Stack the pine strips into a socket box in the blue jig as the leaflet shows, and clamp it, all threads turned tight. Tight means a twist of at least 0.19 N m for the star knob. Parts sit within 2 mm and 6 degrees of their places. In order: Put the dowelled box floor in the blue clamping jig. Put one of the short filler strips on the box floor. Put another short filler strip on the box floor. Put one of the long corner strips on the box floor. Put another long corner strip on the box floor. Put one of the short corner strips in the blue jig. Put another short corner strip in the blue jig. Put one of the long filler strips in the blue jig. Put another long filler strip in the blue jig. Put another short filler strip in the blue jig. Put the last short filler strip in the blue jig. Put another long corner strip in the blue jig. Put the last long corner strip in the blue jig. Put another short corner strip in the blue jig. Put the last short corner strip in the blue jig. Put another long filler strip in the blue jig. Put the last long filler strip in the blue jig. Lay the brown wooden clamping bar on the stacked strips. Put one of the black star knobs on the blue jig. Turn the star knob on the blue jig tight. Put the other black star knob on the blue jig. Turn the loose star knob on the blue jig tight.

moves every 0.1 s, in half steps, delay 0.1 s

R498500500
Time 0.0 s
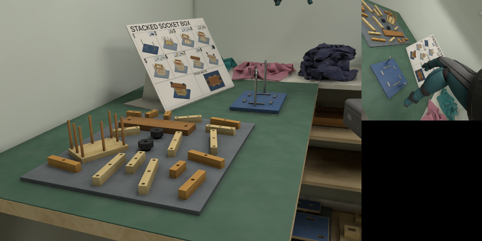C518 R588504548500600500400500506080t513490603i518589604m503590605e649467480

R498504500
R498516500e500516500
R498534500e500534500
R498552500e500550500
R498568500e500558500
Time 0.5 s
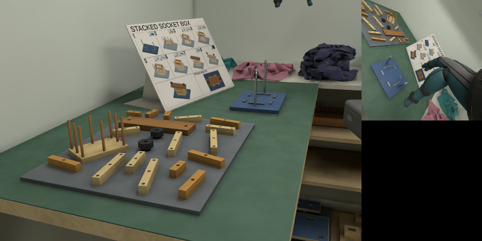C518 R588506548500600500400500506080t513490603i518589604m503590605e649468480

R498570502e500560500
R498564502e500560500
R498560500e500560500
R498558500e500560500
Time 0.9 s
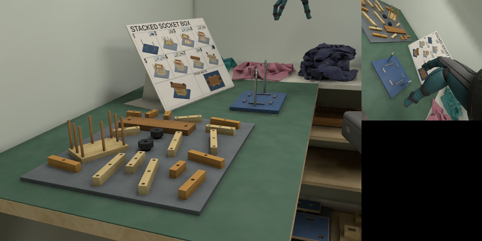C518 R588516548500600500400500506080t513490603i518589604m503590605e649477480

R500560500e500560500
R500556500e500560500
R500544500e498556502
hold
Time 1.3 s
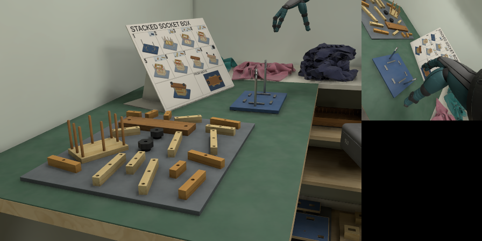C518 R589525548500600500400500506080t513490603i518589604m503590605e649487480

hold
hold
hold
hold
B501502499
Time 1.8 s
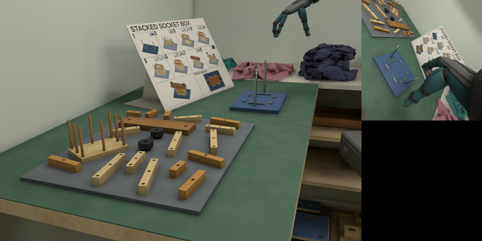C518 R589528548500600500400500506080t513490603i518589604m503590605e649491480

B505509495
B510518490
B516528485
B521536480
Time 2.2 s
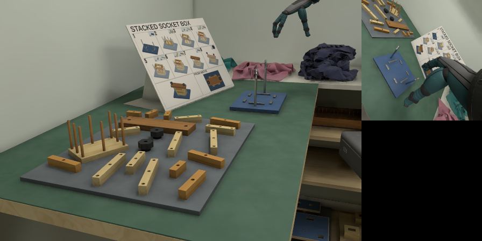C518 R588529547500600500400500507080t513490603i518589604m503590605e647491477

R496500498 B526544476
B530550472
B533556469
B535560466
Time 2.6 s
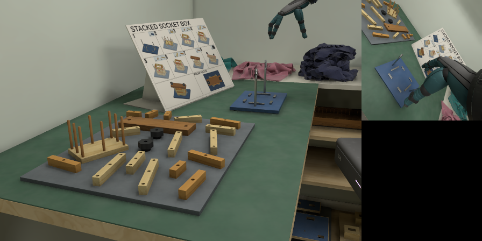C518 R581529535500600500401500514080t513490603i518589604m503590605e636491462

B537563464
B539564464
B539564464
B537562465
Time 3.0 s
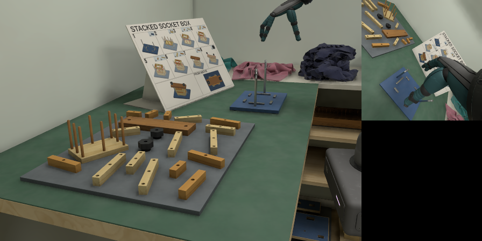C518 R571529518500600500403500523080t513490603i518589604m503590605e619491441

B535559466
B533555469
B529550472
B525543476
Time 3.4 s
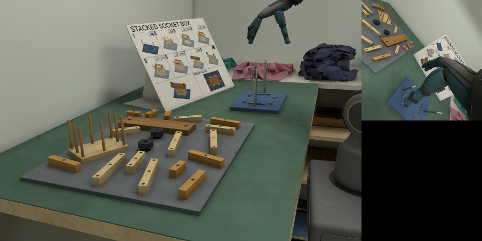C518 R559529504500600500405500532080t513490603i518589604m503590605e599491423

B520535481
B515526486
B509516490
B504507495
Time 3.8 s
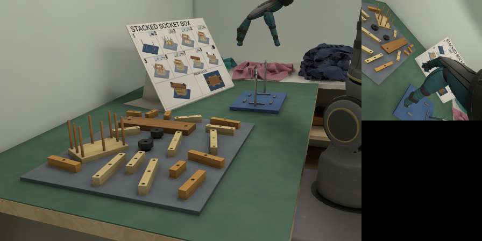C518 R550529495500600500407500537080t513490603i518589604m503590605e587491412

hold
hold
hold
hold
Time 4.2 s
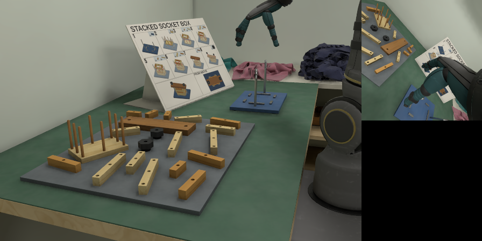C518 R550529495500600500408500538080t513490603i518589604m503590605e585491411

R496500500
R486500501498500496500
R462502503493502488500
R432504502487504479500
R396508501484508469500
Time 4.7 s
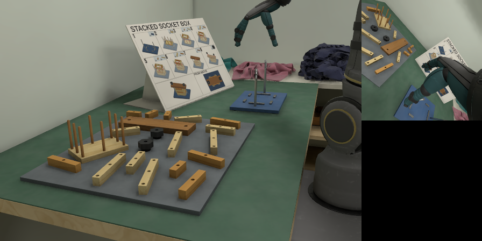C518 R548529495501600499408502538080t513490603i518589604m503590605e585491411

R361508493485510461500
R326510481493516456500
R295510463501522456500
R267510439513526461500e384528542
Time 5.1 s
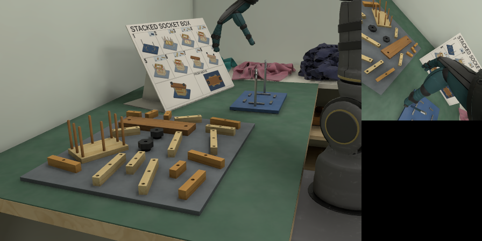C518 R531530494520598490412522542080t513490603i518589604m503590605e577492420

R252510410524530472500
R245510379533532486500
R252512350536534500500
R270512331537534514500e377560464
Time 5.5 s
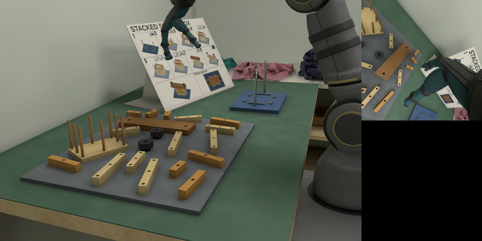C518 R495531483537593494425534556080t513490603i518589604m503590605e558497426

R298512323534532524500e393562451
R332512327528528532500e412558446
R367510342522522535500e432550444
R403508372516518531500
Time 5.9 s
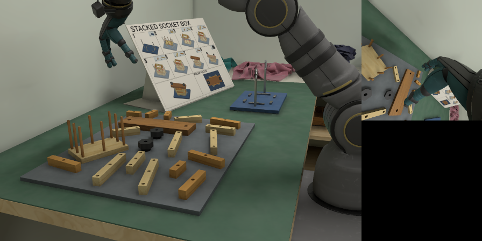C518 R461533457529595506434516574080t513490603i518589604m503590605e539506419

R438504408510512523500
R467502448
hold
R496500494500500504500
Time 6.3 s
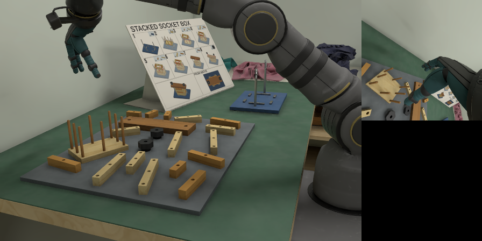C518 R448534441517598511439502579080t513490603i518589604m503590605e532512413

hold
hold
hold
R502518502t500501500i500499500
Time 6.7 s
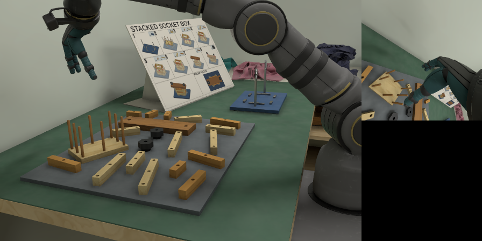C518 R447534439515598512439500579080t513490603i518589604m503590605e533512412

R504538502t500506501i500497501m500498500
R504564500t500501500i500499500
R504582500m500499500
R502600500
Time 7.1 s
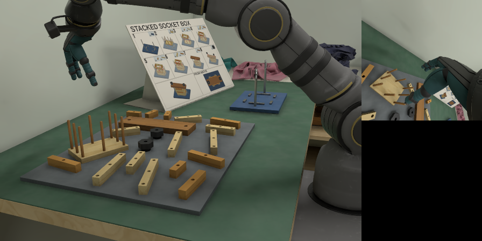C518 R447539439515598512439500579080t513493604i518587605m503588605e535510412

R502610500
R502612500
R502606500
R502592500
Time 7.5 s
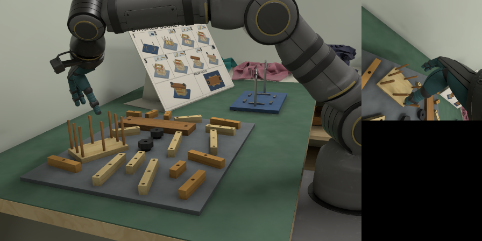C518 R447555438515598512439500579080t513491603i518588604m503588605e537508411

R502576500
R502550500
R502528502
hold
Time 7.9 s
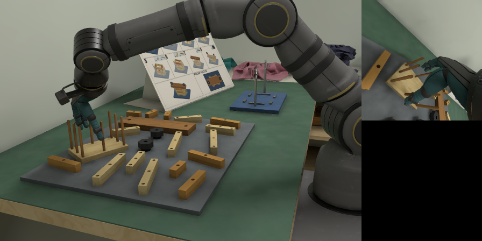C518 R447568438515598512439500579080t513491603i518588604m503588605e536509411

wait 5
R500498502
hold
hold
R500498502
hold
hold
hold
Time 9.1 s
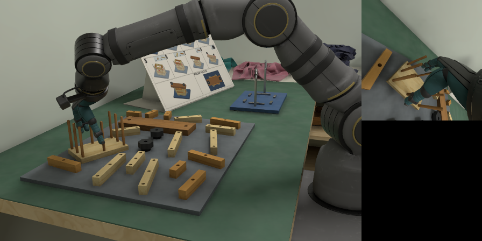C518 R447569438515598512439500579080t513491603i518588604m503588605e536509411

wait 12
R500510502
R500522502
R500536502
R500540502
R500538502
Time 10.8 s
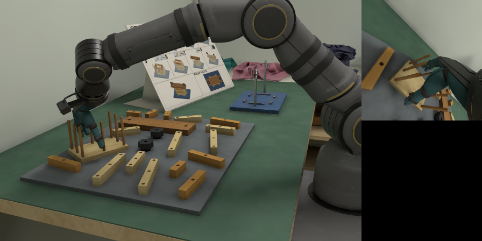C518 R447573439515598512439500579080t513491603i518588604m503588605e535509411

R502532502
R500520500
hold
hold
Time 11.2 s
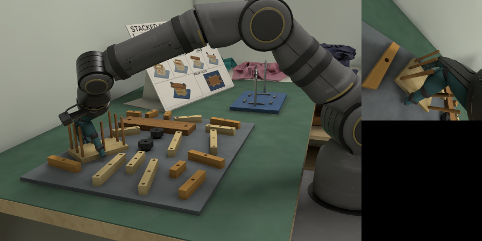C518 R447578439515598512439500579080t513491603i518588604m503588605e534510410

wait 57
Rt500508501i500492501m500496500
Rt500509501m500495500
Ri500493501m500495500
Rt500501500i500499500m500495500
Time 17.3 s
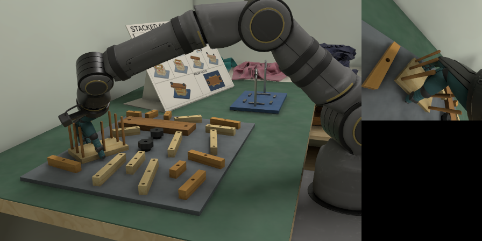C518 R447578438515598512439500579074t513496604i518582605m503585605e534510410

Rm500495500
Rm500499500
Rt500510501i500495501m500499500
Rt500518501i500491501m500497500
Rt500524500i500486501m500494500
Rm500493500
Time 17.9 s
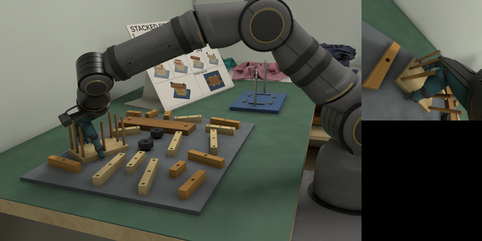C518 R447578438515598512439500579070t513499604i518581605m504582605e534510410

R502492502t501522500i499485501m500492500
R502470502
R504444506500498500500
R515418513
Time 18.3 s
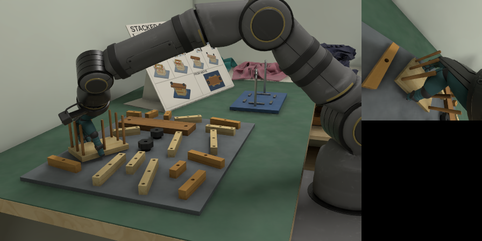C518 R447576438515598512439500579069t513499604i518581605m503582605e535510410

R532404528500496500500
R557396548500492500500
R581398571500490498500
R602408585500486498500
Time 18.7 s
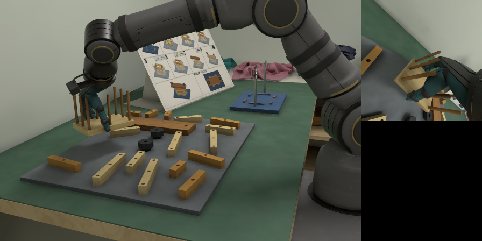C518 R453562443514598512437500578069t513499604i518581605m503582605e540505412

R615422599500486498500
R623434604500484500500
R627444608500484500500
R630452610500484500500
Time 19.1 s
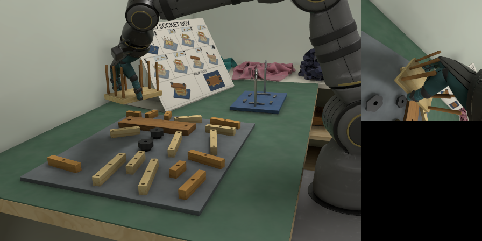C518 R470549458514598513431500572069t513499604i518581605m503582605e557496415

R630460610500484498500
R632464612500484498500
R632470610500484498500
R632472612500484500500
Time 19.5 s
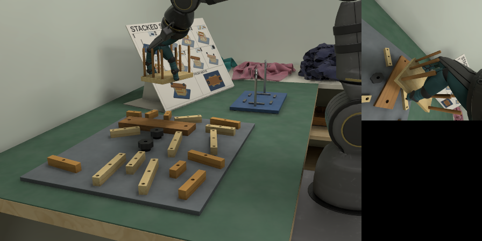C518 R490543475512598514425500566069t513499604i518581605m503582605e573492415

R632476612500484500500
R632480614500484500500
R634482613500484498500
R634486613500482498500
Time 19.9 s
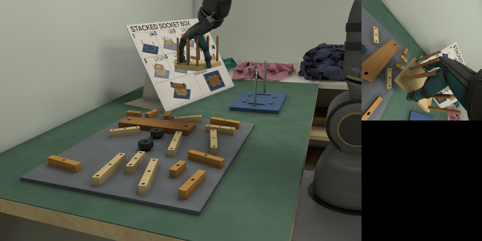C518 R511540492511598515419500559069t513499604i518581605m503582605e582491414

R634490613500482498500
R634494613500482500500
R632496614502482500500
R632500614502482500500
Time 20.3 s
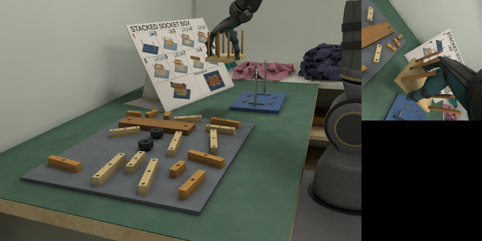C518 R532538509510598515414501551069t513499604i518581605m503582605e580491418

R632506614502482500500
R632514614502482500500
R621534602502484500500
R593572580502488500500
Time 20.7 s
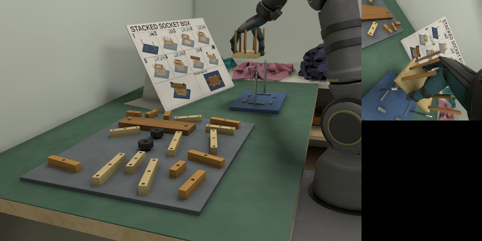C518 R552539527508598516410501543069t513499604i518581605m503582605e570495430

R562604552502492500500
R532624528
R513624511
R504614504
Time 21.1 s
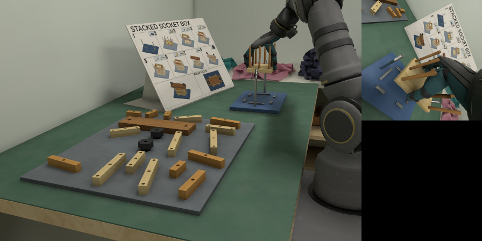C518 R563554535507598517408500539069t513499604i518581605m503582605e569501443

R500598500
R500578498
R498558498
R500536498
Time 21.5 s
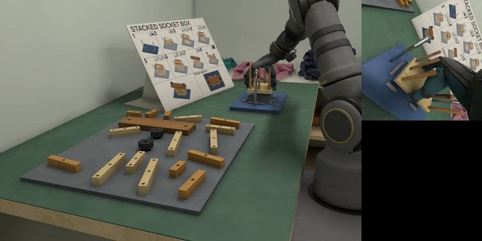C518 R563570535507598517408500539069t513499604i518581605m503582605e568503446

hold
hold
hold
hold
hold
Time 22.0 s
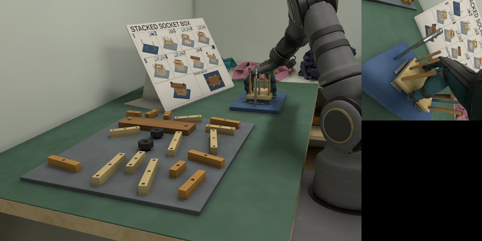C518 R563573535508598517408500539069t513499604i518581605m503582605e568503447

R498498500
hold
R498498498
hold
R498500498
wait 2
R498500502498500502500
R494502502492500503500
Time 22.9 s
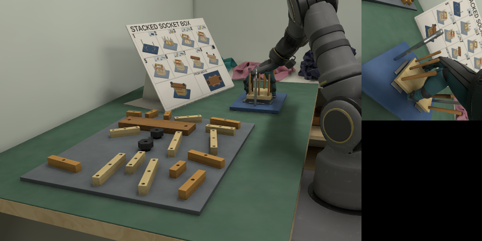C518 R563573535508598517408500539069t513499604i518581605m503582605e567503447

R492504505490502505500
R492506503
R494508502
R498508500
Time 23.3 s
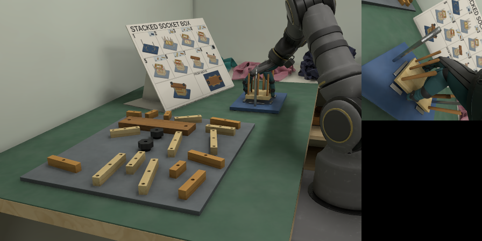C518 R562574536506599513408500539069t513499604i518581605m503582605e567504449

R498510502
R500508504
R500506504
R500506502504500498500
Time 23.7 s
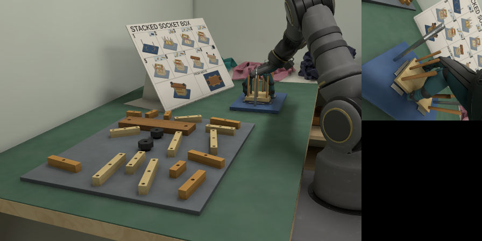C518 R562575536506599513408500540069t513499604i518581605m503582605e567505449

R500506500508500497500
R498508498510500495500
R498508496510500495500
hold
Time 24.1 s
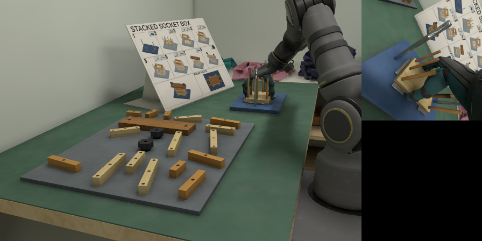C518 R562576536507598517408500539069t513499604i518581605m503582605e567505449

R498504498504500498500
hold
R500502500
R500500500
hold
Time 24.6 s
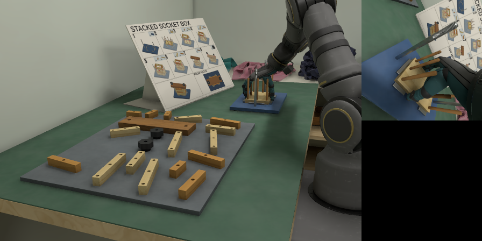C518 R562577536508598519408500539069t513499604i517581605m503582605e567504448

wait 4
R500500502498500500500t500516500i500489501m500494500
R498498502t500505500i500496500m500498500
Rt500499500i500501500m500501500
R498494500t500499500i500502500m500502500
R500482500t500499500i500502500m500502500
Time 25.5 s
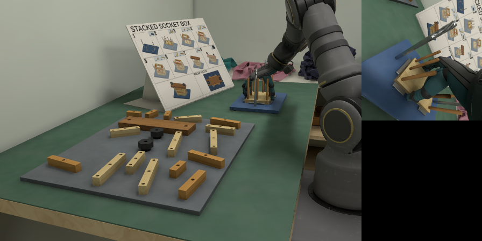C518 R562577536508598518408500540071t513498604i518582605m503582605e567504448

R500466500t500498500i500502500m500503500
R500444500t500494500i500504500m500505500
R498428500i500504500
R498420500m500502500
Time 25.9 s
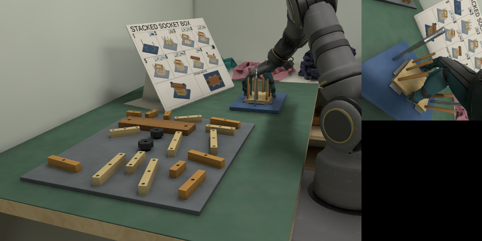C518 R562573536508598518408500540078t512495604i518586605m503586605e567503447

R500422500
R500442500
hold
hold
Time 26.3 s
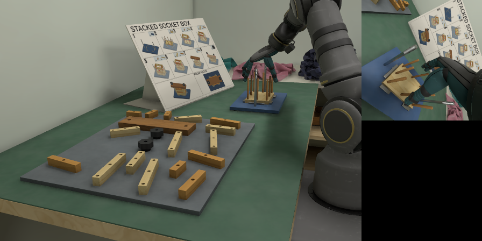C518 R562561536508598518408500540080t512491604i518588605m503588605e568501444

hold
hold
R498478500t500506501i500497501m500497500
R496456500t500512501i500492501m500491500
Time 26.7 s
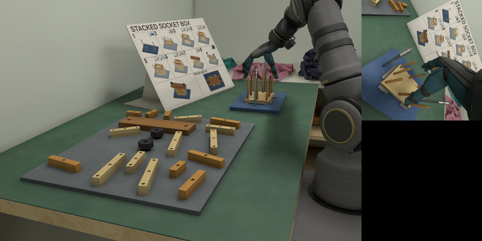C518 R562559536508598518408500539080t512491604i518588605m503588605e569501444

R478434493496508502500t500514500i500488500m500488500
R455428487492520505500t500512500i500490500m500488500
R418436473487538509500t500511500i500491499m500488500
R385452463483554511500t500513500i500489500m500488500
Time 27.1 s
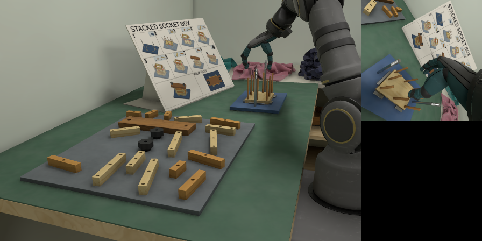C518 R558550535508599515410500544057t513506604i518575605m503575605e569500442

R361470455479564515500t500514500i500489500m500488500
R348482450479570519500t500511500i500488500m500488500
R344492448479572521500t500500499i500499500m500499500
R342498446482574525500t501506498i500495499m500498499e461496448
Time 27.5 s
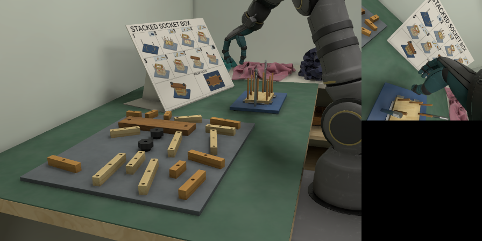C518 R537545528503600503430500571029t513520605i518562605m503561605e565497433

R342506446484574527500t500502500i500496500m500496500
R342512446486574527500t500503500i500496500m500497500
R342518444490574529500t500508499i500493499m500496500
R342522444492574531500t500500501i500498500m500498500
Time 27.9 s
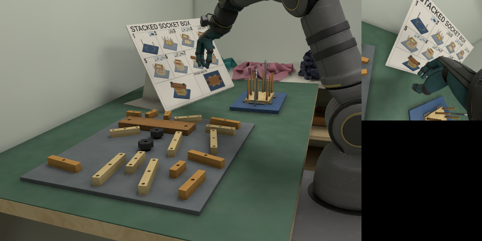C518 R513546519489599495463500593024t513522604i518559605m503559605e558497425

R344530442496574530500t500504499i500496499m500497499
R346538442498572530500t500497501i500501501m500499500
R352548444502570530500
R362556449504564528500t500497501
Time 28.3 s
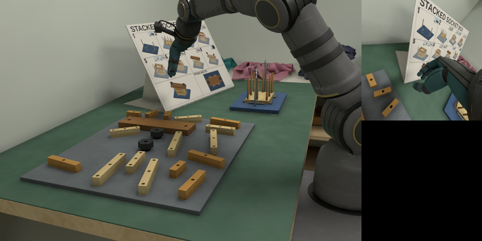C518 R488551511473596500501500600019t513525604i518556605m503556605e545502418

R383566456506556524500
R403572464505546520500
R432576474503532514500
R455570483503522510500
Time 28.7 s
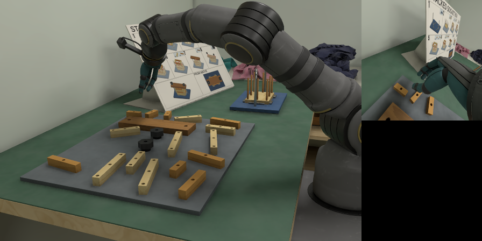C518 R469561504463592512531500595021t513522605i518557606m503557605e530515411

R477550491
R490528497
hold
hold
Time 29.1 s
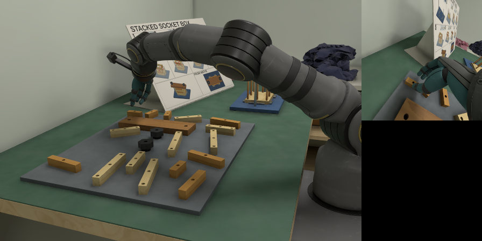C518 R465568502461591516537500593021t513522605i518557606m503557605e525522409

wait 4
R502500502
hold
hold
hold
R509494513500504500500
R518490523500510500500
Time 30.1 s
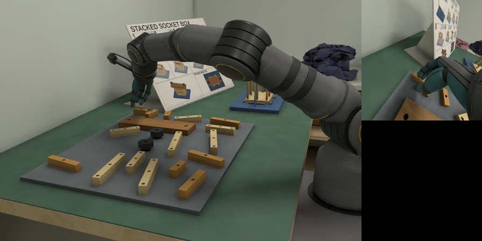C518 R465569502461591516537500593021t513522605i518557606m503557605e525522409

R524494534500514500500
R526502536500516500500
R520506529500512500500
hold
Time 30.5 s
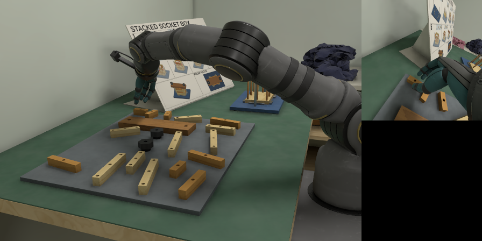C518 R468568506462591518543500590021t513522605i518557606m503557605e524523411

hold
hold
hold
R500518500
R500536500e489518493
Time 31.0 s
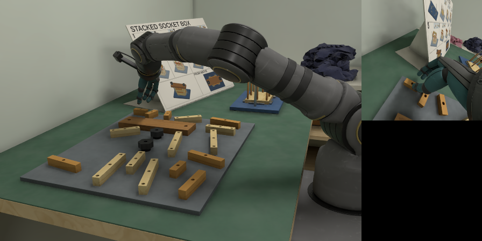C518 R470569509463591519546500589021t513522605i518557606m503557605e524524412

R500550500
R500550500500502500500
R500536500
hold
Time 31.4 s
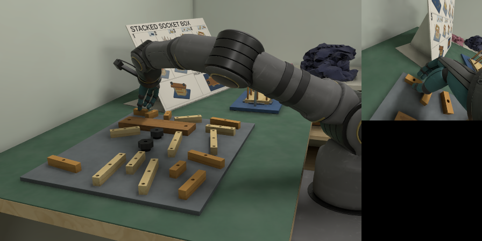C518 R469575509463591519546500589021t513522605i518557606m503557605e522526411

hold
hold
hold
Rt500506500i500494500m500496501
hold
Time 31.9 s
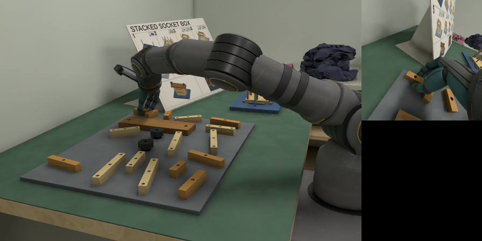C518 R470577508463591520546500589021t513522605i518557606m503556605e522528411

Rt500506500i500493500m500495500
Rt500505500i500493500m500494500
Rt500500499i500498499m500494499
Rt500505498i500495498m500499499
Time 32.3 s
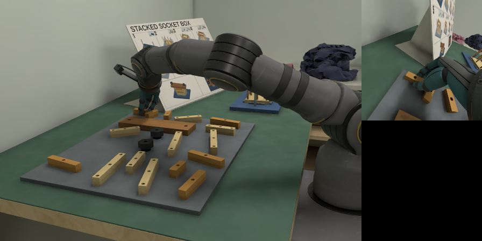C518 R470577509463591520546500589012t513527605i518551607m503552606e522528411

Rt501513496i500493497m500498498
Rt502519494i499489496m500497498
R500488502t502519494
R500468502m500495498
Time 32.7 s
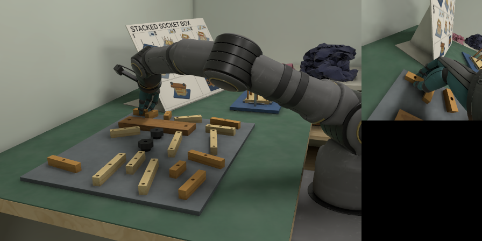C518 R469577508463591520546500589010t513528605i518550606m503551605e522528411

R508442505i500488496
R521418509
R545406519500498500500m501495498
R576402531
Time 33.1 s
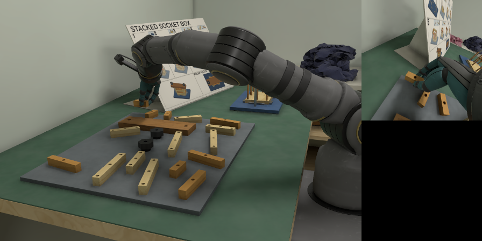C518 R471569509463591520546500589010t513528605i518550606m503551605e523525411

R607410545500496500500
R630422554
R642436561500496500500
R648450562
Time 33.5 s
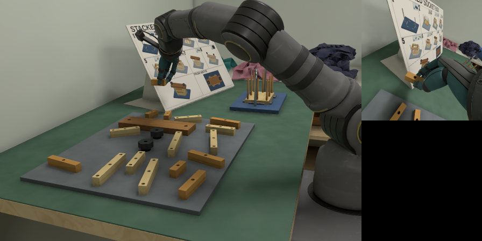C518 R487555516462591519545500589010t513528605i519550606m504551605e530514413

R655460564
R657466564500498500500
R659472564500496498500
R659478566
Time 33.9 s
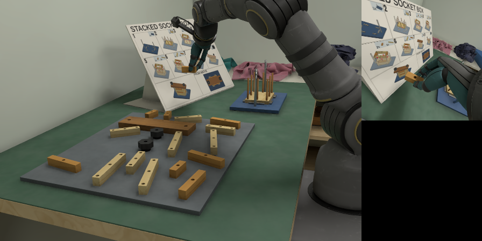C518 R510548525462591518543500590010t513528605i519550606m504551605e541505416

R659484566500496498500
R657490566500496500500
R657494564
R655498564500496500500
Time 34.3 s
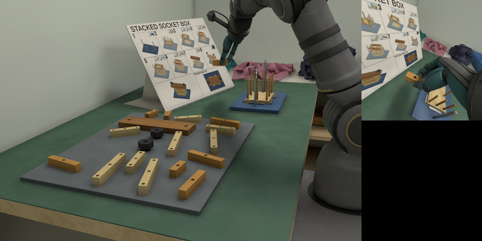C518 R535546535462591517541500591010t513528605i519550606m504551605e553499424

R646504560
R634510555
R617516548500498500500
R601524541
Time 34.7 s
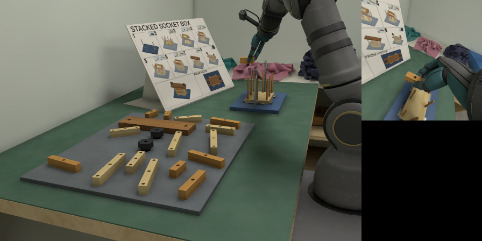C518 R557547545462591516540500592010t513528605i519550606m504551605e561498433

R576532531
R551538521
R529534512
hold
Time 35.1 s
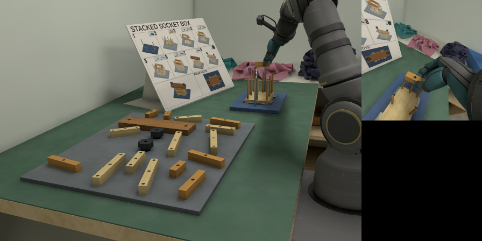C518 R569552549461591516539500592010t513528605i519550606m504551605e564500440

hold
hold
hold
Rt503517494i498488495
R498500500
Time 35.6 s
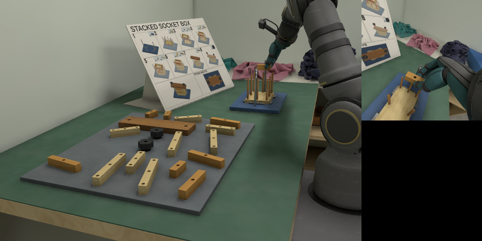C518 R571554550461591516539500592010t513528605i519550606m504551605e565500441

hold
R496502500
R496502500500498500500
hold
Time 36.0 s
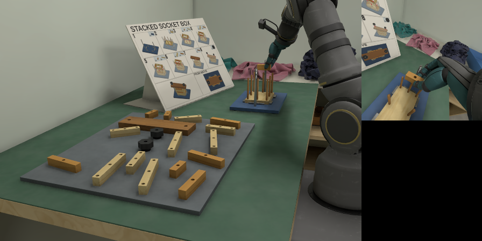C518 R570554550461591516539500592010t513528605i517550606m504551605e565500441

hold
hold
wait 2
R500502498502500502500
R500504498502500504500
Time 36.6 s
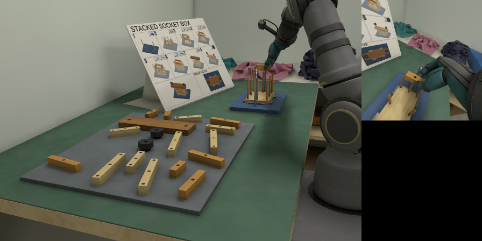C518 R570554550461591516538500592010t513528605i517550606m504551605e565500441

R500506498502498506500
R500508500502498506500
R500510500
R500514500
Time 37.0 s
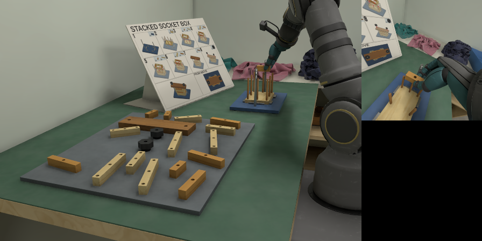C518 R570555550459590517538500593010t513528605i517550606m504551605e566500441

R498514500e494504502
R498516500
R498516500
R500516500
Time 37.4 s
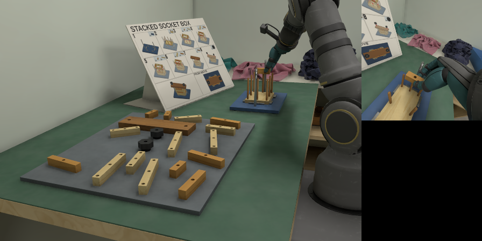C518 R570557550458589517538500593010t513528605i517550606m504551605e566500441

R500516500
R500516500
R498516500
R498514500
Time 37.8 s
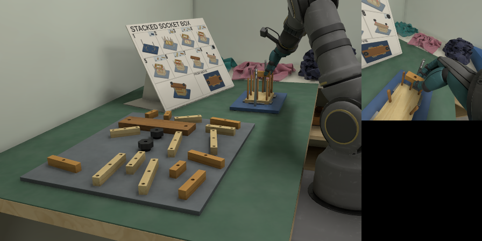C518 R570560550458589517538500593010t513528605i517550606m504551605e566501442

R498514500
R500514500
R500516500
R500516500500502500500t501517494m500496499
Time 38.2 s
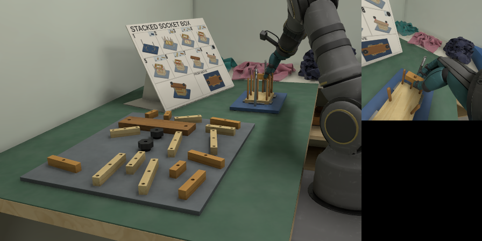C518 R570562550458589517538500593010t513528605i517550606m504551605e566501442

R500516500
R498516500
R498516500
R498514500
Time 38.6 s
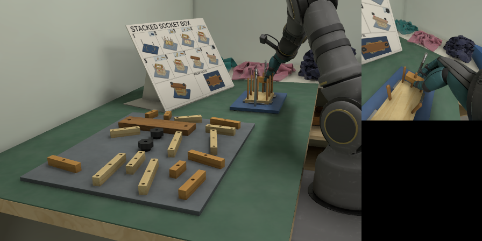C518 R570565550458589517538500592010t513528605i517550606m504551606e566501443

R500514500
R500514500
R500516500
R498516500
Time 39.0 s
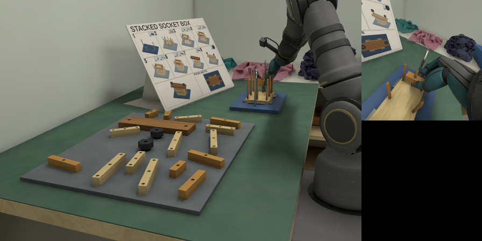C518 R570567550458589517538500592010t513528605i517550606m504551606e566502444

R498516500
R498516500
R498516500
R500516500
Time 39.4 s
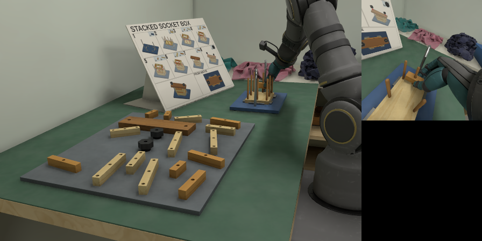C518 R570570550458589517538500592010t513528605i517550606m504551606e566502444

R500514500
R500514500
R500514500
R498514500
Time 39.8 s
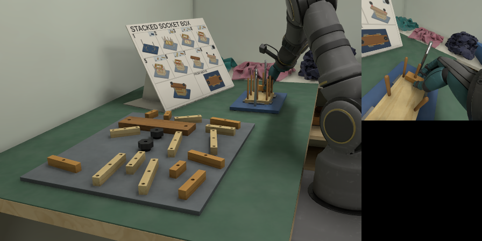C518 R570572550458589517538500592010t513528605i517550606m504551606e566502445

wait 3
R500502500t501513496i500491497m500497499
R500500500t500504499i500497499m500499500
Rt500499500i500501500m500501500
R498494500t500499500i500501500m500501500
R498478500t500498500i500502500m500502500
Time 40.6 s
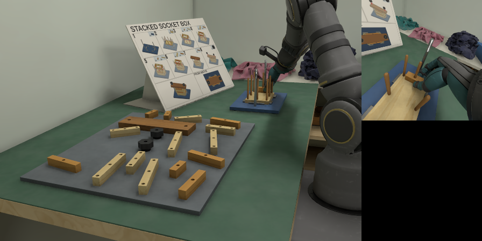C518 R570573550458589517538500592012t513527605i517551606m504552606e566503446

R498456500t500498500i500502500m500503500
R500428500t500495500i500505500m500505500
R496406498t500496500m500503500
R477392491500492498500
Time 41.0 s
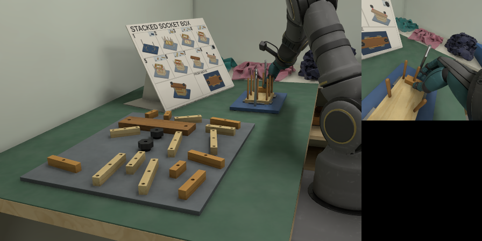C518 R570568550458589517538500592017t513524605i517554606m503555606e566502444

R455390479500482496500t500499500
R417410461498466494500m500500499
R384436446497452492500
R361462435497444492500
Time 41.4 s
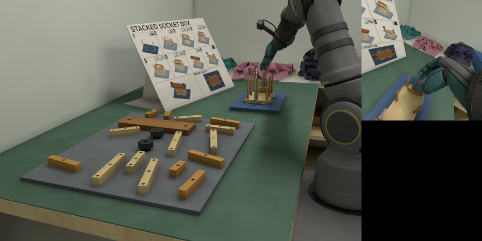C518 R565552547458590514532499595023t512521605i517557606m503557606e566499438

R349480430497438492500
R347492428499436492500
R345498428499436490500
R345504428501436490500
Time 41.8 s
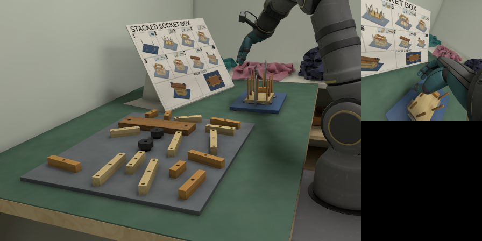C518 R543547536460592501501500600023t512521605i517557606m503557605e567496432

R345510426501436490500
R345516426503436492500
R345522426503436492500
R347528428504438494500e454518509
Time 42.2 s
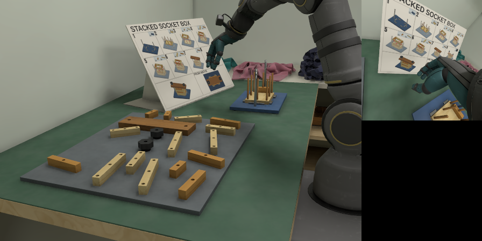C518 R519548525468594489467500594023t512521605i517557606m503557605e564496431

R349534430504438494500
R355542431504442494500
R366550437506446494500
R384558444504454496500
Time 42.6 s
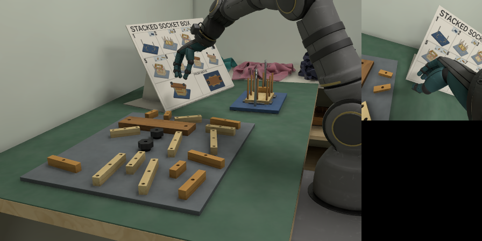C518 R496553514477596482438500578023t512521605i517557606m503557605e557499433

R403564454504460498500
R432568466502472498500
R455566479502480500500
R475548488502490500500
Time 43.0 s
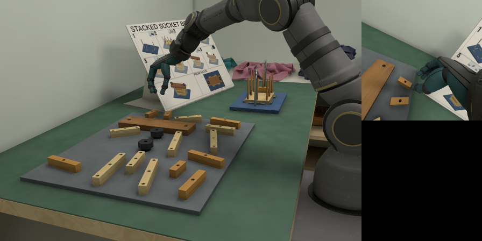C518 R480563506484596479421500562023t512521605i517557606m503557605e550504436

R490528495
hold
hold
hold
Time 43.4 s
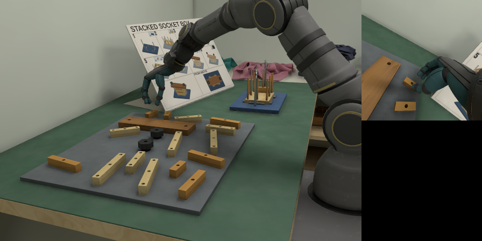C518 R477569504485597479419500558023t512521605i517557606m503557605e548506437

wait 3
R502498502
hold
hold
R502518500
R502536500
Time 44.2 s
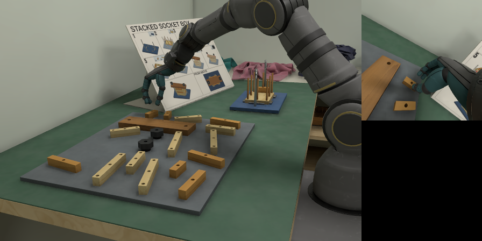C518 R477569504485597479419500558023t512521605i517557606m503557605e548506437

R502550500
R502550500
R500536500
hold
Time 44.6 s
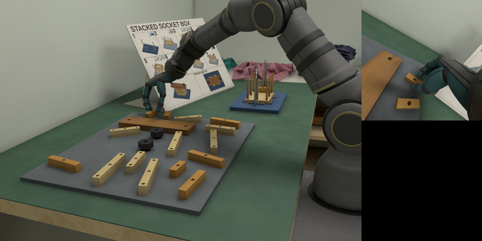C518 R477575504485597479419500558023t512521605i517557606m503557605e548507438

hold
hold
hold
Rt500504499i500495499m500498500
Rt500507499i500493499m500496500
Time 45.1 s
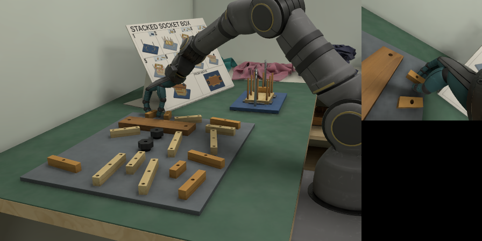C518 R477578504485597479419500558023t512521605i517557606m503557605e547507439

Rt500506500
Ri500495500m500496500
Rt500498500i500501500m500496500
Rm500496500
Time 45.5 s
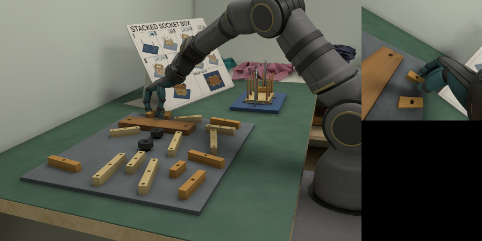C518 R477578504485597479419500558013t512526605i518551605m503553605e547507439

Rt500503499i500498499m500501500
Rt501510498i500494499m500499499
Rt502516496i500490498m500498499
Rt502518494i499488496m500495498
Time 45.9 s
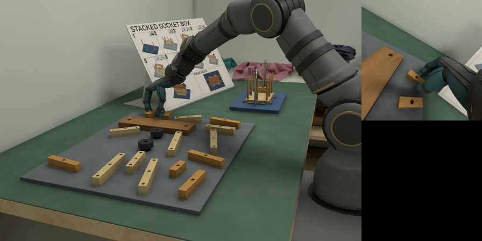C518 R477578504485597479419500558012t512526604i518551605m503552605e547507439

R500496500t502516495
R500478500
R502456502
R510430503500504500500
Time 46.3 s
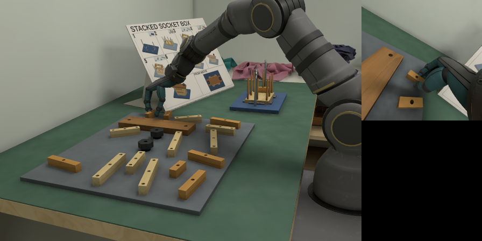C518 R477577504485597479419500558010t512528604i517550605m503551605e548507439

R522410507500510500500
R549398513500522500500
R578394521500536500500
R608402527500548500500
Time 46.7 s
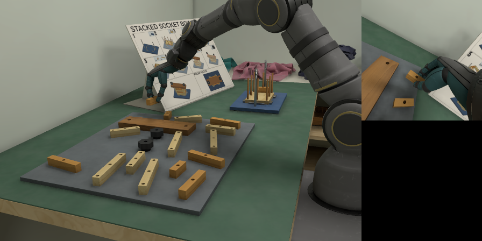C518 R480565505484597480421499562010t512528604i517550605m503551605e551504435

R628414534500558500500
R643430537498566500500
R651444540498570498500
R657454542498572498500
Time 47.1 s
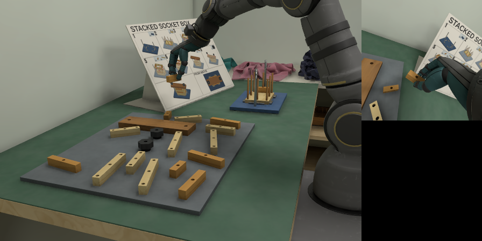C518 R497551509478597486442499581010t512528604i517550605m503551605e561497428

R659464542500574498500
R661474543500574500500
R659484544500574500500
R657492544500574498500
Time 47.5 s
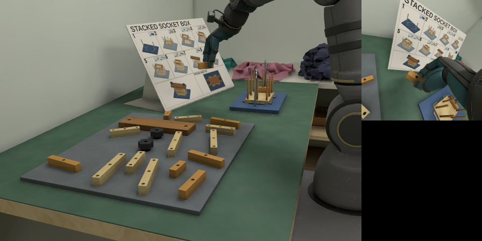C518 R522544516474596494477500597010t512528604i517550605m503551605e572493422

R651500540500572498500
R641510537500566498500
R626520534500558498500
R600534527500546498500
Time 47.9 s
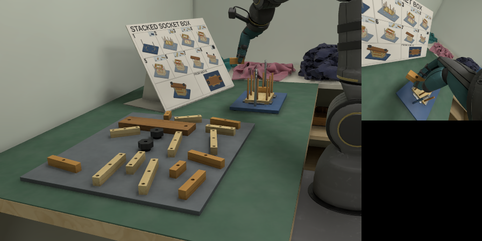C518 R546543522474596504515500599010t512528604i517550605m503551605e579492419

R574544521500536498500
R543550513
R522548507
R508536503
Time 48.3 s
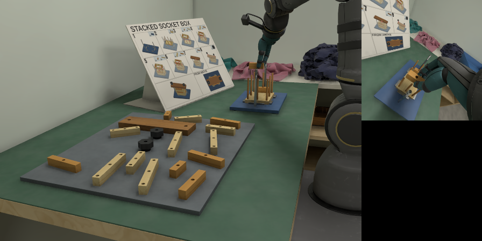C518 R559549526475596509536500593010t512528604i517550605m503551605e578492420

hold
hold
R498502500
hold
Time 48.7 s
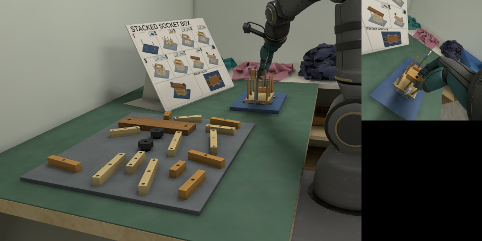C518 R561554527476597510538500593010t512528604i517550605m503551605e577492421

hold
R498502500502500500500
R498504502504500502500
R498506502504498502500
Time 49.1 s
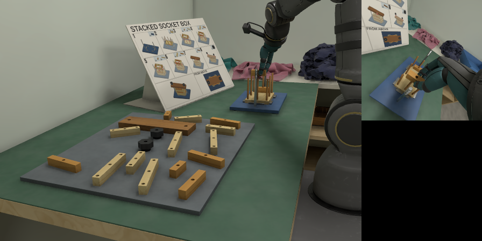C518 R560554527476597510538500593010t512528604i517550605m503551605e577492421

R498508502506498504500
R498510500
R500512500504498502500
R500514500
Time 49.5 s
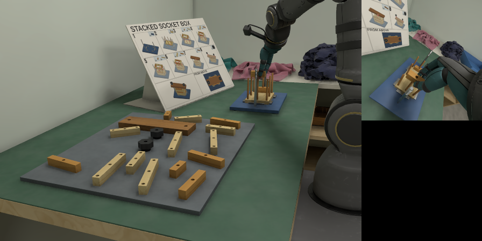C518 R560555527475596512537498593010t512528604i517550605m503551605e577492421

R500514500
R498514502
R498514502
R498516500
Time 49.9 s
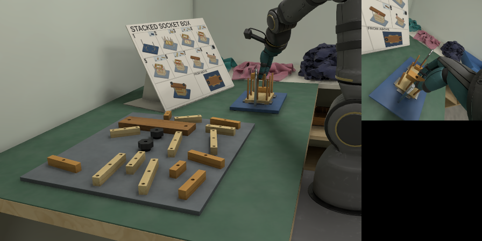C518 R560557527474596513536497593010t512528604i517550605m503551605e577492421

R500516500
R500516500
R500516500t501516494i500488495
R498516500
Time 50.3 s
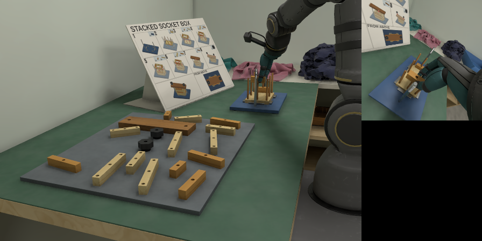C518 R560560527474596513536497593010t512528604i517550605m503551605e576492421

R498516500
R498516500
R498516500500502500500
R500516500
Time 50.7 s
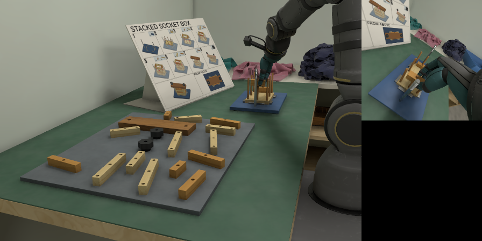C518 R560562527474596513536497593010t511528604i517550605m503551605e575492422

R500516502
R500516502
R498516502
R500514500
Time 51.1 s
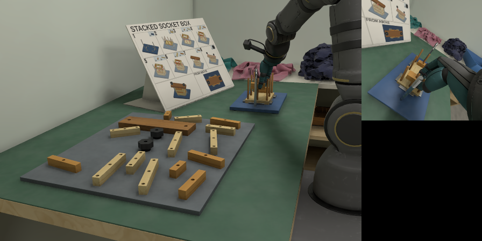C518 R560564527474596513537497593010t511528604i517550605m503551605e574493423

R500514500
R500516500
R498516500t503516495
R498516500
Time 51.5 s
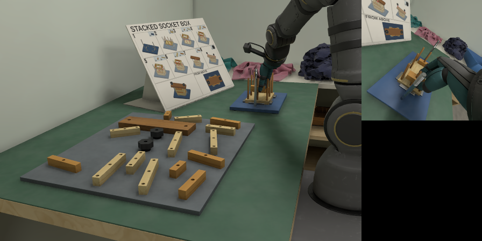C518 R560567527474596513537497593010t511528604i517550605m503551605e573493424

R498516500
R498516500
R498516500
R500516500
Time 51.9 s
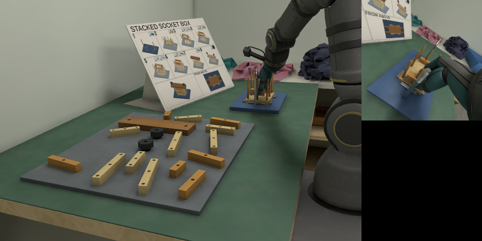C518 R560570527474596513537497593010t511528604i517550605m503551605e572493424

R500514502
R500514502t504517494m500496499
R500516500
R500514500
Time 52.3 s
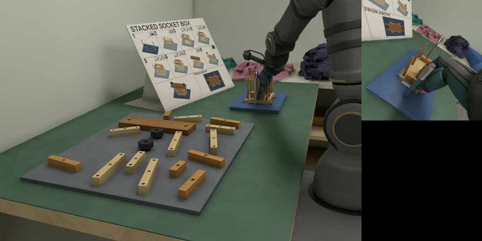C518 R560572527474596513537497593010t511528604i517550605m503551605e571494425

hold
hold
hold
R498500500
hold
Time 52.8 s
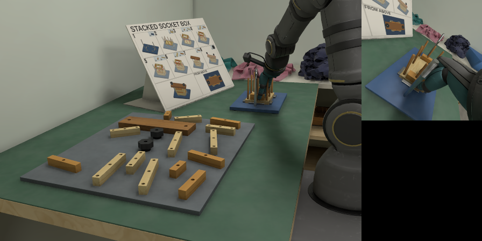C518 R560573527474596514537497593010t512528604i517550605m503550605e570494426

hold
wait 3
Rt502513496i500491497m500497499
R498498500t501504499i500497499m500499500
Rt500499500i500501500m500501500
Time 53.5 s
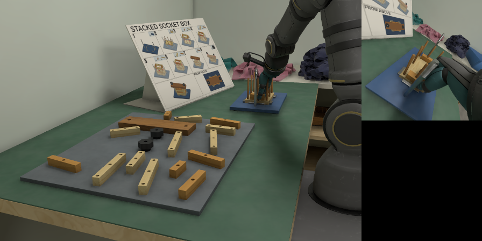C518 R560573527474596513537497593010t512528604i518550605m503551605e570494426

R500494500t500499500i500501500
R500478502t500498500i500502500m500502500
R500456502t500498500i500502500m500503500
R498428502t500496500i500504500m500504500
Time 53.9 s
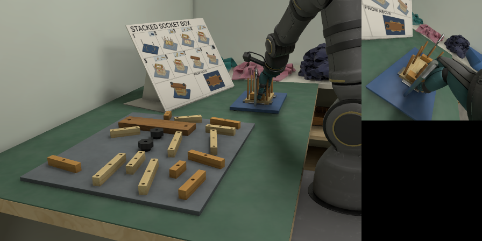C518 R560573527474596513537497593014t512525605i518552605m503552605e571494425

R498404500
R498378500
R496364494498504500500m500501500
R477372461496516494500t501500500i500501500
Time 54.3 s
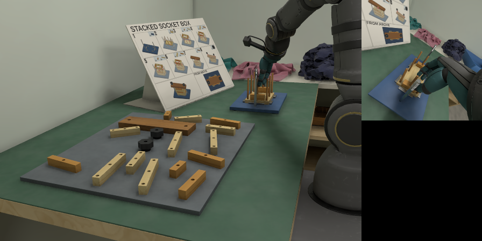C518 R560560527474596513537497593021t512522605i518556605m503556605e576492421

R455396425491534491500
R436430388491550485500
R427456369489562483500
R420480357489568481500
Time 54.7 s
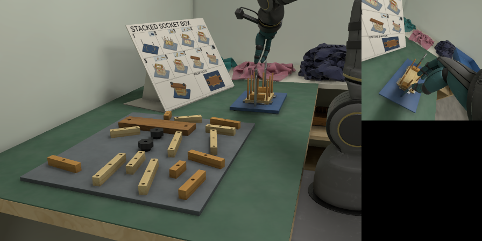C518 R555542518479597513549499587022t513522605i518556605m503556605e585492416

R416496353485570481500
R414510351483568483500
R414518351479568485500
R414528351477568487500
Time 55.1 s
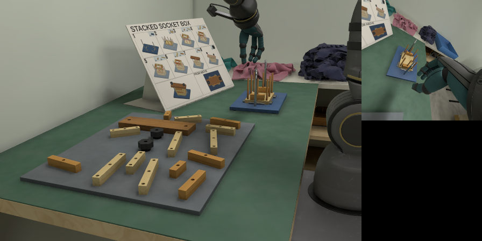C518 R543540496492599512576499564022t513522605i518556605m503556605e583491415

R416536353475568490500
R416548355475566492500
R421556359476564494500
R427568369476560496500
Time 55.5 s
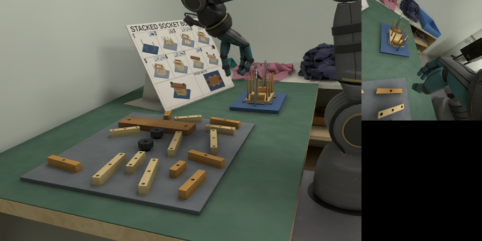C518 R531544473500600502594500534022t513522605i518556605m503556605e571492417

R434578380478554497500
R445586401482546499500
R457590421484536499500
R472588446488526501500
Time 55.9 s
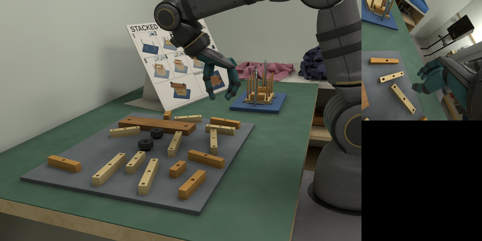C518 R520555454500600491600500504022t513522605i518557605m503556605e561494418

R482580467492516501500
R493556484
R496532494
hold
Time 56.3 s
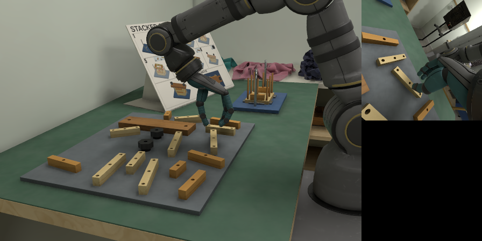C518 R516568447499599487600500493022t513522605i518557605m503556605e556496418

hold
hold
hold
R500518502
R502534502
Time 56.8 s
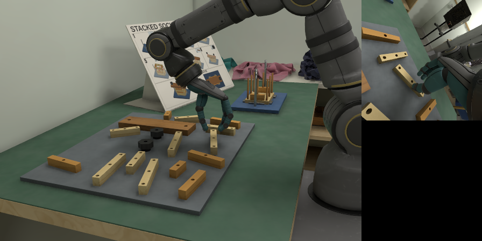C518 R516569446499599486600500493022t513522605i518557605m503556605e555497418

R502548502
R502548502
R500534502
hold
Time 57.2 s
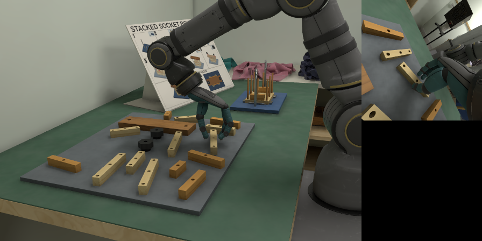C518 R516575446499599486600500493022t513522605i518557605m503556605e554498419

hold
hold
hold
Rt500504500i500497500m501497500
Rt500506500i500495500m501495500
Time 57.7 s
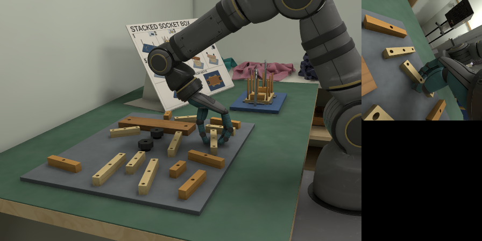C518 R516578446499599486600500493022t513522605i518556605m503556605e553498419

R500500500t500506500i500495500m500495500
Rt500506500i500495500m500495500
Rt500501500i500495500m500495500
Rt500504498i500497499m500499499
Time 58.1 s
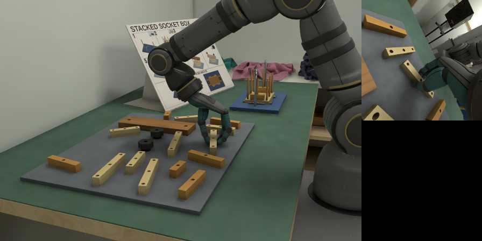C518 R516578446499599486600500493012t513527605i518552606m503551606e553498419

Rt501511496i500494497m500498498
Rt501518493i499492496m500497497
R500496502i499491497m500495498
R500478502
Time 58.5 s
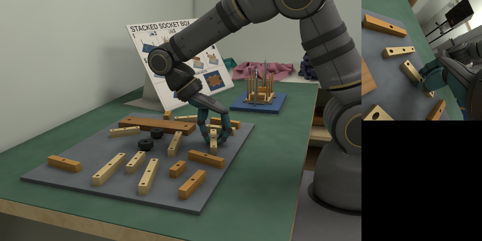C518 R516578446499599486600500493010t513528604i518551605m503551605e553498419

R500454504t502515495i500490497
R505428512500492500500i500489496
R510410525500480500500
R519404549498460500500
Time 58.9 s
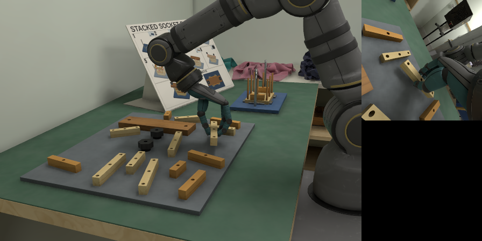C518 R516571447499599486600500494010t513529604i518551605m503552605e555497418

R527406570500442500500
R534420586500428500500
R536434592500422500500
R538448596500418498500
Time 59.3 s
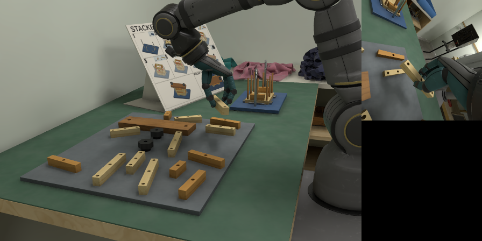C518 R521557457502599486597501524010t513528604i518551605m503551605e561495418

R538456596502418498500
R538464596502418500500
R538468596502418500500
R538474596502418500500
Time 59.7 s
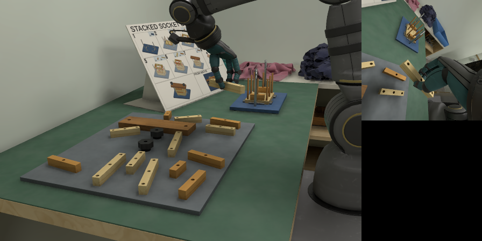C518 R527550472508599489578501563010t513528604i518551605m503551605e568493417

R538476596502418500500
R538480596502418500500
R538482596502418500500
R538486596502418500500
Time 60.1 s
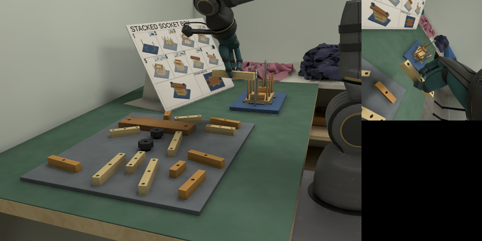C518 R533546487512599493544501590010t513528604i518551605m503551605e577492416

R538488594500418500500
R538490594500418502500
R538492594500416502500
R538494596502418502500
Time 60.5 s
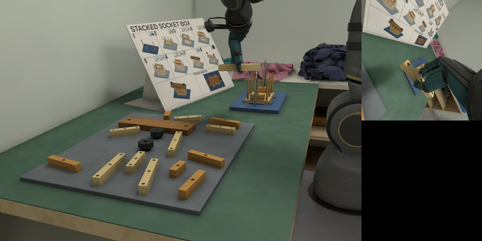C518 R539544501514599498502502600010t513528604i518551605m503551605e583491415

R538496596502418502500
R541498598502418502500
R541498598502420502500
R541500600504420504500
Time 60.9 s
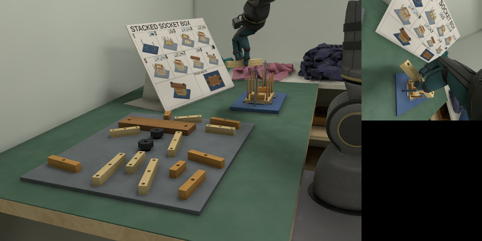C518 R545544515513599503459503591010t513528604i518551605m503551605e581492417

R539502602504418504500
R539508602506418504500
R539518600504418504500m501494497
R534532586504426504500
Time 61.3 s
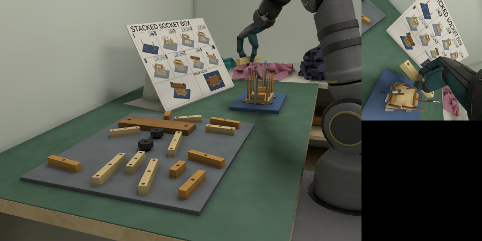C518 R551544530510599509425502566010t513528604i518551605m503551605e568495431

R529546570502440504500
R519552545502460502500
R510552523
R503536508
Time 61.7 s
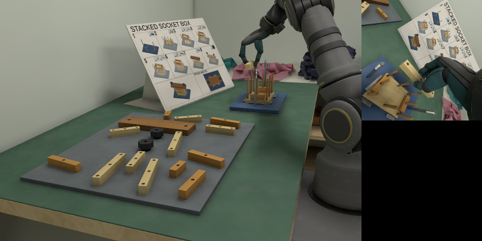C518 R556551541505599512408500539010t513528604i518551605m504551605e567505450

hold
hold
hold
hold
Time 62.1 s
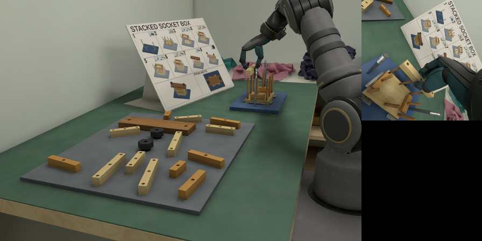C518 R556554542505599513407500538010t513528604i518551605m504551605e567507452

hold
hold
R498500500
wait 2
R498502498500500502500
R498504498500500504500
R500506498502500506500
R500506498502500506500
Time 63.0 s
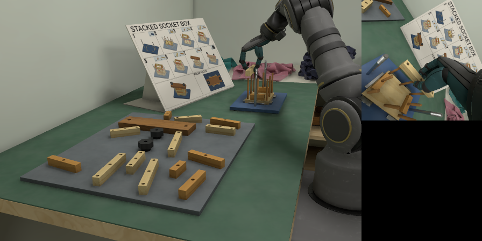C518 R556555542504599513407499538010t513528604i518551605m504551605e567507451

R500508498
R500510498
R500514500500500502500
R500516500
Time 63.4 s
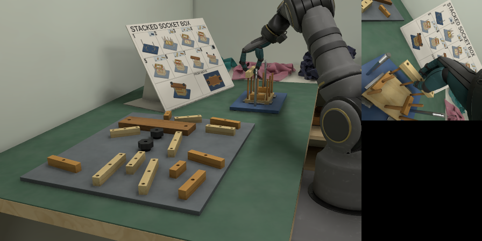C518 R556556541502599514407497538010t513528604i518551605m504551605e568506451

R500516500
R500516500e492504501
R498514500
R498516500
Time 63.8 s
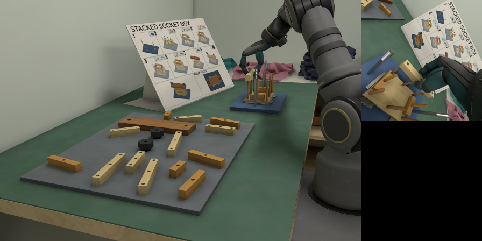C518 R556559541501599514408496538010t513528604i518551605m504551605e568506451

R498514500
R500516500
R500514500
R498516500t503515495
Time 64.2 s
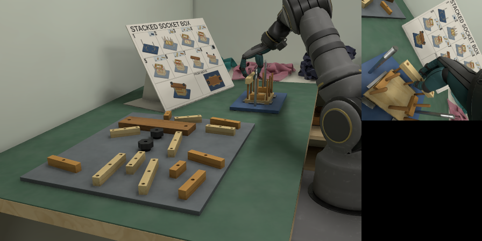C518 R556561541501599514407496538010t513528604i518551605m504551605e567507451

R498514500
R498516500
R498514500
R498516500
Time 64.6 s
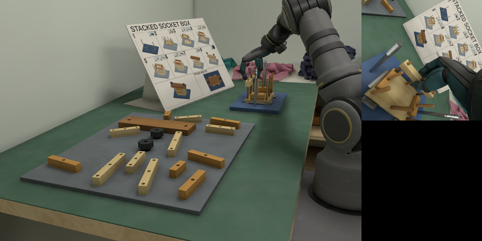C518 R556564541501599514407496538010t514528604i518550605m504551605e567507452

R498516500
R498516500
R500516500
R500516500
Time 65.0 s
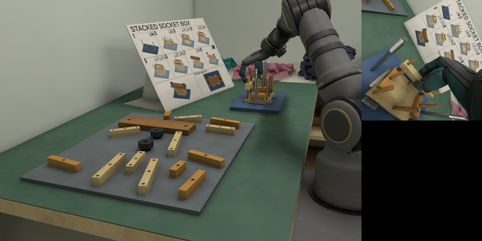C518 R555566541501599514407496538010t514528604i518550605m504551605e566508452

R500516500
R498514500
R498514500
R498514500
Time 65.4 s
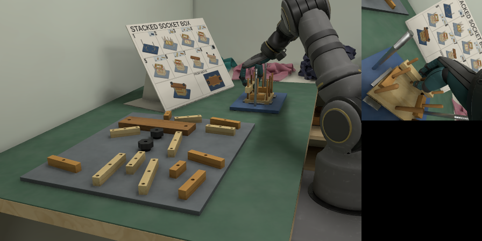C518 R556569541501599513407496538010t514528604i518550605m504551605e566508453

R498516500
R498516500
R498516500
R498514500
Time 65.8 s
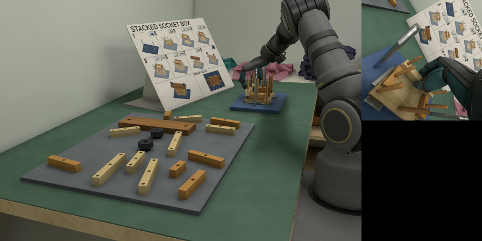C518 R556571541501599514407496538010t514528604i518550605m504551605e566508453

R498514500
R500514500
R500514500
hold
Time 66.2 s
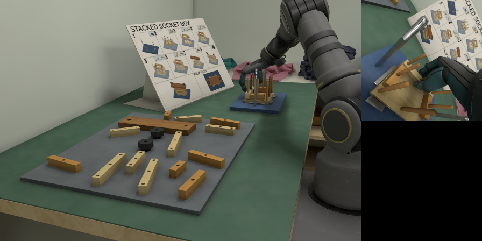C518 R556573541501599514407496538010t514528604i518550605m504551605e566509453

hold
R498500500
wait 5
R500498500t501509497i499494498m500497499
Rt500502500i500499500m500499500
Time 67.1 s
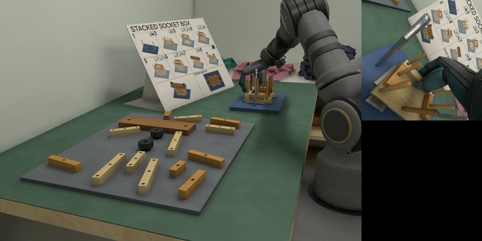C518 R555574541501599514407496538010t514528604i518550605m504551605e566509454

R500496500t500499500i500501500m500501500
R500492500t500499500i500502500m500502500
R498476500t500498500i500502500m500502500
R498454500t500498500i500503500m500503500
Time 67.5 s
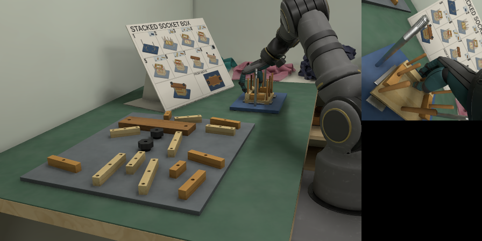C518 R556573541501599513407496538014t513526605i518552605m504553605e566509453

R498424500t500497500m500503500
R496402494i500503500
R478398465498498500500t500498500
R455408429494496500500
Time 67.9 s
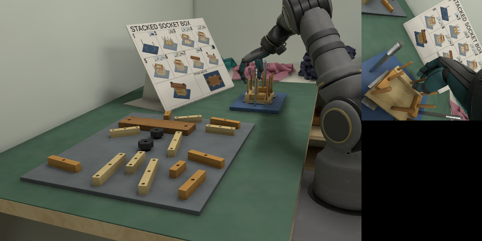C518 R555562541501599514407496538020t513523605i518555605m504556605e567507452

R431432392492492503500m499501500
R417454369490490503500
R410474358488490503500
R406486352486490503500
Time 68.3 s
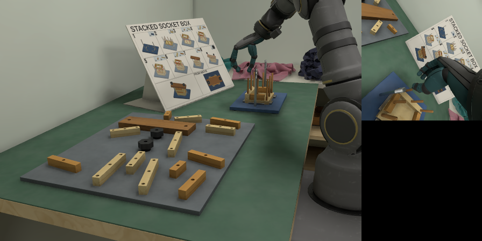C518 R545551525500599510406496535021t513523605i518556605m503557605e568499439

R406494350486488501500
R404500350486488501500
R404504350486488501500
R404510350486488501500
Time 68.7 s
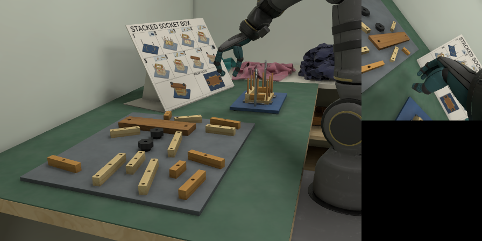C518 R531550502498600504404497529021t513523605i518556605m503557605e576493423

R406514352486488501500
R406518352488488501500
R406522354488490501500
R406528354488490501500
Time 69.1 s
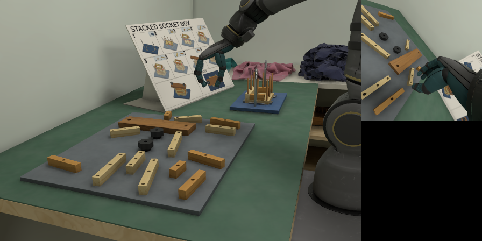C518 R518552482498600498403499525021t513523605i518556605m503557605e584492414

R411536360488490501500
R415542367488490503500
R426550383488490503500
R437556400490492501500
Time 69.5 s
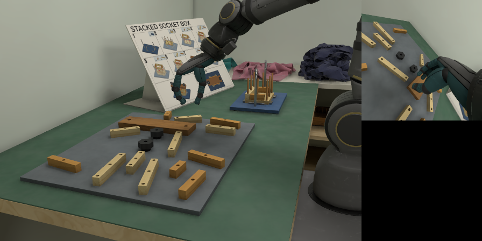C518 R502558457498600491402500519021t513523605i518556605m503557605e587492411

R453562427492494501500
R467562450
R482546473
R491528489
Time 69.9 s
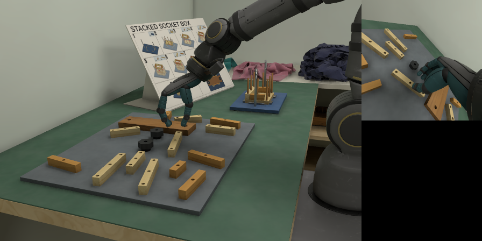C518 R494567445498599487401500516021t513523605i518556605m503557605e584491412

R498510496
hold
hold
hold
R498518502
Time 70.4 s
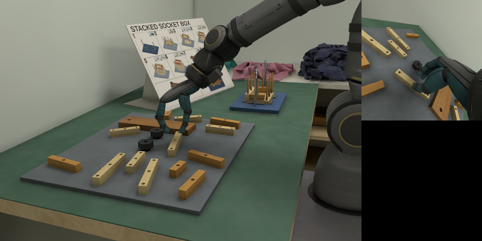C518 R494569444498599487401500516021t513523605i518556605m503557605e582491412

R498534502
R500548502
R500546502
R500534502
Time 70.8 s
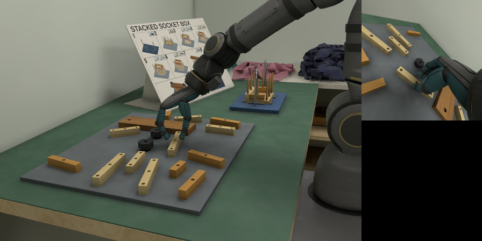C518 R494574444498599487401500515021t513523605i518556605m503557605e581491413

hold
hold
R500502500
hold
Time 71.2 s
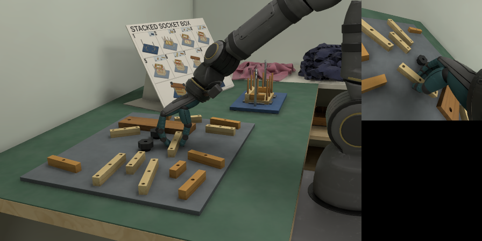C518 R494578444498599487401500516021t513523605i518556605m503557605e578491414

hold
Rt500505500i499495500m500495500
hold
Rt500505500i500495500m500495500
Rt500505500i500495500m500495500
Rt499500500i500499500m500495500
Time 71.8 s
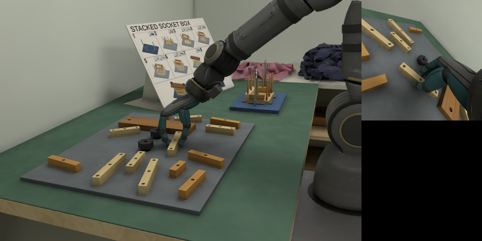C518 R494578444498599487401500516013t513526605i517552605m503552605e579491414

Rt500504499i500497499m500499500
Rt501511496i500494497m500498498
Rt501518493i499490496m501497497
R500488502t501517494
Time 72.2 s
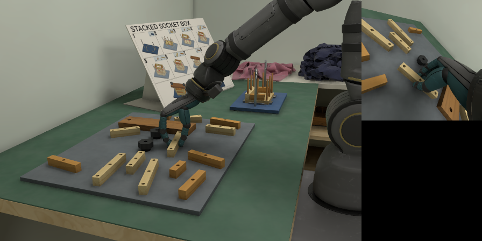C518 R494578444498599487401500516011t513527605i518551605m503551606e579491414

R500468502i499489497m500495498
R505440508m500494498
R511416517i500489496
R528404536500502500500
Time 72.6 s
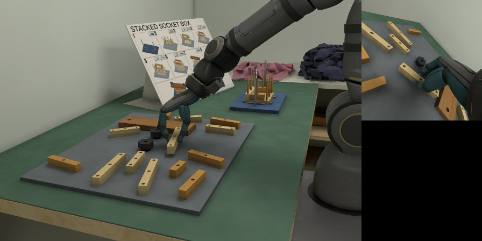C518 R494574444498599487401500515010t513528604i517551606m503551605e580491413

R550402563500504500500
R572408587500506500500
R587418608498508500500
R596430620498510498500
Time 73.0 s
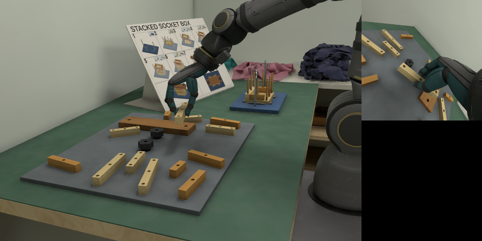C518 R500559451497599487401499517010t513528604i518550605m503551605e587492411

R600444626500510498500
R605454629500510498500
R607462631500508498500
R607468631500510500500
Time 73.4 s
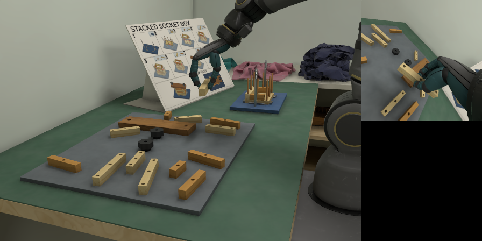C518 R515549470497599487402500522010t513528604i518550605m503551605e588492411

R607474633500510500500
R607478633502510500500
R609484633502510498500
R609488633502510498500
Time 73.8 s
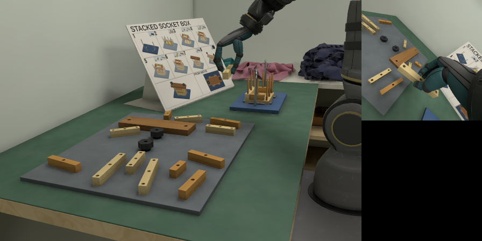C518 R532545490496599486404499527010t513528604i518550605m503551605e581492418

R609494633502510498500
R607498633500510500500
R605504631500510500500
R600512624500508500500
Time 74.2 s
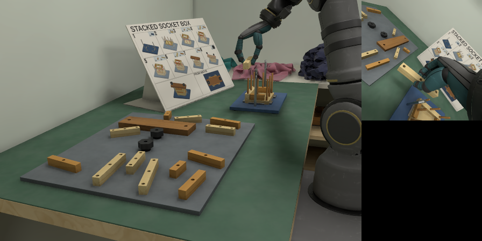C518 R547543508496599487405500531010t513528604i518550605m503551605e570496434

R594520612502508500500
R578530595
R563540576502506500500
R542546553
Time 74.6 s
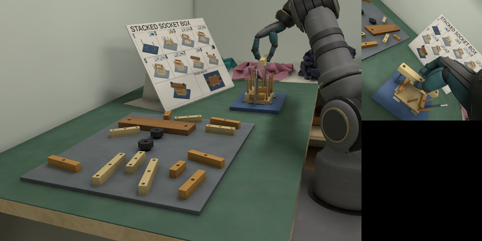C518 R564545529495599487407500536010t513528604i518550605m503551605e572508454

R524550530
R509542513
R502528504
hold
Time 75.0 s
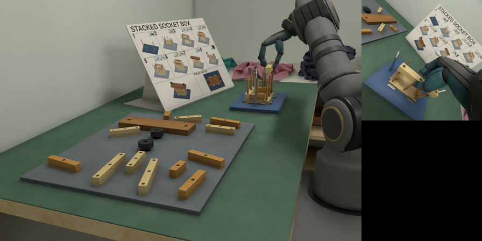C518 R570552536495599488407500537010t513528604i518550605m503551605e575514460

hold
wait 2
R498500500
R498502498500500502500t503515495
R498506498500500504500
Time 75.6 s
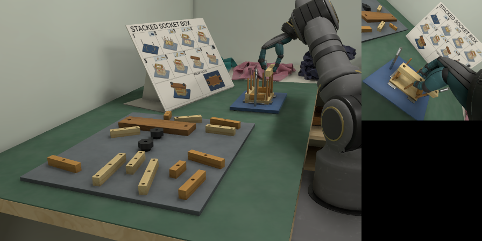C518 R570554536495599488407500538010t513528604i518550605m503551605e575514460

R498508498498500506500
R498510498
R498512498
R498514498500500502500
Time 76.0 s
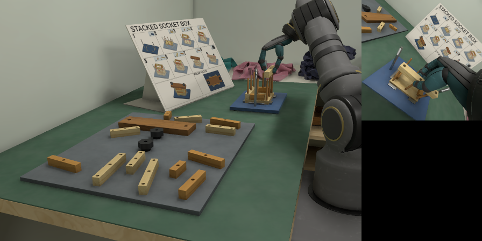C518 R570555536493599487407498538010t514528604i518550605m503550605e575514460

R498514500
R498514500
R498500500
hold
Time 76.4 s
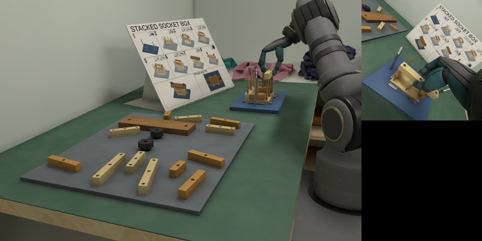C518 R569557536492599488407497538009t514528604i518550605m503550605e575514460

Rt500516494m500496498
hold
hold
hold
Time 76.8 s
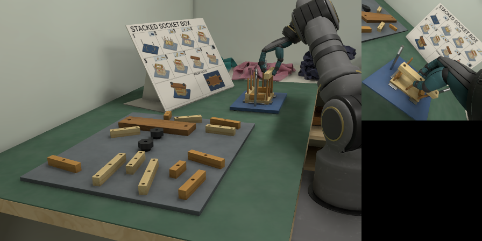C518 R569557536492599487407497538010t514528604i518550605m503550605e575514460

R500498500
R500496500
R500494500
R498494500500498500500
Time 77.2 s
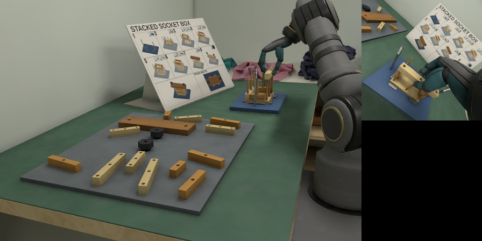C518 R569556536492599488407497538010t513528604i518550605m503551605e575514460

R498496500500494500500
R498502500
R500506500
R500512500
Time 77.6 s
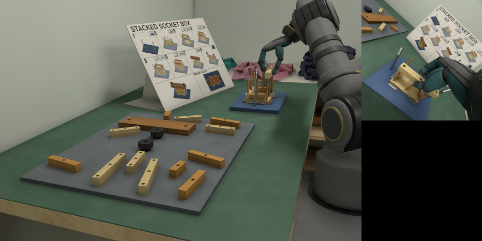C518 R569556536492599487407497536010t513528604i518550605m503551605e575514461

R500514500
R500516500
R498516500
R498514500
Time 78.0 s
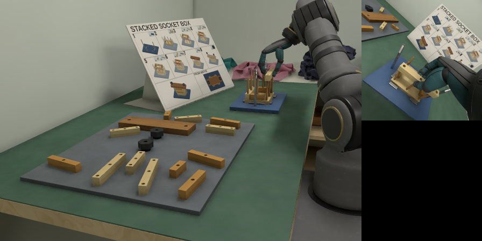C518 R570558536492599487406497535010t513528604i518550605m503551605e575514461

R498514500
R498514500
R500516500
R500516500
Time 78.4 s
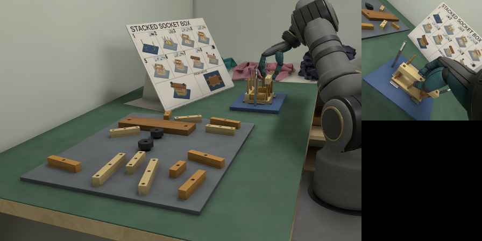C518 R569560536492599487406497535010t513528604i518550605m503551605e575515461

R500516500
R498516500
R498516500
R498514500
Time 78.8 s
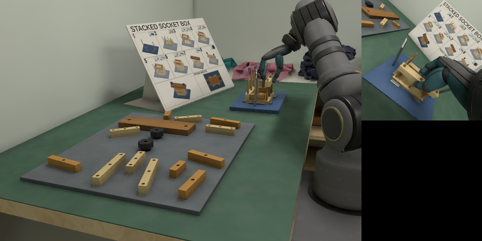C518 R570563536492599487406497535010t513528604i518550605m503551605e575515461

R498514500
R498514500
R498516500
R498516500
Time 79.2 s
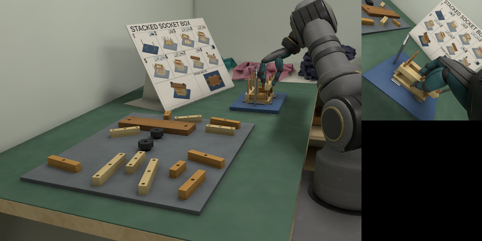C518 R570565536492599487406497535010t513528604i518550605m503551605e574515462

R500516500
R500514500
R500514500
R500514500
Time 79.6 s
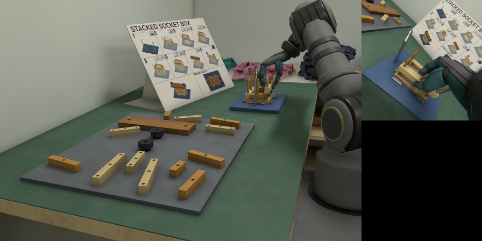C518 R570568536492599487406497535010t513528604i518550605m503551605e574516462

R498516498
R498516498
R498516498
R498500500
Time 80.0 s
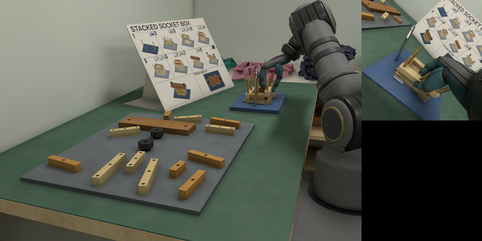C518 R570570536492599487406497535010t513528604i518550605m503551604e574516462

hold
hold
hold
hold
hold
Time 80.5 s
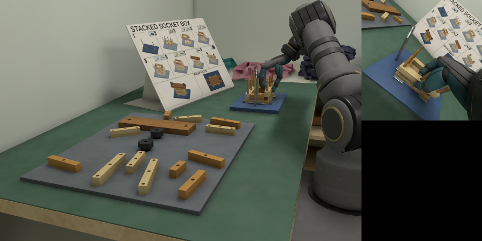C518 R570570536492599487406497535010t513528604i518550605m503551605e574516462

R500498500
R500496500
R500494500
R500494500498500500500
R500494500494500502500
R500498500492500503500
R500498500492502503500
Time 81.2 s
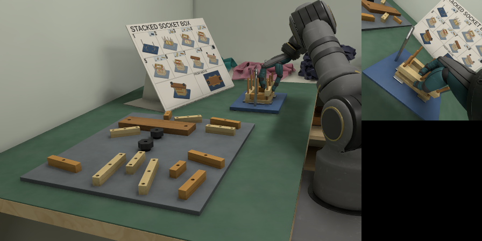C518 R570569536492599486406497535010t513528604i518551605m503551605e574516462

R500504500494502500500
R500506500
R500510500
R500512500
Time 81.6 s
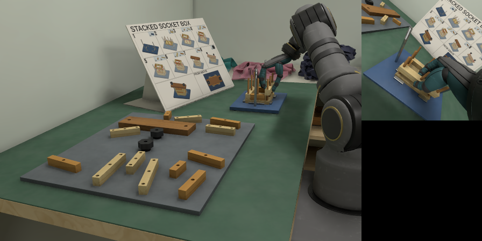C518 R570570536491598483407498536010t513528604i518550605m503551605e575517463

R500514500
R500516500
R498500500
hold
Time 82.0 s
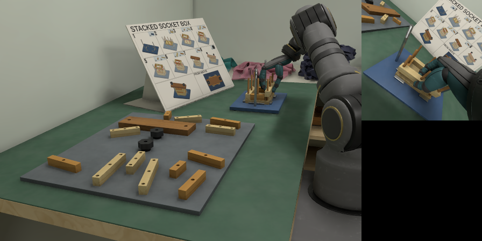C518 R570571536491598483407497536010t513528604i518550605m503551605e575518464

hold
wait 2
R500498500
hold
R500496500
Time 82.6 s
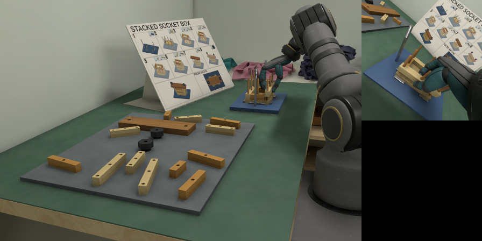C518 R570570536491598483407498536010t513528604i518551605m503551605e575518464

R500494498
R500494498498500500500
R500494500496500500500
R500498500492500501500t501515495
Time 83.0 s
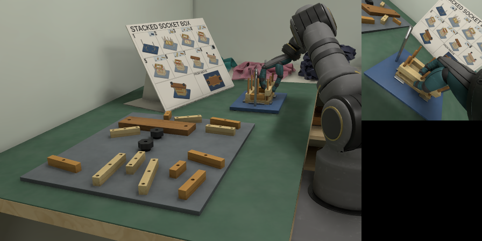C518 R570570536491598482407498536010t513528604i518551605m503551605e575517463

R500498500492502501500
R500502500492502501500
R500506500
R500510500
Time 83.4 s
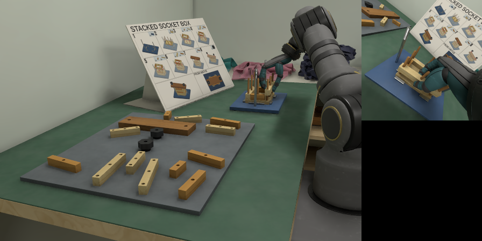C518 R570570536490597478407499537010t513528604i518551605m503551605e576519465

R500512500
R500514500
R500514500
R502514498
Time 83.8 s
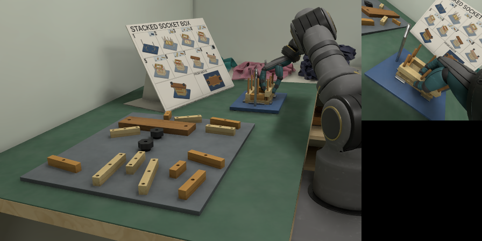C518 R570572536490597478407499537010t513528604i518551605m503551605e576520465

R502514498
R500514498
R500514500
hold
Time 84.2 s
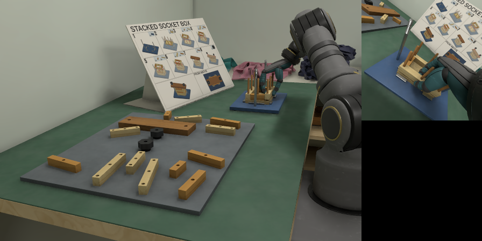C518 R570574536490597478407499537010t513529604i518551605m503551605e576520465

hold
R500498500
hold
hold
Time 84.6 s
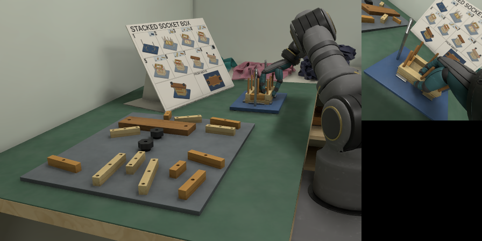C518 R570574536490597478407499537010t513528604i518551605m503551604e576520465

R500500500
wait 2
R500498500
R502496500
R500494500
R500494500498500498500
R498496500496500498500
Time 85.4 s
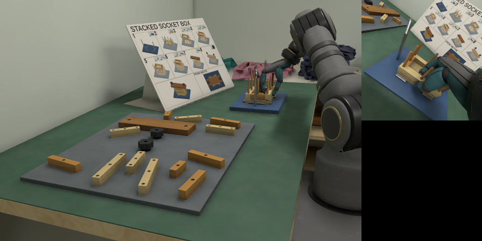C518 R570573536490597478407499537010t513529604i518551605m503551605e576520465

R498498500494500498500
R498502500
R498506500496500500500
R500510500
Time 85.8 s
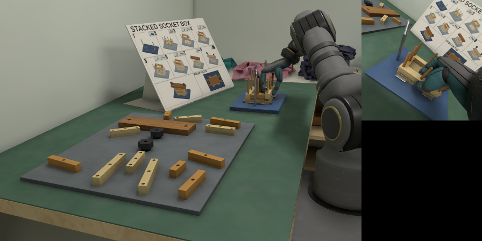C518 R570573536491596475407501537010t513529604i518551605m503551605e576521466

R500512500
R500512500
R500512500
R500498500
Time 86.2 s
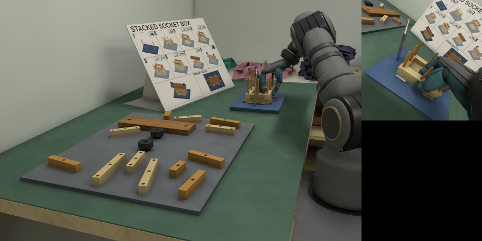C518 R570574536491596475407500537010t513528604i518551605m503551604e576522467

R500498500
Ri500488496m500496500
hold
hold
hold
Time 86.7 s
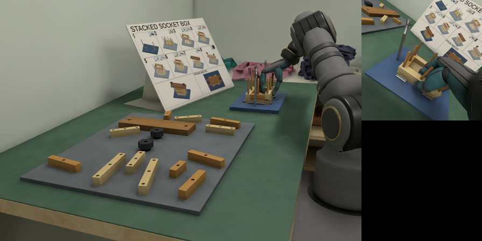C518 R570573536491596475407501537010t513528604i519551605m503551605e576522467

hold
R498496500
hold
R498496500498500498500
R498498498
R498504498
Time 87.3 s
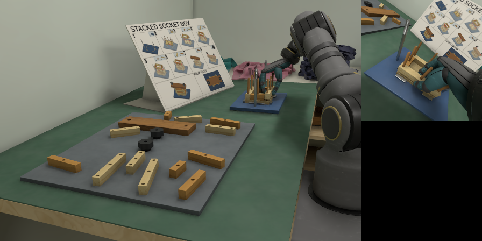C518 R570573536491596474407501537010t513528604i519550605m503551605e576522467

R498510498
R498514500
R498514500
R498500500500500500500
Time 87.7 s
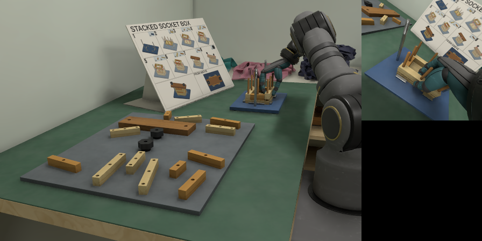C518 R570573536491596474407502537010t513528604i519550605m503551604e576522467

R500498500
hold
hold
hold
hold
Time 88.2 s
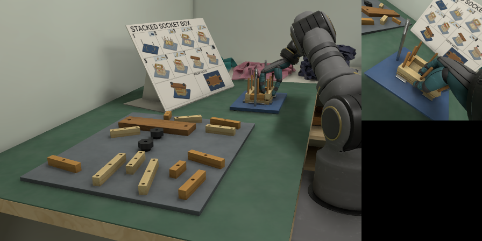C518 R570573536491596474407501537010t513528604i519550605m503551605e576522467

Rt502514495i498490496
R498500500500500498500t501507498i499496498m500498499
Rt500499500i501500500m500501500
Rt500499500i501501500
Rt500499500i501502500m500502500
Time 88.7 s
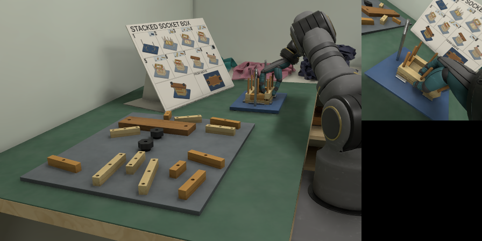C518 R570573536492596474407502537011t513527605i518551605m503551605e576522467

Rt500498500i500502500m500503500
Rt500497500i500504500m500505500
Rt500496500m500505501
Rt500498500m500505501
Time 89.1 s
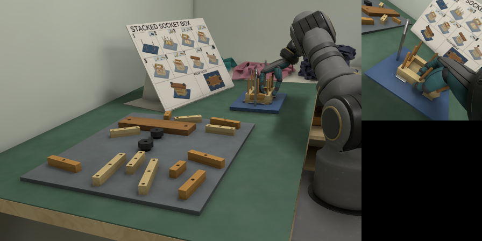C518 R570573536492596474407502537016t513524605i519553605m503553604e576522467

hold
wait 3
R498498500
R498496500
R498494500
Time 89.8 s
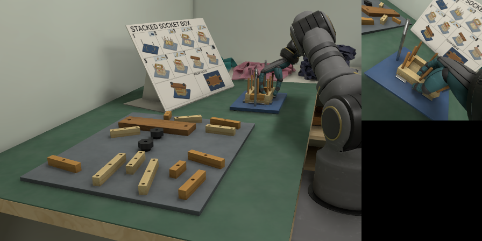C518 R570573536492596474407502537021t513522605i519555605m503557605e576522467

R500492498
Ri499501500m500498500
hold
hold
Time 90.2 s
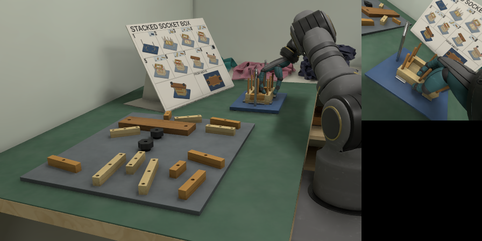C518 R570572536492596474407502537022t513522605i519556605m503557605e576521466

R498476500
R498452500
R498420500
R494400498
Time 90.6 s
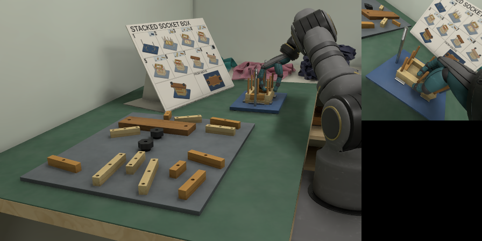C518 R570568536492596474407502537021t513522605i518556605m503556605e577521466

R471386484502506500500
R442384466506512498500m500501500
R404398442512522495500
R381420424516528493500
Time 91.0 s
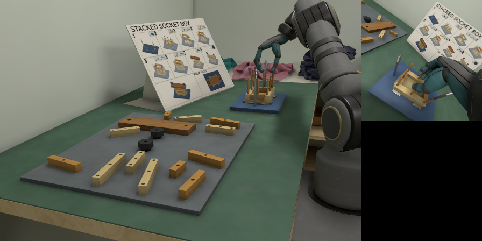C518 R565552533492597476409502540022t513522605i518556605m503556605e577516463

R364444411517532491500
R357462405515532491500
R353474403515532489500
R351482404515532489500
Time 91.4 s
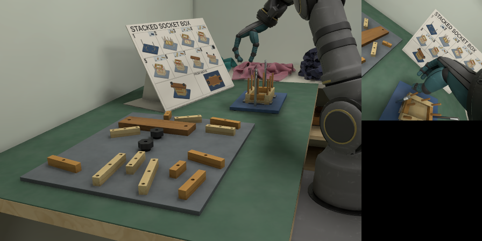C518 R544543521493599486417502556022t513522605i518556605m503557605e568499440

R349490404517532487500
R349496406517532487500
R347500406517534487500
R347504406515534487500
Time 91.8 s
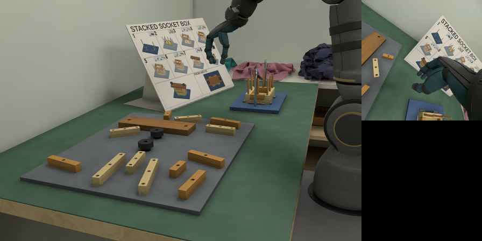C518 R522541506499600495428503570022t513522605i518556605m503557605e574493422

R345510406515534487500
R348516408515534485500
R348524408513534485500
R350530410513534485500
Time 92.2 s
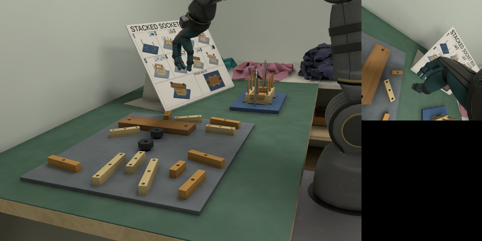C518 R498543492507600502442502582022t513522605i518556605m503557605e572492418

R352540410511534485500e373540484
R356550411511534483500
R364560415509532483500
R375570422509530485500
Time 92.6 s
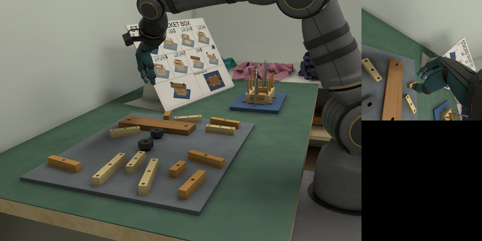C518 R475549478517598505458502591022t513522605i518556605m503557605e554497417

R395578435507524487500
R416586447505518490500
R443584464504512494500
R464578478502508496500
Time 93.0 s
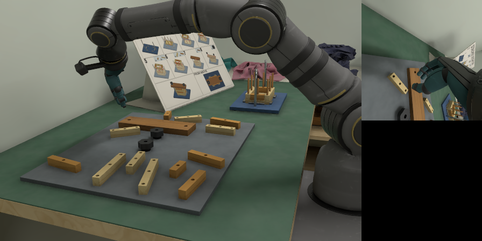C518 R459561468525597507471501596022t513522605i518556605m503557605e534511414

R481554489
hold
R498510500
hold
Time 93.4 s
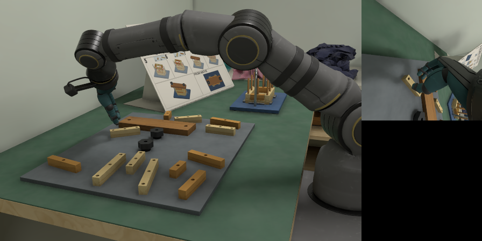C518 R456569465526596507473501596022t513522605i518556605m503557605e528518414

hold
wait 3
R502500504
hold
hold
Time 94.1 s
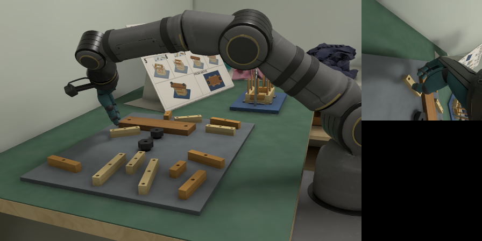C518 R456570466526596506473501596022t513522605i518556605m503557605e528518414

hold
hold
R502516500
R504534500
R504548500
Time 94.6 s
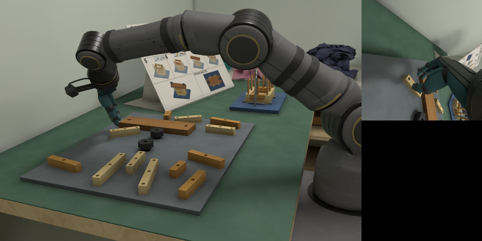C518 R456571466526596506473501596022t513522605i518556605m503557605e528518414

R504548500
R502534500
hold
hold
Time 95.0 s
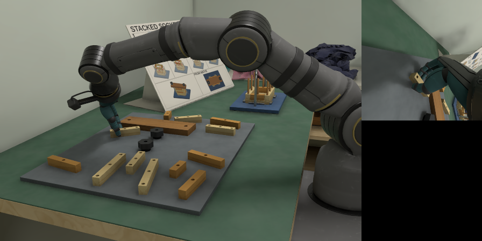C518 R457577466526596507473501596022t513522605i518556605m503557605e528518413

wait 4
R500502500i499500500
hold
hold
Rt500505500i500495500m500495500
R502502502
Rt499505500m500495500
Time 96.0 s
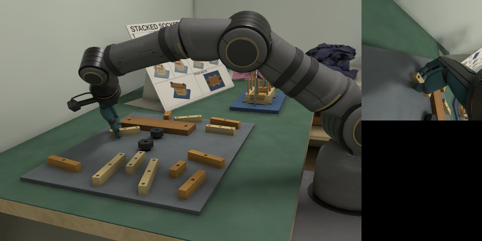C518 R456578465526596507473501596018t513524605i517555606m503555605e527519413

Rt499505500i501494500m500495500
Rt500505500i500494500m500495500
Rt500500499i500493500m500500499
Rt500506498i500496498m500498499
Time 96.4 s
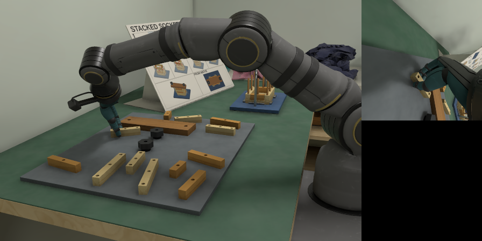C518 R457578466526596507473500596012t513527605i518552606m503551606e528518413

Rt501512496i500493497m500497498
Rt502518494i500490495m500494498
Rt502518494i499489496
R500492500
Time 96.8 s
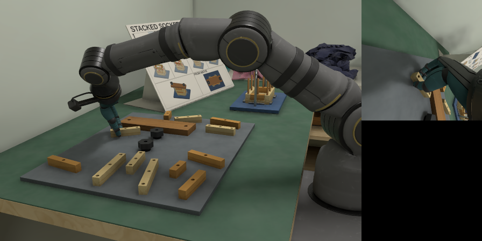C518 R457578466526596507473500596010t513528604i518551605m503551605e528518413

R500472500
R509448507
R523426521500504500500t501511496i500492497m501496498
R549422543500508500500
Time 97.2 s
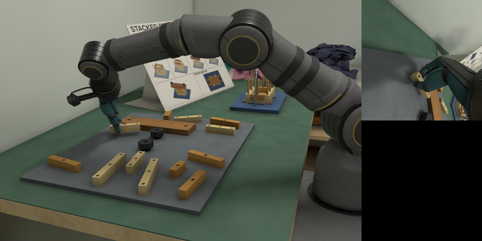C518 R457573466526596507473501596010t513529604i517551606m503551605e528518413

R574426565500514500500
R598436584500518500500
R614446595500522500500t501513496
R623456600500522498500t501515495i500491497m500495498
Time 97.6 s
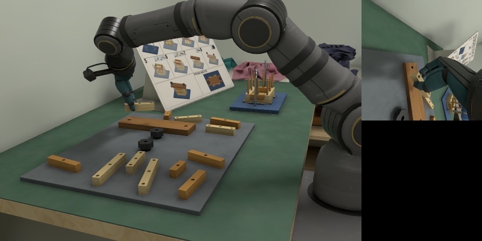C518 R468562475526596505480501598010t513528604i517551605m504551605e534511415

R627464604500524498500t501516495i500490497
R627468606500524498500t501517494m500494498
R629472608500524498500
R629476608500524498500i499489496
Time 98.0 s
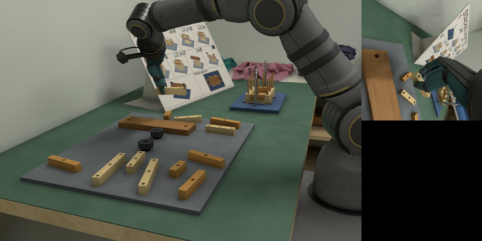C518 R488556491527596501492501600010t513528604i518551606m503551605e543504419

R629480608500522500500
R629482608500522500500
R631484606500524500500t501511496i499493497m500495498
R629486606500524500500
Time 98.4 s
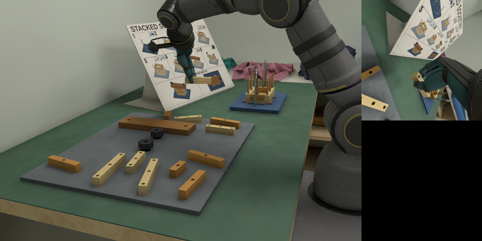C518 R508553508527596498504501600010t512528604i518551605m503551605e548501423

R629486606500524500500
R629490608500522498500
R631492608500522498500
R629494606500522498500
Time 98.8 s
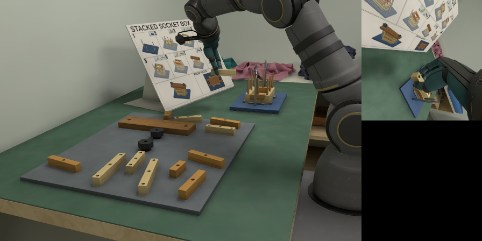C518 R528551524527596494517501598010t512528604i517551605m503551605e551502430

R627496604502522500500
R619498598502522500500
R610500591502520500500t502513496i500492498
R597502580500518500500
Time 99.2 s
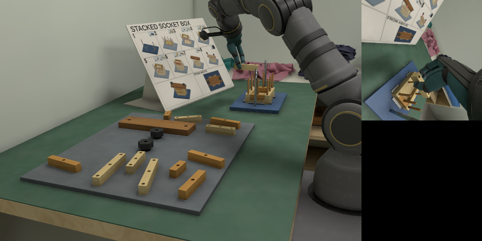C518 R547551540526596491529501596010t512528604i517551605m503551605e552506441

R585506569500514500500t502514496i500491497
R566510554500512500500t501512496i500492497
R547518539
R530520524502506498500
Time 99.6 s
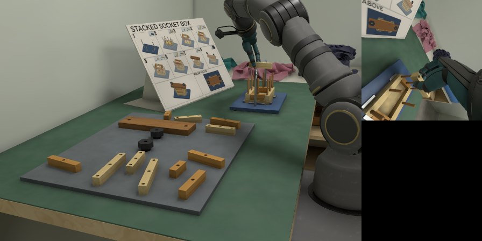C518 R560552550525596488537502593010t513528604i518551605m503551605e555513452

hold
hold
hold
hold
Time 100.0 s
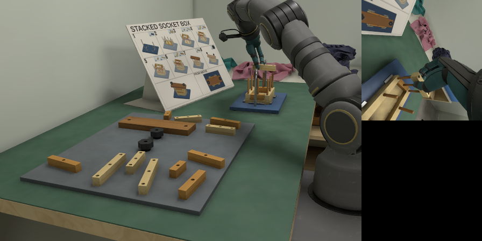C518 R563554552525596488539501592010t513528604i518551605m503551605e556515455

hold
hold
R498498500
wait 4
R498502498500498498500
R498502498500496496500
R498504498502494494500
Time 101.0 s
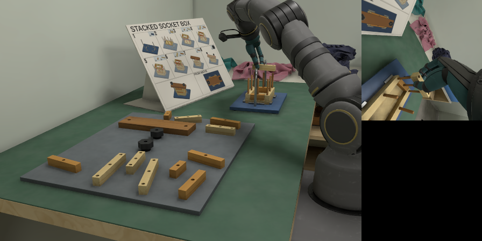C518 R563554552526596489538501592010t513528604i518551605m503551605e556515455

R498504500502494494500
R500506500502494494500
R498506500502496494500
R500508500
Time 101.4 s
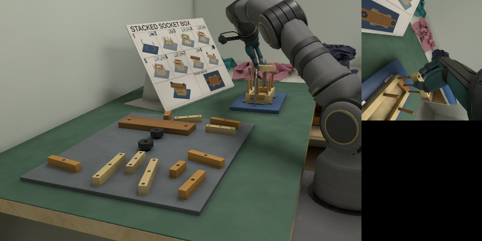C518 R563555552529595490535499594010t513528604i518551605m503551605e555514454

R498510500
R500512500
R498514500
R500514498
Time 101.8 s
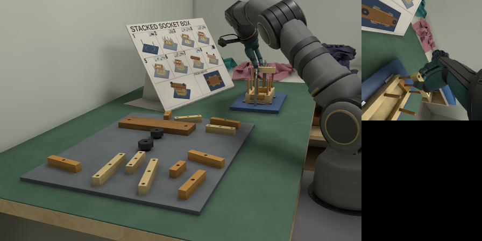C518 R563557552531595491535498594010t513528604i518551605m503551605e554514454

R500514498
R500514500
R498514500
R498516500
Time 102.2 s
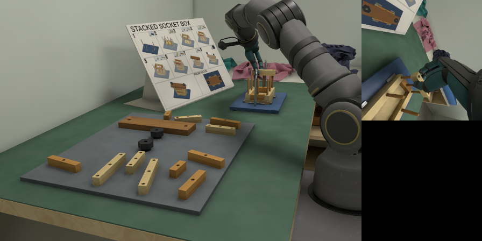C518 R563559552531595491535498594010t513528604i518551605m503551605e554514453

R500514500
R500514500
R500514500
R500514500
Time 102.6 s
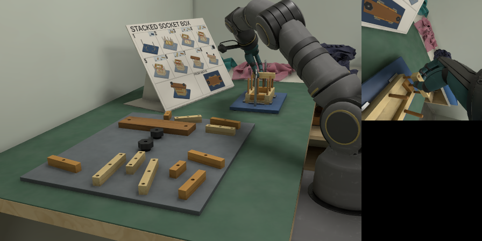C518 R563561552531595491535498594010t513528604i518551605m503551605e553515453

R500514500
R500514500
R500514500
R500514500
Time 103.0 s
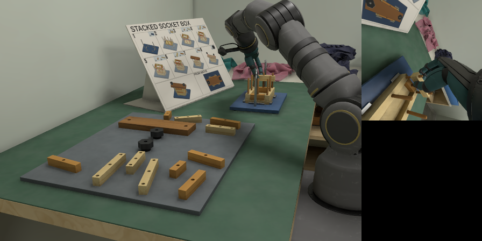C518 R563564552531595491535498594010t513528604i518551605m503551605e553515453

R500514500
R500514500
R500516500
R500516500
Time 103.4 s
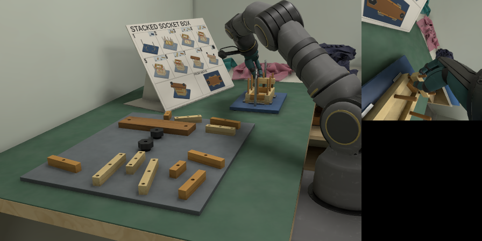C518 R563566552531595491535498594010t513528604i518551605m503551605e553515454

R500514500
R500514502
R500512502
R500510500
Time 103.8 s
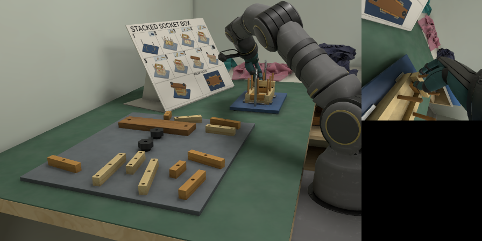C518 R563568552531595491535498594010t513528604i518551605m503551605e552516454

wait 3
R500500500t501509497i499494498m501496498
Rt500503499i500498499m500499499
R500498500t500499500i500501500m500501500
R500494500t500499500i500501500m499502500
R500478500t500498500i500502500m500502500
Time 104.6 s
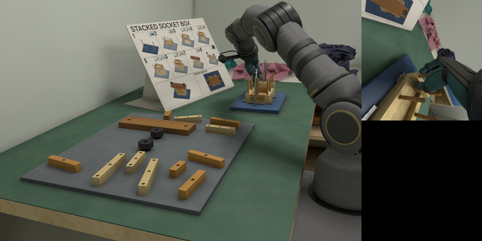C518 R563569552531595491535498594012t513527604i518551605m503551605e552516454

R498458500t500498500i500502500m500503500
R498430500t500496500i500504500m500504500
R494410496500498500500t500497500i500503500
R474404476500494502500
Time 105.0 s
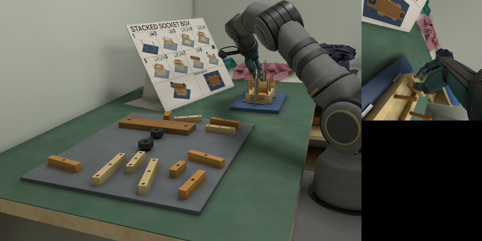C518 R563564552531595491535498594017t513524604i518554605m503555605e553515454

R446412447500488504500
R416432417502480506500
R399454396501476508500
R390476387501474508500
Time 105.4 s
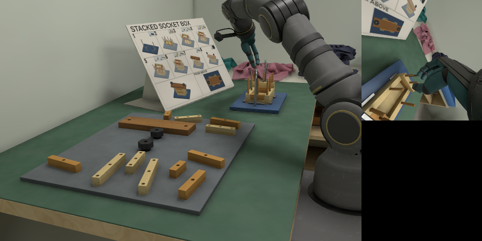C518 R557550547530595493530498595021t513522604i518556605m503557605e554509447

R386488381499474510500
R384500379499474510500
R384506379499474510500
R384514379499474510500
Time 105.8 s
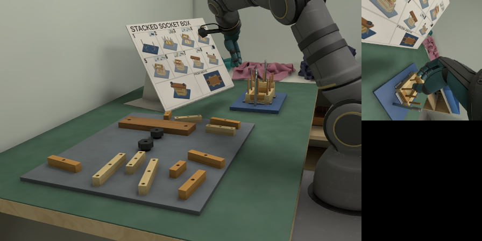C518 R539547529526597497516498599021t513522604i518556605m503557605e556500431

R384520381497474508500
R386528383497474508500
R388534385497474508500
R395542391497474508500
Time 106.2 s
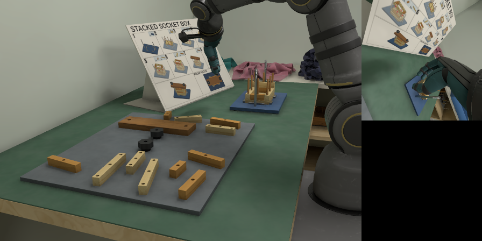C518 R521550511521598500502499600021t513522604i518556605m503557605e561495422

R401550398497476508500
R416560413497480508500
R431566428496484506500
R451568449498488504500
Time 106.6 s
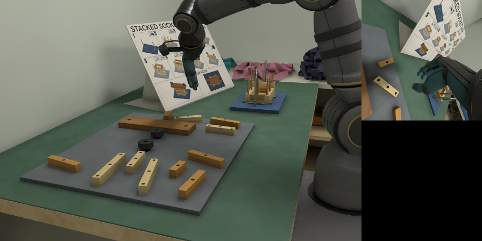C518 R505557494517599502489500599021t513522604i518556605m503557605e561495418

R468566466
R483548481498496502500
hold
R498510498
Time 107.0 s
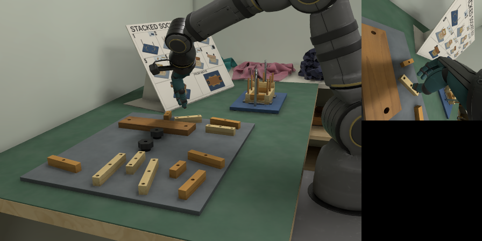C518 R499568487515599502484501599021t513522604i518556605m503557605e558496417

hold
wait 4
R500500502
hold
hold
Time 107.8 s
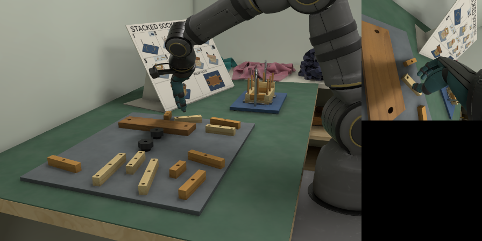C518 R498569487515599501483501599021t513522604i518556605m503557605e558496417

R502520502
R502538502
R502552502
R502550502
R500536502
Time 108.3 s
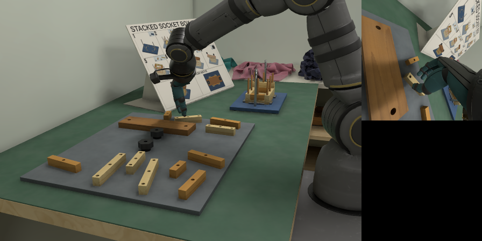C518 R499573487515599501483501599021t513522604i518556605m503557605e557496417

hold
R500508500
hold
hold
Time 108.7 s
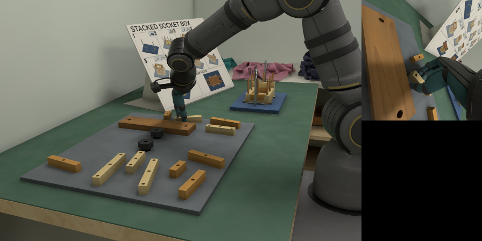C518 R499578487515599501483501599021t513522604i518556605m503557605e555497417

hold
Rt500505500i499496500m500495500
hold
Rt500505500i500495500m500495500
Rt500504500i500495500m500495500
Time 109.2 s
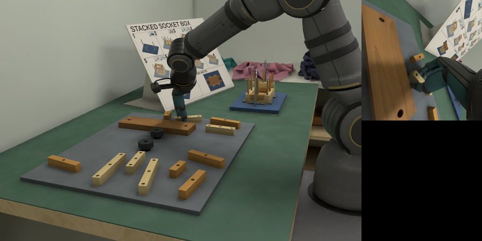C518 R499578487515599501483501599015t513525604i518554605m503553605e555497417

Rt500499500i500495500m500495500
Rt500505498i500497499m500499499
Rt501512496i500495497m501498498
Rt502519494i499493497m501497498
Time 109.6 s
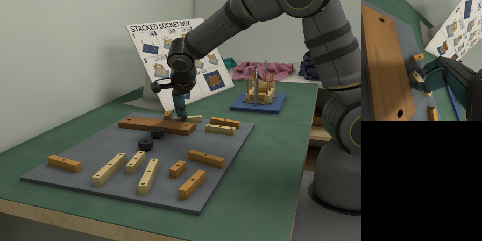C518 R499578487515599501483501599012t513525605i518550606m503550606e555497417

R500488502t502516495i499492497
R500468502i499491497m500495498
R502440504t501514495i500490496m500494497
R509414507500502500500
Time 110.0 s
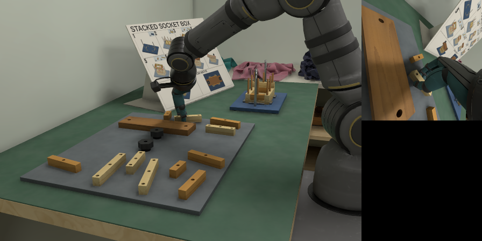C518 R499576487515599501483501599010t513529604i517551605m504551605e555497417

R523396521500508500500
R545382537500514500500
R570384556500522500500
R593392570500526498500
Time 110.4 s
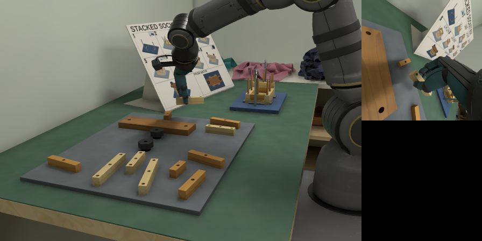C518 R501562490514599501486501599010t513528604i518551605m504551605e561495417

R610408583500532498500
R620424590500534498500
R629442596500538498500
R633456599500538498500
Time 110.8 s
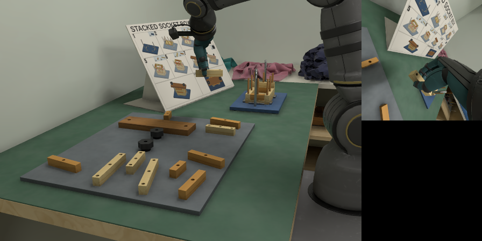C518 R517547501515599498501501600010t513528604i518551605m504551605e566493419

R633470599500538498500
R633484599500538498500
R626500594500536500500
R616516587500534500500
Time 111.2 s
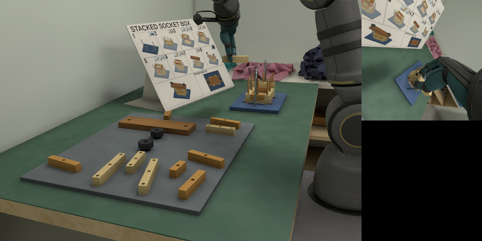C518 R537541516515599495522502598010t513528604i518551605m504551605e565494423

R591536568500526500500
R561556546502518498500
R534566524
R515564511
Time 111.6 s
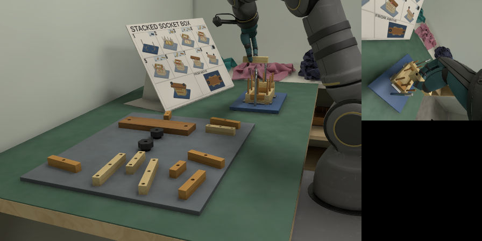C518 R553545528513599492537503593010t513528604i518551605m504551605e561497430

R504548504
R500530500500500500500
hold
hold
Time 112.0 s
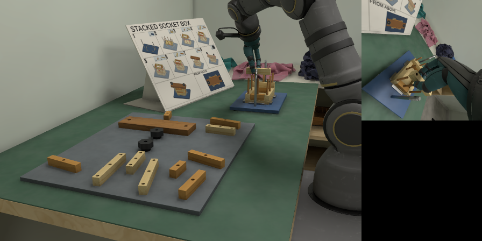C518 R555554529514599493539501592010t513528604i518551605m504551605e559498431

hold
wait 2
R500502500500498500500
R500504500502496500500
R500506500502494500500
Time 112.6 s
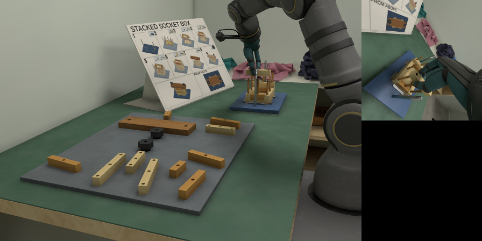C518 R555554529514599492538502592010t513528604i518551605m504551605e559498431

R498508500502494498500
R498508500
R498512500
R500514500
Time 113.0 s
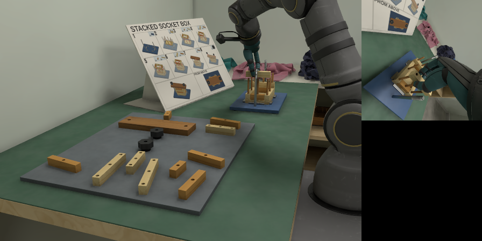C518 R555556529515599494535501593010t513528604i518551605m504551605e560498431

R500514500
R500514500
R500514500
R500514500
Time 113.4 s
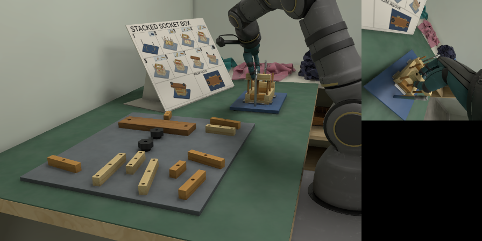C518 R555558529515599494535500594010t513528604i518551605m504551605e560498431

R500514500
R500514500
R500516500
R500516500
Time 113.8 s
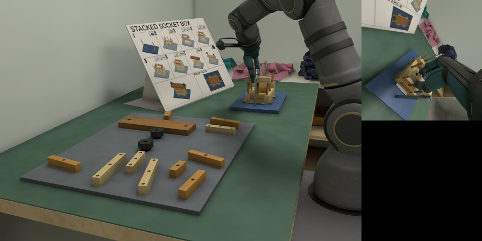C518 R555560529515599494535500594010t513528604i518551605m504551605e559498431

R500514500
R498514500
R498514500
R498516500
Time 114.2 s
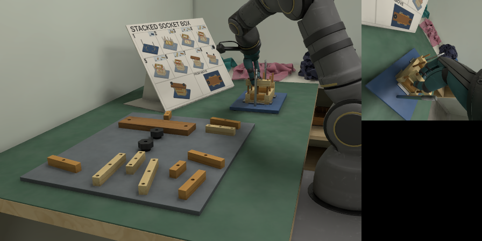C518 R555562529515599494535500594010t513528604i518551605m504551605e559498431

R500514500
R500514500
R500514500
R500514500
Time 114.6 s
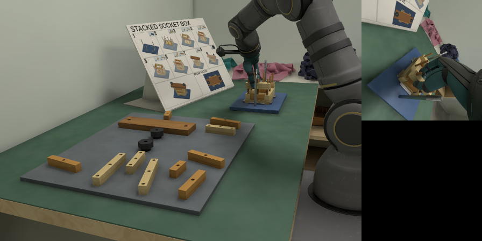C518 R555565529515599494535500594010t513528604i518551605m504551605e558499432

R500514500
R500514500
R500514498
R498516498
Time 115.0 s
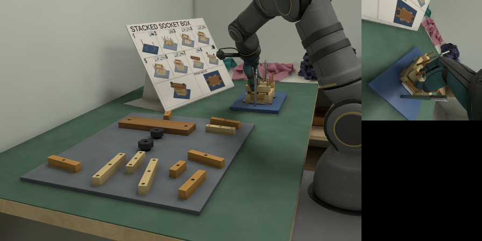C518 R555567529515599494535500594010t513528604i518551605m504551605e557499432

R498514498
hold
R500506500
hold
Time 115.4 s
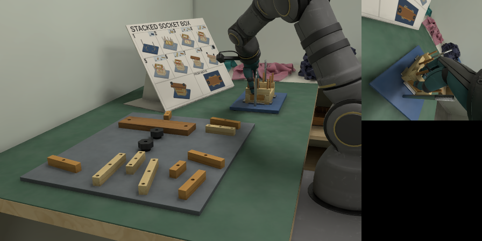C518 R555569528515599494535500594010t513528604i518551605m504551605e557499432

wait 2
Rt501507498i500495499m500497499
R498498500t499500500i500499500m500499500
Rt500499500i500501500m500501500
R498494500t500498500i500502500m500502500
R500476500t500498500i500502500m500502500
R498454500t500497500i500503500m500503500
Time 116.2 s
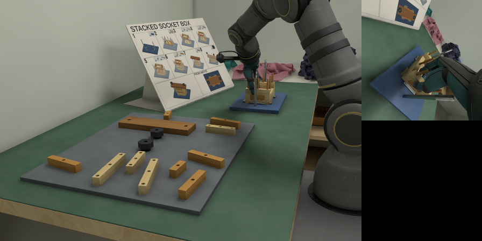C518 R555569528515599494535501594014t513526604i518553605m503553605e557500432

R498424498t500498500
R489408493500494500500t500498500m500502500
R462418466500472502500t500498500
R428444435500448500500m500501500
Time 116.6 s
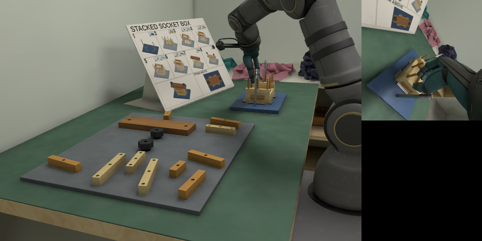C518 R554558528515599494534500594019t513524604i518556605m503556605e559498431

R400470408500430500500
R387486395500420500500i500501500
R383494393498418500500
R383498391498416500500
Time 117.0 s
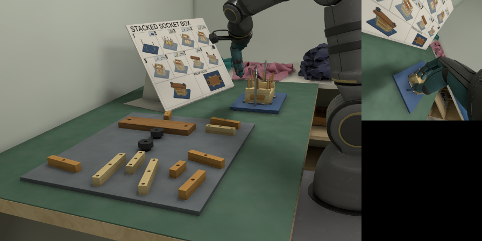C518 R540553515516599500499500600021t513523604i518556605m503556605e570493422

R383502391498416500500
R383502391498416502500
R385504391496416502500
R385504393496416502500
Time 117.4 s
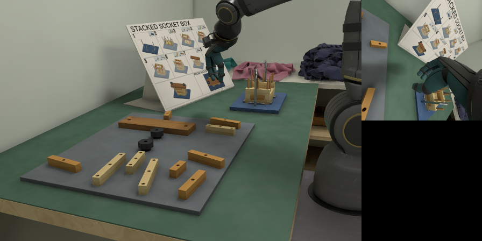C518 R522553498515599507456500590021t513523604i518557605m503556605e581492417

R383506393496416502500
R383506393498414502500
R383508391498414502500
R383508393498416500500
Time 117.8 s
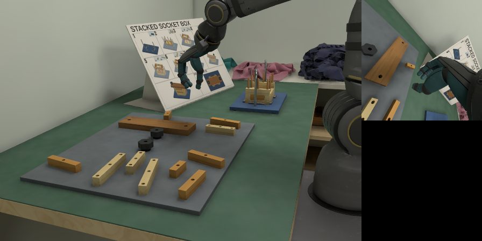C518 R504553482510599511421501561021t513523604i518557605m503556605e583492416

R383510393498416502500
R383510393498416502500
R383512393498416502500
R383514393498416502500
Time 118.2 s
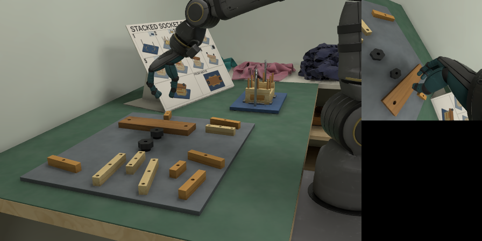C518 R486555465504599514402501520021t513523604i518557605m503556605e576492416

R383516395498416502500
R383518395496414502500
R383520395496414502500e387538493
R381522396496414502500
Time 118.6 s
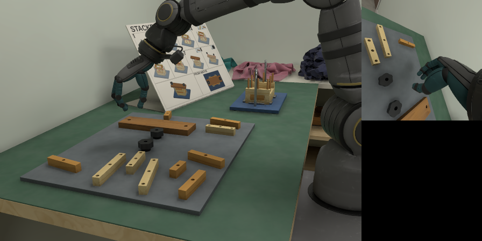C518 R468557449498599514403502476021t513523604i518557605m503556605e563494415

R383526395498416502500
R385530397498418502500
R394536407498424502500
R406540418496432500500
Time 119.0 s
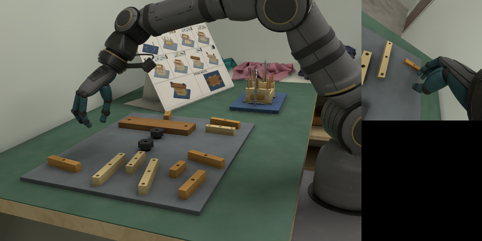C518 R449560432492599511423502436021t513523604i518557605m503556605e544502415

R426548435496446500500
R447550451496460502500
R468538470498476502500
hold
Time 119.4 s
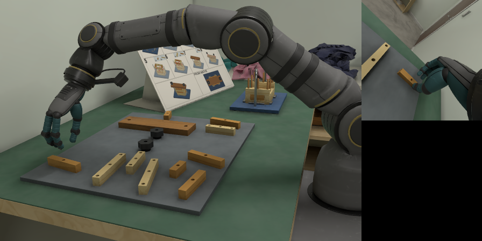C518 R438568422490599507445501416021t513523604i518557605m503556605e530516418

R494508496
hold
hold
hold
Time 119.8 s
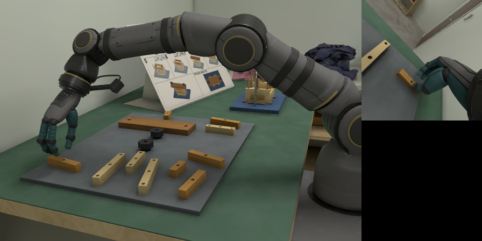C518 R436570421489599507448500415021t513523604i518557605m503556605e527520419

R502516502
R504534502
R504548500
R502548500
R502534500
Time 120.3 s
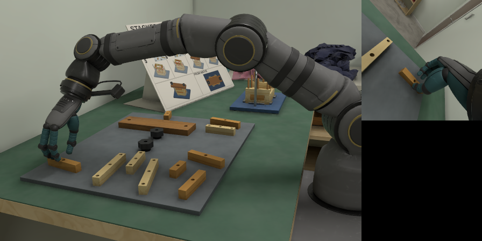C518 R436573421489599507448500415021t513523604i518557605m503556605e527520419

hold
hold
hold
hold
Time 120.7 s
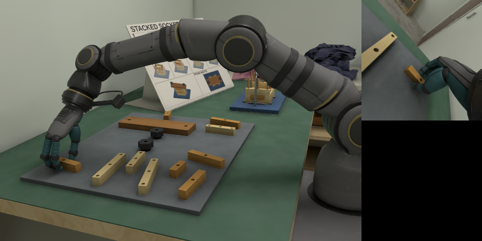C518 R437578420489599507448500415021t513523604i518557605m503556605e527520418

Rt500505500i499496500m500495500
hold
Ri500495500m500495500
Rt500504500i500495500m500495500
Rt500499500i500495500m500499500
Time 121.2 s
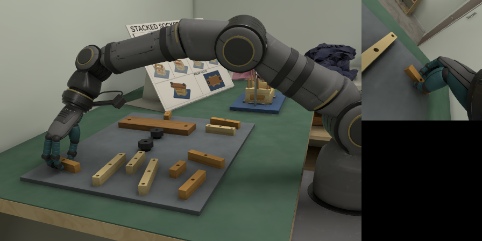C518 R437578420489599507448500415013t513526604i518553605m503552606e527520418

R500500502t500502499i500499499m500499499
Rt501509497i500496498m500498498
Rt501516495i500493497m500495498
R500486502t501516495i499491497
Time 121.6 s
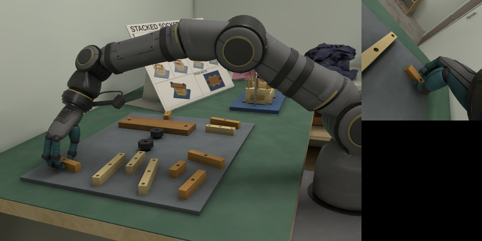C518 R437578421489599507448500415011t513527604i518551605m503551605e527520419

R500466502
R509440509500502500500m501494498
R522420523500506500500
R543412545500514500500
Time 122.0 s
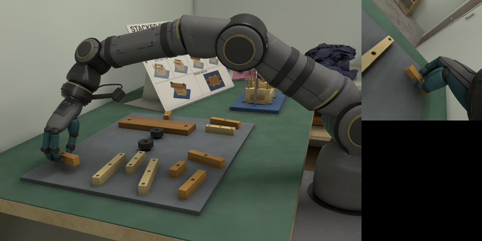C518 R437573421489599507448500415010t513528604i517551605m504551605e527519419

R569412572500524500500
R590422594500532500500e580420499
R607434609500536498500
R616446617500538498500
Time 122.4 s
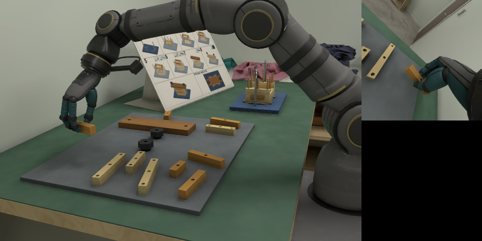C518 R447560432489599508437500422010t513528604i517551605m504551605e536510419

R620454620500540498500
R620462622500540498500
R622468624500542498500
R622472624500542498500
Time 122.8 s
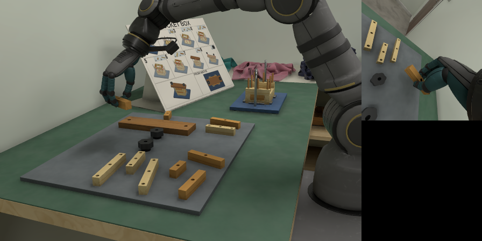C518 R465553450492599510422500437010t513528604i517551605m504551605e550500420

R622476624500542498500
R622478624500542498500
R622482624500542498500
R623484626500542498500
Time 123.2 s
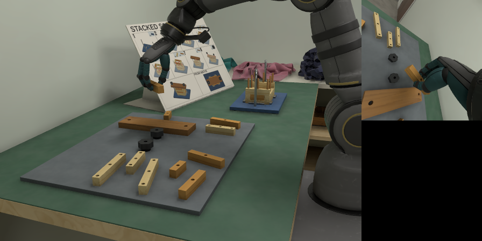C518 R482549467494599511411500454010t513528604i517551605m504551605e561495421

R622488624500542498500
R623490626500542498500
R622492624500542498500
R623492626500542500500
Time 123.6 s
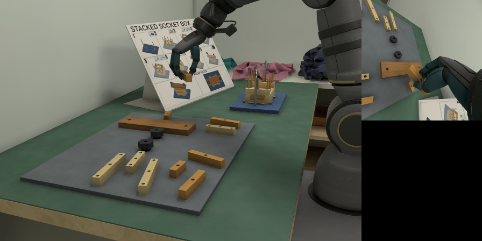C518 R504547489498599512403501478010t513528604i517551605m504551605e566494423

R620496624500542500500e484512535
R623498626502542500500
R620500624502542498500
R620502624502542498500
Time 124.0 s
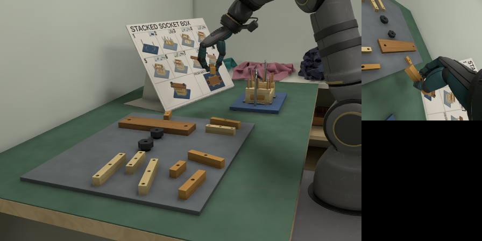C518 R523546508500599512400500500010t513528604i517551605m504551605e565496428

R620506622500542498500
R614512617500540500500
R607514609502536500500
R595518596502532500500
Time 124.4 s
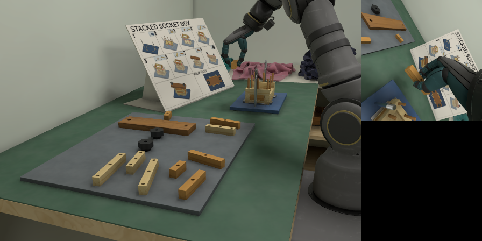C518 R542547527504599511402501522010t513528604i517551605m504551605e563500439

R580522581502528500500
R560528562500522500500
R541534543500514500500
R524532524
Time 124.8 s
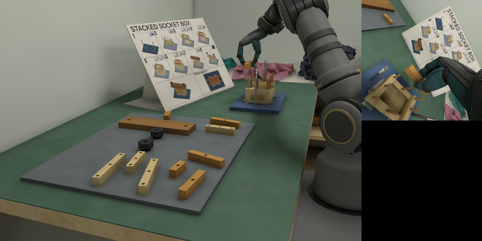C518 R554551539505599511407501536010t513528604i517551605m504551605e564506450

R511522511502504500500
hold
hold
hold
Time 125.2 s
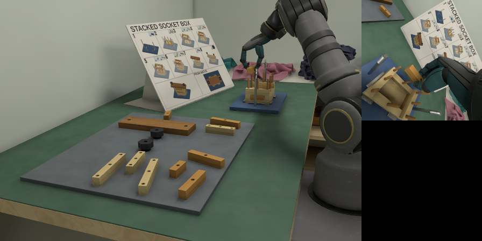C518 R556554541505599511408501538010t513528604i517551605m504551605e565508452

R500500500
hold
R498502500502498500500
R498504500502496502500
R498504498504494502500
R498504498504492502500
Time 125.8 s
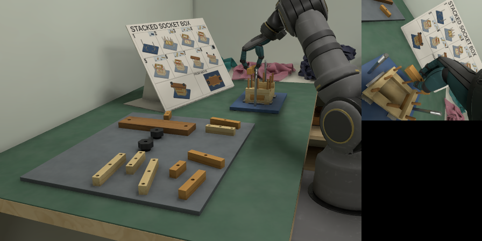C518 R556555542505599512407500537010t513528604i517551605m504551605e565508452

R498504498504492502500
R498506498502494504500
R498508500502496502500
R500512500
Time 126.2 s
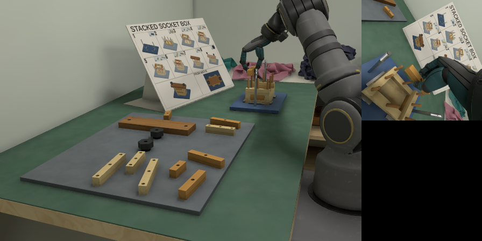C518 R556555541503599514406498534010t513528604i517551605m504551605e565508452

R500514500i500491497m499494497
R500514500
R498514500
R498514500
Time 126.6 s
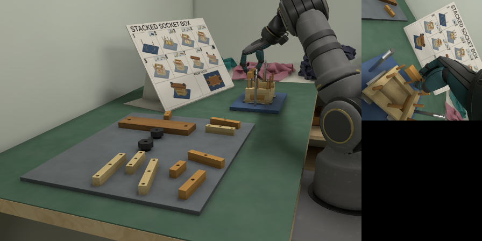C518 R556558541503599515406498533010t513528604i517551605m503550605e565508452

R498514500
R500514500
R500514500e492504503
R500514500
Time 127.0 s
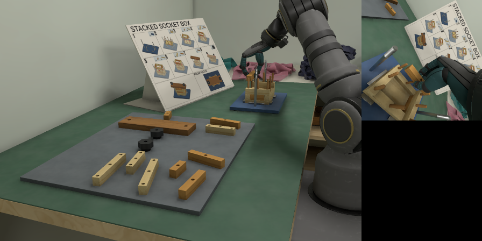C518 R556560541503599515406498533010t513528604i517551605m502550605e565508452

R498514500
R498516500
R500516500
R500516500
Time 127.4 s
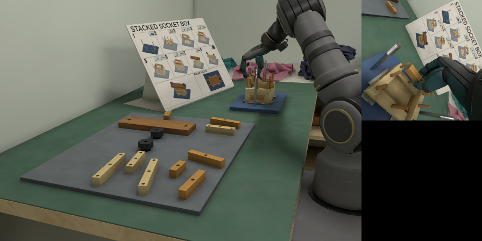C518 R556562541503599515406498533010t513528604i517551605m502550605e564509453

R500514500
R500514500
R500514500500502500500
R500514500
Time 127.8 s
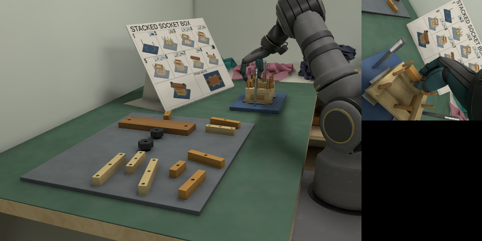C518 R556565541503599515406498533010t513528604i517551605m502550605e564509453

R498514500
R498514500
R498514500
R500514500
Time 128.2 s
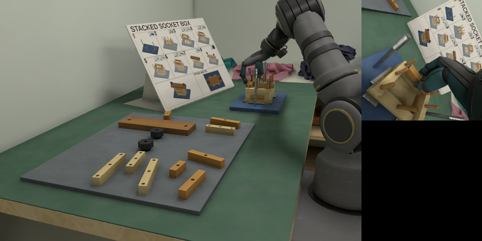C518 R556567541503599515406498534010t513528604i517551605m502550605e563509453

R500514498
R500514498
hold
R500506500
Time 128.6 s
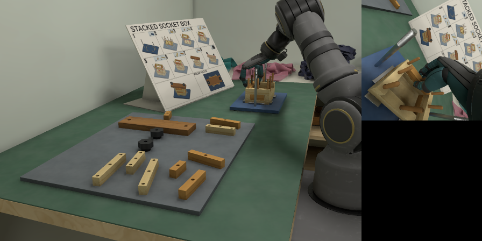C518 R556569541503599515406498534010t513528604i517551605m502550605e563509453

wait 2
R500500500t500511497i500493498m501496499
Rt500504499i500498499m500499499
R500498500t500499500i500501500m500501500
R500494500t500499500i500501500
R498478500t500498500i500502500m500502500
R498458500t500498500i500502500m500502500
R498430500t500496500i500503500m500503500
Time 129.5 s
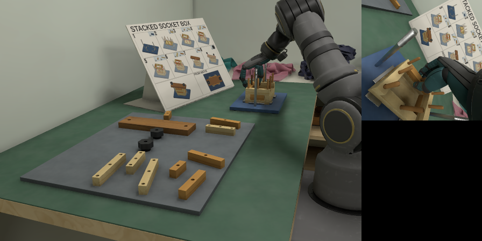C518 R556569541503599515406498534014t513526604i518553605m503552605e563509453

R495410492500498500500t500497500i500502500m500504500
R486398465498490502500
R473398432494480502500t500499500i500501500m501502500
R459412396492468503500
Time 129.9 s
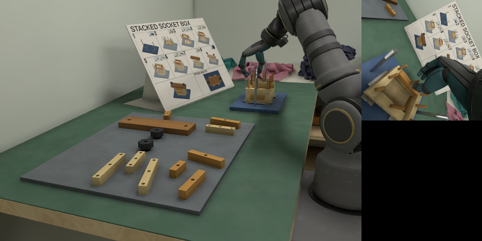C518 R555557540503599515406498533020t513523604i518556605m503556605e565507451

R449430371490462501500e509450417
R444450355488456501500
R442464348488454501500
R440476346486452499500
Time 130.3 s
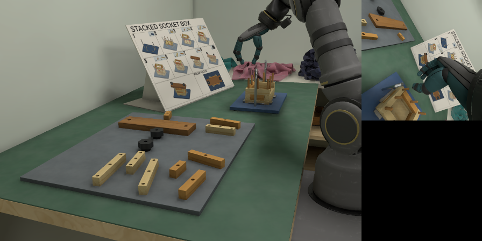C518 R549544523500599511401498516021t513523604i518556605m503557605e566499439

R440484346486452499500
R440492344486452497500
R440496344488452497500
R439502342488452497500
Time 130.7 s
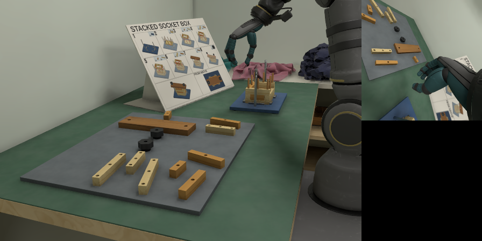C518 R539541499498600505400498491021t513523604i518556605m503557605e574493425

R438508344488452497500
R438514344488452495500
R438520344488452495500
R438526344489452493500
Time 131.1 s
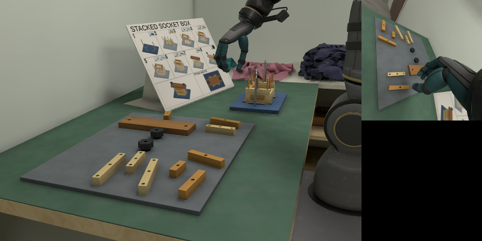C518 R530542474499600499406499467021t513523604i518556605m503557605e584492415

R440532344490454495500
R440540346489454493500
R442548349489454493500
R445558359491456493500
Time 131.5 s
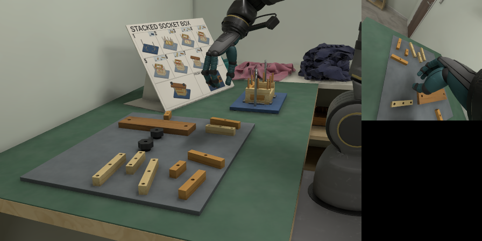C518 R521546450504600494417500445021t513523604i518556605m503557605e590492412

R449568371492460495500
R459576392494468496500
R468580414496476496500
R478580441496484496500
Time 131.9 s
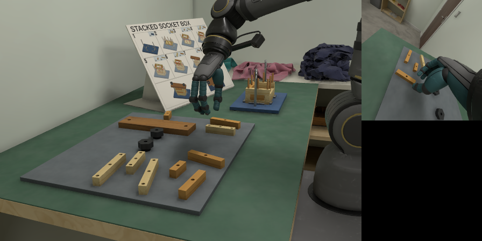C518 R513556430509599491431500428021t513523604i518556605m503557605e587492413

R486574463498490498500
R493552482
hold
R500510498
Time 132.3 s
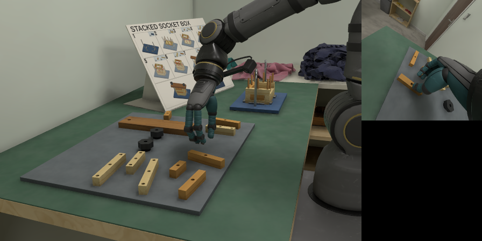C518 R510567422512599491437500423021t513523604i518556605m503557605e582492414

hold
hold
hold
R500520502
R500538500
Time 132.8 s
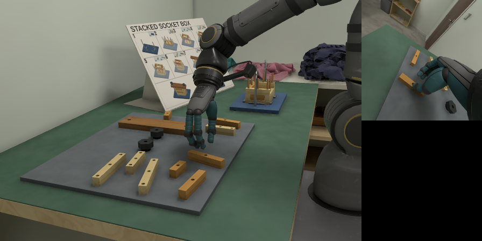C518 R510569421511599491437500423021t513523604i518556605m503557605e582492414

R500552500
R500550500
R500536502
R500520502
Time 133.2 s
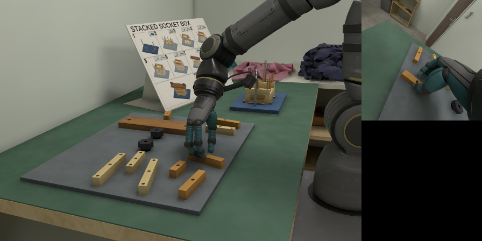C518 R510575421511599491437500422021t513523604i518556605m503557605e579492415

hold
hold
hold
Rt500502500i500498500m500497500
Rt500505500i500496500m500495500
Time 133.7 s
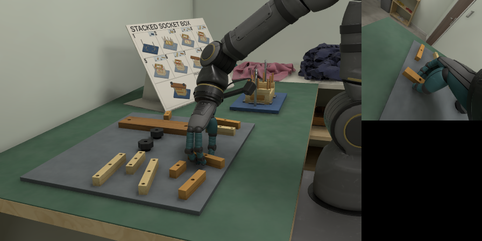C518 R510578421511599491437500423021t513523604i518556605m503557605e577492415

Ri500496500m500495500
Rt500504500i500495500m500495500
Rt500504500i500495500m500495500
Rt500499500i500497500m500499500
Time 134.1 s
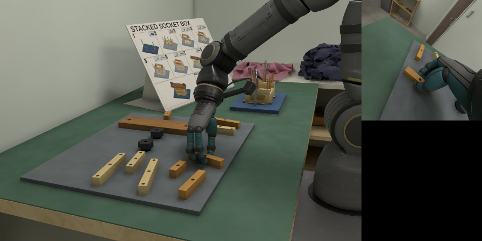C518 R510578421511599491437500423013t513526605i518552605m503552606e577492415

Rt500506498i500497499m500499499
Rt501513496i500494497m500497498
R500498502t502518494i499492497m500495498
R500480502t502516495i499491497m500495498
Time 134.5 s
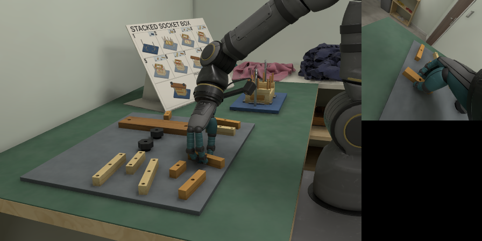C518 R510578421511599491437500423011t513527604i518551605m503551605e577492415

R500456504i499490497m500494498
R505430512500502500500i500489496
R512412527500508500500
R526406556500518498500
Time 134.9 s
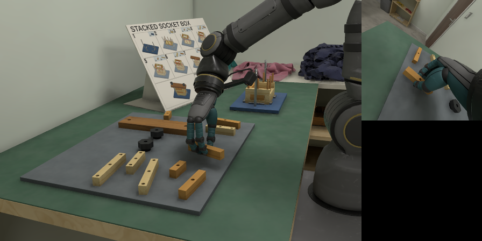C518 R510571422511599491437500423010t513528604i518551605m503551605e580492414

R542406585498526498500
R555416611498534498500
R565426628500540500500
R571440638500544498500
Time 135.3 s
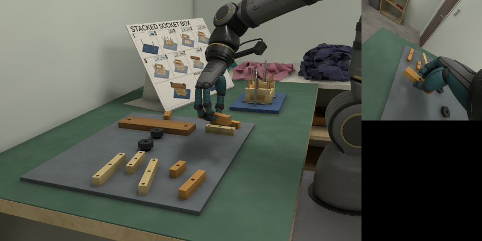C518 R517557435510599489426500432010t513528604i518550605m503551605e587492413

R574450643500546498500
R576458647500546498500
R576466649500548498500
R578472651502548498500
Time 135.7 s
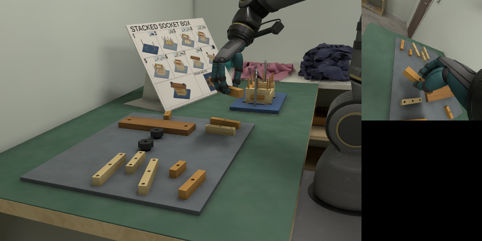C518 R528549456507599486412500452010t513528604i518550605m503551605e588492413

R578476651502548498500
R578480651502548498500
R578484651502548498500
R578488651502548500500
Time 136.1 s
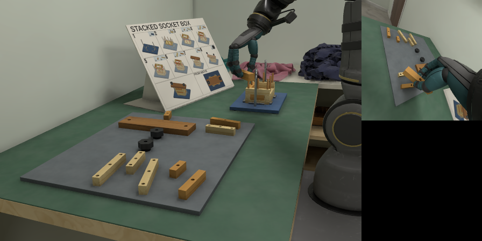C518 R539545476504599485404500473010t513528604i518550605m503551605e581492418

R578492653502548500500
R578498653502548500500
R578502653502548498500
R578508649502548498500
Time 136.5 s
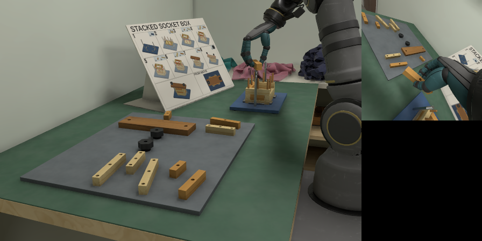C518 R552543502500599485400500502010t513528604i518550605m503551605e570496433

R576512643502546500500
R569520632500544500500
R562526620500538500500
R550536597500532500500
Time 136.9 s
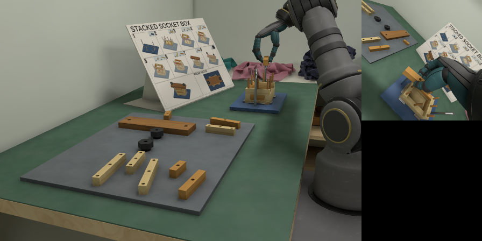C518 R562544522498599485403501523010t513528604i518550605m503551605e569506451

R537544574502524500500
R523550547
R510550525t500515494m501494497
R503536510
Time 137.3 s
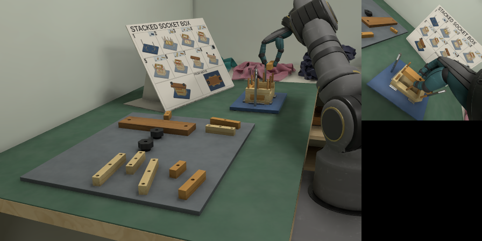C518 R570551535496599485407501538010t513528604i518550605m503551605e574515461

hold
hold
hold
R498500500
hold
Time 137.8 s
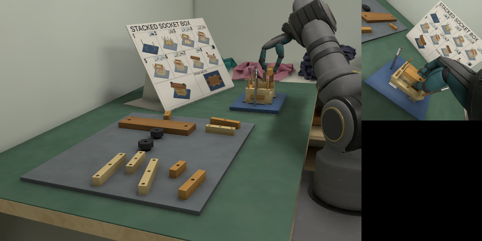C518 R570554536495599486408501538010t512528604i518550605m504551605e574515461

hold
hold
R498500498t502515495i499491497
Re492500501
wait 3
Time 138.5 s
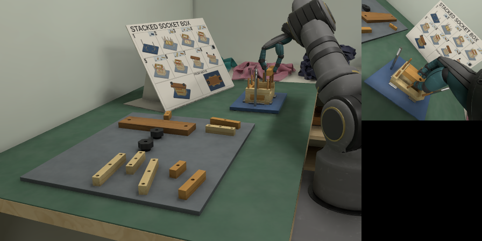C518 R570554536495599486408501538010t513528604i518550605m504551605e573515461

hold
hold
R498500500498500502500
R498502500496498504500
R498504500496496504500
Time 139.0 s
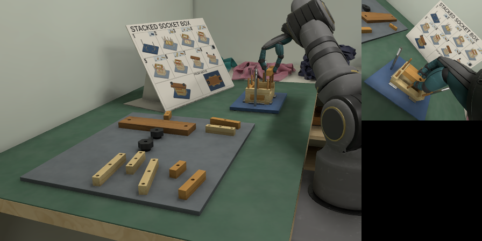C518 R570554536495599486408501538010t513528604i518550605m504551605e573515462

R498506500496496504500
R498510500
R500512500498498502500
R500514500
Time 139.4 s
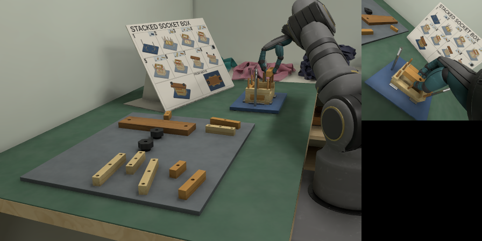C518 R570556536493598484407500537010t513528604i518550605m504551605e574517463

R500514500
R498514500
R498514500
R498514500
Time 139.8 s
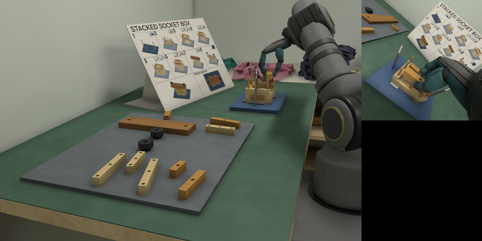C518 R570558536493598483407499536010t513528604i518550605m504551605e574517463

R498514498
R498514498
R498514498
R500514500
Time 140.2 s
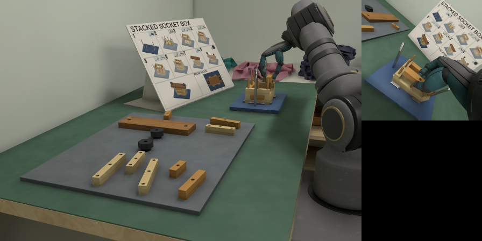C518 R570560536493598483407499536010t513528604i518550605m504551605e573517463

R500514500500502500500
R500514500
R498514500
R498514500
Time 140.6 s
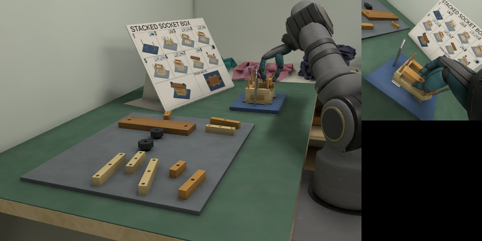C518 R570562536493598483407499537010t513528604i518550605m504551605e573517463

R498514500
R500514500
R500514500
R500514500
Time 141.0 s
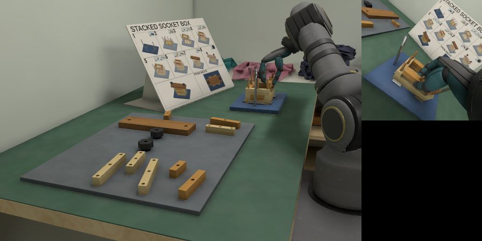C518 R570565536493598483407499537010t513528604i518550605m504551605e572518463

R498514500
R498514498
R498514498
R500514498
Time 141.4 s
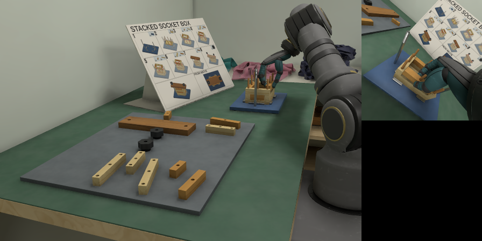C518 R570567536493598483407499537010t513528604i518550605m504550605e572518463

R500514500
hold
hold
hold
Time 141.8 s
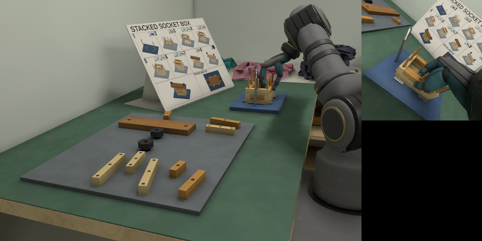C518 R570569536493598483407499537010t513528604i518550605m504550605e572518464

Rt502512496i500493497m500496498
R498500500t501504499i500498499m500499499
R498498500t500499500i500501500m500501500
R498494500t500499500i500501500m500501500
R498478500t500498500i500502500m500502500
R498456500t500498500i500502500m500503500
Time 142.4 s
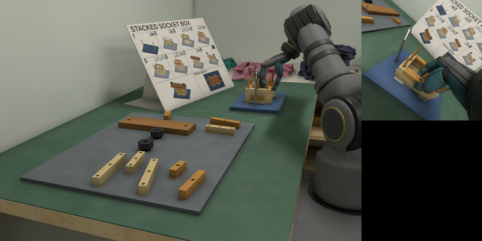C518 R570569536493598483407499537013t513526604i518552605m504552605e572518464

R494428496t500497500i500503500m500503500
R481410491498500500500i500503500m500503500
R444414478494496500500i500503500e483480479
R403428460492494503500t500499500e462472468
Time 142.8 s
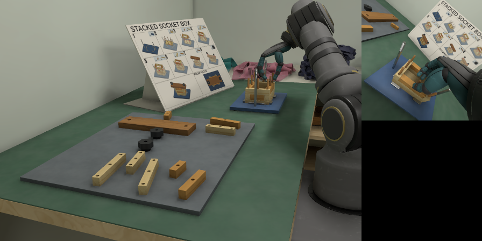C518 R568558535493598483407499537019t513523604i518555605m504555605e573516462

R366454447488490503500m500501500e443468456
R348470438488488505500e441468450
R341486434486488505500e441472450
R339496432486488505500
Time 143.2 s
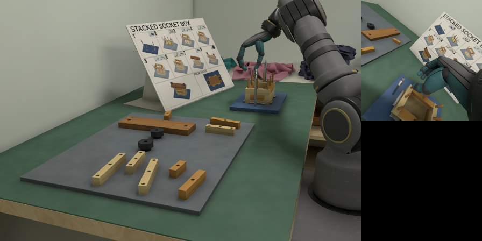C518 R549551527492597477405500532021t513523604i518556605m504556605e566512457

R339506432484488503500
R339512432484488503500
R341520432484488503500
R343528432486488503500
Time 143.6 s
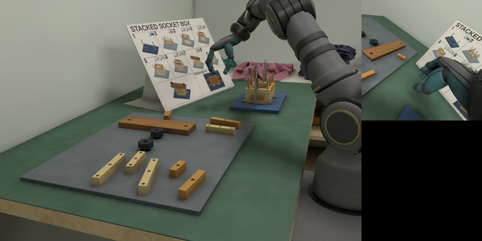C518 R524551517492595469403501526021t513523604i518556605m504556605e558509450

R349538436486488503500
R358546441488488503500
R374554448490490503500
R397560457490492503500
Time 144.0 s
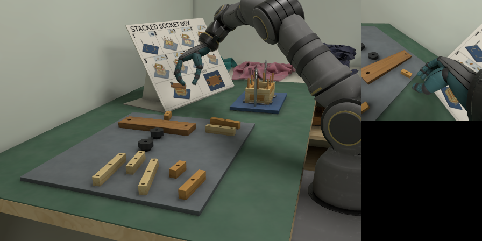C518 R501557507494592462402501520021t513523604i518556605m504556605e550511447

R426566467
R450564477496496502500e470524498
R473548488
hold
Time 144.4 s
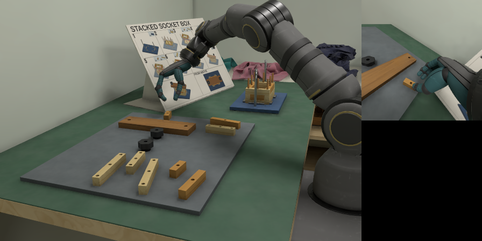C518 R489567501494591458401501517021t513523604i518556605m504556605e545515447

R496510500
hold
hold
R500500500
hold
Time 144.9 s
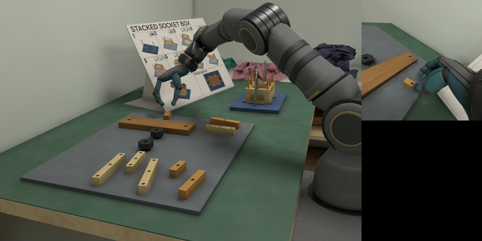C518 R488569501494591458401501516021t513523604i518556605m504556605e543516446

R500502500
R500518498
R502534498
R502546498
R502548500
R500534500
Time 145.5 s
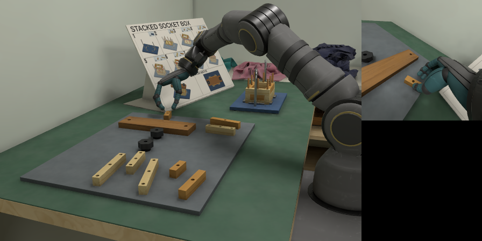C518 R488573501494591458401501516021t513523604i518556605m504556605e543517447

hold
hold
R500502500
Rm500501501
hold
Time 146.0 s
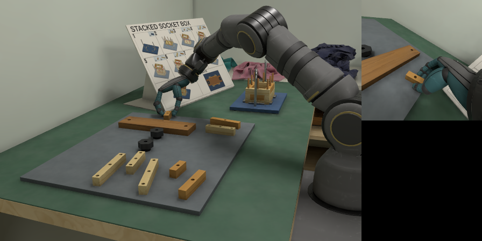C518 R488577501493591458401500516021t513522604i518556605m504556605e542518447

Rt500504500i500496500m500497501
Rm500496500
Rt500504500i500496500
Rt500504500i500496500m500495500
Ri500496500
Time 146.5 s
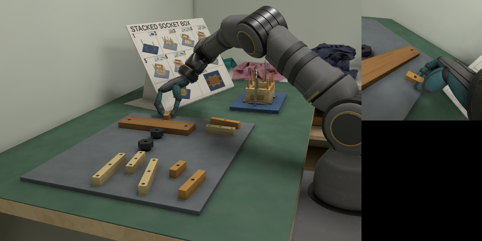C518 R488577501493591458401500516014t513526604i518553605m504553605e542518447

Rt500499500i500497500m499496500
Rt500505499i500497499m500500499
Rt501512496i499494497m500498498
Rt502518494i499492497m500497499
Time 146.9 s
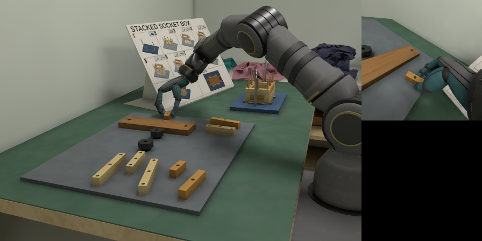C518 R488577501493591458401500516012t513526605i518550605m504551605e542518447

Rt501516494i499491497m500497499
R500490500t501513495i500491497m500496499
R500470500t501514495i500489496
R504444504500504500500
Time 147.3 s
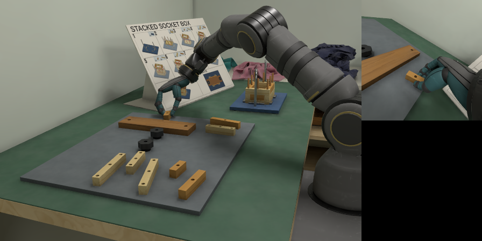C518 R488577501494591458401501516010t513529604i518551605m504552605e542518447

R515420509500510500500t501509498i500493498m500497499
R536408522500522500500
R563402536500538500500t501509497
R590408552500554500500t501510497
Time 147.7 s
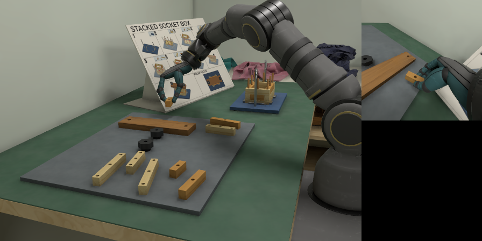C518 R491566503491591459403501523011t513528604i518551605m504552605e545514446

R610418561500566500500
R621432568500574500500e546452465
R627446570500576498500e542458465
R627458570500578498500e536466470
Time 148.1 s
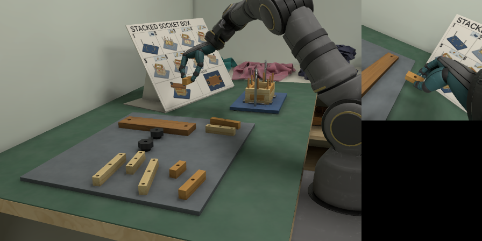C518 R507553512477591464416500554011t513528604i518551605m504552605e552506441

R629466570500578498500t501511496i499492497m500496498e532472474
R629472570500578500500t502513496i499491497
R627478570500578500500t502515495i499490496m500495498
R625484570500578500500
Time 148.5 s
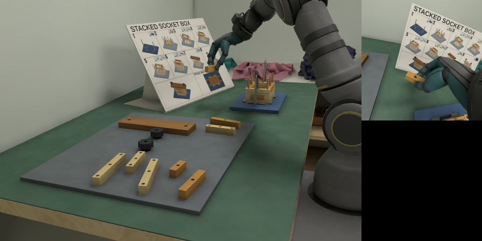C518 R526548523465591476446501584010t513528604i518551605m504552604e558501436

R625488570500578498500
R625494570500578498500
R625498570500578498500
R621506568502576498500
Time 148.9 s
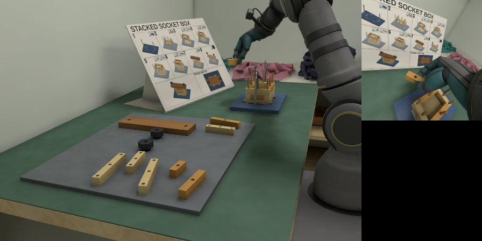C518 R546546535458591492485502599010t513528604i518551605m504551604e560500435

R613510565502572498500
R600518558502564498500e472526530
R583526549502556498500
R563532536502542498500
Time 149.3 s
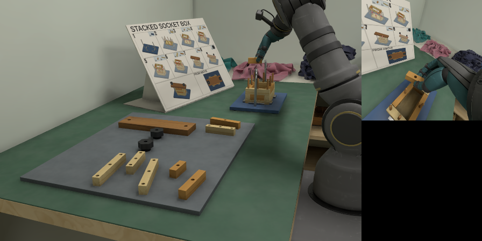C518 R563547545459591508522501597010t513528604i518551605m504551604e558502439

R542538523500528498500
R523534513t501512496i499492497m500497499
R511524507500508500500t501510497i500494498
hold
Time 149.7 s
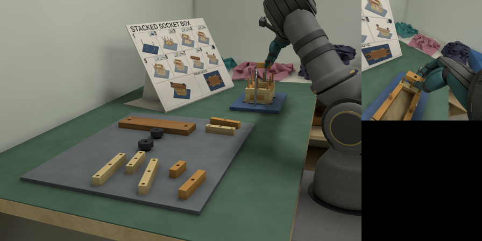C518 R570553549461591514537501593010t513528604i517551605m503552605e555505443

Ri500493498
R498500500
hold
R498500500
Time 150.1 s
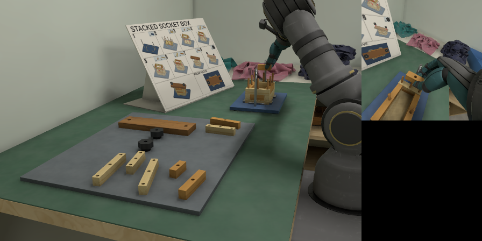C518 R571554549461591515538501592010t513528604i518551605m503552605e555506443

R498504500502500500500
R498510500504502500500
R496512500
R498514500
R498514500
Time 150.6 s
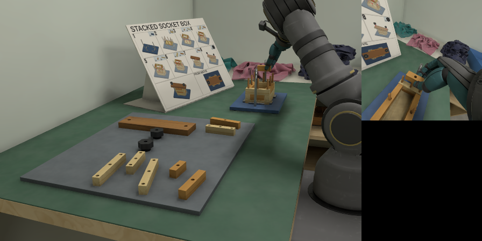C518 R570555549461591516539500592010t513528604i518551605m503552605e554506443

R498516500
R500514500
R500516500
R500514498
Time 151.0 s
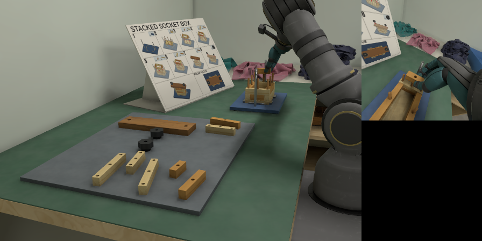C518 R570557549461590517539499592010t513528604i518551605m503552605e554506443

R498516498
R498514500
R498514500500502500500
R500514500
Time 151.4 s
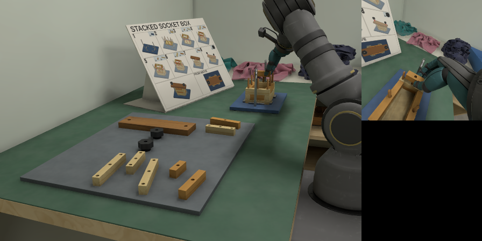C518 R570560549461590517539499592010t513528604i518551605m503552605e554506443

R500514500
R500516500
R500516500
R500516500
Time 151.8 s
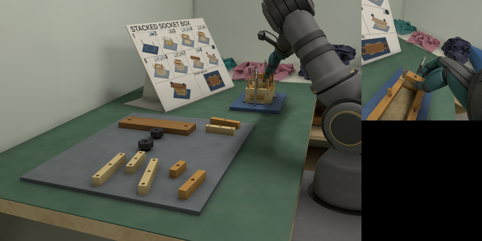C518 R570562549461590518540499592010t513528604i518551605m503552605e554506443

R500514500
hold
hold
R498502500
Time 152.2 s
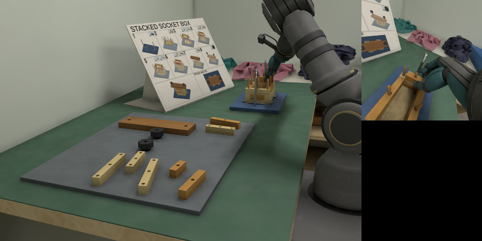C518 R570564549461590518540499592010t513528604i518551605m503552605e554506444

hold
Rt500510497i499492497
Rt500512496i499491497m500496499
Rt500506498i500496498m500498499
R498500500t501500500i501500500m500501500
R498498500t500499500i500501500
Rt500498500i500502500m500502500
R498486500t500498500i500502500m500502500
R500466500t500497500i500503500m500503500
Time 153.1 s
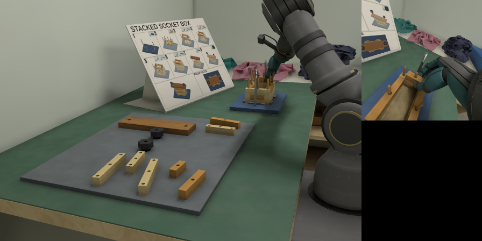C518 R570564549461591518540499592014t513526604i518553605m503553605e554506444

R495442492500492500500t500497500i500503500m500502500
R489420479500480500500
R477416461498462500500t500498500m500501500e530470468
R466424442498442498500e542464463
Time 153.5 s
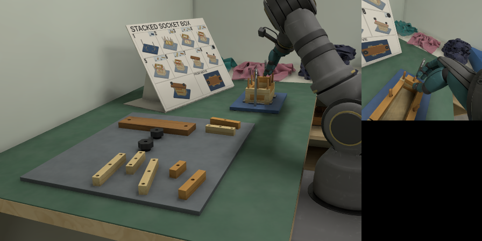C518 R570558548461590516537499593020t513523604i518556605m503556605e555505442

R459442429498428498500e548466463
R455456421500420498500e550468467
R452466417500416498500
R450472415500414498500
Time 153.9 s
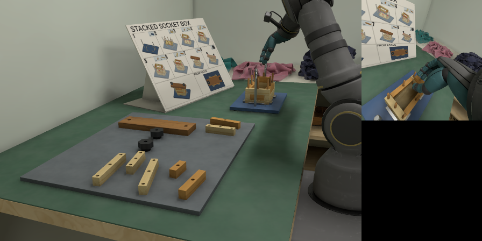C518 R564547538459591502505500600021t513522604i518556605m503556605e562499436

R448476415500414498500
R448480415500414498500
R448484415500416498500
R448488415500416498500
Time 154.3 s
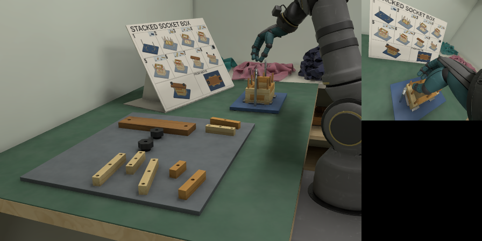C518 R557543525463592485461500592021t513522604i518556605m503556605e568496433

R448490413500416498500
R448492413500414498500
R448492413500414498500
R448494413500414498500
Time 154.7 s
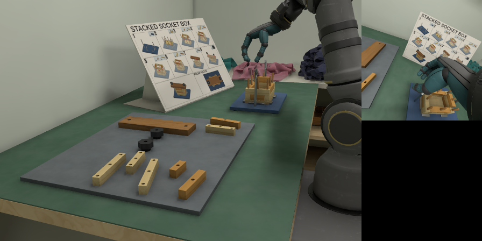C518 R549541511475592471425500566021t513522604i518556605m503556605e569496432

R446494413500414500500
R446498411500416500500
R446498411502416500500
R446500411502416500500
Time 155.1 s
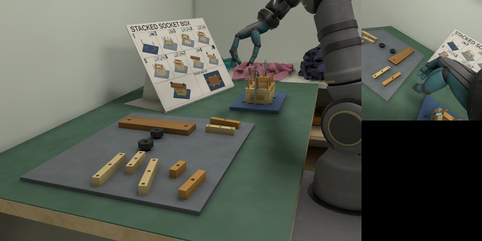C518 R542540497491593464404500526021t513522604i518556605m503556605e568496432

R446500411502414500500
R448502411500414502500
R448502411500416502500e477500485
R448504411500416502500
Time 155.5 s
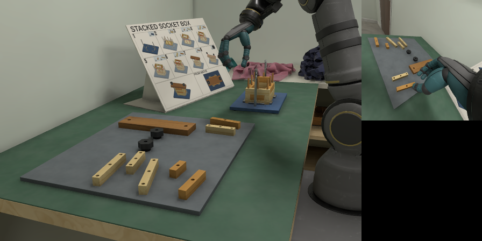C518 R534541483507593465402501481021t513522604i518556605m503556605e567496430

R448506409502418502500
R448508409502416502500
R450508409502416502500
R450508409500416502500
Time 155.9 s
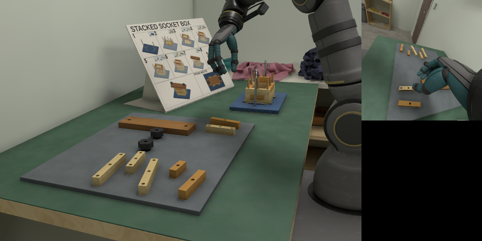C518 R527541470521594473420500440021t513522604i518556605m503556605e563496427

R450510409500418504500
R452512409500418504500
R452514409500418504500
R452514409500416504500
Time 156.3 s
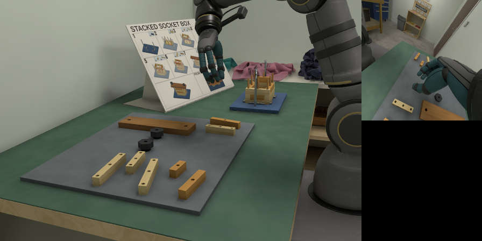C518 R519543456529595485454500411021t513522604i518556605m503556605e561496425

R452516409498416504500
R452518409498416504500
R454522409498418504500e471510488
R454524409498418504500e471512492
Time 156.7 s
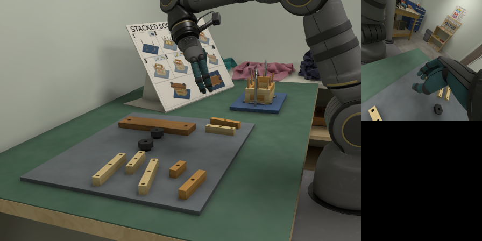C518 R512546442531595499497499400021t513522604i518556605m503556605e556497421

R454528409498418504500e470514494
R454530411498418504500e463518490
R456536411498418504500
R456542411496418504500
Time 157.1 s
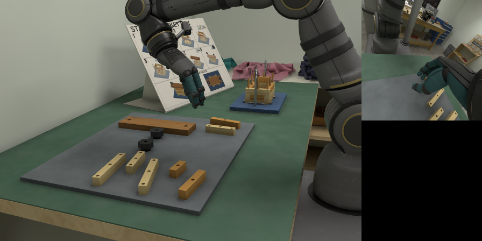C518 R505549430527596510536499407021t513522604i518556605m503556605e551499420

R458552413496420502500
R460564416496424502500
R465572430498434502500
R475576450498452502500
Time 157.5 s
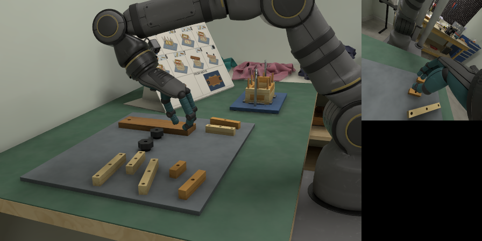C518 R497557415519596520576499435021t513522604i518556605m503556605e544503416

R484564469498470502500
R493542486
hold
R500506500
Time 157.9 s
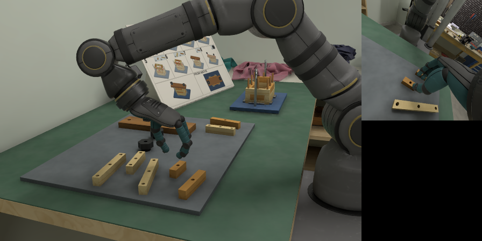C518 R494568408513597522588499453021t513522604i518556605m503556605e539506413

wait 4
R502498502
R502498504
hold
hold
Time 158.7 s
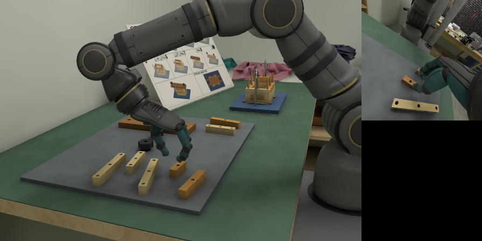C518 R494569408513597522588499453021t513522604i518556605m503556605e539506413

hold
hold
R502518502
R504536502
R504550502
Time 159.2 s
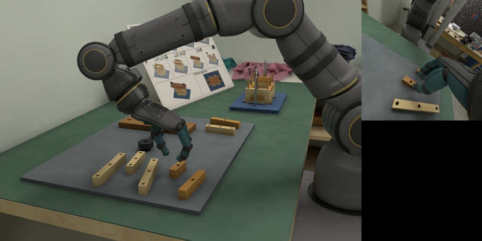C518 R494569408513597522588499453021t513522604i518556605m503556605e539506413

R502550502
R502536500
R500520500
hold
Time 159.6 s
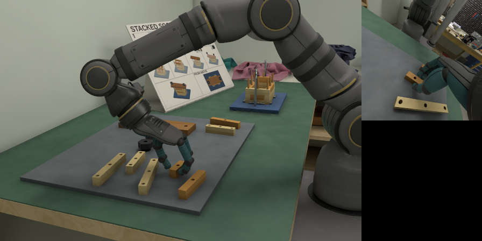C518 R494576408513597522588499453021t513522604i518556605m503556605e537508413

hold
hold
Rt500503500i500498500m500498500
Rt500505500i500496500m500496500
hold
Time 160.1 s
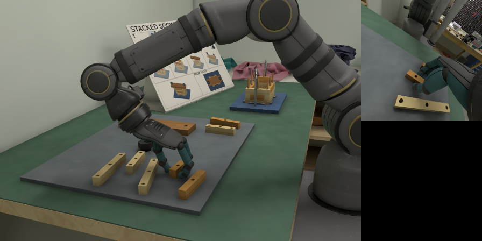C518 R494577408513597522588499453019t513523604i518555605m503555605e537508413

Rt500504500i500496500m500496500
Rt500504500i500496500m500496500
Rt500499500i500495500m500496500
Rt500503499i500498499m500500499
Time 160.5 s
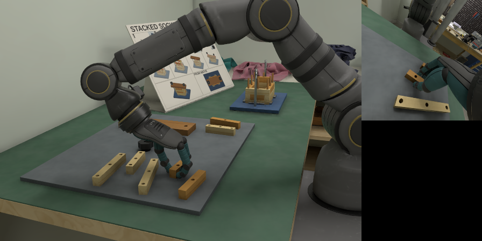C518 R494577408513597522588499453012t513527605i518552606m503552605e537508413

Rt501510497i499495498m500499499
Rt502517494i499493497m500498498
Rt502517494i499492497m500496499
R500496502i500490497m500495499
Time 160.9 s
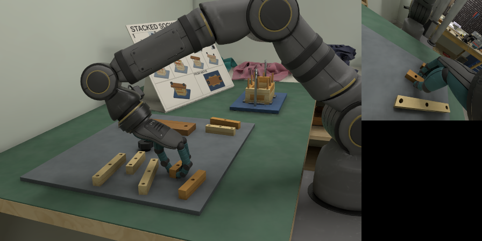C518 R494577408513597522588499453010t513528604i517551605m503552605e537508413

R500478502t501514495m501495498
R502454504500502500500
R507426514500512500500i499490496
R514410527500528500500
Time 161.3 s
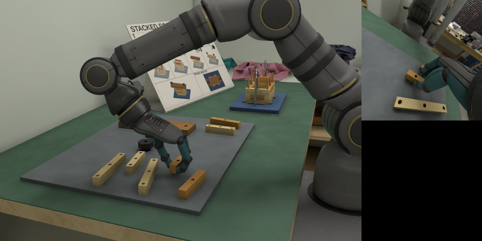C518 R494574408513597522588499453010t513529604i518551605m504552605e538507413

R521406547500548500500
R530416562500564500500
R537430572500576498500
R539444576500580498500
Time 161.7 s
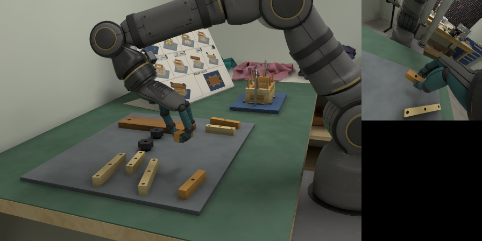C518 R498560415517597519574500433010t513529604i517551605m504551605e544503416

R539454578500582498500
R539460578500582498500
R541464577500582498500
R541468577500582498500
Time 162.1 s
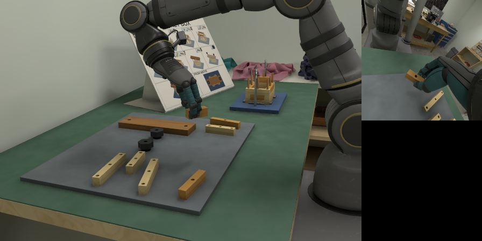C518 R504553426524597509538499408010t513529604i517551605m504551605e552499420

R541472577500582500500
R539476578500582500500
R541478577500582500500
R541478577500582498500
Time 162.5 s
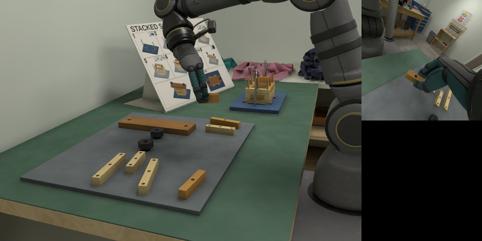C518 R511548437526596498494499400010t513529604i517551605m504551605e560496422

R541480577500582498500
R541482577502582498500
R541484577502580500500
R543484577502580500500
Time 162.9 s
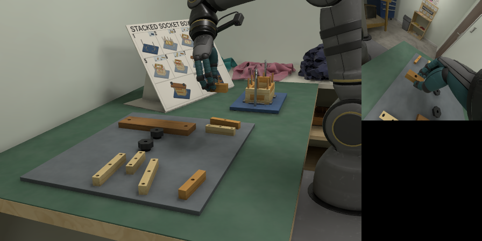C518 R517545449523596487452499412010t513529604i517551605m504551605e567494422

R543486577502582500500
R543486575500582500500
R543488575500582500500
R543488573500582500500
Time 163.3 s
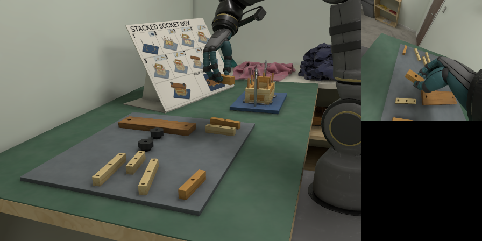C518 R523543460516596478419500441010t513529604i517551605m504551605e573493421

R543490575502582500500
R543490573502582500500
R543492575502582500500
R543492573500582500500
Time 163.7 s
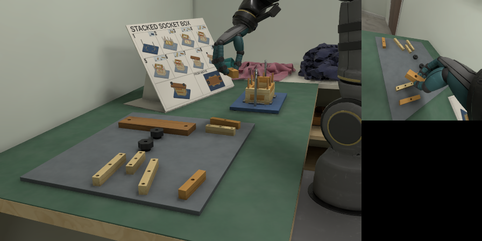C518 R530541472505596474402500482010t513529604i517551605m504551605e578492419

R545492573500582500500
R543494573500582500500
R543494573502582500500
R543496573502582500500
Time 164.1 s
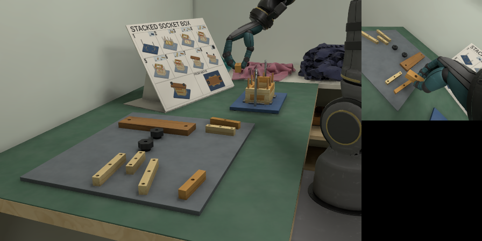C518 R536541483493596474403500526010t513529604i517551605m504551605e582492416

R543496571502582500500
R543498571502582498500
R541498571502582498500
R541500571502582498500
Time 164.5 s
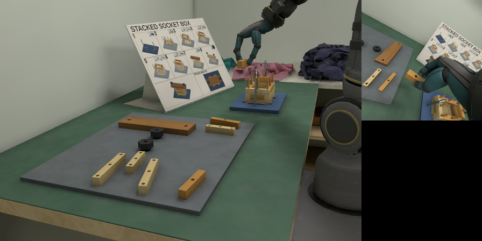C518 R543540494483596480424500565010t513529604i517551605m504551605e585492412

R541502571502582500500
R541502571502582500500
R541504571502582500500
R539506572502582498500
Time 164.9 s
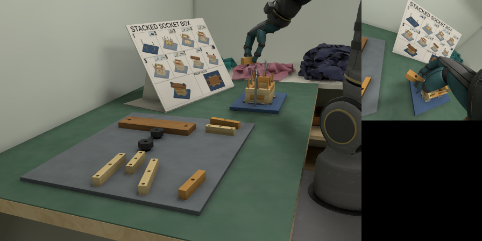C518 R549540506476597489459500591010t513529604i517551605m504551605e585492411

R539508572502582498500
R539510570502582498500
R539516572502582498500
R537522568502578498500
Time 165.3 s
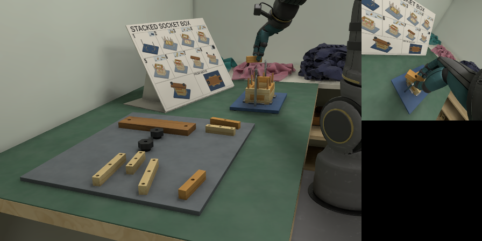C518 R556541517474597500502500600010t513529604i517551605m504551605e583491413

R530540556502564498500
R521556541502546498500
R510564523502528498500
R505558512
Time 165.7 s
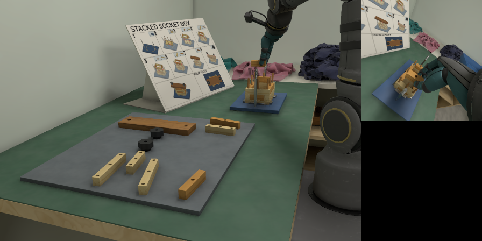C518 R561548526477597509535500594010t513529604i517551605m504551605e580492419

R500540504
hold
hold
hold
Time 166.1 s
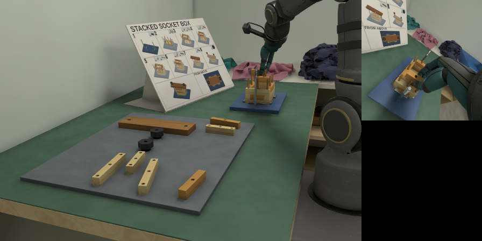C518 R561554526477597510539499592010t513529604i517551605m504551605e578492421

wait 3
R498500500
hold
hold
R498502500
R498504498502502498500
R498508496504502498500
R496512496
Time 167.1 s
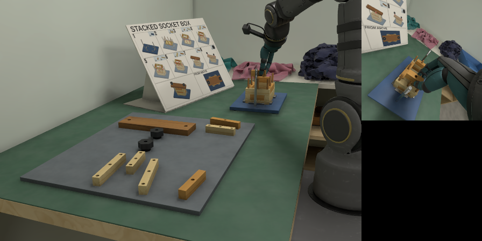C518 R561554526478597511539499592010t513529604i517551605m504551605e578492421

R496514498
R498514500
R498516500
R500516500
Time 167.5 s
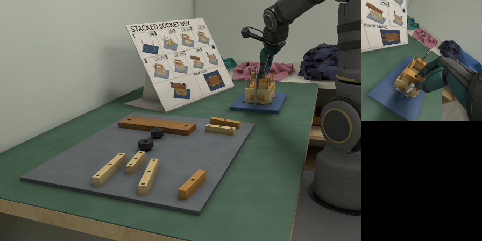C518 R561556526478597512540497592010t513529604i517551605m504551605e578492421

R500516500500502498500
R500514500
R498514500
R498516500
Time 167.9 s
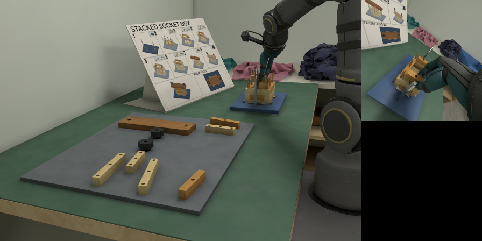C518 R561559526479597513540497592010t513529604i517551605m504551605e578492421

R498516500t500513496m499495498
R500516500
R500514500
R500514500
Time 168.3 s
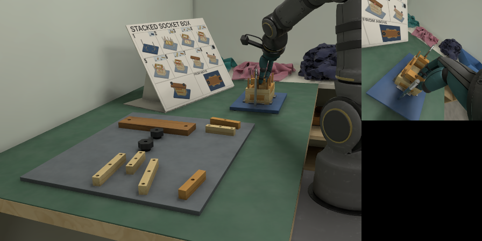C518 R561561526479597513540497591010t513528604i517551605m503551605e578492422

R498514500
R498516500
R500516500
R500512500
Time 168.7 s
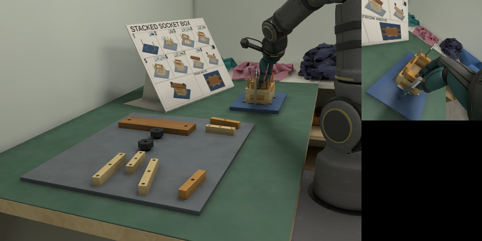C518 R561563526479597513540497591010t512528604i517551605m503551605e577492423

hold
hold
R498500500
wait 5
R500500500t500509497i500493498m500497499
R500498500t500502500i500498500m500499500
Rt500499500i500501500m500501500
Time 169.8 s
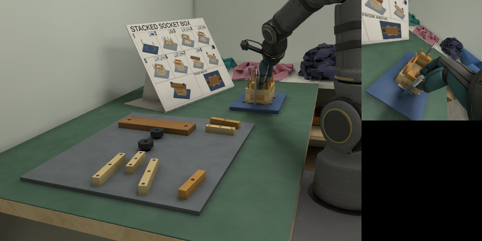C518 R561564526479597513540497591010t512528604i517551605m503551605e577493423

R498494500t500499500i500501500m500501500
R498476500t500498500i500502500m500502500
R498454502t500498500i500502500m500503500
R498424502t500497500i500503500
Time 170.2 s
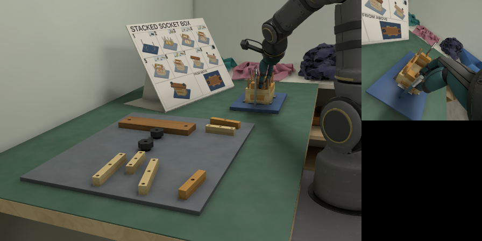C518 R561563526479597513540497591014t512526604i517553605m502553605e577492423

R496402498t500497500
R476394478500490498500m501501500
R453400449498478496500m501501500
R422422417495464492500t500499500
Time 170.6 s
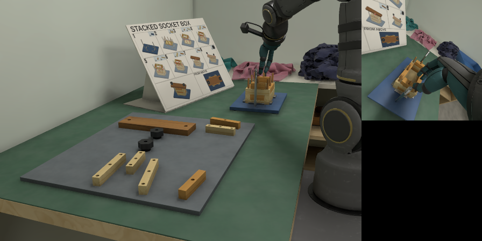C518 R560550525479597513540497592020t512523604i517556605m503555605e579492419

R401448394495454490500
R390472379495446488500
R383486371495444486500
R381494370497442486500
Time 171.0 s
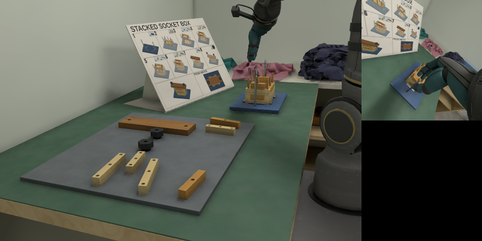C518 R547540511482598507520497598021t512523604i517556605m503556605e584491409

R381500368497442486500
R381504368499442488500
R381508368499442486500
R381510368499442488500
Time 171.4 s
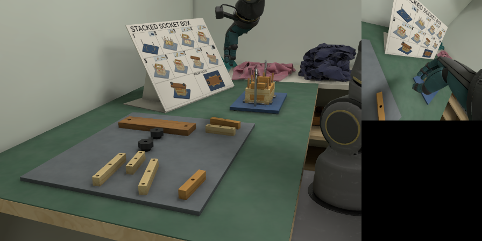C518 R529540491488599501489497599021t512522604i517556605m503556605e589492402

R381514370501442486500
R381516370501442488500
R381520368503442488500
R381522368503444490500
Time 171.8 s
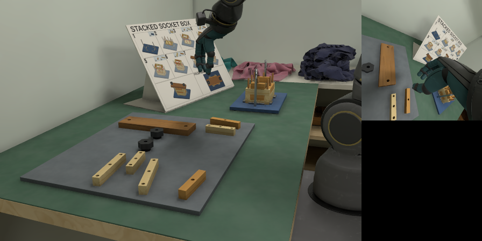C518 R511541470495600500459498591021t512522604i517556605m503556605e590493402

R381526368505444490500
R383530369505444490500
R383536369505444490500
R385542369505444492500
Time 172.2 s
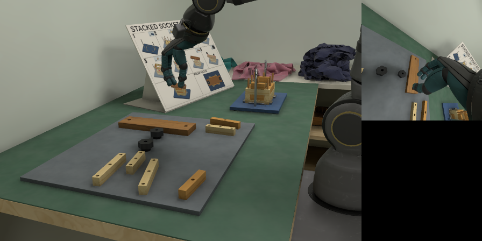C518 R495544452501600502436499577021t512522604i517556605m503556605e585492405

R387548371508444493500
R394556377508446495500
R400564386508450495500
R413570401506458496500
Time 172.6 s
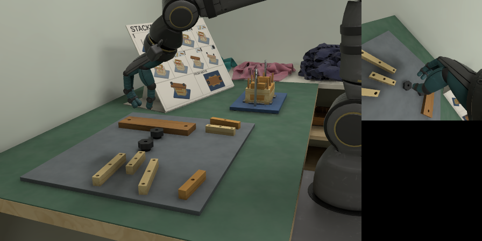C518 R476552430505600508414501552021t512522604i517556605m503556605e574492411

R428576419506464498500
R448578441504474500500
R465574462502482500500
R483554481
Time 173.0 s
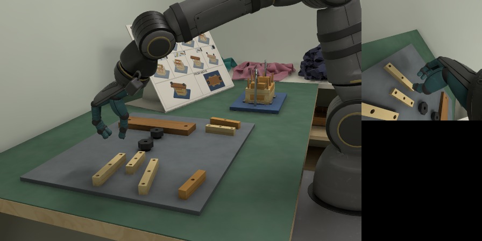C518 R464561417506599512406501535021t512522604i517556605m503556605e561494415

hold
hold
R500502502
hold
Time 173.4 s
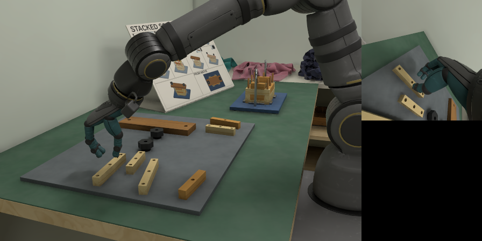C518 R461570413505599513404501529021t512522604i517556605m503556605e557496416

hold
hold
hold
R500498504
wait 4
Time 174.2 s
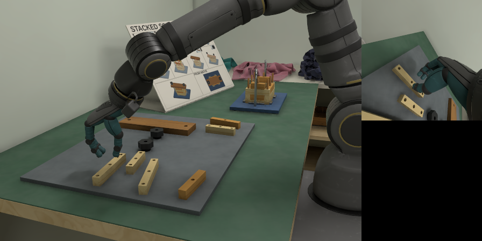C518 R461570413505599513404501529021t512522604i517556605m503556605e557496416

R500518500
R502534500
R502548500
R502546500
R502534500
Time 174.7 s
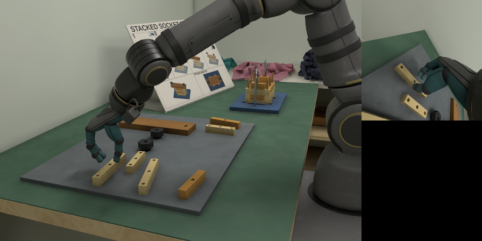C518 R461573413505599513404501529021t512522604i517556605m503556605e556496416

hold
hold
hold
hold
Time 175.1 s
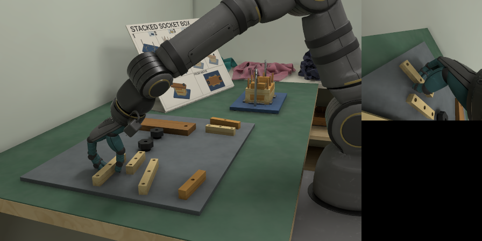C518 R462578413505599513404501529021t512522604i517556605m503556605e555497416

Rt500503500i500497500m500498500
Rt500505500i500494500m500495500
hold
Rt500504500i500494500m500495500
Rt500499500i500497500m500495500
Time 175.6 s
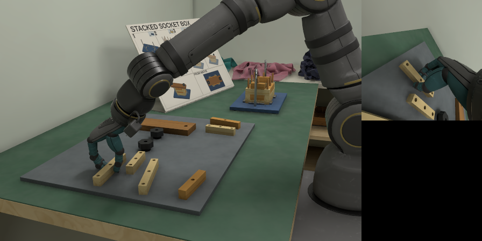C518 R462578413505599513404501529013t512526605i517552606m503552605e555497416

Rt500501500m500499500
Rt501508498i500495498m500499499
Rt502515495i500492496m500498498
R500496502t502519494i500490496m500496498
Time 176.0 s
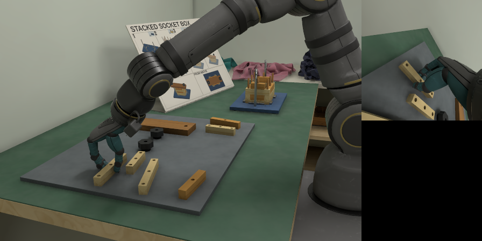C518 R462578413505599513404501529011t512526605i517550606m503551605e555497416

R500476502t502517494
R502452506i499489496m500495498
R511426519i499488496
R525412538
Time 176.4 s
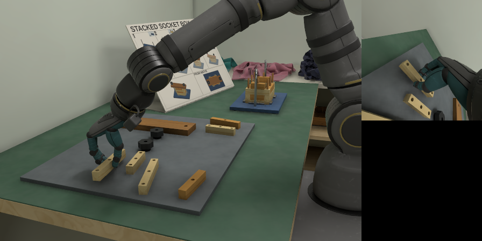C518 R462574413505599513404501529010t513528604i518550605m503551605e556496416

R547410569500502500500
R568416596
R586428619
R595438630500502500500
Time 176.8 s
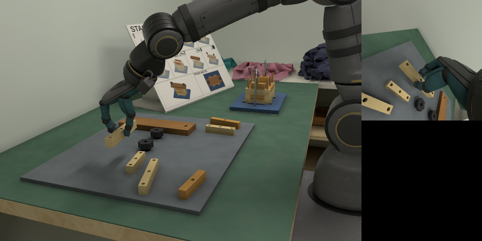C518 R469561424505599513405501530010t513528604i518550606m503551605e566493414

R599450636500504500500
R601458640
R602464642500504498500
R604470643
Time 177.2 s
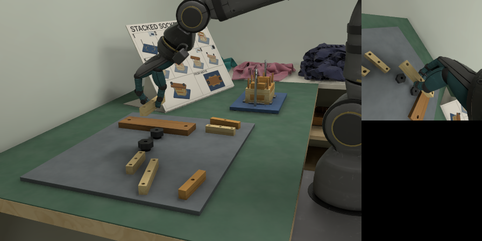C518 R484553444505599513405501531010t513528604i518550606m503551605e580491409

R604474643500502498500
R606478645500502498500
R606480645500504498500
R606484645
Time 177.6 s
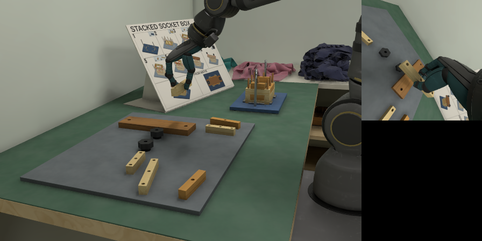C518 R501549467505599512405501533010t513528604i518550606m503551605e585492408

R604488645
R604490645502504500500
R604492645
R606494645502504500500
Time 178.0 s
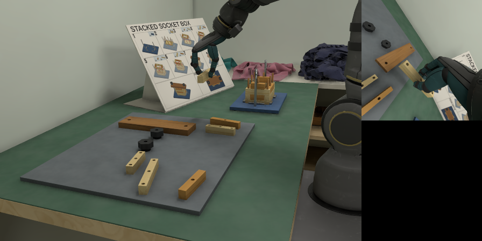C518 R517546489506599512406501534010t513528604i518550606m503551605e583491412

R606498645
R606502643500504498500t501515495m501494498
R604504641
R601508640
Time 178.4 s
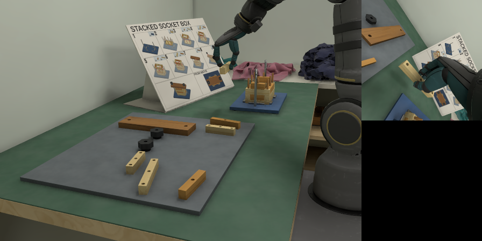C518 R533546511506599511407502536010t513528604i518550606m503551605e576492422

R595512630502502500500
R586516619502502500500
R575522601
R562526584502502500500
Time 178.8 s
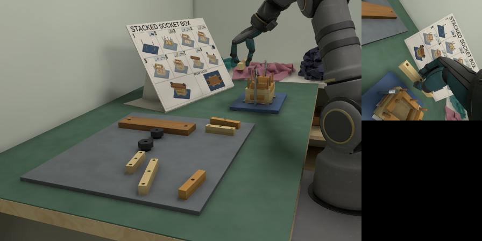C518 R548548531507599511407502537010t512528604i518550606m504551605e570498439

R544534561
R529536540
R515528521
hold
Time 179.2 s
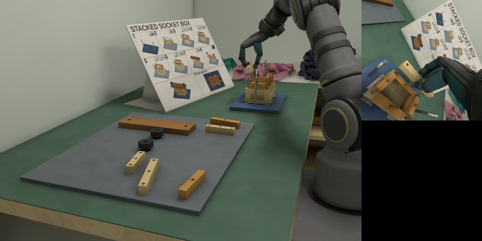C518 R555553541507599511407502538010t512528604i518550606m504551605e570505450

R500506502
hold
hold
hold
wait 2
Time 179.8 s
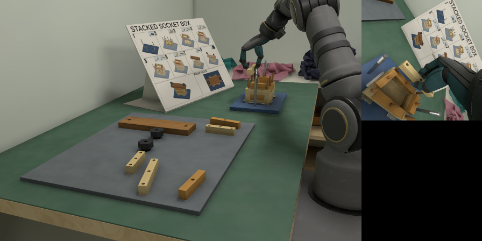C518 R556554542507599512407502538010t512528604i518550606m504551605e570506451

R498500498
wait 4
R500500498500502500500
R500504498502504504500
R500506498504506506500
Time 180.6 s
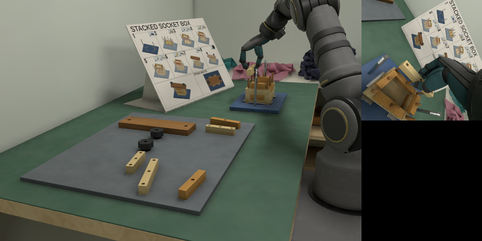C518 R556554541507599512408502538010t512528604i518550606m504551605e570506451

R498506498507506508500
R498508498504506506500
R498510500
R500514500
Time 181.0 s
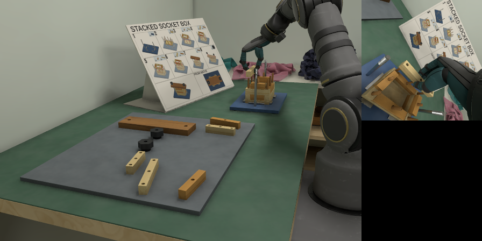C518 R556555541504599514409497541010t512528604i518550606m504551605e571504449

R500514500
R500514500
R498514500
R498516500
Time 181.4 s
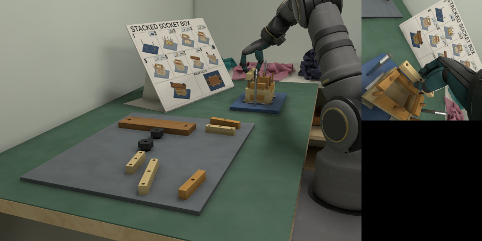C518 R556558541503599515409497542010t512528604i518550606m504551605e571504449

R498516500
R500516500t503515495m500494497
R500514500
R500514500
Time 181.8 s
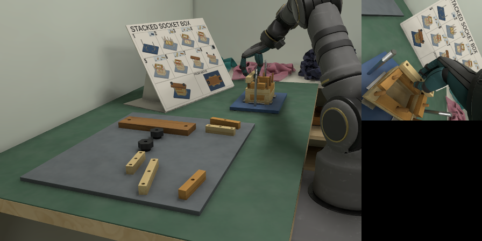C518 R556560541503599514409497542010t512527604i518550606m504551605e571504449

R498514500
R498514500
R498514500
R498516498
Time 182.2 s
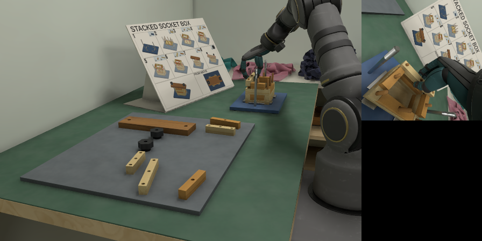C518 R556562541503599514409497542010t513527604i518549606m504550605e571504449

R498516498
R500512500
hold
hold
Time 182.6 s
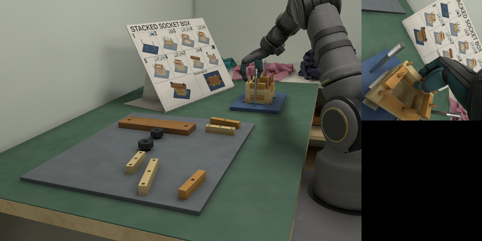C518 R556565541503599514409497541010t513527604i518549606m504550605e571505450

hold
Rt501508498i499494498m500497499
R500500500t499500500i500499500m500499500
Rt500499500i500501500m500501500
R500496500t500499500i500502500m500502500
R500480500t501498500i500502500m500503500
R498458500t501498500i500503500m500503500
R498432498498508502500t500496500i500505500m500504500
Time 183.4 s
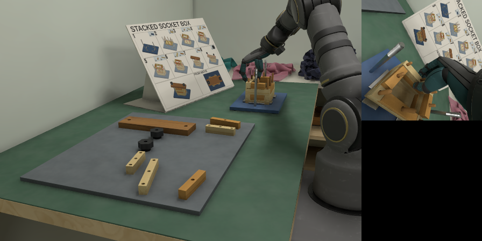C518 R556564541503599514409497542015t512525605i518552606m503553605e571505450

R500414494496520502500t500498500
R503416488490540505500
R505426484488556507500
R507444480485568509500
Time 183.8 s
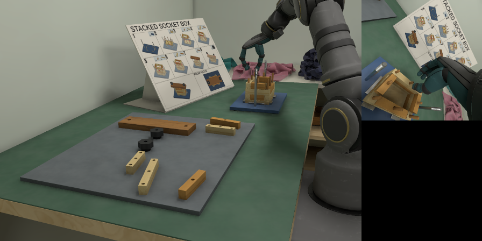C518 R556552540504599511415497552021t513522605i518557606m503557605e571503447

R509458477485572511500
R509468477485574513500
R509476477487574515500
R509484477489574517500
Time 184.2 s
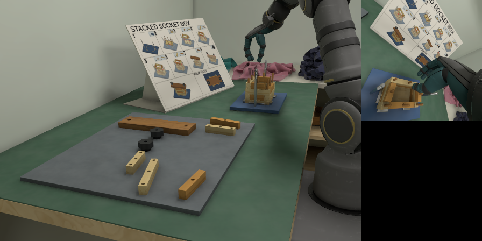C518 R557545536500600502441498580022t513522605i518557606m503557605e570498439

R509490477491574517500
R510494475493574518500
R510498475493576518500
R510504475495576520500
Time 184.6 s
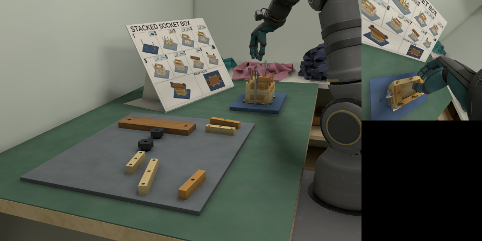C518 R558543532491600499477499597022t513522605i518557606m503557605e571495431

R508510475497576520500
R508520475499574520500
R508528475501570518500
R507540480503556514500
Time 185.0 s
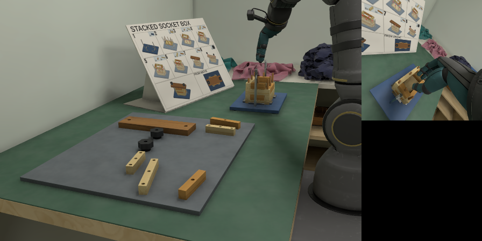C518 R560545529480598504517500599022t513522605i518557606m503557605e574493424

R503546486503538510500
R500536494
R500522498500510502500
hold
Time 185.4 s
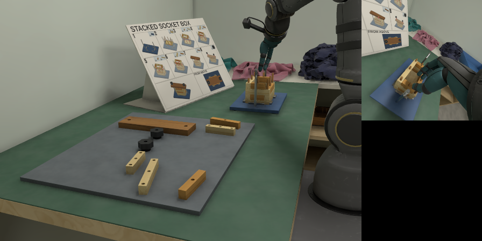C518 R560551526476597509537500593022t513522605i518557606m503557605e577492421

R500502500
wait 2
R498502500
R498506502
R498510502
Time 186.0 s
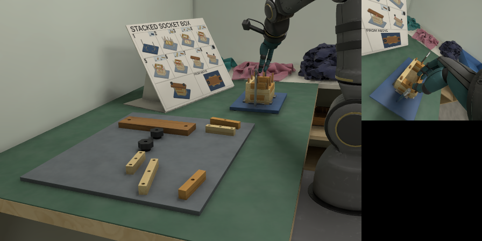C518 R560552526477597510538500592022t513522605i518557606m503557605e577492421

R498512502
R500514502
R500514500
R500516500
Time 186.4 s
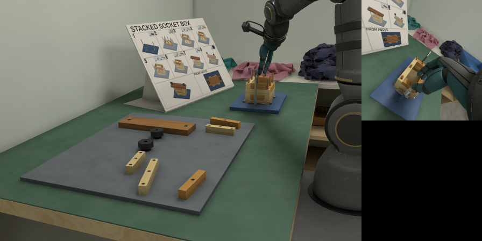C518 R560553527477597510538500592022t513522605i518557606m503557605e576492421

R498514500
R498514500
R498514500
R500516500
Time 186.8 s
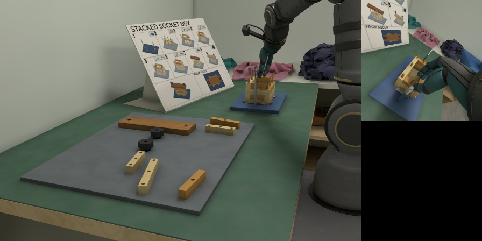C518 R560556527477597510538500592022t513522605i518557606m503557605e576492422

R500516500
R498516502
R498514502
R498514500
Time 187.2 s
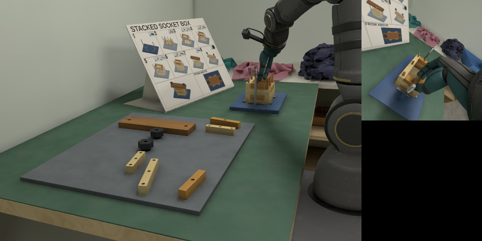C518 R560558527476597510538500592022t513522605i518557606m503557605e575492422

R500514500
R500514500
R500516500
R498516500
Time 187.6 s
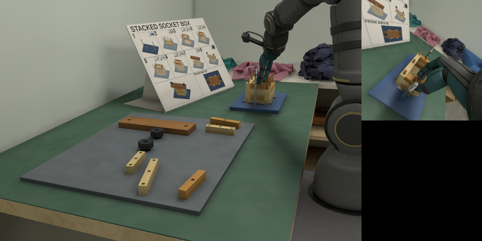C518 R560560527477597510538500592022t513522605i518557606m503557605e574493423

R498516500
R500514502
R500514502
R500512500
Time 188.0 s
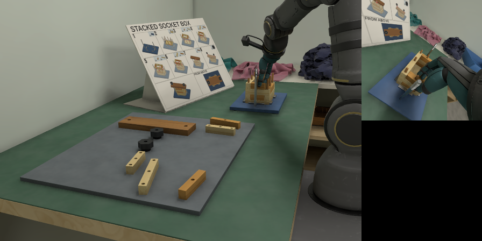C518 R560563527476597510538500592022t513522605i518557606m503557605e573493423

hold
hold
hold
hold
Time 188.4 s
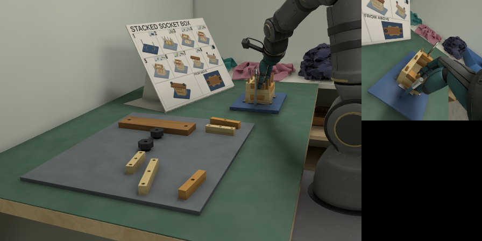C518 R560564526477597510538500592022t513522605i518557606m503557605e573493424

Rt500506500i500493500m500495500
hold
Rt500506500i500493499m500495500
Rt500506500i500492499m500495500
Rt500500499i500498499m500495500
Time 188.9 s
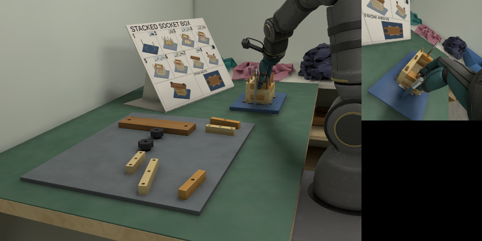C518 R560564526477597510538500592013t513526605i518551606m503552605e573493424

Rt501506498i500495498m500499499
Rt501512496i499493497m500498498
Rt501517495i499490497m500498498
Rt501515495i499490497m500497498
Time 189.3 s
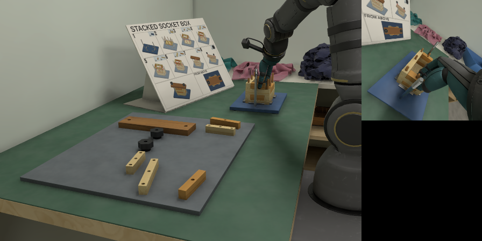C518 R560564526477597510538500592011t513527605i518550605m503551605e573493424

Rm500496498
hold
Ri500489496
hold
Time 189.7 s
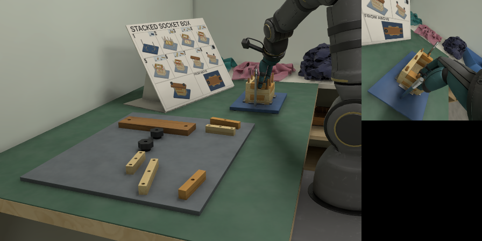C518 R560564526477597510538500592010t512528604i517550606m503551605e573493424

hold
Rt501507498i499495498m500498499
R500498500t500501500i499500500m500500501
Rt500499500i499501500m500501500
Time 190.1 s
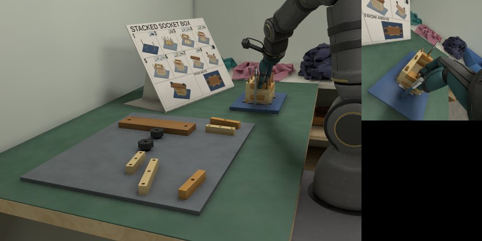C518 R560564526477597510538500592011t512527604i518550606m503552605e573493424

R500492502t500499500i500502500m500502500
R498476502t500498500i500502500m500502500
R498454502t500498500i500503500m500503500
R498426500t500496500i500505500m500504500
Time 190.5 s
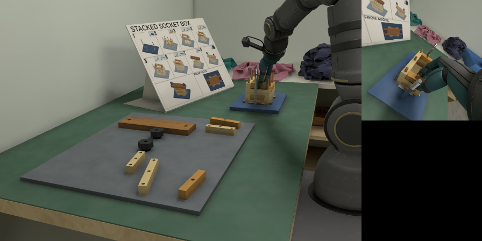C518 R560563527476597510538500592015t512525605i518553606m503554605e573493423

R496402498500498500500m500502500
R479384489500492500500
R454376475500484500500i500500499
R421390453500470500500
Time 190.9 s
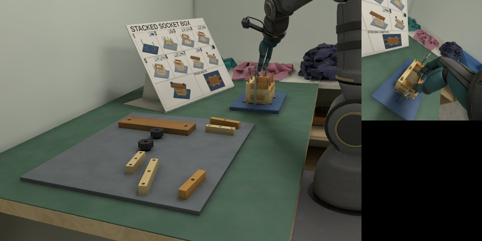C518 R559548526476597509537500593022t512522605i518557606m503556605e578492421

R391414433500460502500
R374440414500450502500
R365458403498444502500
R365472395498442502500
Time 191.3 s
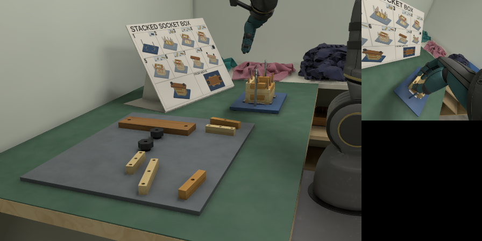C518 R543534516474597505517500599022t512522605i518556605m503556605e585492416

R368480388498440504500
R372490382498440504500
R378494376498438504500
R381502370498438504500
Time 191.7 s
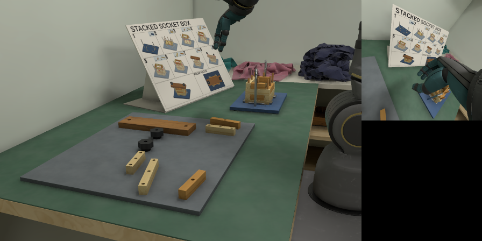C518 R523531498473596496485500599022t512522605i518556605m503556605e590492414

R389506365496436504500
R394512359496436504500
R402516356496436502500
R410520352496438502500e511504515
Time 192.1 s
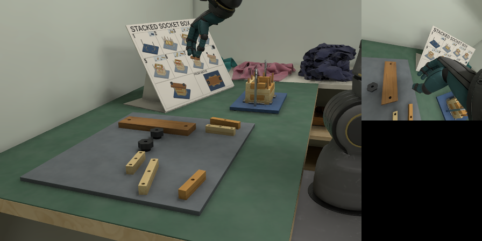C518 R506532477475596486453500588022t512522605i518556605m503556605e594493414

R418524349496438502500
R426530345496438504500
R433538342496438502500
R441544342496440502500
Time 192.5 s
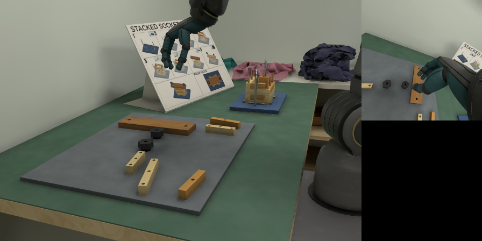C518 R493535453480595477427501568022t512522605i518556605m503556605e595493416

R447550341496442502500
R456558343494444502500
R462568344494446502500
R470578354496450502500
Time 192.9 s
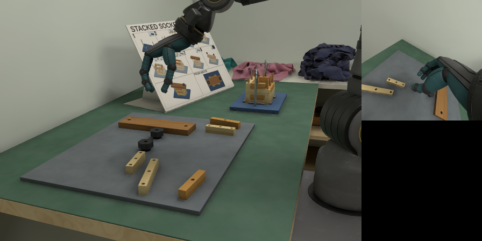C518 R485543428487595471409501542022t512522605i518556605m503556605e593493417

R477588367496454500500
R485594389496464500500
R490596412496472500500
R494592442498482500500
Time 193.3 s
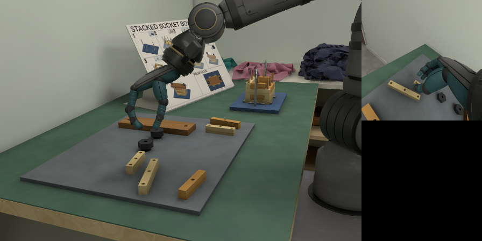C518 R482556407495594467402501519022t512522605i518556605m503556605e587492418

R498584464498488502500
R499560484
hold
R500512500500500500500
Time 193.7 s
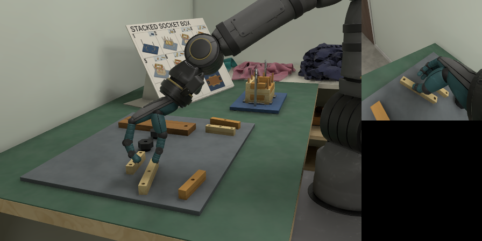C518 R481568401496594466401501513022t512522605i518556605m503556605e581492416

hold
hold
hold
hold
R500518502
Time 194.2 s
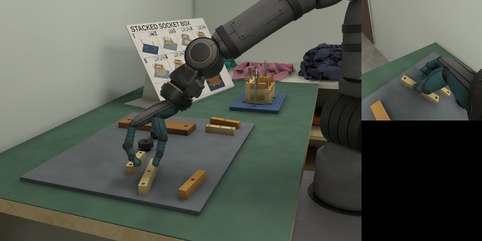C518 R481569401496594466401501513022t512522605i518556605m503556605e580492416

R500536502
R500550502
R500548502
R500534502
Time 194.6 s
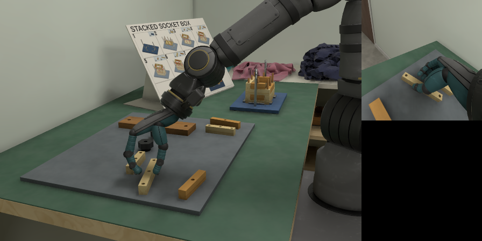C518 R481574401497594466401501512022t512522605i518556605m503556605e578492415

hold
hold
hold
Rm501501500
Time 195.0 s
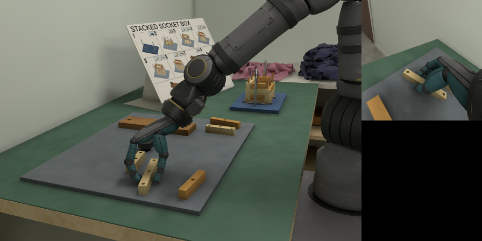C518 R481577401496594466401501513022t512522605i518556605m504556605e575492414

hold
Rt501506500i500496500m500495500
Rm500496501
hold
Rt500505500i500496500m500495500
Rt500501500m500494500
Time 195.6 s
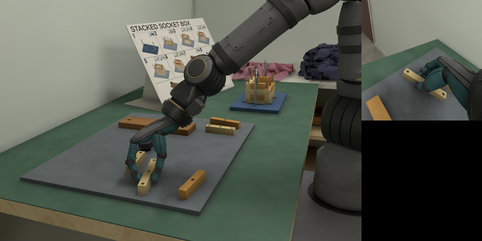C518 R481577401496594466401501513013t513527605i518553605m504553606e575492414

Rt500502499i500501500m500499499
Rt500508497i500498499m500499499
Rt501515495i500494498m500498498
Rt501517494i500490497m500495498
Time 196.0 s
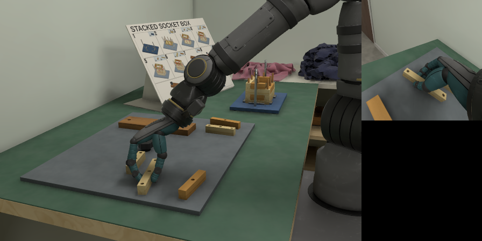C518 R481577401496594466401501513011t513528604i518552605m504552605e575492414

hold
R498490500t500510497i499494498m500496499
R498468500t501510497
R501442510500504500500
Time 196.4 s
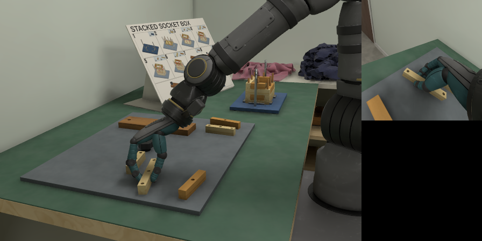C518 R481577401496594466401501513010t513529604i518552605m504552605e575492414

R504420528500514500500
R510412557500530500500
R516412589500548500500
R522422617500564500500
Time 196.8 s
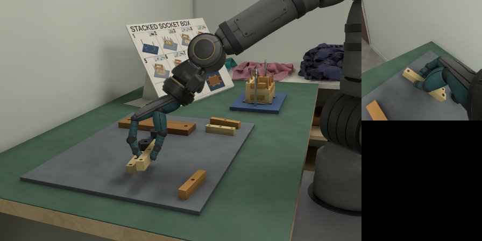C518 R482566405494594466402501521010t513529604i517552605m504552605e582492417

R527432635500574500500t501512496i500492497
R531444640502580500500t501513496i500491497m500495498e549506477
R535452640502582498500t501515495
R539460638502582498500i500491497m500494498
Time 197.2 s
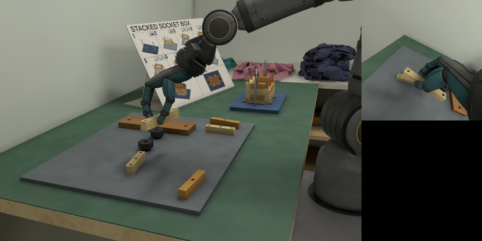C518 R486555425481594471417501556010t513529604i517552605m503552605e592493415

R543466637500582498500
R547472635500582500500
R551474631502582500500
R555478629502582500500
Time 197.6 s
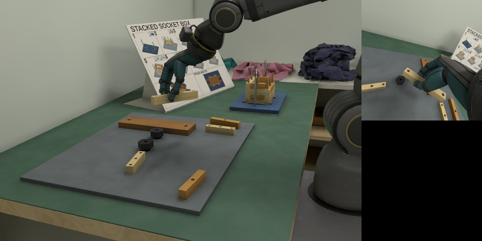C518 R492550446471594481448501586010t513529604i518552605m503551606e595493411

R556480625502582498500
R558482622500582500500
R562486620500582498500
R566488620500582498500
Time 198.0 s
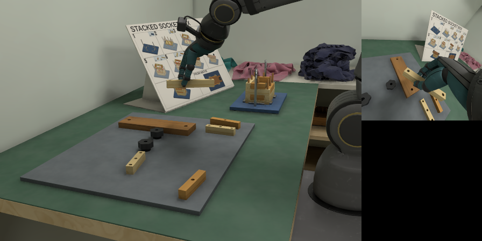C518 R501546466466594495489501599010t513529604i518552605m503551606e592493407

R570490618502582498500
R572490616502582500500
R575492611502582500500
R577494609500582500500
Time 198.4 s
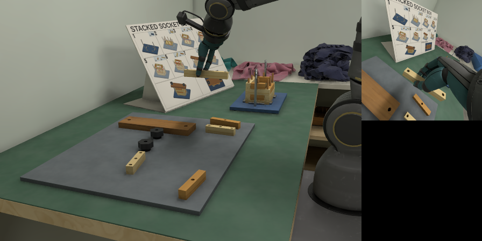C518 R512544484468594511532501595010t513529604i518552605m503551606e586492409

R581494607500582498500
R585496605500582498500
R589496602502582498500
R593500600502582500500
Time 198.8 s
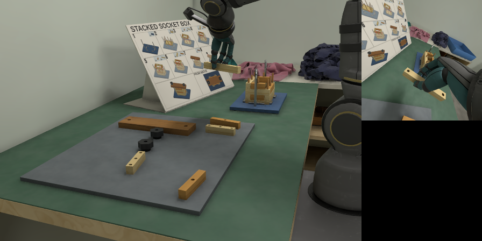C518 R525543501475594523570501572010t513529604i518552605m503551606e577492415

R595500598502582500500
R599502596502582500500
R601504596500582498500
R606506593500580498500
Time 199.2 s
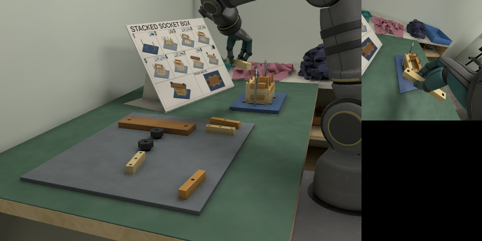C518 R540543517488594532594501535010t513529604i518552605m503551606e569494425

R608508591500580498500
R610512585502578500500
R605516579502574500500
R595524568502566500500
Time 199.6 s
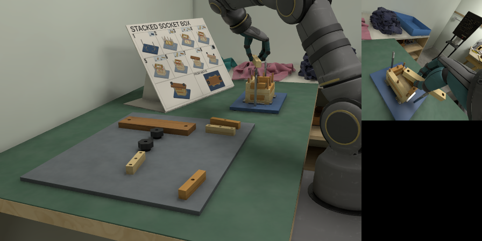C518 R558544531502594533600500492010t513529604i518552605m503551606e561501440

R580534555502554498500
R557542538502538498500
R534548522
R515540509
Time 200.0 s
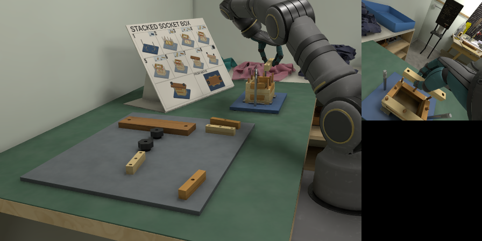C518 R570550539512594532593500464010t513529604i518552605m503551606e559513455

Rt501512496i499492497
R500512500t500509497i499493498m501495498
hold
Ri500494498
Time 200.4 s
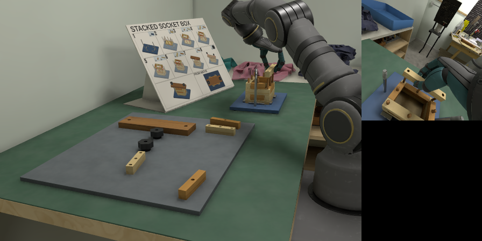C518 R572554540513594532592500462010t513528604i517552605m504551606e559515456

Rm500496498
hold
R498500500498498500500
R498504500494498498500
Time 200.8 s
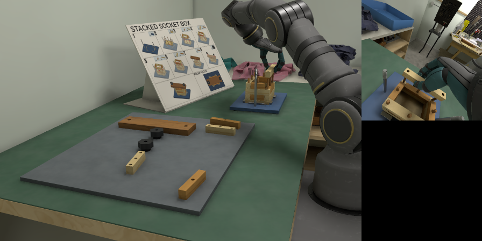C518 R572554540513594532593500462010t513528604i518551605m504551605e559515456

R498506500492496497500
R498508500492496497500
R498508500
R498512500
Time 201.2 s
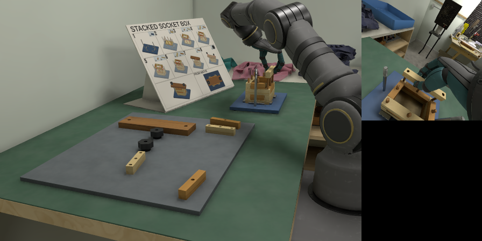C518 R571555540514595529593497464010t513528604i518551605m504551605e559516457

R498514500
R500514500
R500514500
R500514500
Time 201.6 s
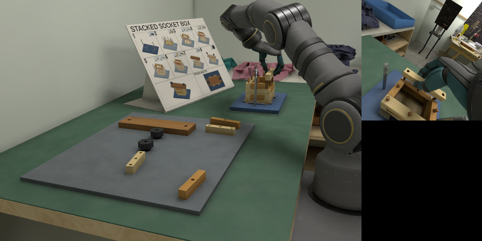C518 R571557540514595528593497464010t513528604i518551605m504551605e558516458

R500514500
R500514500
R500514498
R500516498
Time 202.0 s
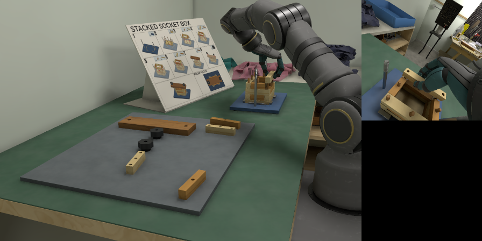C518 R571559540514595528593497464010t513528604i518551605m504551605e558516458

R500514500
R500514500
R500514500
R500516500
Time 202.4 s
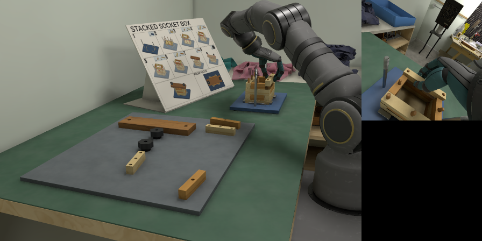C518 R572562540514595528593497464010t513528604i518551605m504551605e558516457

R498514500
R498514500
hold
hold
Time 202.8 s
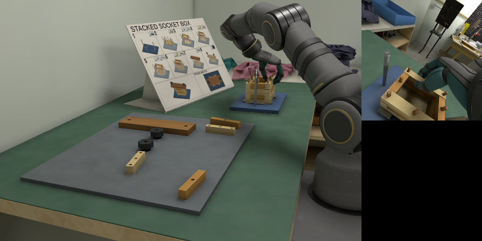C518 R571564540514595528593497464010t513528604i518551605m504551605e558516457

R500502500
Rt501510497
Rt502512497i499493498m500495498
Rt502513496i499492498
Rt502515495i499491497m500494497
hold
Rt501508498i500495499m500497499
R500500500t500499500i501500500m500500501
Ri500501500m500501500
R500498500t500498500i500502500m500502500
R500488500t500498500i500502500m500503500
R500468500t500498500i500503500m500503500
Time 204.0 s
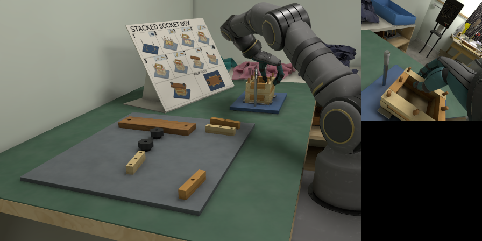C518 R571564540514595528593497464014t513526605i517553605m504553605e558516457

R496442496498496500500t500497500i500503500m500503500
R489418489498492500500t500497500i500502500
R476408466494480502500
R456406437488464503500
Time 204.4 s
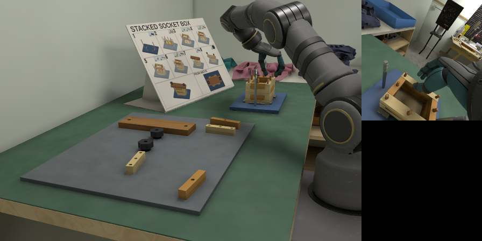C518 R571556539513595528594497467020t513523605i517556605m504556605e558515457

R436418410482448503500
R421434389478436503500
R414454379476428502500
R411472374476426502500
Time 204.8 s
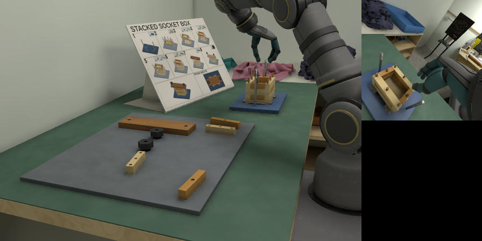C518 R561543525505597522600497493021t513522605i517556605m504556605e560504444

R409486372476424500500
R407498372476426496500
R407508372476426494500
R405518374475426492500
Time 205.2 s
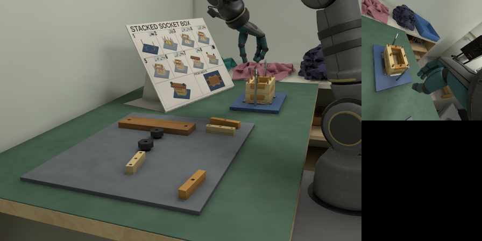C518 R546541505499599510594498534021t513522605i517556605m504556605e567495426

R405530374477426489500
R405544374479426487500
R410558378481428485500
R418572387483434485500
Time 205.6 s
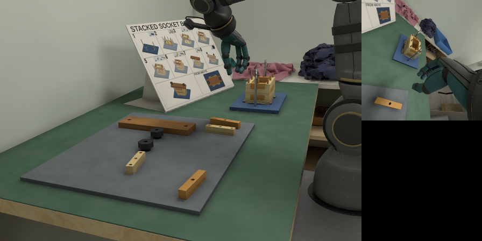C518 R532546485503600499573498568021t513522605i517556605m504556605e573492417

R429582402485442487500
R445590423489454489500
R460590444493468492500
R476586466496480496500
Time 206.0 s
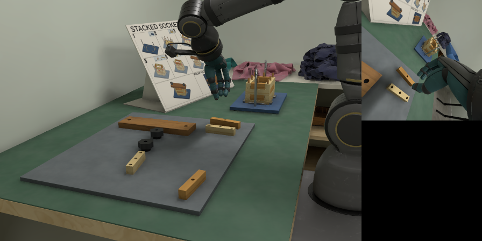C518 R522557471511599494551499586021t513522605i517556605m504556605e574492415

R487568481
R493542492
R498520498498498500500
hold
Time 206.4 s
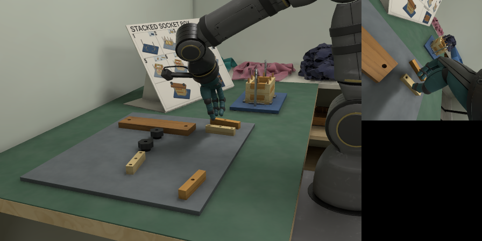C518 R519569466513599494543500590021t513522605i517556605m504556605e571492416

hold
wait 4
R500498504
hold
hold
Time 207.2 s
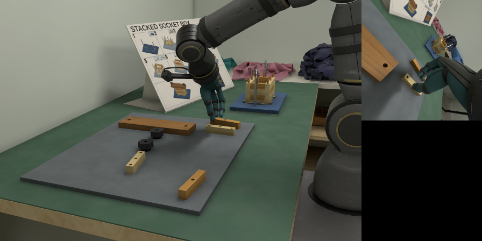C518 R519569466513599493543500590021t513522605i517556605m504556605e570492416

hold
hold
R500520500
R500538500
R500552500
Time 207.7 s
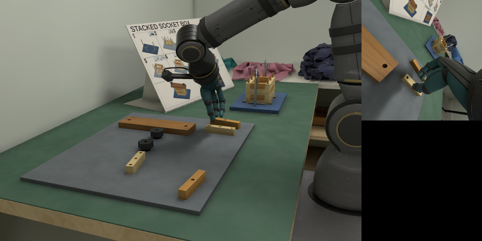C518 R519570467513599493543500590021t513522605i517556605m504556605e570492416

R500550500
R500536500
hold
hold
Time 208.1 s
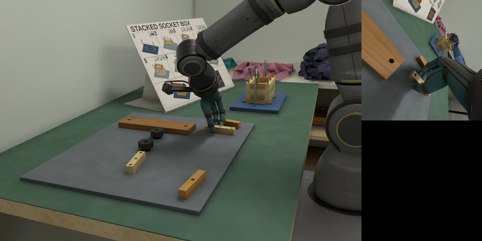C518 R519577467513599493543500590021t513522605i517556605m504556605e567493417

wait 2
Rt500504500i500498500m500497500
Rt500506500i500496500m500495500
Rt500506500i500496500m500495500
Rt500506500i500495500m500494500
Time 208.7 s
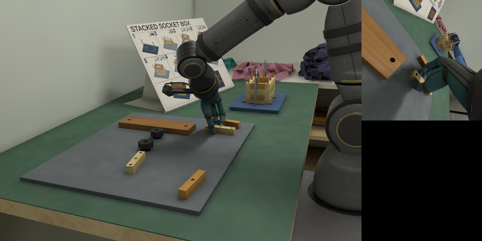C518 R519578466513599493543500590017t513525605i517554605m504554606e567493417

Rt500501500i500495500m500494500
Rt500504498i500498499m500498499
Rt501511496i500495498m500498498
Rt502518494i500493497m500497497
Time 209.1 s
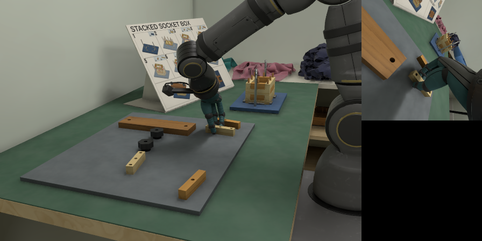C518 R519578466513599493543500590012t513526605i517551606m504550606e567493417

R500496502t501518494i500491497m500495498
R500478502t501516494m500494497
R500454504
R503424510
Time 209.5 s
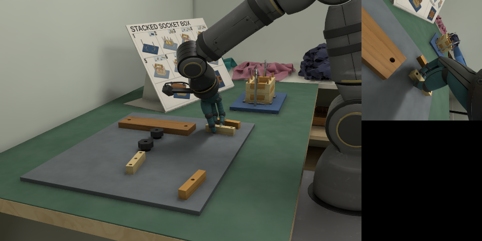C518 R519577466513599493543500590010t513529604i518552605m503551605e567493417

R509404519
R521388543
R536382566
R552388593500498500500
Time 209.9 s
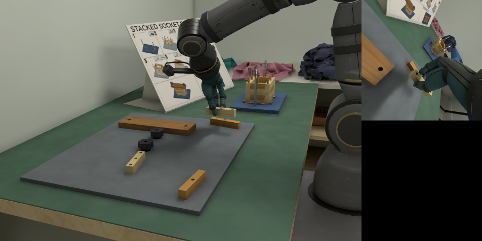C518 R520564469513599493543500590010t513529604i518552605m503551605e572492415

R564400614
R573418629500496498500
R579434639500496498500
R584452645500496498500
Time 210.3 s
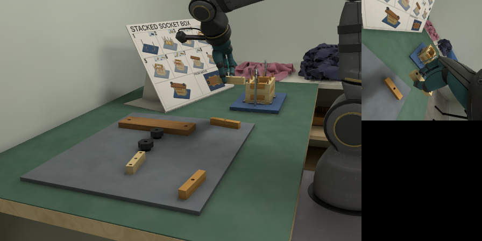C518 R529548484513599493542501591010t513529604i518552605m503551605e576492415

R586464647
R586480647502496500500
R584492645502496500500
R577510633502496500500
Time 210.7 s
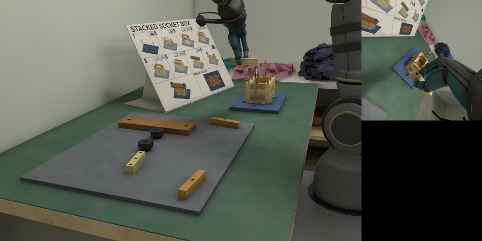C518 R542541507514599492540501592010t513529604i518552605m503551605e573493421

R566526618502496500500
R548548585t501515495i499490496
R530564554
R514570527
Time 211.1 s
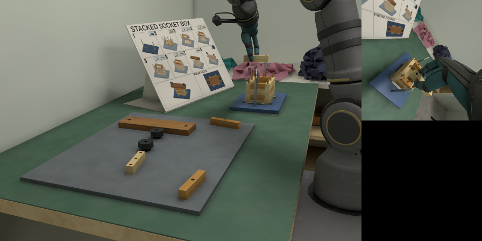C518 R553544526514599493538501592010t513529604i518552605m503551605e568496431

R505562510
R500542504
hold
R498508500
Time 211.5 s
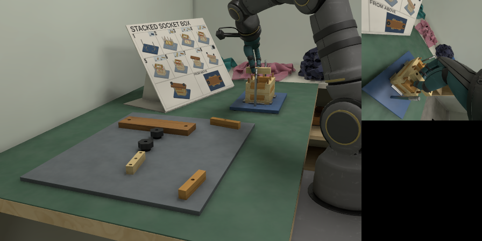C518 R555553529514599493538501592010t513529604i517551605m503551605e566497433

hold
hold
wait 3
R500502498500496500500
R500504498502492500500
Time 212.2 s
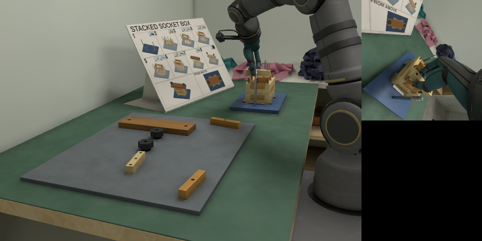C518 R555555529514599494538501592010t513529604i517551605m503551605e566497433

R502506498502490500500
R502508498502490502500
R500510498
R500512498
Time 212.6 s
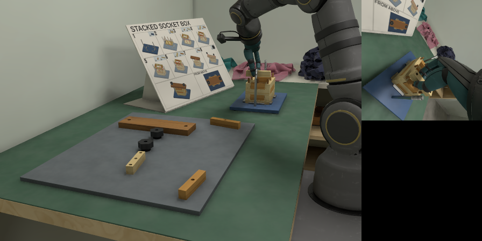C518 R555555529514599495534500594010t513529604i517551605m503551605e567496432

R500514498500498500500
R500516500
R500516500
R498516500
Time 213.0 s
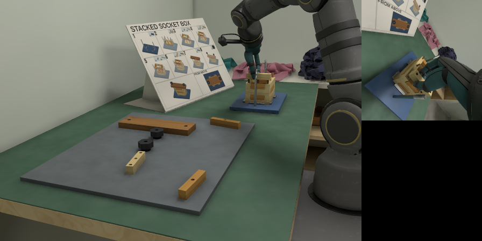C518 R555557528514599496532500595010t513529604i517551605m503551605e568496432

R498516498
R498514498
R500510498
R500506500
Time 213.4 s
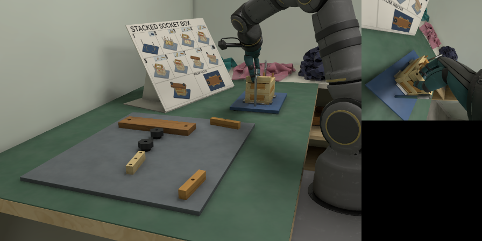C518 R555560528514599496532500595010t513529604i517551605m503551605e567496432

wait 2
Rt500513496i500492498m501496499
R498500500t500505498i500497499m500498499
Rt500499500i500501500m500501500
R498496500t500499500i500501500
R500478500t500498500i500502500m500502500
R498456498500498500500t500498500i500502500m500502500
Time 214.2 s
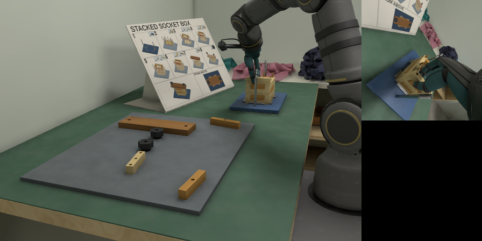C518 R555560528514599496532500595013t513527604i517553605m503552605e567496432

R485432491500494502500t500497500i500503500m500503500
R466420478500486504500t500497500
R431428454500472506500t500497500i500501500m500502500
R401444432503458510500
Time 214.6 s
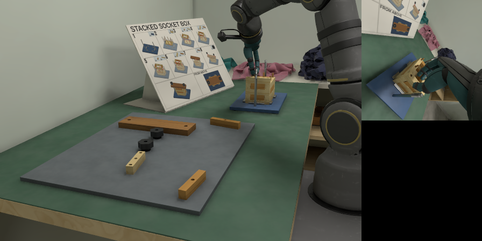C518 R554554528513599496531500595017t513525604i517555605m503555605e569495430

R378466410501448512500m500501500
R367478397501442514500
R366488389499438514500i500501500
R368494382497438516500
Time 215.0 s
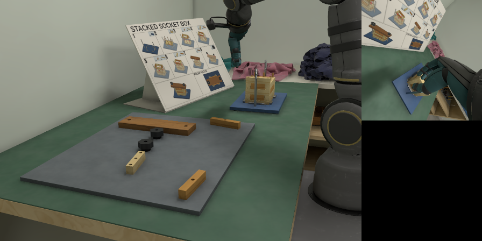C518 R537545515508600500506500600021t513523604i517556605m503556605e574493422

R374500378495436516500
R377504374495436516500
R383508369493436514500
R387512365493436514500
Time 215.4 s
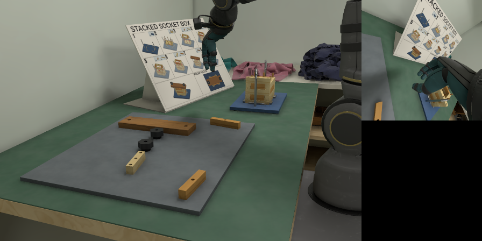C518 R517544497500600500472500596021t513522604i517557605m503557605e579492415

R393516361491436515500
R398520358489436515500
R404522354487436513500
R410526352487436511500
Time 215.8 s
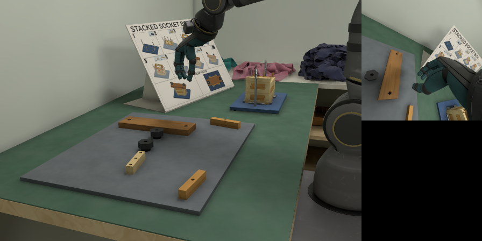C518 R499547475493600495441500581021t513522604i517557605m503557605e582491411

R416532349487438511500
R422540349487438509500
R430548352487442509500
R439554360486444507500
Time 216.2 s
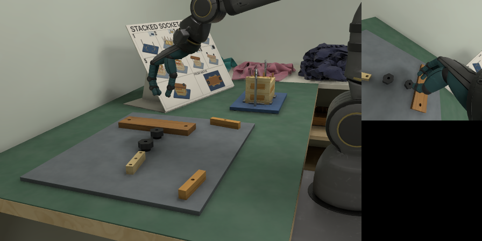C518 R486551452491599486418501557021t513522604i517557605m503557605e582491411

R450562377486452505500
R461566396488460505500
R473572424490472503500
R482570447494482502500
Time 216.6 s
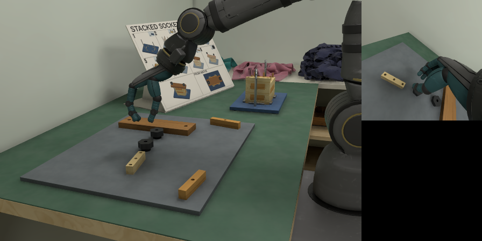C518 R477560431493597478405501532021t513522604i517557605m503557605e577492413

R490552471496490500500
hold
hold
hold
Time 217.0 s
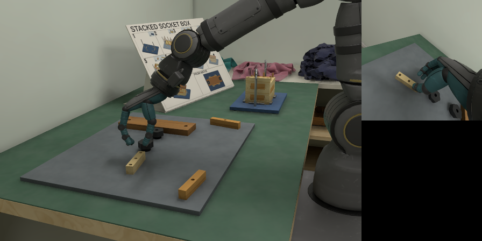C518 R475569424495597475403501524021t513522604i517557605m503557605e572492414

hold
R500518502
R500536502
R500550502
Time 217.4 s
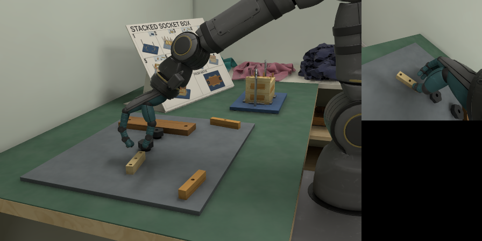C518 R475570424495597475403501524021t513522604i517557605m503557605e572492414

R500550502
R500534502
R500520502
hold
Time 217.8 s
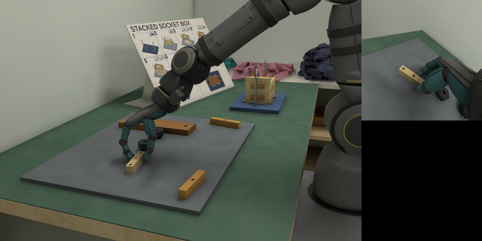C518 R475577424495597474403501524021t513522604i517557605m503557605e569493415

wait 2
Rt500503500i500498500m500498500
Rt500505500i500496500m500496500
Ri500496500
Rt500504500i500496500m500496500
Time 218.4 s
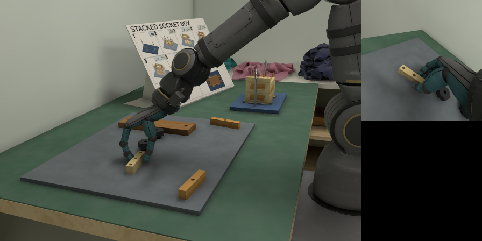C518 R475578424495597475403501524019t513524604i517556605m503556605e568493415

Rt500504500i500496500m500496500
Rt500499500i500495500m500496500
Rt500503499i500498499m501500500
Rt501510497i500495498m500499499
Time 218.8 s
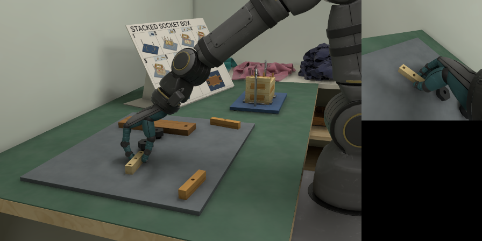C518 R475578424495597475403501524012t513526605i518552606m503551605e568493415

Rt502518494i500493497m500498498
Ri500492497m500497498
R498496502i499491497m500495499
R498476502t501512496i499492497m500496499
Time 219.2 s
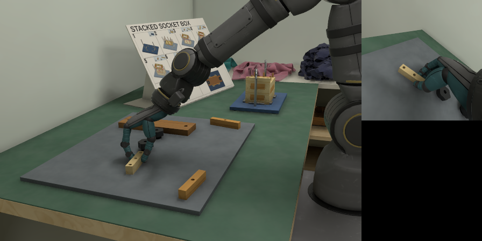C518 R475578424495597475403501524010t513529604i518551605m503552604e568493415

R500452506t500510497i499493498
R507426522500506502500
R517412545500514500500i500493498
R531410580500526500500t501510497
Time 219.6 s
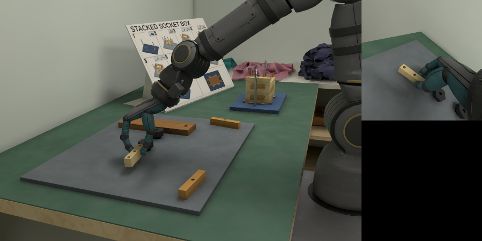C518 R475572425495597475403501524010t513528604i517552605m503552605e571492414

R545416611500536500500
R559428634500544500500
R568440650500548500500t501512496i500492497
R574450653500552498500t501514495i500491497m500496498
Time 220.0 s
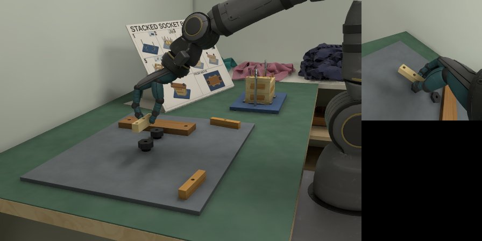C518 R481559439490597476408500540010t513528604i518551605m503552605e579491413

R581460657500554498500t501515495i499490497m500495498
R586466655500554498500
R590470654500554498500
R594474650500556498500i500490496
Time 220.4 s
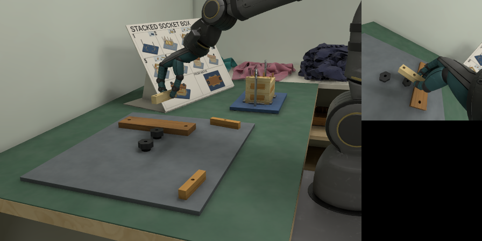C518 R493552463484596479423501564010t513529604i517551605m503552605e583491412

R598478650502556498500
R602482646502556500500
R606484645502556500500
R610486641502556500500
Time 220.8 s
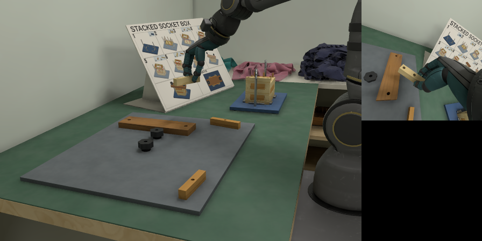C518 R507548486479597484445502583010t513529604i518551605m503552605e583491413

R613490639500556498500
R619494634500556498500
R621496632500556498500
R625498628502556500500
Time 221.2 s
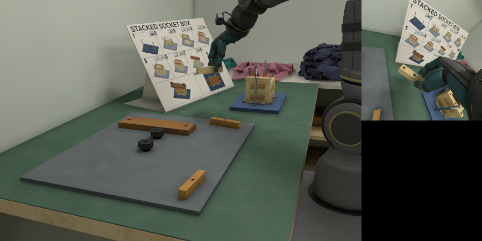C518 R525546508475597491472502596010t513529604i518551605m503552605e579492417

R628500624502556500500
R630504620502556500500
R630508614502554498500
R623512604502550498500
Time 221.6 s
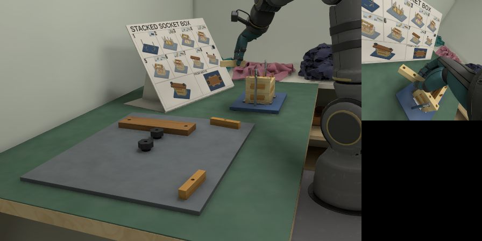C518 R545546528474597499502502600010t513529604i518551605m503552605e574493425

R614516593502546498500
R599520578500540500500
R584526565500532500500
R559532546500522500500
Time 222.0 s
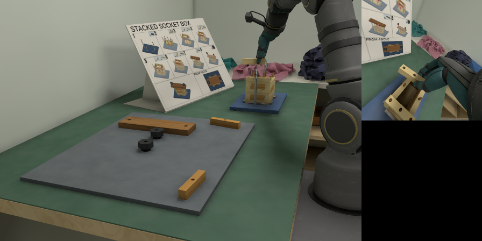C518 R563548543475597505527502596010t513529604i518551605m503552605e570497436

R538536530502514500500t501513495i499492497
R519528515502508500500t501510497i500494498m501496499
hold
R502506502
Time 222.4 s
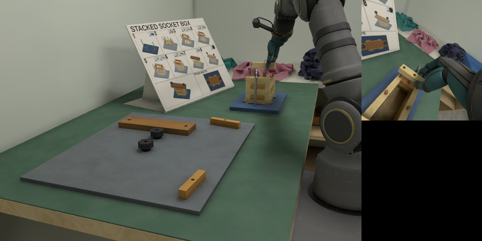C518 R571553549475597508537502593010t513529604i517551605m503552605e569500442

hold
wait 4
R498500498
hold
hold
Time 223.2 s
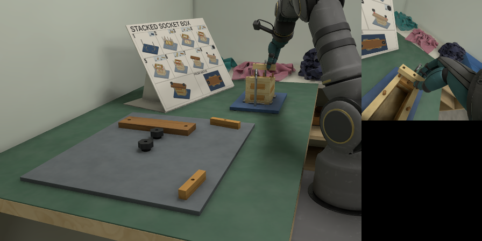C518 R572554549476597508538501593010t513528604i518551605m504552605e569500442

hold
hold
R498500500500500498500
R498502500502502496500e504498496
R498506498504502494500
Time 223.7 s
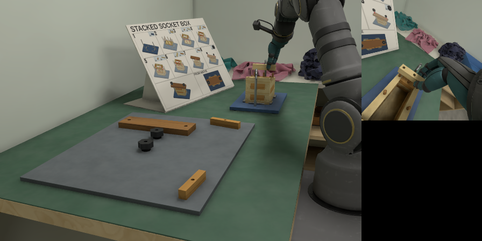C518 R572554549476597508538501593010t513528604i518551605m504552605e569500442

R498506498503502492500
R498508498504502494500
R498512498
R500514500
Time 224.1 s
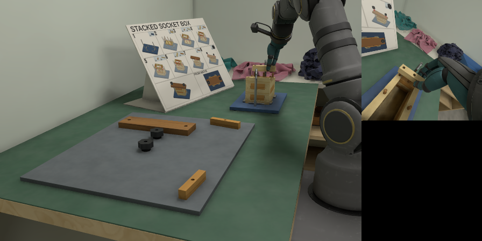C518 R572555549479597510539498592010t513528604i518551605m504552605e569500441

R498516500
R498516502
R498516502
R500516502
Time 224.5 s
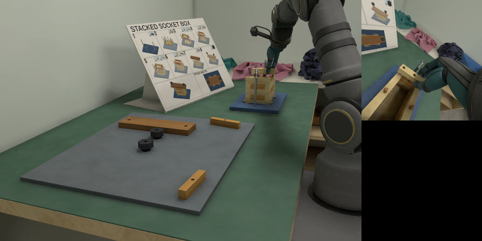C518 R572558549480597511539498592010t513528604i518551605m504552605e568500441

R500516502
R500512502
R500508502t502510497i499494498m500496498
hold
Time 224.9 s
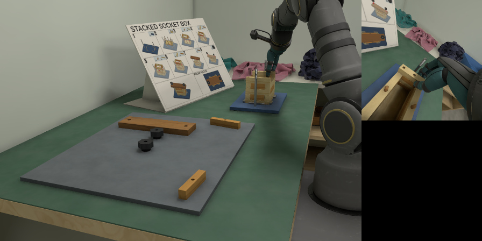C518 R572560549480597511539498592010t513528604i518551605m504552605e568500442

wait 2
Rt502512496i500493498m500495498
Rt502514495i500492497
Rt502511496i500494498m500496498
R500500500t500504499i499498499m500499499
Rt500499500i499501500m500501500
R500498500t500498500i500502500m500501500
R498494500t500498500i500502500m500502500
R498476500t500498500i500503500m500503500
R496456496500496498500t500497500m500503500
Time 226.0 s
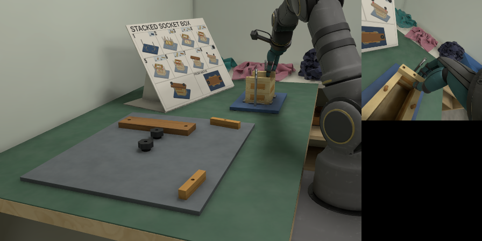C518 R572560549480597511539498592015t513526604i518553605m504553605e568500442

R489436485500480498500t500497500
R478424469498462496500i500501500
R469426456498442496500i500501500
R462436444498430494500m500501500
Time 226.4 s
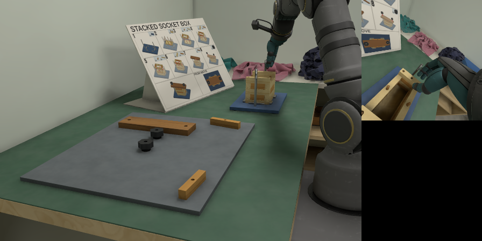C518 R570551546480598508529498596020t513523604i517555605m504556605e570499440

R458452439498424494500
R456464435498420494500
R456474435500420494500
R456480435500418496500
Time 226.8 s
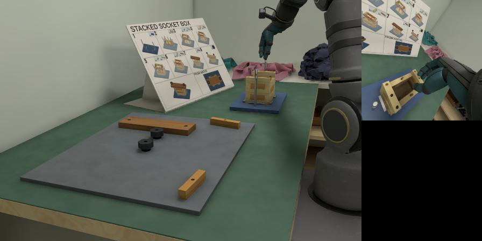C518 R564543537482598499489499599021t513523604i517556605m504557605e575496434

R456484435500418496500
R456488435500418496500
R454492435502418496500
R453496433502418496500
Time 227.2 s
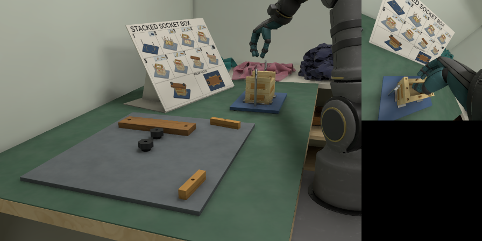C518 R557540526487599493448499585021t513523604i517556605m504557605e578495431

R453500433502420496500
R455502433502420496500
R455506433504420496500
R455508433504418498500
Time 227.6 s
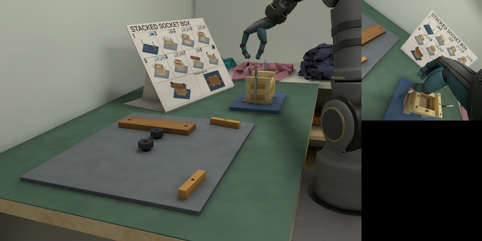C518 R551540516493599490417500556021t513523604i517556605m504557605e578494430

R455512433504418498500
R455514433504418498500
R455518433504420500500
R455520433504420500500
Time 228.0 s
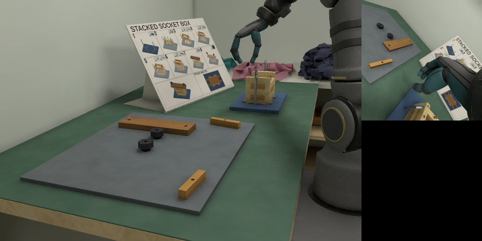C518 R544542506499600492401500515021t513523604i517556605m504557605e577494431

R455524433504420500500
R457528433504420500500
R457534433504420502500
R457540433504420502500
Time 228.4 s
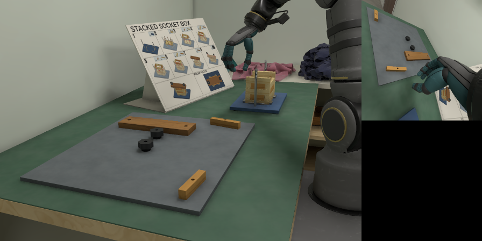C518 R538546495502600495404500472021t513523604i517556605m504557605e576495431

R457550433504420504500
R457560433504422504500
R462574438502428504500
R468584446502436502500
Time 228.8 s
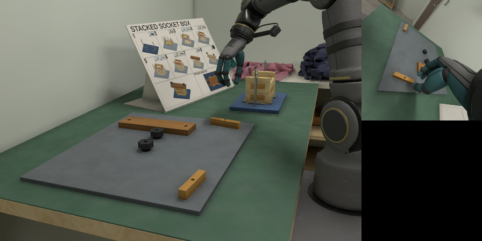C518 R531554485502600498424500435021t513523604i517556605m504557605e573495432

R475586460502454502500
R484578475502470502500
R491556487
hold
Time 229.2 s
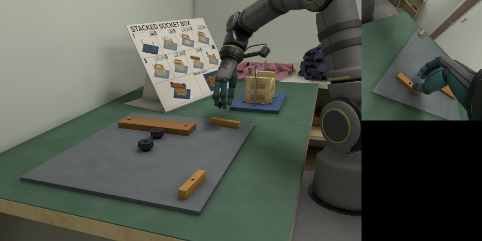C518 R527567478501600500443500418021t513523604i517556605m504557605e570496434

R500512498500498500500
R500502500
hold
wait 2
R500518502
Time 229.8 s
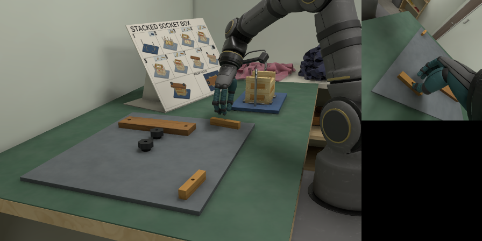C518 R527569478501600500444500417021t513523604i517556605m504557605e570497435

R500536502
R500550502
R500548500
R500536500
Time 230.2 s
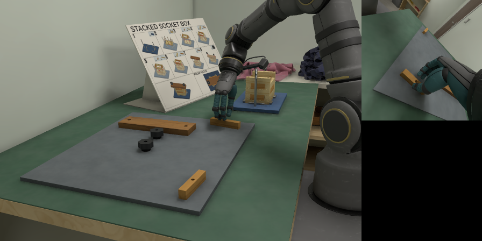C518 R527573478501600500444500417021t513523604i517556605m504557605e569497436

hold
hold
hold
hold
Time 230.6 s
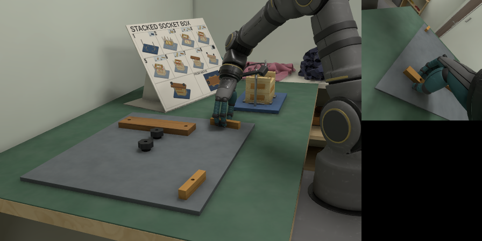C518 R527578478501600500444500417021t513523604i517556605m504557605e569498438

Rt500502500i500499500m500498500
Rt500505500i500496500m500496500
hold
Ri500496500m500496500
Rt499504500i500496500m500496500
Rt499499500i500499500m500496500
Rt500502499i500499500m499500500
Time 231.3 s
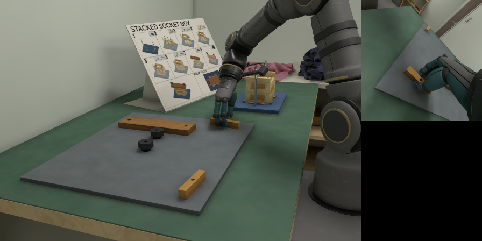C518 R527578478501600500444500417013t513527605i517552605m504552605e569498437

Rt501509497i500496498m500499499
Rt502516495i500492497m500497498
Rt502516495i500491497m500496498
R498496500m500495498
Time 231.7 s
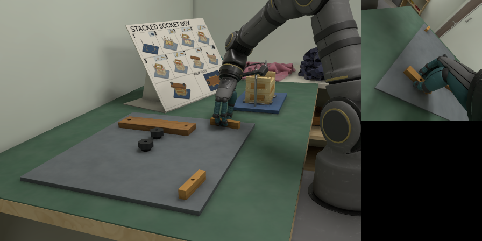C518 R527578478501600500444500417011t513528604i518551605m504552605e569498437

R498478500t501514495i499490497
R500456502
R503430508500504500500
R507410522500512500500
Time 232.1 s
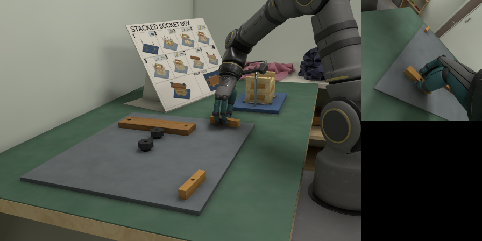C518 R527575478501600500444500417010t513529604i517552605m503552605e569498437

R519400545500528500500
R531396572500544500500
R542406595500560500500
R550420613500570500500
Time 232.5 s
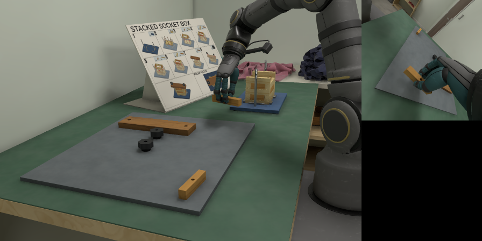C518 R529561483501600500435500424010t513529604i517552605m503552605e571496435

R554438623500576500500
R556452627500578500500
R559464628500578500500
R559474628500578498500
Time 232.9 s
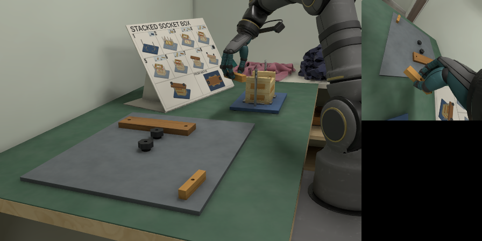C518 R537549501501600499411500454010t513529604i517552605m503552605e573499440

R557484629500578500500
R556492627502578500500
R554502623502576500500
R552512615502572500500
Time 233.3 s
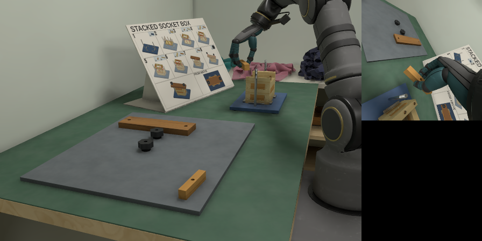C518 R546546521501600498400501494010t513529604i517552605m503552605e574503449

R543524599502562500500
R535532582502552500500
R524540555502536500500
R514540533
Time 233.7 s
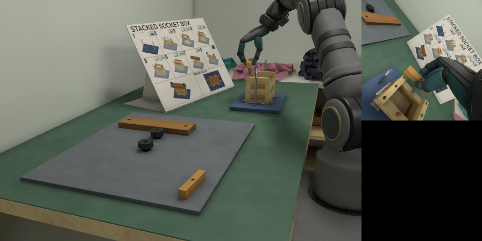C518 R554549537500600499404501529010t513529604i517552605m503552605e576509456

R507532516
hold
hold
hold
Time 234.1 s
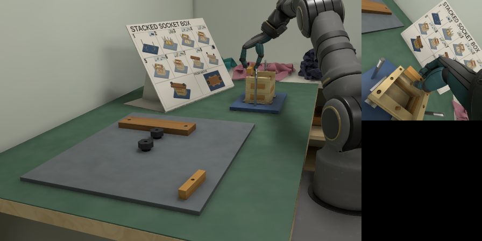C518 R556554541500600499407501537010t513529604i517552605m503552605e576510457

hold
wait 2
R500504500
R500506498
R500508498500498502500
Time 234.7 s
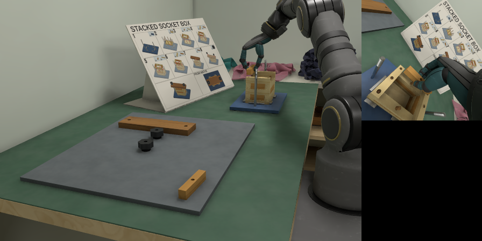C518 R556554542500600499407501537010t513529604i517552605m503552605e576510457

R500508498
R500510500
R500514500
R498516500500502500500t500513496
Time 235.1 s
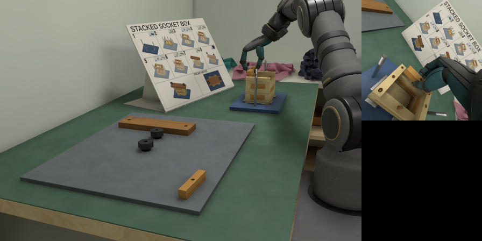C518 R556556541499600499407500536010t513529604i517552605m503552605e576510457

R498516500
R498516500
R498514500
R500516500
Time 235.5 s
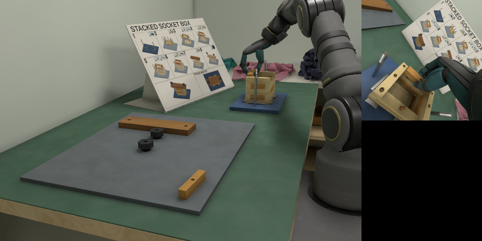C518 R556558541499600499407500537010t512529604i517551605m503552605e576510457

R500512500
R500508500
hold
hold
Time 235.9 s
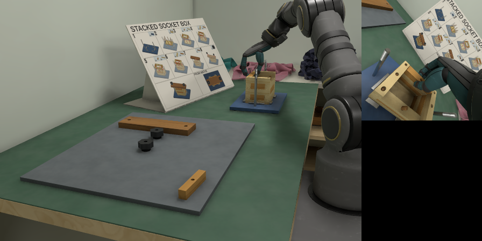C518 R556560541499600499407500537010t512529604i517551605m503552605e576510457

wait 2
Rt501511496i500493497m500496498
R498500500t500504499i500497499m500499499
Rt500499500i500501500m500501500
R498494500t500499500i500501500m500502500
R498478498t500498500i500502500m500502500
R495456492500496500500t500498500i500503500m500503500
R488436471500484500500t500497500i500504500m500503500
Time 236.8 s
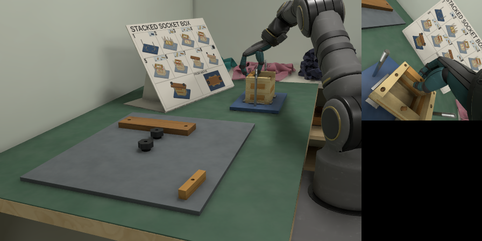C518 R556559541499600499407500537015t512526604i517553605m503554605e576510457

R478428443500466500500t500497500i500503500
R466430410500446500500t500497500
R456438385500430500500
R451450367498420500500
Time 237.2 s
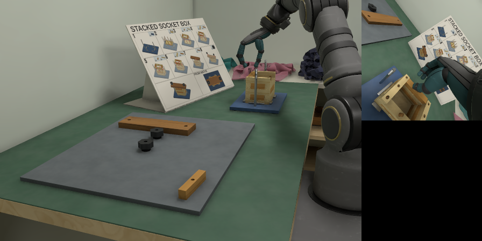C518 R553548533500600500402500520021t512523604i517556605m503556605e576507454

R447462359498416500500
R446472357498414500500
R446478357498414500500
R446484357498414500500
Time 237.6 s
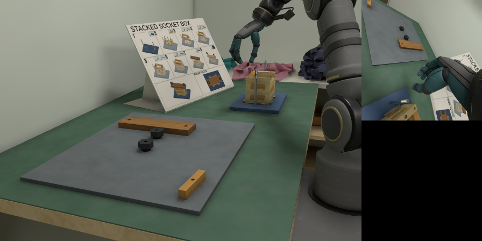C518 R545542511500600500403500476022t512522604i517556605m503556605e575501444

R446488357498414500500
R446492357498414500500
R446496357498414498500
R448498357498414498500
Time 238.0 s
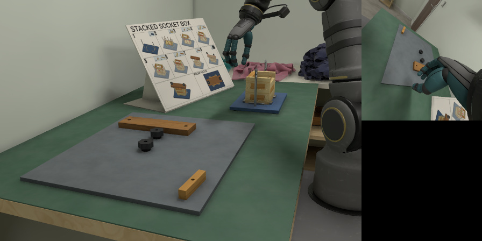C518 R537540489500600500423500436022t512522604i517556605m503556605e574496435

R448502357498414500500
R448504357498414500500
R446508357498414500500
R446510357498414500500
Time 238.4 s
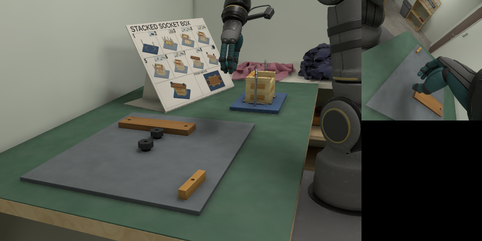C518 R529541467500600500459500409022t512522604i517556605m503556605e574493426

R446514357498414500500
R448518357498414500500
R449520359498414500500
R449524359498416500500
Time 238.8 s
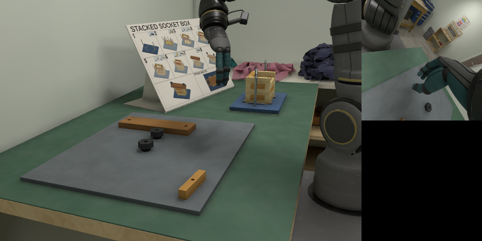C518 R520543445501600500505500400022t512522604i517556605m503556605e573492420

R449528359498416500500
R449536359498416500500
R451542359498416502500
R451552363498418502500
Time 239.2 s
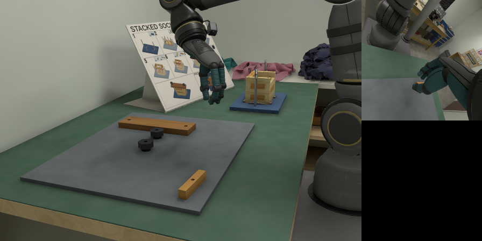C518 R513547426501600500543499410022t512522604i517556605m503556605e570493418

R453560367498422502500
R458570382498430502500
R465578402498442502500
R475580431498458502500
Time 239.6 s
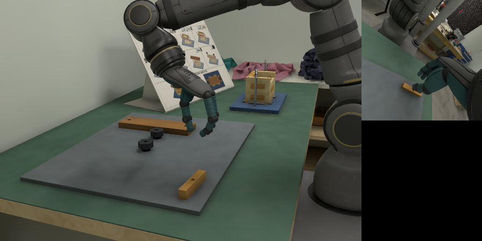C518 R505557403501600500580499440022t512522604i517557605m503556605e560495419

R485576455500474500500
R492554476500486500500
hold
hold
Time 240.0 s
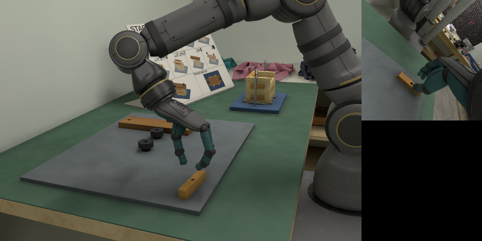C518 R502568395501600500588499453022t512522604i517557605m503556605e551499420

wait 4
R500498504
hold
hold
R502518504
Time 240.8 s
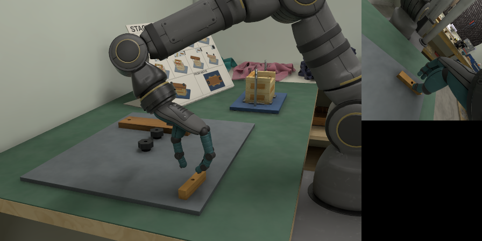C518 R502569395501600500588499453022t512522604i517557605m503556605e550500420

R502538504
R502552504
R500552502
R500536500
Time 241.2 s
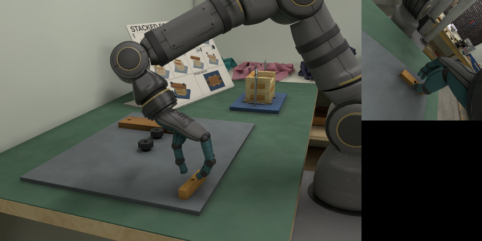C518 R503573396501600500588499453022t512522604i517557605m503556605e549500421

hold
hold
hold
hold
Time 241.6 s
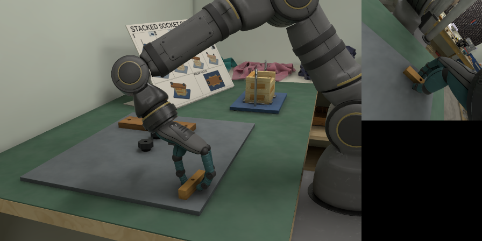C518 R503578395501600500588499453022t512522604i517557605m503556605e548501421

Rt501504500i501498500m500498500
Rt501506500i501496500m500496500
hold
Rt500505500i500496500m500496500
Rt500504500i500496500m500496500
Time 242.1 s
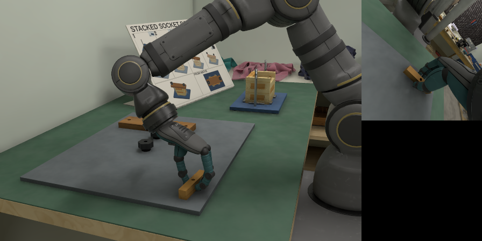C518 R503578395501600500588499453014t513527605i518553605m503553605e548501421

Rt500501500i499500500m500501500
Rt501507498i499497499m500499500
Rt501513495i499493497m500497498
R500496502t501516494i500490497m501495498
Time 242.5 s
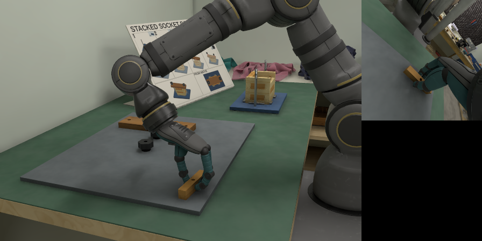C518 R503578395501600500588499453012t513528605i517553605m503553605e548501421

R500476502
R500454506i500489497m500494498
R507428518500508502500m500494498
R516412535500520500500
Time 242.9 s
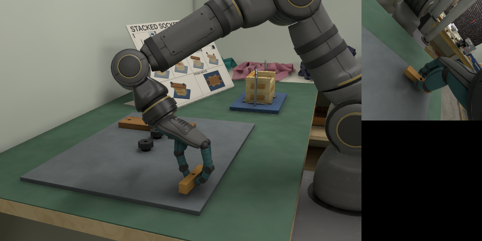C518 R503574396501600500588499453010t513529604i518552605m503552605e549501421

R530406566500540500500
R544410595500558498500
R554424617500572498500
R561436628500580498500
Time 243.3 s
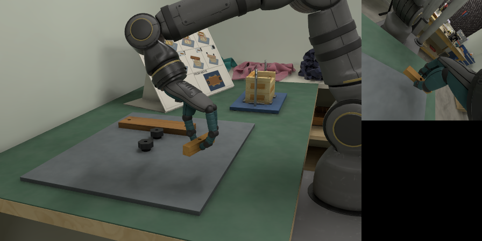C518 R507560406500600500577500436010t513529604i518551605m504552605e559496420

R563448632500582500500
R563456632500582500500
R563464632500582498500
R563468632500582498500
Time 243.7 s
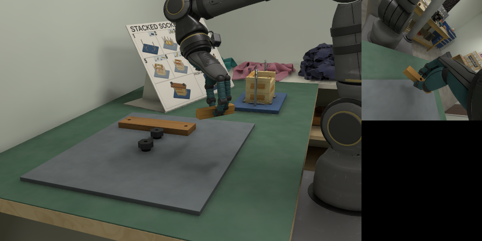C518 R517552426500600499542499409010t513529604i518551605m504552605e571492416

R563472634500582498500
R563476634502582498500
R563478634502582498500
R563482632502582498500
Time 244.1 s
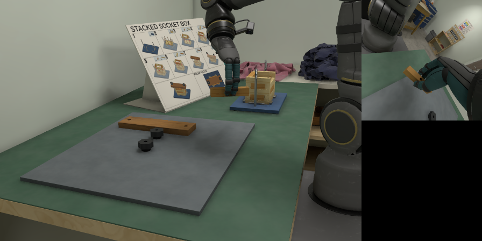C518 R527547446500600499498499400010t513529604i518551605m504552605e576492416

R565484634500582498500
R563486634500582500500
R563488634500582500500
R563490632502582500500
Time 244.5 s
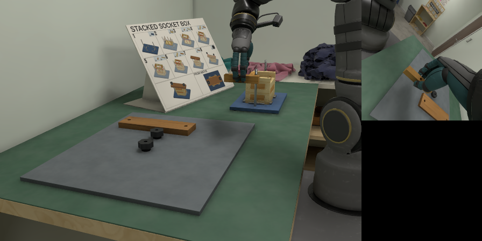C518 R536545467500600498455499411010t513529604i518551605m504552605e576492421

R563492632502582498500
R563494632502582498500
R563496632502582498500
R563498632502582500500
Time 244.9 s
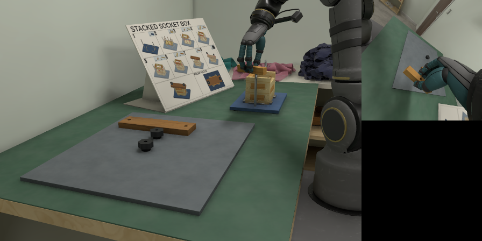C518 R546543488500600499421499438010t513529604i518551605m504552605e576494429

R563500632502584500500
R563502634502584500500
R561506634502582500500t503515495i499490496
R561510632502582500500
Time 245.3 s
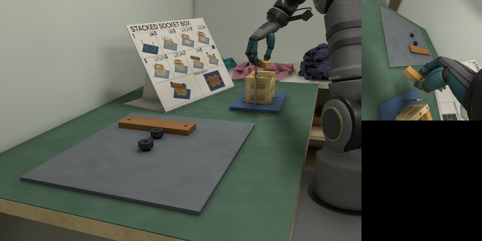C518 R557543508500600499402500479010t513529604i518551605m504552605e577497438

R559514628502580500500
R554520621502576500500
R545530601502564500500
R535540582502550500500
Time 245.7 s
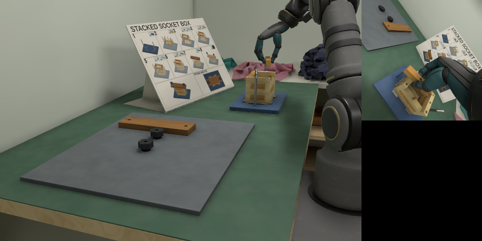C518 R566545528500600499402500521010t514529604i518551605m504552605e579503448

R521546551502532500500
R510546527
R501536510
hold
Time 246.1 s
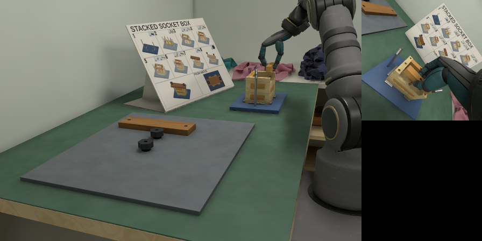C518 R570552536499600499408500538010t514529604i518551605m504552605e580506453

hold
Rt501515495
hold
hold
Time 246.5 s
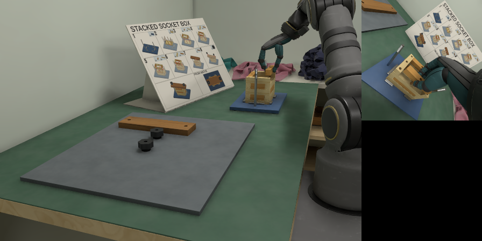C518 R570554536500600500408500538010t514529604i518551605m504552605e580506453

hold
hold
R498500498
hold
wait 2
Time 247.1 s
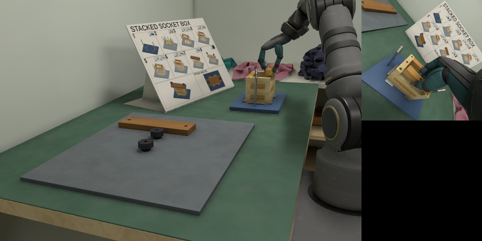C518 R570554536500600500408500538010t513529604i518551605m504552605e579506453

hold
R500502500500498500500
R500506500500496500500
R500510500500494498500
R500514500
R498514500
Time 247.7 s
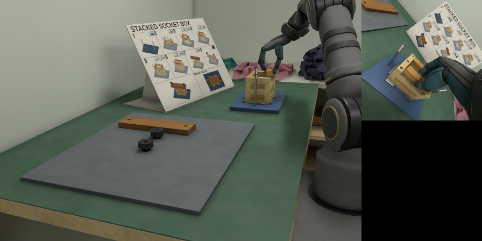C518 R570555536500600500407500536010t513529604i518551605m504552605e580506453

R498516498500500500500
R498514498
R498514500
R500514500500502500500
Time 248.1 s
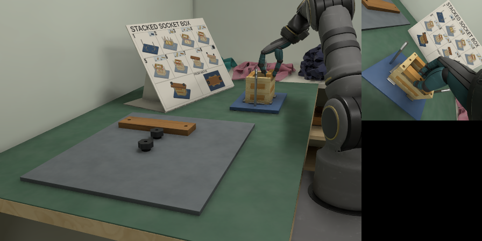C518 R570558536500600500407500536010t513529604i518551605m504552605e579506453

R500516500
R498514500t500515495
R498508500
hold
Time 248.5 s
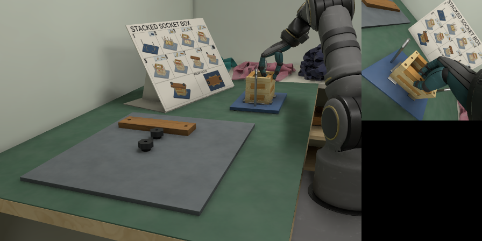C518 R570560536500600500407500537010t513529604i518551605m504552605e579506453

hold
Rt500508498i500495499m500497499
R498500500t501500500i500500501m500500501
R498498500t500499500i500501500m500501500
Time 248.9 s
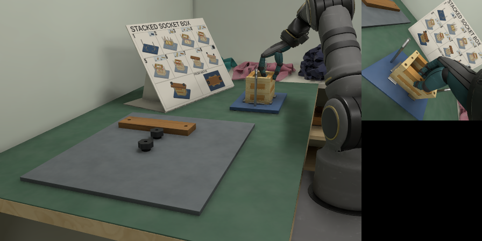C518 R570560536500600500407500537011t513528605i518551605m504551605e579506453

R498494500t500499500i500502500m500502500
R498480500t500498499i500502499m500503499
R496460498500498500500t500498500i500503500m500503500
R481438489500492500500t500490500i500508500m500508500
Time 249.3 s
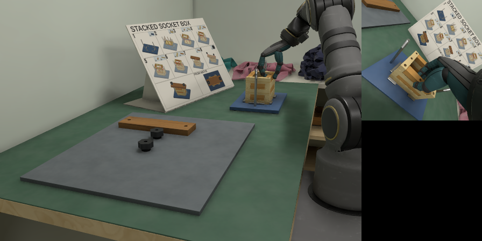C518 R570559536500600500407500537015t513526604i518553605m503554605e579506453

R462426476500482500500t500486500i500514500m500513500
R433424458500468500500t500482500i500518500m500517500
R408432440500454500500t500482500i500519500m500519500
R385444427500444500500t500485500
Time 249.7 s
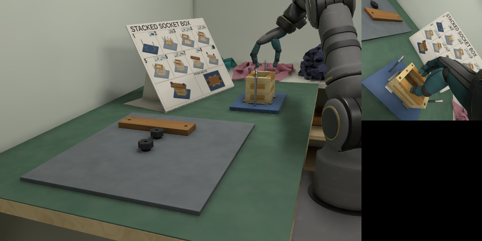C518 R564548532500600500404500527045t513511605i518569605m503569605e579505451

R372458418500436500500
R366470413498434500500
R364480409498432500500
R362490409498432500500
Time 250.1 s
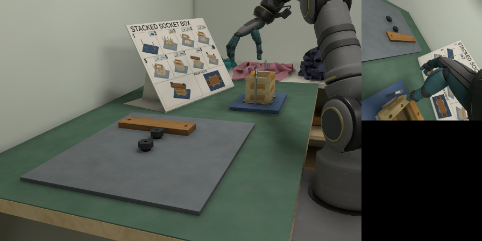C518 R544541520500600500400500494068t513499605i518579605m503579605e574503447

R362500409498430500500
R362508411500430500500
R362516409498430500500
R364524411498432500500
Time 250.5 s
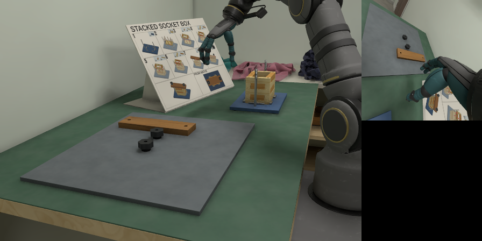C518 R523541506501600500409501458068t513498605i518579605m503579605e568502445

R364532411498432500500
R368542413500434502500
R370552414500436502500
R381566422500442502500
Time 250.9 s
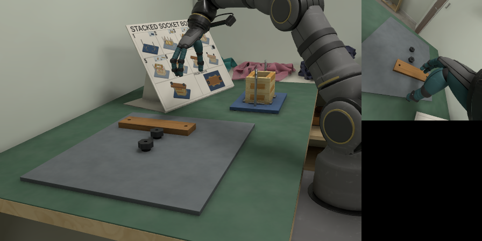C518 R505545494501600500427501431068t513498605i518579605m503579605e560506447

R393576429498448500500
R414582444498458500500
R435584456498466500500
R458582471500478502500
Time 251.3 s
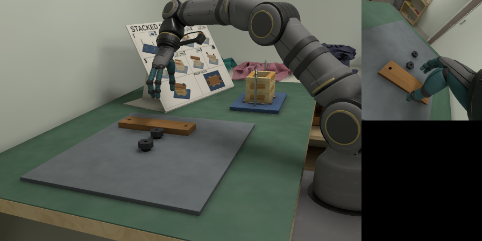C518 R486558481501600499453500412068t513498605i518579605m503579605e549514449

R475574482500486502500
R487554491
hold
hold
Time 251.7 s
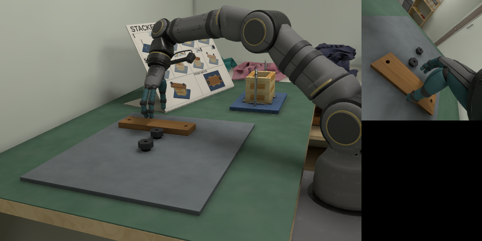C518 R481569478501600499460500408068t513498605i518579605m503579605e545518450

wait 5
R502498502
hold
hold
R502518500
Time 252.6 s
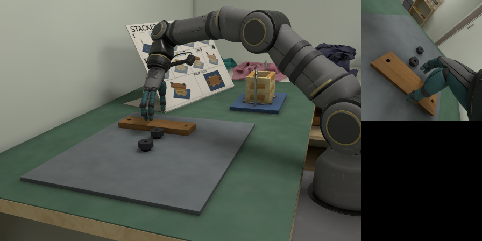C518 R481570478500600500460500408068t513498605i518579605m503579605e545518450

R500536500
R500550500
R500548500
R500534500
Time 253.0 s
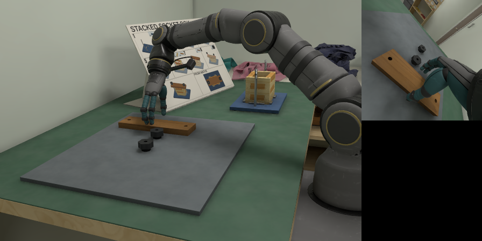C518 R481574478501600499460500408068t513498605i518579605m503579605e545518450

hold
hold
hold
hold
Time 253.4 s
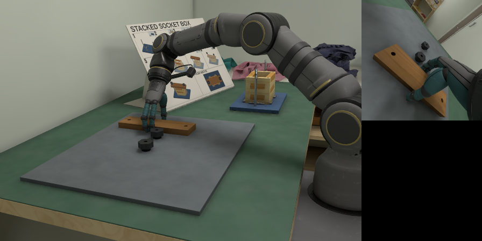C518 R481578478501600499460500408068t513498605i518579605m503579605e544519451

Rt500502500i500497500m500497500
Rt500504500i500495500m500495500
Ri500495500m500495500
Rt500504500i500495500m500495500
Rt500504500i500495500m500495500
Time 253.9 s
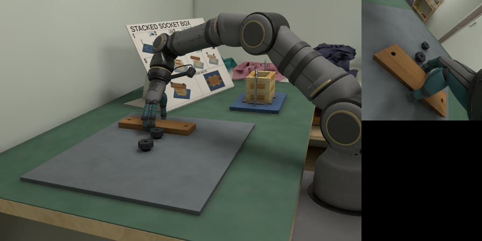C518 R481578478500600500460500408060t513502605i518574605m503575605e544519451

Ri500495500m500495500
Rt500501500i500499500m500495500
Rt500507500i500496500m500498500
Rt501516499i499491499m500497499
Rt501524498i499486499m500494499
R500496500
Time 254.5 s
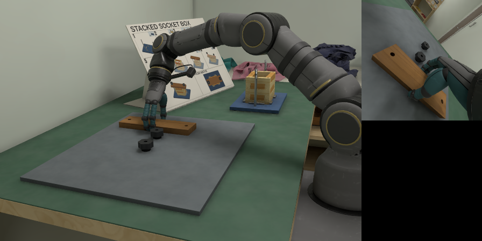C518 R481578478500600500460500408053t513505605i518571605m503571605e544519451

R500478500t501524497i500484498m500491499
R502452502t501523497
R513424509500506500500
R530404522500516500500
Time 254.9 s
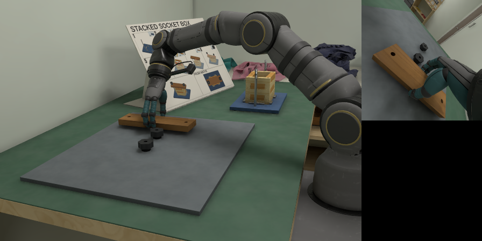C518 R481574478500600500460500408052t513506605i518570605m503571605e545518450

R557398542500532500500
R582398563500546500500
R607410579500558500500
R622422590500566500500
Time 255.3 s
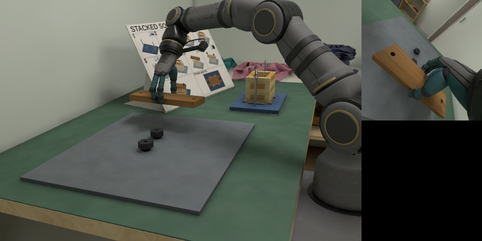C518 R490559485500600500445500416052t513505605i518570605m503571605e550513449

R631436598500570498500
R635446601500574498500
R637456603500576498500
R639462603500576500500
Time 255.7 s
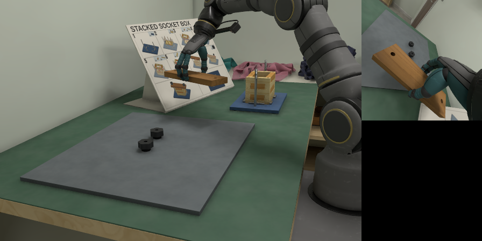C518 R510549500500600499418500442052t513505605i518570605m503571605e562506448

R641468603500576500500
R641472603500576500500
R641478603500576498500
R637482601500576498500
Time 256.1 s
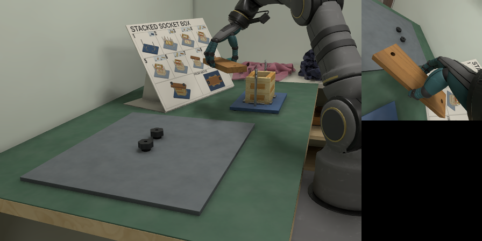C518 R532544516500600499402500480052t513505605i518570605m503571605e570504448

R629488596500570498500
R616492587500564500500
R601498575502556500500
R584502565502548500500
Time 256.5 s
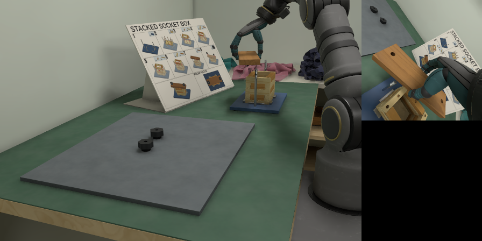C518 R552542531500600498402500517052t513505605i518570605m503571605e576506452

R563512548502536500500
R544520533500524500500
R523518519500514500500
R511510507
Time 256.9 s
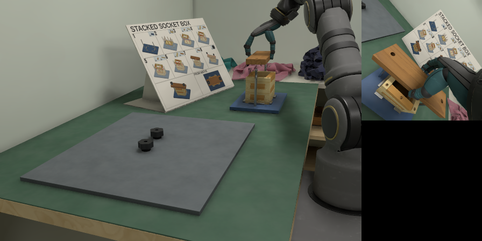C518 R562544538499600499407500536052t513505605i518570605m503571605e579508455

hold
hold
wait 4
R498498498
Re490498499
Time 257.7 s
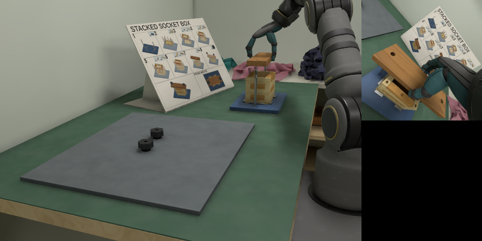C518 R563545539499600499408500538052t513505605i518570605m503571605e579508455

hold
hold
R498500500
hold
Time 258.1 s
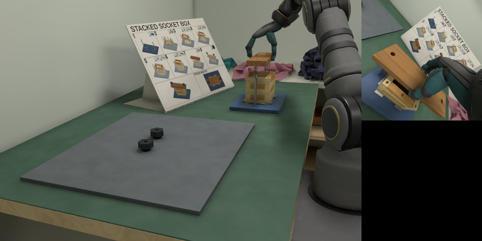C518 R563545539500600499407500538052t513505605i518570605m503571605e578508455

R498500500
R498502500502500498500
R496506500
R496506500
R496508500502500500500
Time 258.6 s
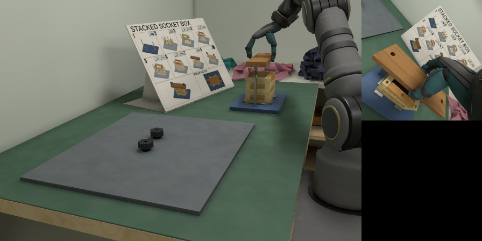C518 R563546539500600500408500538052t513505605i518570605m503571605e578508455

R498510500
R498512500
R498514500
R498514500
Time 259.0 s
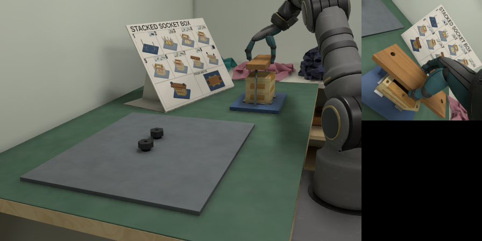C518 R562548539500600500408500538052t513505605i518570605m503571605e578507454

R498514498
R500514498
R500514500
R500514500
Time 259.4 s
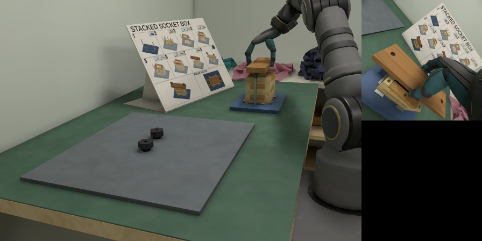C518 R562550539500600500407500538052t513505605i518570605m503571605e578507454

R498514500
R498514500
R498514500
R498514500
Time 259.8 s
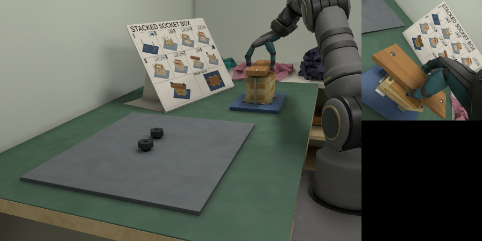C518 R562552539500600500408500538052t513505605i518570605m503571605e577507454

R500514498
R500514498
R500512500
R498512500
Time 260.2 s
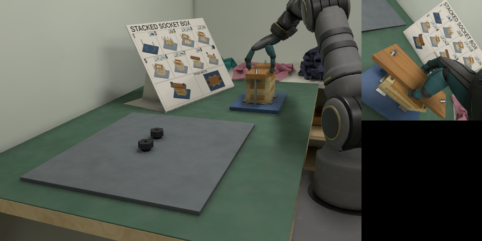C518 R562555539500600500407500538052t513505605i518570605m503571605e577507454

Rt502524497
hold
R498498500
hold
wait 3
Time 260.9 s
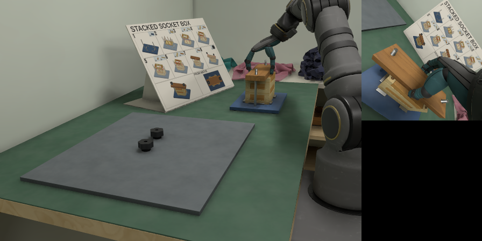C518 R562556539500600500407500538052t513505605i518570605m503571605e577507454

hold
Rt501517499i499489499m500494499
R500498500t500505500i500497500m500498500
Rt500499500i500501500m500501500
R500494500t500499500i500501500m500502500
R500488500t500499500i500502500m500502500
R500480498t500498500i500502500m500503500
R498474498t500494500i500508500m500507500
R498470500t500495500
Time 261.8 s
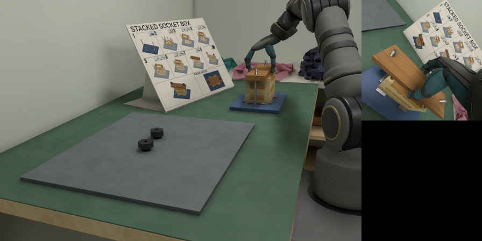C518 R563554539500600500407500538058t513502605i518573605m503573605e577507454

R498476500t500498500i500505500
hold
hold
hold
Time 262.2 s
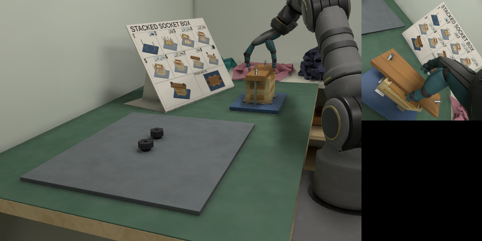C518 R562551539500600500408500538068t513498605i518580605m503579605e578507454

hold
R487486487500496500500t500503500i500497500m500497500
R474472472500492500500t500508500i500491500m500492500
R453464449500486500500t500512500i500488500m500488500
R435466428500480500500t500511500i500489500m500489500
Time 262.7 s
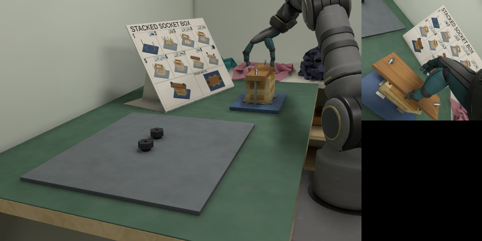C518 R560548536500600500407500536058t513503605i518574605m503575605e577506453

R418474407500474500500t500503500i500498500m500499500
R403480390500470500500t500510499i500494499m500497499
R392486377498466500500t500503500i500498500m500498500
R385492369498464500500t500505500i500495500m500496500
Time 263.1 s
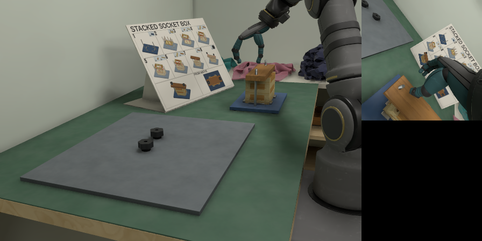C518 R548544523500600501403500523041t513513604i518566605m503568605e575499443

R385498367498462498500t500499500i500501500m500499500
R383502365498462498500i500501500
R383506365498462500500t500498500
R383510367498462500500
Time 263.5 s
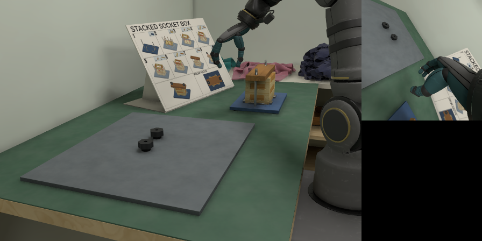C518 R530544502500600500400500504039t513514604i518565605m503566605e575494430

R385514367498462500500
R385518369500462500500
R385522367500462500500
R385526369498462500500
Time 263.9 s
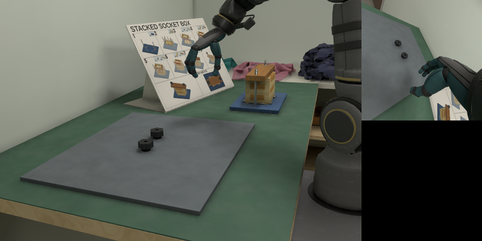C518 R512546481501600500401501483040t513513604i518565605m503566605e575492422

R385532369498462500500
R387538371498464500500
R392546375498466500500
R400554384500468500500
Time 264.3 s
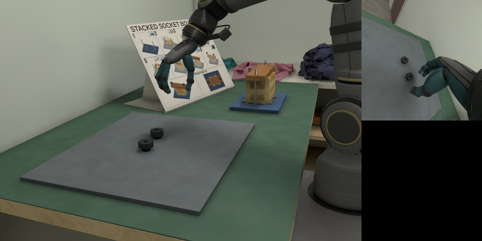C518 R494551461501600500407501464040t513513604i518565605m503566605e573492420

R413562399500472502500
R426568417500476502500
R448570439498482502500
R465568460
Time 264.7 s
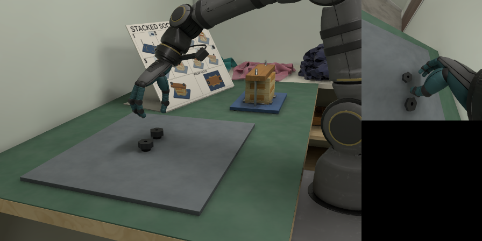C518 R480561445501600500413501450040t513513604i518565605m503566605e567494422

R480550477500494500500
hold
hold
R500502500
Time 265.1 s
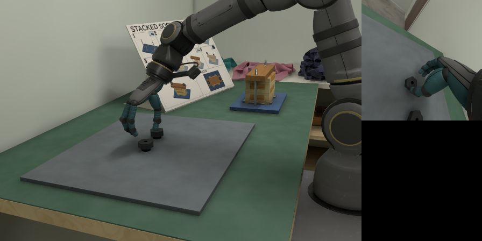C518 R477568441501600500415501447040t513513604i518565605m503566605e563495424

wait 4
R500500504
hold
hold
hold
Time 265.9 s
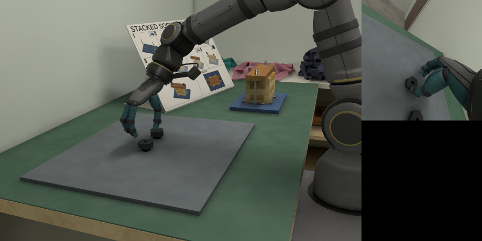C518 R477569441501600500415501447040t513513604i518565605m503566605e562495424

hold
R500516500
R500534500
R500546500
R500546502
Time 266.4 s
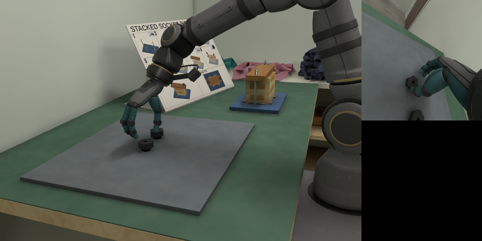C518 R477570442501600500415501447040t513513604i518565605m503566605e562495424

R500534502
hold
hold
hold
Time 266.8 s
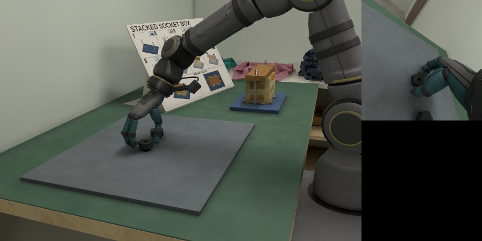C518 R477576442501600500415501447040t513513604i518565605m503566605e560496426

R500500500
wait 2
Rt500503500i500497500m500498500
Rt500505500i500495500m500496500
Rt500505500m500496500
Rt500505500i500495500m500496500
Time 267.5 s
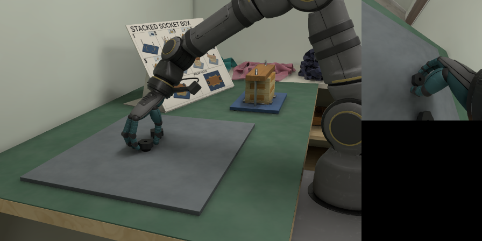C518 R477577442501600500415501447036t513515605i518563605m503564605e560496426

Rt500504500i500496500m500496500
Rt500499500i500498500m500496500
Ri500501500m500496500
Rm500496500
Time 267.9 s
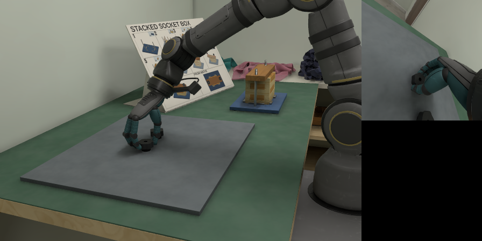C518 R477577442501600500415501447029t513518605i518560605m503560605e560496426

Rm500498500
Rt500510498i500494499
Rt501517497i499489498m500498499
Rt500511498i500493499
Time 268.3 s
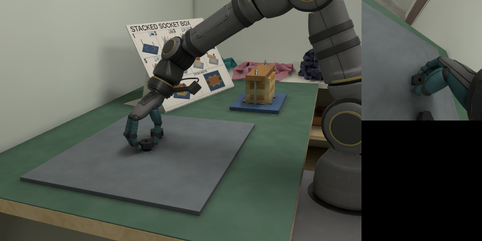C518 R477577442501600500415501447029t513517605i518560605m503558605e560496426

R500496500t501511498i499493499m500496499
R500476502t501513497i500491498m500495498
R502452502t501514496
R507422510t501515496i500489497m501493498
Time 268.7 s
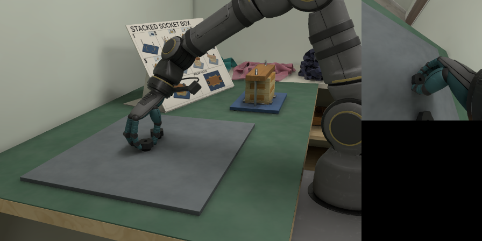C518 R477576442501600500415501447026t513519604i518559605m503558605e560496426

R517402519498502500500
R539390542498506500500
R562388566500508500500
R586396587500512500500t501518496i499489497
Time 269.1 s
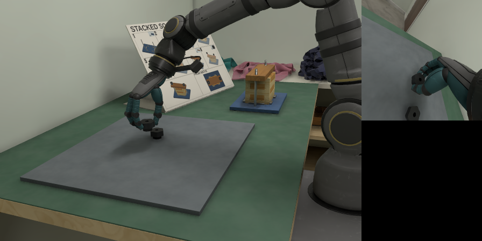C518 R479563444501600500415500448026t513519604i519558605m504558605e565494423

R599408602500512500500t502520495i499487497m500492498
R610422611500514498500t502522494i499486496m500492497
R614434617500516498500
R620446620500516498500
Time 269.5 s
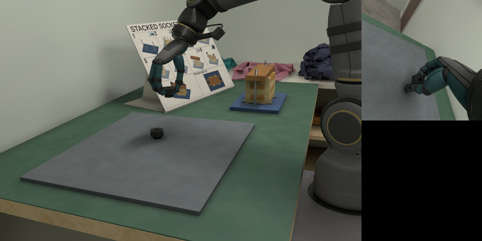C518 R493548458500600500412500453025t513520604i519558605m504558605e572492420

R622456622500516498500m500492497
R622464624500516498500
R623472626500516498500
R625478626500516498500
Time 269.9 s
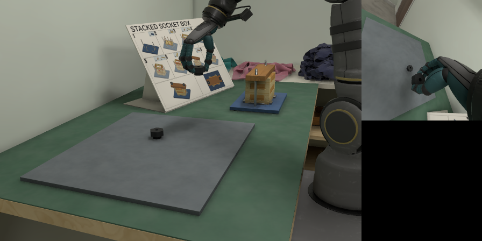C518 R512540476501600500408500461025t513519604i519557605m503558605e574493422

R625484626500518498500
R624490624500518498500
R620496622500516500500
R614504615500516500500
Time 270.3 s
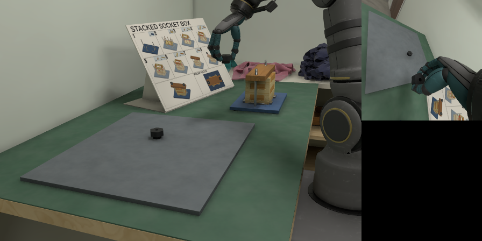C518 R531537496501600499405501470025t513519604i519557605m503558605e573495431

R603510603500514500500
R588520588500512498500
R573526571502510498500
R551534551
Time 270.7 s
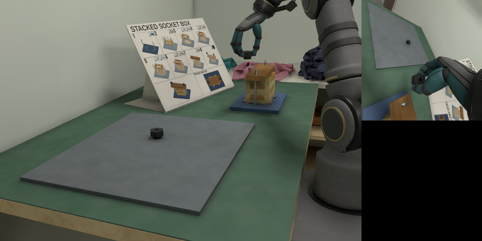C518 R548537513501600499403500477025t513519604i519557605m503558605e574501445

R532538532t502520494i498488496
R515530515500502500500t502515496i499490497m501494498
hold
hold
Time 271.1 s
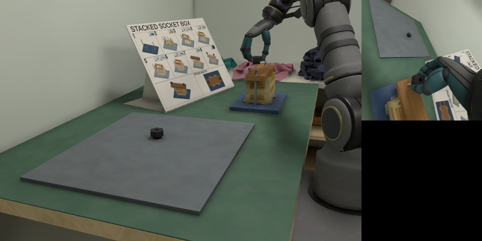C518 R555543519501600499402501480025t513519604i518558605m503557605e576504450

Ri499491498
hold
R498500500
hold
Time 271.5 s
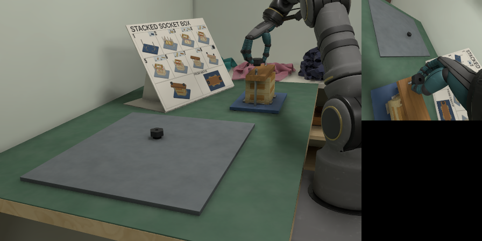C518 R555544519501600499402501480026t513519604i518558605m504558605e576504451

hold
R498500500
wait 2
R498502500
R498504498
R498508498
R498508498500500502500
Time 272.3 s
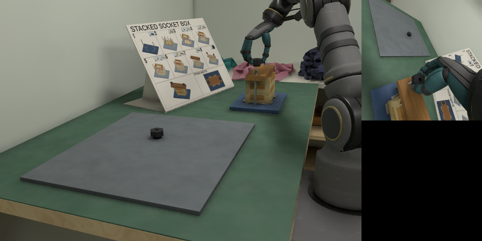C518 R555544519501600499402501480026t513519604i518558605m504558605e576504451

R498510500
R498510500
R500512500
R500512500
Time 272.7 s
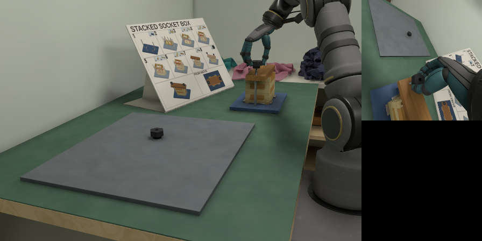C518 R555546519500600499402500480026t513519604i518558605m504558605e576504450

R500512500
R498512500
R498510500
R498510500
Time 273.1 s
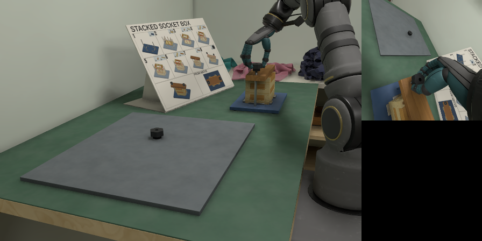C518 R555548519500600499402500480026t513519604i518558605m504558605e576504450

R500508500
R500508500
R500508500
R500510500t500515496i500490497m500494498
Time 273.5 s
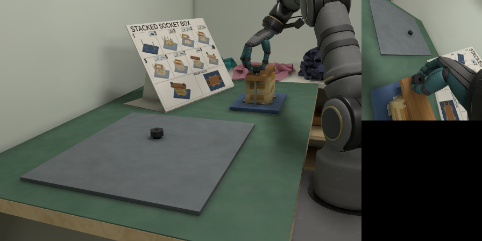C518 R555549519500600499402500480026t514519604i518558605m504558605e575504450

R498500500t500519495i499488496m500493497
Ri499487496
Rt501520495m500493498
hold
hold
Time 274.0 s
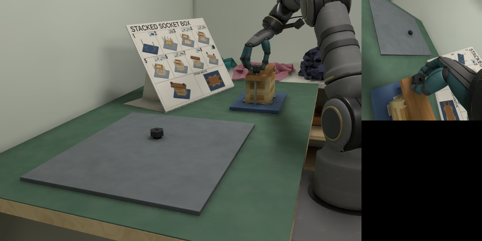C518 R555549519500600499402500480025t513519605i518557605m503557605e575504450

R500500502
Rt500518495i500490497m500494498
R500500502502518500500t500514497i500492498m500495498
R500500500502540500500t500515496i500491498
R500500500502574500500t500516496i499490498
R498500500500602498500t500517496i499489497m501493498
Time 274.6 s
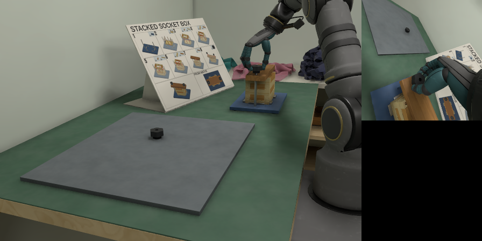C518 R555549519500600500400500491026t512519604i518558605m503558605e576503448

R500500500500624498500t500512497i499492498m501495498
R500500500500632500500t501511498i499493499m500495499
R502500500502636500500t501512498
R502500500502636500500t502513497i499492498
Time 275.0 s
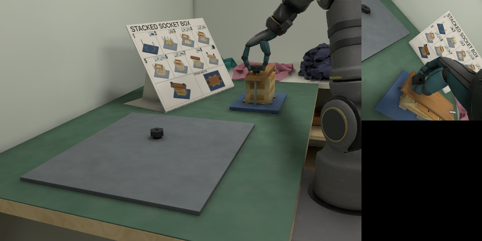C518 R555549519501600499415501552026t512519604i518558605m503558605e576495433

R500500500502634500500t502514497i499490497m500493498
R500500502504630500500t502514497i499489497
R500500500504626500500
R500500500504626498500
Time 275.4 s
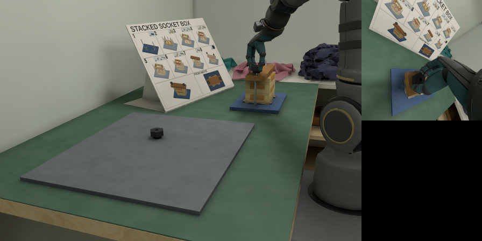C518 R555549519500600499470502595026t513520604i518559605m503559605e579492420

R500500502502630498500
R500500502502634498500
R500500502502638496500
R502500500502638496500
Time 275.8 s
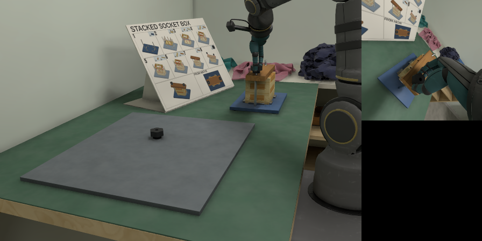C518 R555549519499600499537501593026t513520605i518559605m503559605e577492421

R502500500502640496500
R500500500502640496500
R500500498500616496500
R500500498500576496500
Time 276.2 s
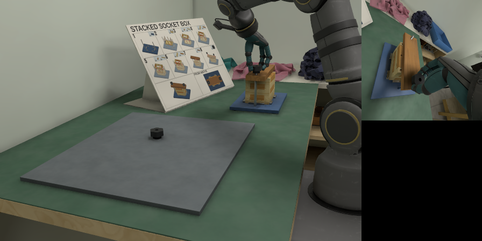C518 R555549520500600500590500543026t513519605i518558605m503558605e566496432

hold
Rt499510497i500493498m501495498
R500500498500504500500t499512497i500492498
Rt500514497i500491498m501494498
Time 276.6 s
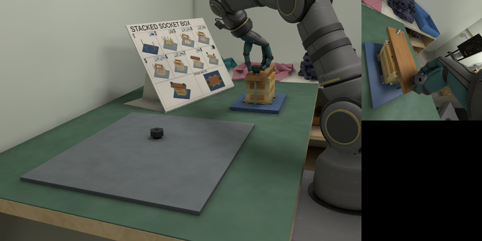C518 R555549519501600500598499520026t513519605i518558605m503558605e561501439

Rt500515496i499490497
R498500498498498500500t500512497i499492498m500495498
R498500498498486500500t500504499i500497499m500498499
R498500498498466500500t500499500i500501500m500501500
R500500500500426500500t500498500i500501500m500501500
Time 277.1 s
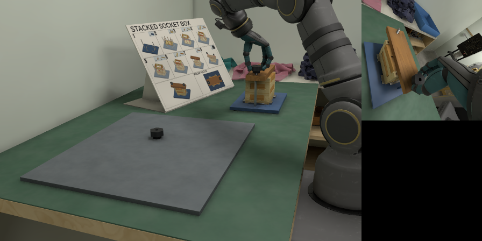C518 R555549519500600500598500521027t513519604i518558605m503558605e561501439

R500500500500388500500t500498500i500502500m500502500
R500500500500358500500t499498500i500502500m500503500
R500498498500346500500t500495500i500506500m500506500
R500498498500348500500
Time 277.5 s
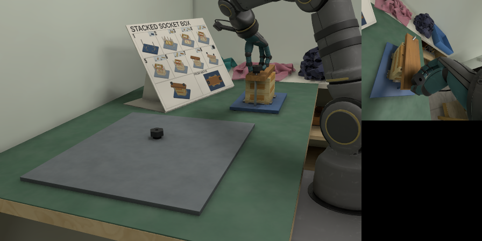C518 R555550519500600499577500563031t513516604i518561605m503560605e568495430

R498498498500354502500t500497500
R500498500500362502500
R500498502502370502500m500501500
R502496504502374502500
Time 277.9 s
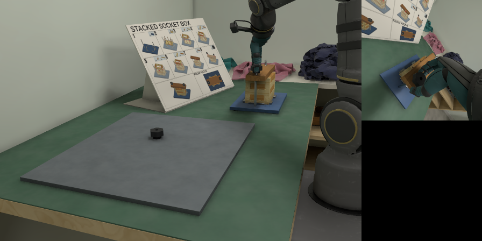C518 R555550519501600498509502600040t513513605i518566605m503565605e578492419

R502496504502370502500
R500496506502366504500
R498496506502356504500t500501500
R496496506502348506500
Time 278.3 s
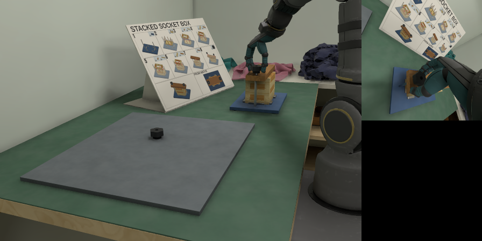C518 R555550519502600498444503583041t513512605i518566605m503566605e578492422

R498498504500342506500
R498498504500340506500
R500500502498372504500
R500500500498418504500
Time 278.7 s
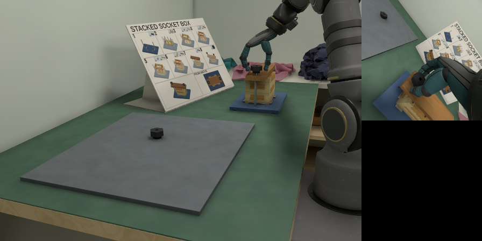C518 R555549519502600500401502516040t513513605i518566605m503566605e575498440

hold
hold
hold
hold
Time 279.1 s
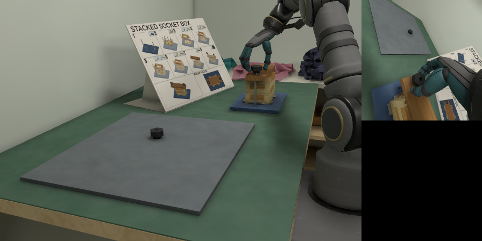C518 R555549519500600500402500481040t513513605i518566605m503566605e575504450

Rt500504500i500496500m500496500
Rt500505500i500495500m500495500
Rt500505500i500495500
Rt500505500i500495500m500495500
Rt500504500i500495500m500495500
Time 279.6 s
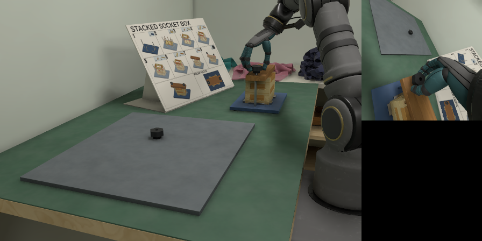C518 R555549519500600500402500480032t513517605i518562605m503562605e575504450

Rt500504500i499500500m500495500
Rt500503499i499497499m500499499
Rt500509498i499494499m500498499
Rt501514496i500490497m500496498
Rt501514496
R498500502500506500500t501514496i500489497m500494498
R498500502500526500500
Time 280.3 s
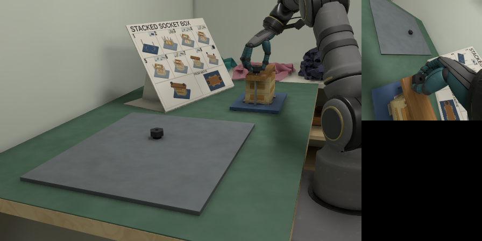C518 R555550519500600499402500481026t513521604i518559605m503559605e575504450

R498500500500552500500t500514497
R498498500502586498500i499490498
R500498500502612498500
R500498500502628498500
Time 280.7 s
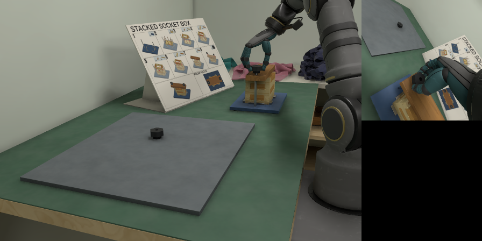C518 R555550519501600500400501509026t513520604i519559605m503558605e575500444

R500500500500634500500
R500500502502636500500
R500500502502636500500
R500500502504632500500
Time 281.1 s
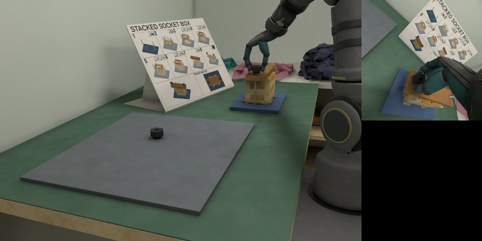C518 R555550519501600498431502572025t512521604i519559605m503559605e577493427

R500500502504628500500
R500498502504626500500
R500498502504628500500
R500498502502632498500
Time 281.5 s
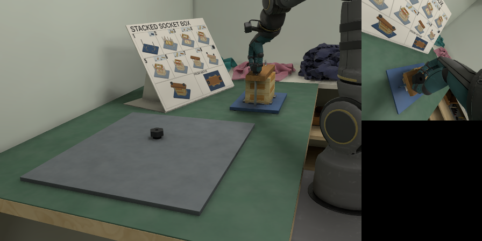C518 R555550519500600498493502600025t512521604i519559605m503559605e579492419

R502498504502636498500
R502498504502638496500t503514496i499489497m501495499
R502498502502638496500
R502498502502638496500
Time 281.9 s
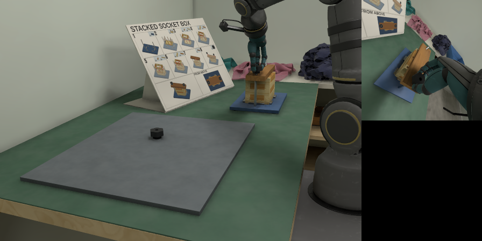C518 R555550519499600499560502580026t513520604i519559605m503558605e573493424

R502498500502634496500e428550593
R500500500502602496500
hold
hold
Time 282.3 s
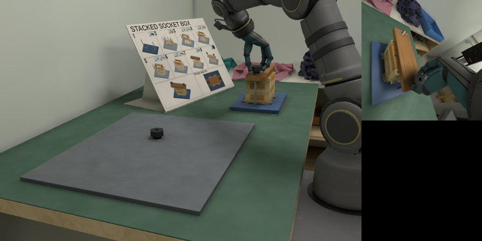C518 R555550519501600500597500526026t513520604i519558605m503558605e562499437

R502498500500508500500
hold
hold
R502498500500486500500t501509498i499495499m500498499
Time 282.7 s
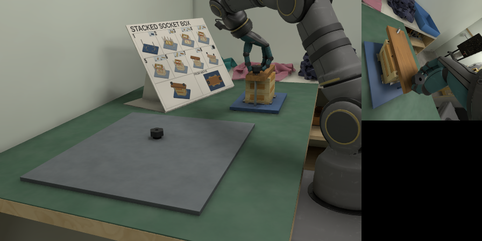C518 R555550519501600500598499520026t513520604i519558605m503558605e561501440

R502498500500466500500t500501500i500499500m500499500
R502498500500426500500t500499500i500501500m500501500
R500500500500388502500t500499500i500502500m500502500
R500500500498358502500t499499500i500503500m500503500
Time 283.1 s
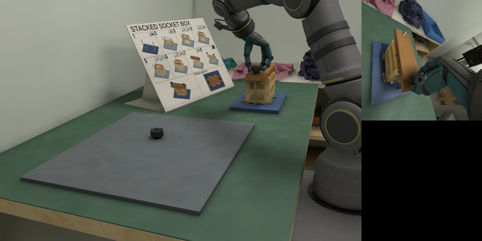C518 R555549520500600500592500540029t514517605i519559605m503558605e563499437

R500500498498346500500t499499500i500503500m500504500
R498498498500348500500t499496500i500505500m500506500
R498498498502354500500t499496499
R498498500502362502500t499497500i499503500
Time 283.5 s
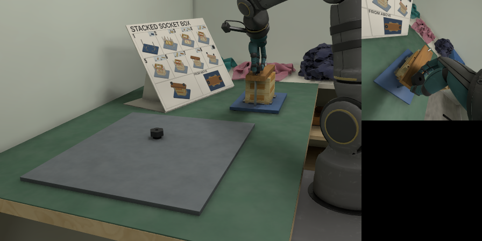C518 R555550519500600498545502589034t513515605i519562605m503563605e575493423

R500498502502368502500
R500496504502372504500
R500496504502370504500t500501500
R498496504502366504500
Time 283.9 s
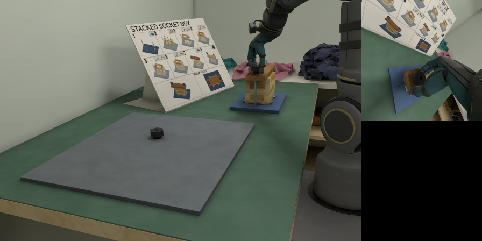C518 R555550519501600498467503594040t512512605i518565605m503566605e579492419

R496496504502356504500
R496496504502348504500
R496496504502342506500
R496498504500340506500
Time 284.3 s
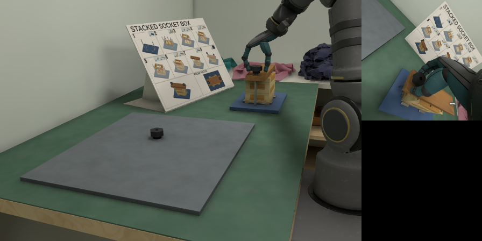C518 R555550519503600499411503546040t513513605i518565605m503566605e576494430

R498500502498372506500
R500502500498418504500
hold
hold
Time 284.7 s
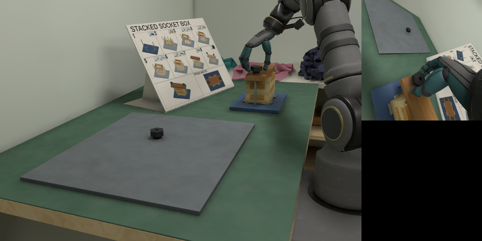C518 R555550520501600500401501483040t513513605i518565605m503566605e575503448

hold
hold
Rt500504500i500497500m500496500
Rt500505500i500495500m500495500
Rt500505500
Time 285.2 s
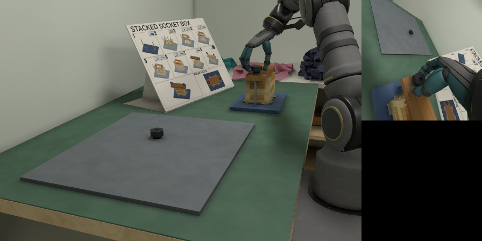C518 R555550519500600500402500480037t513515605i518564605m503564605e575504450

Rt500505500i500496500m500495500
Rt500504500i500501500m500495500
Rt500504500m500495500
Rt500502500i500498500m501500500
Rt500507498i500494499m500498499
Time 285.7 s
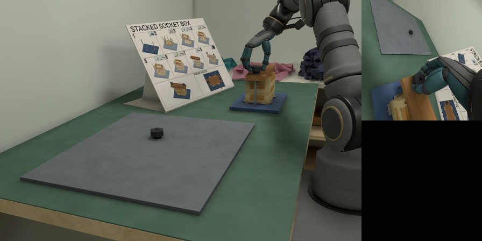C518 R555550519500600500402500480028t513519605i518561605m503560606e575504450

Rt501509498i500493499m500497499
hold
R498498500500506500500t501509498m500496499
R498498500500526500500i499494499
R498498500500552500500t500510498i499493499m500495499
R498498500500586500500
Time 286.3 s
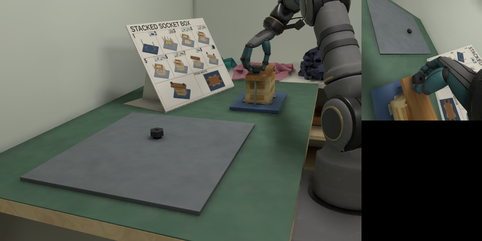C518 R555550519500600500401500486026t513521604i518560605m503559605e575503449

R498498500500612498500
R500500500500628498500
R500500500502634500500
R500500500502636500500t501512497i500493498
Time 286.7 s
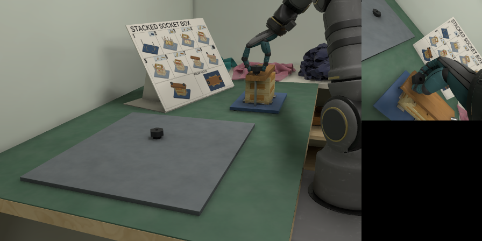C518 R555550519501600499409502542026t512520605i518560605m503558605e575496436

R500500502502636500500t502514496i500492498m501496498
R500498502502632500500t502515496i499491498m501495498
R500498502504628500500i499490498
R498498502504626498500
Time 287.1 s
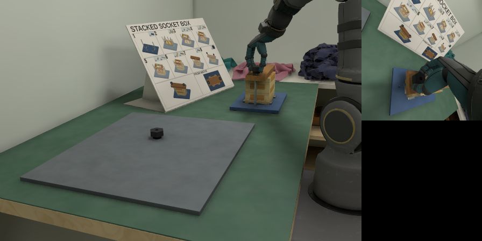C518 R555550519501600498460502592025t513521604i518560605m503559605e579492421

R498498502504628498500
R500498504502632498500
R500498504504636498500
R500498504504638498500
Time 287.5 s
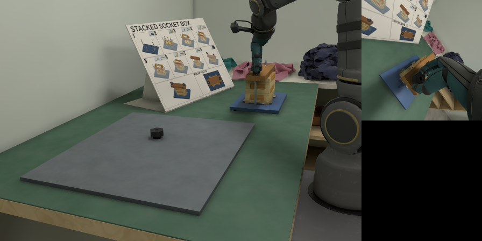C518 R555550519499600498527502596025t513521604i518560605m503559605e578492420

R502498504504640496500
R502498502502640496500
R502498502500634498500
R500498500500602498500
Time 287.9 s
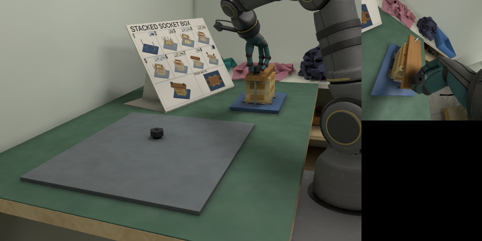C518 R555550519500600500585500553026t513520604i518559605m503558605e568495430

hold
R500498500500526498500
Rt502513497i499493499m500496499
Rt502511498i499495499m500497499
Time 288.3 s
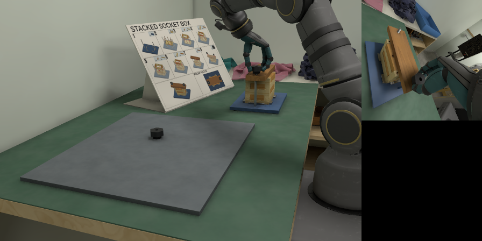C518 R555550519500600500598500521026t512520604i518559605m503558605e560501439

hold
R502498500500494500500t501506499i500497499m500498499
R502498500500482500500t500501500i500499500m500499500
R502498500500452500500t500499500i500501500m500501500
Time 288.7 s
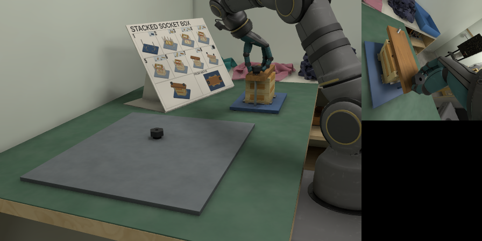C518 R555550519501600500598500521027t512519605i518559605m503558605e560501439

R502498500498412500500t500499500i500502500m500502500
R500500500498374502500t499499500i500503500m500503500
R500500498498352502500t499499500i500503500m500503500
R498500498500346502500t499496499i500505500m500506500
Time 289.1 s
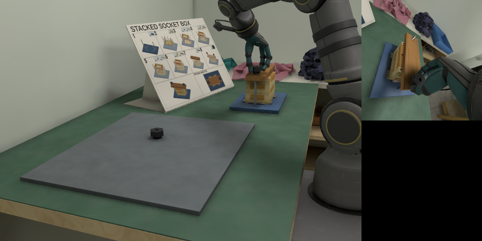C518 R555550520500600499578501562032t513516605i518562605m503560605e566496432

R498498498502350500500t500495499
R498498498502358502500t500497500
R500498500502366502500
R500498502502372502500
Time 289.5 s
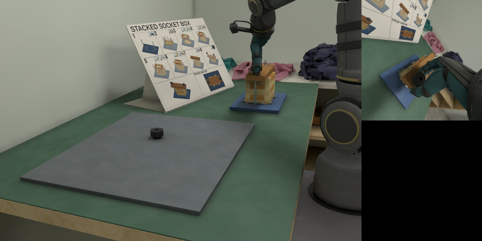C518 R555550519501600498510502599041t512512604i518566605m503566605e577492420

R500496504502372502500t500501500
R498496504502368502500
R498496506502362504500
R496496506502352506500
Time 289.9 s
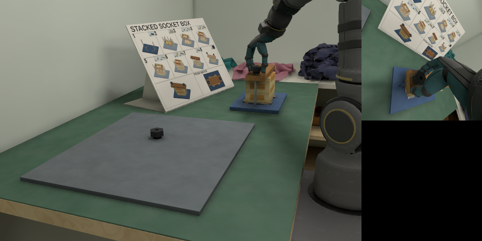C518 R555550519502600498445503583040t512513605i518566605m503566605e579492421

R496496504500346506500
R496498504500340506500
R498500502498348506500
R498500500498390504500
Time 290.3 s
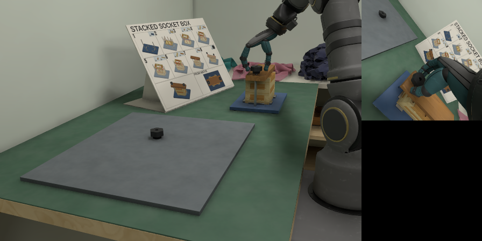C518 R555549519502600500402502518040t512513605i518566605m503566605e575497437

R500500500498436504500
R500500498
hold
hold
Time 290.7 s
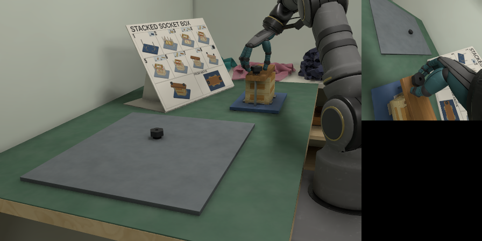C518 R555550519500600500402500480040t512513605i518566605m503566605e574504450

R498500500t500501500i500499500m500499500
Rt500505500i500495500m500495500
hold
Rt500505500i500495500m500495500
Rt500505500i500495500m500495500
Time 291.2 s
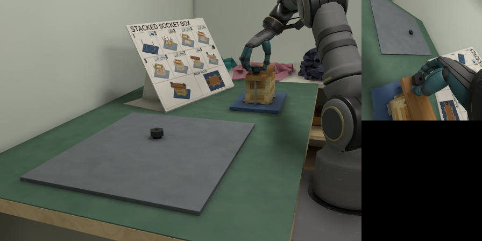C518 R555550519500600500402500480033t513516605i518562605m503562605e574504450

Rt500504500i500494500m500495500
Rt500502500i499500500m500495500
Rt500503499i499497499m500499499
Rt501509498i499493498m500498499
Rt501514496i500490497m501497498
Rt501511498i500492498
R500500500500514500500
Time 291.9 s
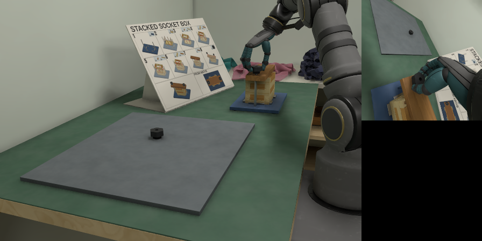C518 R555550519500600500402500480026t513520604i518559605m503558605e574504450

R500500500500536500500
R500498500500568500500
R498498500500598498500i499492498
R498498500500620498500t501511497m500496499
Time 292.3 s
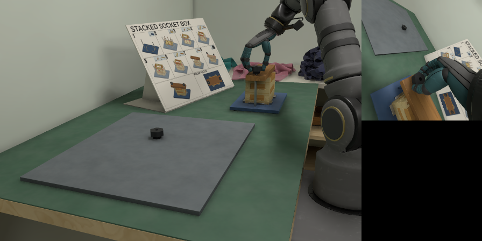C518 R555550519500600499400500500026t512520604i518559605m504558605e574502447

R500500500502630498500i499491498
R500500500502634500500t502513497
R500500500502636500500t502514497i500490498m500496499
R500498500502634500500
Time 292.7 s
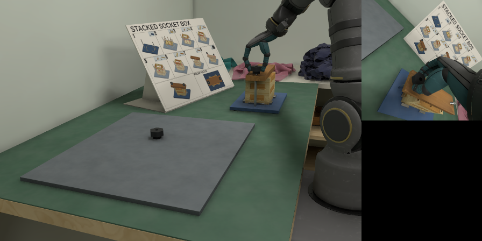C518 R555550519501600499423502564026t512520604i518559605m504558605e576494430

R500498500504630500500i499489498m500495499
R498498502504628500500
R498498502504628500500
R498498502504630498500
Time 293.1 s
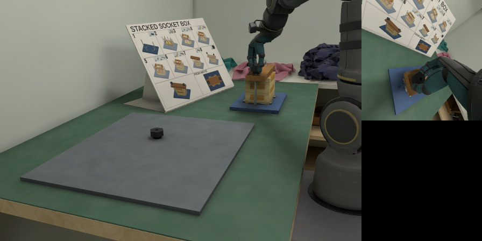C518 R555550519500600498483502598025t513521604i518560606m503559605e579492419

R500498504502634498500
R500498504502636496500
R500498502502638496500
R502498502502638496500
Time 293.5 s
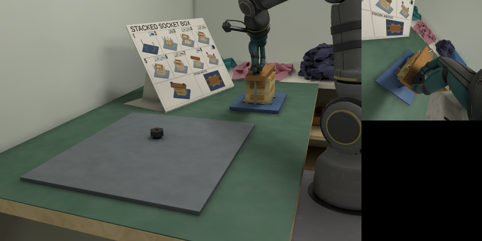C518 R555550519499600498551502586026t513520605i518559606m503558605e575492422

R500498502502638496500e424546589
R500498500502624498500
R500500500502586498500
hold
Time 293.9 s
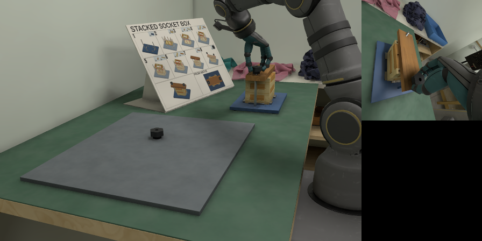C518 R555550519500600500595500532026t512520605i518559606m503558605e563498435

hold
hold
hold
R500498500500486500500t502513497i500492498m500497499
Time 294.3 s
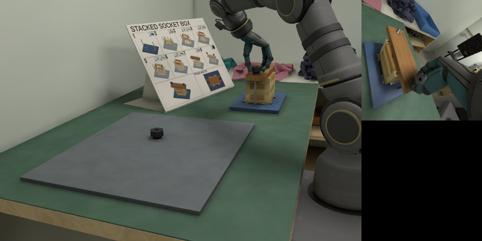C518 R555550519500600500598500520026t512520605i518559606m503558605e560501439

R500498500500468500500t501505499i500497499m500499499
R500498500498428500500t500499500i500501500m500501500
R500498500498388500500m500501500
R500500500498358500500t499498500i500502500m500502500
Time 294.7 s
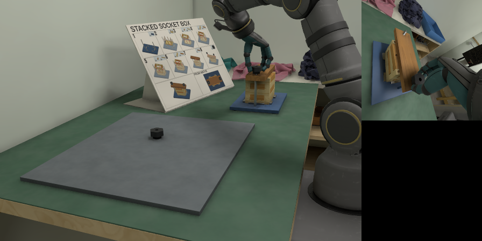C518 R555550519500600500594500533027t513519605i518559605m503558605e562499436

R500500498500346502500t499498500i500503500m500502500
R500500498500348502500t499496500i500505500m500505500
R500498498502356502500t500495500i500505500m500506500
R500498500502364502500t500497500
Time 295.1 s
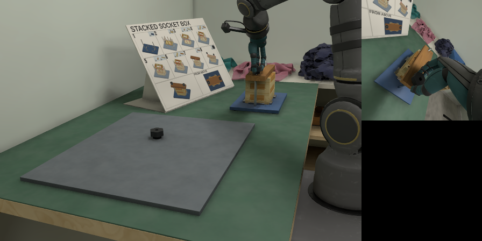C518 R555550519500600498536502593035t512515605i518563606m503562605e574493423

R500498502502370502500
R500498504502372502500
R500496504502370502500
R498496506502366504500
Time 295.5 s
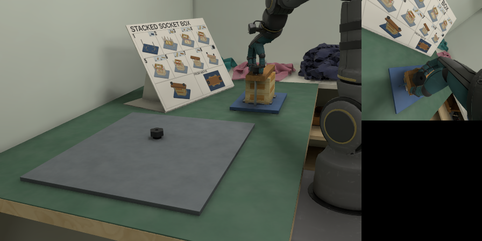C518 R555550519502600498467503594040t512513605i518566606m503566605e579492419

R498496506502358504500
R496496506500348506500
R496496504500342506500
R496498502498340506500
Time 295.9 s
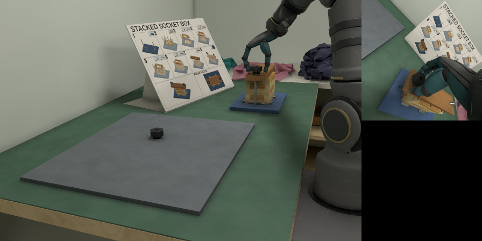C518 R555550519503600499411503546040t512513605i518566606m503566605e576494430

R498500500498372506500
R500502500498418504500
hold
hold
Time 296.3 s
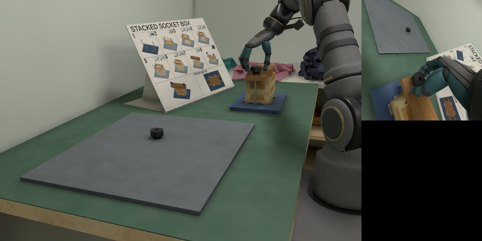C518 R555550520501600500401501483040t512513605i518566606m503566605e574503448

hold
hold
Rt500506500i500496500m500496500
Rt500507500i500494500m500495500
Rt500507500
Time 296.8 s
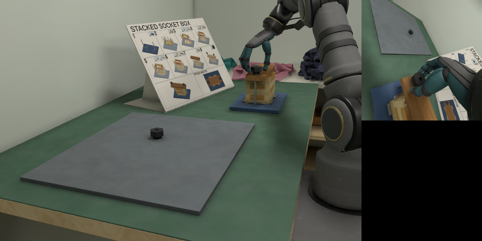C518 R555550519500600500402500480039t513514605i518565606m503565605e574504450

Rt500506500i500494500m500495500
Rt500503500i500499500m500495500
Rt500500499m500495500
Rt500503499i499497499m501500500
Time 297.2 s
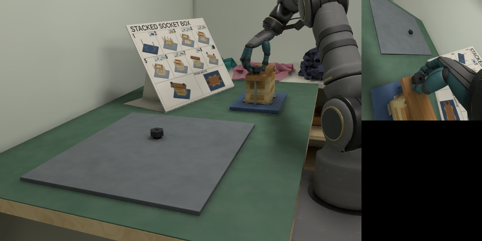C518 R555550519500600500402500480028t512519605i518561606m503559605e574504450

Rt501510498i499493499m501499499
Rt501515497i499490498m500497499
Rt501518495i500488497m500495498
R498498500500506500500
R498498500500526500500t502516496
R498498498500552500500
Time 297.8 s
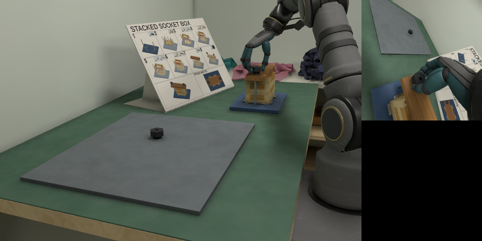C518 R555550520500600500402500482025t512521604i518560605m503558605e574504450

R498498498500586498500
R498498498500612498500
R500498500502628498500
R500498500502634500500
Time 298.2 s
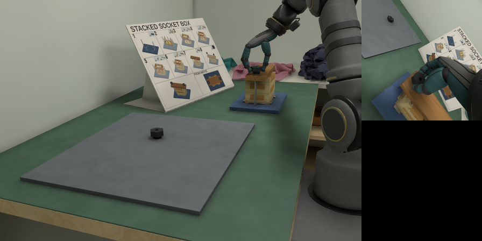C518 R555550519501600499403501526025t512520605i519559605m503558605e575498441

R500500500502636500500
R500500500502636500500
R500500500502630500500
R498498500504626500500
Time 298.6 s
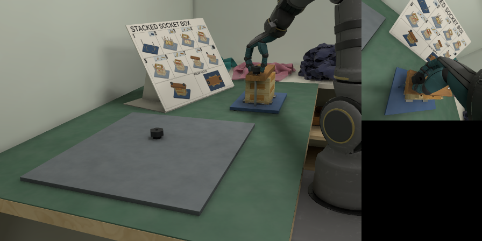C518 R555550519501600498445502583025t512521605i519560605m503558605e578493424

R498498500504624500500
R498498502504626498500
R498498502504630498500
R498498502504634496500
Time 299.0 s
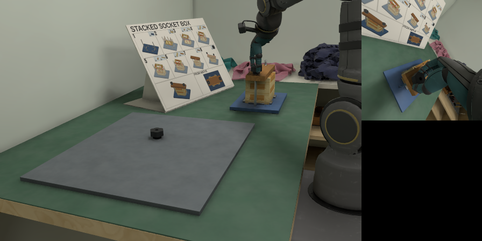C518 R555550519500600498508502600025t512521605i519560605m503559605e579492419

R500498504504638496500
R500498504502638496500t504516496
R500498504502640496500
R500498502502636496500
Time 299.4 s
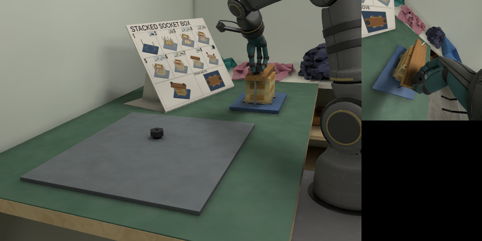C518 R555550519499600499572501569025t512521605i519559605m503558605e571494426

R500498502502606496500
hold
R500498500500530498500
hold
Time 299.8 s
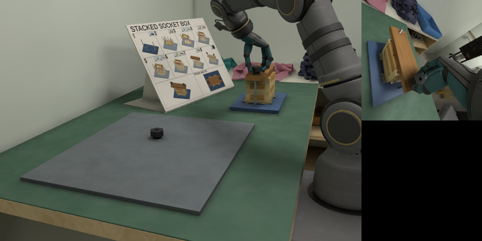C518 R555550519500600500597500523025t512520605i519559605m503558605e560500438

hold
hold
R502498502500486500500t503510498i499494499m500497500
R502498502500466500500t500502500i500499500m500499500
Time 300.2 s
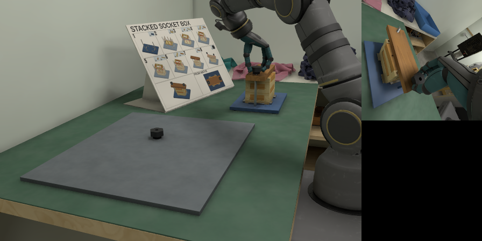C518 R555550519500600500598500520025t512520605i519559605m503558605e559501439

R502498502500426500500t500499500i500501500m500501500
R502498502500388500500t500499500i500501500m500502500
R500500500498360500500t500499500i500502500m500503500
R500500498500346500500t499499500i500503500m500503500
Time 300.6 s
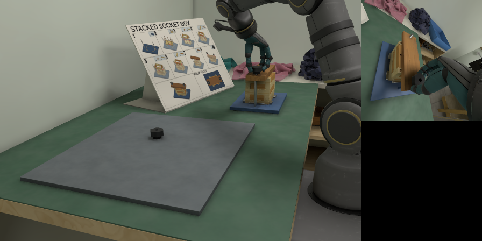C518 R555550520500600500583500556030t513517605i518560605m503559605e564497433

R500500498500348500500t499494499i500506500m500506500
R498498498502354502500i500504500
R498498498502362502500t500496499
R500498500502370502500t500499500
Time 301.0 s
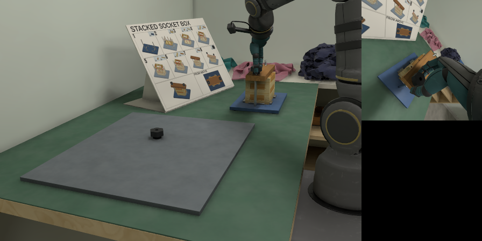C518 R555550519500600498517502598040t512512605i518565605m503565605e577492421

R502498502502374502500t501501500
R502498504502372502500i499500500
R500496506502366502500
R496496504502356504500t500501500
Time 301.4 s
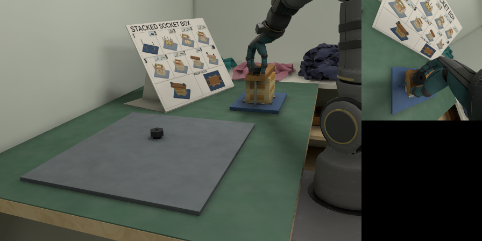C518 R556551519502600498452503587040t513512604i518565605m503566605e579492420

R494496504500348506500
R494496504500340506500
R496498504498338506500
R498500502498370504500
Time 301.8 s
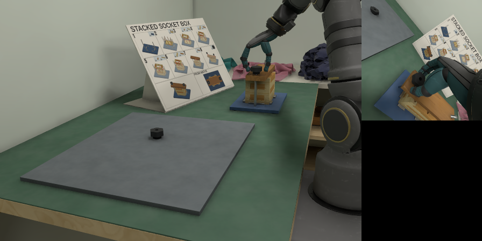C518 R555550519502600500404502526040t513513605i517565605m503566605e575496435

R500502500498418504500
hold
hold
hold
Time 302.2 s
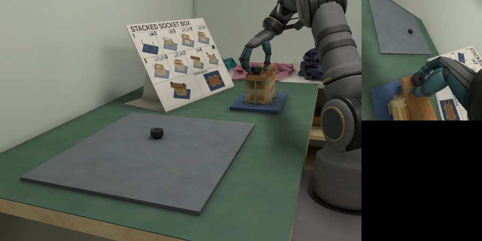C518 R555550519500600500402500480040t513513605i517565605m503566605e574504450

hold
Rt500504500i500496500m500496500
Rt500505500i500495500m500495500
Rt500505500i500495500m500495500
Rt500504500i500495500m500495500
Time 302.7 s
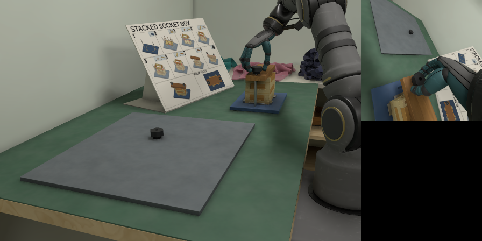C518 R555550519500600500402500480033t513516605i517562605m503562605e574504450

Rt500504500i500499500m500495500
Rt500504500m500495500
Rt500501500i500497500m500499500
Rt500507499i500493499m500498499
Rt501510497i500490498m500497498
hold
R500500500500506500500t501511498i500490498m500495499
R500500500500526500500t501511498
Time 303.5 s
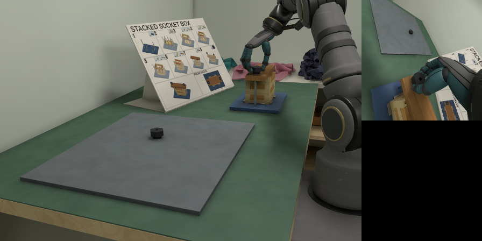C518 R555550519500600500402500480026t513520604i518559606m503558605e574504450

R500498500500554500500t501512498
R500498500500586498500
R500500500500612498500t502513497i499490497
R500500500500628498500t502514497i499489497m501495498
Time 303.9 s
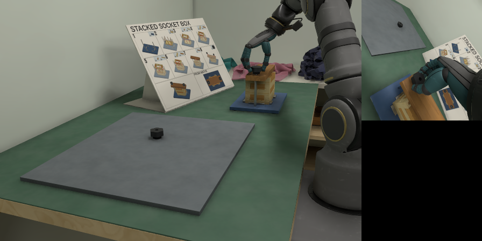C518 R555550519501600499400501509026t512520605i518559606m503558605e574501445

R500500498502634500500
R500500498502636500500t502516496i499488497
R500500498502634500500
R500500500502630500500m500494498
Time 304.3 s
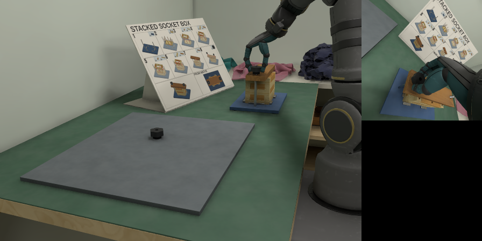C518 R555550519501600498431502572026t512520604i518559606m504558605e576493428

R500498500504624500500
R498498500504624498500
R498498500504626498500
R498498502502630498500
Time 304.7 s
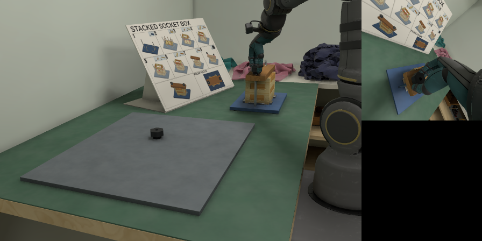C518 R555550519500600498491502600025t513521604i518559606m503558605e579492419

R500498502502634498500
R500498502502638496500
R500498502502638496500
R500498502502640496500e419540585
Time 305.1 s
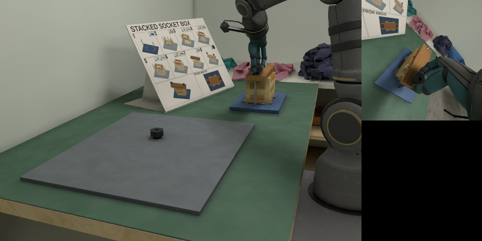C518 R555550519499600499558502581025t513520605i518559606m503558605e573493424

R500498500502636496500
R500498500500606496500
hold
R500498500498528498500
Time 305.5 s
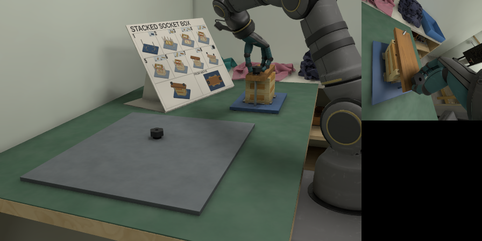C518 R555550519500600500596500528026t512519605i517558606m503557605e562499436

Rt504516496i500489497m500495499
R500498500500504498500
hold
hold
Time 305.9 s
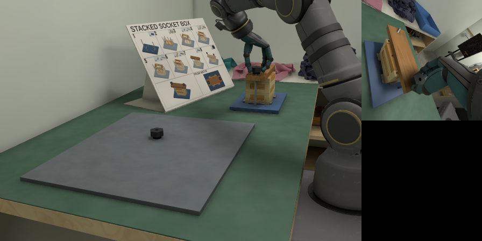C518 R555550519500600500598500520026t512519605i518558606m503557605e560501439

hold
R500498500500486500500t502510498i499493498m500497499
R500498502500468500500t500502500i500499500m500499500
R500498502498426500500t500499500i500501500m500501500
R500500502498388502500t500499500i500502500m500502500
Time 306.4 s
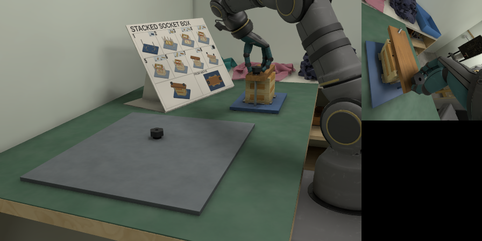C518 R555550519501600500597499525026t513519605i518559606m503557606e560500438

R500500500498358502500t500498500i500502500m500503500
R500500498500346502500t500498500i500503500m500503500
R498500496500348500500t499494500i500506500m500507500
R498498498502356500500t499496500
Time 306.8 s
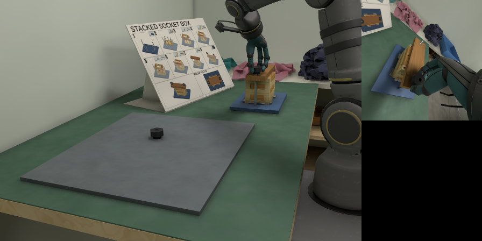C518 R555550520500600498562501579032t513516605i518561606m503560606e571494426

R500498500502364502500t500498500
R502498502502372502500
R502498504502378502500
R500498504502374502500
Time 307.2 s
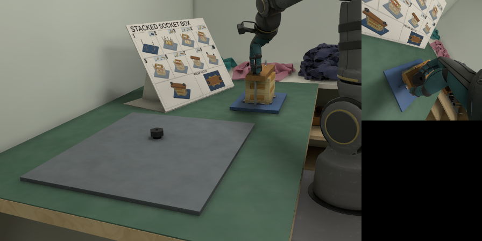C518 R555551519501600498491502600041t513512605i518566606m503566606e579492419

R498498504502370504500
R498496504500358504500
R496496504500350506500
R496496504500342506500
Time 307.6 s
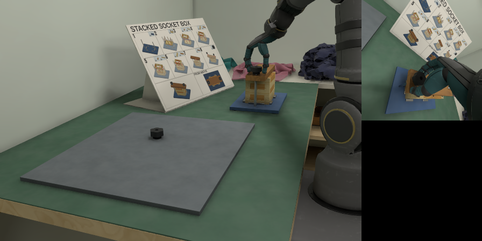C518 R555551519502600499430503572041t513513605i518566606m503566606e577493425

R496498502498338506500
R498500500498368504500
R500502500498414504500
hold
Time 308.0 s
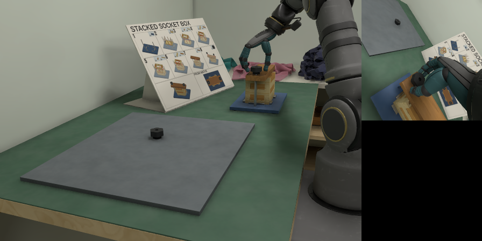C518 R555550520502600500400502498041t513513605i518566606m503566606e574501445

hold
hold
hold
Rt500505500i500496500m501496500
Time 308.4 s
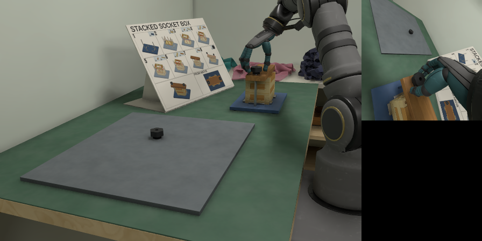C518 R555550519500600500402500480041t513513605i518566606m503566606e574504450

Rt500507500i500494500m501494500
hold
Rt500506500i500494500m500494500
Rt500506500i500494500m500494500
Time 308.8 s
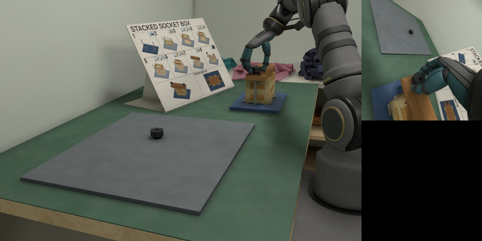C518 R555550519500600500402500480029t513519605i518561606m504560606e574504450

Rt500500499i500499499m500496499
Rt500507498i500495499m500498499
Rt501513497i499492498m500497498
R500498500500504500500t501518495i499489497m500495498
R498498500500524500500
R498498500500550500500t501516496i500489497
R498498500500584500500
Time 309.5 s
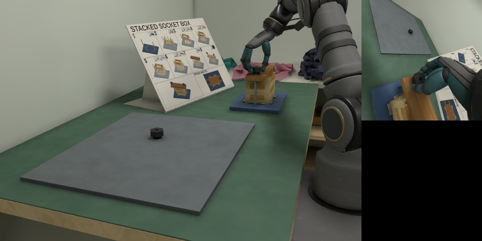C518 R555550519500600500402500483026t513520604i518559605m504559605e574504449

R498498500500610498500
R498498500500626498500
R500498498500634500500
R500498500502636500500
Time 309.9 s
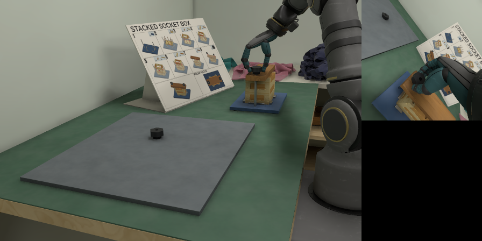C518 R555550519501600499405501533026t512520605i519559605m504559605e575497437

R500498500502636500500
R500498500502630500500
R498498500504624500500t503516496m500494498
R498498500504622500500
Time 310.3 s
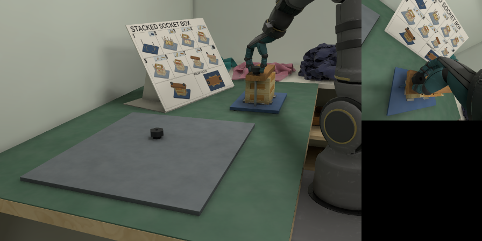C518 R555550519501600498451502587026t512521604i519559605m504559605e578492422

R498498502504624498500
R498498502502630498500
R500498502502634496500
R500498502502638496500
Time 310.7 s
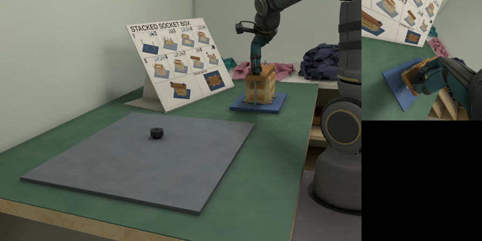C518 R555550519499600498515502599026t512521605i519560605m503559605e578492420

R500498502502640496500
R500496502502640496500
R500498502502638496500
R500498502500610496500
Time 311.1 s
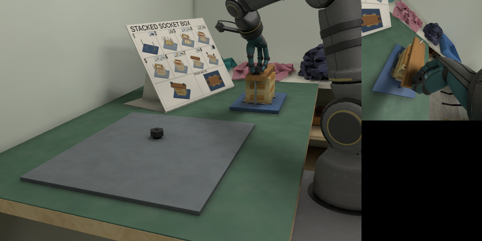C518 R555550519499600499577501564026t512520605i519559605m504559605e568495429

R500498500500570496500t504516496
hold
hold
Rt502513497i499491498m500496499
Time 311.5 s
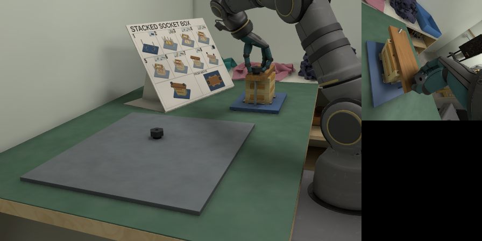C518 R555550519500600500598500521026t513520605i519559605m503559605e559501438

Rt502512497i499492498
hold
hold
R502496500
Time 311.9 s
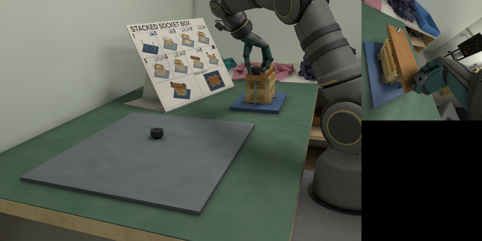C518 R555550519500600500598500520026t514520605i518559605m503559605e559501439

R504496500
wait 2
Rt501515496i499491498
Rt501517496
Ri499490498m500496499
R502496500500496500500t501512498i499494499m500497499
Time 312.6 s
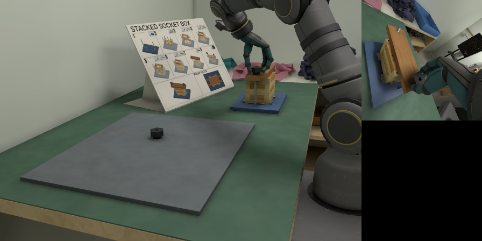C518 R555550519500600500598500520026t513519605i518559605m503558605e559501439

R502496500500484500500t501503500i500498500m500499500
R502496500500462500500t501499500i500501500m500501500
R502496500500420500500t500499500i500502500m500502500
R502498502500382500500t500499500i500502500m500503500
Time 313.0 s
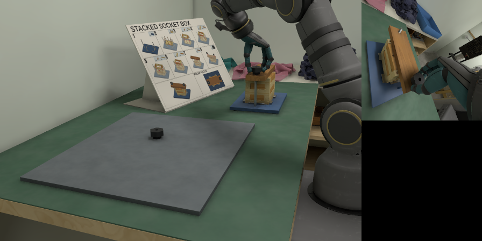C518 R555550519500600500596500527028t514517605i518559606m503558605e560500437

R500500500498354500500t500498500i500503500m500504500
R498500498500346500500t499495499i500505500m500506500
R498500498500350500500
R498498498502356502500t499498499
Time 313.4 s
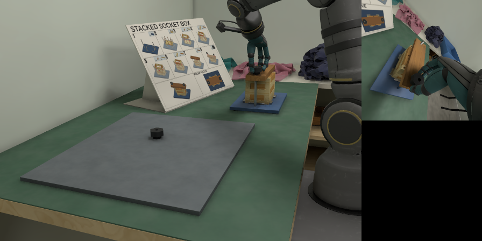C518 R556550519500600499559501581035t514514605i518562606m503562605e572493425

R500498500502364502500t499500500
R502498502502370502500
R500498502502374502500
R500498504502372502500
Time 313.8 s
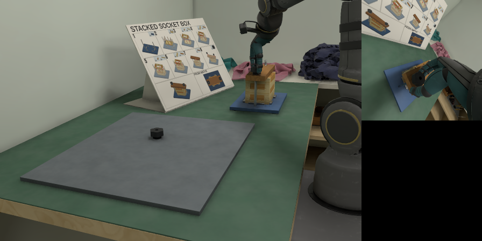C518 R555550519501600498488502599040t513512604i518565606m503565605e579492419

R498496504502368504500
R496496504502358504500
R494496504500350506500
R496498504500342504500
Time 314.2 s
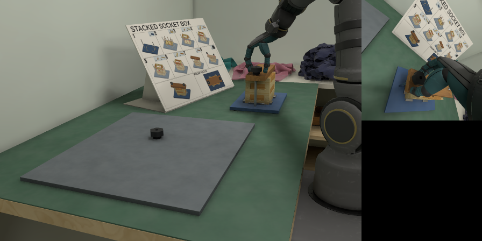C518 R556550519502600498434503575040t513513605i518566606m503565605e577493426

R496500504498342504500
R498500502498376504500
R500502500498422504500
hold
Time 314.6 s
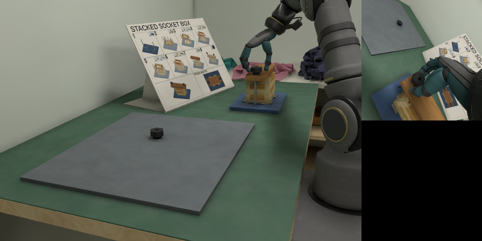C518 R555550520502600500400502495040t513513605i518566606m503565605e573502446

hold
hold
hold
Rt500505500i500495500m500495500
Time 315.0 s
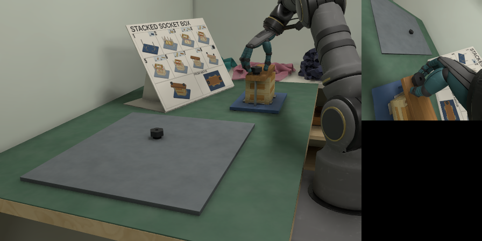C518 R556550519500600500402500480040t513513605i518566606m503565605e573504450

Ri500494500
Rt500505500i500494500m500495500
Rt500505500i500499500m500495500
Rt500505500m500495500
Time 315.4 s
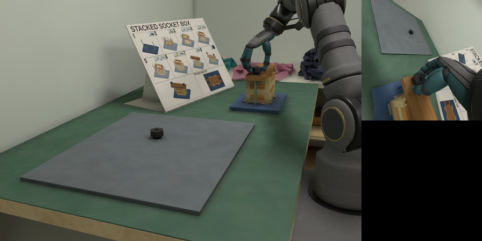C518 R555550519500600500402500480031t513517605i518561606m503561605e573504450

Rt500505500m500500499
Rt500502499i500496499m500498499
Rt500507498i500492498m500496498
Rt501512496i500488497m500493498
Rt501510498i500491499m501494499
R500498500500508500500m501495499
R500498500500528500500i499492498
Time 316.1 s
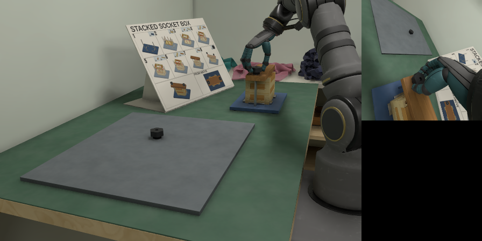C518 R555550519500600500402500480026t513520604i518560606m503559605e573504450

R500498500500558500500t501512497i499491497
R500498500500590500500t501513497i499490497m500494498
R500498500500614500500t501514497
R500498500500628500500t501512497i499491498
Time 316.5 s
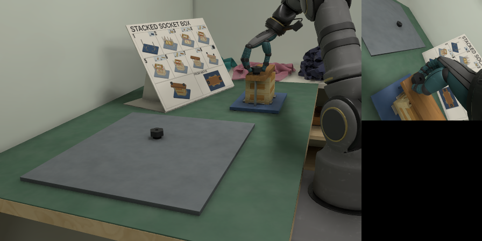C518 R555550519501600500401501511026t513520604i518559605m504559605e573500444

R500498500500634500500t501510498i499492499m500496499
R502498500502636500500t501512497i499491498m500495498
R502500500502636498500t501513497i500490498
R502500500502632498500t501514496m500494498
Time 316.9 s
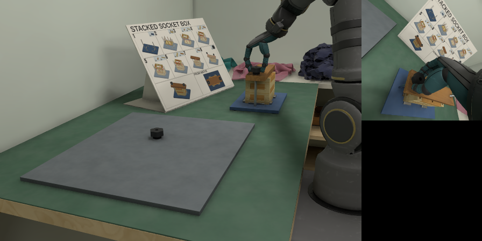C518 R555550519501600498432502574026t513521604i518560605m503559605e576493427

R500498502504628500500i499488497
R500498502504626500500t501512497i499488497
R500498502504628498500
R500498502502632498500
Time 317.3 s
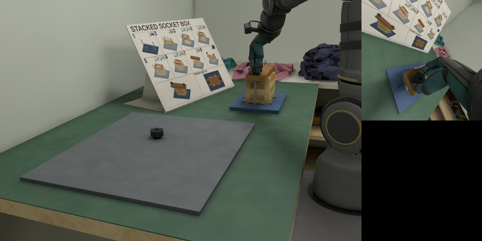C518 R555550519500600498494502600026t514521604i518560605m503559605e580492419

R500498502502636496500
R502496502502638496500
R502496502502638496500
R502498502502638496500
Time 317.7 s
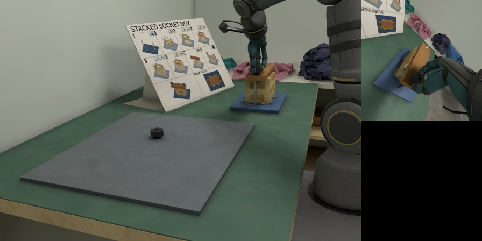C518 R555550519499600498561502579026t514520604i518559605m503558605e573493424

R502498502502632498500t500515496i499491498m500496499e424550589
R500498500502598498500
hold
hold
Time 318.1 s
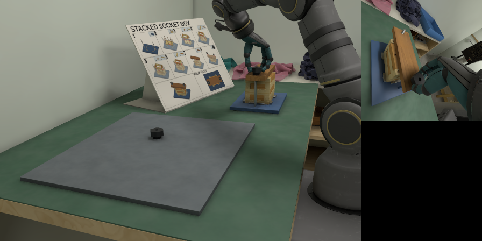C518 R555550519500600500597500525026t513519604i518558605m503558605e561499436

hold
R502498500
hold
R502498500500492500500t501508498i500496499m500498499
R502498500500480500500t500501500i500500501m500499500
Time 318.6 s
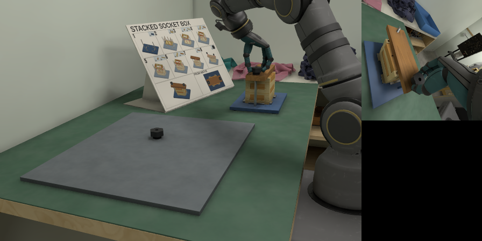C518 R555550519500600500598500520026t513519604i518558605m503558605e559501439

R502498500500450500500t500499500i500501500m500501500
R502498500500412500500t500499500i500502500m500502500
R500498500498380500500t499499500i500503499m500503500
R500500498498362500500t499498500i500503500m500504500
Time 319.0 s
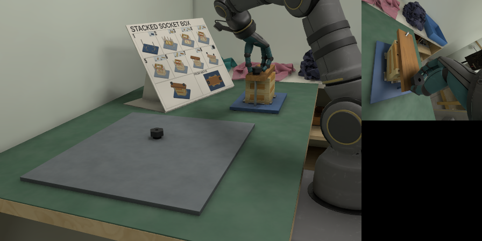C518 R555550519500600500589500546030t513516605i518560605m503559605e563498434

R498500498498354500500t499496500i500505500m500506500
R498500498500352502500
R498500500500356502500t500498500
R500498500502362502500
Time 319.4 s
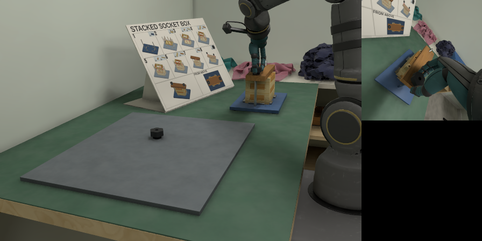C518 R555551519501600498532502595039t512513605i518565605m503565605e575492422

R500498502502370502500
R502496504502374504500
R500496506504376504500
R498494506504402504500
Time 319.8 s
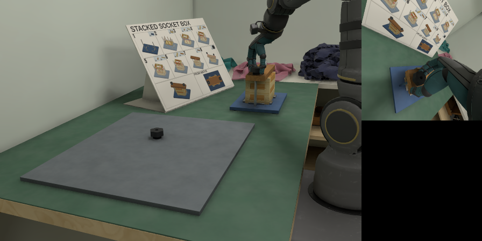C518 R556551518502600497464503593040t512513605i518565605m503565605e579492419

R496494506506438504500
R498496504504472504500
R498498502
hold
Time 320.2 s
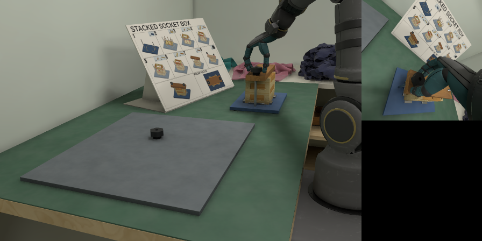C518 R555550519501600500434500575040t512513605i518566605m503565605e578492424

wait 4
R498502500
hold
hold
hold
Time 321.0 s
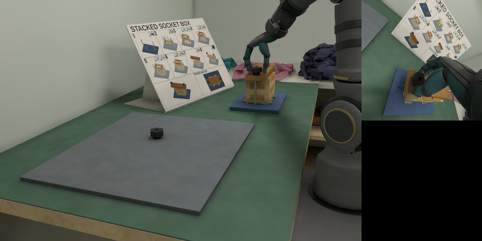C518 R555550519500600500434500575040t512513605i518566605m503565605e578492424

R498500500t500503500i500498500m500499500
Rt500506500i500495500m500495500
Rt500506500
Rt500505500i500495500m500495500
Rt500505500i500495500m500495500
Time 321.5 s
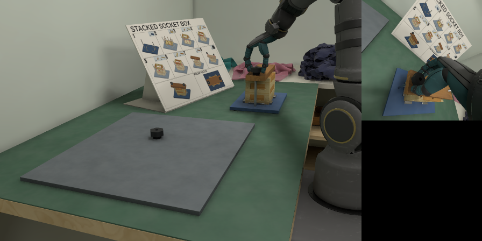C518 R555550519500600500434500575032t512517605i518562605m503562605e578492424

Rt500500499i500499500m500495500
Rt500502499i500498499m501500500
Rt501511497i499493498m501498499
Rt502518495i499488497m500496498
Rt502518495m500495498
Rt502517496m500495498
R498500500498518500500
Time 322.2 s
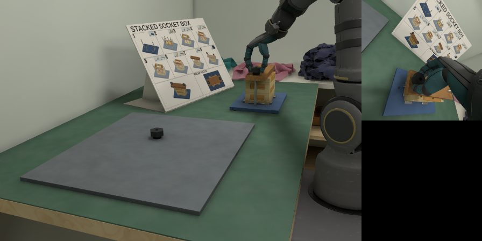C518 R555551519500600500434500575026t512520604i518559605m503559605e578492424

R500500500498540498500
R498500500500564498500
R500500500500578498500
R500500502502584500500t504518495i499487497m500493498
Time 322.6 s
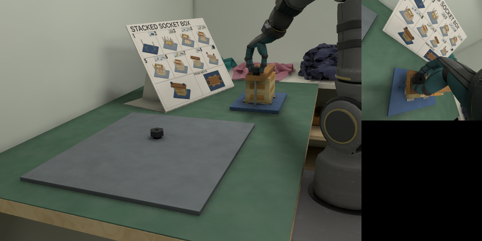C518 R555551519501600499450501587026t511521604i518559605m503560605e578492422

R500500502502586500500t505518495
R500498502502588500500t506518495
R502498502502588500500
R502500502500488500500
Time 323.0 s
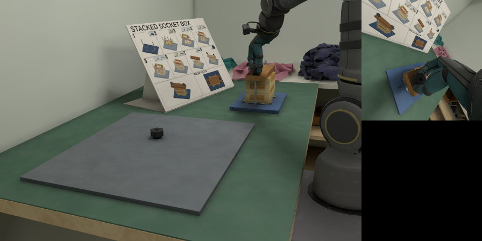C518 R554551519500600499493501600025t509521604i519558605m503560605e579491419

Rt509518495m500492498
hold
hold
hold
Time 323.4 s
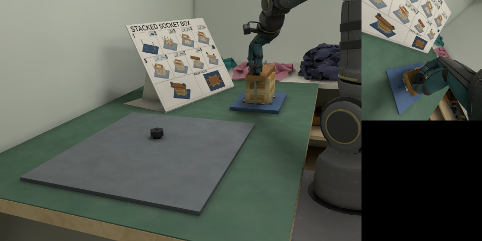C518 R555551519500600499484501599025t513521604i519559605m503558605e579491419

R500500500500492500500t503513497i499491498m501496499
R500500500502484502500t500504499i500497499m500499499
R500500500500462500500t499500500i500501500m500501500
R500500502500444500500t499499500i500501500m500502500
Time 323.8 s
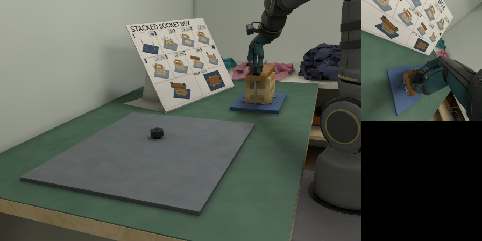C518 R555550519500600500478500598026t513520604i519560605m503559605e580491419

R500500504500448500500t499498500i500501500m500502500
Rt499497500i500502500m500502500
R500498502502484502500t499494500i500505500m500505500
Rt500494500i499504500
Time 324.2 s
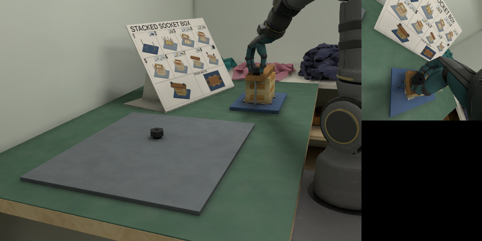C518 R555551519500600500455500589032t513517604i519562606m502562605e579492420

Rt500496500m501503500
hold
hold
R498500502500486500500t500506500i500495500m500495500
R498500502500472500500m500495500
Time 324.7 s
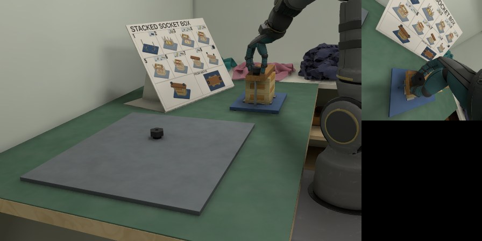C518 R555550519500600500453500589040t513513604i518565606m503565605e579492421

R498500502500458500500i500495500m500495500
R498500502500452500500t500505500i500494500m500495500
R498500500500450500500t500499500i500494500m500495500
R498500502500452500500t500499500i500499500m500495500
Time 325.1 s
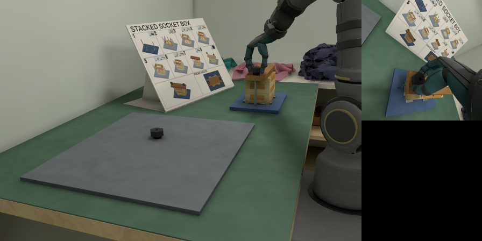C518 R555551519500600500439500579029t513518605i518560606m503559605e578492423

R500500502500466500500t500507498i499495498m500499499
R500500500500480500500t501522494i499487496m501496498
Rt502527492i499483495m501494498
Rm501494498
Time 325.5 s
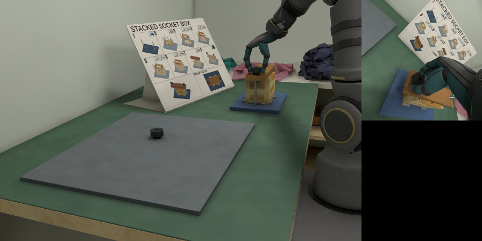C518 R555551520500600500424500564026t513519604i518559605m503557605e576493427

Rt502527490i499481494m500492497
R498500500500502500500t503530488i499479492m500491496
R498500500500512500500t503533486i499477491m500490496
R498500500500522500500
R498498500500530500500
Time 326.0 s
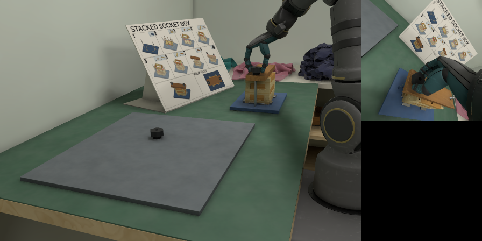C518 R555551520500600500424500565024t512520604i518558605m503556604e576493427

R496498500500534500500t504529488i498479492m501492497
R498498500500536500500t505523492i498483495m501494498
R498498502500534500500t506524492
R500498502500524500500t508528489i499481493m501492497
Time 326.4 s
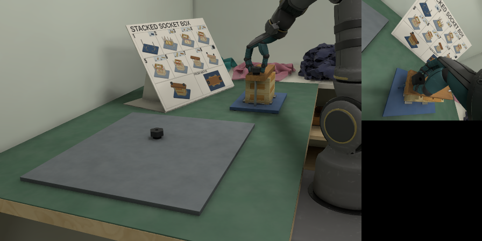C518 R555551519500600500435500576024t509520604i518558605m503557605e578492424

R500498502500514500500t508531487i498479492m501490496
Rt509533486i498478492
hold
Rt510533486
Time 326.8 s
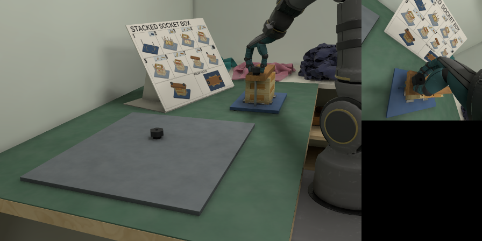C518 R555551519500600500443500582024t509520604i519557605m504557605e578492422

hold
R500500502500504500500
R500500502500510500500
R500498502500516500500t511533486
R500498502500520500500
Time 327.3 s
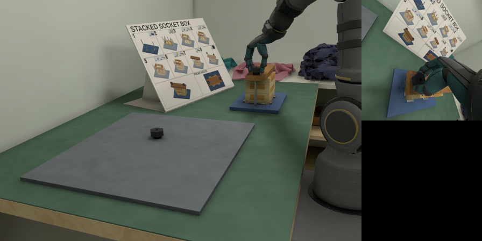C518 R555551519500600500446500584024t509521604i520557605m504557605e578492422

R500498502500520500500
hold
Rt513533485i497478491m500489496
hold
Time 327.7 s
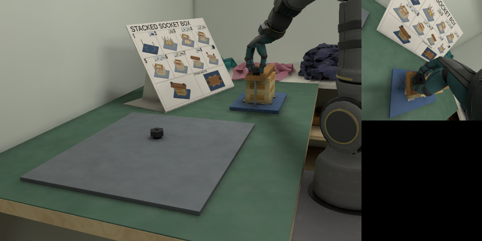C518 R555551519499600500453500588024t509521604i520557605m504558605e579492421

hold
hold
R498500502500508498500t513533485
R498500502500514498500
R498500502500514500500
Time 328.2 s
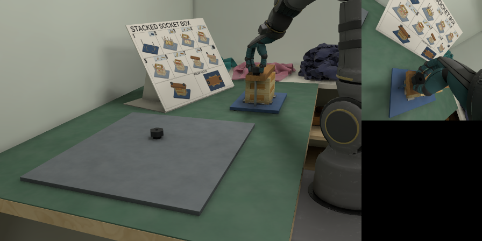C518 R555551519500600500454500589023t510521604i522556605m504557605e579492421

R498500502500510500500t514533485i494478491
hold
hold
hold
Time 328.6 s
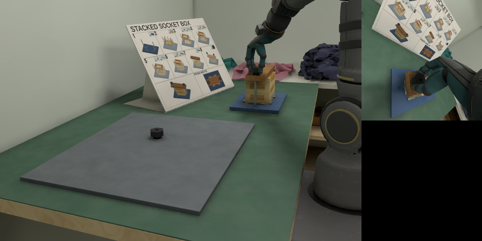C518 R555551519500600500459500591024t512520604i518557605m503557605e579492420

R502498502t509526491i500483494m501493497
Rt502510498i501494498m500498499
R498496500t497500500i501500500m500501500
R498492500t497499500i500501500m500502500
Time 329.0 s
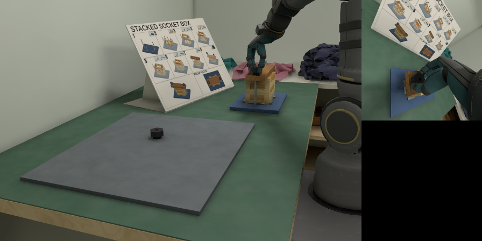C518 R555551519500600500459500591025t516520604i517558605m503557605e579492420

R498476500t498499499i500501500m500503500
R494458496t500498499i500501500m500503500
R475444480500498500500t500494499i500505499m500506500
R447444457t500493500i500507500m500506500
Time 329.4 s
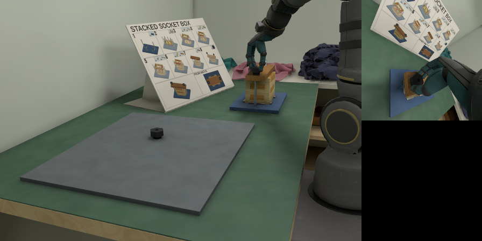C518 R555548519500600500460500591030t513517604i517561605m503560605e580492420

R415454429500494500500t500496500i500505500
R392468409500492500500
R377484394500490500500t500501501i501499500
R368496388500490500500
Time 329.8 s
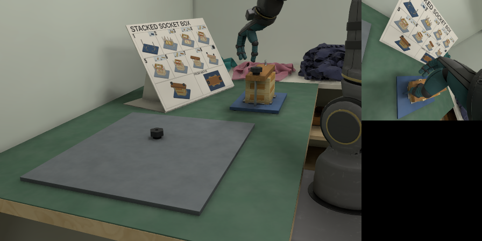C518 R544540511500600501457499590041t513512604i517566605m503565605e583491414

R366506387498490500500
R364514387498490500500
R366522387498490500500
R366530387500490500500
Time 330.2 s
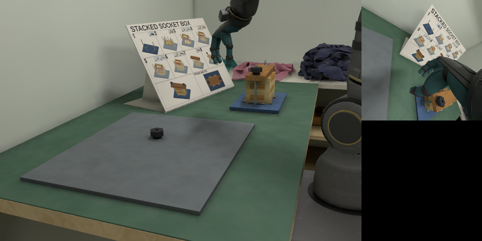C518 R524540493500600500453500588040t513513605i518565605m503566605e586491409

R368542388500490500500
R371552392500490500500
R377564398498490500500
R388572405498492502500
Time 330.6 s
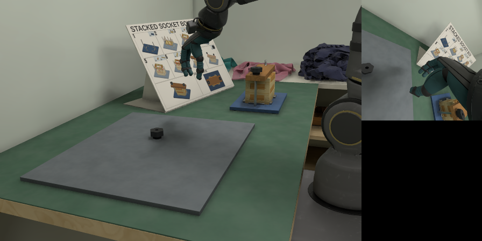C518 R504546476501600501448500586040t513513605i518565605m503566605e582491409

R407582420498492502500
R426586437
R449588455
R468580472
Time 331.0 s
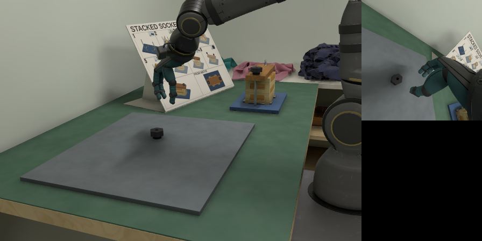C518 R488558463500600500445500583040t513513605i518565605m503566605e575491413

R485556487
R494532494500498500500
hold
hold
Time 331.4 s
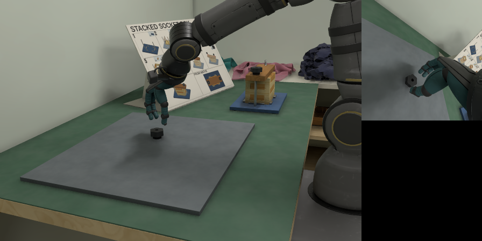C518 R484568459500600500444500583040t513513605i518565605m503566605e570492416

R500500502
hold
R498508506
R493524513
R491540515
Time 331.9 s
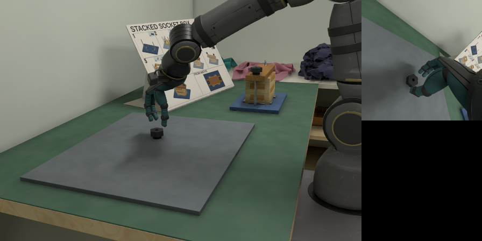C518 R483568459500600500444500583040t513513605i518565605m503566605e570492416

R491548513
R496544506
hold
hold
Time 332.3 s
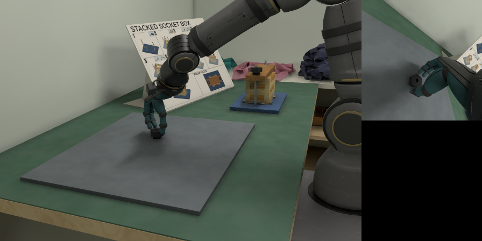C518 R482574461500600500444500583040t513513605i518565605m503566605e566493419

hold
hold
Rt500503500i500497500m500498501
Rt500505500i500495500m500496501
Rt500505500m500495500
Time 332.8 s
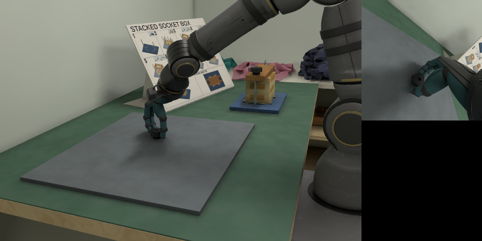C518 R482577461500600500444500583039t513513605i518565605m503565605e565493419

Rt500505500i500495500m500495500
Rt500505500i500495500m500494500
Rt500501500i500497500
Ri499500500m500495500
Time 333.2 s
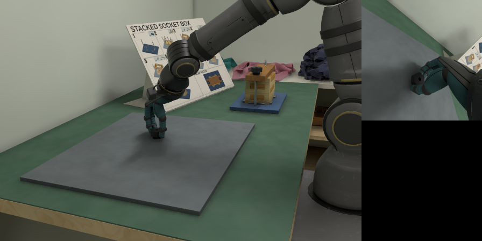C518 R482577461500600500444500583029t513518605i518560606m503559605e565493419

Rt500506498i499496499m501499499
Rt501516496i499491498m501497498
Rt501519495i500489497m501496498
R500496502t501517496
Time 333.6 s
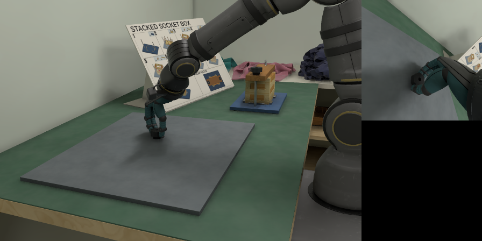C518 R482577461500600500444500583027t513519604i518559605m504558605e565493419

R500478502
R500452504
R509422509500496500500
R522402523500490500500
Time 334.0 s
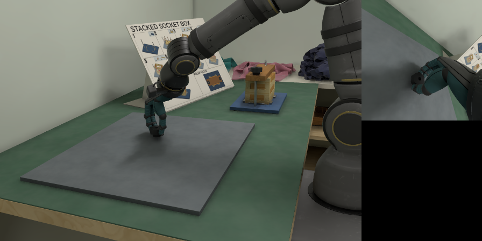C518 R482574461500600500444500583026t513520604i518559605m504558605e566493418

R543392545500478500500
R567390570500464500500
R588398590500452500500
R603410605500444500500t502518495i499488497m500494498
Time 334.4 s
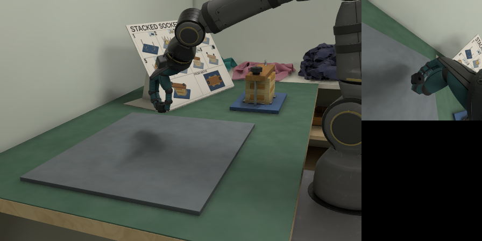C518 R488559466500600500437500577026t513520604i518559605m504558605e574491414

R612424615500440500500t502520494i499486496
R616438619500436500500t503522494i499485496m500493498
R618448622500434502500
R620456624502432502500
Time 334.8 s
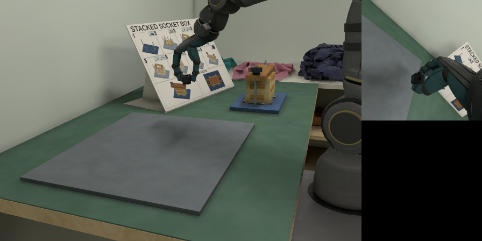C518 R504546483501600500417501555025t513520604i518559605m504557605e580491413

R621464626502432502500t502522493
R621470626502432502500
R616478619502436500500
R608486611502440500500
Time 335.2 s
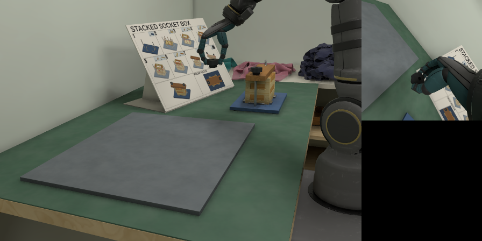C518 R523540502500600500403500523025t513520604i518559605m503557605e574493425

R597494598502446500500
R584500585500454500500
R569508568500462500500
R552512553500472498500
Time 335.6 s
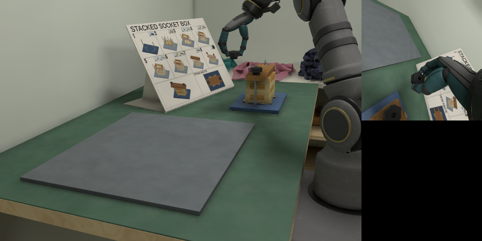C518 R539537518499600501400499492025t514521604i518559606m503557605e570502446

R532512532500482498500
R515508517
Rt501515496i499488497m500495498
hold
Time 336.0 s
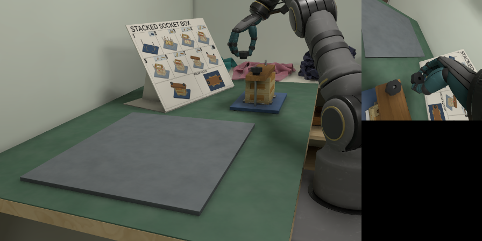C518 R546539525500600501402500480025t514521604i518559606m503557605e572510457

hold
hold
B499496500
B497486501
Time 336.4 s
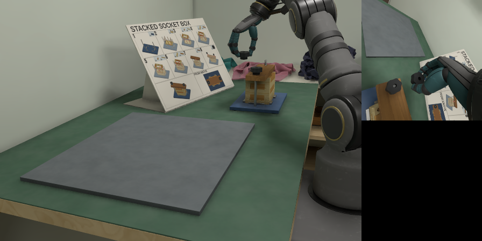C518 R546539525500600501402500480025t513520604i518559606m503557605e572511457

B493471502
B490457502
B487446502
B486440502
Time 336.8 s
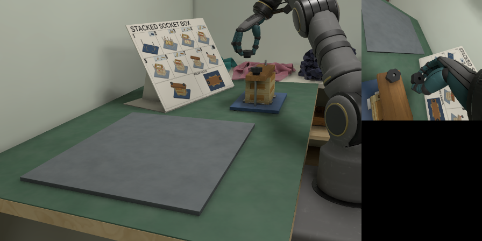C518 R551539533500600501402501479025t513520604i518559606m503557605e578511465

R500500502 B485440503
B486445503
B489454502
B492467501
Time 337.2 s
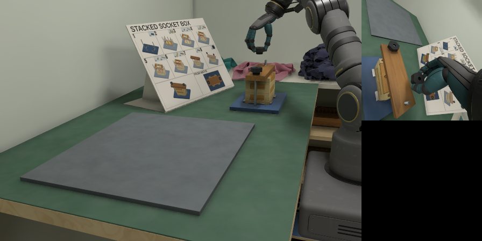C518 R565539552500600501402500479025t513520604i518559606m503557605e591511484

R496500498500500500500 B496483501
R496498494
hold
Rt500515496m500496499
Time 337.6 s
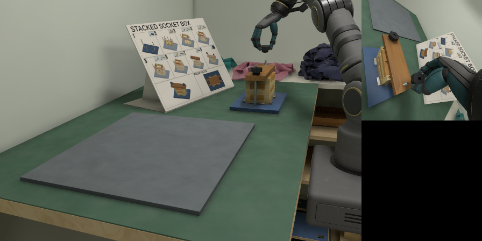C518 R570539559500600500402500478025t513520604i518559606m503557605e596510492

R500500502
hold
hold
R506510500498500498500
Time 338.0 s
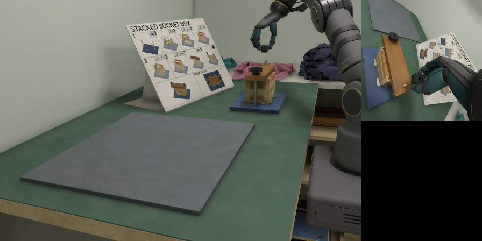C518 R569539559500600501402500478025t513520604i518559606m503557605e596511492

R510518499
R512528499496500498500
R508528499
R502522500
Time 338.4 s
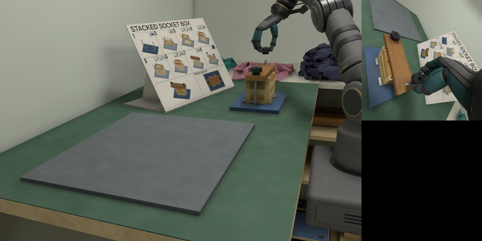C518 R571541559501600499402500478025t512520604i518559606m503557605e596510492

R500512500
hold
hold
hold
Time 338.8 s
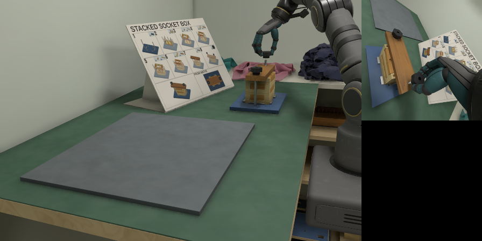C518 R571544559501600499402500478025t512520604i518559606m503557605e596510491

hold
R500502500502502500500
R500506500
R500508500502502502500
R500508500502502502500
R498510500
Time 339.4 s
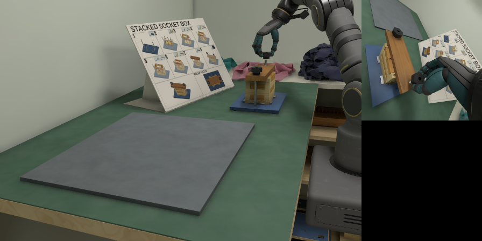C518 R571545559500600500402500479025t512520604i518559606m503557605e596510491

R498510500
R498512500
R500512500
R500512500
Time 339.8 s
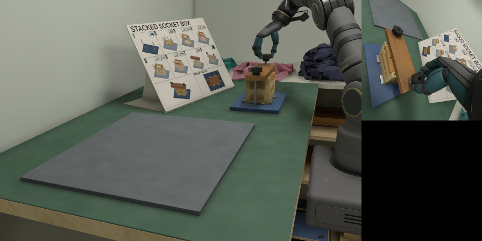C518 R571547559500600500402500480025t512520604i518559606m503557605e596509490

R500510500
R500510500
R500510500
R500508500
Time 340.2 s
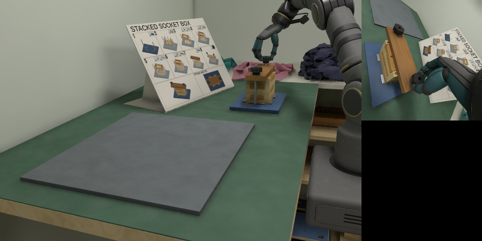C518 R571549559500600500402500480025t512520604i518559606m503557605e596509490

R500508500
R500508500t502517496i499486496m501494498
R500500500t502520494i499484495
Rt502521494m501493498
hold
Rt503521494
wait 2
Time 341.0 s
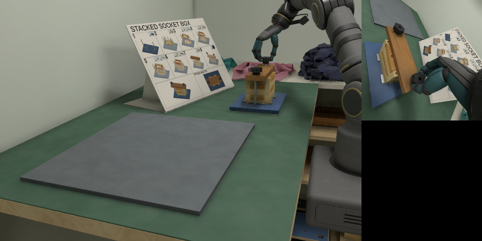C518 R571549559500600500402500480025t512520604i518559605m503557605e596509490

R502500500500522500500
R502500500500548500500t502519495i499486496m500494498
R500500500500582500500t502518495i499487496
R500500500500608498500t502517495m500495498
R500500500500626498500t502516496
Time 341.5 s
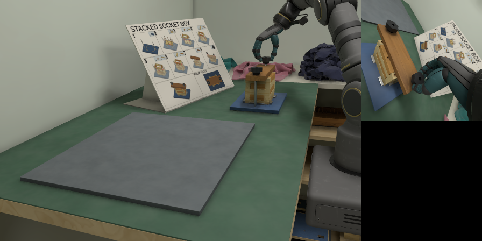C518 R571549559500600500400500499025t512520604i518559605m503557605e596505485

R500500500500634500500t502511498i499490498m501498499
R500500500502636500500
R502500500502636500500t502514497m501497499
R500500500502632500500t502515496i499488497
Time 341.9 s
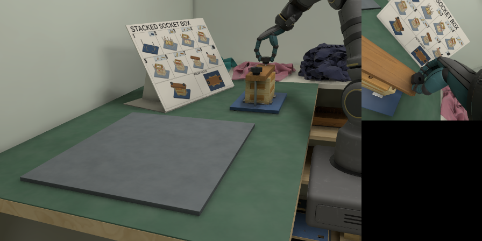C518 R571549559501600499422501563026t513520605i518559605m503557605e597495468

R498500500502630500500t502515496m500495499
R498500502502628500500
R498500502504632500500
R498500504504634498500
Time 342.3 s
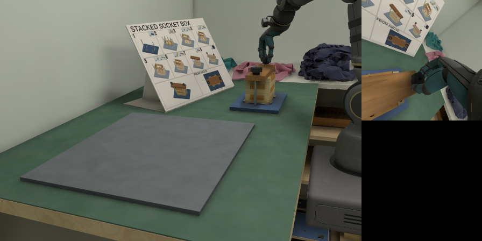C518 R571549559500600498481501598025t513520605i518559605m503557605e598493459

R498498504504638498500
R498498504502638496500
R498498504502640498500
R498498502500638496500i500490497m501498499
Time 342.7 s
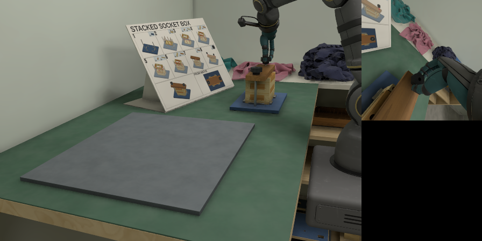C518 R571549559499600500551501586025t512519605i518558605m503556605e588496462

R498498502500636498500
R498500502500604498500
R498500502500564498500
Rt507518496i499492498m500496499
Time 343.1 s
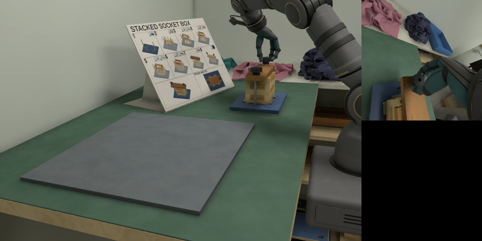C518 R571549559499600501595501532026t510518605i519557605m503557605e573507473

hold
hold
hold
R500500502500500500500
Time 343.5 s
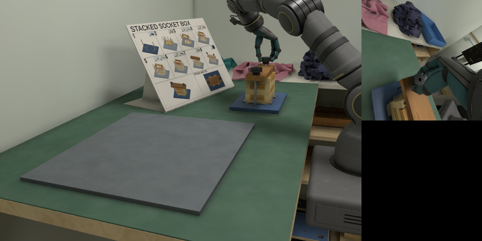C518 R571549559500600501598500520026t511519605i519558605m503557605e571510477

hold
hold
hold
R500500502498486498500t505512497i499493498m500497499
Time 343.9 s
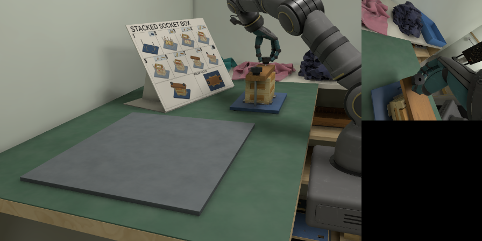C518 R571549559500600501598500520026t511519605i518558605m503557605e571510476

R500500502498466498500t501504500i500498500m500499500
R502498502498426498500t500499500i500501500m500501500
R500500502498388500500t499499500i500502500m500502500
R500500500498358500500t500499500i500502500m500503500
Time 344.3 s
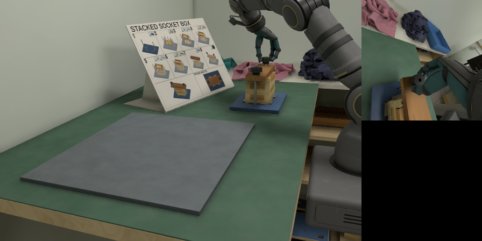C518 R571549559500600501591500540029t512516605i518558605m503558605e573507473

R500502498498344500500t500499500i500503500m500503500
R498502498500344500500t500496499i500506500m500507500
R498500498500346500500
R498498498502354500500t501498500
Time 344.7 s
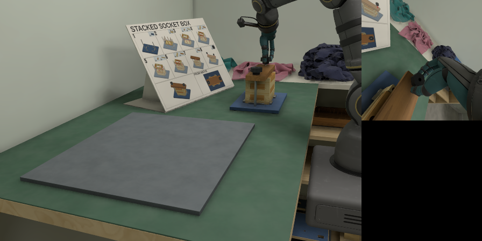C518 R571550559499600499535501594036t512514605i518563605m503563605e589495461

R500496500504362500500
R502496502504366500500
R502496504502364502500m501500500
R500496504502358502500
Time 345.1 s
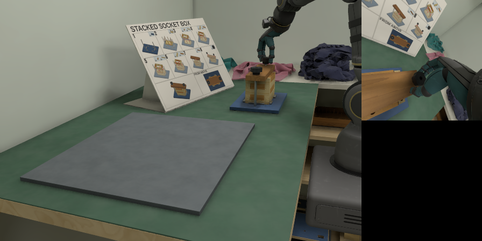C518 R572550558501600499462502593040t513512605i518565605m503566605e598493459

R496496504502348504500
R496496504502342506500i499500500
R496498504500336506500
R498500502498346504500
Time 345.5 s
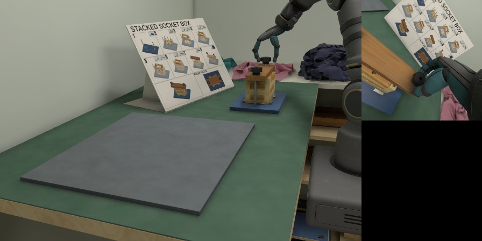C518 R571549559502600500408502538040t513512605i518565605m504566605e596497471

R500500500498388504500
R502500498498436504500
hold
R500500498
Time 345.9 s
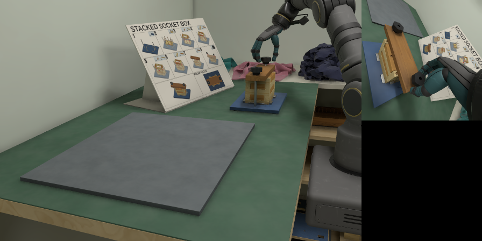C518 R571549559500600501402500481040t513512605i517565605m504566605e596508488

hold
Rt500501500m500499500
Rt500506500i500495500m500495500
hold
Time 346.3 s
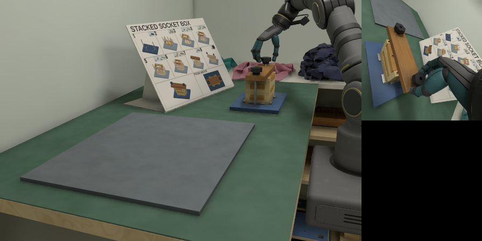C518 R571550559500600500402500480040t513513605i517565605m504565605e596508489

Rt500506500i500495500m500495500
Rt500505500i501500500m500495500
Rt500505500i500501500m500495500
Rt500503500m499500500
Rt500506499i500495500m500498499
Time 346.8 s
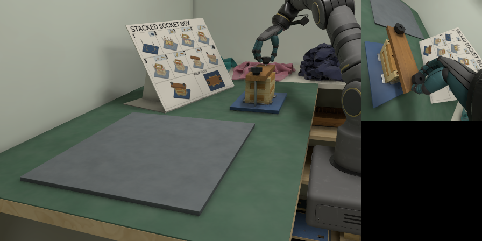C518 R571550559500600500402500480029t513520605i518563605m504560606e596508489

Rt500510497i500492499m500496498
R498500500500514500500t500508498i500493499
R498500500500534500500t500509497
R498498500500566498500t500510498i499494499m500496499
R500498500500598498500
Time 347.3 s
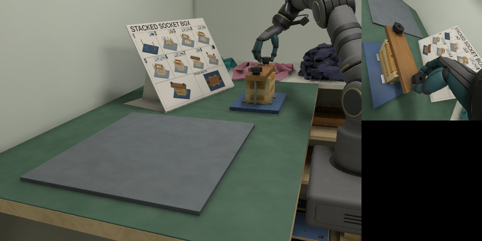C518 R571550559500600500401500485027t513521605i518560605m503560605e596507488

R498498500500620498500t501510498
R500498500502632500500
R500498500502636500500
R500498500502636500500t501512497i500493498
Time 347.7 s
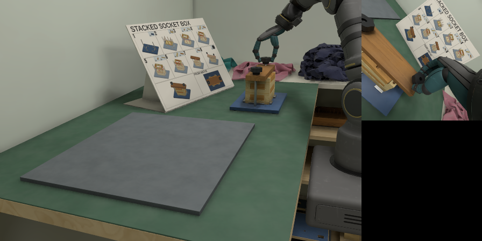C518 R571550559501600499409501540026t513520605i518560605m503559605e596498473

R500498502502634500500t502513497i500492498m500496499
R500498502502630502500t502514496i500490498m501495499
R500498502504628500500i499490498
R500498504504630500500
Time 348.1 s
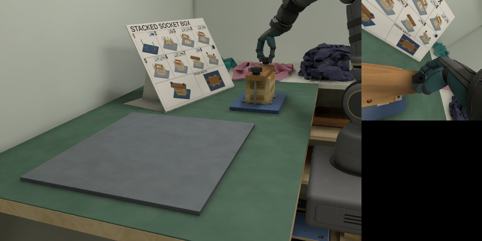C518 R571550558501600498458502591026t513522604i518561605m503559605e598493460

R498498504504634500500
R500498504504638498500
R500498504504640498500
R502496504502640498500
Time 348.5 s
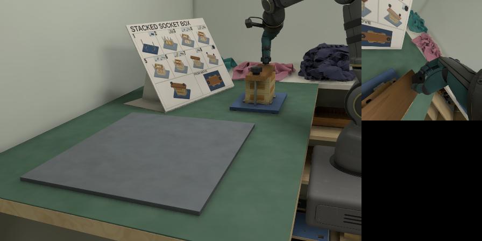C518 R571550558499600499526501596026t513521604i518560605m504559605e593494460

R502496504502640498500
R502498502502640500500
R502498502502620500500
R500500500500580500500
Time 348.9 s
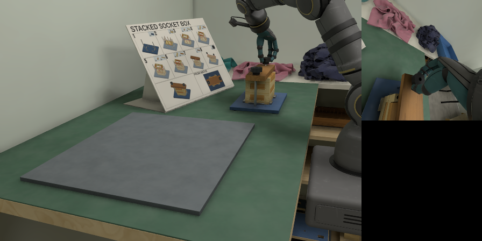C518 R571550559500600500585500553026t513519605i518559605m504558605e577502469

hold
R502498500
hold
hold
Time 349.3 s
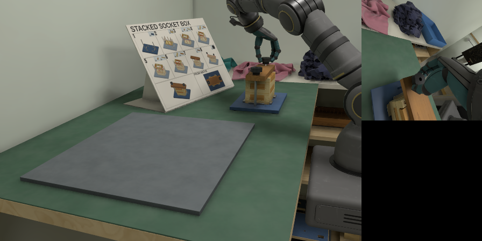C518 R571550559500600500598500521026t512520604i518559605m504558605e572509477

R502498500500486500500t502513497i499495499m500498499
R502498500500468500500t501505499i500498499m500499499
R502498502500426500500t500499500i500501500m500501500
R502498502498388502500i500501500m500501500
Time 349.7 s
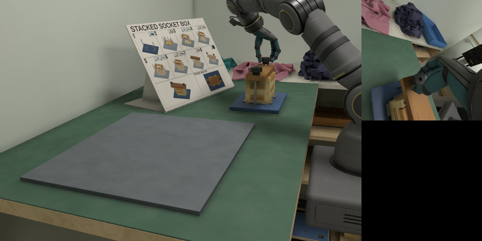C518 R571550559500600500597499525027t513519605i518559605m504558605e572508475

R502498500498358502500t499499500i500502500m500502500
R500500498498344500500t498499499i500503500m500503500
R498502498500342500500t499497499i500505500m500506500
R498502498502346502500t499496499m500506500
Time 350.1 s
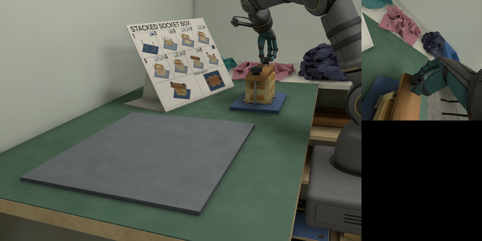C518 R572549559500600499562501578032t513515605i518561605m504560605e584497464

R498500498502356502500t500497500i500503500m500504500
R500496500502364502500
R500496502504370502500i500501500
R500496504502368502500t500501500
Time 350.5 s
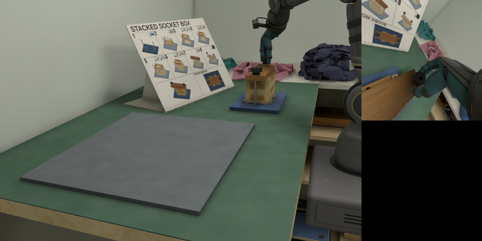C518 R571550558501600498488502599040t512512604i518565605m504565605e598493459

R498496504502364504500
R496496504502354504500
R494496504502346506500
R496496504500340506500
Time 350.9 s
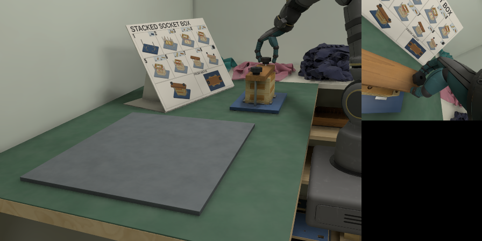C518 R572550558503600499426503568040t512513604i518565605m504565605e597495466

R498498504500342506500
R500500502498380506500
hold
R500500498498468504500
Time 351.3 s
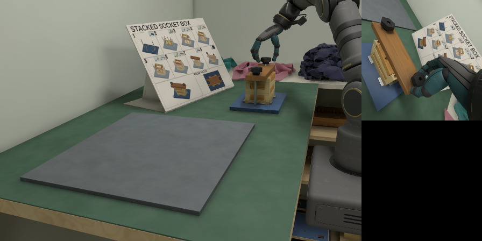C518 R571550559502600501400502493040t513513604i518565605m504565605e596505486

hold
hold
hold
Rt500505500i500495500m500495500
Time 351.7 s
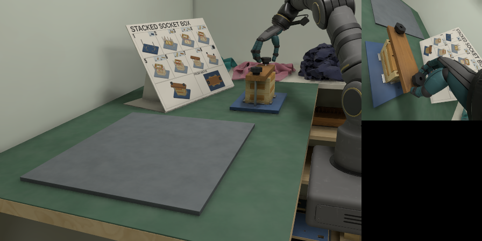C518 R571550559500600500402500479040t513513604i518565605m504565605e596508489

hold
Rm500495500
Rt500504500m500495500
Ri500501500m500495500
Rt500503500m499500500
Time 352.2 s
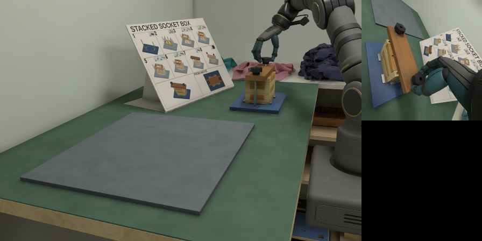C518 R571550559500600500402500479030t513518604i518562605m504560605e596509490

Rt500501500m500501500
Rt500504499i500496499m500498499
Rt501509498i500492498m500495498
Ri500493499m500495499
R500498500500510500500
R500498500500532500500t501508498
R500498500500562500500t501509498i499494499m500496499
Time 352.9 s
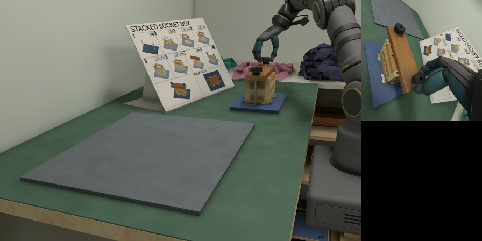C518 R571550559500600500402500481027t513520604i518560605m503559605e596508489

R498498500500594500500
R500498500500616498500
R500498500500630498500
R500500500500634500500
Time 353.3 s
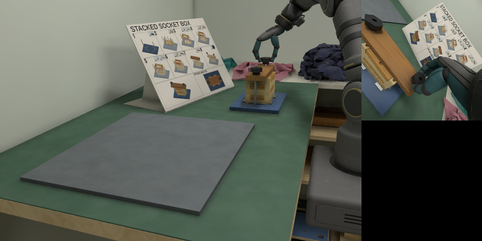C518 R571550559500600500404501529026t513520604i518560605m503558605e596501479

R500500500502636500500t501510498i499493499m501496499
R500500500502634500500t501512498i499492499
R500498500502632500500t501513497i500491498m501495498
R498498500502628500500
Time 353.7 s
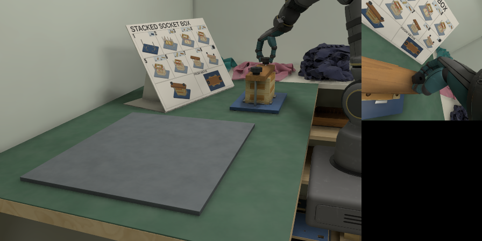C518 R571550558500600499448502585026t513521604i518561605m504559605e598494463

R498498502502630500500m500494498
R498498502504632498500
R500498504504636498500e423518517
R500498504504638496500
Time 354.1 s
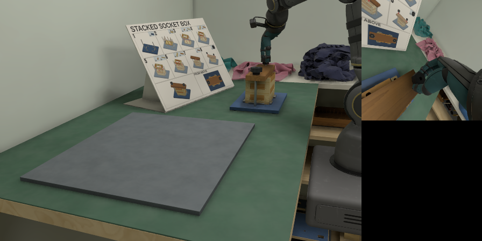C518 R571550558499600498514502599025t512521604i519560605m504559605e596493459

R500496504502640496500
R500496502502640496500
R500498502500640496500
R500498500500626498500
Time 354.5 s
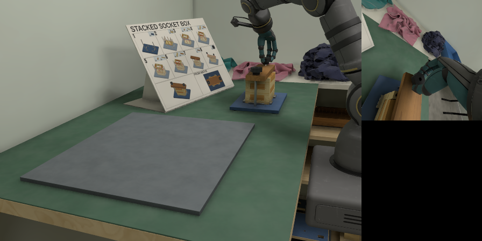C518 R571550559499600500577501564026t512519604i519559605m504557605e581499464

R500500500500590498500t504515496m500497499
hold
hold
hold
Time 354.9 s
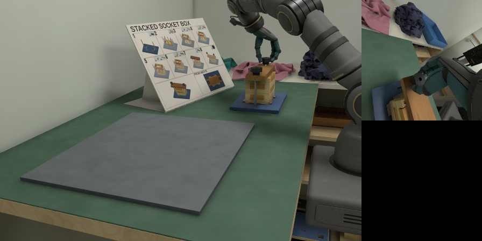C518 R571550559499600501598500522026t512520604i518559605m503557605e571509475

hold
R500498502498486498500t503513497i499494499
R502498502498466498500t502506499i499497500m500499500
R502498502498426500500t500499500i501500500m500501500
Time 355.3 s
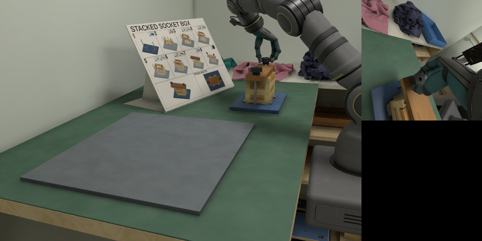C518 R571550559500600501597500523026t512520604i518559605m503557605e570510476

R502498502498388500500i501501500
R500500500498358500500t499499500i501502500m500502500
R500500498500346500500t499499500i500503500m500503500
R500502498500344500500t499498500i500504500m500504500
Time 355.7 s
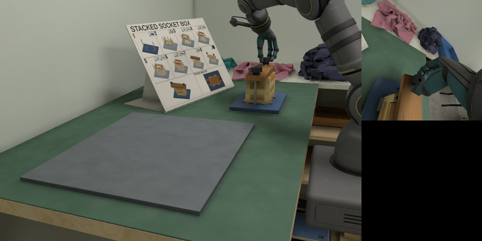C518 R571550559499600499570501571031t513516605i519560605m503559605e578500466

R498500498502346500500t499496500i499504500m500506500
R498498498502354500500t500497500
R500496500504364500500i499502500
R502496502502370500500
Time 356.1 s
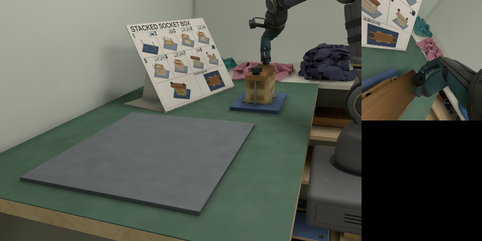C518 R571550558500600498496502600039t512513605i518564605m503565605e595493459

R500496504502368502500
R498496504502364502500
R496496504502354504500
R496496504502346504500
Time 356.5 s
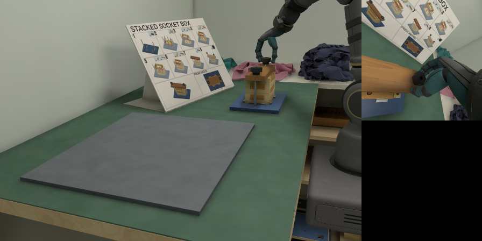C518 R571550558502600499433502574040t512513605i518565605m503565605e597494463

R496498504500340504500
R498498502500342504500
R500500500498378504500
R502502500498426504500
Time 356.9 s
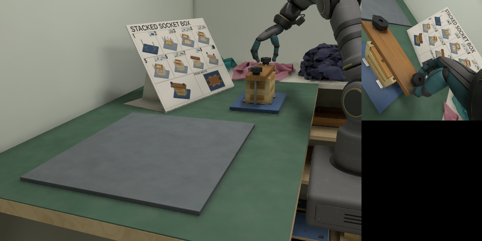C518 R571549559502600501400502502040t512513605i518565605m503565605e595502481

hold
hold
hold
hold
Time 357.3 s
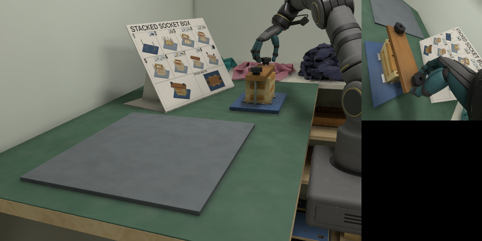C518 R571550559500600500402500480040t512513605i518565605m503565605e595508489

Rt500506500i500495500m500495500
hold
Rt500506500m500495500
Rt500505500i500496500m500495500
Rt500505500i500501500m500495500
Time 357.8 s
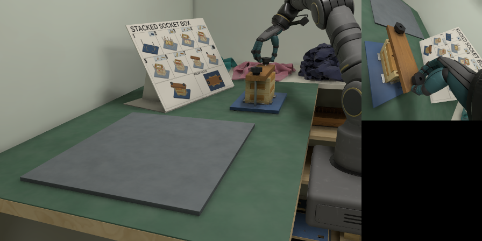C518 R571550559500600500402500480030t512518605i518561605m503561605e595508489

Rt500499500m500495500
Rt501504499i500497500m500499500
Rt501510498i500492499m500498499
Rt501509498i500494499
Rt501509498i500494499
R500498500500510500500t501510498m500497499
R500498500500530500500t501511497i499492498m501495498
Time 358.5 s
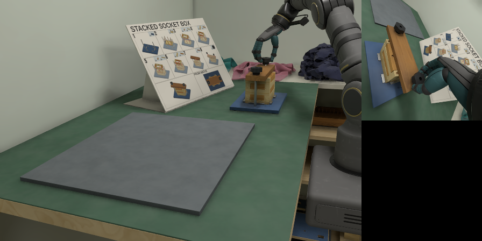C518 R571550559500600500402500480026t513520604i518560605m503559605e595508489

R498498500500560500500
R498498498500592500500t501511497
R500498498500616500500t501512497
R500498498500630500500t501513497m500496499
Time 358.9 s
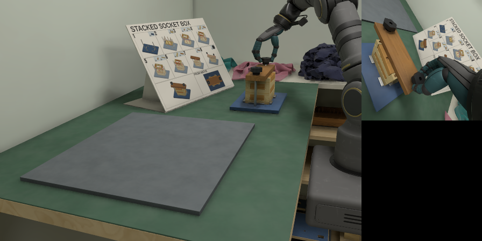C518 R571550559500600500400500504026t513520604i518560605m504558605e595503483

R500498500500634500500t501514497i500492499
R500498500500636500500t502515496i500491498m500495499
R500498500502634500500
R500498500502632500500
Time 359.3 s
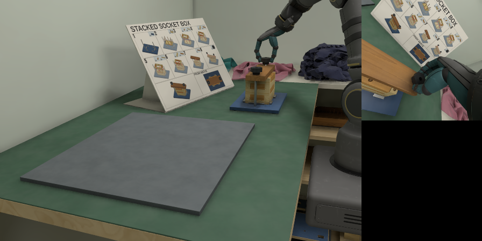C518 R571550559501600499427501568026t512521604i518560605m504558605e597495466

R498498500504628500500m500494498
R498498502502630500500
R498498502502632498500
R498498504502636498500
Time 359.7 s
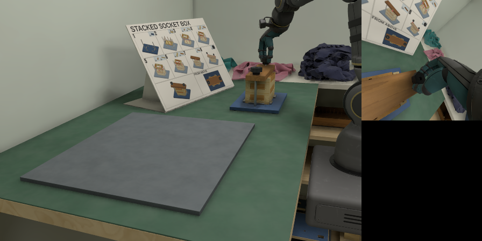C518 R571550558499600499487501599025t512521604i518560605m504559605e598493458

R500498504504640496500
R500496504504640496500
R500496502502640496500
R500496502500640496500
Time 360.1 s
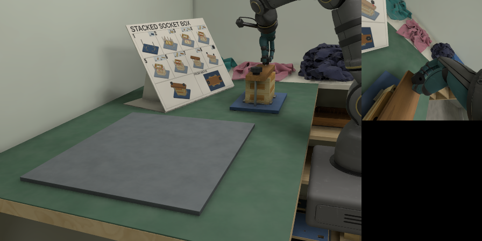C518 R571550559499600499557501582025t512520604i518559605m504558605e586496462

R500498500500626498500t504516496
R500498500500590498500
hold
R500498500
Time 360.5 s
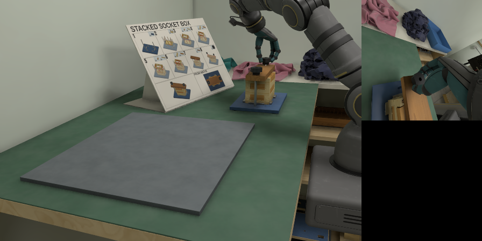C518 R571550559499600501596501528026t512520604i518558605m503557605e572508474

R500498500498506498500
hold
hold
R500498502500486500500t503515497m500496499
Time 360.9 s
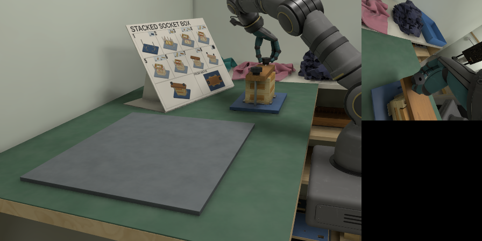C518 R571550559500600500598500520026t512520604i518559605m503557605e571510476

R500498502500468500500t501507499i500497500m500498500
R502496502500426500500t500499500i500501500m500501500
R502498502500388500500
R502498500500358500500t500499500i500502500m500502500
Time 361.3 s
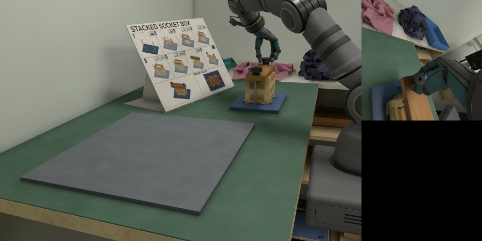C518 R571550559500600500594500533027t512519605i518559605m503558605e572507473

R500500498500346500500t499499500i500503500m500503500
R498502496500344500500t499498500i500504500m500504500
R498502498502346500500t499496499i500504500m500506500
R498500498502356500500t500497500i500503500
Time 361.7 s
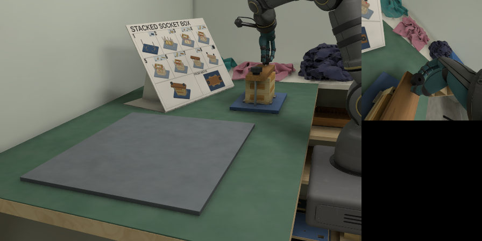C518 R571550559499600499554501584032t513516605i518561605m503560605e588495461

R500498500504364500500
R500496502502370502500
R500496504502368502500
R498496504502364504500
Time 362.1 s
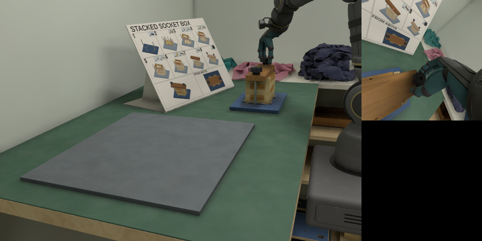C518 R571550558501600499471502596040t512513605i518565605m503565605e598493459

R496496504502354504500
R496496504502346504500
R496498502500340504500
R498500502498344504500
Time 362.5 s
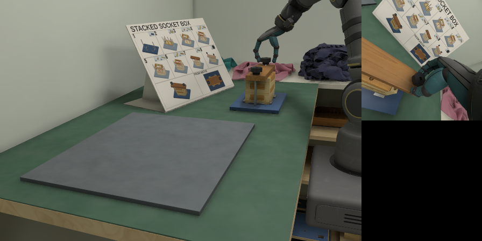C518 R571550559502600500414502551040t512513605i518565605m503565605e596496470

R500502500498380504500
hold
R502502498498468504500
hold
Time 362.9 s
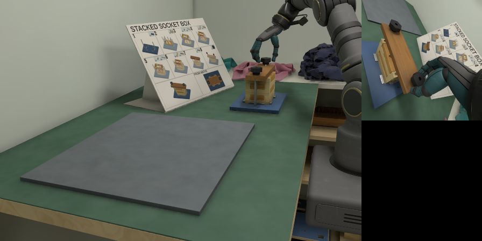C518 R571550559501600501401501484040t512513605i518565605m503565605e596507488

hold
hold
Rt500506500i500495500m500495500
hold
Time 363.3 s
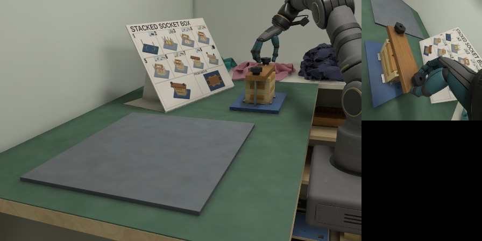C518 R571550559500600500402500480040t512513605i518565605m503565605e596508489

Rt500506500m500495500
Rt500505500i500495500m500495500
Rt500505500i499500500m500495500
Rt500501500m500499500
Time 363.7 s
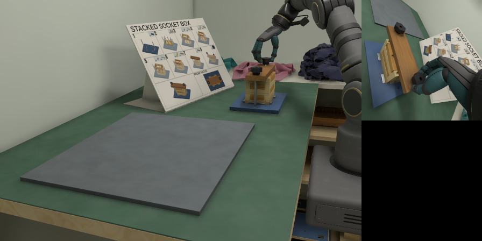C518 R571550559500600500402500480028t512519605i518560606m503559606e596508489

Rt501506498i500496499m500499499
Rt501510497i500492498m500497498
R498498500500510500500t501511498
R498498500500530500500t501510498m500496499
R498498500500560500500
R498498500500592498500
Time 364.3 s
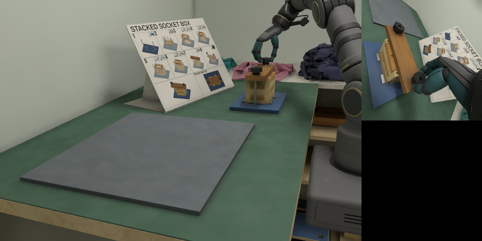C518 R571550559500600500401500484026t512520604i518560605m503559605e596507488

R498498498500616498500
R500498498500630500500
R500498498500636500500t501512497
R500498500500636500500t501513497i499492499
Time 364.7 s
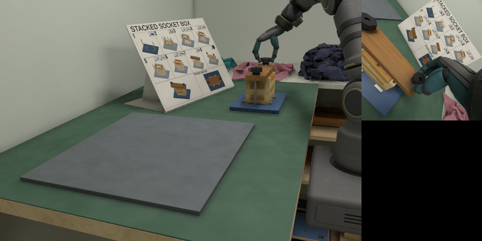C518 R571550559501600500407501537026t512520604i518559605m503558605e596498474

R500498500502636500500t502514496i499491498m501496499
R500498500502630500500t502514496i499490498
R498498500504628500500
R498498502502630500500m500495499
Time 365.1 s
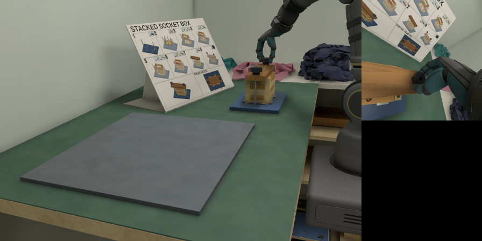C518 R571550558500600498456502590026t512521604i518560605m504559605e598493460

R498498502502634498500
R498498504502636498500e421520517
R500496504504638496500
R500496502502638496500
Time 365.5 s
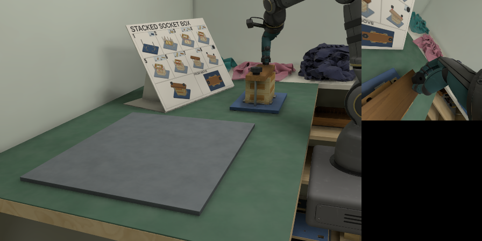C518 R571550558498600498523502597026t512521604i518560605m503559605e593494459

R500496502502640496500
R500496502500640496500
R500498500500626496500
R500498500500588496500
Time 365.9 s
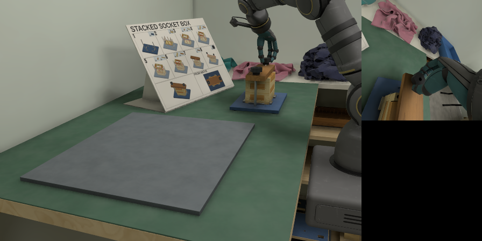C518 R571550559498600500583501556026t512519604i518559605m503558605e576502467

R500498500500548498500
hold
hold
Rt504516496i500492498
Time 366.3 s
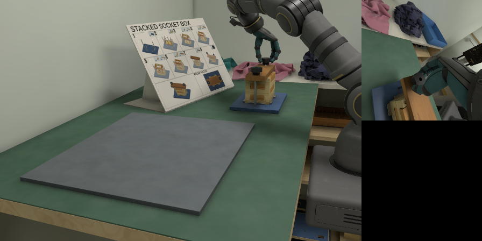C518 R571550559500600501598500521026t511519604i518558605m503558605e570510476

Rt504514497i500493499
R500498500498490500500t502506499i500497499m500498499
R500498500498476500500t499500500i499500500m500501500
R502498500500440500500t499499500i500501500
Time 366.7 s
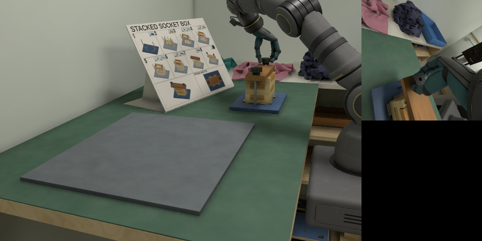C518 R571550559500600500598500521026t512519604i518559605m503558605e570510476

R502498500500400500500t499498500i500502500m500502500
R502498500500366500500t500498500i500502500m500503500
R500500498500346500500t500497500i500504500m500504500
R498502498500342500500t501496500i500504500m500506500
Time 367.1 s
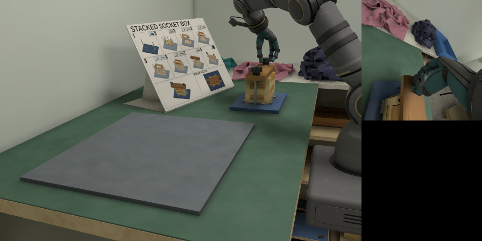C518 R571550559500600500581501559032t511516605i518561605m503560605e577501467

R496502498500346500500m500504500
R498500498502354500500t501498500i500502500
R500498500502362502500t501500500
R502496502504370502500
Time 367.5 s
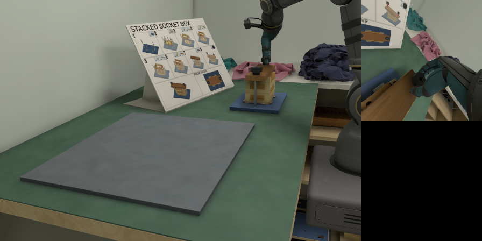C518 R571550558500600498511502599040t512512605i518565605m503565605e594493459

R502496502502368502500
R500496504502362504500
R498496504502354504500
R496496504502346506500
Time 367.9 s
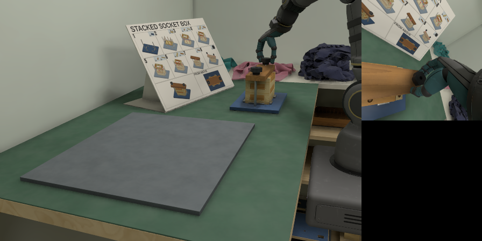C518 R572550558502600498444502583040t513513604i518565605m503565605e598493462

R496498504500340506500
R496500502500338504500
R500502500498370504500
R502502500498418504500
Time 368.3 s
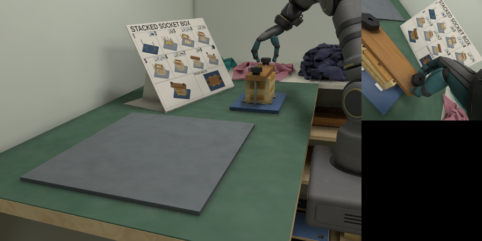C518 R571550559502600501401502515040t513513604i518565605m503565605e595501480

hold
R500500498
hold
hold
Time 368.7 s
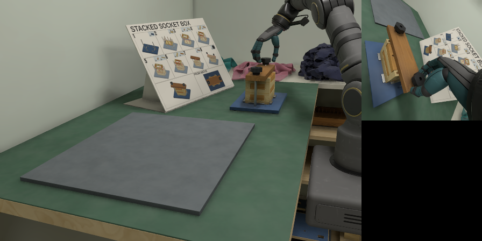C518 R571550559500600500402500479040t513513604i518565605m503565605e595508489

hold
Rt500502500i500499500m500499500
Rt500505500i500495500m500495500
Rt500505500
Rt500505500i500495500m500495500
Rt500504500i500495500m500495500
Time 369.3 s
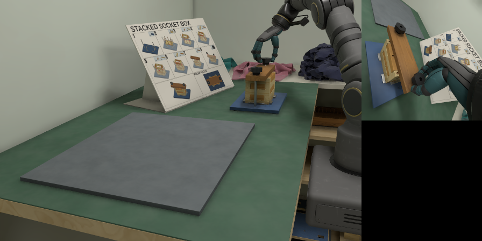C518 R571550559500600500402500479031t513517605i518561605m503561605e595508489

Rt500504500i500499500m500495500
Rt500501500i500499500m500499500
Rt500507499i500495499m500499499
Rt501512497i500491498m500497498
Rt501515496i500490497m500495498
hold
R500498500500516500500t501515496i499489497m501494498
R498498500500538500500t501511497i499491498m501495499
R498498500500570500500t500510498i499492499
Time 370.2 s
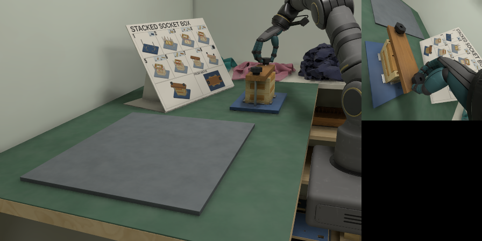C518 R571550559500600500402500480026t513520604i518559605m503559605e595508489

R498498500500600500500
R500498500500622500500
R500500500500632500500m500496499
R502500500500636500500t501512497
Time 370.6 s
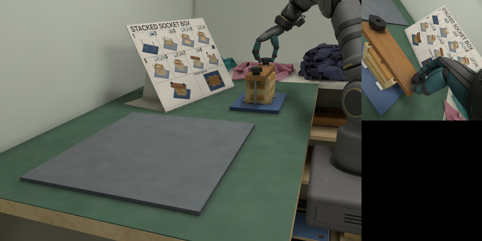C518 R571550559500600500403500525027t513519604i518558605m504558605e595500477

R502500502500636500500t502513497i500492498
R502498502502634500500t502515496i500491497m500495498
R502498502502630500500i499489497m500494498
R500498502502630500500m500493498
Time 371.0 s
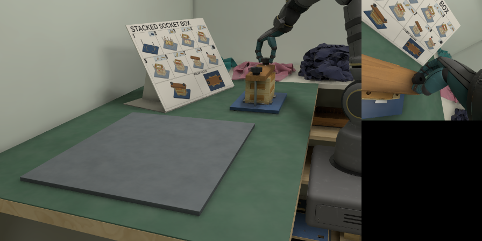C518 R571550558500600499444501583026t513520604i518559605m504559605e598493462

R500498502502630498500
R500498502502634498500
R502498502502638496500e413524520
R502498502502640496500
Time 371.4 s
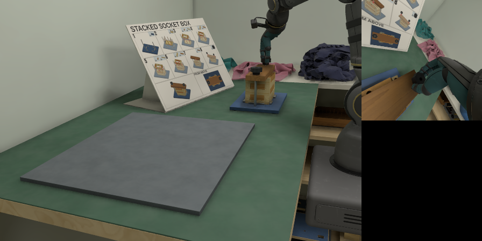C518 R571550558499600498501502600026t513521604i518559605m504559605e595493459

R502498502502640496500
R502496500502640496500
R502496500502638498500t500513497i500492498m500496499
R500498498500616498500t500515497i500491498
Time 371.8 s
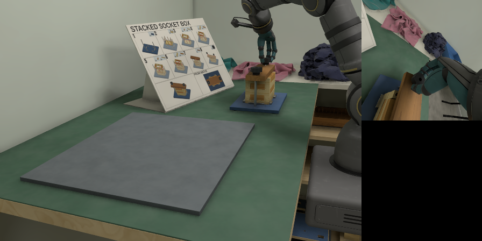C518 R571550559499600500575501566026t514519604i518558605m504558605e579500465

R500500498500576498500t500517496
Rt501517496
Rt502514497i499492498
Rt502515496m500495498
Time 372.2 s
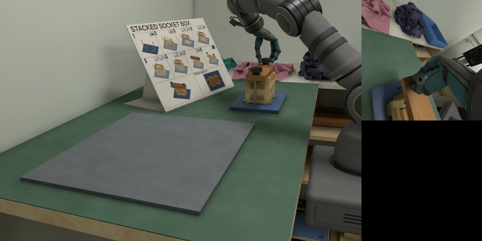C518 R571550559500600500598500521026t513519604i518558605m504558605e570510476

Rt502516496i499491497
R500498500498496500500t501512497i499493498m500496499
R500498500500486500500t500504500i500498500m500499500
R500498500500468500500t500499500i500501500m500501500
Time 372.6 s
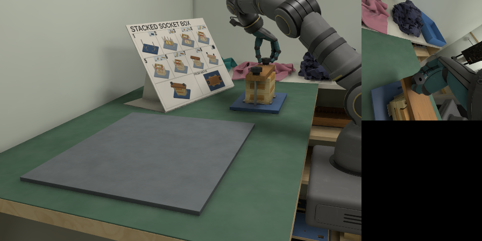C518 R571550559500600500598500520026t513519604i518558605m503558605e570511476

R502498500500428500500t500499500i500501500m500502500
R502498500500388500500t500498500i500502500m500502500
R500500500498358500500t499498500i500502500m500503500
R500500498500344500500t499495500i500506500m500506500
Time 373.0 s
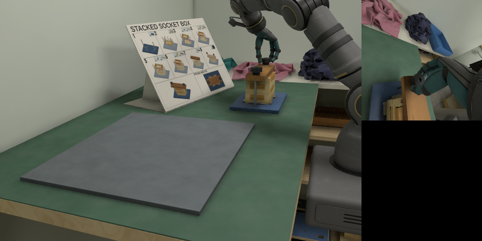C518 R571550559500600500592500540030t514517605i518560605m503559605e573504469

R498502498500344500500
R496500498500346502500
R498498498502356502500t500500499
R498496500502364502500t500501500
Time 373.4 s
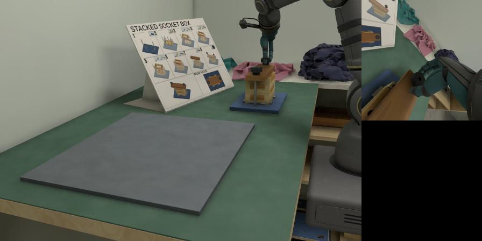C518 R571551559500600498526502597040t513512605i518565605m503565605e592494459

R500496502504370502500
R500496504504368502500
R500496504502364504500
R498496504502354504500
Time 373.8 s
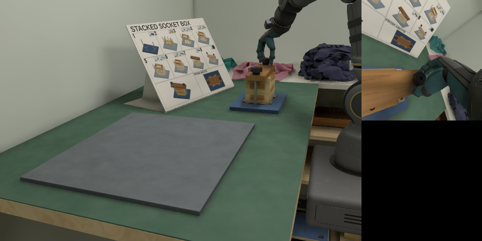C518 R571551558502600498456502590040t513513605i518566605m503566605e598493460

R496496504502346506500
R496498504500340506500
R498498504500344506500
R500500502498380504500
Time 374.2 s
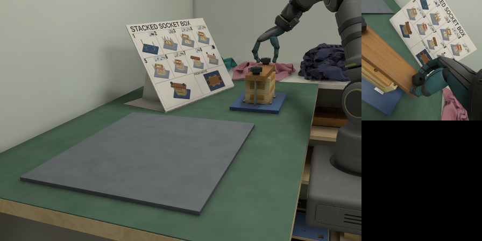C518 R571550559502600500405502532040t513513605i518566605m503566605e595499475

R502500500498428504500
hold
R500500498
hold
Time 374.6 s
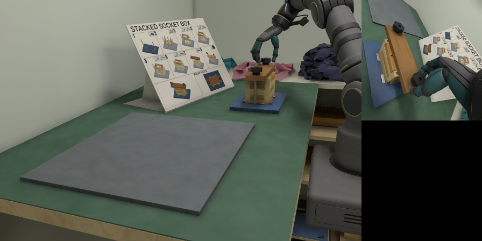C518 R571550559500600500402500481040t513513605i518566605m503566605e595508489

hold
Rt500505500i500495500m500495500
hold
Rt500505500i500495500m500495500
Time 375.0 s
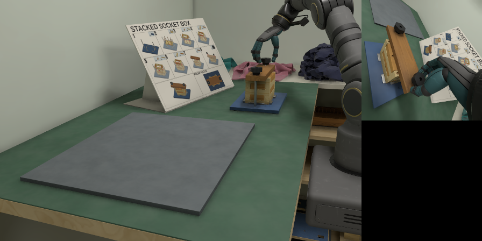C518 R571550559500600500402500480036t513515605i518564605m503563605e595508489

Rt500505500i500495500m500495500
Rt500505500i500495500m500495500
Rt500502500i499500500m500499500
Rt500505499i499496499m500498499
Rt500511497i499493498m500497498
Rt501516496i500489497m500494498
Rt501515496
R500498500500510500500i500489497m500494498
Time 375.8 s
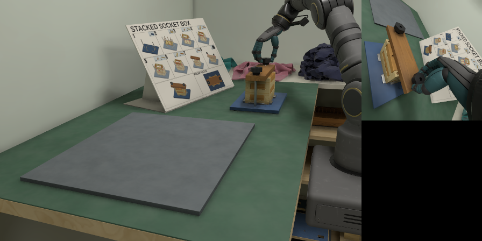C518 R571550559500600500402500480026t513520605i518559605m503559605e595508489

R500498500500530500500
R498498500500560500500t500515496
R498498500500592500500
R498498500500616500500
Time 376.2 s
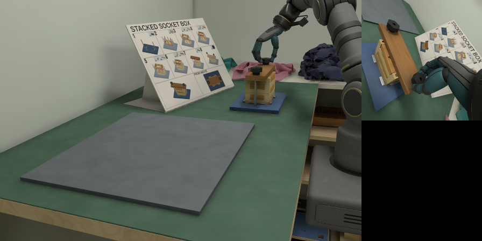C518 R571550559500600500400500498026t513520604i519559605m503558605e595506486

R500498500500630500500
R500498500500634500500
R500500500502636500500
R502498500502634500500
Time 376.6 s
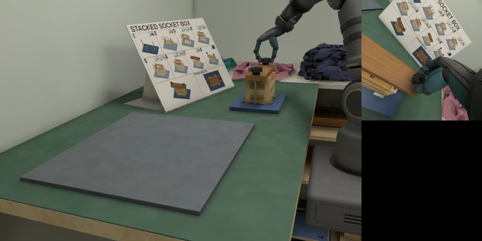C518 R571550558500600499421501561025t512520604i519559605m503558605e596496470

R500498502502630500500
R500498502502628500500t503514497m501494499
R500498502502630500500
R500498502502634498500
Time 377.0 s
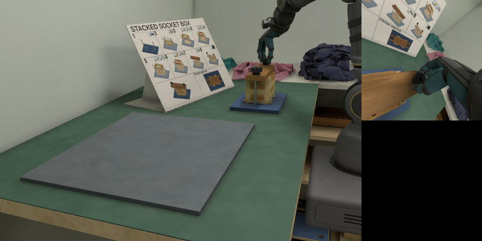C518 R571550558499600498479501598025t512521604i519559605m503559605e598493459

R500498502502636498500e417522516
R502498502502638496500
R502496502502638496500
R502498502502640496500
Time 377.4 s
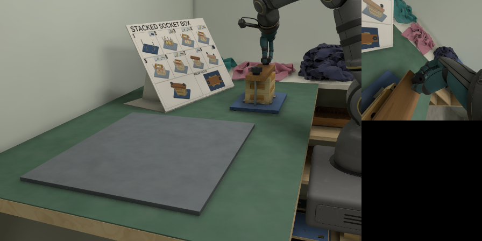C518 R571550559498600499549502587025t513520605i519559605m503558605e589495460

R500498502502638496500t502516496i498490498
R500498500500626498500
R500500500500588498500
hold
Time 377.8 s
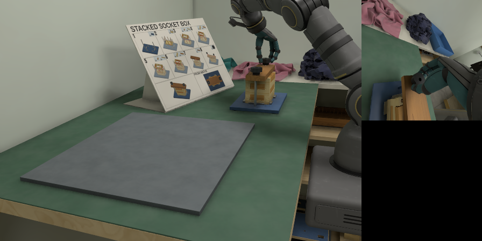C518 R571550559499600500594501534026t513519605i518558605m503558605e572506470

hold
hold
hold
R500498500498486500500t502515496i499492498m500496499
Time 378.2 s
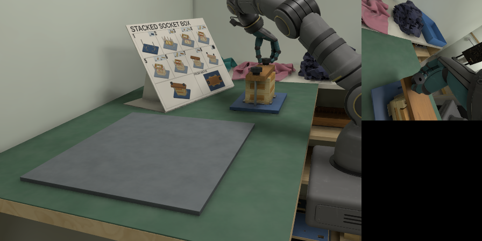C518 R571550559500600500598500521026t513519605i518558605m503558605e569511476

R500498500500468500500t501507498i500496499m500498499
R502498500500426500500t500499500i500501500m500501500
R502498500500388500500
R502498500500358500500t499499500i500502500m500502500
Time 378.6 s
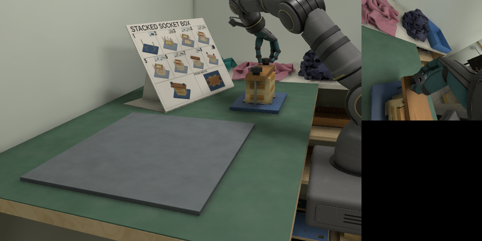C518 R571550559500600500591500541028t514517605i518559605m503558605e570508472

R500500498500346500500t499499500i500502500m500503500
R498502498500344500500t499497500i500504500m500504500
R496502498502348500500t499495499i500505500m500506500
R498500498502356502500t499496499
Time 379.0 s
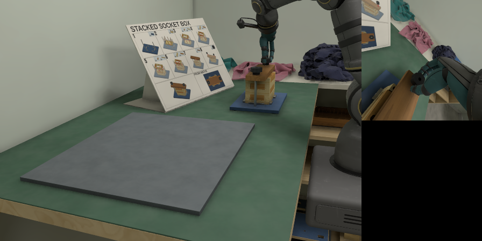C518 R571550559500600498534502594034t513515605i518562605m503562605e587496460

R500496500502364502500t499498500
R502496502502370502500
R500496504502368502500t500501500
R498496504502364504500
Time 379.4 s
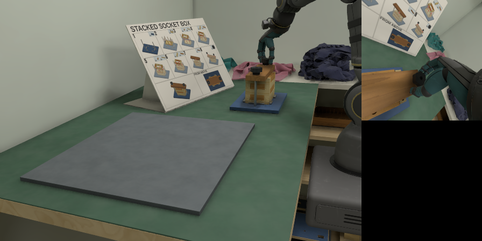C518 R571551558501600498463502593041t513512605i518565605m503566605e597493459

R498496504502354504500
R496496504502346506500
R496498504500340506500
R498498504500344506500
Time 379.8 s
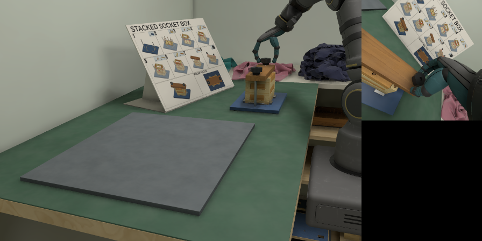C518 R571550558502600500409502541040t513513604i518565605m503566605e595497470

R500500502498382506500
R502502500498428504500
hold
hold
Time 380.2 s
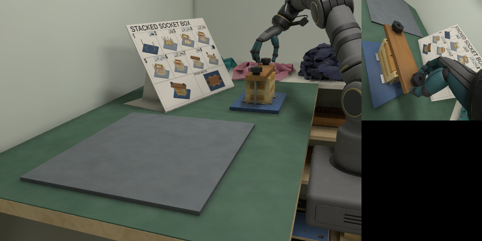C518 R571550559500600500402500482040t513513604i518565605m503566605e595508488

hold
hold
Rt500505500i500495500m500495500
hold
Ri500495500m500495500
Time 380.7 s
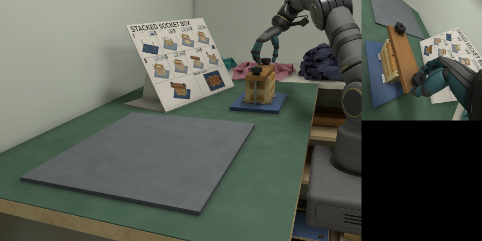C518 R571550559500600500402500479038t513514604i518564605m503565605e595509489

Rt500504500i500495500m500495500
Rt500504500i500499500m500495500
Rt500504500m500495500
Rt500502499i500496499m500499499
Rt500508498i499492498m501498498
Rt500510498i499491498m501497498
hold
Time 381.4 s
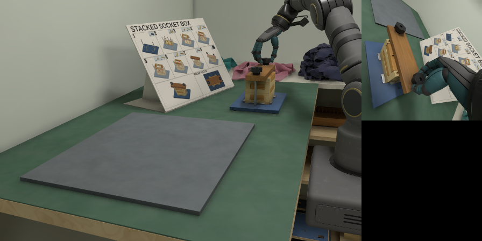C518 R571551559500600500402500479027t513519604i518559605m503559605e595509489

R500498500500510500500m500496499
R500498500500530500500
R500498500500560500500
R500498500500592500500
R500498500500616500500
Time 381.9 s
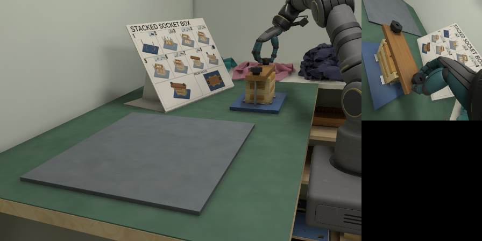C518 R571550559500600500400500491026t512520604i518559605m503558605e595506486

R500498500500630500500
R502498500500636500500
R502498500500636500500t502511497i500492498
R502498500502636500500t502512497i500491498m500496499
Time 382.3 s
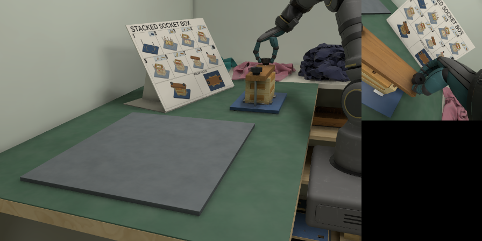C518 R571550559500600499415501553026t512520604i518559605m503558605e596496470

R500498500502632500500t502513497i500489498m500495499
R500498500504628500500
R498498502502628500500i499488497
R498498502502632498500m501494498
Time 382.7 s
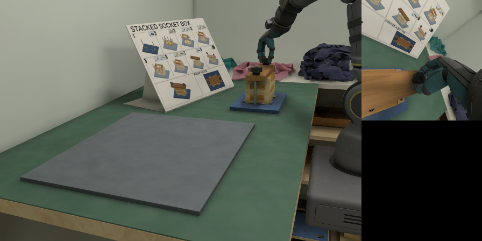C518 R571551558500600498471501596025t513521604i519560606m503559605e598493459

R500498504502636498500e415522516
R500496502502640496500
R500496502502640496500
R500496500502640496500
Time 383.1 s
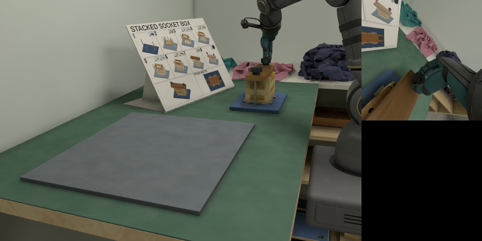C518 R571551559498600499540502592025t513520604i519559605m504558605e588495460

R500496500502638496500t502512497i498491498m500497499
R500498500500626496500t502514496i498491498m500496499
R500500500500588498500t502515496
hold
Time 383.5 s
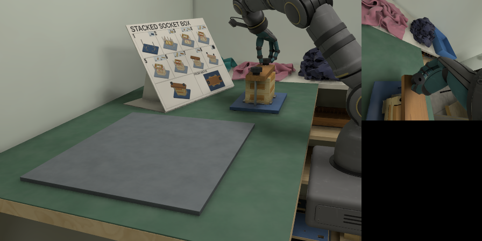C518 R571550559499600500591500540026t513519604i518558605m503557605e571506470

hold
hold
hold
R500498500498486500500t502513497m500497499
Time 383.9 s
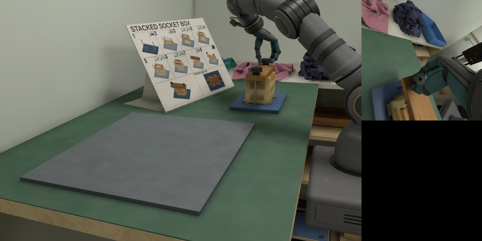C518 R571551559500600501598500521026t513519604i518558605m503557605e569511476

R500498500498468500500t501506499i500496499m500499500
R500496500500430500500t500499500i500501500m500501500
R502498500500396500500
R500498500500370500500t499499500i500502500m500502500
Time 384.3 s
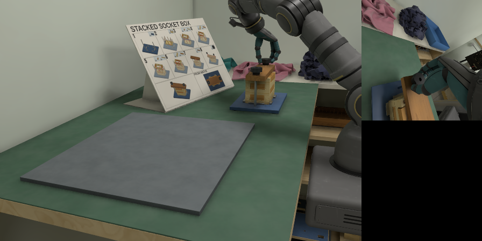C518 R571550559500600500594500534027t514518605i518559605m503558605e570508472

R500500498500358500500t499499500i500503500m500502500
R498502498500354500500t499497500i500504500m500504500
R498502498502354500500t499495500i500505500m500506500
R498500498502360502500t499496500
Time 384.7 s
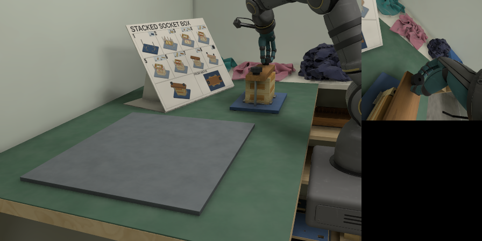C518 R571550559500600499549501587033t513516605i518562605m503560605e585496461

R500498500502366502500t500498500
R500496500502372502500
R500496502502374502500t500501500
R500496504504386502500
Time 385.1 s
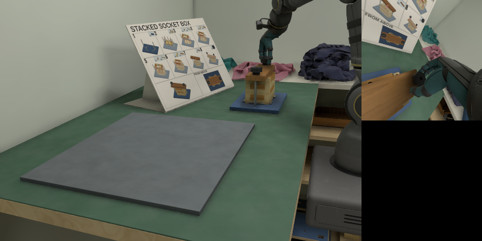C518 R571551558501600498478502598040t513512605i518565605m503565605e597493458

R498496504504420504500
hold
hold
R498498502
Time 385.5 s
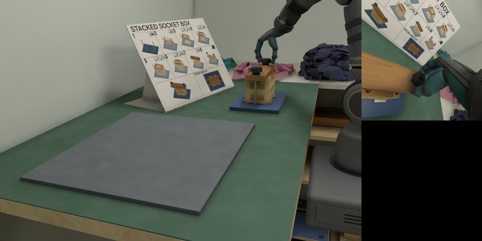C518 R571550558500600500435500576040t513513605i518566605m503565605e597494463

hold
hold
Rt500502500i500498500m500498500
Rt500505500i500495500m500495500
Rt500505500i500495500
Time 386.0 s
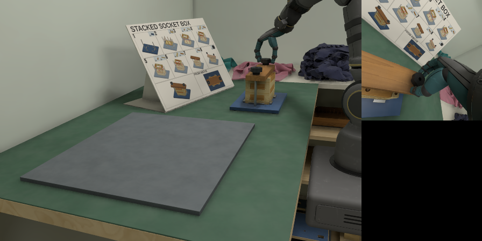C518 R571550559500600501433499574039t513513605i518565605m503565605e597494464

Rt500505500i500495500m500495500
Rt500505500i500495500m500495500
Rt500505500i500499500m500495500
Rt500500499m500495500
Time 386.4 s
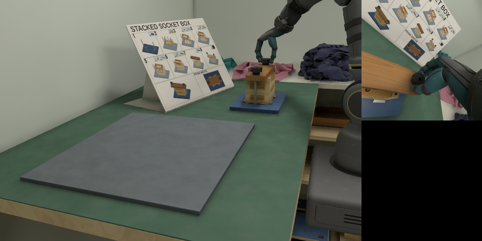C518 R571550559500600501433499574029t513518605i518561606m503559605e597494464

Rt500506498i500494498m501498499
Rt501514496i500489497m501496498
Rt501517496i500488497m501496498
Rt501515497i499490498
R500500498500516500500i499489498
R500500498498540500500t501515496m500495498
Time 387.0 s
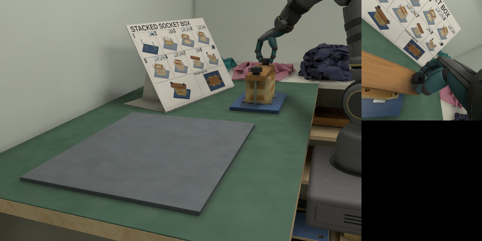C518 R571550559500600501433499575026t513520604i518560605m504558605e597494464

R500500498498562500500
R500500500498578500500t502517496i499487497m500494498
R500500500500584498500t503519495i499485496m500493498
R498500500500588498500
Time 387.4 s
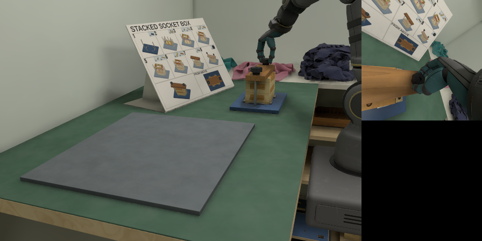C518 R571550559499600499460501591025t512521604i518560606m504558605e598493460

R498500500502588498500
R500500502502590500500t504519494m500492497
R500500502502590500500
R502500502502590500500t508519494e455510515
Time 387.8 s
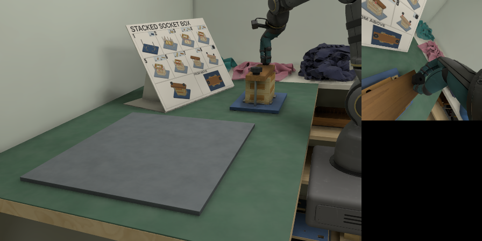C518 R571550558499600499505501600025t509521604i518559605m503559605e596493458

R500500500500500500500
hold
Rt512520494
hold
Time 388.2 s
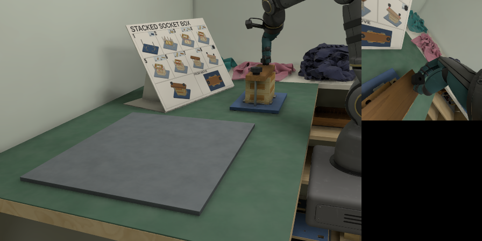C518 R571550559499600499514501599024t510521604i518559605m503557604e594493459

hold
R498500500t508519494m501495498
hold
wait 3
R494500500500496500500t504511497i499492498m500497499
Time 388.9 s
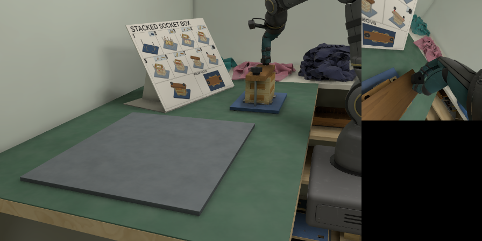C518 R572550558499600500510500599024t512521604i518559606m503557604e596493458

R494498500502486500500t500501500i500499500m500499500
R492500503502462500500t500499500i500501500m500501500
R492498503502442500500t500499500i500501500m500502500
R494500502502448500500t501498500i500502500m500502500
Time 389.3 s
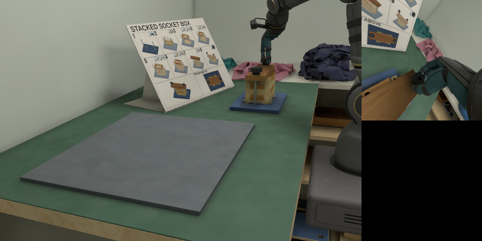C518 R571550559499600500500500600028t511519604i518561606m503558605e596493458

R496498502502466500500t501498500i500503500m500502500
Rt501494500i500505500m501507500
Rt501493500
Rt501496500m501504500
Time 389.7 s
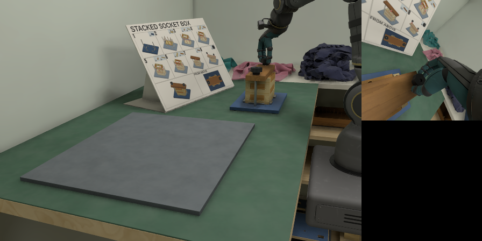C518 R570550559500600501481499598036t512515604i518565606m503563605e598493458

Rm500501500
R500500500500506500500t500506500i500494499m500495500
R502500500498516500500
R502500500498528500500
R502500500500534500500t500504500i500496500m500496500
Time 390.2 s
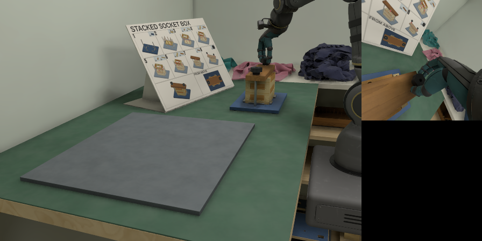C518 R571550559499600501483499599033t513516604i518562605m504562605e598493458

R500502500500536498500t500504500m500496500
R502502500500536498500t500499500i500501500m500496500
R502502500500530498500t501500500i499500500m500501500
R500500500500520500500t502513497i499492498m500497499
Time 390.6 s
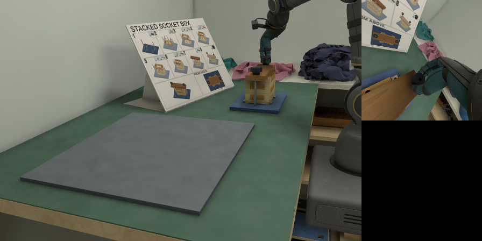C518 R571550559500600500501500600028t512518605i518560605m504559605e596493458

Rt503526492i499483496m500492497
R498498502500504500500t504534486i499478492m500488495
Rt504532487m500489496
Rt505533486i499478492m501488496
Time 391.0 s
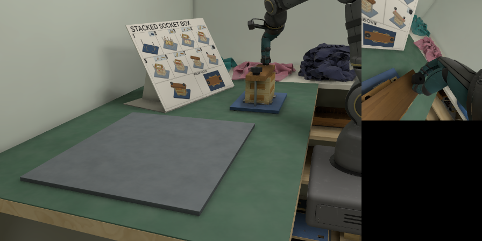C518 R571551559500600500510500600025t512521604i518559605m503558605e596493458

R500498500500506500500m501489496
R500498500500516500500
R500500500500528500500
R500500500500534500500
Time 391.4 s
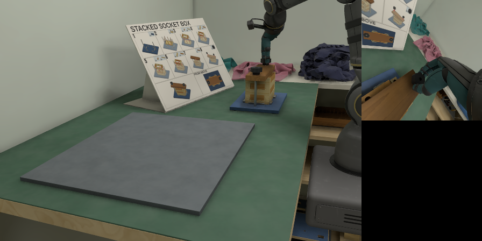C518 R571551559500600500512500599024t511521604i518558605m503557605e595493458

R500500500500536500500
R500498502500536500500
R500498500500530500500t510532486
hold
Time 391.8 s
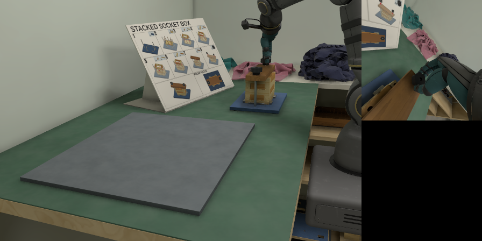C518 R571551559500600500530500595023t507521604i518558605m503557605e592494459

R502498500
Rt514532486
hold
hold
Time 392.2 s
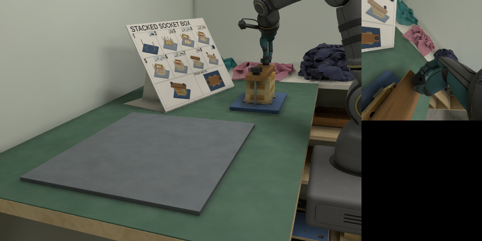C518 R571551559500600500537500593023t506522604i519558605m503558605e591494460

R502498500500510500500
R502498500500516500500t515533485
R500498500500516500500
hold
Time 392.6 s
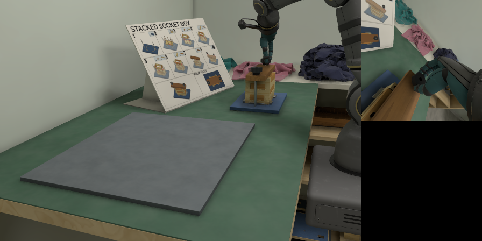C518 R571551559500600501540500592023t507521604i519558605m503557605e590494460

hold
hold
Rt516533485i498478492
hold
hold
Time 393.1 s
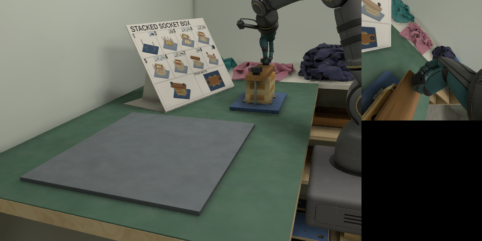C518 R571551559500600500543500590023t508521604i520558605m503557605e589495460

R500498502t512526491i497483494m500492497
Rt500509498i498494499m500497499
R502496502t493500500i500501500m500501500
R502492500t494499499i500502500
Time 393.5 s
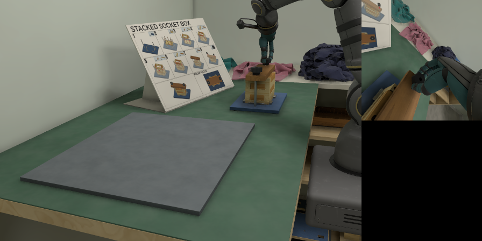C518 R571550559500600500543500590025t513520604i519558605m503558605e589495460

R502478500t496499499i500502500m500502500
R502458498t498499499i500502500m500502500
R502434494t500495500i500505500m500506500
R505416484t502489500i499511500m500511500
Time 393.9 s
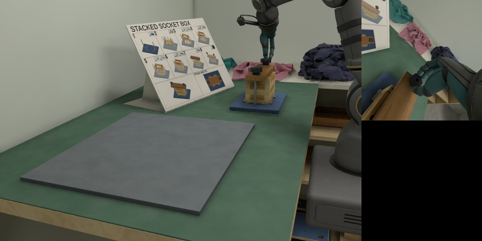C518 R571547559500600501544500590030t509518604i520561605m503560605e589495460

R512410467t503490500
R519416451t503494500i499505500
R524430442i499501500
R524448444
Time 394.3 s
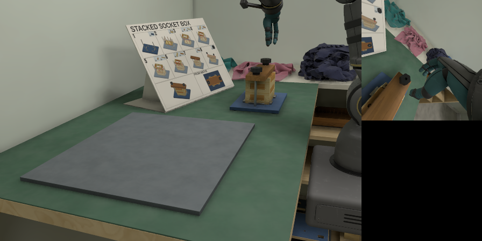C518 R573534553499600501544499590049t512508604i519571605m503570605e594493457

R517468461
hold
R501494492
hold
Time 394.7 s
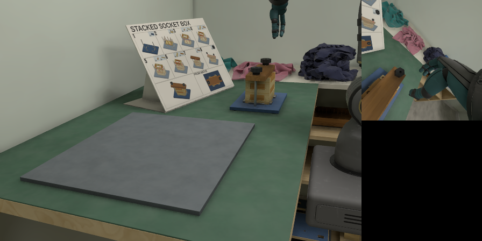C518 R576528547499600501544500590050t512508604i518570605m503571605e603491453

hold
hold
hold
hold
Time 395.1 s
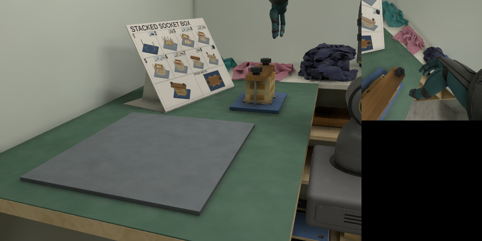C518 R576528547500600501544500590050t512508604i518570605m503571605e603491453

hold
hold
hold
hold
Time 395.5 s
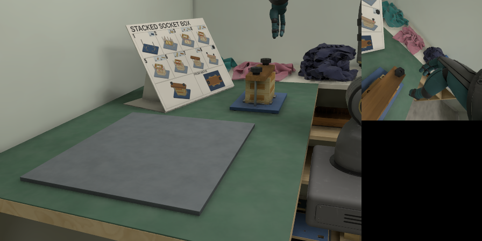C518 R576528547500600500544500590050t512508604i518570605m503571605e603491453

done
